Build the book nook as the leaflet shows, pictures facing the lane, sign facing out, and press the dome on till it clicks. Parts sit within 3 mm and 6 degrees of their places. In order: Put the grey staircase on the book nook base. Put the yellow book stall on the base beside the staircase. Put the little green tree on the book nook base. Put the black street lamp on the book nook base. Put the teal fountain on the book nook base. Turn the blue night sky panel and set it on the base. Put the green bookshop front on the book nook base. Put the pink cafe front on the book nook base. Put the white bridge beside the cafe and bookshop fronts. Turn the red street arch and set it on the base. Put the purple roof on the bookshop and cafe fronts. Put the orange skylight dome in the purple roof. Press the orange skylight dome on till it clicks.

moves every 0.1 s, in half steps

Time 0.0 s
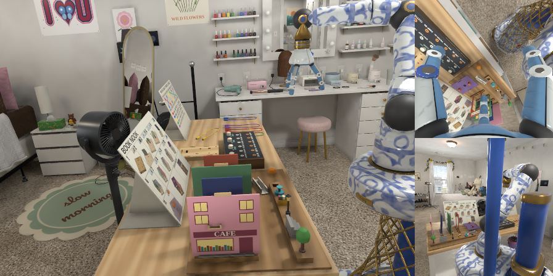C520 R584555540500600501536501407142t500418647i571541647m429541647e660496510

hold
R500494500
R500480500e500482500
R500464500e500464500
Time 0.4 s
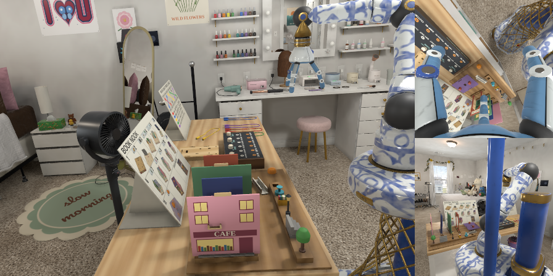C520 R584553540499600501536501407142t500418647i571541647m429541647e660494510

R500452500e500454500
R500448500e498454499
R500450500e498456499
R500458500e500458500
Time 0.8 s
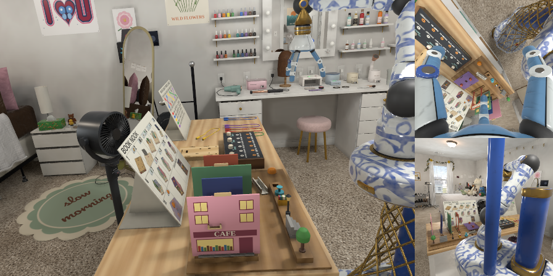C520 R584541540499600501536501407142t500418647i571541647m429541647e660485510

R500470500e501460503
Re501476503
hold
hold
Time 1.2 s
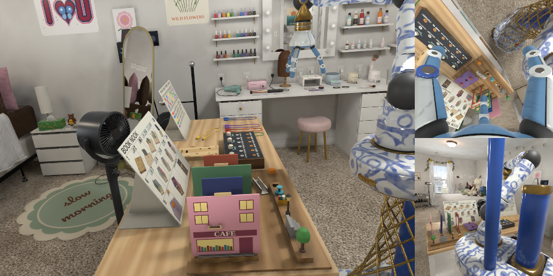C520 R584539540500600501536501407142t500418647i571541647m429541647e660479510

hold
hold
hold
B500495495
B500486486
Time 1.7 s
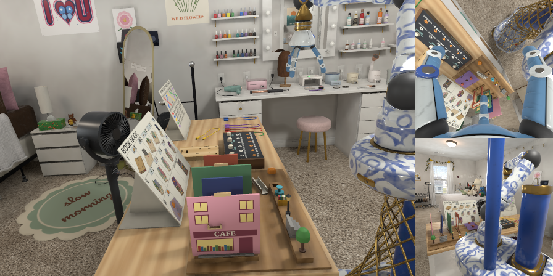C520 R585538542499600501535501406142t500418647i571541647m429541647e660479511

B500477477
B500470470
B500464463
B499458458
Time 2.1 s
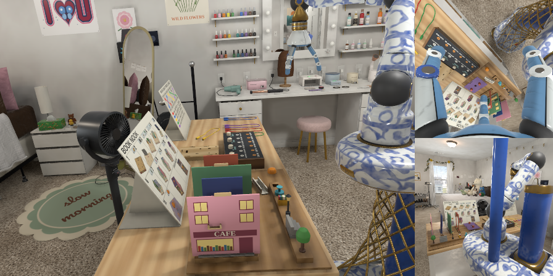C520 R587538561500600501526501403142t500418647i571541647m429541647e660479521

B499454453
B499452451
B499452452
B498452453
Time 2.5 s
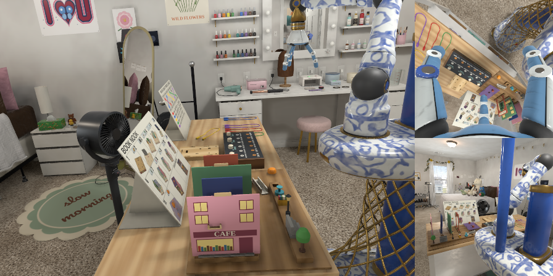C520 R594538590500600501512501401142t500418647i571541647m429541647e660479540

B499457457
B499462462
B500469469
B500476476
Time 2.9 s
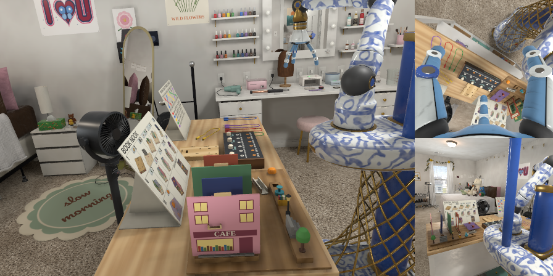C520 R602538608500600501502501400142t500418647i571541647m429541647e663479554

B500486485
hold
R499498496
hold
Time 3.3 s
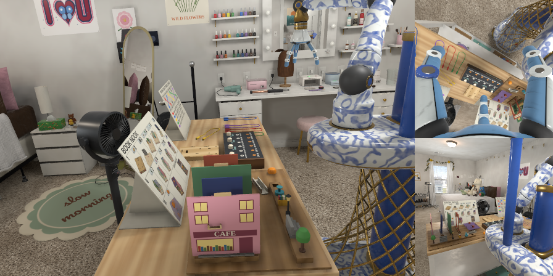C520 R604538613500600501499501400142t500418647i571541647m429541647e664479557

hold
hold
hold
B501500500
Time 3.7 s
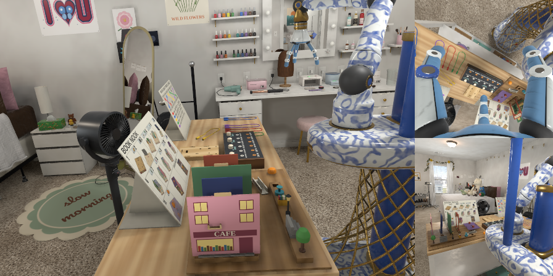C520 R604538613500600501499501400142t500418647i571541647m429541647e664479557

B508500499
B518501497
B525501496
B525501496
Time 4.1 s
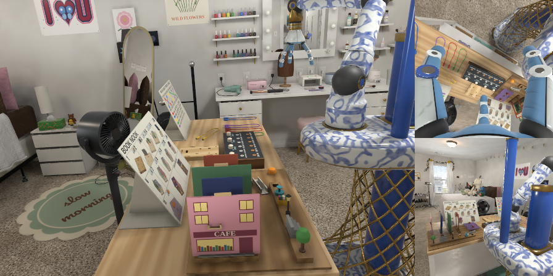C520 R598538613500600501499501400142t500418647i571541647m429541647e658479557

B517501497
hold
hold
hold
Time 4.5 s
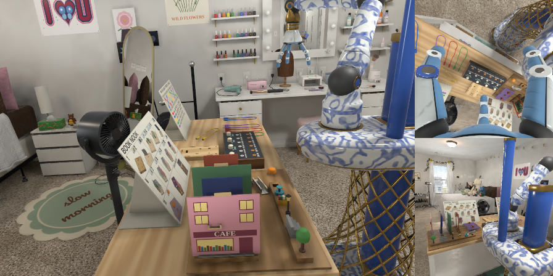C520 R595538613500600501498501400142t500418647i571541647m429541647e654479557

hold
hold
hold
hold
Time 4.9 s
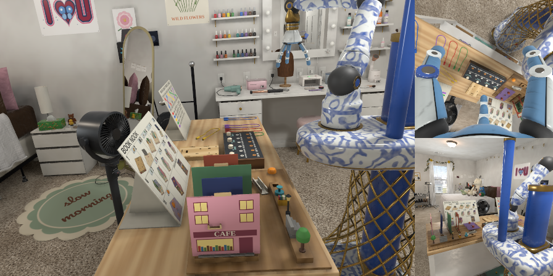C520 R594538613500600501498501400142t500418647i571541647m429541647e654479557

Re487486484
Re469472468
Re459466462
Rt500501500i499500500m501500500e456468463
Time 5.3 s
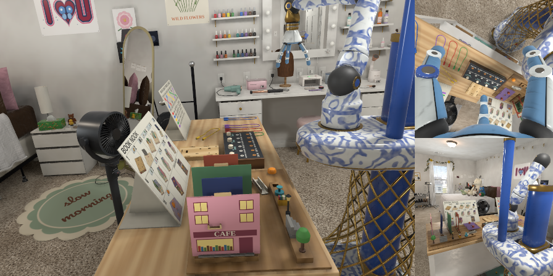C520 R594538613500600501498501400142t500418647i571541647m429541647e648475551

R489502496t500507500i494497500m506497500
R475506487500498500500t500512500i490494500m510494500
R457522478500496500500t500511500i491494500m509494500
R443540471501496498500t500509499i491495499m509495499
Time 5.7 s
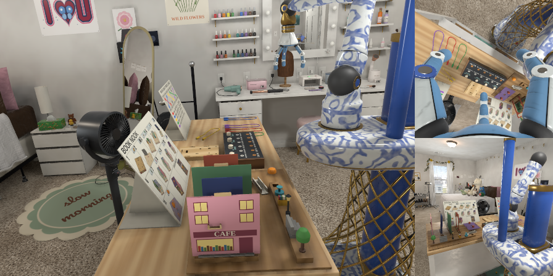C520 R588542610500600501500501400123t500430647i560535647m440535647e643472549

R433552456501496498500t500506500i491495500m509495500
R431554445t500505500i490495500m510495500
R433554433500498500500t500505500i490494500m510494500
R436552425t500507500i490494500m510494500
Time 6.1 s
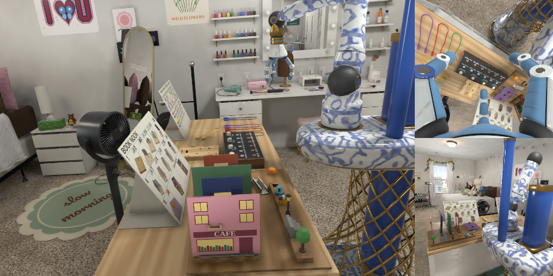C520 R573554597502600501502501400101t500438647i549528647m451528647e636470550

R440548421t500508500i490494500m510494500
R443546417t500508500i496498500m504498500
R444544414t500508500i496498500m504498500
R444542414t500508500i496498500m504498500e456488475
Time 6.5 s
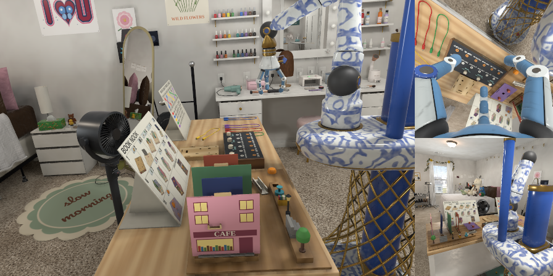C520 R562563582502600501502501400085t500446647i542525647m458525647e628468547

R448540409t500508500
R456536405499504502500t500504500i491495499m509495499
R462532401499506504500t500501500i500499500m500499500
R467530398499506504500t500502500i501500500m499500500
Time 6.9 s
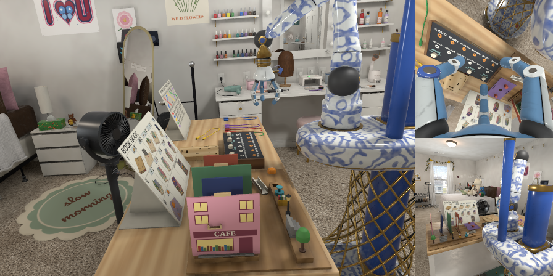C520 R552572559501600501500501400072t500453647i537521647m463521647e618466539

R472528396499508504500e470492449
R475526393499508504500e472494443
R480524393499510504500e476496449
R482522391499510504500
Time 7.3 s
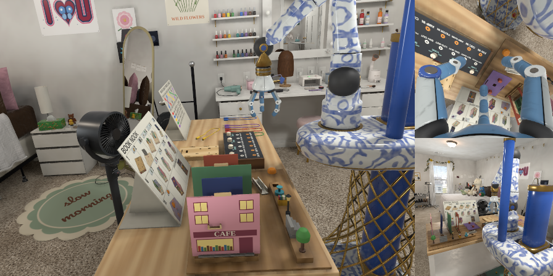C520 R548577539500600502494502400074t500455647i539522647m461522647e611464527

R484520392499510504500
R487520389497510503500
R489518390496512505500
R489516390496512505500
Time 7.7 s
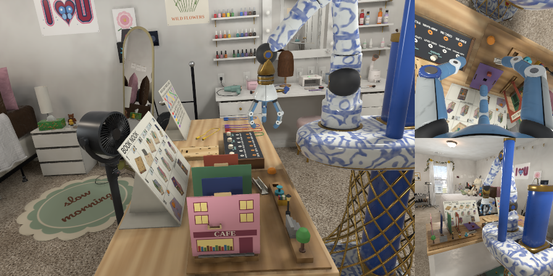C520 R544582513497600502485501401074t500455647i539522647m461522647e608465514

R492514388496512505500
R492514387499512504500e497514431
R496514388497512503500e501516426
R497512386496512505500
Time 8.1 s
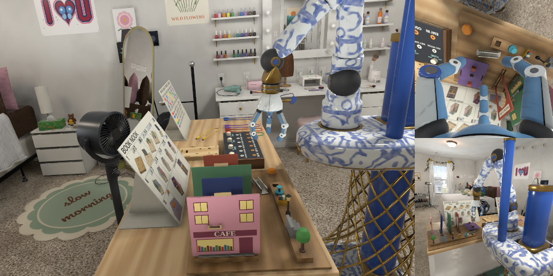C520 R543585492495600502477501403074t500455647i539522647m461522647e607468499

R497512386496512505500
R497514386497514503500
R496516388497514503500e509532429
R498518389496512505500e511536429
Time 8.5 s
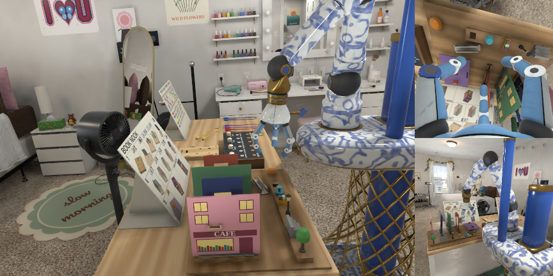C520 R542589465492600502466499406074t500455647i539522647m461522647e608474483

R499520387496512505500e509538433
R498522389496512505500e507542434
R498526389497512503500e507548434
R497528390495512502500e504552437
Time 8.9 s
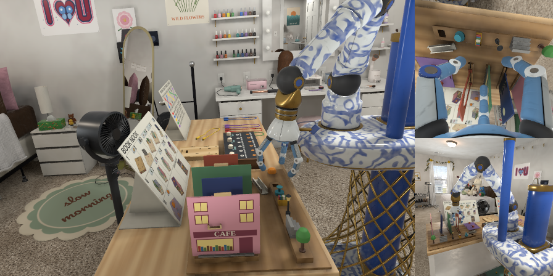C520 R542594442489599502457497410074t500455647i539522647m461522647e610483469

R497536390494512504500
R498544395496512505500
R499554410497510503500
R498560429497508503500
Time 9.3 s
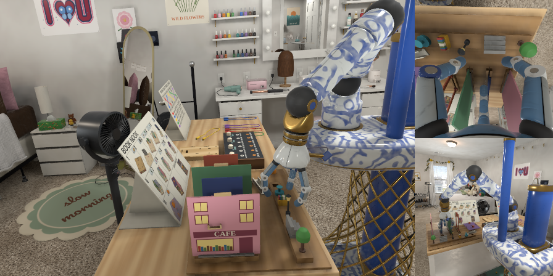C520 R542603423487599502451496413074t500455647i539522647m461522647e610497456

R497556454
R500548477e493534478
R500528494e495518490
R501512498e499506497
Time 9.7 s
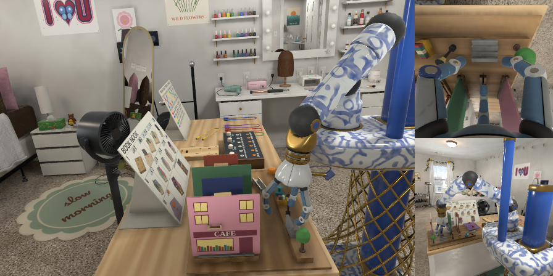C520 R542612417486599502449494414074t500455647i539522647m461522647e609505450

R500502500498500499500
hold
hold
R501506498
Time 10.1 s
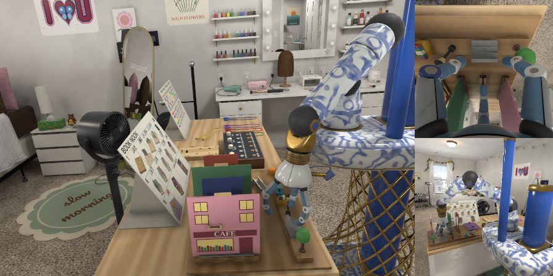C520 R542613417486599501449494414074t500455647i539522647m461522647e608505450

R503514499497500501500
R501528498
R501540498
R501542498
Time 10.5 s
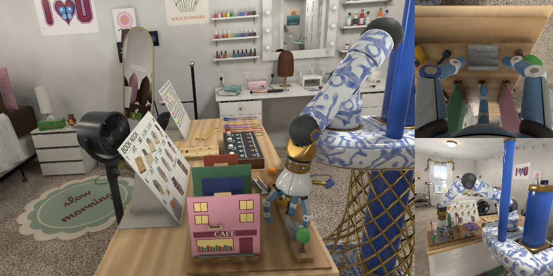C520 R542620416486599500449493414074t500455647i539522647m461522647e607508449

R500534500
R501520503
hold
R500500500
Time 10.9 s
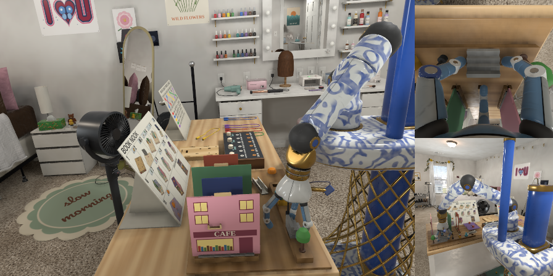C520 R542623417486599500449493414074t500455647i539522647m461522647e606510448

hold
Rt500501500i499500500m501500500
Rt500506500i495497500m505497500
Rt500512500i490494500m510494500
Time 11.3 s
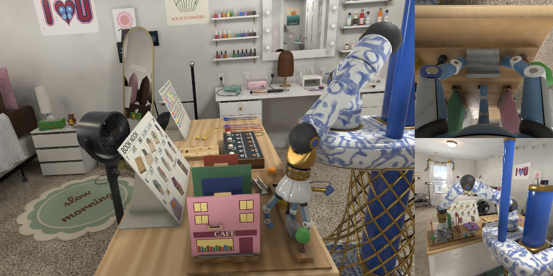C520 R542623416486599500449493414068t500458647i536521647m464521647e606510448

Rt500503499i496497499m504497499
Rt500505498i493496498m507496498
Rt500508497i491494497m508496497
hold
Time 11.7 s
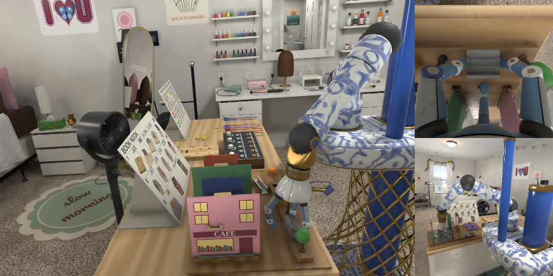C520 R542623417486599500449493414057t500460646i532520646m473516645e606510448

R500496500t500511498i490493497m507496498
R500490500i490492498
R500482500
R500474500i490491497m501499500
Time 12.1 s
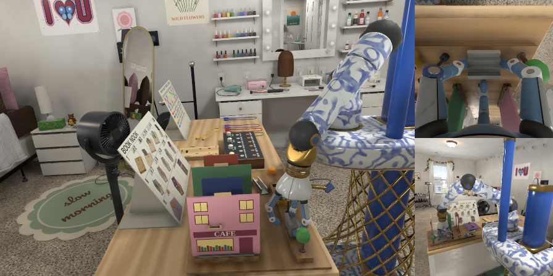C520 R542621417486599500449493414052t500462646i531521647m478513643e606509448

R498472499
R500476500i492489497
R500484500e508494501
Re507500498
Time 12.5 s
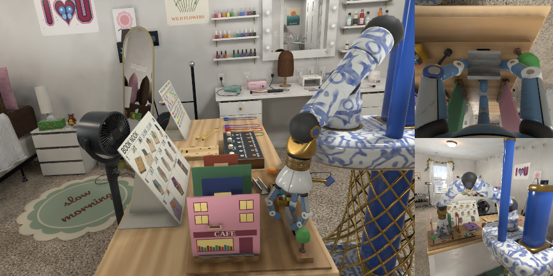C520 R542617417486599500449493414051t500462646i531522646m478513643e608506449

Ri493487497
R500500500
hold
R501488503
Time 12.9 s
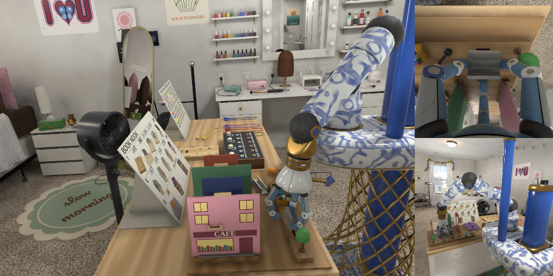C520 R542617416486599500449493414052t500462646i531521646m478513643e608507449

R501470504
R500448517
R502432535501502498500
R503430556
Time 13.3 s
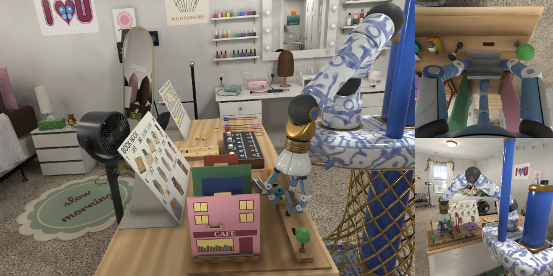C520 R542605422486599500448493415052t500462646i531521646m478512643e610499454

R500432575501502498500e515438548
R495446590i493487497e507444550
R488464598e497450550
R479478605e485458548
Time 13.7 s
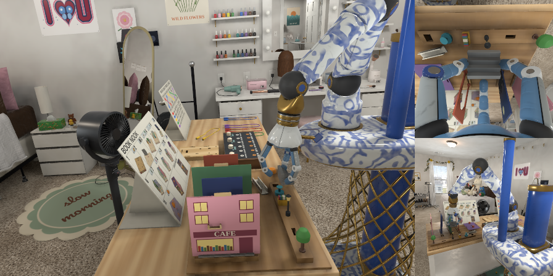C520 R541595441487599499448492415052t500462646i532520646m478512643e611487465

R474486607e477466545
R472494607502500501500e472472543
R469500608e468476542
R467502607e465482538
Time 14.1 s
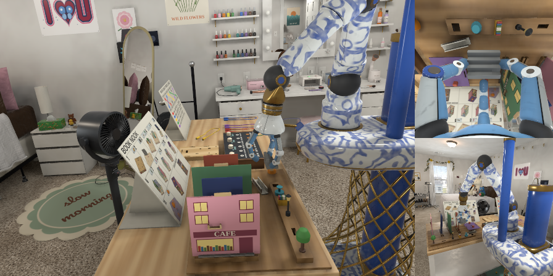C520 R534594464486599499448492415052t500462646i532520646m478512643e605480475

R467504603502498501500e461486537
R467506603501498503500e459488536
R466508605e455492535
R462508603e453496536
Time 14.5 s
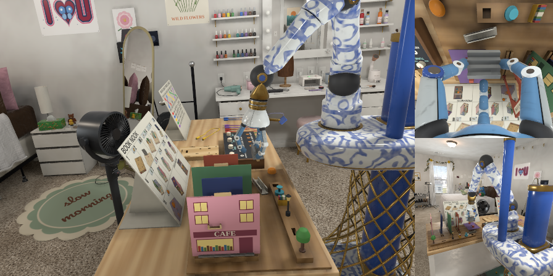C520 R527595486485599499449492414052t500462646i532520646m478512643e596477483

R459508602501500503500e448500537
R457510599501498503500e447504536
R454510598e445510535
R450510597e443516534
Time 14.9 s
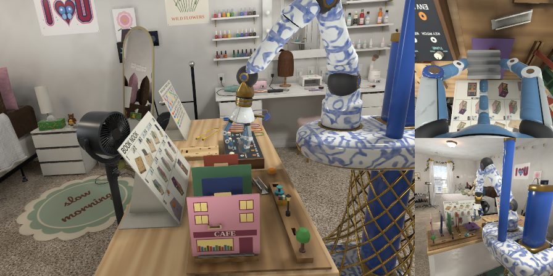C520 R518597504485599499450492414052t500462646i532520646m478512643e584478491

R448510596499500502500e440518536
R445510593i493487497e438522535
R441510591501498503500e439528538
R438512588501498503500e439534539
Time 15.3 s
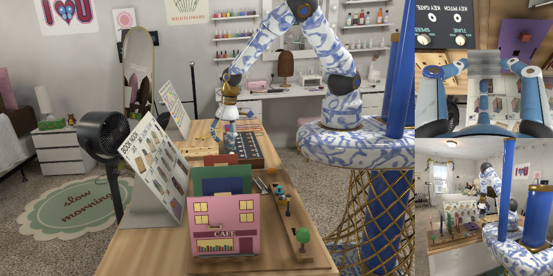C520 R505600527484599499451491413052t500462646i533520647m478512643e570483499

R434512587e439538539
R431512584e438542541
R428512580e442546543
R425514577e443554545
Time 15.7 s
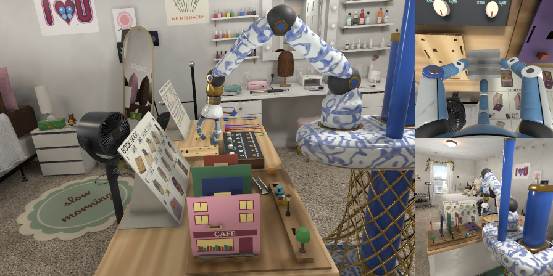C520 R492603543484599499451491413052t500462646i533519647m478512643e557492508

R423514576501500504500e447558547
R422516574e448564549
R422516574e450572554
R422520574
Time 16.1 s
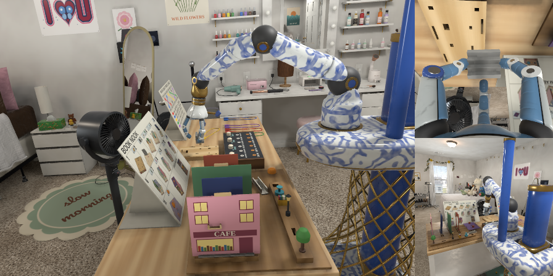C520 R473607561483599499451491413052t500462646i533519647m478512643e546507519

R420524573501498503500
R428532563
R440540553
R460542534
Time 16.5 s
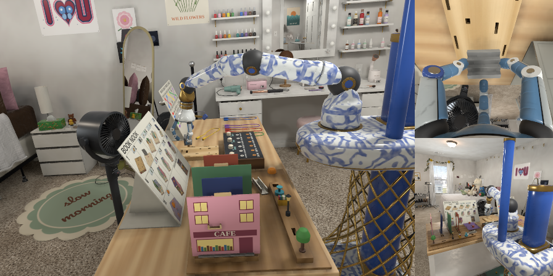C520 R460614574484599499452491413052t500462646i533519647m478512643e538527534

R482542515
R495528502
R499512497
hold
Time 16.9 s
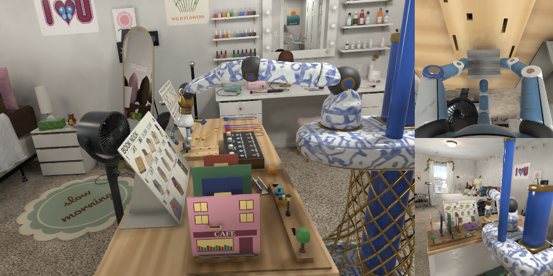C520 R459619575483598499452491413052t500462646i533519647m478512643e537533537

hold
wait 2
R498500499498502499500
R498500499498504499500
R498502499497504501500
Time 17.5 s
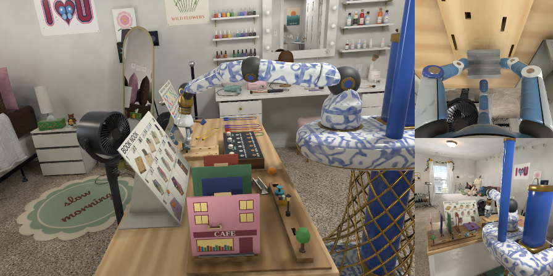C520 R458619575483598499451490414052t500462646i533519647m478512643e537534538

R496502499497506501500
R496502499t500509498i491488496
R498502499500504500500
hold
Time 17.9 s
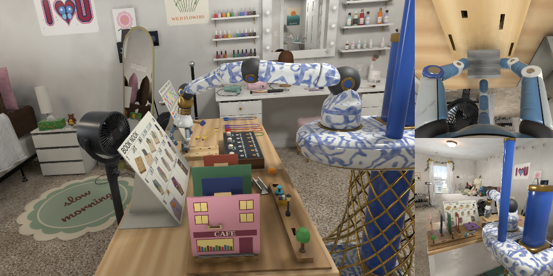C520 R458620575482598498448489415052t500461646i533519646m478512643e537535538

hold
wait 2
R501500503
hold
hold
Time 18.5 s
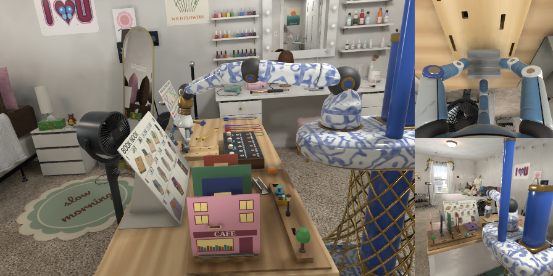C520 R458620575482598498448489416052t500461646i533519646m478512643e537535538

R500500500
R500502500
R502504501
R500508500
R500512500t500510498i488493497m502499500
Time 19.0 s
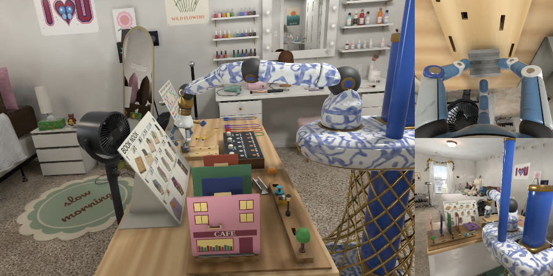C520 R458620575482598498448489416050t500463646i532518646m478512643e537535538

R499500502
hold
hold
hold
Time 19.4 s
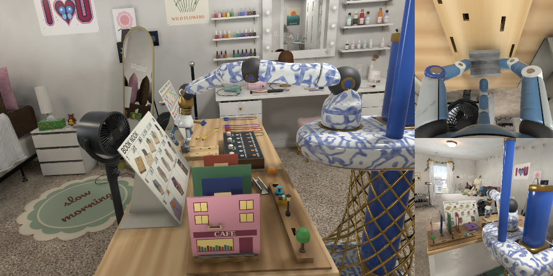C520 R458620575482598498448489415048t500465646i532519646m480511643e537535538

R496502499500500500500
Rt500507499
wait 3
R497508501i486494497
R500512500
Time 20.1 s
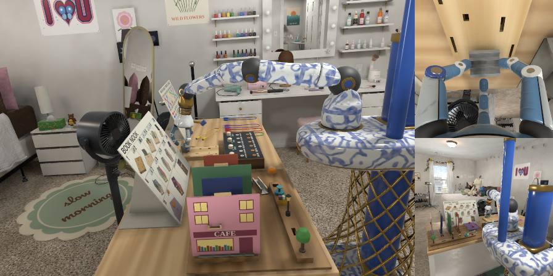C520 R458620575483598498448489415048t500465646i533518646m480511643e537535538

R502514501500498500500
R497502501500500500500
R494502500
hold
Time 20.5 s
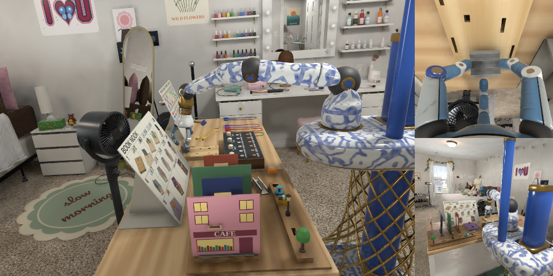C520 R459620575483599498448489415047t500466646i532519646m480511643e537535538

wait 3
R494504498
hold
R494506498
R498510499
R500514500
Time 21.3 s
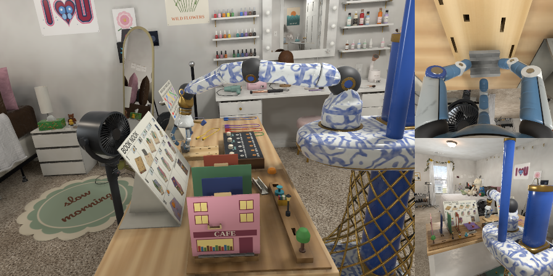C520 R459620575483599498448489415047t500466646i532519646m480511643e537535538

R502516501
R497500501500500500500
hold
hold
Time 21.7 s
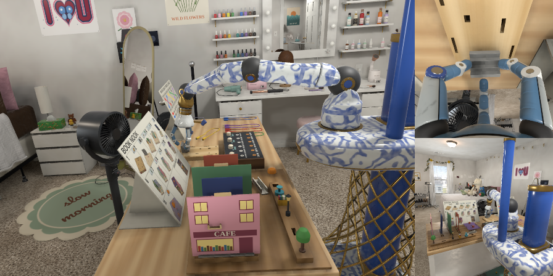C520 R459620575483599498448490415047t500466646i532520646m480511643e537535538

R498502499
hold
hold
R500500500t500503499i492496498
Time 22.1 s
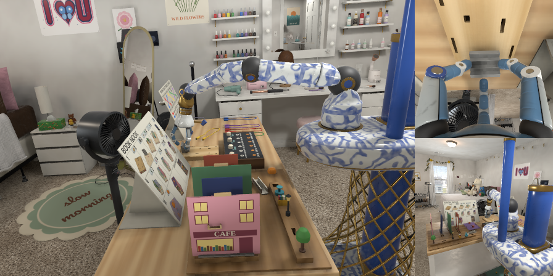C520 R459620575483599498448489415047t500466646i531519646m480511643e537534538

R504498501501500498500t500501500i499499500
Rt500499500i501500500m499500500
Rt500498500i502501500m498501500
Rt500497500i502501500m497502500
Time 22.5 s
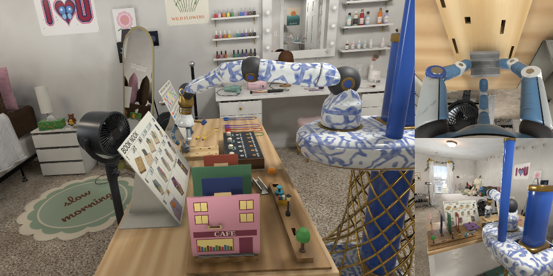C520 R459620575484599499448490415048t500466646i532520647m479511643e537534538

Rt500497500i503502500m497502500
Rt500492500i506503500m489506502
Rt500492501i506503500m486508503
Ri504501500m487508503
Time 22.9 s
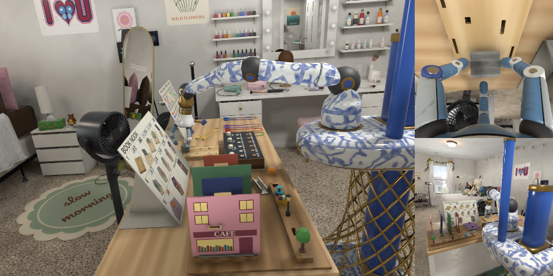C520 R459620575484599499448490415064t500458646i537522647m470517645e537534538

Rt500497500
R498500499m496503501
R492504499
R488510498501498498500
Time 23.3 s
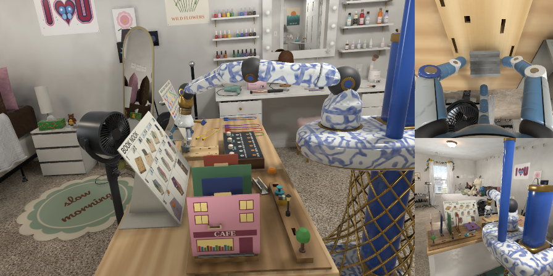C520 R459620575484599499448490415073t500455646i539522647m462522647e537535539

R486512497503498497500
R487512495
R491508495501500498500
hold
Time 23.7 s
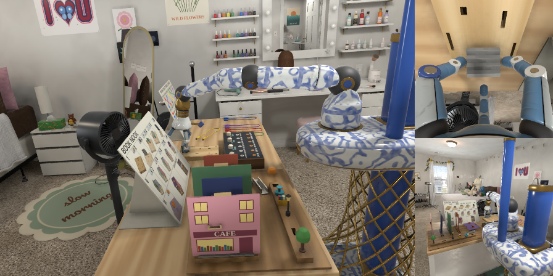C520 R456622574486599500449493415073t500455646i539522647m462522647e537542541

hold
hold
Rt500503500i498499500m503498499
Rt500508500i493496500m508495499
Rt500505500i496498500m503498500
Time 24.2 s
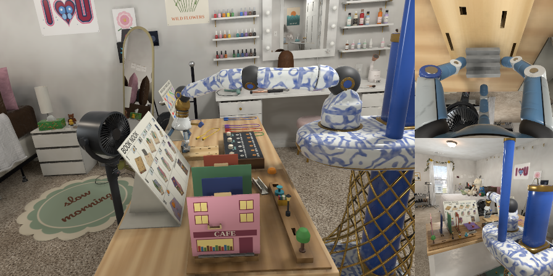C520 R456623574486599500449492415068t500458646i537521647m465521646e537542541

Ri495497499m505497499
Rt500505499i492496498m507496498
Rt500508498i490494497m509495497
Rm507496498
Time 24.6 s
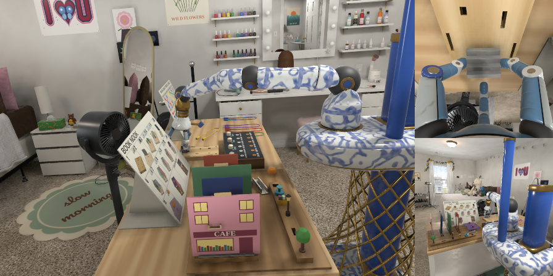C520 R456623574486599500449493415058t500460646i533520646m472516645e537542541

Rt500511498i490493498m507496499
R500498500
R502498501i490492498
Ri490491497
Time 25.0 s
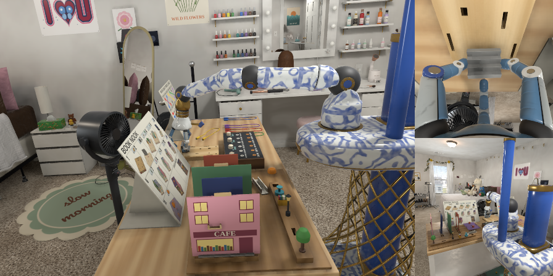C520 R456623575486599500449493414052t500462646i532521646m479512644e537542541

hold
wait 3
R503500499
R504504499i490489497
R504506501
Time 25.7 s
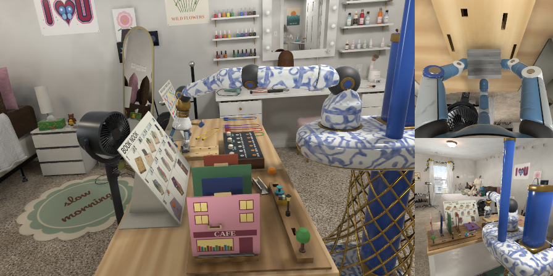C520 R457623575486599500449493414051t500462646i532521646m479512644e537541540

R506510502
R506510502500502500500
R502504501
Ri492487497
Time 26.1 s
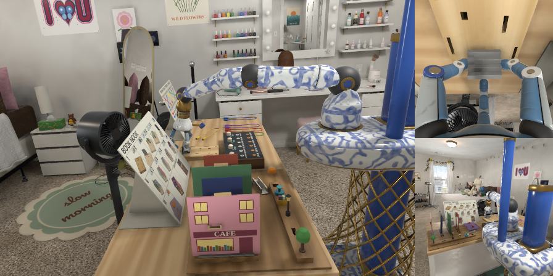C520 R457624575486599500448492415051t500462646i532521646m479512644e537541540

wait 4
R502504501
R501508503
R499510502500498500500
hold
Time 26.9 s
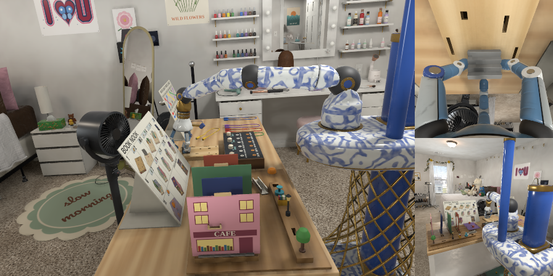C520 R457625575486599500449492414051t500463646i532521646m479512644e537542540

hold
Ri493487497
hold
Rt500504499i496494499
Rt500501500i500500501
Rt500499500i501500500m499501500
Rt500498500i501500500m498501500
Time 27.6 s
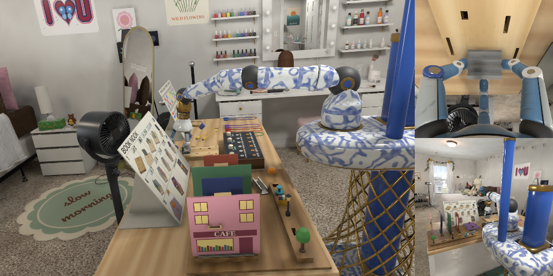C520 R457625575486599499449492414052t500461646i533523647m479512644e537542541

Rt500497500i502500500m497502500
Rt500497500i502501500m497502500
Rt500495500i506502500m489506502
Rt500497500i506501500m487507502
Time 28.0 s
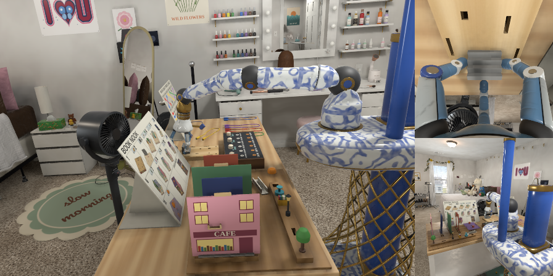C520 R457625575486599500449492414060t500458646i535523646m474515644e537542541

Ri504499500m488507502
Ri500498500
R502490501
R502476501i499499500
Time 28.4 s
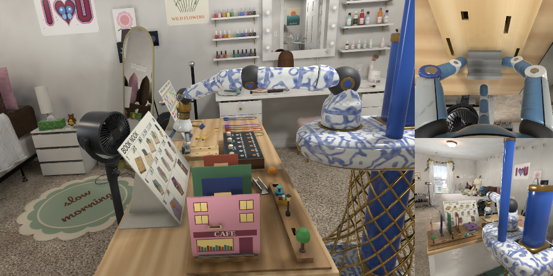C520 R457625575486599500449492414071t500456646i538522646m463521646e537541540

R501464498
R499456497
R500464500
R500482500
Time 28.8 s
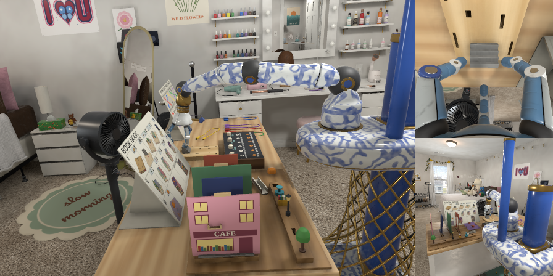C520 R457617575486599500449492414071t500456646i538522646m463522646e537536540

hold
R500500500
hold
R508494495t500505500i495497500m504497500
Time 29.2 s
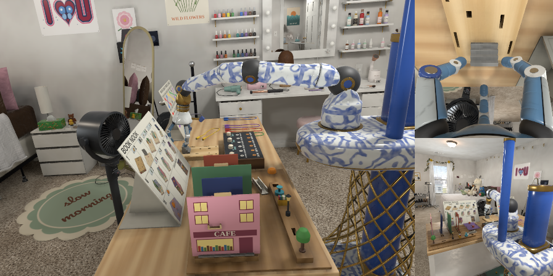C520 R458616575486599500449492414071t500456646i538522646m463522646e537536540

R520488486t500511500i490494500m509495500
R536480471t500512500i490494500m510494500
R557478455501498498500t500502500i499499500m501500500
R572480441501496498500t500504499i494497498m505497499e525408426
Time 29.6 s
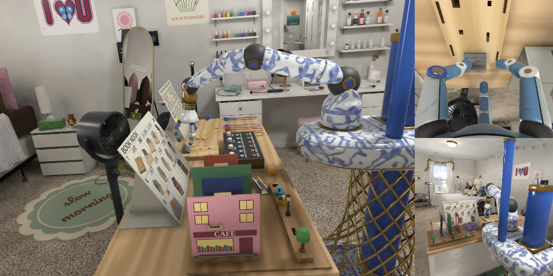C520 R465613569486599500450492414051t500467646i529517647m471517646e539522530

R582482434501496496500t500502500i498499500m501499500
R585484429501496496500t500504500i496498500m503498500
R584486426501494496500t500500501i501500501m500500501
R581488423499494496500t500503499i496498499m504498499
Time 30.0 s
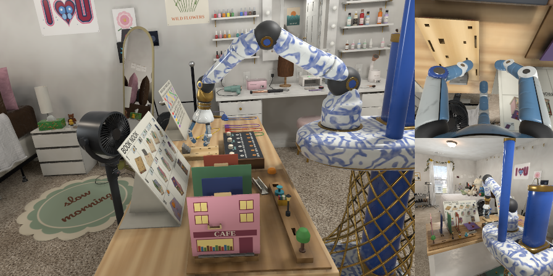C520 R482610554486599500453493412047t500469646i527516646m472516646e548503517

R579490418500492494500t500502500i499499500m501500500e545444446
R573492416502490494500i498499500m502499500e545454446
R569494410502488494500t500504499i495497499m505497499e546460449
R563498408500488494500t500500501i499500500m500500501e545466453
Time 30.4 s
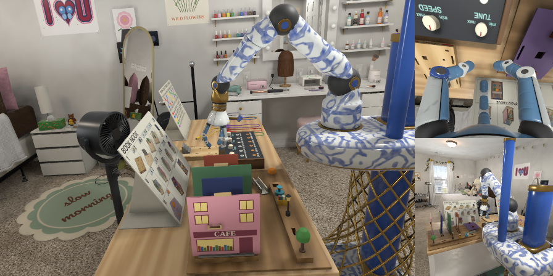C520 R500608534489599500460495408039t500472646i523514646m476514646e558492506

R558500406500488494500i501501501m500500501e542472454
R556500403500486494500t500498501m498501501e542478454
R555502403502486494500
R555504403502486494500i501500500
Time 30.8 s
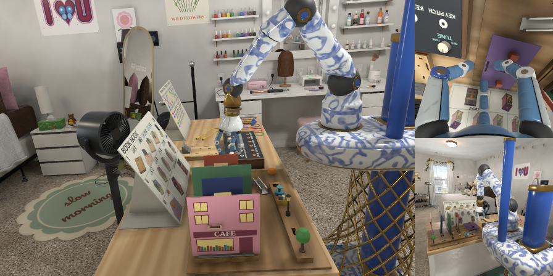C520 R512609513492600500469498405043t500471647i525515647m475515647e568486496

R553504402499486496500
R555504403499486496500
R555502403499488496500e542494454
R553504402499488496500
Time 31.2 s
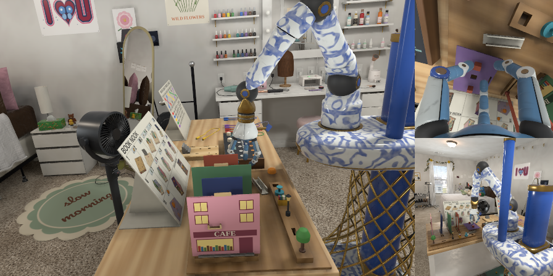C520 R524609492494600500479498402043t500470647i526515647m474515647e577484487

R553506402499488496500
R553506402501486496500
R553504402501486496500
R553506402499488496500
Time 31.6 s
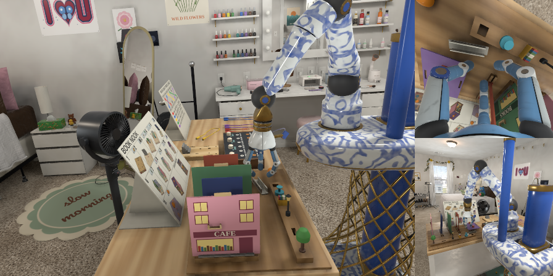C520 R536611471497600500488500401043t500470647i526515647m474515647e587484478

R553508402499488496500e540512459
R549508407499488496500e538516459
R546510415499488496500
R535516434499492497500
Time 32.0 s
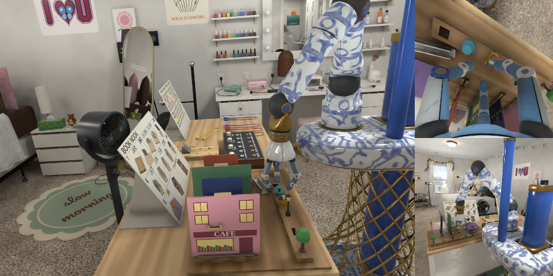C520 R546613452500600501497501400043t500470647i526515647m474515647e595487469

R521520459498494499500
R512518479
hold
hold
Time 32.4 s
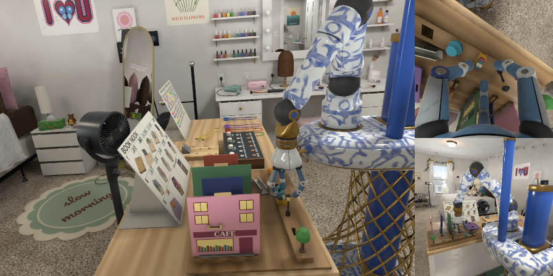C520 R548616448500600500498500400043t500470647i526515647m474515647e595489466

hold
hold
R499506502
R499516502
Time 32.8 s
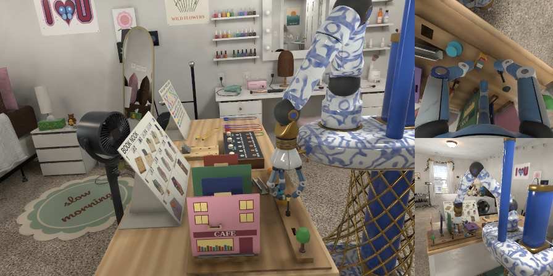C520 R548616448500600500499500400043t500470647i526515647m474515647e595489466

R498526499
R498532499
R500530500498500499500
R502522501
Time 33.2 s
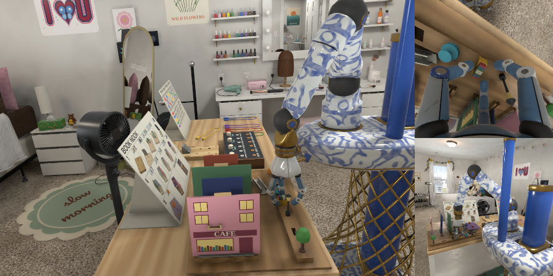C520 R548622448500600500499500400043t500470647i526515647m474515647e591493465

R499512502
hold
R500500500
hold
Rt500503500i497499500m503499500
Rt500506500i495497500m504497500
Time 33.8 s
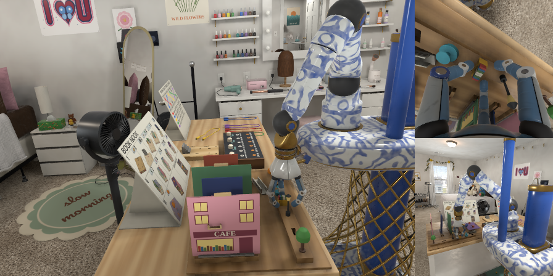C520 R548624448500600499499499400042t500471647i525515647m475515647e590494464

R500502500m504497500
Rt500506500i496497500m504497500
Rt500501500i495497500m505498500
Rm505498500
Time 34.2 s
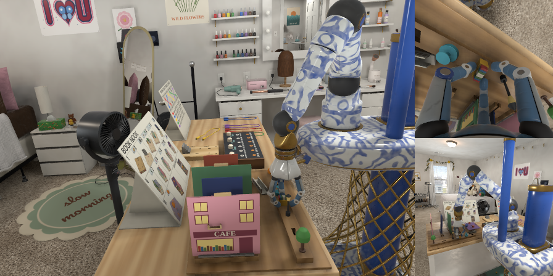C520 R548624448500600499499499400031t500476647i520511647m480511647e590494464

Ri495497500m505498500
Rt500500499i495497500m505497500
Ri495497500m505497500
Ri495497500m505497500
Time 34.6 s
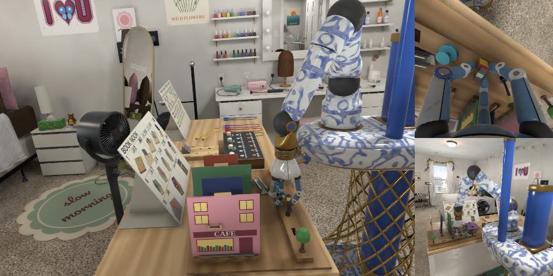C520 R548624448500600499499499400023t500475647i514508647m486509647e590494464

Ri495497500m505497500
Ri495497500m505497500
Ri494497500m505497500
Ri499499499m505496499
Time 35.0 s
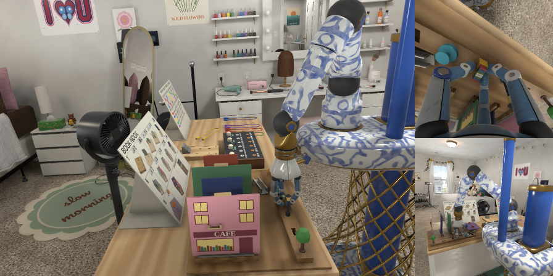C520 R548624448500600499499499400016t500474647i509506648m491506647e590494464

Rt500503499i495497497m504497497
Rt500511496i489492492m511493492
Rt500517493i482488488m517489488
Rt500519492i481488487m518488487
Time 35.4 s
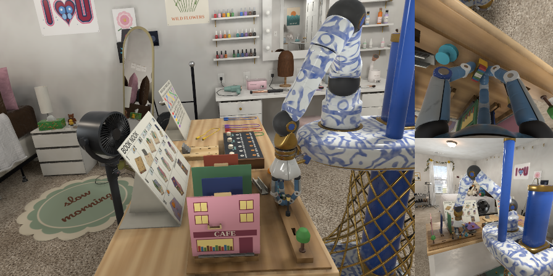C520 R548624448500600499499499400010t500475646i506504645m494504645e590494464

R500498500i481488486m519488486
R500494500
R500486500
R502480501m518489486
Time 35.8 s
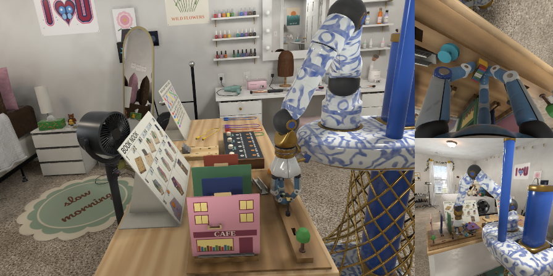C520 R548622448500600499499499400009t500475646i505504645m495504645e591493465

R502474501e518488502
R500474500e518490502
R500480500e511492504
R497488501e505496504
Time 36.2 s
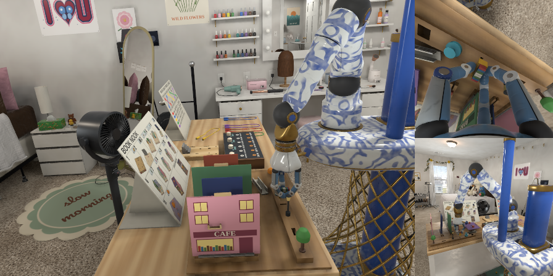C520 R548618448500600499499499400009t500475646i505504645m495504645e594491466

Re502498501
hold
hold
R493490512
R483478528
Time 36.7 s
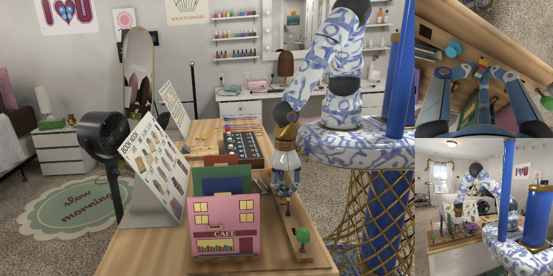C520 R547617449500600499499499400009t500475646i505504645m495504645e594490467

R470474549
R457474565503500499500
R450474580
R447474587
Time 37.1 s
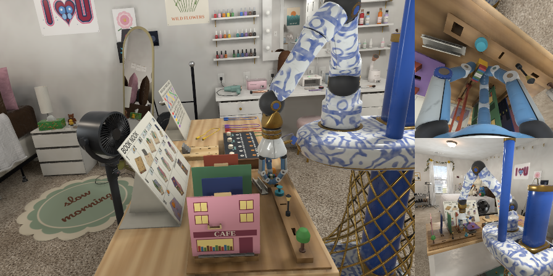C520 R539611462500600500499500400009t500475646i505504645m495504645e589486474

R446478591
R447482593e465494536
R448484596e464498534
R452486595e464500536
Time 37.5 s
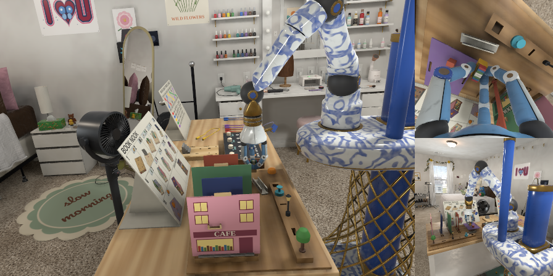C520 R528607482501600500499500400009t500475646i505504645m495504645e582484482

R451488599e460502539
R453492600e460506541
R456494599e460508541
R458496598e460510541
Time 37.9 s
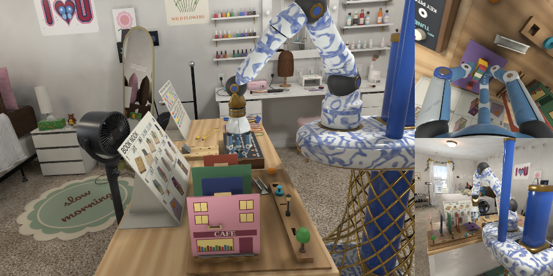C520 R517605503501600500499500400009t500475646i505504645m495504645e573485491

R457496599e457514542
R455498601e457518542
R454502598502502501500
R452504597
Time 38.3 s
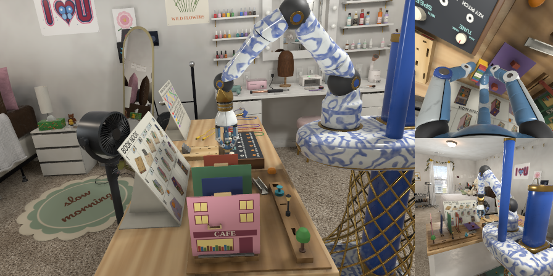C520 R508605524501600500498500400009t500475646i505504645m495504645e563489501

R449508594
R445512593502500501500
R440516589503500499500
R436522583e446562542
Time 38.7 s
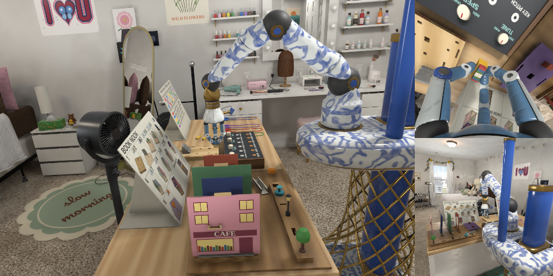C520 R498607542502600501498501400009t500475646i505504645m495504645e552497511

R430528577502500501500
R429534568504500501500
R433536561
R443538552
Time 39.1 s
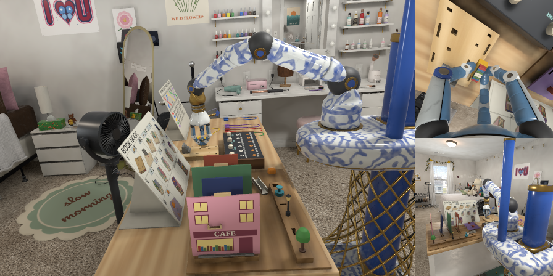C520 R483613558503600503498503400009t500475646i505504645m495504645e542514522

R462536533501500503500
R480532514
R492518504
hold
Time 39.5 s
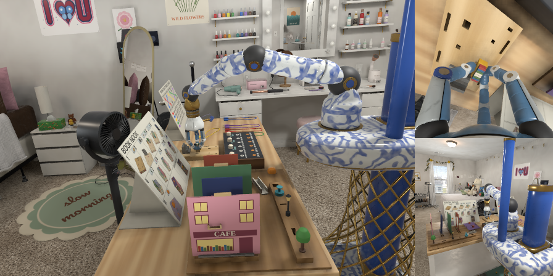C520 R476621564503600503498503400009t500475646i505504645m495504645e538523527

hold
R499500497
hold
hold
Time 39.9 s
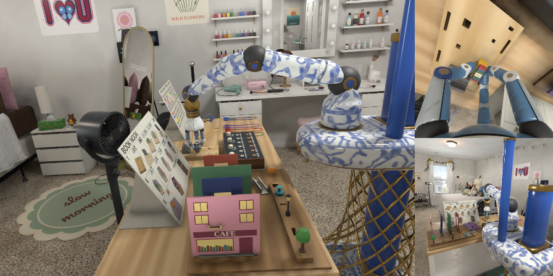C520 R476621564502600503498503400009t500475646i505504645m495504645e539523527

R499500497
R499502497
R500504500
R500506500
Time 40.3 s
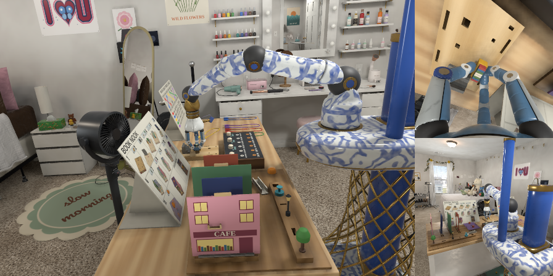C520 R476622564502600503498503400009t500475646i505504645m495504645e538523527

R500508500
R500510500
R500510500
R500512500
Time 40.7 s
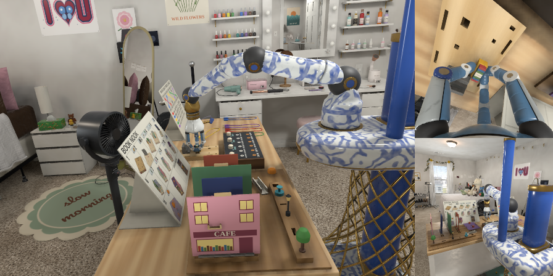C520 R476623564502600503498503400009t500475646i506504645m495504645e538524527

R500516500
R500510500
R500508500
R500506500
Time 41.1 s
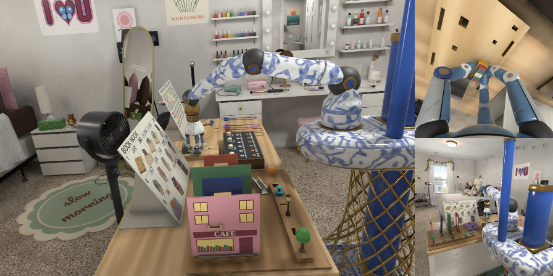C520 R476626564502600503498503400009t500475646i506504645m495504645e538526527

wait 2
Rt500509497i490494494m509494494
Rt500501500i499500500m501500500
Rt500499500i501500500m499500500
Rt500499500i501501500m499501500
R500502500t500498499i502501499m499501499
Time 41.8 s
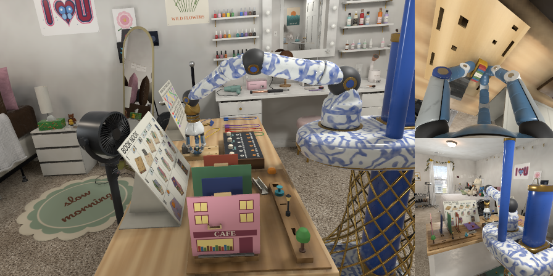C520 R476626564502600503498503400014t500473647i507505646m493505646e538526527

Rt500498499i502501499m498501499
Rt500491499i511506500m488506500
Rt500491500i516508501m484508501
Rt500495500
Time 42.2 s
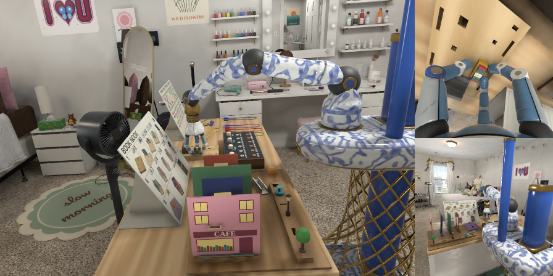C520 R476626564502600503498503400036t500465646i518511646m482511646e538526527

Rt500501501m491505501
Rt500504501
Rt500504500i502501500
Rt500504500
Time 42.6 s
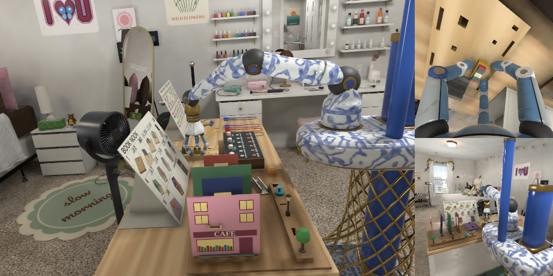C520 R476626564502600503498503400043t500468647i524514646m476514646e538526527

Rt500504500
hold
R500490500
R500472500
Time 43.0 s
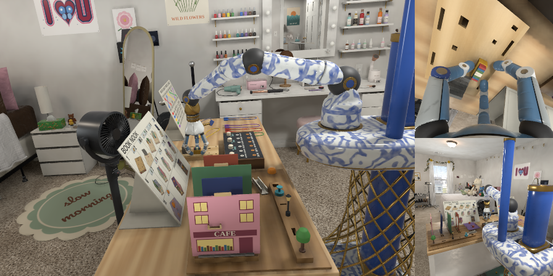C520 R476625564502600503498503400041t500472647i525514646m475514646e538525527

R508452495e509468482
R521438484e517448470
R542438466e529426462
R565446451
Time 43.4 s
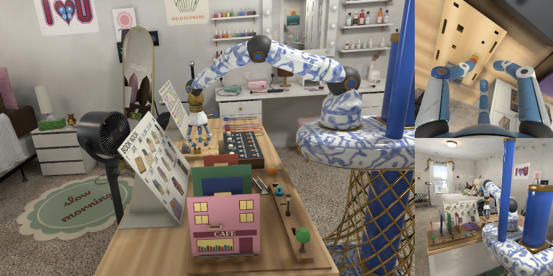C520 R482613559502600503498503400041t500472647i525514646m475514646e542514522

R578456439498500499500
R577464428
R570470419498500499500
R564474413
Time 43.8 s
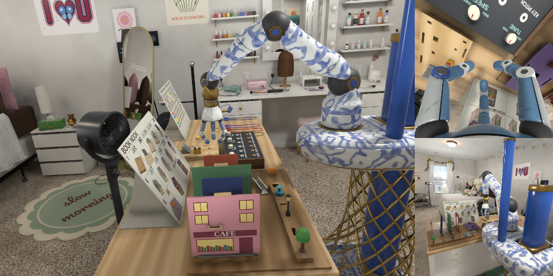C520 R496606546500600502498502400041t500472647i525514646m475514646e553496511

R559478409e554454445
R553480407e551462446
R551482401e554466451
R550482403e554468456
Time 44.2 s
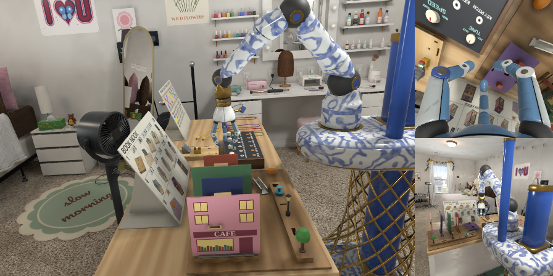C520 R509601523500600502498502400041t500472647i525514646m475514646e565487501

R549484401e553472460
R547486400e552476462
R545486399e552482463
R545486399498498499500e550484467
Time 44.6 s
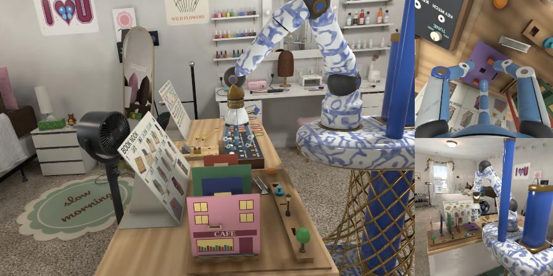C520 R519598502501600502498502400041t500472647i525514646m475514646e577481492

R543486399e548486468
R543488401e544490471
R541488400e542494473
R539488399e540498472
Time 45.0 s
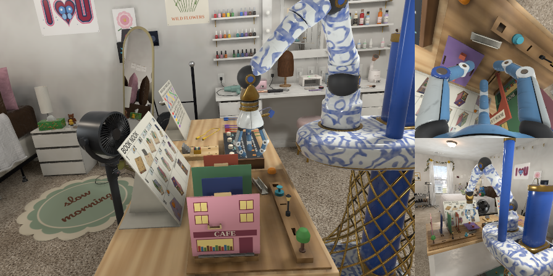C520 R528595480500600502499502400041t500472647i525514646m475514646e588479486

R539488399e536502471
R537490399e534504470
R537492399e531508469
R535492398498500499500e527512467
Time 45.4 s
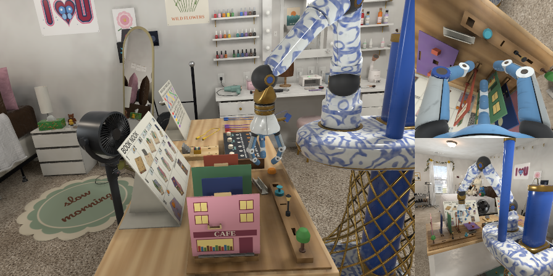C520 R536593458500600502499502400041t500472647i525514646m475514646e595480479

R533494397e523516466
R529496396e520520463
R528498393e517526459
R524500392e513530458
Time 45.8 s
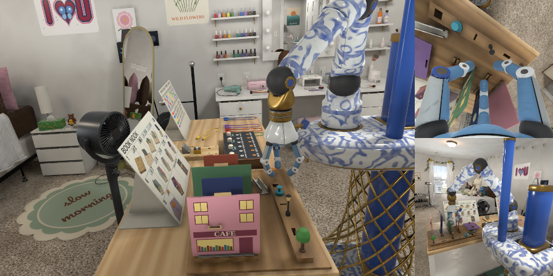C520 R542592436501600502498502400041t500472647i525514646m475514646e600484470

R520504392e509536457
R516508393e504544453
R511514393496500501500e501550451
R510522395
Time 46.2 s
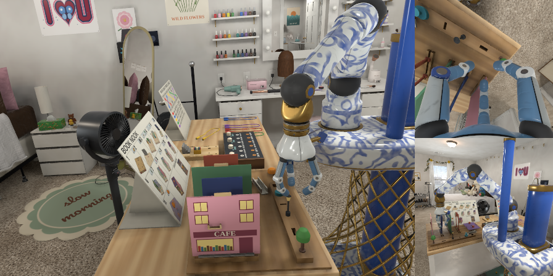C520 R546595412501600501498501400041t500472647i525514646m475514646e601494460

R509534405
R507546424
R501550449
R501548475
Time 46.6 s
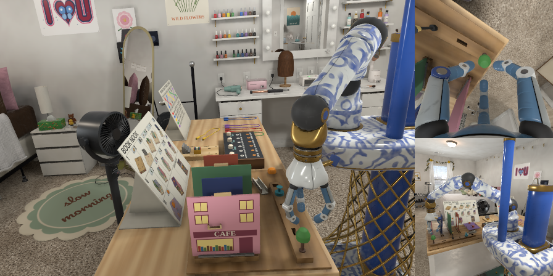C520 R547604398501600501498501400041t500472647i525514646m475514646e599507451

R498534493
hold
hold
hold
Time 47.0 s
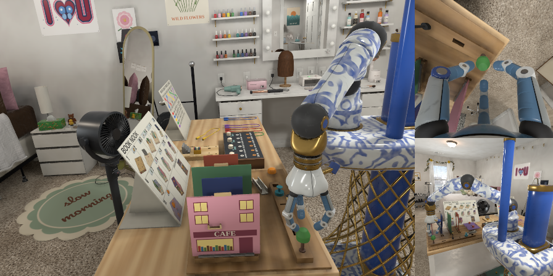C520 R547607398501600500498500400041t500472647i525514646m475514646e598509450

hold
hold
R499508502499500502500
R497518501
R498530499
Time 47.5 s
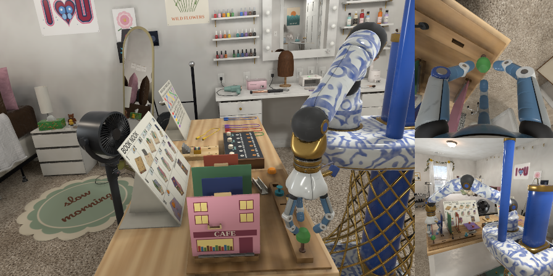C520 R547609398500600500498500400041t500472647i525514646m475514646e598510450

R498538499
R499536502
R499528502
R500514500
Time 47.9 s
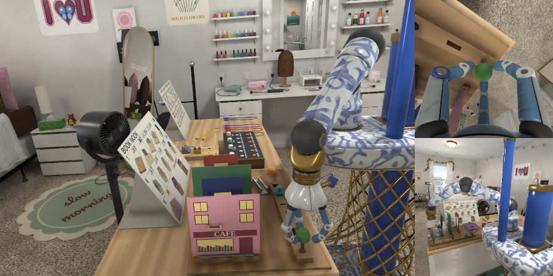C520 R547617398500600500498500400041t500472647i525514646m475514646e597513448

R500504500
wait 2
Rt500503500i498499500m502499500
Rt500506500i496498500m504498500
hold
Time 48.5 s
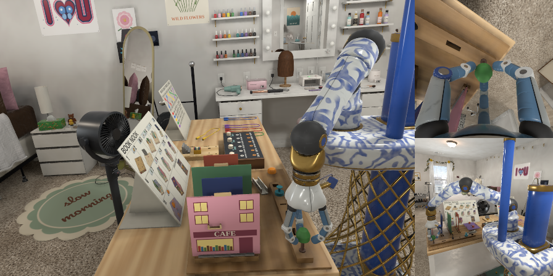C520 R547617398500600500498500400035t500476647i522513646m478513646e596514448

Rt500506500i496498500m504498500
Rt500506500i496498500m504497500
Rt500503500i496498500
Rt500503499i497498499m503498499
Rt500506496i493495496m507496496
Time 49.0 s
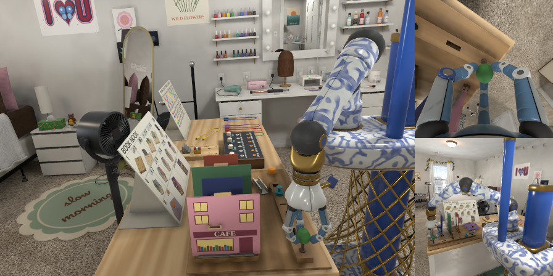C520 R547617398500600500498500400029t500479647i520512647m480512647e597514448

Rt500509495i489493494m511493494
hold
Rm510494496
R500494500e509500499
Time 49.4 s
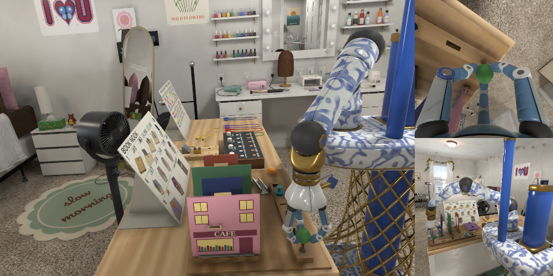C520 R547617398500600500498500400028t500480646i519511646m481511646e597514448

R500486500
R502480501
R499474502
R500474500
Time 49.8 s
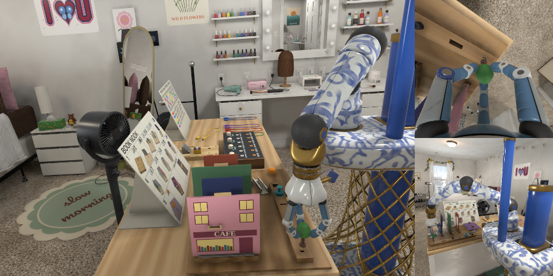C520 R547612398500600500498500400028t500480646i519511646m480511646e598512449

R501478498
R500488500
hold
hold
hold
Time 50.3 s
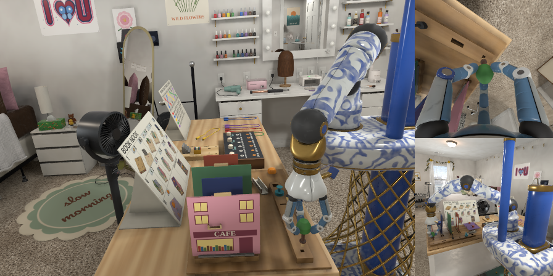C520 R547610398500600500498500400028t500480646i519511646m480511646e598511449

R499488515
R497476533
R492468557
R487468576499500502500
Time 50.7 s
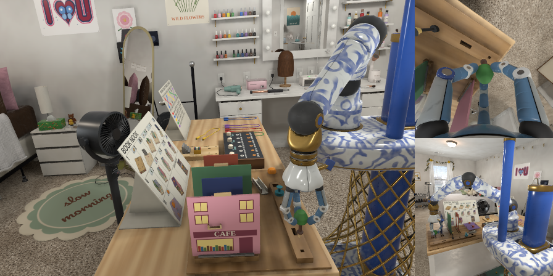C520 R546607402500600499498499400028t500480646i519511646m480511646e599504453

R484466590e506440543
R483466598500500500500e503442546
R484466603e499442551
R483466606501500498500e497446554
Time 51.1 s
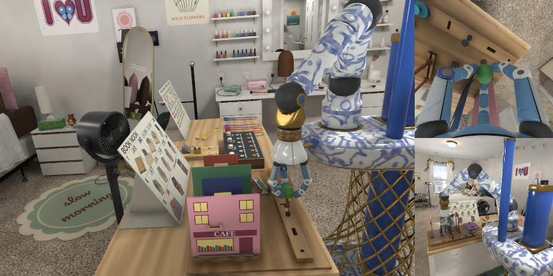C520 R543599424499600498499498400028t500480646i519511646m480511646e599491463

R480468608t500508497m511495495e495452556
R479472605500500500500e493458555
R476476606e491462554
R474478607e488468551
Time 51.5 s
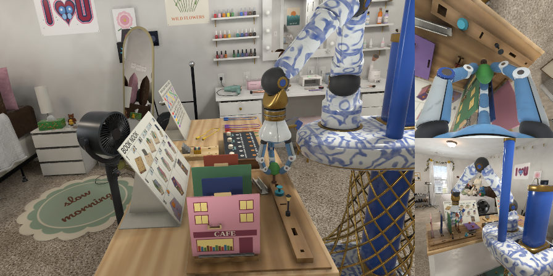C520 R538593447499600497499497400028t500480646i520511646m481512646e598481476

R470484606e483476547
R466490605500502500500e479482541
R462494603e474490535
R459500602
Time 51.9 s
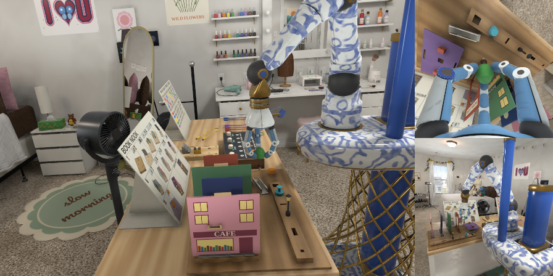C520 R531591469499600496498496400028t500480646i520511646m481512646e593477485

R455506601
R451512599
R452514597
R452514597e450516520
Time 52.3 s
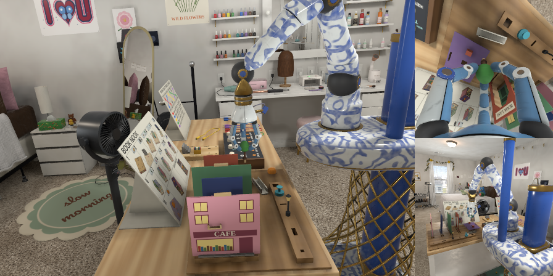C520 R521593491499600496498496400028t500480646i520511646m481512646e584478491

R452514597e449518522
R452514597499500502500e447520528
R453514600e447522534
R453512600e448524537
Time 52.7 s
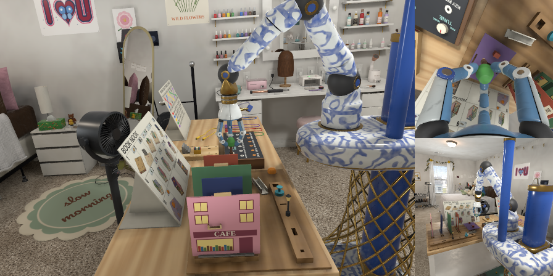C520 R511596512499600496498496400028t500480646i520511646m481512646e572482497

R454512598e448528538
R454514598e448530543
R454514598e449534545
R455512601e451536548
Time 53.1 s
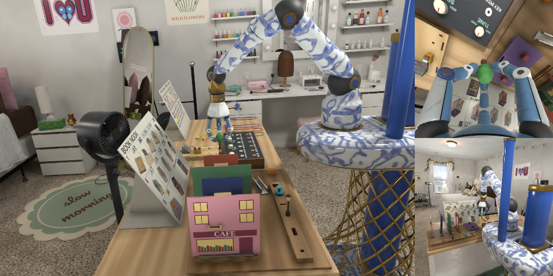C520 R501599533499600496498496400028t500480646i520511646m481512646e561489507

R455512601e453540553
R456512599e456542556
R454514598499500502500e457548559
R454516598e458554561
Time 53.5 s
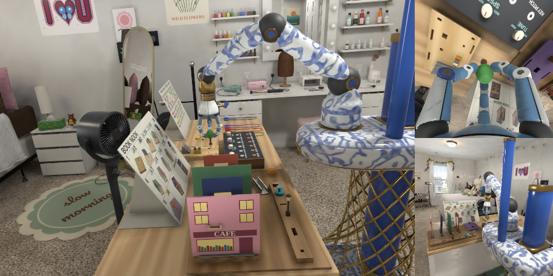C520 R492602552500600496498496400028t500480646i520511646m481512646e551499519

R454520598
R457522595i489495495m509494496
R460526586
R465532572
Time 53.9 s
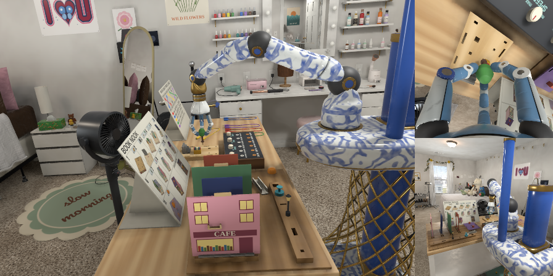C520 R482607574500600495498495400028t500480646i519511646m481511646e543513534

R477534547
R490532522
R496520505
hold
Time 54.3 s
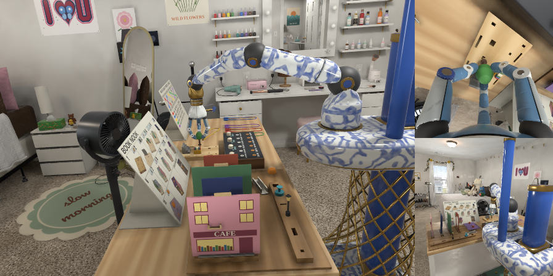C520 R478613581499600495498495400028t500480646i519512646m480511646e541521540

hold
R500500500
hold
R502502501
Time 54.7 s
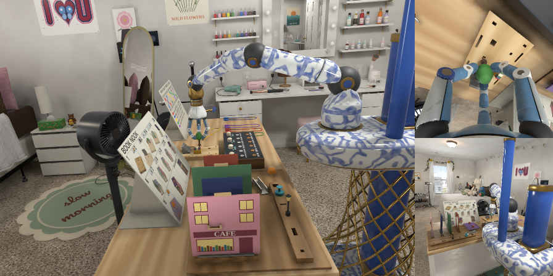C520 R478613581499600496498496400028t500480646i519512646m480511646e541521540

R503502499
R503502499
R502502501i490494495m511495495
hold
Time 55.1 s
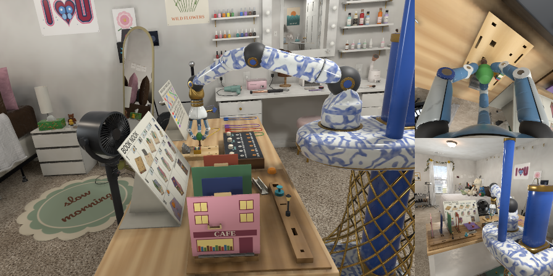C520 R479614581499600496498496400028t500480646i519511646m481511646e541521540

hold
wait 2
R502500501
R502502501
R500504500
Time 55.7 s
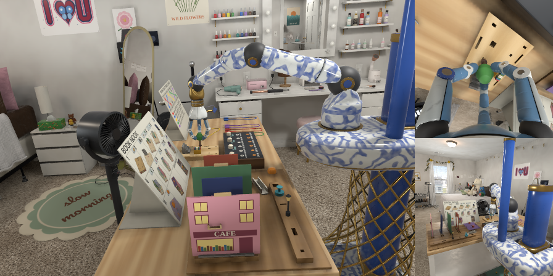C520 R479614581499600496498496400028t500480646i520511646m481512646e541521540

R500506500
R500508500
R500510500
R500510500
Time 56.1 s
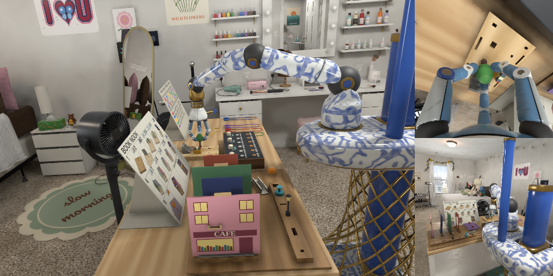C520 R479616581499600496498496400028t500480646i520511646m481512646e541522540

R500510500
R500510500
R500508500
hold
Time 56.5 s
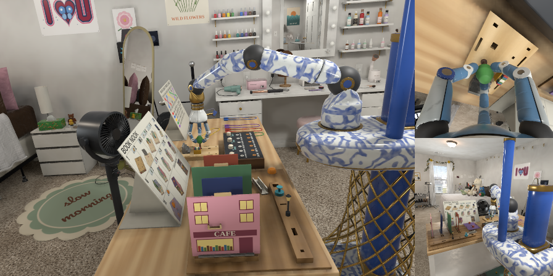C520 R479618581499600496498496400028t500480646i520511646m481512646e540523540

hold
Rt500504499i495497498m505497498
Rt500501500i499500500m501500500
Rt500499500i501500500m499500500
Rt500498500i501501500m499501500
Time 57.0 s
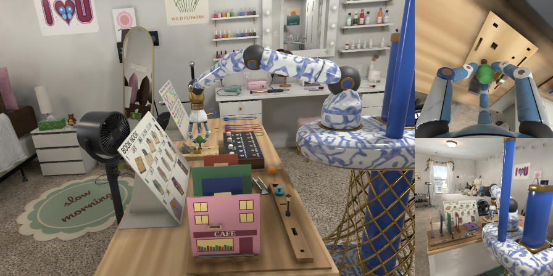C520 R479618581499600496498496400030t500479647i521512646m480512646e540523540

Rt500498500i502501500m498501500
Rt500497500i502501500m498501500
Ri503501500m498501500
Rt500496500i501501500
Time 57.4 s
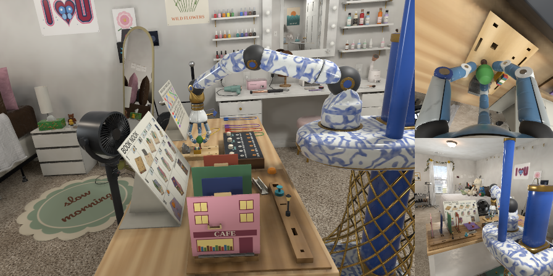C520 R479618581499600496498496400036t500475647i523513646m478513646e540523540

Ri501501500m498501500
hold
Rt500499500
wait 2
R501482498
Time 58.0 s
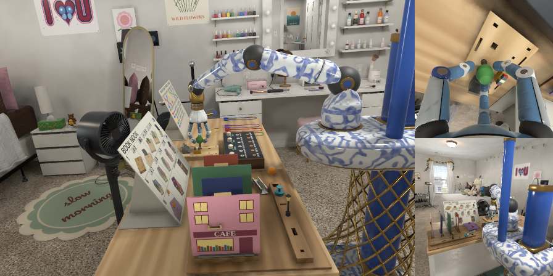C520 R479618581499600496498496400039t500472647i524514646m476514646e540523540

R505460493e504476482
R511442481
R517434464
R529438444
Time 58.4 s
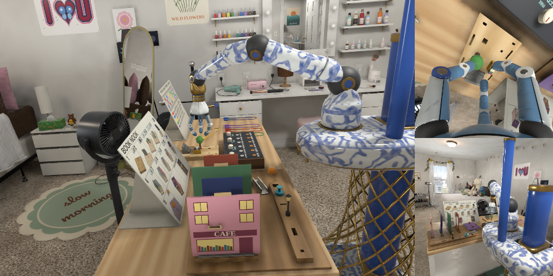C520 R481607577498600496498496400040t500472647i524514646m476514646e543514535

R540448425503500499500
R545464412
R549478407
R549488407e538450437
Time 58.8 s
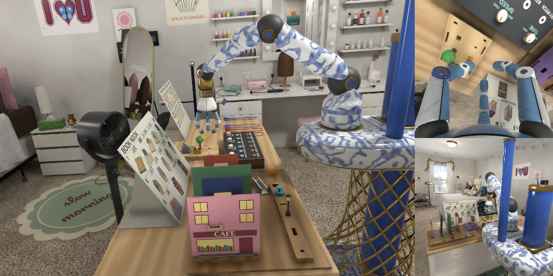C520 R491599557498600497498497400040t500472647i524514646m476514646e551498521

R549494405e540458438
R548496405e542462443
R549496405
R549498405501500498500
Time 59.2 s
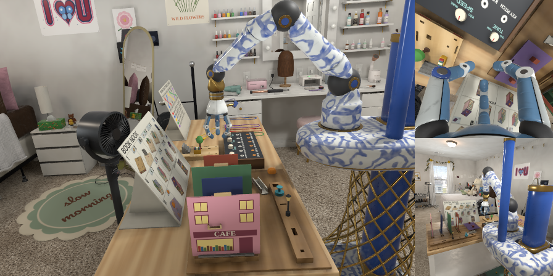C520 R500598540498600497498497400040t500472647i524514646m476514646e560489509

R548500405
R547500406501500496500
R547502406e542480454
R545504406e540484455
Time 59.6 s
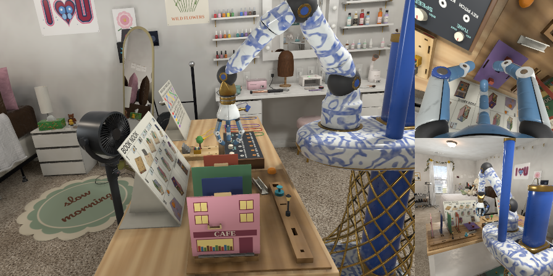C520 R512599517499600499498498400040t500472647i524514646m476514646e570483500

R543504405e540486459
R543504405
R541502404
R542502402501500498500
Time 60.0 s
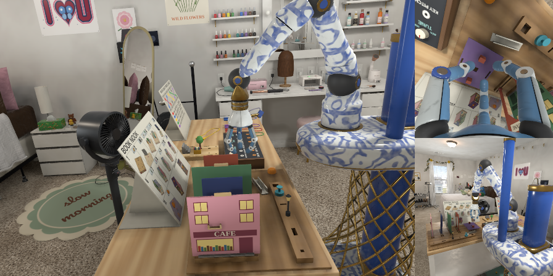C520 R521599496499600499498499400040t500472647i524514646m476514646e579480492

R542504402
R542504402e538502459
R541504404
R541504404
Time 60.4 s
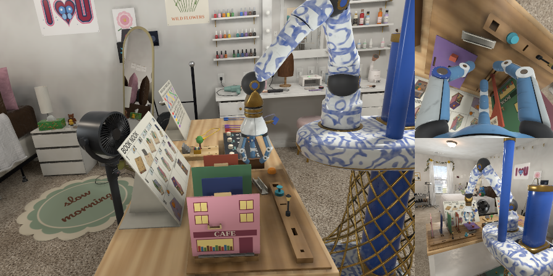C520 R530600475499600499498499400040t500472647i524514646m476514646e588480483

R542504402
R541504404
R541504404501500498500e534514459
R539506404e533518457
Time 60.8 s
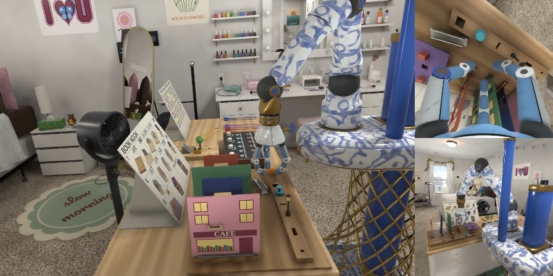C520 R539601455500600500498500400040t500472647i524514646m476514646e595482475

R541508404e531520460
R538508414e528520465
R532510429
R520516452
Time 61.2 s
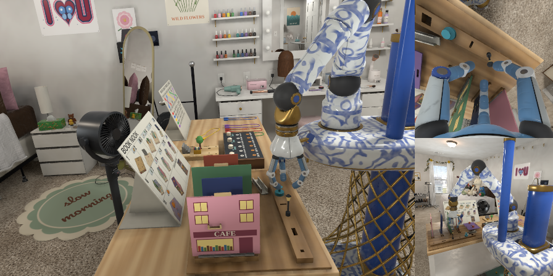C520 R547603437500600500498500400040t500472647i524514646m476514646e601487467

R510520472
R505514487
hold
R500498500500498500500
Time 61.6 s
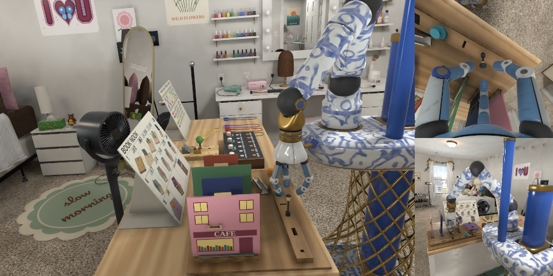C520 R548606435500600500498500400040t500472647i524514646m476514646e601489465

hold
R499500502
hold
R501506503
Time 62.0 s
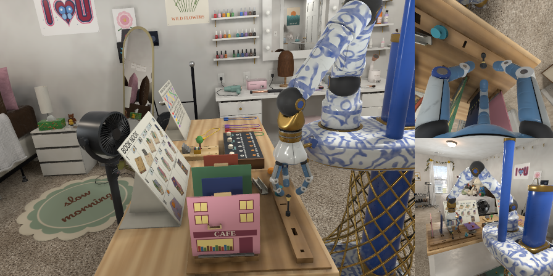C520 R548606435500600500499500400040t500472647i524514646m476514646e601489465

R501512503
R499522502
R499528502
R500526500
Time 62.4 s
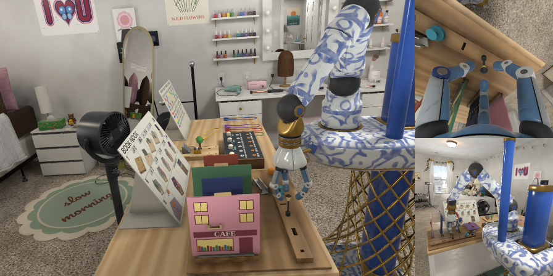C520 R548611435500600500499500400040t500472647i524514646m476514646e599491463

R500520500
R500512500499500502500
hold
hold
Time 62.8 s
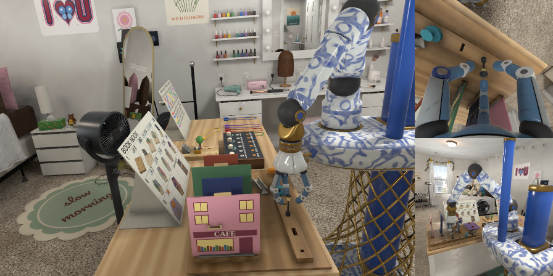C520 R548613435499600500499500400040t500472647i524514646m476514646e598492462

hold
Rt500503500i498499500m501499500
Rt500505500i497498500m503498500
Rt500505500i497498500
Rt500505500i497498500m503498500
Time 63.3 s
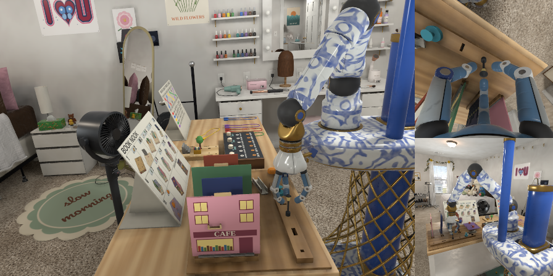C520 R548613435499600500499500400032t500477647i521512646m478513646e598492462

Rt500505500i497498500m503498500
Rt500505500i497498500m503498500
Rt500505500i496498500m503498500
Rt500505500m503498500
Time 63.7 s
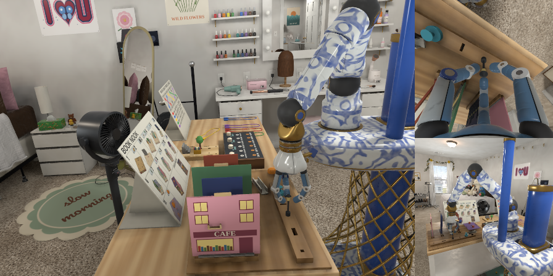C520 R548613435499600500499500400023t500483647i517510646m482511646e598492462

Rt500505500i496498500m504498500
Rt500505500i496498500m504498500
Rt500505500i496498500m504498500
Rt500505500i496498500m504498500
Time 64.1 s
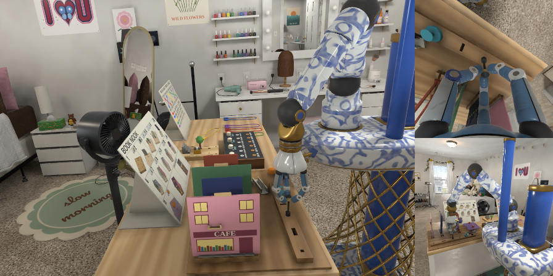C520 R548613435499600500499500400012t500490647i513508646m486508646e598492462

Rt500505500i496498500m504498500
Rt500506499i496498500m504498500
Rt500502499i500499500m500499500
Rt500505497i495496497m505497497
Rt500508495i489494494m510494494
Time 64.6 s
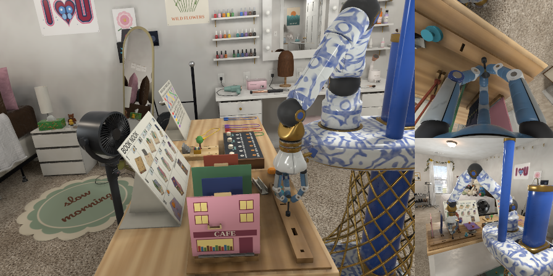C520 R548613435499600500499500400008t500492647i512507647m488507647e598492462

Rt500511493i486492491m514492491
Rt500511494i487493492m513493492
hold
R500496500t500510495
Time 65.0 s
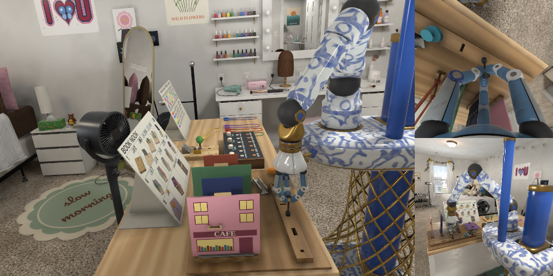C520 R548613435499600500499500400005t500493646i511506646m489506646e598492462

R500490500
R500484500
R500480500
R500476500
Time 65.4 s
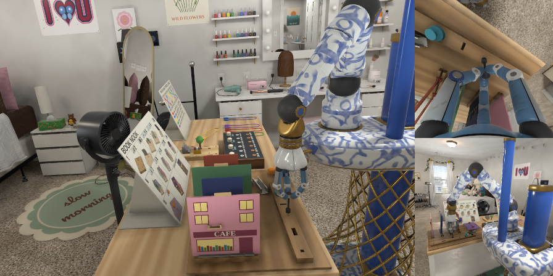C520 R548611435499600500499500400005t500494646i511506646m489507646e599491463

R500474500
R500478500
R500488500
R500496500
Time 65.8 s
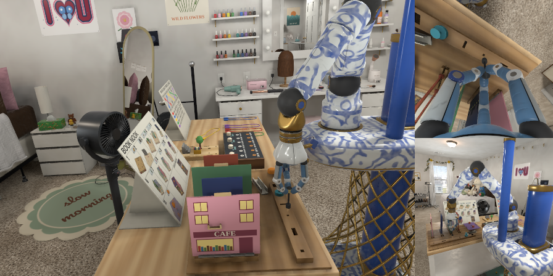C520 R548606435499600500499500400005t500494646i511506646m489507646e600489465

Rt500509495i487494492m512493493
hold
R499498504
R493492514
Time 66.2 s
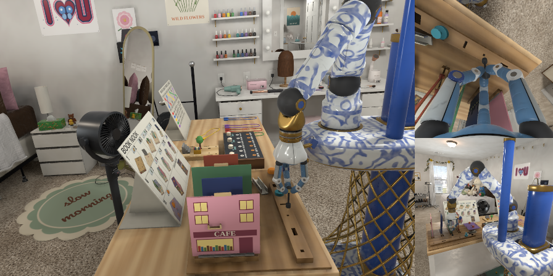C520 R548606436499600500499500400005t500494646i510506646m489507646e600489465

R485486531
R475484551e491484520
R466484569e484482526
R462484582e475480533
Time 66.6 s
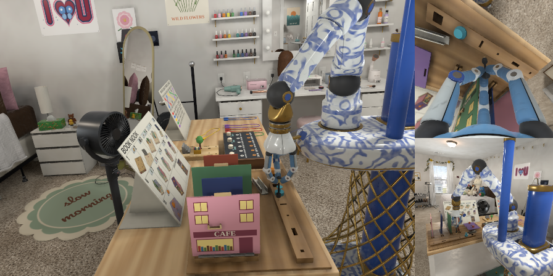C520 R542603448499600499499499400005t500494646i510506646m489507646e598485470

R456486591e469482538
R453486594e467484537
R452486595500500500500e467488537
R455488594e467490537
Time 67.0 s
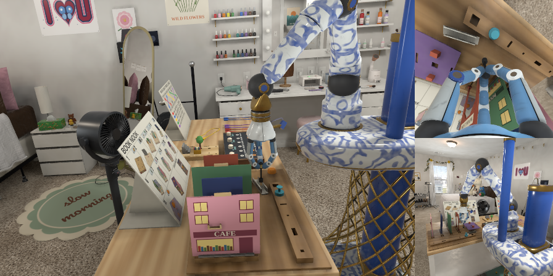C520 R532600468499600499499499400005t500494646i510506646m489506646e591482478

R455488594e468494535
R453486594i486495493m513494493e466496535
R453486594500500500500e464498534
R453486594e464500534
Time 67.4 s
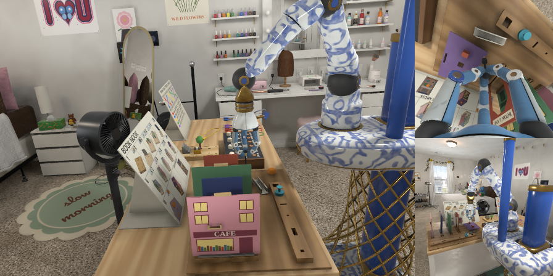C520 R522597488500600499499499400005t500494646i510507646m489507646e584480486

R453486594e464504534
R453484594500502500500e464506534
R453484594e462508535
R453488594e459510536
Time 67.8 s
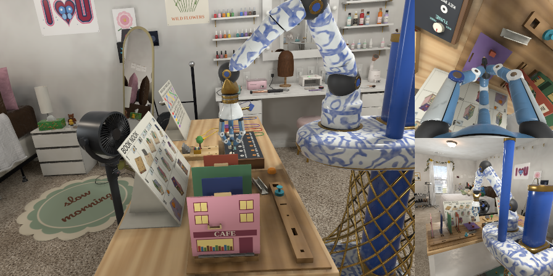C520 R511594508500600498498498400005t500494646i510507646m489507646e576482494

R457494595500500500500e457516537
R461504596497500501500e454520539
R462510599e453524540
R464516600
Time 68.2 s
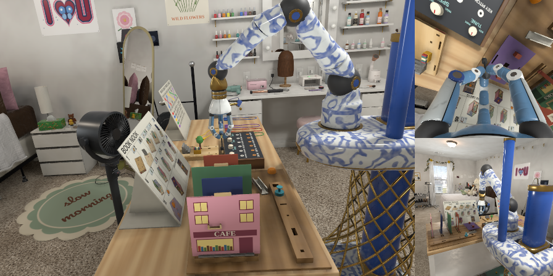C520 R503595529500600497498497400005t500494646i510507646m489507646e566486502

R465518596
R467520597
R467522597
R467524597500500500500e455546554
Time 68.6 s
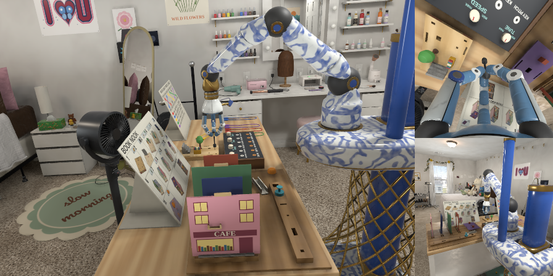C520 R496600549501600497498497400005t500494646i510507646m489507646e556493514

R468528595e457550554
R471532585499500502500e464548553
R477532570e470544547
R486532544
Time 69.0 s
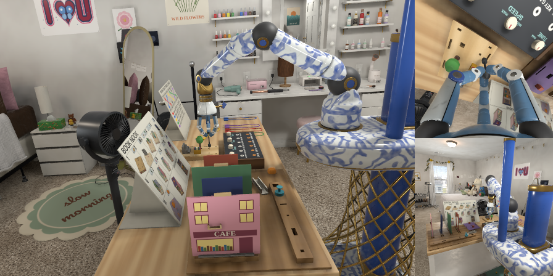C520 R490606566501600496498496400005t500494646i510507646m489507646e547504525

R492532521
R498520506
hold
Rt500508496i486494492m514494493
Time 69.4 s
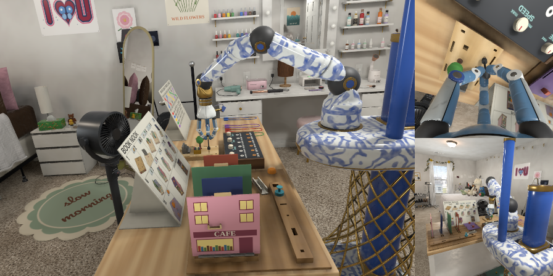C520 R490610568500600496498496400005t500494646i510507646m489507646e545507527

hold
hold
hold
R499500497
hold
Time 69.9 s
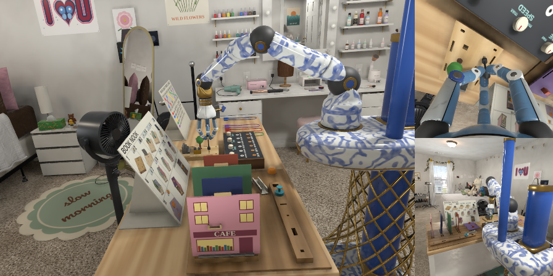C520 R489610567500600496498496400005t500494646i510507646m489507646e546507527

R500502500
R500504500
R500506500
R500508500
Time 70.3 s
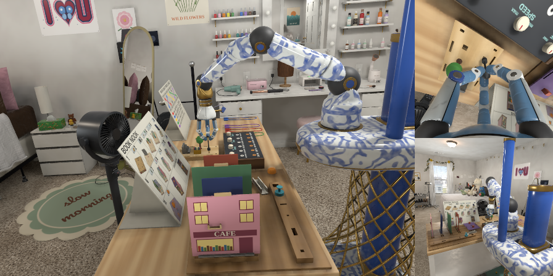C520 R489611567500600496498496400005t500494646i510507646m489507646e545507527

R500508500
R500510500
R501510503
R501510503
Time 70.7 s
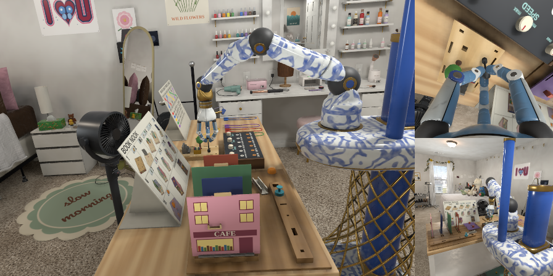C520 R489613568500600496498496400005t500494646i510507646m489507646e545509527

R502510501
hold
hold
hold
Rt500505497i489495494m511496494
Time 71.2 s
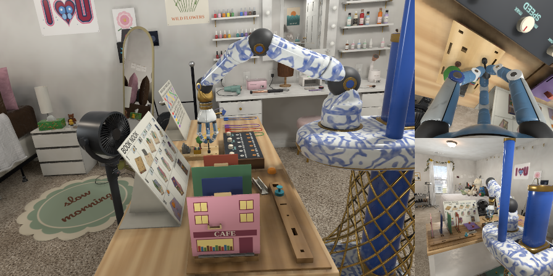C520 R489614567500600496498496400005t500494646i510507646m489507646e544509528

Rt500502499i496498498m504498498
Rt500499500i501500500m499500500
Rt500499500i501501500m499501500
Rt500498500i501501500m499501500
Rt500498500i502501500m498501500
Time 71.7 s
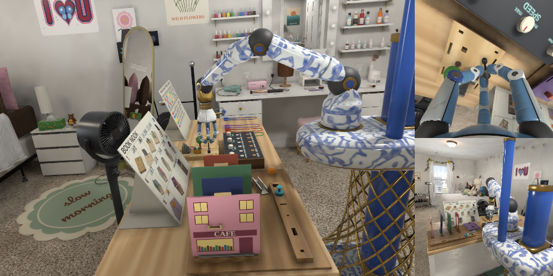C520 R489614567500600496498496400010t500492646i512508646m487508646e544509528

Rt500493500i505503500m495503500
Rt500489500i507504500m493504500
Ri505503500m495503500
R500500500i502501500m499500500
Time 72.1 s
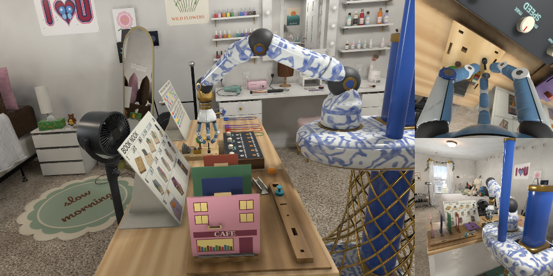C520 R489614567500600496498496400026t500481646i518511646m481511646e544509528

Rt500498500
hold
hold
R501482498t500498500m499500500
R505464493
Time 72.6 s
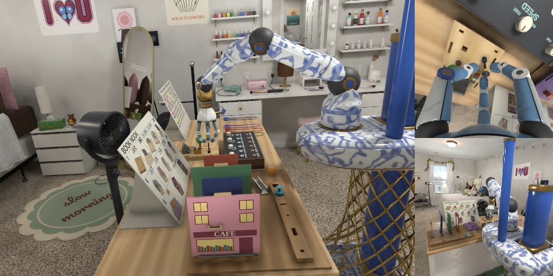C520 R490612567500600496498496400026t500479646i518511646m482510646e545508527

R515450476500498500500
R527448455500496500500
R540458431500492500500e538444448
R549474418501490498500
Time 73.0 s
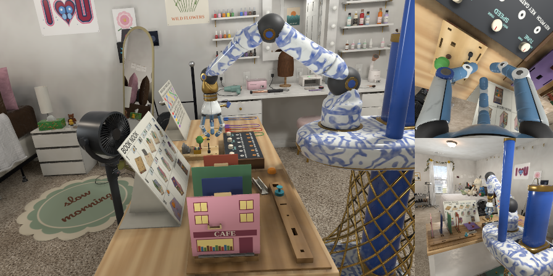C520 R495603559499600496501496400027t500478646i518511646m481510646e551498520

R552488410501490498500
R553494407501490498500
R553500407501490498500
R552506408501490498500
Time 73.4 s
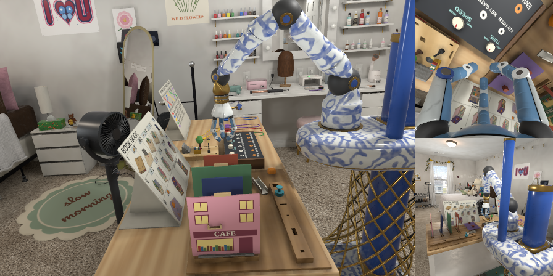C520 R507602537500600497509497400027t500478646i518511646m481510646e561488510

R552510408500492500500e540476455
R552512408500492500500
R551512406501490498500
R550512410501490498500
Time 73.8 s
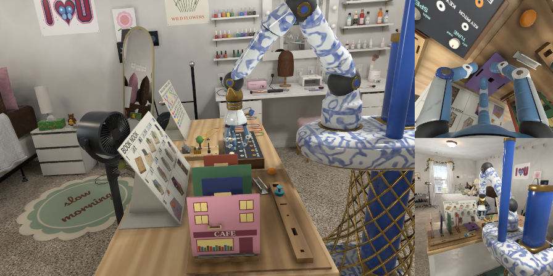C520 R519605517500600498516498401027t500478646i518511646m481510646e570483501

R550512410501492498500
R552512410501492498500
R552512408500490500500e537494458
R552512410500490500500
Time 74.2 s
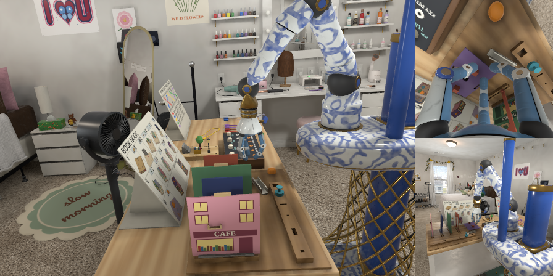C520 R530607498499600499523499403027t500478646i518511646m481510646e578480493

R550514410500492500500
R550514410501492498500
R550516410501492498500
R549516412500490500500
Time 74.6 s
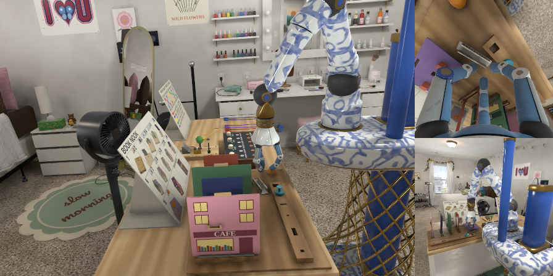C520 R539610481500600500527500404027t500478646i518511646m481510646e585481485

R546518421500492500500
R539520433500494500500e524514462
R526522452e512516468
R514522473498498499500e499514480
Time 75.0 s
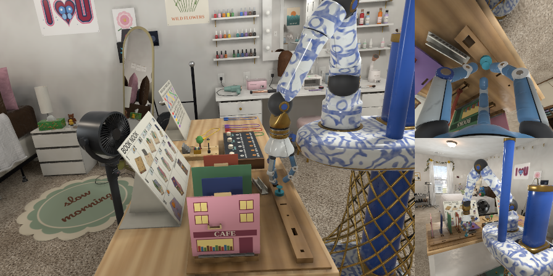C520 R548615466500600500532501405027t500478646i518511646m481510646e590483477

R505516491498498499500e492508493
hold
hold
R500498500
R500500500
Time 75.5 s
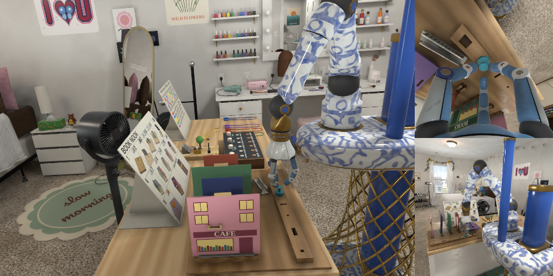C520 R548617465500600500533500406027t500478646i518511646m481510646e589484476

R500504500
R502510501
R502518501
R502524501
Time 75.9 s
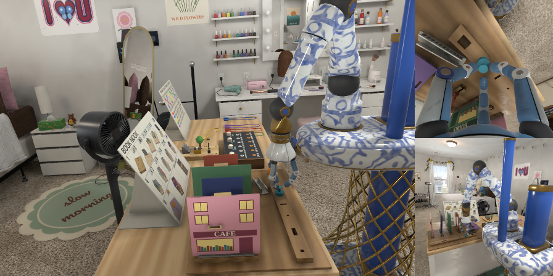C520 R548618465500600500533500406027t500478646i518511646m481510646e588486475

R500522500
R500518500
hold
R500502500
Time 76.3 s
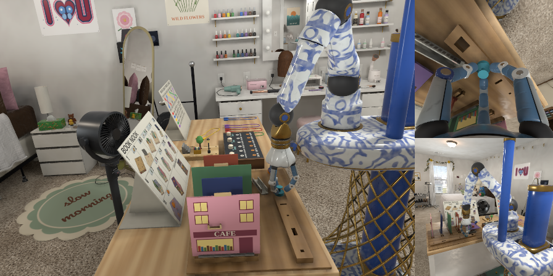C520 R548623465500600500533500406027t500478646i518511646m481510646e585488474

hold
hold
Rt500504500i497498500m504498500
hold
Rt500504500i497498500
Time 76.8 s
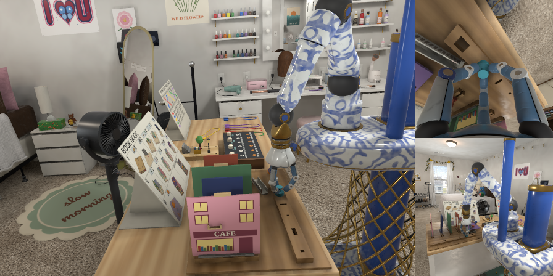C520 R548623465500600500533500406021t500482646i516509646m484509646e585488474

Rt500504500i496498500m504498500
Rt500504500i496498500m504498500
Rt500504500i496498500m504498500
Rt500504500i496498500m504498500
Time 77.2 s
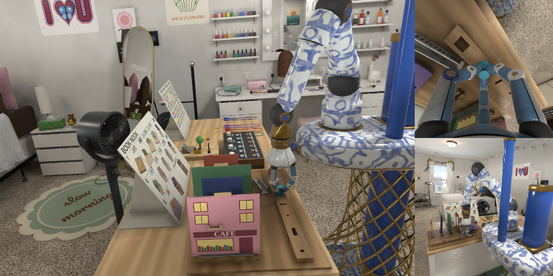C520 R548623465500600500533500406013t500486646i512507646m487507646e585488474

Rt500502500i496497500m504498500
Rt500499500i496497500m501500500
R500500500t500503499i497498498m504498498
Rt500507496i493496495m507496495
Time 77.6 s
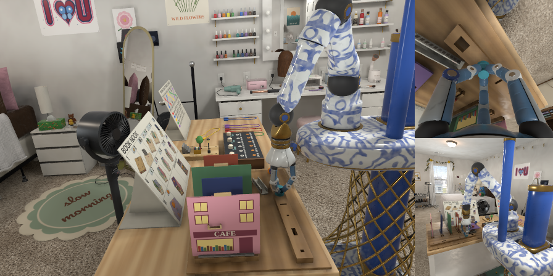C520 R548623465500600500533500406010t500486647i511506647m489506647e585488474

Rt500510495i490495493m511494493
R500496500m510494494
R501490498i492496495m509494495
R501482498i492496496
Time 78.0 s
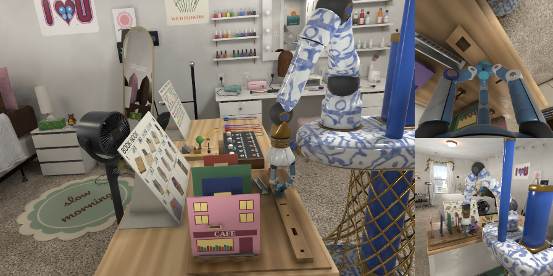C520 R548622465500600500533500406007t500487646i509505645m491505645e586487474

R501476498m508494496
R501474498
R501474498
R500482500
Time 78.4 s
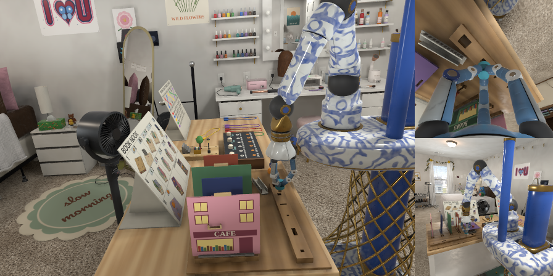C520 R548616465500600500533500406007t500487646i509505645m491505646e589484476

hold
R500498500
hold
hold
R495492515
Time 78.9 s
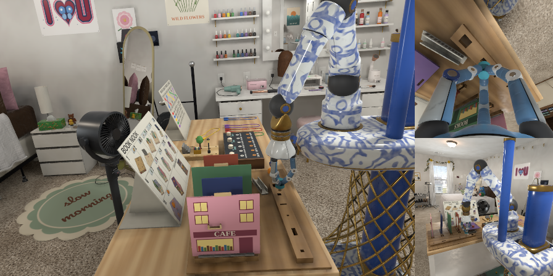C520 R548616465500600500533500406007t500487646i509505645m491505646e590484476

R486484533m507493495
R478480554
R472480571e486486533
R465480585
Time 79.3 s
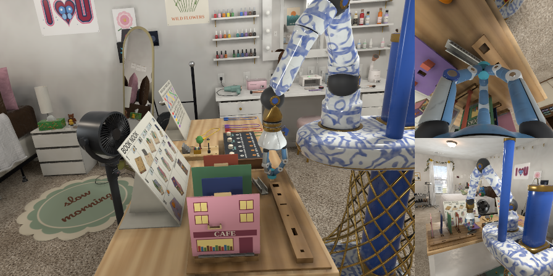C520 R543612478500600499533500406006t500487646i509505645m491505646e587481483

R462480593
R461480596
R461482596
R461482596e476498538
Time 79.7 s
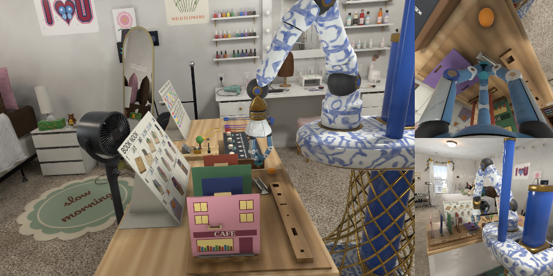C520 R535608498500600499533499406006t500487646i509505645m491505645e582478493

R458484598
R460484598
R461484596
R461484596
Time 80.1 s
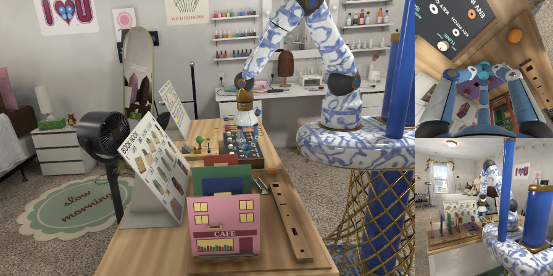C520 R527605517500600499533499406006t500487646i509505645m491505645e576479502

R458486598e469512533
R458488598
R458490598i493495496m507492495
R458492598
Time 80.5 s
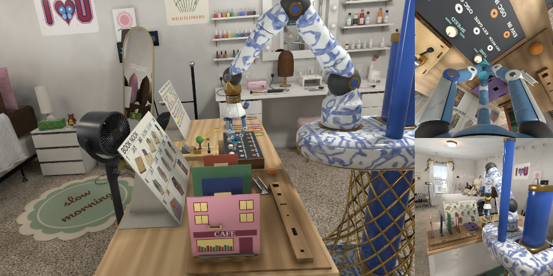C520 R518602537500600500533500406006t500487646i509505645m491505645e569482511

R456494597503502503500
R457498595e460530539
R454504596e455538541
R451516593502500501500e451548546
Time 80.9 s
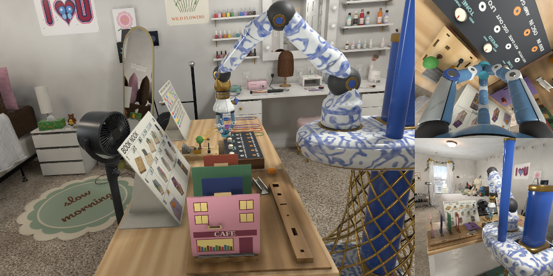C520 R507602561500600501532501405006t500488646i509505645m490504645e560488520

R447526587e452554551
R441532581e452562551
R438538571e453570547
R443548552503500503500
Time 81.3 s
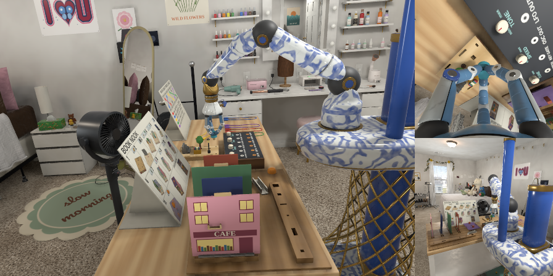C520 R495610577500600501532501405006t500488646i509505645m490504645e549502531

R454554532
R473550516
R488540504
R496522499
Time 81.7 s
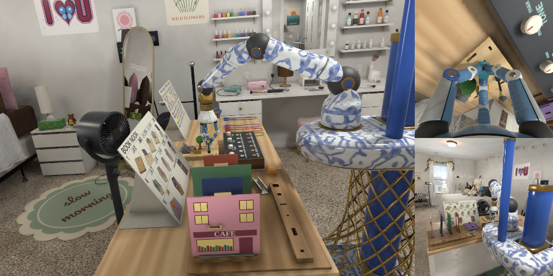C520 R490619581499600502532502405006t500488646i509505645m490504645e544513536

hold
hold
hold
R501502498
hold
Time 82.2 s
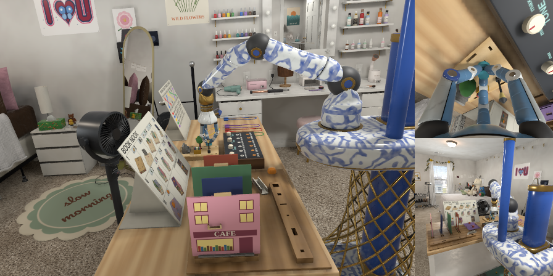C520 R490620580499600502532502405006t500488646i509505645m490504645e543513536

R501502498
R501502498i494495496m507493495
hold
hold
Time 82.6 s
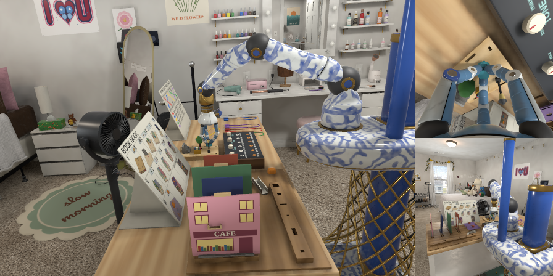C520 R490620580499600502532502405006t500488646i509505645m490504645e543513536

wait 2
R502500501
hold
R502502501
R501506498
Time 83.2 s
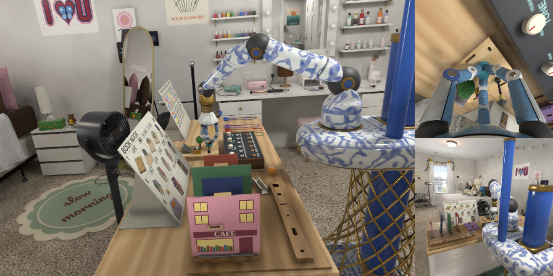C520 R490621580499600502532502405006t500488646i509505645m490504645e543513536

R501510498
R500512500
R500500500
hold
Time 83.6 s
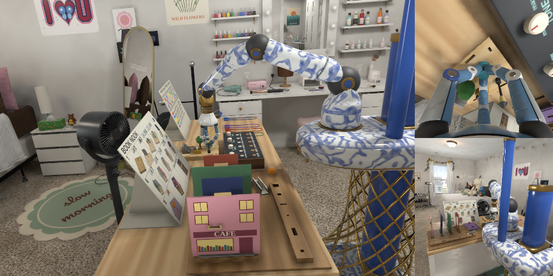C520 R490621580499600502532502405006t500488646i509505645m490504645e543514536

hold
hold
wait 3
Ri495495497m507494496
hold
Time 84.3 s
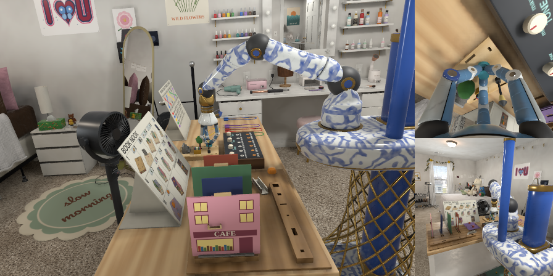C520 R490621580499600502532502405006t500488646i509505645m490504645e543513536

R502504501
R502508501
R500510500
R500512500
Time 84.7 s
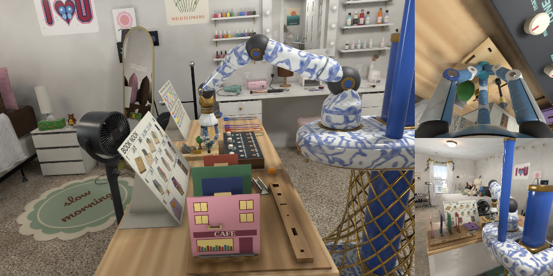C520 R490622580499600502532502405006t500488646i509505645m490504645e543514536

R500512500
R500510500
hold
hold
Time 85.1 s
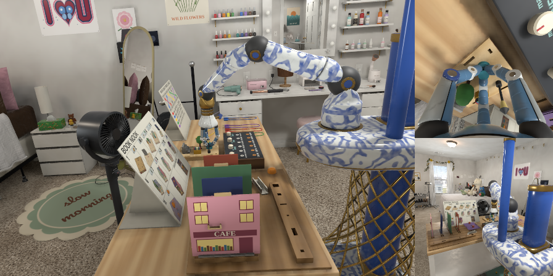C520 R490624580499600502532502405006t500488646i509505645m490504645e543515536

Rt500506497i496496498m506495497
Rt500502499i499499499m502498499
Rt500499500i501500500m499500500
Rt500498500i501501500m499501500
Rt500498500i502501500m498501500
Rt500497500i503502500m497501500
Rt500494500i507504501m493504501
Ri509505502m491506502
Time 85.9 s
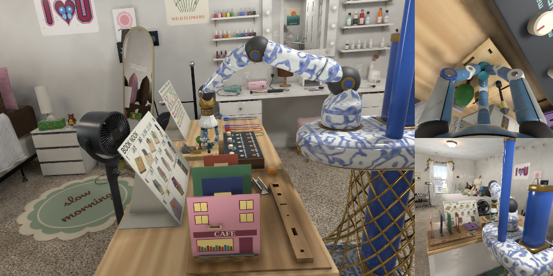C520 R490624580499600502532502405013t500483646i511506645m488506645e543515536

Rt500496501i510506502m491506502
Ri509505502m492506502
Ri502502501m493505502
Ri499500500m499501501
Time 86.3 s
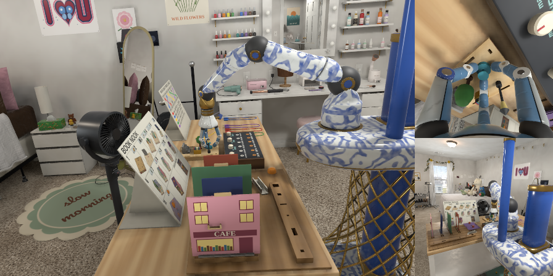C520 R490624580499600502532502405030t500479647i521512647m479512647e543515536

Rm502499500
Ri498499500m504498500
hold
R500496500t500497500i502501500m499501500
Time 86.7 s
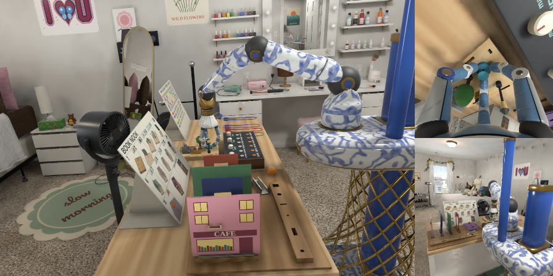C520 R490624580499600502532502405027t500479647i518511647m482511647e543515536

R500480500t500491500i507504500m493504500
R500462500t500486500i512507500m488507500
R500438500t500483500i515509500m485509500
R502420494t500482500i516509500m484509500
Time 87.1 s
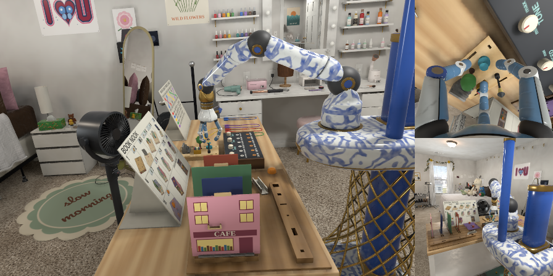C520 R490614580498600502532503405057t500463647i531518647m469518647e545511536

R503416469498496499500t500482500i517509500m483509500e521452471
R504422442494492498500t500482500i517509500m483509500
R504438418492490499500t500482500i517510500m483510500
R506452408492488499500t500482499i516510499m484510499
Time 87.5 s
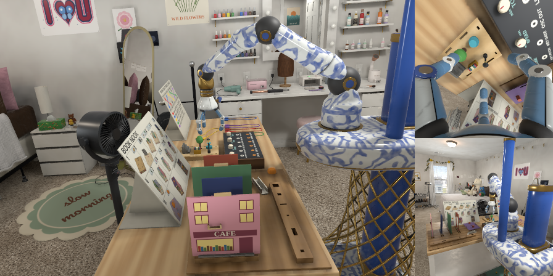C520 R491599567498600499537499407103t500440647i551529647m449529648e550499529

R507460400490488498500t500483499i516510499m484510499
R505466398490488498500t500488500i513507499m487507499
R505470398489488500500t500491500i508504500e525470460
R506472396489488500500m497502500
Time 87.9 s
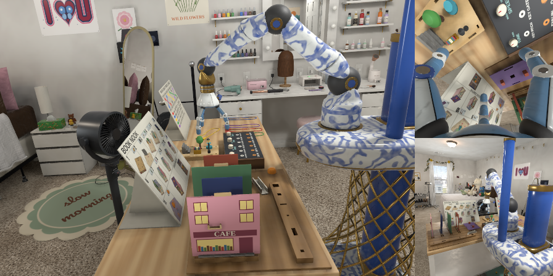C520 R492592545498600492545493411136t500424647i566538646m434538647e557491520

R506472396489486500500t500498500
R506472396491486501500t500501500
R506472396491488501500t500501500
R506474396489488500500e522486470
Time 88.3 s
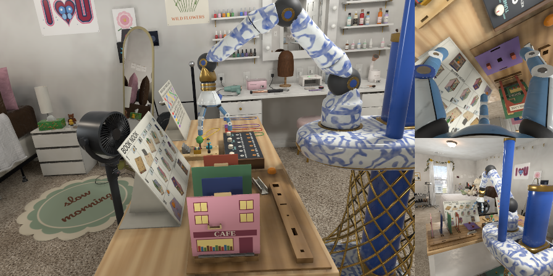C520 R493586522498599485554489416137t500423646i567538647m434538647e563486514

R505478398489486500500
R504478395489486502500
R506482396490486503500
R506484396490486503500
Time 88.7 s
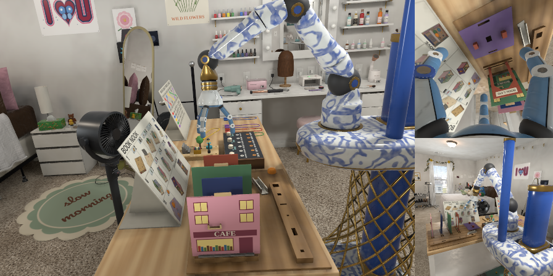C520 R494582502498598479561484422137t500423646i567538647m434538647e567483508

R505486393489488502500
R505486393489488502500e508500471
R506488396490486503500e509502469
R507488394490486503500e508504473
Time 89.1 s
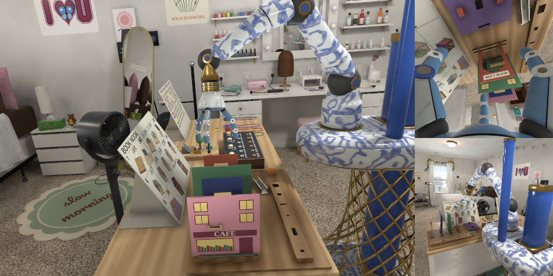C520 R496579476499596472570480431137t500423646i567538647m434538647e569483502

R507486394490488505500e504504476
R506486396490488505500e505506474
R506486396490488505500e501510473
R506488396490488505500e499512472
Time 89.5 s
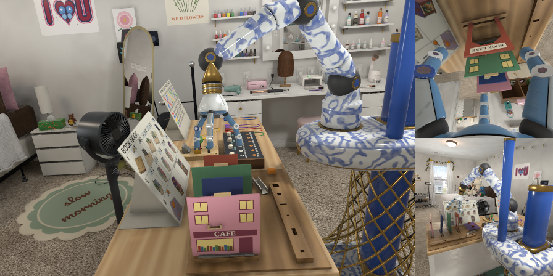C520 R497576456499594466575478438137t500423646i566538647m434538647e570485496

R506490396490488505500e498514471
R507490394488488504500e496516471
R507490394487488506500e495520468
R506492396489488507500
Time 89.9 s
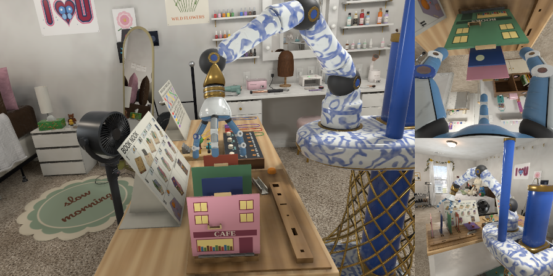C520 R499574431499591458582477448137t500423646i566538647m434538647e569489489

R508496403492490505500
R505502417492492505500
R502512443492494504500
R501518468495496502500
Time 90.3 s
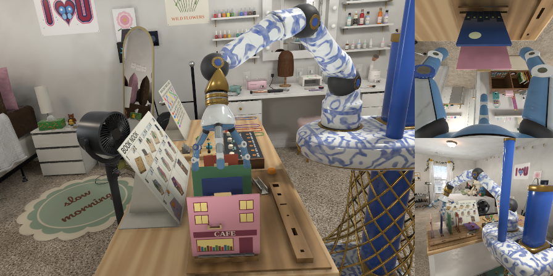C520 R499575415500589454586477454137t500423646i566538647m434538647e567494483

R500514487
hold
hold
hold
hold
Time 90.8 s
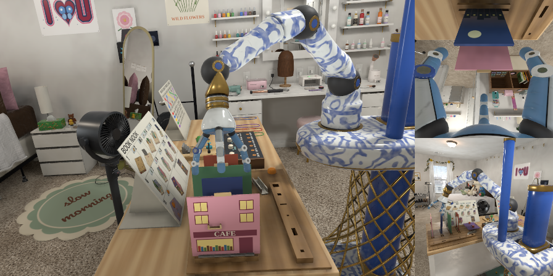C520 R500577414499588453586477455137t500423646i566538647m434538647e566495483

R502506501
R501514503
R501526503
R501532503499502502500
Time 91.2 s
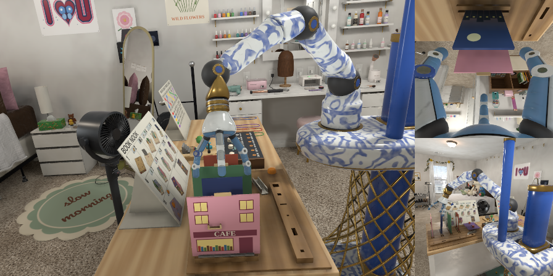C520 R500580414499588453586477455137t500423646i566538647m434538647e566496482

R501530503
R501522503
R499512502
hold
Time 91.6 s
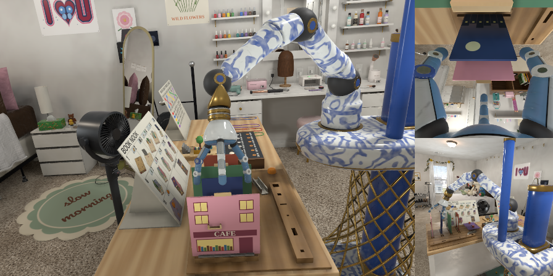C520 R500585415498588453586477454137t500423646i566538647m434538647e565497482

R500500500
hold
Rt500503500i498499500m502499500
Rt500509500i493496500m507496500
Rt500512500i490494500m510494500
Rt500510500i490495500m509494500
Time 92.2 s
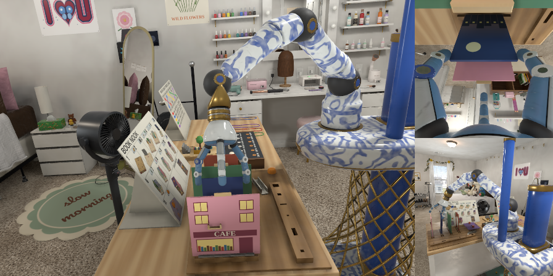C520 R500585415498588453586477454123t500431646i561535647m440535647e565497482

Rt500500501i501501500m509494500
Rt500494500m510494499
Rm510495500
Rt500505500i490493501m504498500
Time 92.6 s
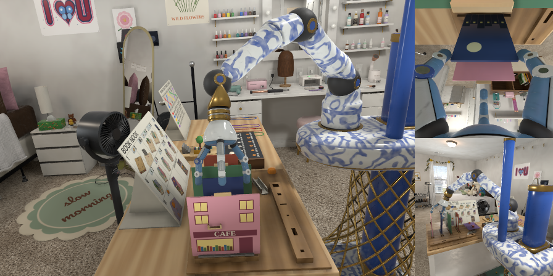C520 R500585415498588453586477454117t500428647i562536647m452528646e565497482

Rt500515501i481488501m509495500
Rt500520501i476485500m515491499
hold
R502492501t500519501i479482500m510494499
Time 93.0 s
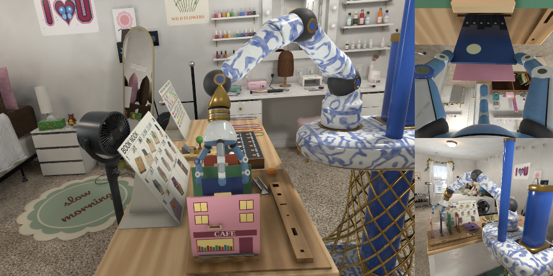C520 R500585415498588453586477454102t500433647i555536647m462522646e565497482

R502486501i481481499
R502478501
R500474500
R500472500i482480500
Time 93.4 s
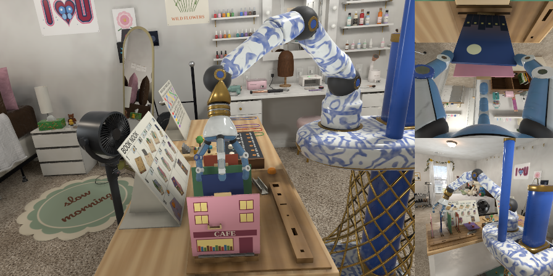C520 R500581414498588453586477454096t500433647i552537646m469518646e566496483

R500476500i485478500
R499486502
Ri485476500
hold
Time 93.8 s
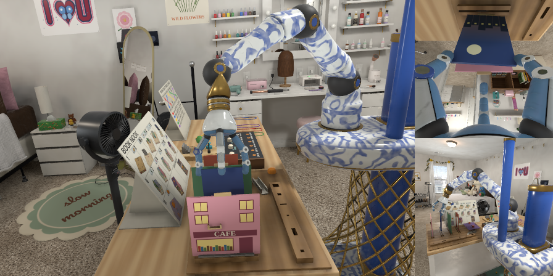C520 R500578415498588453586477454096t500433647i553537646m469518646e567495483

hold
R500478500
R500454500i485476500e511490500
R501432504e516484502
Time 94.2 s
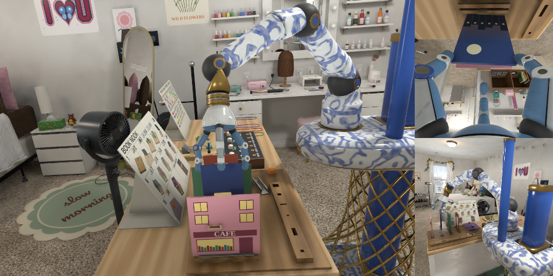C520 R500574415498588453586477454096t500433647i554537646m469518646e568493484

R498416506e514480507
R496404511501502498500e513480511
R491396518501504498500
R490400526503504499500t499518501i485476500
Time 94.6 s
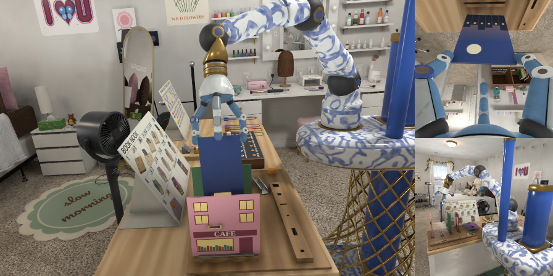C520 R499554417498588453585477452096t500433647i554536647m469518646e571489486

R484402537503506499500
R480410550503508499500
R475422563503510497500
R471442579505512498500
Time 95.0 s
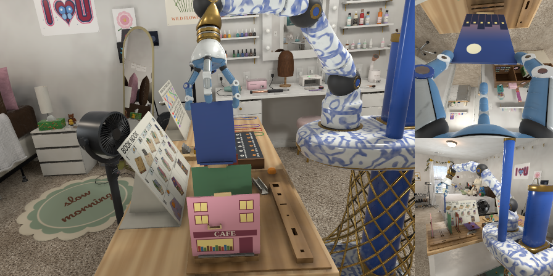C520 R495535427496589455581477447097t500433646i556535647m469518646e570487491

R469460591505516498500
R473478599506520496500
R478490603506522496500
R482500602506522496500e514480526
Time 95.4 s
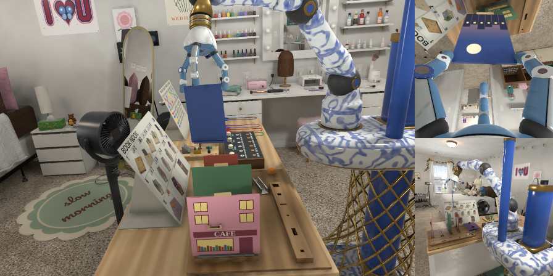C520 R489529448492591460573478435097t500433646i556535647m469518646e570484498

R484506603507522498500e515482524
R484512603507522498500e514484526
R486514603507522498500
R488518602505522498500
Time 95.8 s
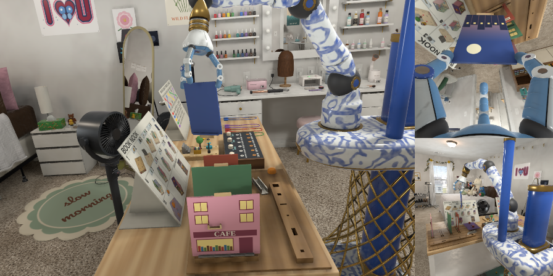C520 R485531468488593464562479424097t500433646i556535647m469518646e573480504

R490522603505524498500
R488524602507524498500
R489524600507524498500
R489526600506524500500
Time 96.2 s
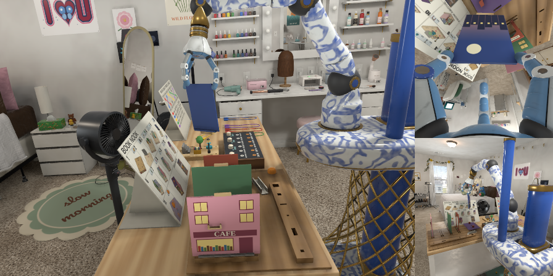C520 R483536490483594470548481414097t500433646i556535647m469518646e574478510

R489526600504526501500
R486526601504526501500e493502514
R483528600504528499500
R478528596504528501500
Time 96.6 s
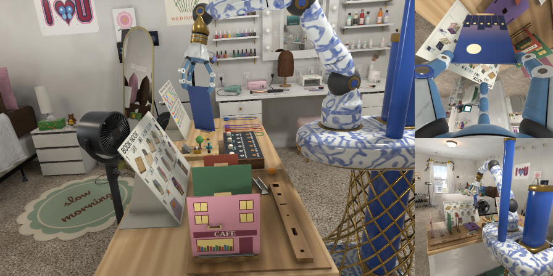C520 R480542512478595476531483406097t500433646i556535647m469518646e573478514

R477528598506528502500
R475528597505530504500
R470530593503530503500t499518501i485476499
R464530593502532505500
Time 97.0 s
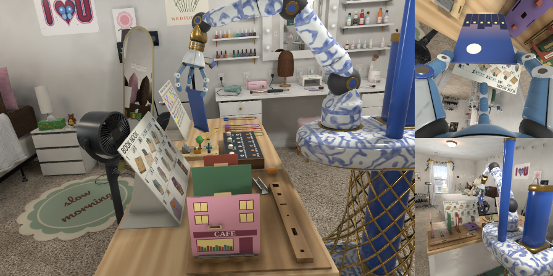C520 R474548533472595484510486401097t500433646i556535647m469518646e568481519

R458530593502534505500
R453528587502536507500e456538520
R448532585502536507500e454546522
R445536580499536508500t499518501i482478500e454550526
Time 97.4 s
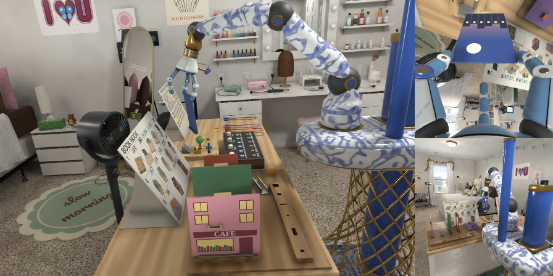C520 R465555553466594492485487402097t500433647i558534646m469518646e558490524

R444542578498534510500e456554529
R448554573500532511500
R454564562500528511500
R465570545499522508500
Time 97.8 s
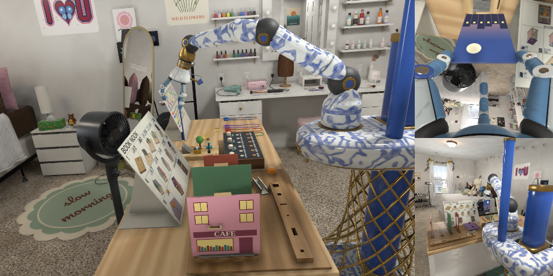C520 R452567571459591502461484409097t500433647i558534646m469518645e549502531

R477570528498514506500
R489560513501508504500
R496542505
R499522497
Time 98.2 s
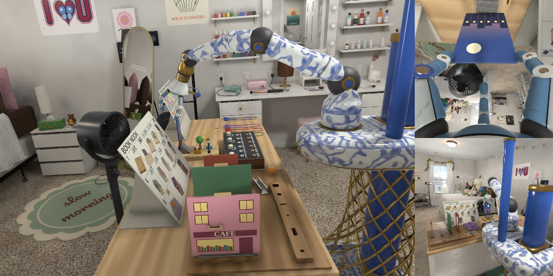C520 R449580575457590504455483412097t500433647i558534646m469518645e545508533

hold
hold
Rt499517501i481478500
hold
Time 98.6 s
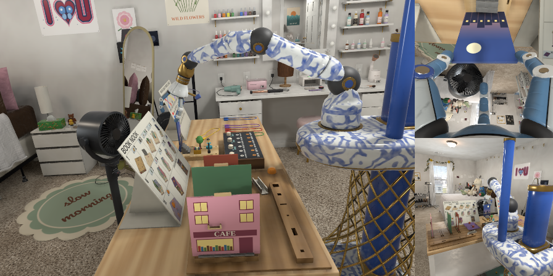C520 R449581575457590504455483412097t500433647i558534646m469518645e545508533

R502500501498502499500
R504502501497504501500
R506502502497504501500
R506502500498504499500
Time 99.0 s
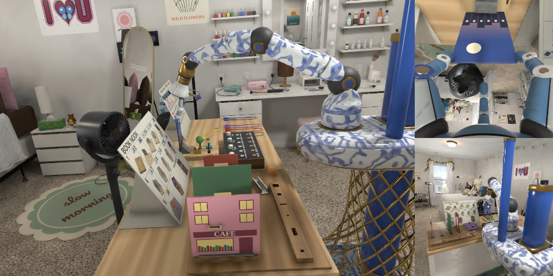C520 R449581575456590504454481413097t500433646i558534646m469518645e546508533

R506500500498504499500
R504500501498504499500
R502500501
hold
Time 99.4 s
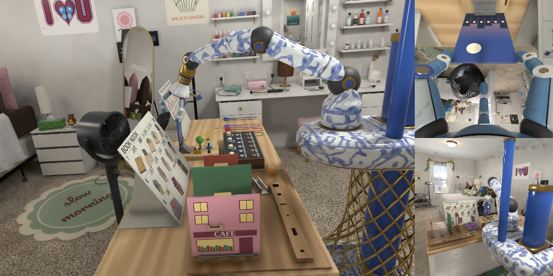C520 R450581575457590504451480415097t500433646i558534646m469518645e546508532

hold
hold
R497500501
hold
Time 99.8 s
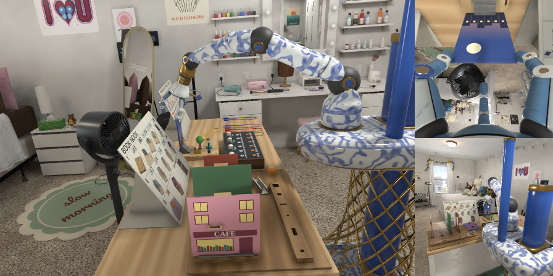C520 R450582575457590504451480415097t500433646i558534646m469518645e546508532

R497500501
R497498501
Rt499517501i480478500
R500500500
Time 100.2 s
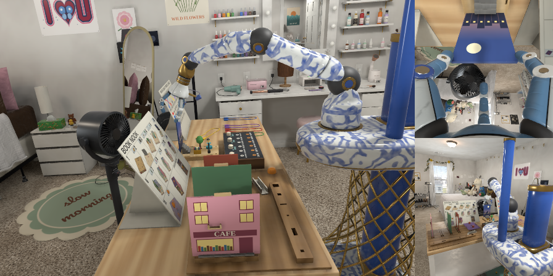C520 R449582575457590504451480415097t500433646i558534646m469518645e545508533

hold
hold
hold
R500500500
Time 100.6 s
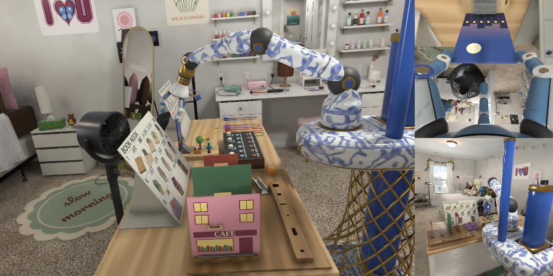C520 R449582575457590504451480415097t500433646i558534646m469518645e545508533

R501502498
R503504499
R502504501
R502506501
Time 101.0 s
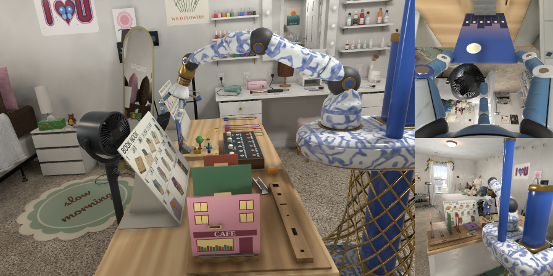C520 R449583575457590504451480415097t500433646i558535646m469518645e545508533

R502510501
R503512499
R502510501
R502508501
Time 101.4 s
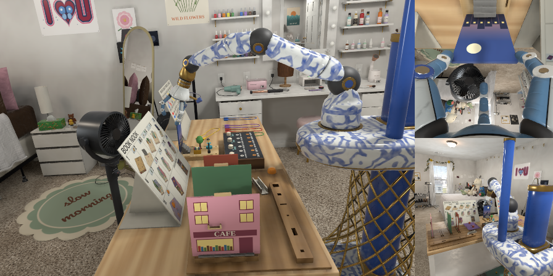C520 R450585575457590504451480415097t500433647i557535646m469518645e545509533

R502510501
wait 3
Rt499513501i484483501
Rt500504501i495494501
Rt500499500i501500500
Rt500499500i501500500m499501500
Rt500498500i502500500m498501500
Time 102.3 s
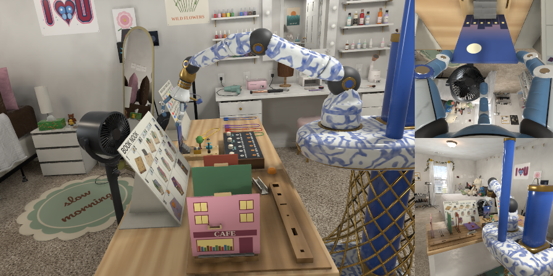C520 R450586575457590504451480415099t500431646i559536646m469518645e545509533

Rt500498500i502500500m497502500
Rt500496499i505502500m493504500
Rt500494500i510504501m483510501
Rt500492500i510505500m475515501
Rt500493500i506503500m473515500
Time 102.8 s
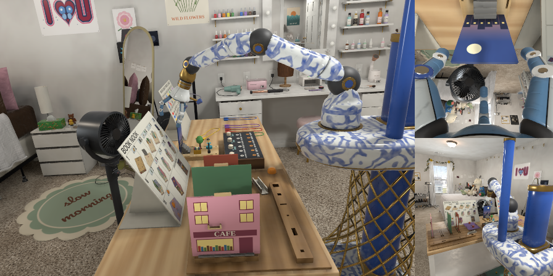C520 R450586575457590504451480415125t500424646i569541646m453527647e545509533

Rt500498500
Rt500502500m491505499
Rt500504501i499499501m497502500
Ri498498500
R500498500t500501500i497497500
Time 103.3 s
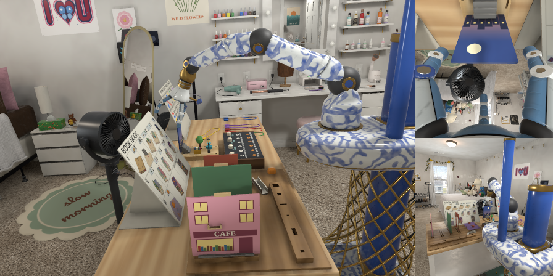C520 R450586575457590504451480415139t500424647i570541647m435538646e545509533

R500484500i496497500
R500468500i497498500
R500458500i498499500
R500458500
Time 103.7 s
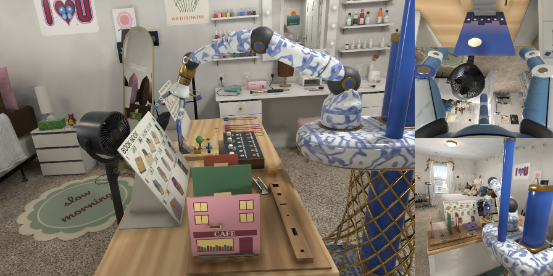C520 R450581575457590504451480415135t500424646i566538647m435538647e546507533

R500472500
hold
hold
hold
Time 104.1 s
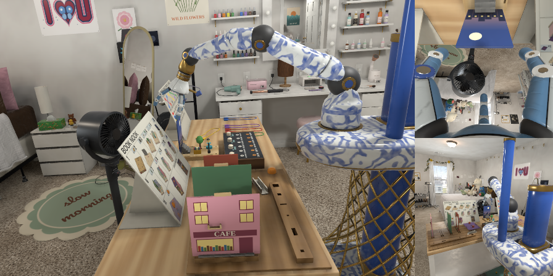C520 R450577575457590504451480415135t500424646i565538647m435538647e547506533

R501484498t500505500i495497500m505497500
R501468496t500511500i490495500m510494500e503492492
R506452489500498500500t500511500i490494500m510494500e507486488
R509444480501496498500t500508500i490494500m510494500e511480487
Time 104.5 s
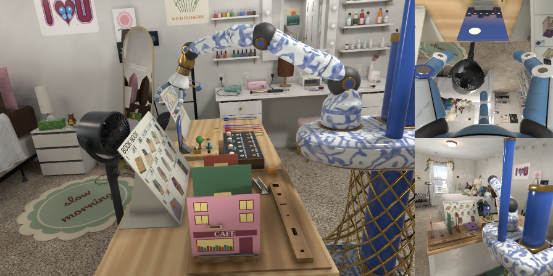C520 R451570573457590503452480415113t500435646i556532647m444532647e547504531

R516438463502494494500t500505500i490494500m510494500e516472480
R521440448503492491500t500505500i490494500m510494500e517468470
R527450433504488489500t500506500i490494500m510494500
R529462426504488489500t500508500i490494500m510494500
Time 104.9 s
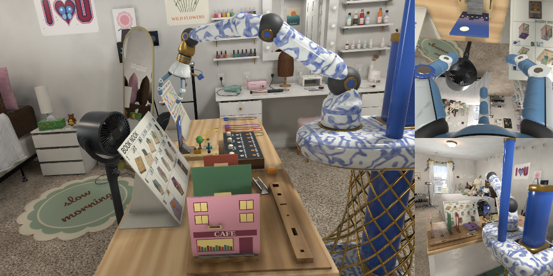C520 R455559563462592503456485412094t500441647i546526647m455526647e552497525

R532472422503486486500t500508500i490494500m510494500
R534480419503486486500t500509500i489494500m511494500
R535486417503486486500t500509500i489494500m511494500
R535490417503486486500t500510500i489494500m511494500
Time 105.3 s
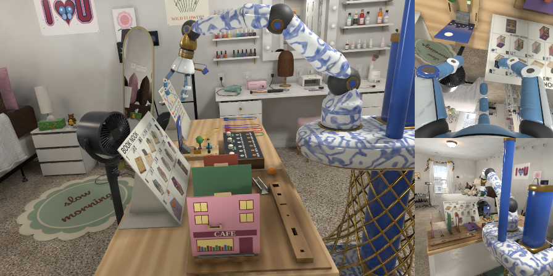C520 R463554544470596502465491407064t500453647i532518647m468518647e557491516

R533494416503486486500t500512500i489494500m511494500e518488456
R531498415502488488500t500512500i489494500m511494500
R531500415502488488500t500512500i489494500m510494500
R532504418500488489500t500512500i495497500m505497500
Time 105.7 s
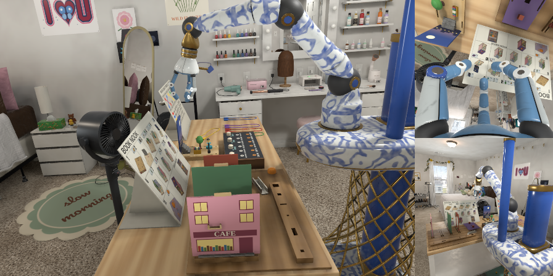C520 R470554526478598502473496404036t500468647i519511647m480511647e562488507

R532510418500490489500t500512500i496497500m504498500
R530514417501492492500t500509500i499499500m501499500
R528516417501492492500t500502499i493496498m507496498
R528518417501492492500t500502500i499500500m501499500
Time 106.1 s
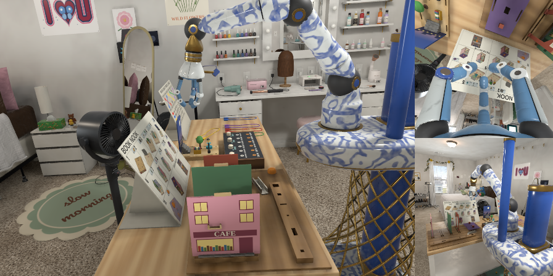C520 R477557508484599501479498402023t500477646i515509646m485509646e567486500

R528520419500492494500t500502500i497499499m502499499e516502463
R528518417500494494500t500508498i493496497m506496497e516502461
R528516417500494494500t500503500i501501500m499501500e514504467
R526514416500494494500e513504471
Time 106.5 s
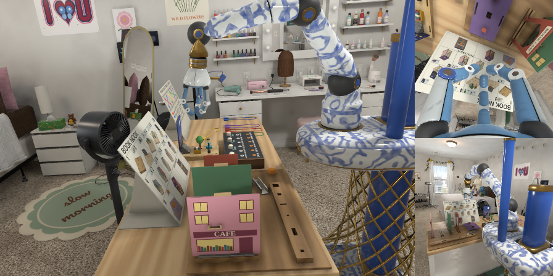C520 R482560493487599501483499401014t500482645i511507645m488507645e570486493

R526514416498494493500i505503502e511506470
R529512415498492493500e511508470
R529510415499492496500
R528510417499494496500
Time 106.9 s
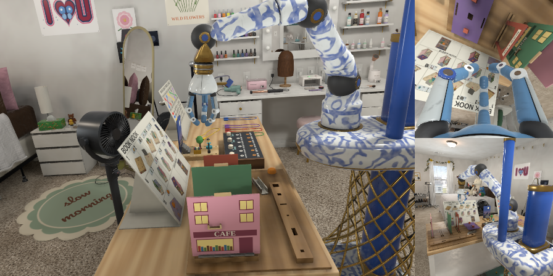C520 R489563472492600500489499401022t500481646i516510647m484509646e573487486

R528510417500494494500
R526512416498492493500
R526514416498492495500
R526518418499494496500
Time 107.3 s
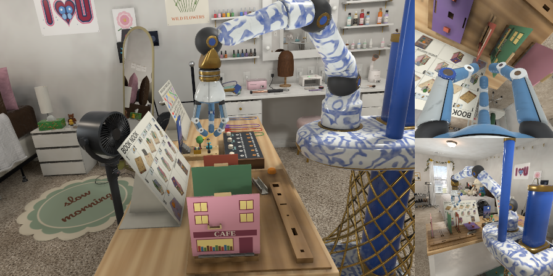C520 R494566456496600500493499400022t500481646i516510647m484509646e574491480

R527524420499494496500e500526464
R524532428498494495500e500530464
R519540443498496495500e498528471
R512542462499498497500
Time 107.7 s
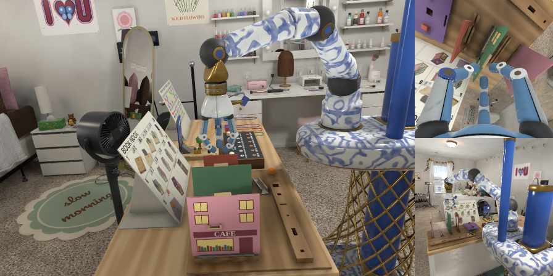C520 R500574440500600500497500400022t500481646i516510647m484509646e574497473

R505538481
R503532492500498500500
R501518498
hold
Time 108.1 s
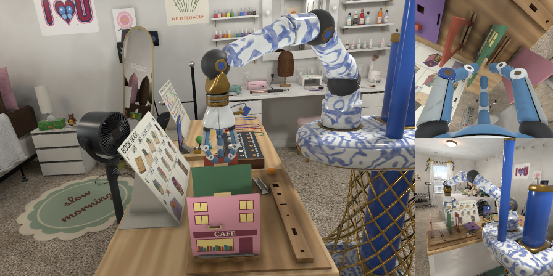C520 R500579438500600500498500400022t500481646i516510647m484509646e573499471

hold
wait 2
R500506500
R500516500
R500528500
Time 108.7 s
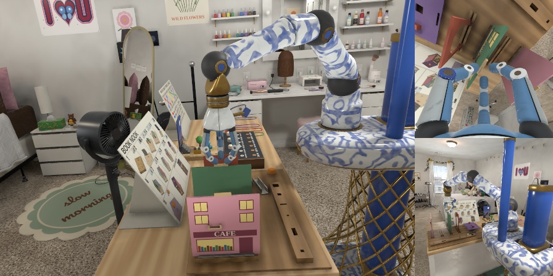C520 R500581438500600500498500400022t500481646i516510647m484509646e573500470

R500536500
R500532500
R500524500
R500512500
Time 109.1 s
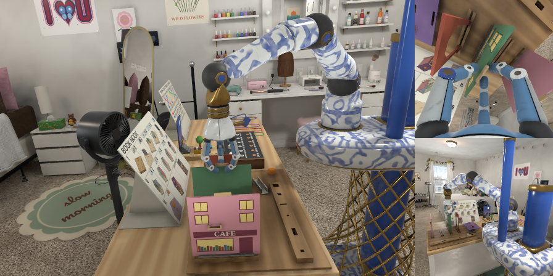C520 R500587438500600500498500400022t500481646i516510647m484509646e572502470

R500504500
hold
hold
R500500500t500505500i496497500m503498500
R500502500
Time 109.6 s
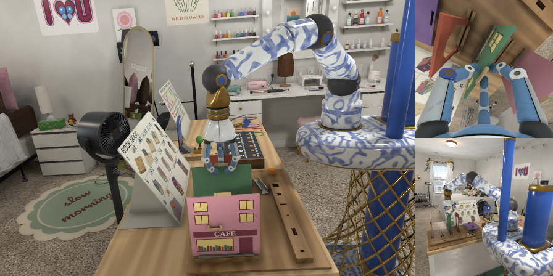C520 R500588438500600500498499400018t500483647i515509647m485509646e572502469

Rt500505500i495497500m504498500
Rt500505500i495497500m504498500
Rt500505500i495497500m504498500
Rt500503500i495497499m504498500
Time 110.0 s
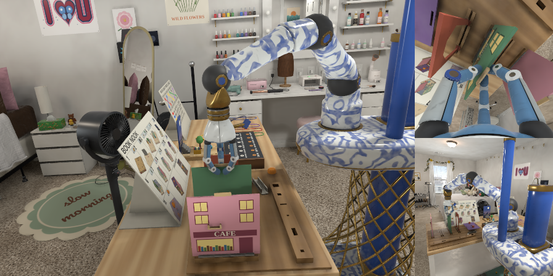C520 R500589438500600500498499400009t500488647i510506648m489507647e572502469

Rt500499500i494496499m504497500
Ri494496499m499500500
Rt500506498i495496497m504497498
Rt500515493i487491490m513492491
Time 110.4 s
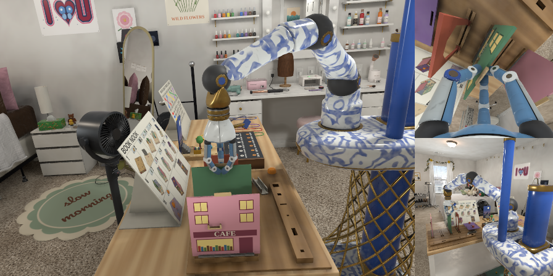C520 R500588438500600499498499400005t500487647i506505647m491506646e572502469

Rt500522488i479487482m522487484
Rt500522486i477485479m524485481
R500492500t500522487i477485480
R500486500
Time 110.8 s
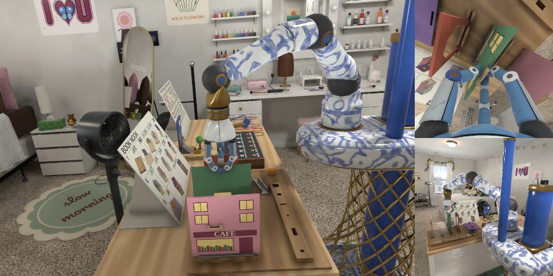C520 R500588438500600500498500400000t500490646i504505645m494505645e572502469

R499478502i478485481m522486482
R501474503
R502474501
R500476500
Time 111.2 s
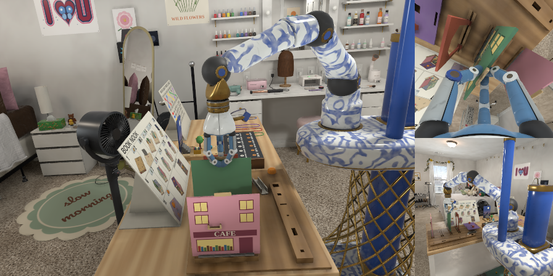C520 R500583438499600499498499400000t500490646i504505645m494505645e572500470

R500486500
hold
hold
R500480500
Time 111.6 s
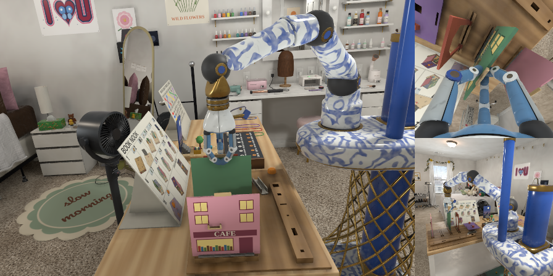C520 R500581438500600500498500400000t500490646i504505645m494505645e573500471

R499456502
R502430507
R502414513
R503404522e510474519
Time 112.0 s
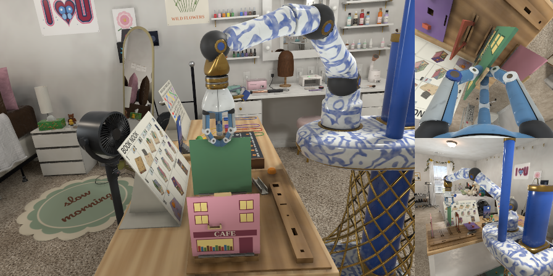C520 R500568439499600499498499400000t500490646i504505645m494505645e574496474

R502398530498500499500e511472523
R504396542
R504404555498502499500
R504414565
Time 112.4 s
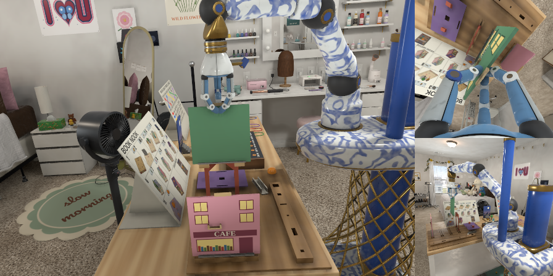C520 R501545450499600498497498400000t500490646i504505645m494505645e577488480

R504426578
R503446592
R504466601
R503482608503498499500e519472537
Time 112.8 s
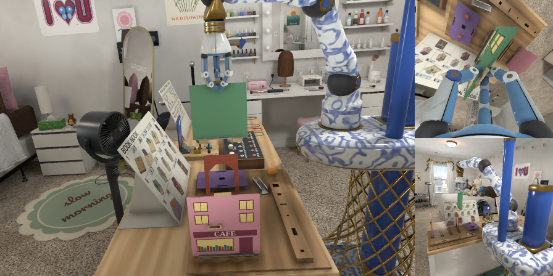C520 R502535470499600498498497400000t500490646i504505645m494505645e580481490

R503496608504498499500
R501508607506498500500
R501514607506498500500
R501518607506500500500
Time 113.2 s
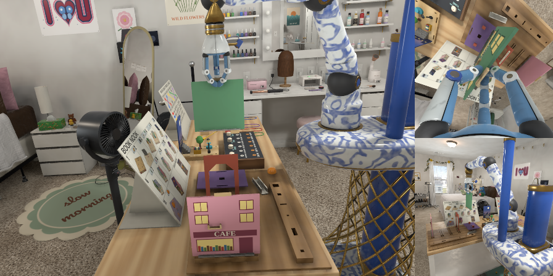C520 R502537493499600501499501400000t500490646i504505645m494505645e583476498

R501524607506500500500
R500526604506498500500
R498530606507498498500e493498519
R495530607506500500500e486504514
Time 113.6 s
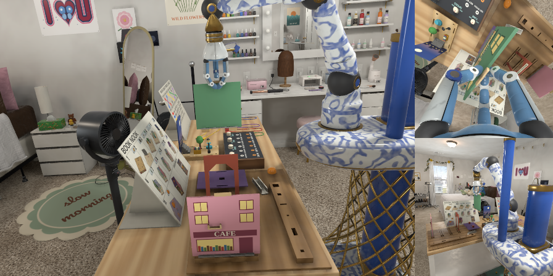C520 R502542513500600504500504400000t500490646i504505645m494505645e583474504

R490530603506500500500
R486532601
R478534601504500501500
R467536597
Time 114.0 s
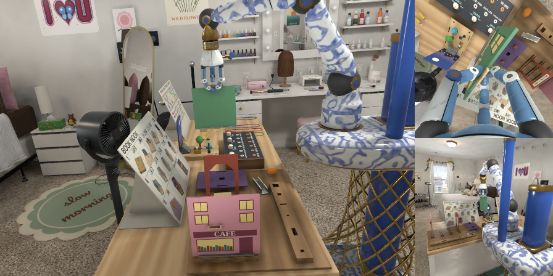C520 R498550538500600507500507400000t500490646i504505645m494505645e576477508

R455540590
R440548572497500501500
R430556558495502502500
R433572544495502502500
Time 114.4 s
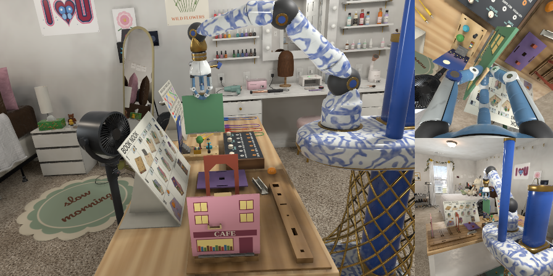C520 R487560551500600505500505400000t500490646i504505645m494505645e561487516

R445584533496500501500e437566526
R462588522497500501500e452556515
R476582515
R486564508
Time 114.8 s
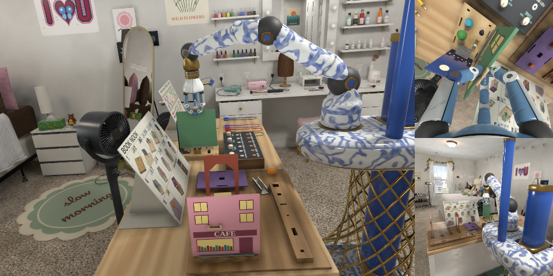C520 R478580557501600503499503400000t500490646i504505645m494505645e550500521

R491544501
R496524501
hold
hold
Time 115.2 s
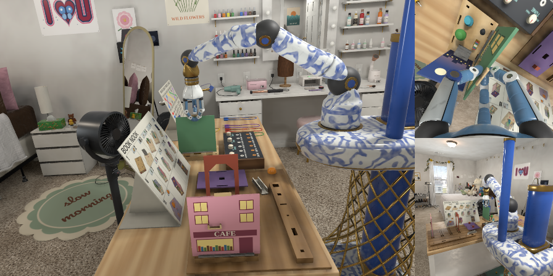C520 R477584558500600503499503400000t500490646i504505645m494505645e548502521

hold
hold
R501500503
R500504506502500501500
R499504508
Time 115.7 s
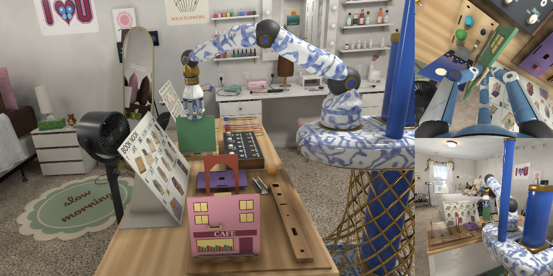C520 R477585558500600503499503400000t500490646i504505645m494505645e548502521

R500502506
hold
R502500501
R500500500
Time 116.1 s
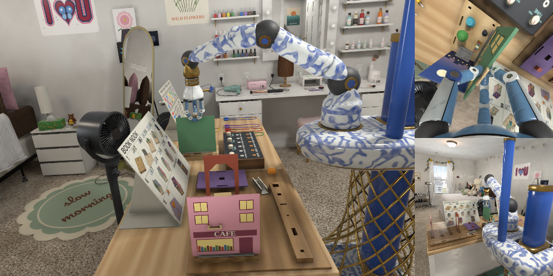C520 R477585559500600504499504400000t500490646i504505645m494505645e548503522

hold
hold
hold
R501500503
hold
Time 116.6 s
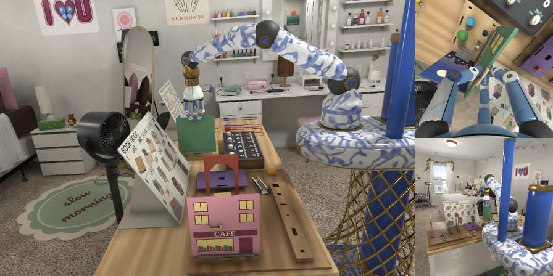C520 R477585559500600504499504400000t500490646i504505645m494505645e548503522

hold
R500502500
R500506500
R500508500
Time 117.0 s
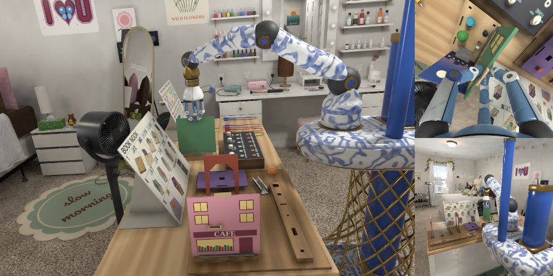C520 R477586559500600504499504400000t500490646i504505645m494505645e548503522

R500510500
R500510500
R501510498
R501510498
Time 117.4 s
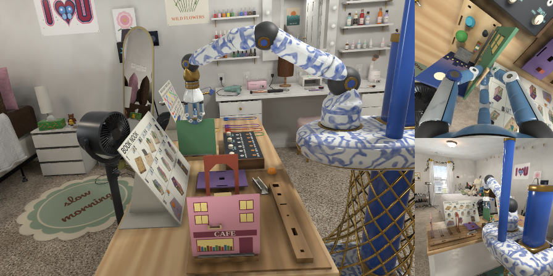C520 R477589559500600504499504400000t500490646i504505645m494505645e547504522

R500510500
hold
R502502501
hold
hold
R500498500
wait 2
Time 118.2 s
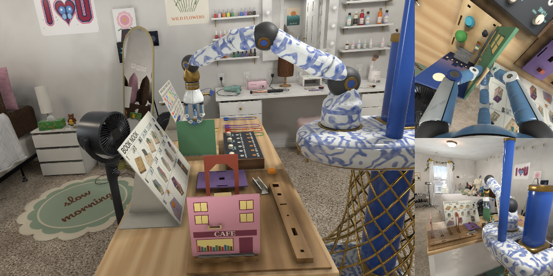C520 R477589559499600504499504400001t500489647i505505646m494505645e547504522

hold
R500500500t500513493i486490490m514491491
Rt500502499i497498499m503498499
Rt500499500i501500500m499500500
Rt500499500i502501500m498501500
Rt500499499i502501499m498501499
Rt500498499i502501499m498501499
Rt500493499i509504500m493503500
Rt500493500i510504501m492503501
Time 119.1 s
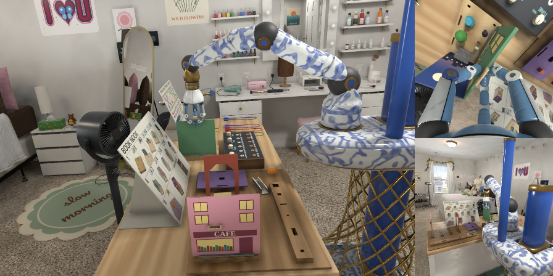C520 R477589559500600504499504400010t500485646i509507645m490507645e547504522

Rt500496500i508503501m494502501
Rm497501501
Ri501500500
hold
hold
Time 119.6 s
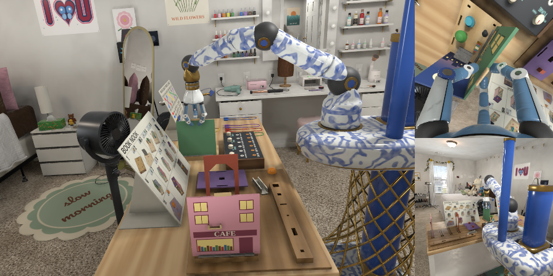C520 R477589559500600504499504400022t500481646i516510646m484509646e547504522

R503482499
R506464496499504502500
R514450490499516504500
R523444485499526504500
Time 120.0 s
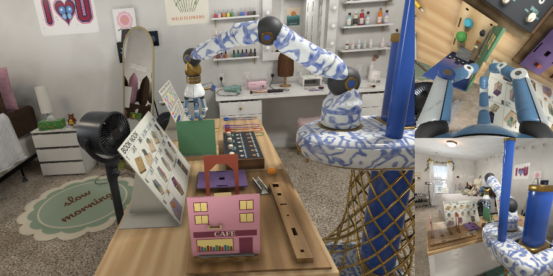C520 R479581558498600503491503400022t500481646i516510646m484509646e550500521

R528448476498532506500
R528456465498536506500
R527468450498536506500
R525476437498538506500e537468450
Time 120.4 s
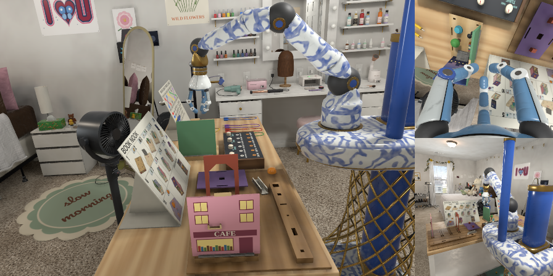C520 R485573549493600503466501406022t500481646i516510646m484509646e558490514

R523482425498538506500
R521488414496536505500
R519492407496536505500
R517494402496536505500
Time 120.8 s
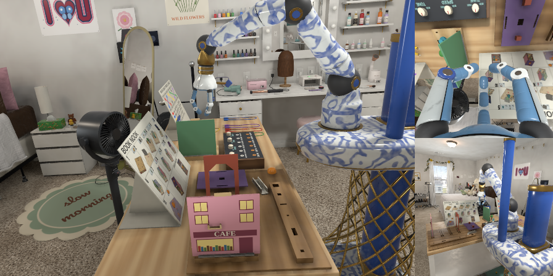C520 R489571530489599503441496419022t500481646i516510646m484509646e567484503

R516496397494538504500e538488448
R515498395494536504500e536494447
R512500392494536506500e536498447
R512500392494536506500
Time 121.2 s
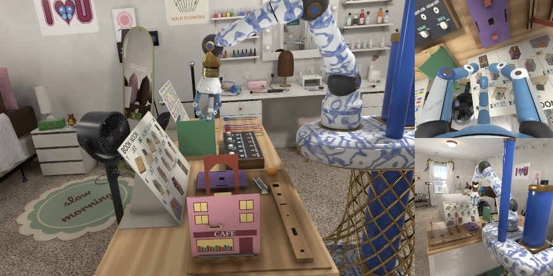C520 R492570508485599503422490438022t500481646i516510646m484509646e576482492

R512502392494536504500
R511502393494534504500
R509502393492534505500
R509502393492534505500e525518448
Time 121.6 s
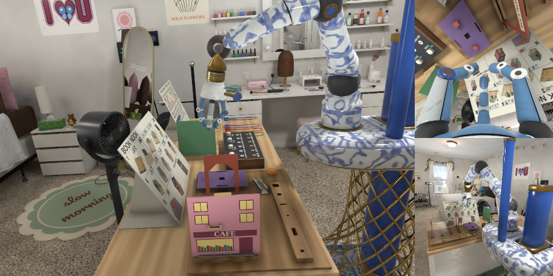C520 R494571484482598502409484461022t500481646i516510646m484509646e582484482

R507502392492534505500e525524443
R508504390492532505500
R509504393492532505500
R509504395492534505500
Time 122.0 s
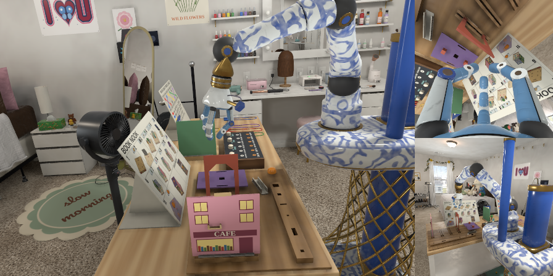C520 R496572461479598502403479485022t500481646i516510646m484509646e587489471

R507504394492532505500
R507504392492532505500e515542452
R507504392489532507500e513546454
R507506392489532507500
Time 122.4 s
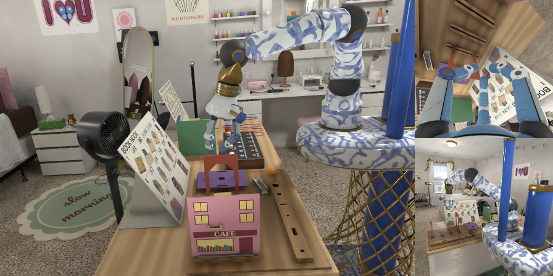C520 R497573438475597501404475510022t500481646i516510646m484509646e590498461

R507504394489532507500
R507506392490532505500
R507508392488532504500
R506508396487532506500
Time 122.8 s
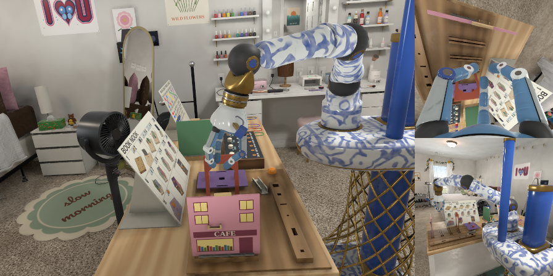C520 R499574414472596501410473535022t500481646i516510646m484509646e588509454

R505508404489528507500
R505510417490524505500
R504518442492516504500
R501520468495510502500
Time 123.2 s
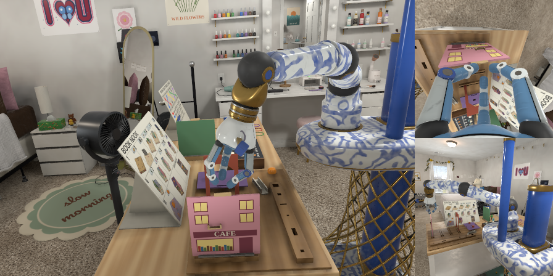C520 R500577399469595501418473550022t500481646i516510646m484509646e582521451

R498512487
hold
hold
R500500500
hold
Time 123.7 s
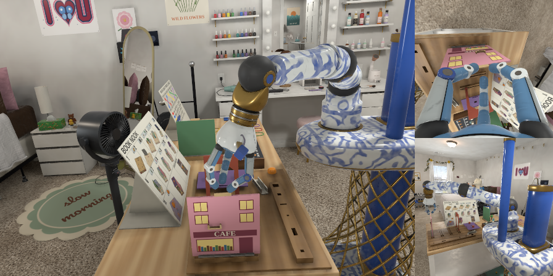C520 R500578398468595500419473552022t500481646i516510646m484509646e581523451

R500508500
R497518501
R497532501
R497540501
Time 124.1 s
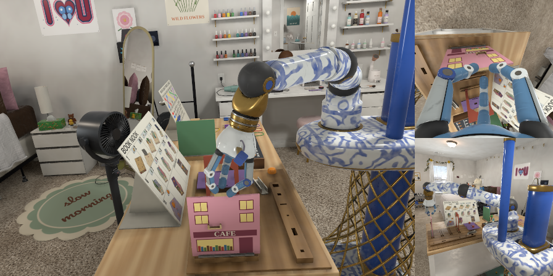C520 R500582398469595500419473552022t500481646i516510646m484509646e582524450

R500536500
R500528500
R500516500
hold
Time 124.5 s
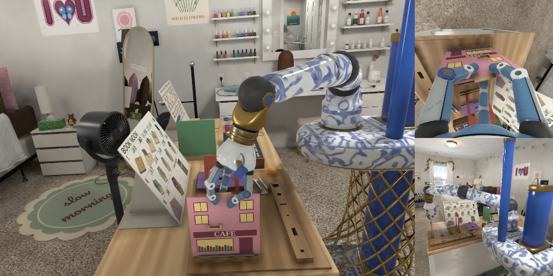C520 R499588398468595500419473552022t500481646i516510646m484509646e582526449

hold
hold
R500500500t500504500i497497500m503498500
hold
Rt500504500i496498500m503498500
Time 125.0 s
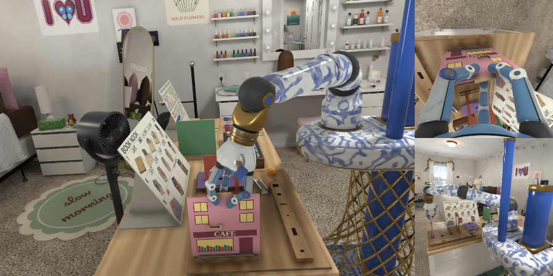C520 R499589398468595500419473552017t500483646i515508646m486508646e582526449

Rt500504500i496498500m504498500
Rt500504500i496498500
Rt500504500i496498500m504498500
Rt500504500i496497500m504498500
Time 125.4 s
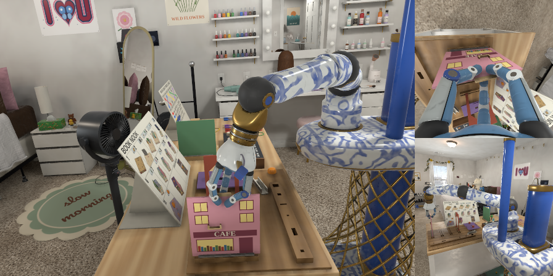C520 R499588398468595500419473552009t500488646i511506647m488507647e582526449

Rt500504500i496497500m499500500
Rt500499500i495497500m499500500
Ri494498500
Rt500505497i494497496m508495496
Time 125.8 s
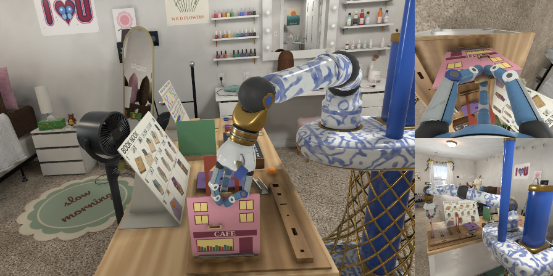C520 R499588398468595500419473552007t500489647i508504647m487507647e582526449

Rt500514493i485492488m518490489
R502496501t500521488i477488480m527485481
R502488501t500520488i476487480m527485480
R500478500
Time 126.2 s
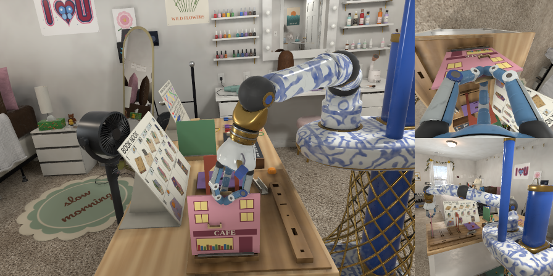C520 R500588398468595500419473552000t500493645i505502645m490506646e583526449

R499474502m526485481e496496501
R499474502t500518489e497496501
R502476501e496496501
hold
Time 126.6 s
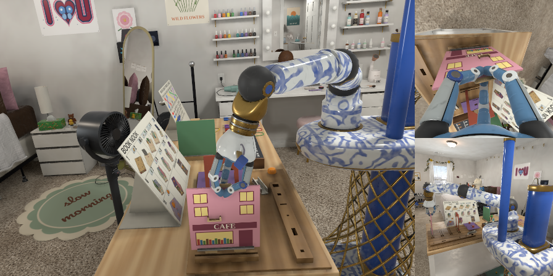C520 R500582398469595500419473552000t500493645i505502645m490506646e582525450

R499494502
hold
hold
R501480503501500498500
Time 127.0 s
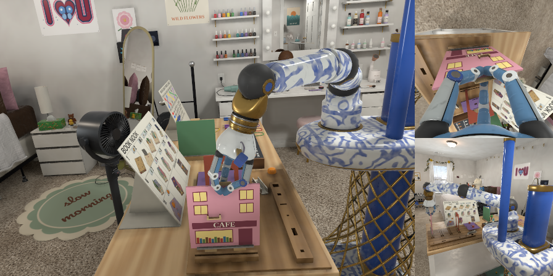C520 R500582398468595500419473552000t500493645i505502645m490506646e582525450

R499458508
R497438526
R497428544
R497424561
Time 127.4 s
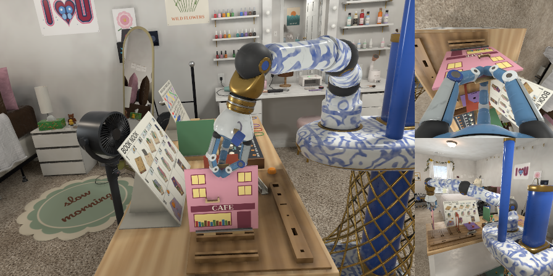C520 R499570403469595500418474551000t500493645i505502645m490506646e583518452

R493426576500502500500
R494430585
R494436592e527444520
R494442593503502499500e522450523
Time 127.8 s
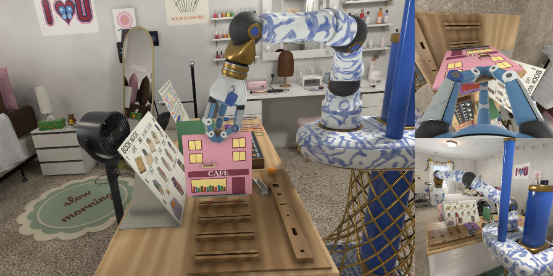C520 R498556420469595500419474552000t500493645i505502645m490506646e590503457

R493446595e515450529
R492448599e513452535
R491452601503502499500
R493454602
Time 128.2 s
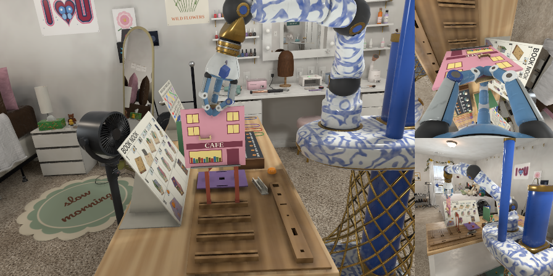C520 R496545441470595501419474552000t500493645i505502645m490506646e593493464

R495456602503502499500
R495458602
R497460603503502499500e504470536
R497464603
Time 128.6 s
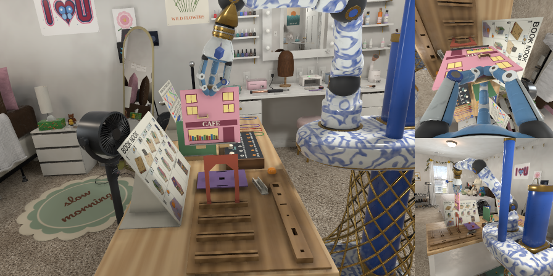C520 R495536463470595502419474553000t500493645i505502645m490506646e594484473

R498466604503502499500
R498468606
R500470606
R500472606503502499500e498482535
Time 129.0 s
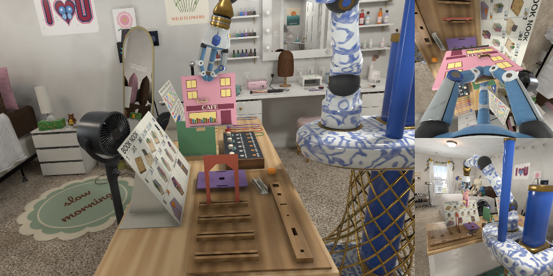C520 R495529486470596502420474553000t500493645i505502645m490506646e594478483

R502474605
R502480605
R503482610502502501500
R502484611
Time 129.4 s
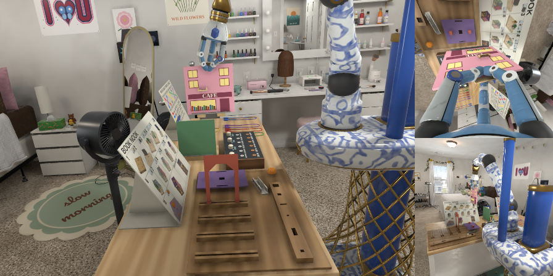C520 R495525506471596503420474554000t500493645i505502645m490506646e593474491

R501490607e481494534
R498496610
R496500609
R494506611
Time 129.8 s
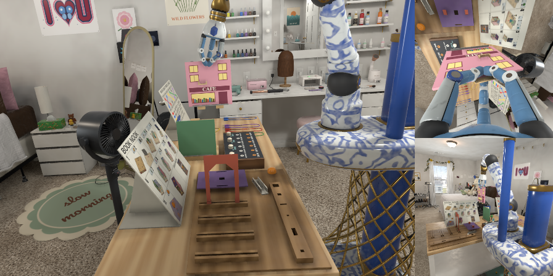C520 R495524529471596504420474554000t500493645i505502645m490506646e588473500

R491512607
R487520606502500501500
R485528605e447520534
R483538600e445526535
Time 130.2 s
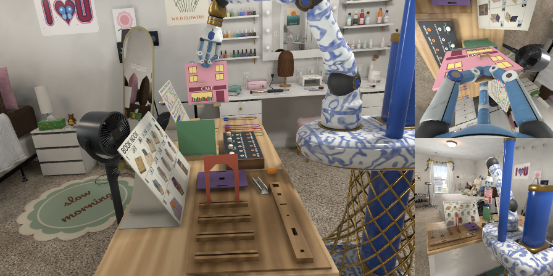C520 R493527553471596504420474554000t500493645i505502645m490506646e578476508

R480546597e444528541
R477550594501500503500e447532547
R475558591e447536551
R476564583499498502500e449540552
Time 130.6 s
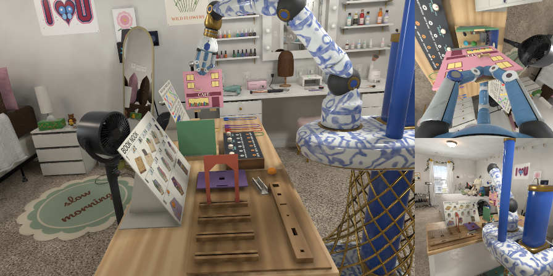C520 R488538573471596504420474554000t500493645i505502645m490506646e565483518

R476570577
R474580565
R476590549
R478598524
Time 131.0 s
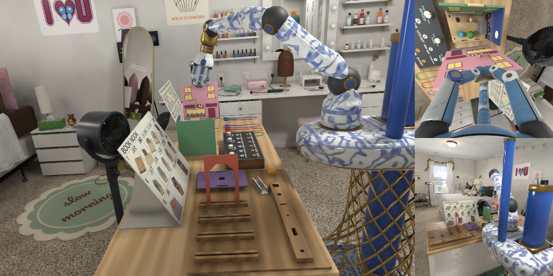C520 R482557590471596503419474553000t500493645i505502645m490506646e556493529

R482602502
R483598489e474532490
R486588486e474532489
R489568490
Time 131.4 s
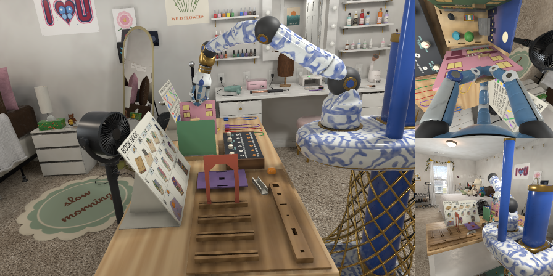C520 R479575590471596503419474553000t500493645i505502645m490506646e550500529

R494546494
R497522497
R499508497
hold
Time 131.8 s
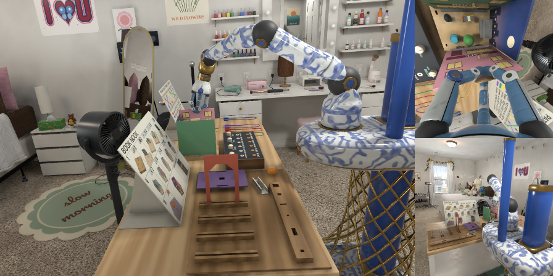C520 R478584589470595503420473553000t500493645i505502645m490506646e548502528

hold
R499500496
R501504492500502500500
R502504490
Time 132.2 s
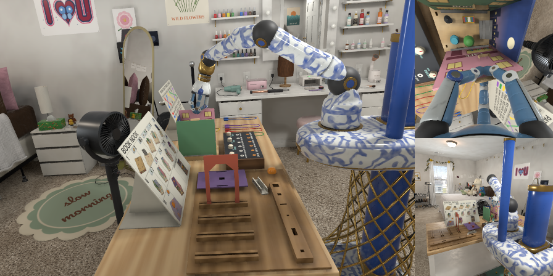C520 R478585588470595503420473554000t500493645i505502645m490506646e548502528

R500502494
hold
R501500498
hold
hold
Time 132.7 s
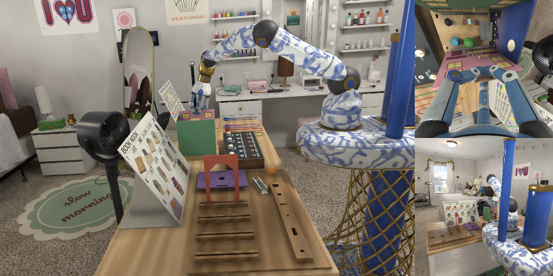C520 R478585587470595503420473554000t500493645i505502645m490506646e548502527

hold
R500500500
R500502500
R502504501
R502504501
R500506500
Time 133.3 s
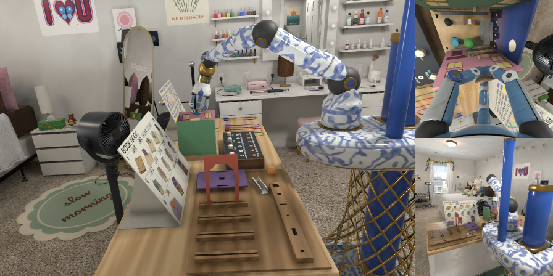C520 R478586587470595503420473554000t500493645i505502645m490506646e548502527

R500510500
R500510500
R500510500
R500510500
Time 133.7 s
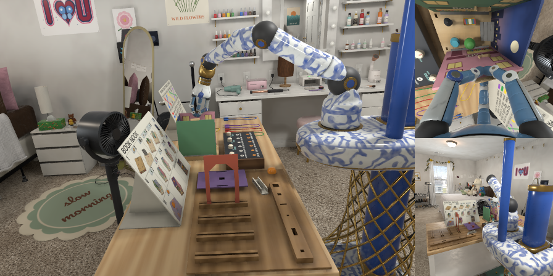C520 R478588587470595503420473554000t500493645i505502645m490506646e548503527

R500508500
R500504500
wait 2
Rt500509495i487493492m514492492
Rt500499500i499500500m501500500
Ri501500500m499500500
Rt500499500i501501500m499500500
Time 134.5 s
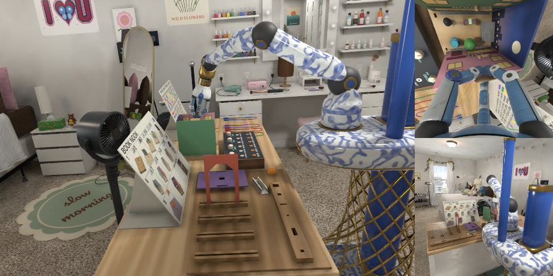C520 R478589587470595503420473554004t500491645i507503646m488507647e547504527

Rt500499499i501501499m499500499
Rt500498499i502501499m498501499
Rt500493500i509506500m494503499
Rt500492502i510507501m493503500
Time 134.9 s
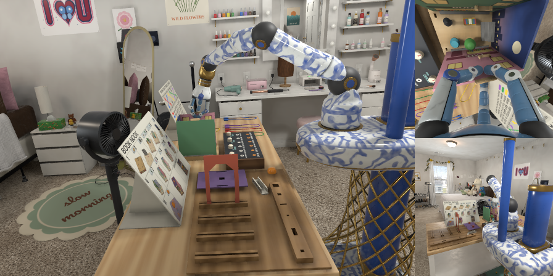C520 R478590587470595503420473554010t500488645i510504645m486508646e547504527

Ri507505501m496502500
Rt500496501m500500501
hold
hold
R502482501t500494500i505503500m496502500
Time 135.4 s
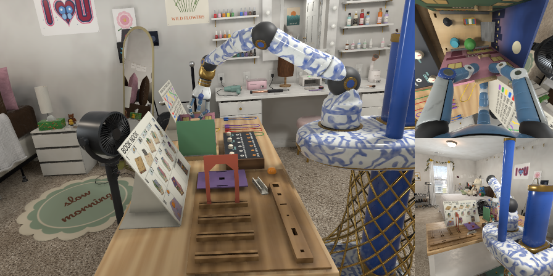C520 R478590587470595503420473554022t500481646i516509646m483510647e547504527

R503462497500498500500t500492500i506504500m494504499
R511444481503492499500m495503500
R520438463506484496500t500497500m497502500e526462465
R531450445507474492500e530460453
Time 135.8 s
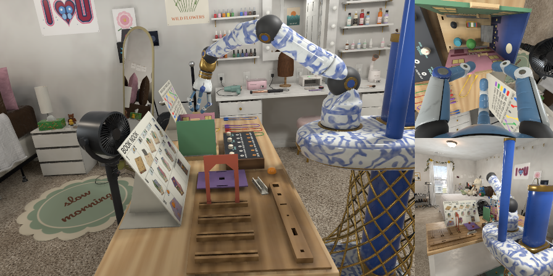C520 R480579583471596504417473548036t500474646i522513646m478513647e552497523

R537472433508468490500
R541492428509464488500i501500500
R542502426509464488500
R541510421506464489500
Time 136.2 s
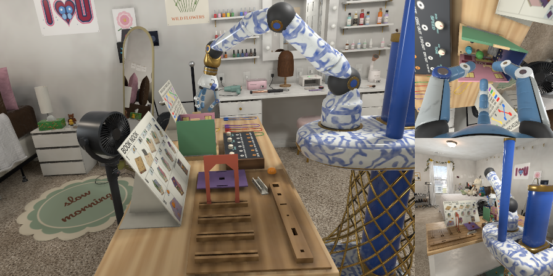C520 R487576570476597503407476528037t500474647i523513646m477513647e559489514

R545514418506464489500
R548520415506464489500e537478456
R547526411504466489500
R548534409504468489500
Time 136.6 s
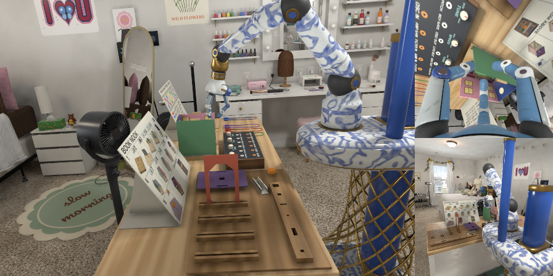C520 R497579553481598502402481501037t500474647i523513646m477513647e568483505

R547540411503472491500
R549544413503474492500
R549548413501474492500
R545550416501474492500e518500468
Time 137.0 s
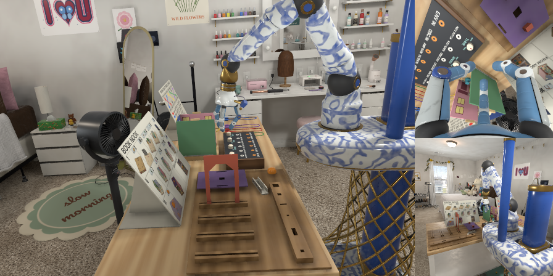C520 R509590531487599502403488477037t500474647i523513646m477513647e575480499

R545552416501474492500e514504467
R547552417501474492500e512504468
R547550419500474494500
R546552421500474494500
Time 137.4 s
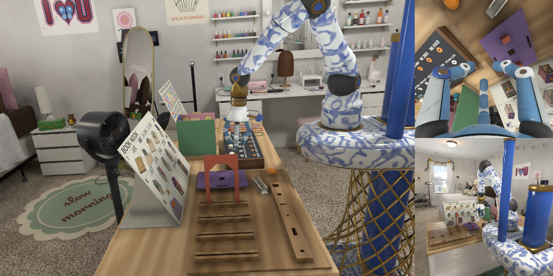C520 R518599516492600501408493461037t500474647i523513646m477513647e578481492

R547554419500474494500
R547556419500474494500
R545554423500474494500
R541552430500476494500
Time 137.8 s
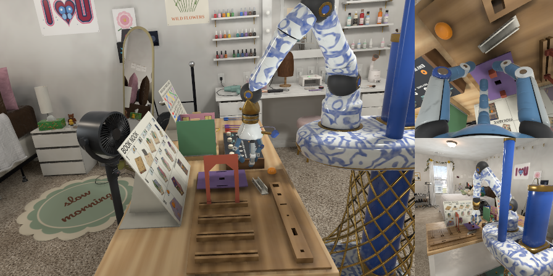C520 R529613496497600501419498442037t500474647i523513646m477513647e578484485

R535548440499480496500
R523540460497486497500e489522479
R514532480e486518486
R505520493498498499500e489510496
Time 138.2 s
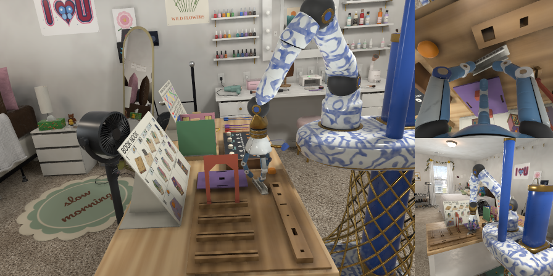C520 R535622487499600500425499434037t500474647i523513646m477513647e576489480

R501506498e495502502
R500500500500500500500e499500504
hold
hold
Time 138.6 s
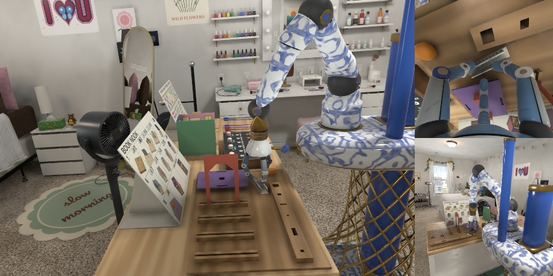C520 R535623487499600500425499434037t500474647i523513646m477513647e575490480

R499506502
R499514504501498498500
R499520502
R500520500500500500500
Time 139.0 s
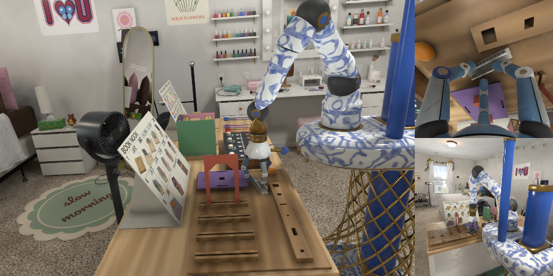C520 R535626487500600500426500433037t500474647i523513646m477513647e573491480

R499512502
R500504500
hold
hold
Rt500503500i498499500m502499500
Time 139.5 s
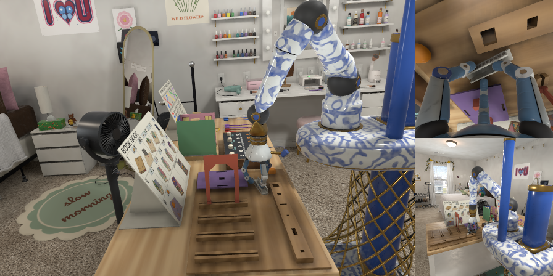C520 R534627487500600500426500433037t500474647i523513646m477513647e572492480

Rt500508500i493496500m507496500
Rt500507500i494497500m505497500
Rt500504499i495497498m506497498
Rt500506497i492496496m509494495
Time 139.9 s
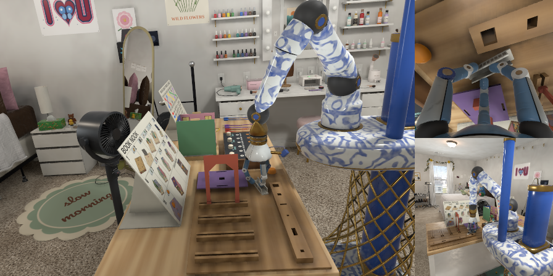C520 R534627487500600500426500433025t500479647i517509645m482512647e572492480

Rt500507496i491495495m511492494
Ri493496497
R500494500t500508497m508491496
R500488500
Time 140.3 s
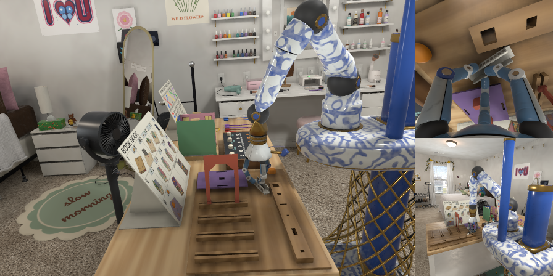C520 R534627487500600500426500433017t500480646i509505642m485512645e572492480

R500480500m506490496
R500474500
R499474502
R500478500
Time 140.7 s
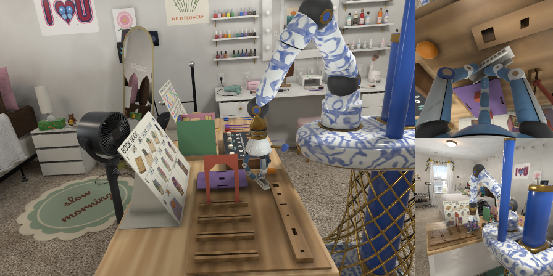C520 R535621487500600500426500433017t500480646i509505642m485512646e575489481

hold
R500496500
hold
Rm506489496
R499498502
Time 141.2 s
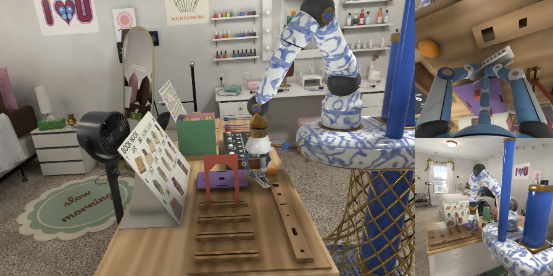C520 R534620487500600500426500433017t500480646i509505642m484512646e576488481

R495486509
R487472519500502500500
R476462536500504500500
R467456550500504500500e501486520
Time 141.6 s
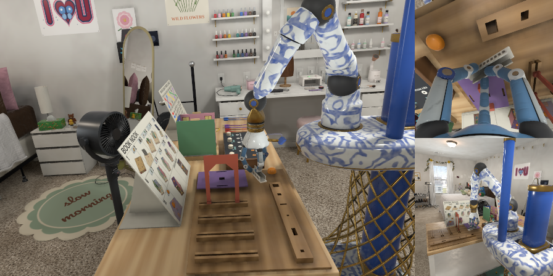C520 R532615491500600500425500434017t500480646i509505642m484511646e577486484

R458450561501506498500
R454446568501506498500m506489495
R452444572500506500500
R452444574500506500500
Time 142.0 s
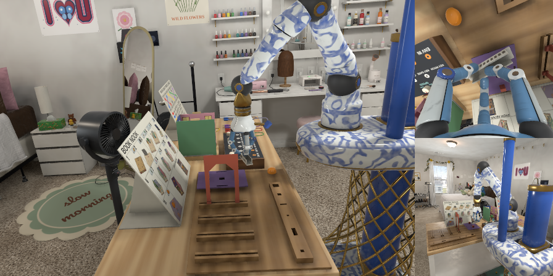C520 R522604505500600500422500437017t500480646i509505642m483511646e576483490

R452444572501506498500
R452444572501506498500
R454444573500506500500e482502525
R454444573500506500500e480506525
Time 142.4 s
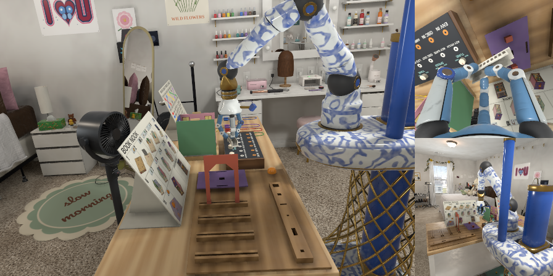C520 R512592521501600499419501441017t500480646i509505642m483511646e573482497

R452446572500506500500e475510527
R450450573500506500500
R449456577500506500500
R446462578500506500500m506489496
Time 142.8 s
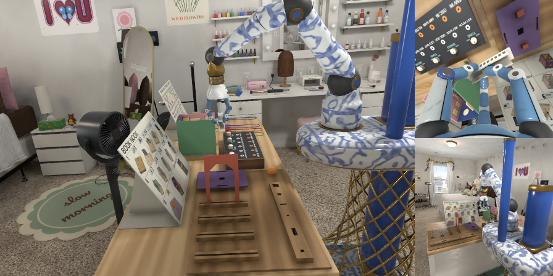C520 R502581537502600499417501445017t500480646i509505642m483511646e566485504

R443470581500506500500
R441478581500506500500
R438484582500506500500
R436490581502506501500
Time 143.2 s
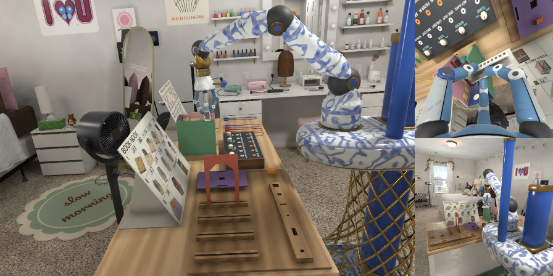C520 R489576554503600499414502449018t500480646i509505642m482510646e555494515

R436494581502506501500
R437498579500504500500
R441502574499504502500
R450508563499504502500
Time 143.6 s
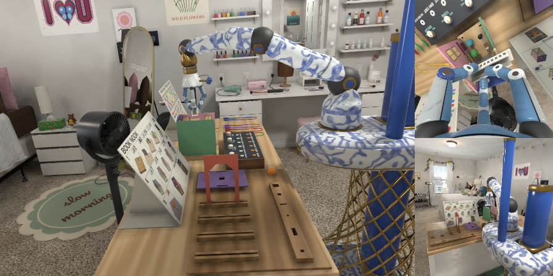C520 R476575571504600499412503452018t500480646i509505642m482510646e544510532

R469516540
R484524520
R492516505
hold
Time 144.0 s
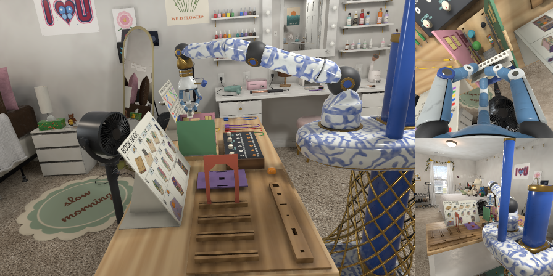C520 R471578577504600499412503453018t500480646i509505642m482510646e542520541

hold
hold
R501500498498498506500
R501500498497496508500
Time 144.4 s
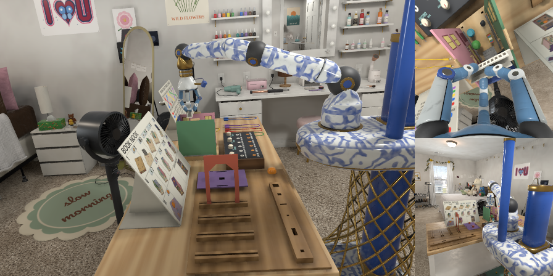C520 R471579577502600498412501453018t500480646i509505642m482510646e542519540

R501506496
R501516498
R500526500
R500536500e494510487
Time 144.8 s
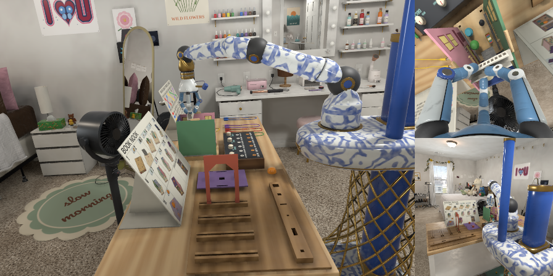C520 R471581577500600498413499451018t500480646i509505642m482510647e542517539

R500546500e493514485
R500552500
R500552500
R500550500
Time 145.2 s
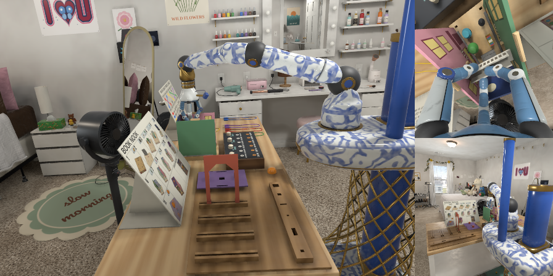C520 R471593576500600498413499451018t500480646i509505642m482510647e540520537

R500542500
R500530500
R502516501
Rm508490495
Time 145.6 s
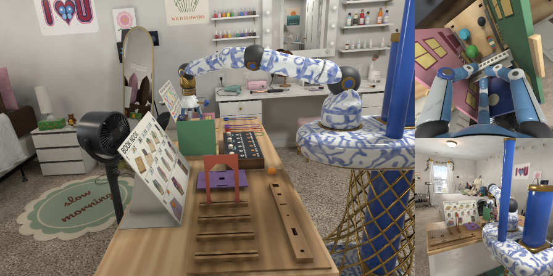C520 R471599576500600498413499451018t500480646i509505642m482510647e540523536

hold
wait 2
R501500498
R501502498
R500504500
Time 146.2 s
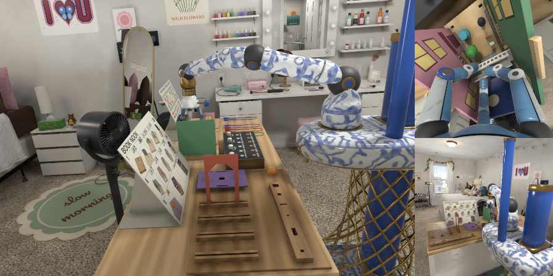C520 R471600576500600498413499451018t500480646i509505642m482510646e540523536

R500506500500498500500
R500508500
R500508500
R500508500
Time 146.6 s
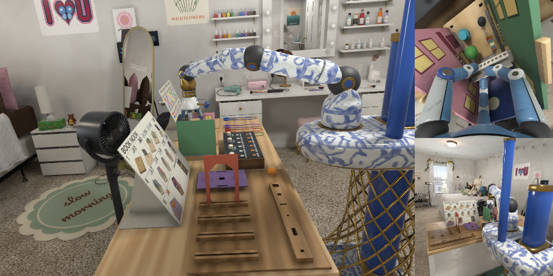C520 R471602576500600498413499451018t500480646i509505642m482510646e539523536

hold
hold
R500500500
hold
hold
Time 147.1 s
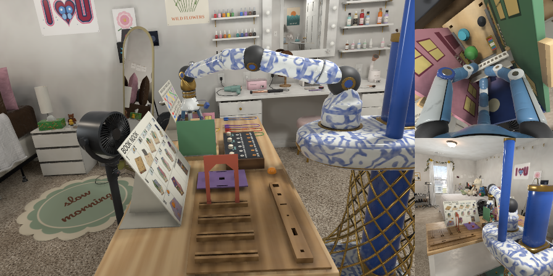C520 R471602576500600498413499451018t500480646i509505642m482510646e539524536

R499500502t500504499m505495498
R499498504t500499500m501500500
R498494506i501501500m499500500
R500492506t500499499i502501500m498500499
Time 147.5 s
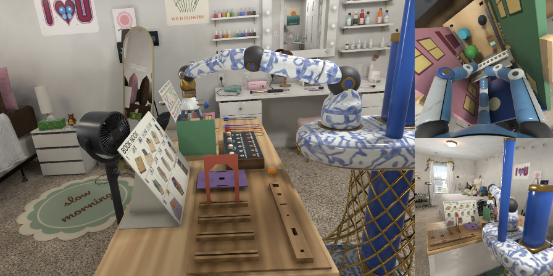C520 R471602577500600498413499451020t500478647i509505642m481511647e539524537

Rt500498499i503502500m498501499
hold
Rt500499500
Ri504502502
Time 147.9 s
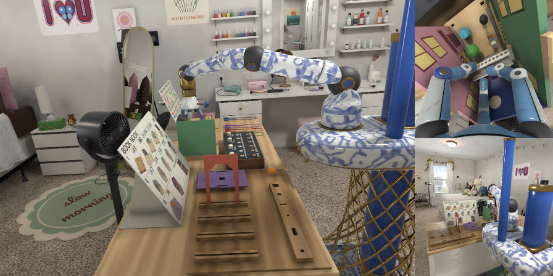C520 R471601577500600498413499451024t500477646i512507642m479512646e539524537

Ri506503503
R500496500t500500501
R500480500
R501460498
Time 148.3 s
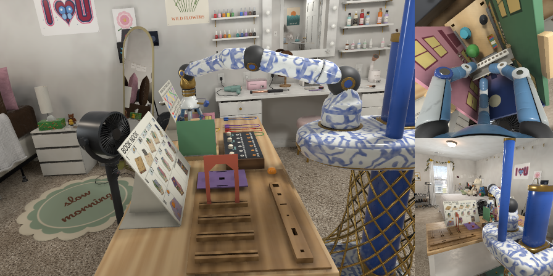C520 R471599577500600498413499451028t500477647i517509644m479512646e540523537

R505438493500498500500
R512420485500494500500i501501501
R521410471500488500500i502502502
R532412454500484500500i503502502e529426449
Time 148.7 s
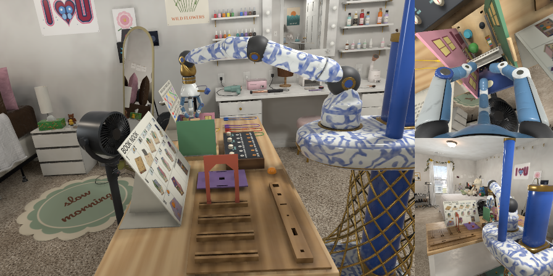C520 R473584574500600498415498447029t500477647i518510645m479512646e543513534

R537426433500480500500e535424432
R539442416500476500500
R537462405501474498500
R535478398501474498500
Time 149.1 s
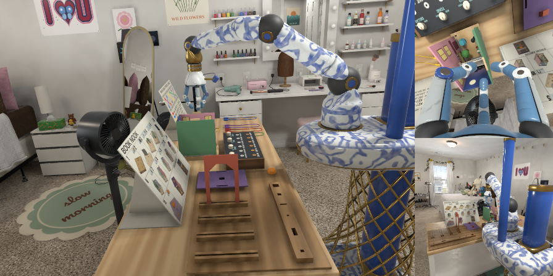C520 R481571558499600498425498433031t500477647i520512647m479512646e552497519

R531490392501474498500
R527496391501474498500
R523500391501474498500e537474445
R523502391501474498500e534480448
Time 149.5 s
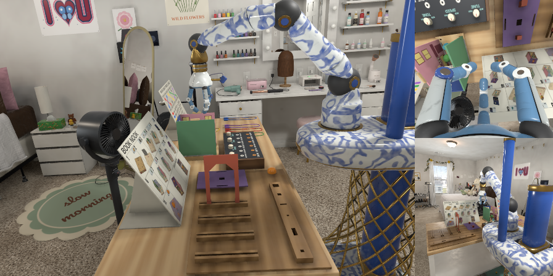C520 R487570535499600499440499420031t500477647i520512647m479512646e562488507

R521504389501474498500e534484455
R521504390500474500500t500499500e531486460
R518504392500474500500e529490462
R518506392500474500500e524494464
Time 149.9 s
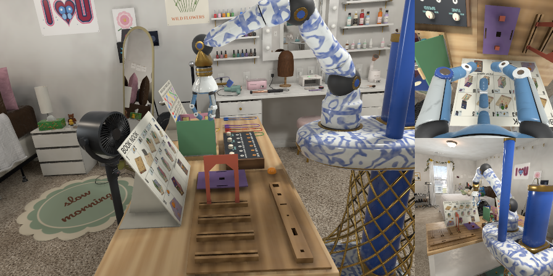C520 R491571511499600500456499410031t500476647i520512647m479512646e569485498

R518508392498474499500e521498465
R517508394498476499500
R518508392500476500500
R518510392500474500500
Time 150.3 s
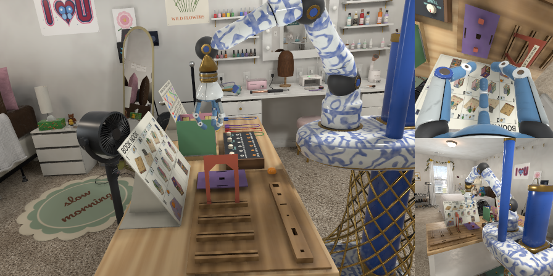C520 R495572488499600499474499404032t500476647i520512647m479512646e573485490

R517512394500474500500
R517516395500476500500
R516522404500478500500e504522461
R514526420500482500500e503522463
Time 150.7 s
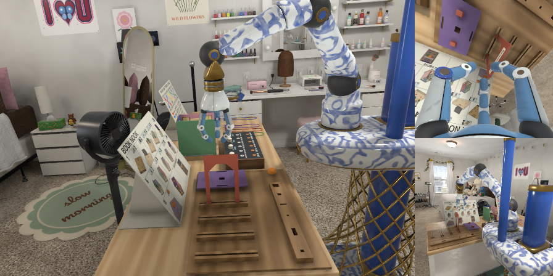C520 R499576465499600500491500400032t500476647i520512647m479512646e575488483

R508530448500488500500
R504528472498492499500
R502518490
hold
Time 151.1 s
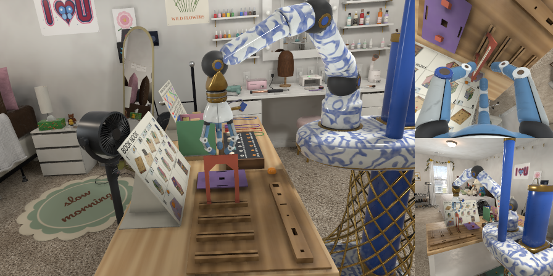C520 R500581458500600500498500400032t500476647i520512647m479512646e574491479

hold
hold
R499506502
R501512503
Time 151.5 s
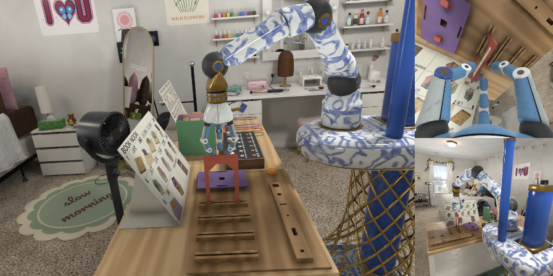C520 R500582458500600500498500400032t500476647i520512647m479512646e574491479

R501522503
R499528502
R499526502
R500518500
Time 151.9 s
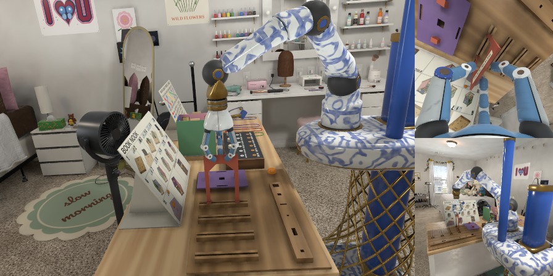C520 R500587458500600500498500400032t500476647i520512647m479512646e573493478

hold
R500502500
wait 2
R500502500t500505500i496497500m503498501
hold
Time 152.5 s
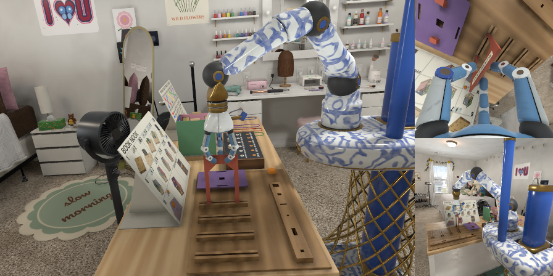C520 R500589458500600500498500400030t500477647i520511647m480512646e572493478

Rt500505500i495497500m504498500
Rt500505500i495498500m505497500
Rt500505500i495498500m505497500
Rt500505500i495497500m505498500
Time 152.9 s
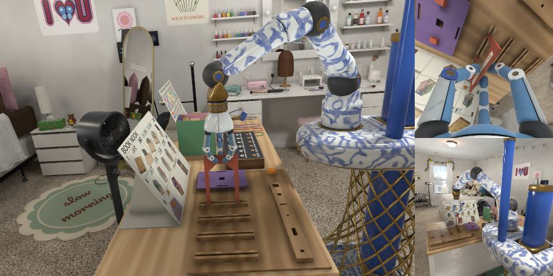C520 R500589458500600500498500400016t500484647i513508647m485508647e572493478

Rt500505500i495497500m505497500
Rt500505500i495497500m505497500
Rt500506500i495497500m505497500
Rt500500499i500499499m506497499
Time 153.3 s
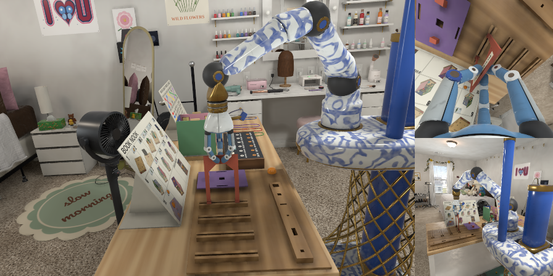C520 R500589458500600500498500400007t500488648i509506648m490506648e572493478

Rm506496499
Rt500504498i497497498m502498498
Rt500513495i487492494m509494494
Rt500521490i478487486m517489487
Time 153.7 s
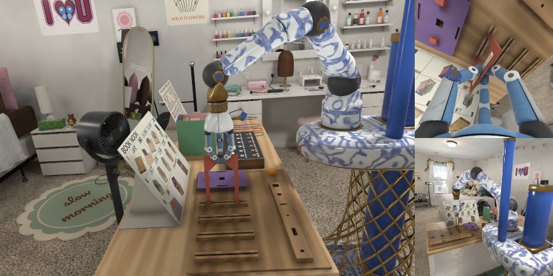C520 R500589458500600500498500400003t500489647i506505646m493506646e572493478

R502494501t500524485i474483479m524484480
R502486501t500523486i477483480
R500478500
R500474500t500522487
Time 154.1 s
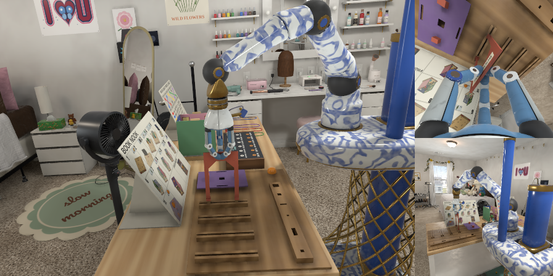C520 R500586458500600500498500400000t500490646i505505646m494505646e573492478

R499474502i478482480m522483481
R500478500
R500488500
hold
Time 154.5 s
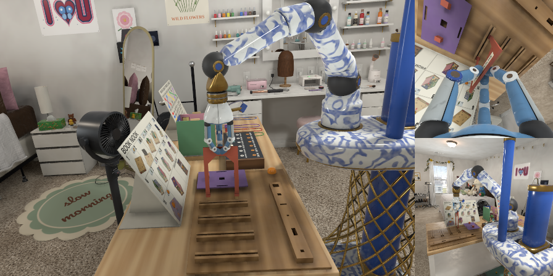C520 R500582458500600500498500400000t500490647i505505646m494505646e574491479

hold
R503492516500502500500
R506484536500506500500
R510478561500510500500i479481481m521483482e518474519
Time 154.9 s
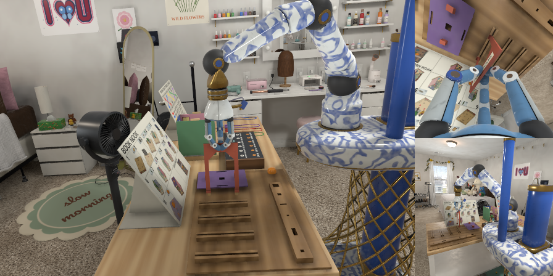C520 R501580463500600499495499400000t500490647i505505646m494505646e575489481

R512478577500512500500
R514480590502516501500
R516480604503518499500
R517482604501516498500
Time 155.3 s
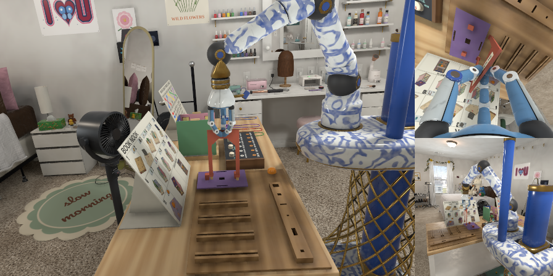C520 R504576483499600500484500401000t500490647i505504646m494505646e579482489

R517484606501516498500i479480480
R517484606501518498500
R515482605503518499500e510484531
R515482605503518499500i476485480m524485480e507486528
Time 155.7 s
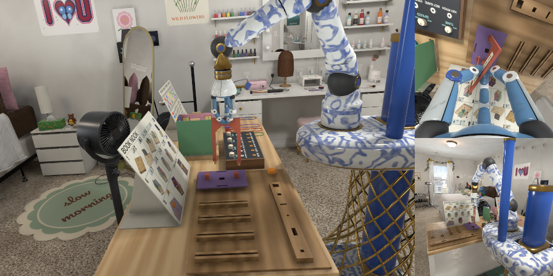C520 R508572506500600500471500404000t500490647i505504646m494504646e582477498

R516484604503518499500e504488531
R517484606501516498500e501490532
R517484606501516498500
R517488604503518499500
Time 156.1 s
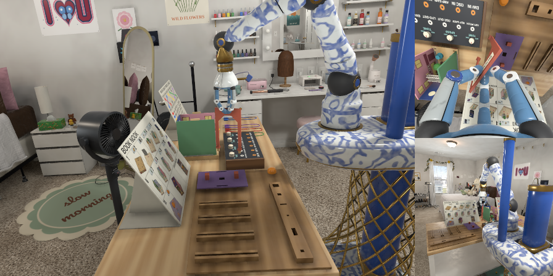C520 R511569529501600500459500409000t500490647i505505646m494505646e582474505

R519490605503518499500
R519492607503518499500
R519492607502518501500
R517492606502516501500e480508527
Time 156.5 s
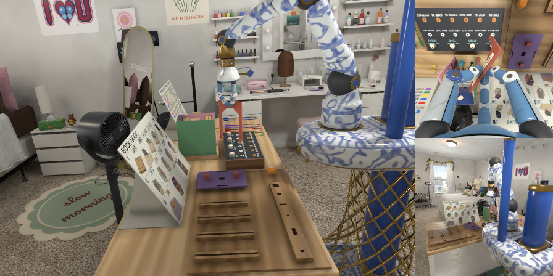C520 R515567552501600501447501415000t500490647i505505646m494505646e580474512

R510492606503516499500
R489498588503518499500
R465502568502518501500
R447506547502520501500
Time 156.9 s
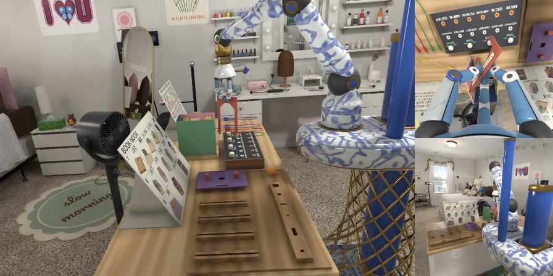C520 R513567568502600501438502422000t500490647i505505646m494505646e571479518

R438508531500520500500
R440510519500522500500
R446510514501524503500
R453510506501524503500
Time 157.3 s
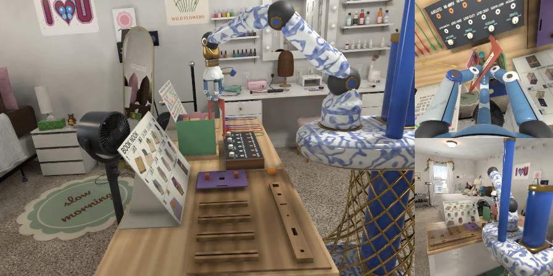C520 R500569573502600501426502433000t500490647i505505646m494505646e560488522

R461512503499524502500
R468512501499526502500e472530501
R474510501499526502500
R483508500500524500500
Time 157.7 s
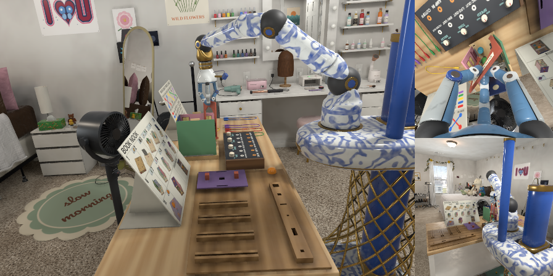C520 R493572573502600500414502450000t500490647i505505646m494505646e554495523

R491508501500524500500
R496508501501526503500
R500508500501526503500
R504506501500524500500
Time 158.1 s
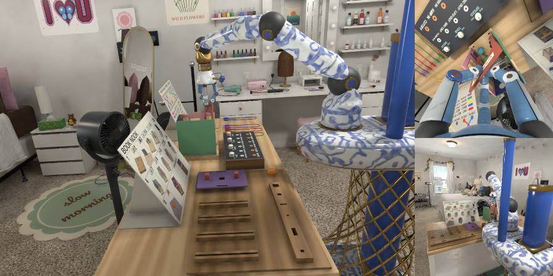C520 R492573574501600500406501467000t500490647i505505646m494505646e552496522

R504506499500524500500
R506508500500524500500
R506508500500524500500
R508510501500526500500
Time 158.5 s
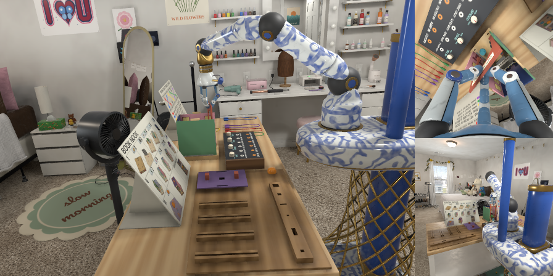C520 R493575574502600500402502482000t500490647i505505646m494505646e552497521

R508512501500524500500
R511522500500522500500
R511532500500520500500
R513536500500512500500e493510491
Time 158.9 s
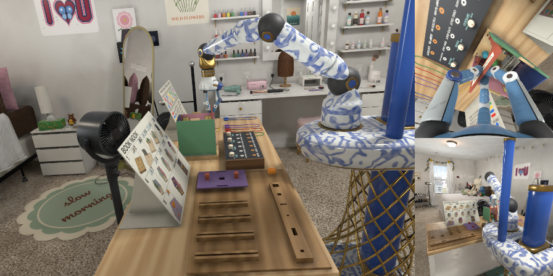C520 R495581574501600500400501500000t500490647i505505646m494505646e552497520

R511534500e492510493
R506522500
R502508501500500500500
hold
hold
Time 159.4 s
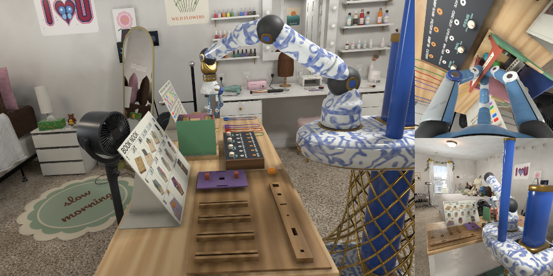C520 R496585574502600500400502501000t500490647i505505646m494505646e551499519

R503502499499500497500
hold
R502504501499500497500
R504504501499500497500
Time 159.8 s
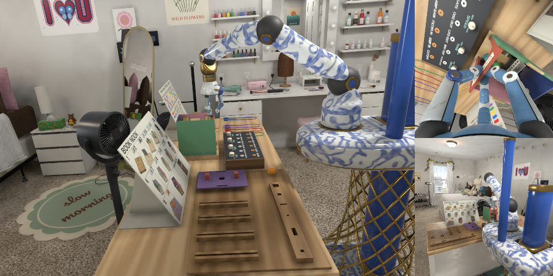C520 R497585574503600499400503501000t500490647i505505646m494505646e550499519

hold
hold
hold
R500500500501498498500
R502500501
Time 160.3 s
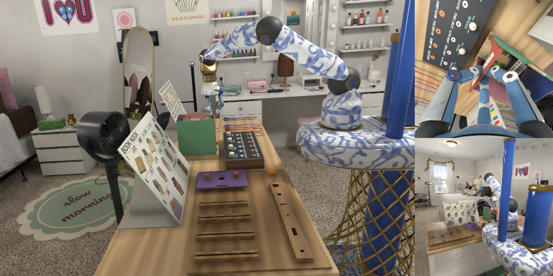C520 R497586574504600499400504501000t500490647i505505646m494505646e550500520

R502500501500498500500
hold
hold
R500504500
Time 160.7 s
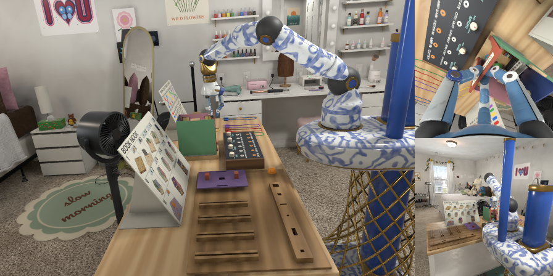C520 R497586574504600499400504500000t500490647i505505646m494505646e550500520

R500506500
R499508502
R500512500
R498516499
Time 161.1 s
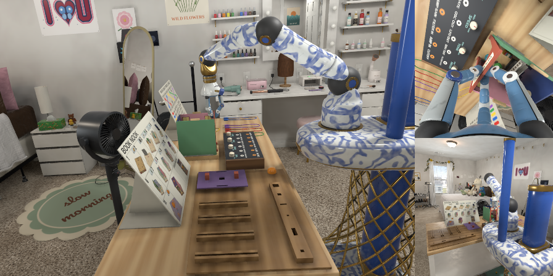C520 R497587574504600499400504500000t500490647i505505646m494505646e550500520

R500500500
R501498498
hold
hold
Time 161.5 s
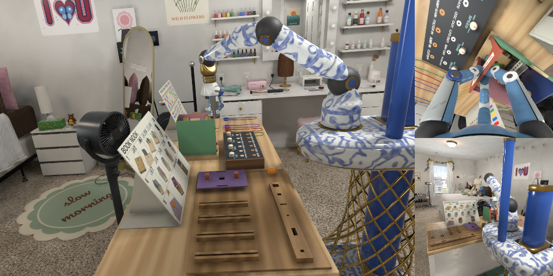C520 R497587574504600499400504500000t500490647i505505646m494505646e550500520

hold
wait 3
R500502500
R500506500
R500510500
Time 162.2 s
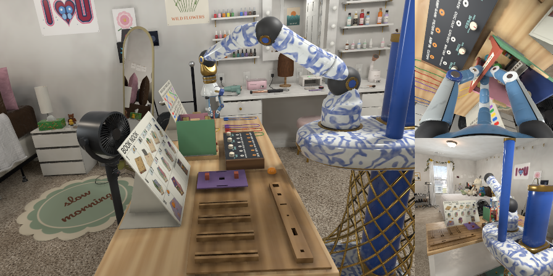C520 R497587574504600499400504500000t500490647i505505646m494505646e550500520

R500510500
R500510500
R501510498
R499508497
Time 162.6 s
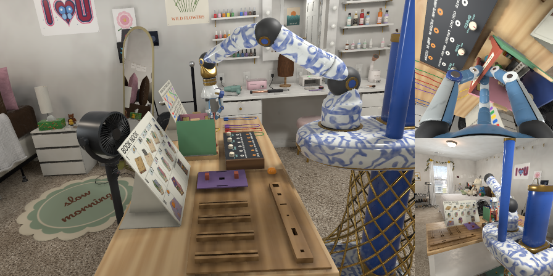C520 R497589574504600499400504500000t500490647i505505646m494505646e549501520

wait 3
Rt500513493i486490490m514491490
Rt500501499i499499499m502499499
Rt500499500i501500500m499500500
Rt500499500i501501500m499500500
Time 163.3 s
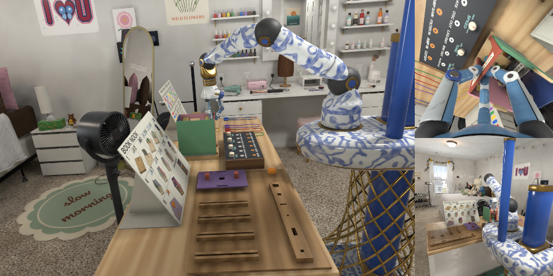C520 R497590574504600499400504500004t500488647i506506646m493506646e549501520

Rt500499500i501501500m499501500
Rt500498499i502501499m498501499
Rt500492499i508503500m493503500
Rt500492499i509503500m492503500
Rt500496500
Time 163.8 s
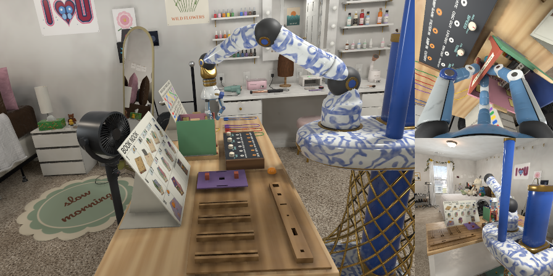C520 R497590574504600499400504500017t500481646i512509646m487508646e549501520

hold
hold
hold
R501480498t500495500i505502500m495502500
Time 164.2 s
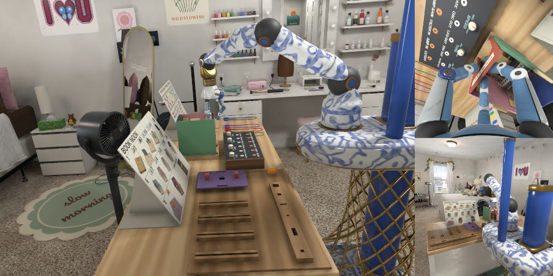C520 R497590574504600499400504500022t500481647i516510646m484510646e549501520

R503460492500502500500t500490500i509505500m491505500
R507446470501502503500
R509444446
R514458420501502503500e540460442
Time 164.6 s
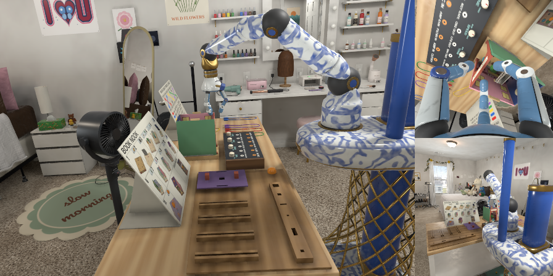C520 R498579566502600500400502501041t500471647i524515646m476514646e554495515

R518480402501502503500e545464434
R521506395e543472435
R521526397e535482440
R519542401498500499500e528492446
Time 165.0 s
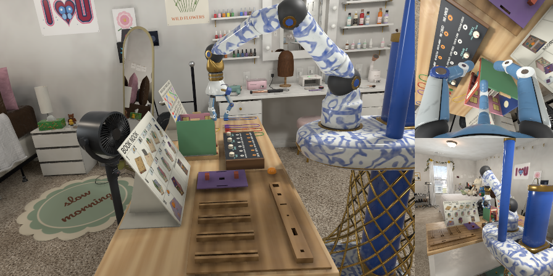C520 R503581544501600500400501501042t500471647i525515646m475515646e563488501

R520550405e522500451
R520554405e520504450
R519556407500500500500e517508453
R518558411e515512454
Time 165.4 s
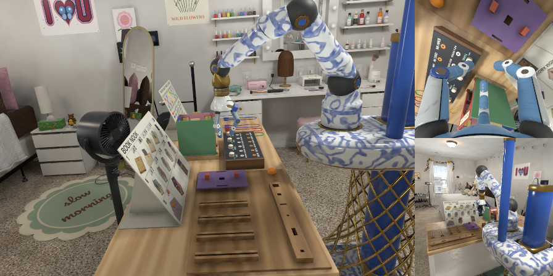C520 R506592526501600500400501502042t500471647i525515646m475515646e568489491

R520560411499500502500e512516455
R520562411
R519564413
R515562423
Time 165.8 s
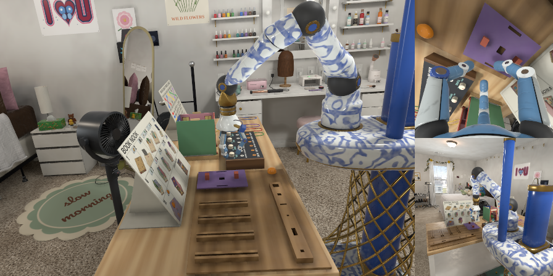C520 R511607505500600500400500502042t500471647i525515646m475515646e570493481

R512558436
R508548460
R505538481
R502522494
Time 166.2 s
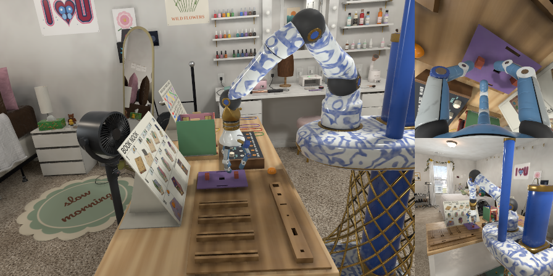C520 R512617497500600500400500502042t500471647i525515646m475515646e569498476

hold
hold
hold
R500504500
R502510501e497512490
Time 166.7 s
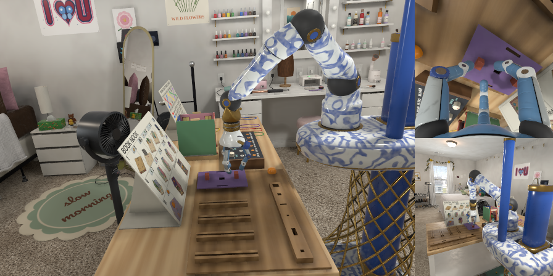C520 R512617497500600500400500502042t500471647i525515646m475515646e568499477

R501520503502500501500e495516490
R502526501
R499522502
R499516502
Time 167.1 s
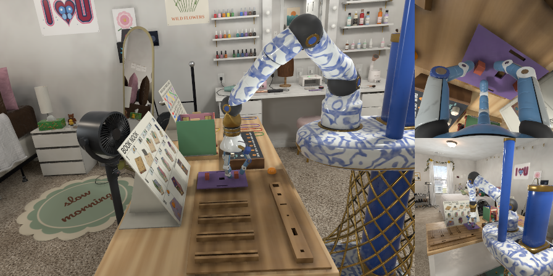C520 R513622497500600501400500502042t500471647i525515646m475515646e566502475

R500510500
hold
hold
hold
Rt500505500i497497500m504498500
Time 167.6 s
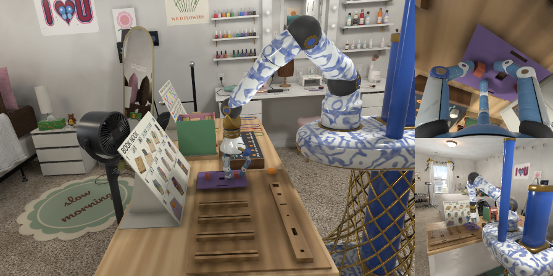C520 R513623497500600500400500502042t500471647i525515646m475515646e566502475

R500502500
Rt500505500i497498500m504497500
Rt500505500i496498500m504497500
Rt500499500i496498500m504497500
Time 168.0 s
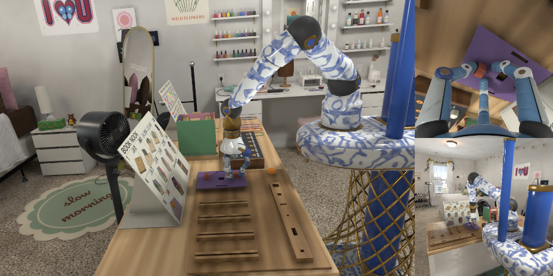C520 R513624497500600500400500502031t500477647i521512646m480512646e566503475

Rt500499500m504498500
Rt500498500i496498500m504498500
Ri496498500m504498500
Ri496498500m504498500
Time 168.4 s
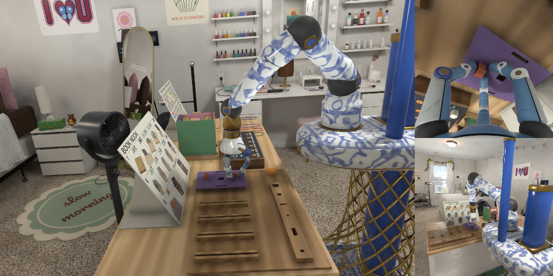C520 R513624497500600500400500502025t500475647i516510646m484509647e566503475

Ri496498500m504498500
Ri496498500m504497500
Ri496498500m504497500
Ri496497500m504497500
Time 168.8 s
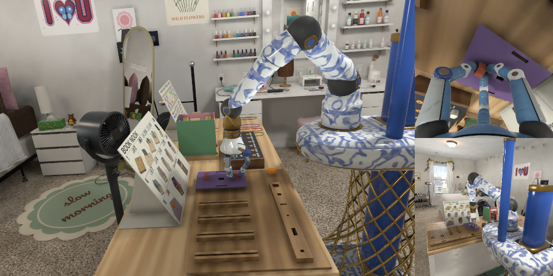C520 R513624497500600500400500502019t500475647i512507646m489506647e566503475

Ri496497500m505497500
Ri496497500m505497500
Ri496497500m501500500
Ri495497500
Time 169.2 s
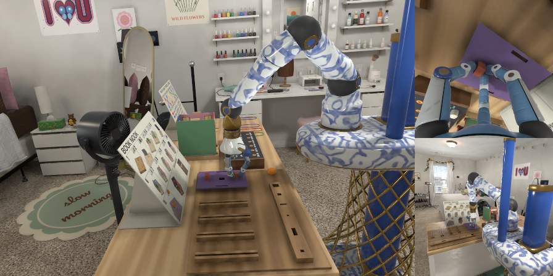C520 R513624497500600500400500502014t500475647i508505647m492505647e566503475

R500498500i495497500
R500494500t500508497i491494494m511493494
R500488500t500517493i482489486m521487486
R502480501t500523489i476485478m527484478
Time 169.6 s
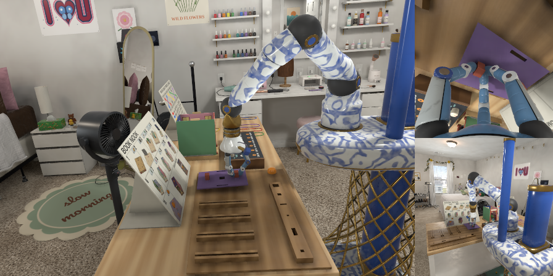C520 R513622497500600500400500502008t500477646i505503646m494503646e566502475

R502474501m525485480
R500474500m525485480
R500478500
R500486500
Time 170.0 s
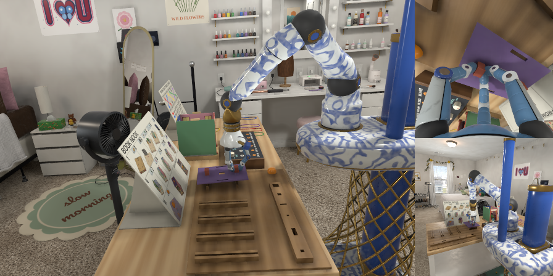C520 R513617497499600500400499502007t500477646i505503646m495503646e569499476

hold
hold
hold
R500484511
R503466522
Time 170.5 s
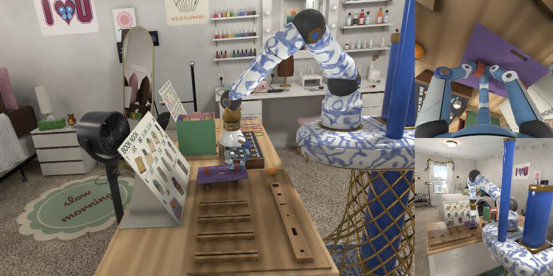C520 R513616498500600501400500502007t500477646i505503646m495503646e569498476

R505448538501502503500
R507436551502502505500e526460522
R508426565502502505500e528454527
R510424572502502505500e529454536
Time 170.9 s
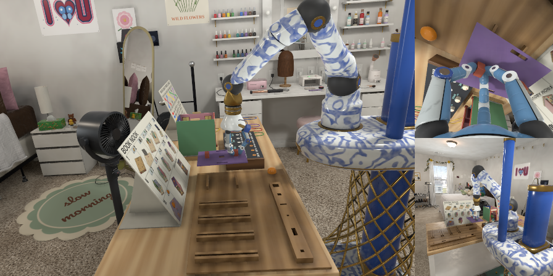C520 R514605507497600501400497502007t500477646i505503646m495503646e574489482

R509424576502502505500e530456541
R509424580502502505500e528462540
R506426583e522466540
R502432584503502503500e513474539
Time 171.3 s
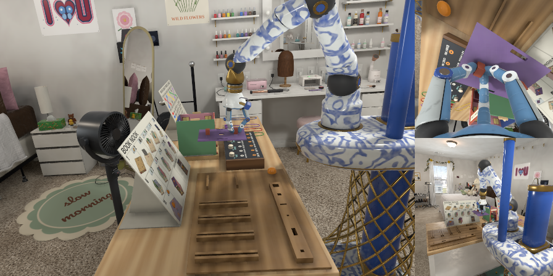C520 R516586525493600502400493504007t500477646i505503646m495503646e580480491

R497440590503502503500e505482540
R493446595e492490540
R485456599501500503500e476500542
R478468601e462508541
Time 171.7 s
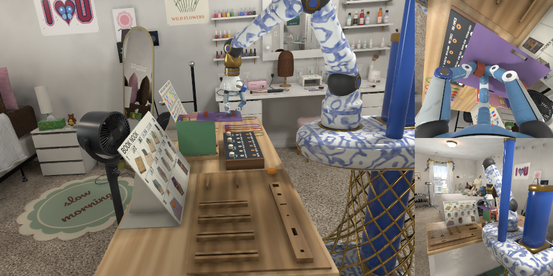C520 R514575545491600503401491504007t500477646i505503646m495503646e579477500

R467478601
R456486597501500498500
R437496586
R422504569499500497500
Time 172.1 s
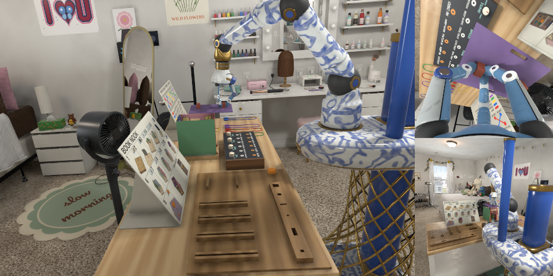C520 R506572564492600503400492504007t500477646i505503646m495503646e565484510

R418514551499498496500
R426522535499498497500e437566539
R451528516
R475530506
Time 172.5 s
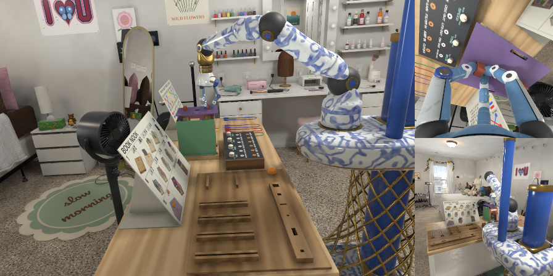C520 R490576574496600502400496504007t500477646i505503646m495503646e552497519

R491520501
hold
R499500497500500500500
hold
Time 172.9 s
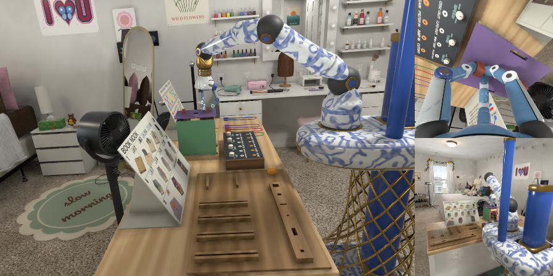C520 R489579574495600502400495504007t500477646i505503646m495503646e550499520

R500498500
hold
hold
hold
R500498500
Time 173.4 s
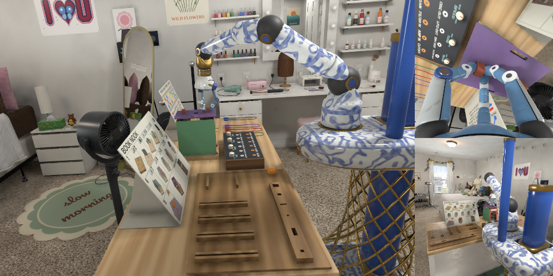C520 R489579574495600502400495504007t500477646i506503646m495503646e550499520

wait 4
R500500500
hold
R498502499500502500500
R500504500
R500506500
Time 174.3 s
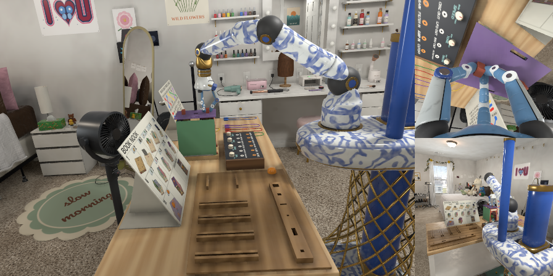C520 R488579574496600502400496505007t500477646i505503646m495503646e550499520

R500508500
R500508500
R500508500
R501508498
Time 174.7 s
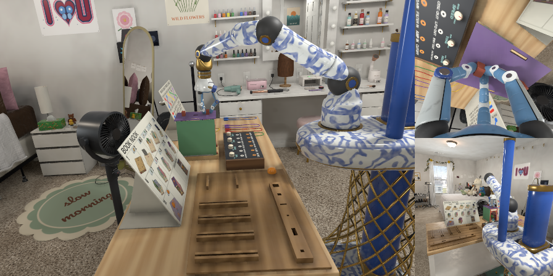C520 R488581574496600502400496505007t500477646i505503646m495503646e550500520

R501508498
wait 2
Rt500516493i481489486m519489486
Rt500506498i493496496m507496496
Rt500499500i501500500m499500500
Rt500499500i501500500m499500500
Rt500498500i501500500m499500500
Rt500498499i501500499m498500499
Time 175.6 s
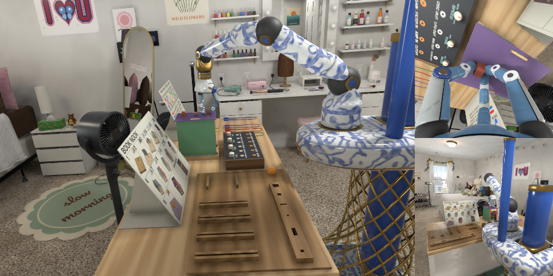C520 R488582574496600502400495504012t500475646i508505647m493505646e550500520

Rt500494500i506503500m494503500
Rt500488500i516509499m483509500
Rt500491501i517510500m482510501
Rt500496500i512507500m487507500
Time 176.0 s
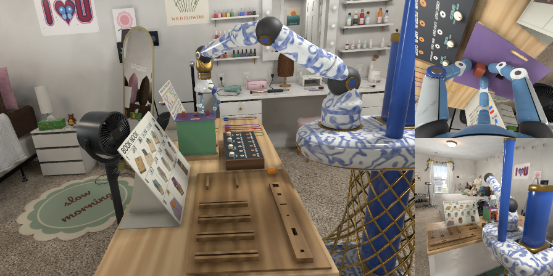C520 R488582574495600502400495504037t500464646i519511646m481511646e550500520

Rt500502500m494503500
Rt500504500
Rt500505500
Rt500504500
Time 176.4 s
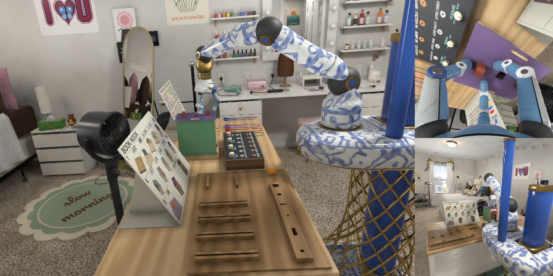C520 R488582574495600502400495504044t500468646i525514646m475514646e550500520

Rt500504500
R502496501t500501500i499499500m501499500
R503482499t500504499i493496498m507496498
R507466492500498500500t500500501i501500500m499500500
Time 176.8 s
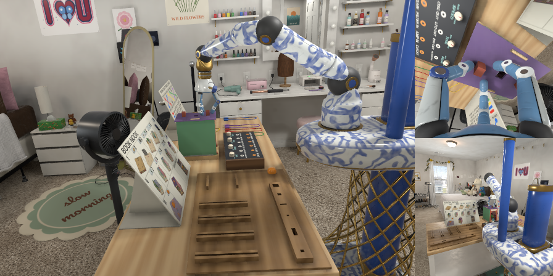C520 R489581574495600502400495504041t500471646i524514646m476514646e550499520

R523456478500492500500t500500501m498501501
R539454463500488500500
R556464446501484498500
R566480435501480498500e561446450
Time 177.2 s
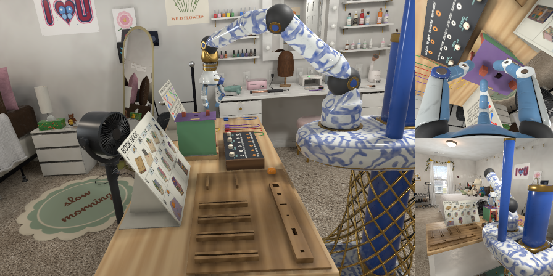C520 R496572567495600502400495496042t500471647i525514646m475514647e559490514

R571500428499476496500
R571516428499474496500
R570532430499472496500
R567542433501472496500
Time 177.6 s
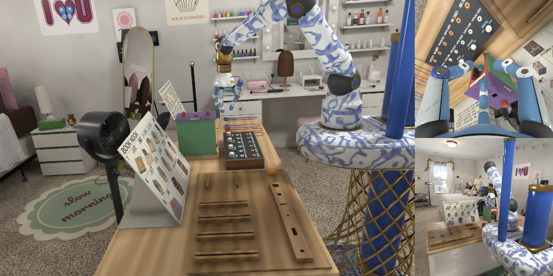C520 R509574553496600501402496480042t500471647i525514646m475514647e573480506

R564550436501472496500
R563554438499472496500
R561556439499472496500e528488487
R560558441499474497500e522492487
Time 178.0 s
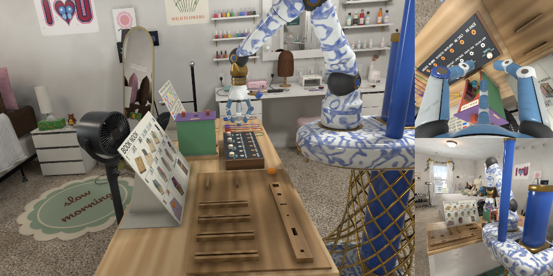C520 R525586538497600501410498457042t500471647i525514646m475514647e581475503

R558560440499474497500
R558560440499474497500
R559560443501474498500
R558560445501474498500
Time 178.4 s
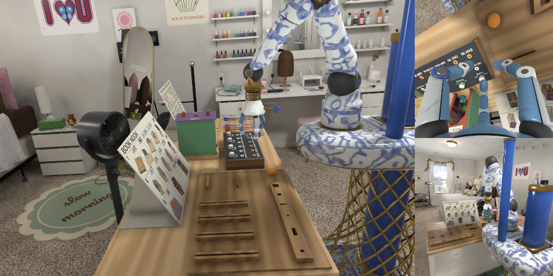C520 R537600526498600501419499441042t500471647i525514646m475514647e584474501

R557564444499474497500
R553564447499476497500
R545562457498480499500
R536556466498484499500
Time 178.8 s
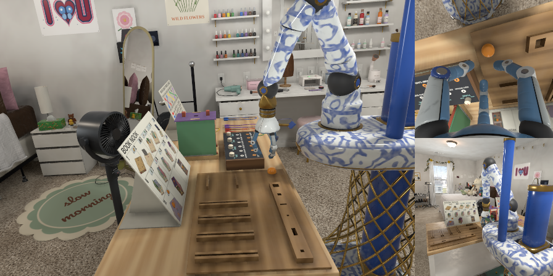C520 R549614514499600501431500427042t500471647i525514646m475514647e580477499

R520546480
R510536491498496499500
R503520497
R500506500
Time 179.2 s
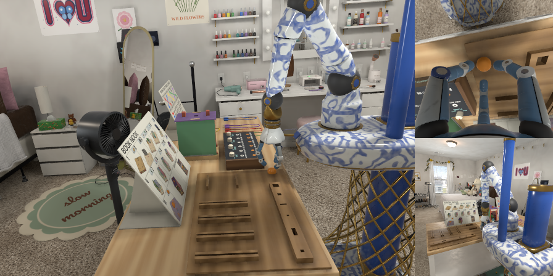C520 R551622512500600500435500424042t500471647i525514646m475514647e572481502

hold
hold
hold
hold
R498500499
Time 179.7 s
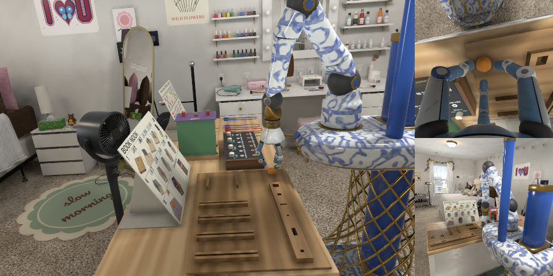C520 R551622511500600500435500424042t500471647i525514646m475514647e572481502

hold
hold
R499500502
hold
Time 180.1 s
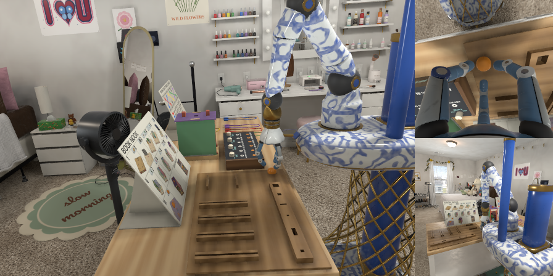C520 R551622512500600500435500424042t500471647i525514646m475514647e572481502

hold
R500506500
R501512498502500501500
R500522500
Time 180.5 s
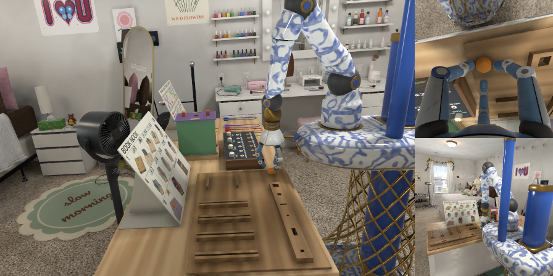C520 R551624511500600501435500424042t500471647i525514646m475514647e571482503

R502526501
R501524503
R500518500
R500510500
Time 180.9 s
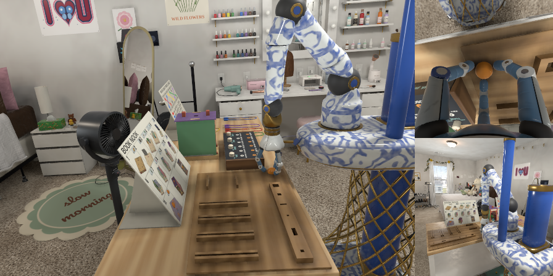C520 R551629511500600501435500424042t500471647i525514646m475514647e565485508

R500504500
hold
hold
Rt500504500i498499501m503498500
Rt500506500i496498501m505497500
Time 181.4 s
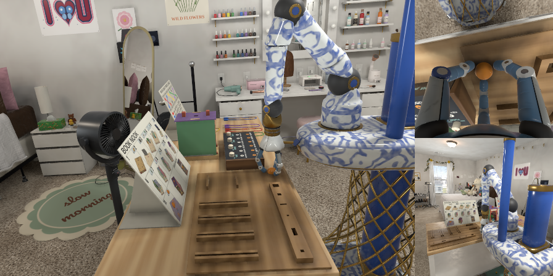C520 R551629512500600501435500424039t500473647i525514647m476514647e564486509

Rt500506500i496498500m505497500
Rt500506500i494497500m505497500
Rt500506500i494497500m505497500
Rt500502499i497499499m503499499
Rt500505497i494496496m507496496
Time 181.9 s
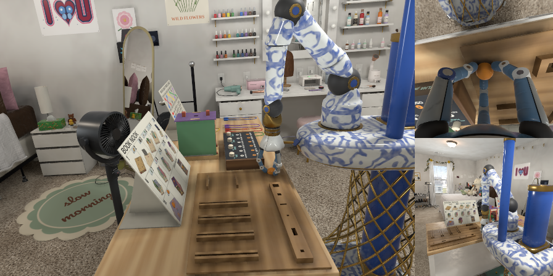C520 R551629512500600501435500424031t500478648i521512648m480512648e564486509

Rt500506496i492495495m509495495
R500498500t500506497m508495496
R500494500i493496497m507496497
R500488500e516492485
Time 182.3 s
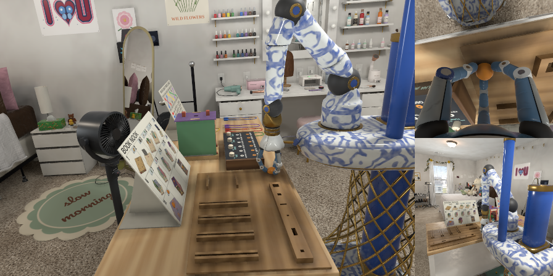C520 R551628512500600501435500424029t500478646i521511646m480511647e565485508

R500480500e525486473
R500474500e531484469
R501474498e530484470
R503480499e525488477
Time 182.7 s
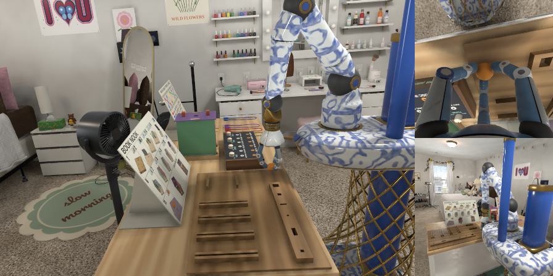C520 R551623511500600500435500424029t500478646i521512646m480511647e570482503

R500488500e516494487
R500496500500500500500e504498495
Re501500498
hold
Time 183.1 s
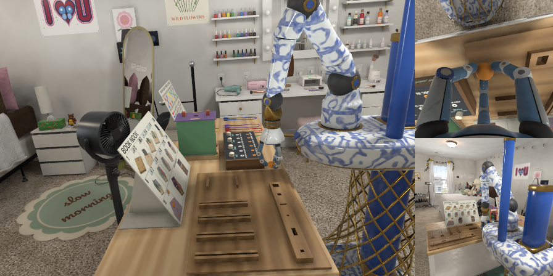C520 R551622511500600500435500424029t500478646i521512646m480511647e572481501

R499498502
R494482504
R488464510500502500500
R475448521500504500500
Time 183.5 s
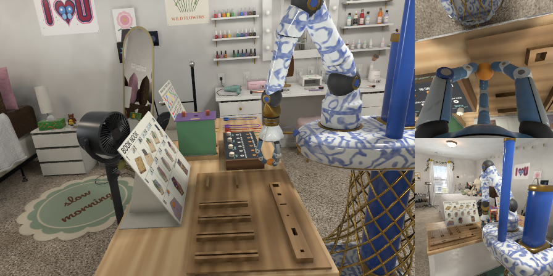C520 R550619512500600500435500424029t500478646i521512646m480511647e576479500

R462438533500506500500
R448434543500508500500e531484496
R438432552500508500500e517490500
R435434557502510501500
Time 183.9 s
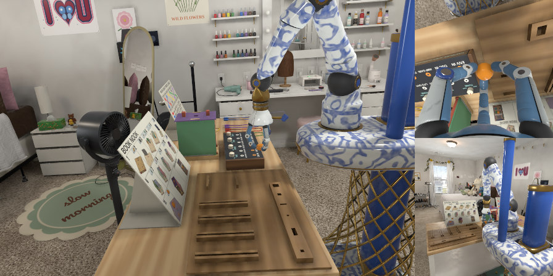C520 R540604521499600500430499428029t500478646i521512646m480511647e583475500

R432436558502510501500
R431438560502510501500
R431440560500510500500
R429442561500510500500
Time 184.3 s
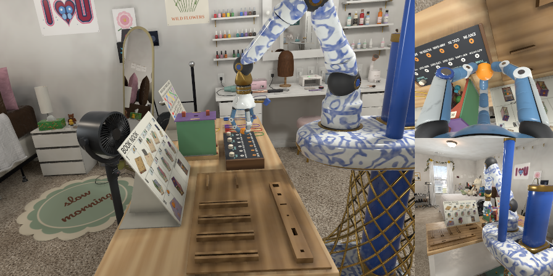C520 R526591534499600500425500434029t500478646i521512646m480511647e580476503

R429444561500510500500
R427446561502510501500
R426448563502510501500e450528514
R425452564500510500500e444536520
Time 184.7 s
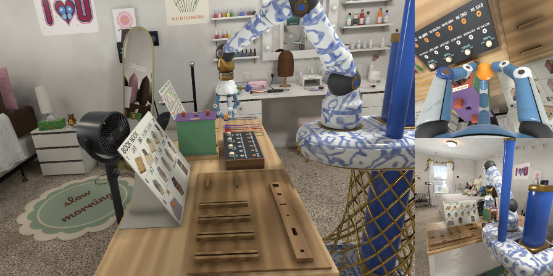C520 R510579547500600501420500440029t500478646i521512646m480511647e571480506

R423460566499510502500e442540530
R420468567499510502500
R420478569501510503500
R417492570501510503500
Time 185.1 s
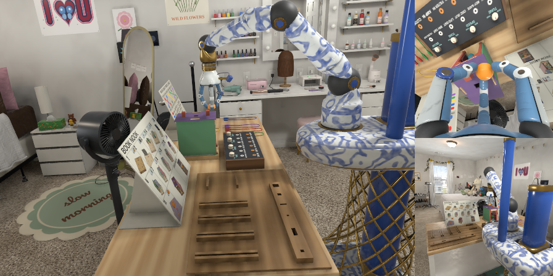C520 R494571561500600501416501446029t500478646i521512646m480511647e558491514

R419506571499510502500
R429526559499508502500
R447542547499506502500
R468544524
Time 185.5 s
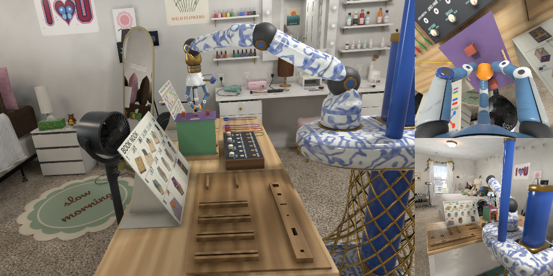C520 R480574572501600501413501451029t500478646i521512646m480511647e546506528

R488540510501502504500
R497526503
hold
hold
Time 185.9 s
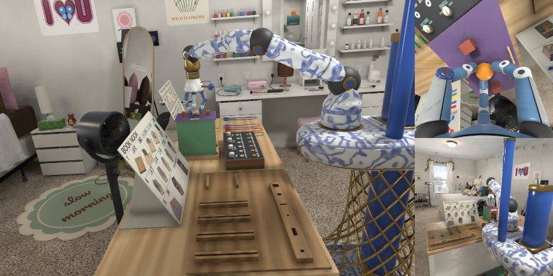C520 R477581575499600501412500452029t500478646i521512646m480511647e545509529

hold
hold
R501500498
hold
R501502498
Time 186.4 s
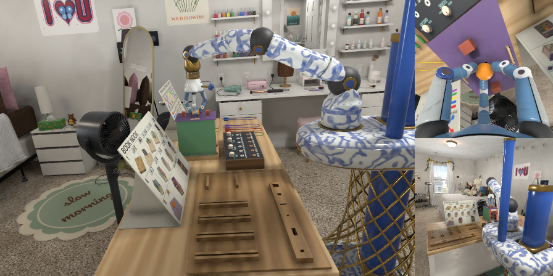C520 R477581574499600501412500452029t500478646i521512646m480511647e545508529

hold
R500506500
R500508500
R500508500
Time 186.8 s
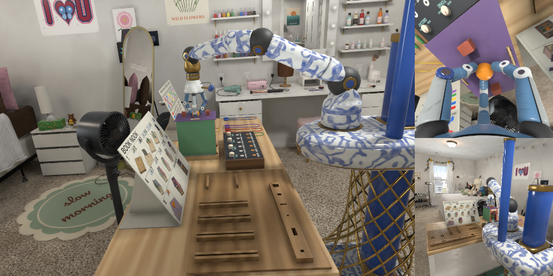C520 R477582574499600501412500452029t500478646i521512646m480511647e545509529

R500504500
R500502500
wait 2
Rt500503499i496498499m504497498
Rt500500501i499500500m501500500
Rt500499500i501501500m499500500
Rt500498500i502501500m499501500
Rt500497500i502501500m498501500
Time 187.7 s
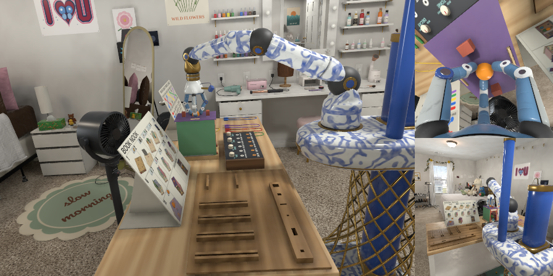C520 R477583574499600501412500452033t500477647i522512646m479512647e545509529

Rt500497500i503501500m497502500
Rt500496500i503502500m497502500
Rt500496500i504502500m497502500
hold
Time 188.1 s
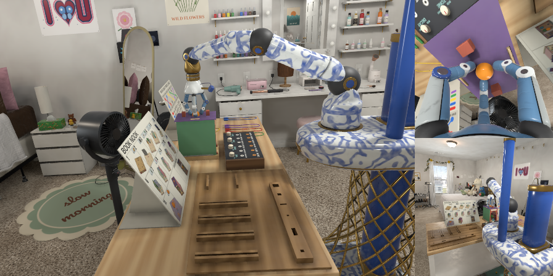C520 R477583574499600501412500452039t500473646i525514646m476513647e545509529

Rt500498500m498501500
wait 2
Rt500499500i500501500
Rt500502500i498499500m503498499
Rt500505498i493497498m507496497
hold
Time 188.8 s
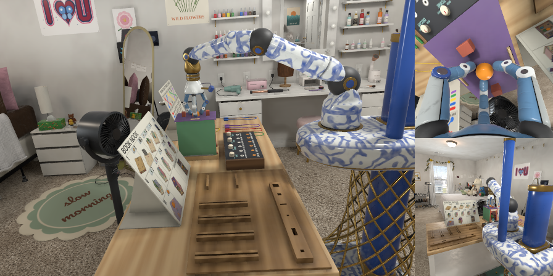C520 R477583574499600501412500452037t500474646i524513646m478513645e545509529

R500498500t500507498i491495497m509495497
R500486500t500515494i481489491m519490491
R500474500498500499500t500524488i470483480m530483480e500500500
R501470498t500525486i469482478m531483478
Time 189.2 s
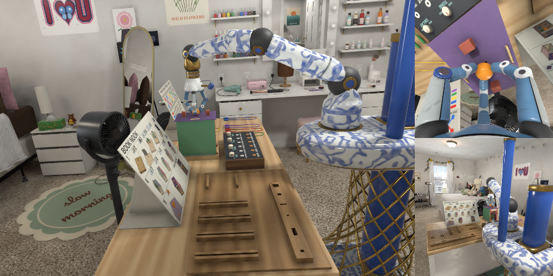C520 R477580574499600500412500452028t500478645i520511644m482510644e545509529

R499474497
R499482497
hold
R500500500
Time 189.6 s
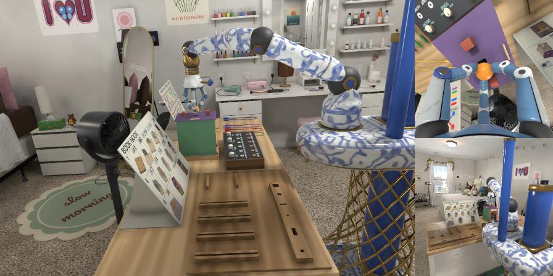C520 R477576574499600500412500452027t500479644i520511644m482510644e545508529

hold
hold
R500500500
hold
hold
R500500500
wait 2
R500502500
R500508500
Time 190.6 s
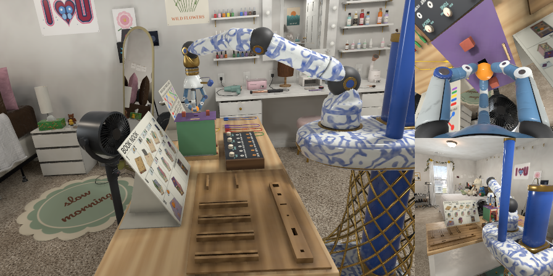C520 R477577574499600500412500452027t500479644i520511644m482510644e545508529

R500512500
R500510500
R500510500
R500512500
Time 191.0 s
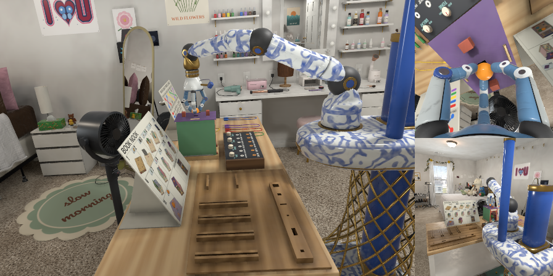C520 R477579574500600500412500452027t500479644i520511644m482510644e545509529

R500512500
R502510501
R502510501
R500512500
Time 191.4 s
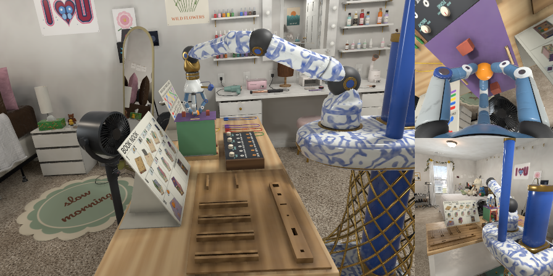C520 R477582574500600500412500452027t500479644i520511644m482510644e544509529

R498510499
hold
hold
R500508500
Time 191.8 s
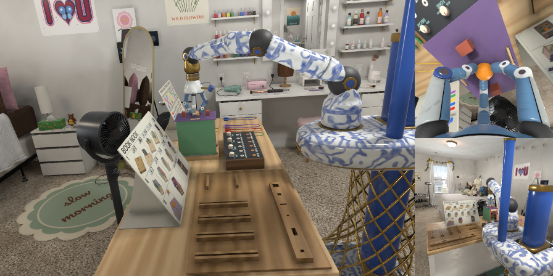C520 R477583574499600500412500452027t500479644i520511644m482510644e544510529

R500512500
R500516500
R498520499
R498524499t500524487i470483480m531485478
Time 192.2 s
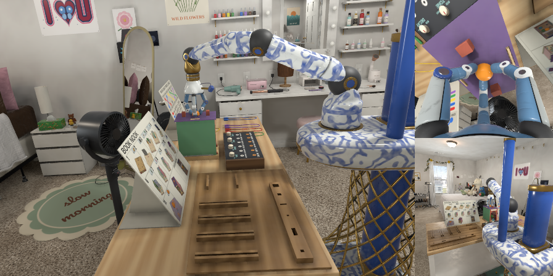C520 R477583574499600500412499452027t500479644i519511643m481509644e544510529

R498528499m531484479
R498500499
hold
hold
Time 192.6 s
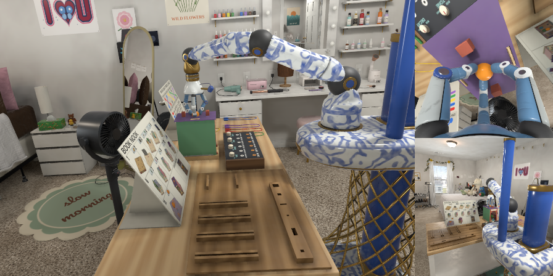C520 R477583574500600500412500452027t500479644i519512644m482510644e544510529

hold
hold
hold
R501484498
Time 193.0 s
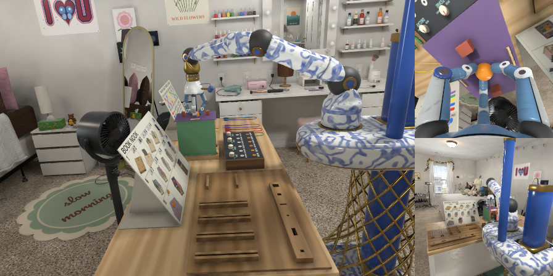C520 R477583574500600500412500452027t500479644i519512644m482510644e544510529

R501466498
R500472500
R502488501
hold
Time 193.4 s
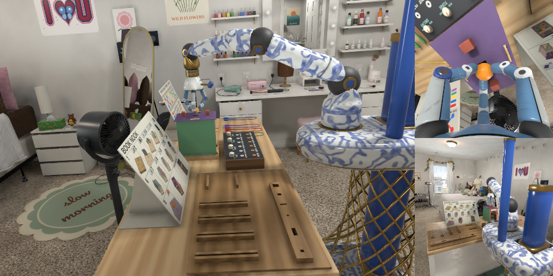C520 R477579574499600500412500452027t500479644i519512644m482510644e545508529

hold
R500500500
R500502500
R499508502
R499514502
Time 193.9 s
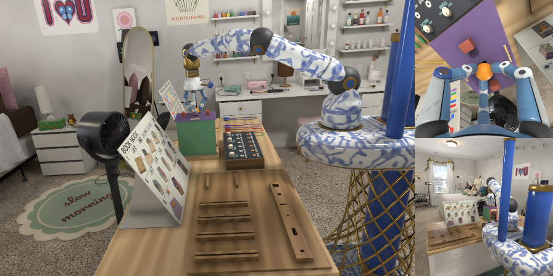C520 R477579574499600500412500452027t500479644i519512644m482510644e545509529

R499514502501500498500
R499512502
hold
hold
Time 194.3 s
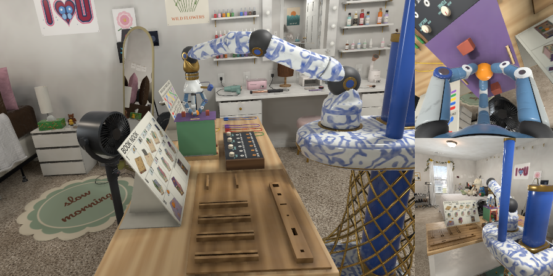C520 R477582574500600500412501452027t500479644i519512644m482510644e544510530

hold
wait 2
R503502499
hold
R502502501
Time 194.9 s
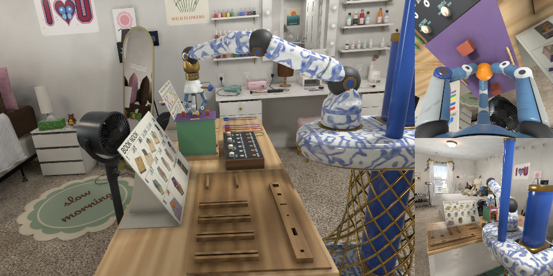C520 R477582574500600500412500452027t500479644i519512644m482510644e544510529

R500504500
R500506500
R500506500
hold
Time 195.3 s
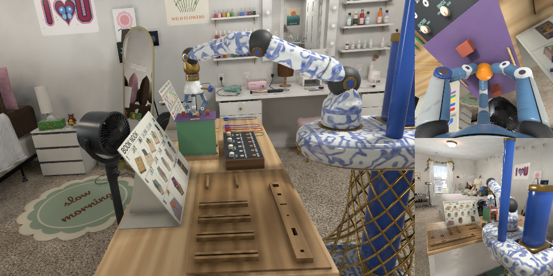C520 R477583574500600500412500452027t500479644i519512644m482510644e544510529

hold
hold
Rt500519491i477486486m524487485
Rt500507497i491495496m509495496
Rt500499500i500500501m500500501
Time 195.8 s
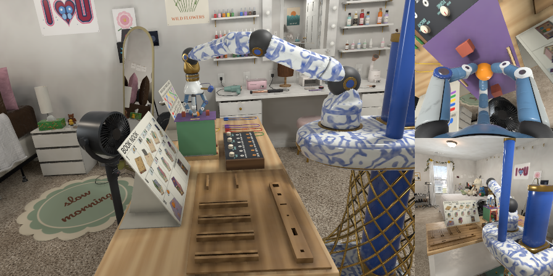C520 R477583574500600500412500452028t500478644i520512644m481510644e544510529

Rt500499500i501501500m499501500
Rt500498500i501501500m499501500
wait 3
R500500500
R500496500
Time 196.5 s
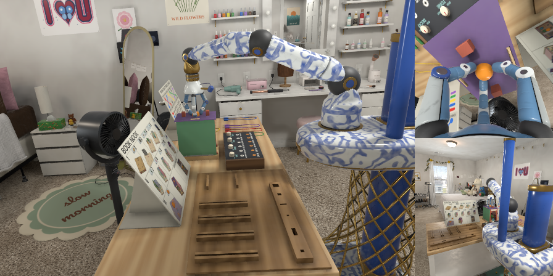C520 R477583574500600500412500452033t500476644i521513645m479511645e544510529

R500492500
R500484500i500500499
R500476500
R501472498
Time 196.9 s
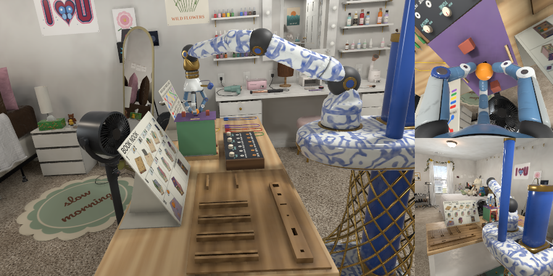C520 R477579574500600500412500452033t500476644i521513644m479511645e545509530

R499472497499500502500
R499480497
hold
hold
hold
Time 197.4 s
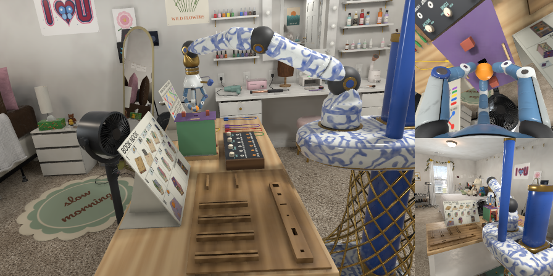C520 R477576574499600500412500452033t500476644i522513644m479511645e545507530

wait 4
R502506501
R501514503
R501520503
R501522503
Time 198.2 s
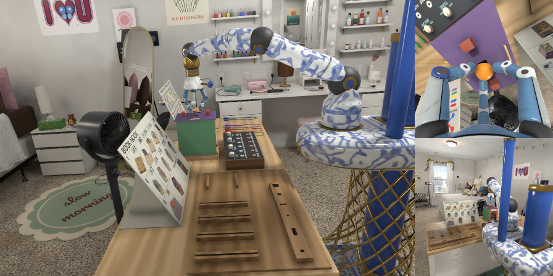C520 R477579574500600500412500452033t500476644i522513644m479511645e545508530

R502518501
R500512500
hold
hold
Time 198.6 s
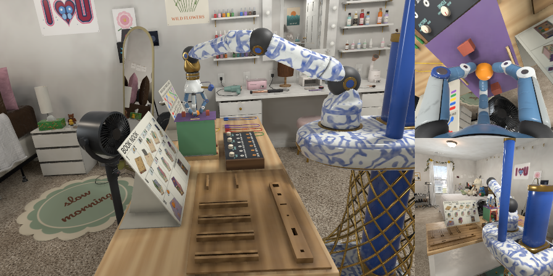C520 R477582574500600500412500452033t500476644i522513644m479511645e545509529

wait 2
R500500500
hold
R500502500
R500504500
R500504500
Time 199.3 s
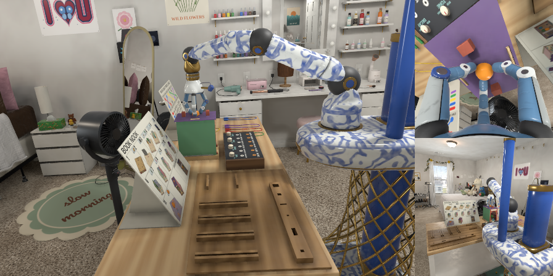C520 R477582574499600500412500452033t500476644i522513644m479511645e545509529

R500504500
R500504500
hold
hold
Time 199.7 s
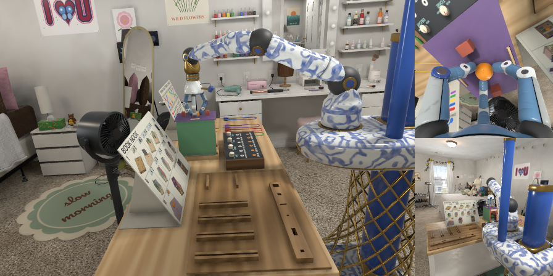C520 R477583574499600500412500452033t500476644i522513644m479511645e544509530

hold
Rt500494500i505503501m493504500
Rt500486501i512506502m485509501
Rt500485502i513507503m485509502
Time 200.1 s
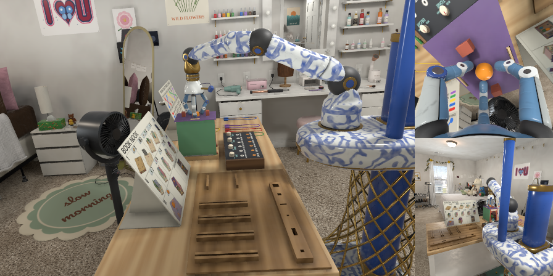C520 R477583574499600500412500452051t500467645i528517645m470516645e544509529

Rt500489502i510505502m490506502
Ri508504501m496503501
R500502500i507503500
Rt500498500i506503500m499502500
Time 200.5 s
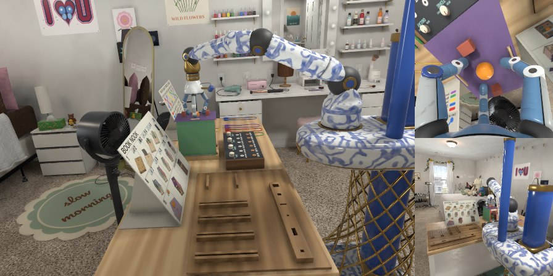C520 R477583574499600500412500452065t500460646i536521646m465519646e544509530

Ri504502501m498502500
Ri501500500m498503500
Ri500500501
hold
Ri499500501
hold
R500494500t500505500i496498500m504497500
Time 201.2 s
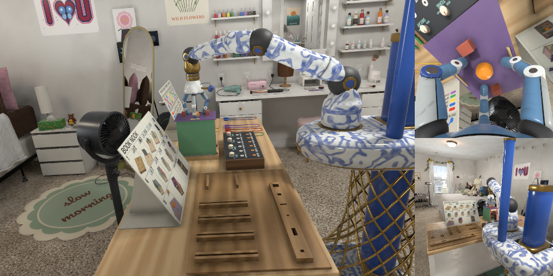C520 R477583574499600500412499452070t500458646i537521647m463522646e544509530

R500480500i496498500
R498468499t500505500i495497500e502496494
R499466497t500505500i495497500m504497500
R499478496t500505500i495497500m504498500
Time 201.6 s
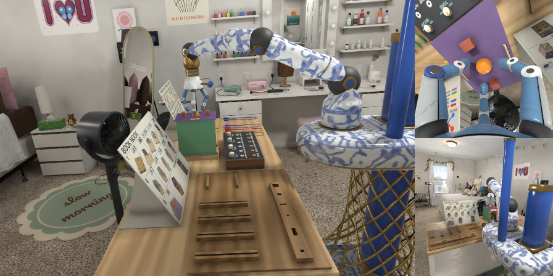C520 R477577574499600500412500452059t500464646i532519647m467519646e545508529

Rt500505500i495497500m504498500
R500498500t500505500i495497500m504498500
Rt500505500i495497500m504498500
Rt500505500i495497500m504498500
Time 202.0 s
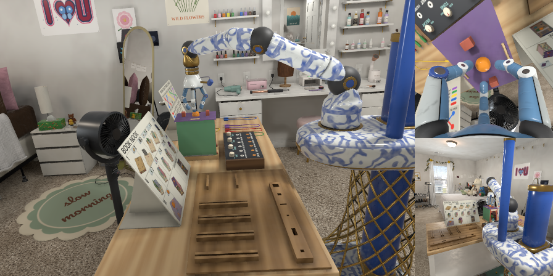C520 R477576574499600500412500452046t500470646i526515647m472517646e545508529

Rt500505500i495497500m504498500
Rt500505500i495497500m504498500
Rt500505500i495497500m504498500
R500502500t500505500i495497500m504498500
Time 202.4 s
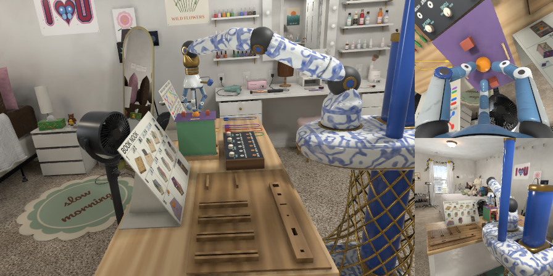C520 R477576574499600500412500452034t500477646i521512647m476514646e545508529

Rt500505500i495497500m504497500
Rt500505500i495497500m504497500
Rt500505500i495497500m504497500
Rt500505500i495497500m504498500
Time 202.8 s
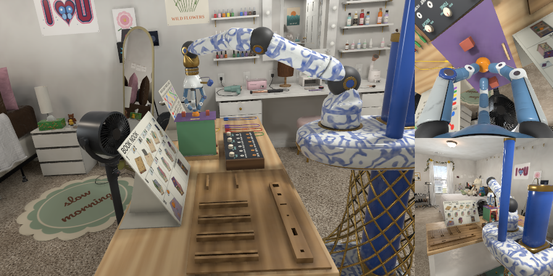C520 R477577574499600500412500452022t500483646i515509647m481511646e545508529

R500500500t500505500i495497499m504498500
Rt500505500i495497499m504498500
Rt500505500i495497500m504498500
R500502500t500505500m504498500
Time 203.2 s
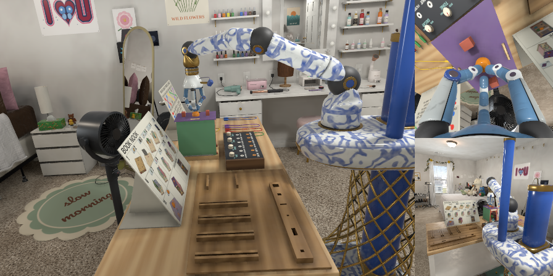C520 R477577574499600500412500452010t500489646i509505646m485509647e545508529

Rt500505500i496498500m504497500
Rt500505500i495497500m504497500
Rt500504500m504497500
Rm504498500
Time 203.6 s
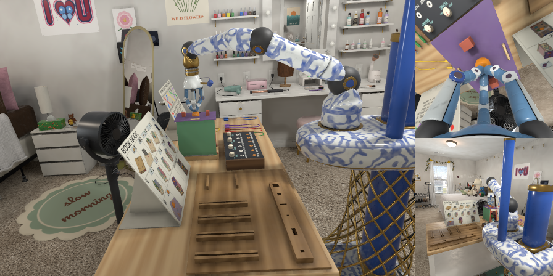C520 R477577574500600500412500452002t500493647i506505648m490506647e545508529

Rm505498500
Rm505497500
Rm505497499
Rt500506497i493495496m505497497
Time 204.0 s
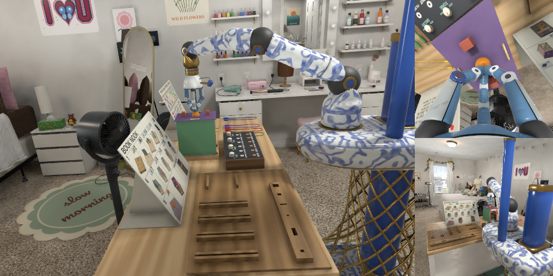C520 R477577574499600500412500452000t500494647i506504648m492504647e545508529

Rm504498497
hold
Ri493495496m505497497
R502500501m505497497
R502502501
R502506501i494496496
R502508501
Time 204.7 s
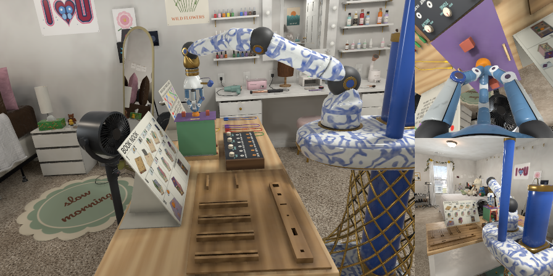C520 R477578574499600500412500452000t500494647i506504648m492504647e545508529

R502510501t500505497
R500514500t500513492i484490489m515492490
R500520500t500523485i472482476m527484478
R499524502t500531477i464478463m535480466
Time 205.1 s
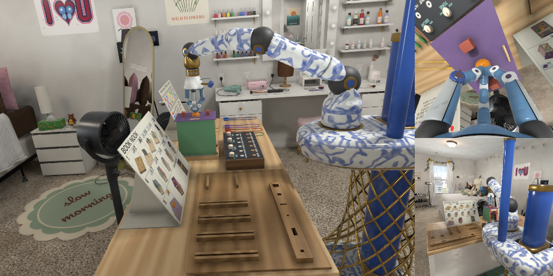C520 R477578574499600500412499452000t500495646i505505647m493504646e545508529

R499526502
R497502501m533481468
Ri465478464
hold
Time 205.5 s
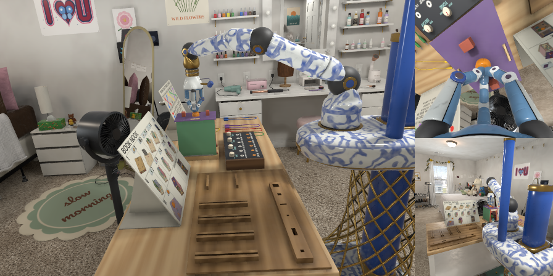C520 R477578574500600500412500452000t500496646i504505647m494504646e545508529

hold
R500502500
hold
R502500501t500528479i466478465
R507488498t500517487i477484478m522487480
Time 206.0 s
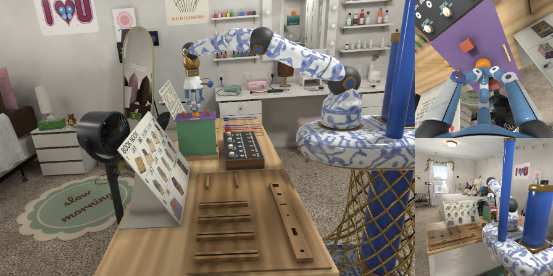C520 R477578574499600500412500452000t500496646i504505647m494504646e545508529

R515470495t500493497i501498494m500500495
R525450490t500481500i519509500m482510501
R532438488t500477501i521511501m481512502
R539436487t500481503
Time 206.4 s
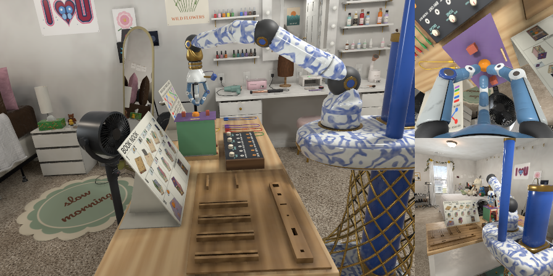C520 R482569572499600500412499452024t500480645i517510645m482510645e549500526

R547438483
R559448479
R569458474e553444460
R574474472m499500500e556446459
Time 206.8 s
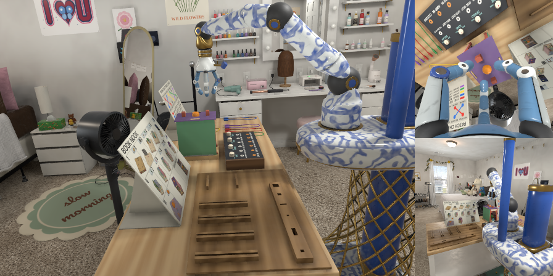C520 R494558568499600500412499452043t500470647i526515646m475515646e560488519

R576488472
R573496474
R568498476
R554500479
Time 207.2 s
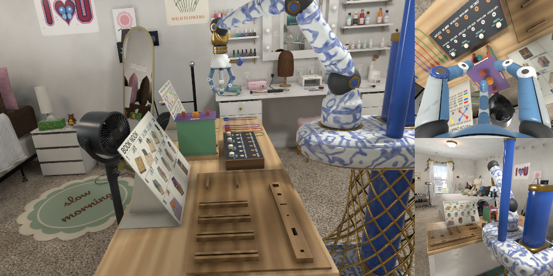C520 R509556562499600500412499452044t500470647i526515647m474515646e574477514

R539500487
R520500492
R507500498
hold
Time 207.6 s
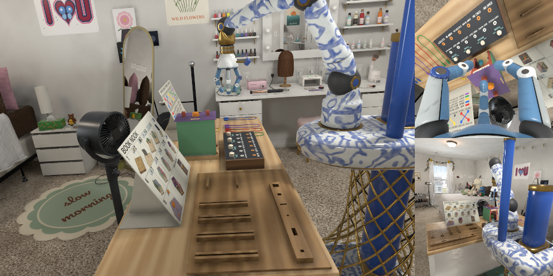C520 R515556560499600500412499452044t500470647i526515647m474515646e579474513

R500500500
hold
hold
hold
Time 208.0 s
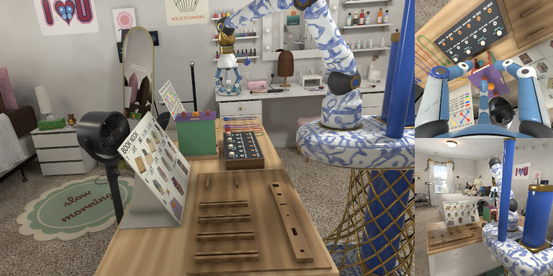C520 R515556560500600500412500452044t500470647i526515647m474515646e578474513

hold
hold
hold
hold
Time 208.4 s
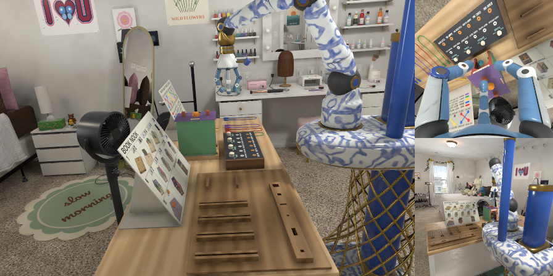C520 R515556560500600500412500452044t500470647i526515647m474515646e578474513

done
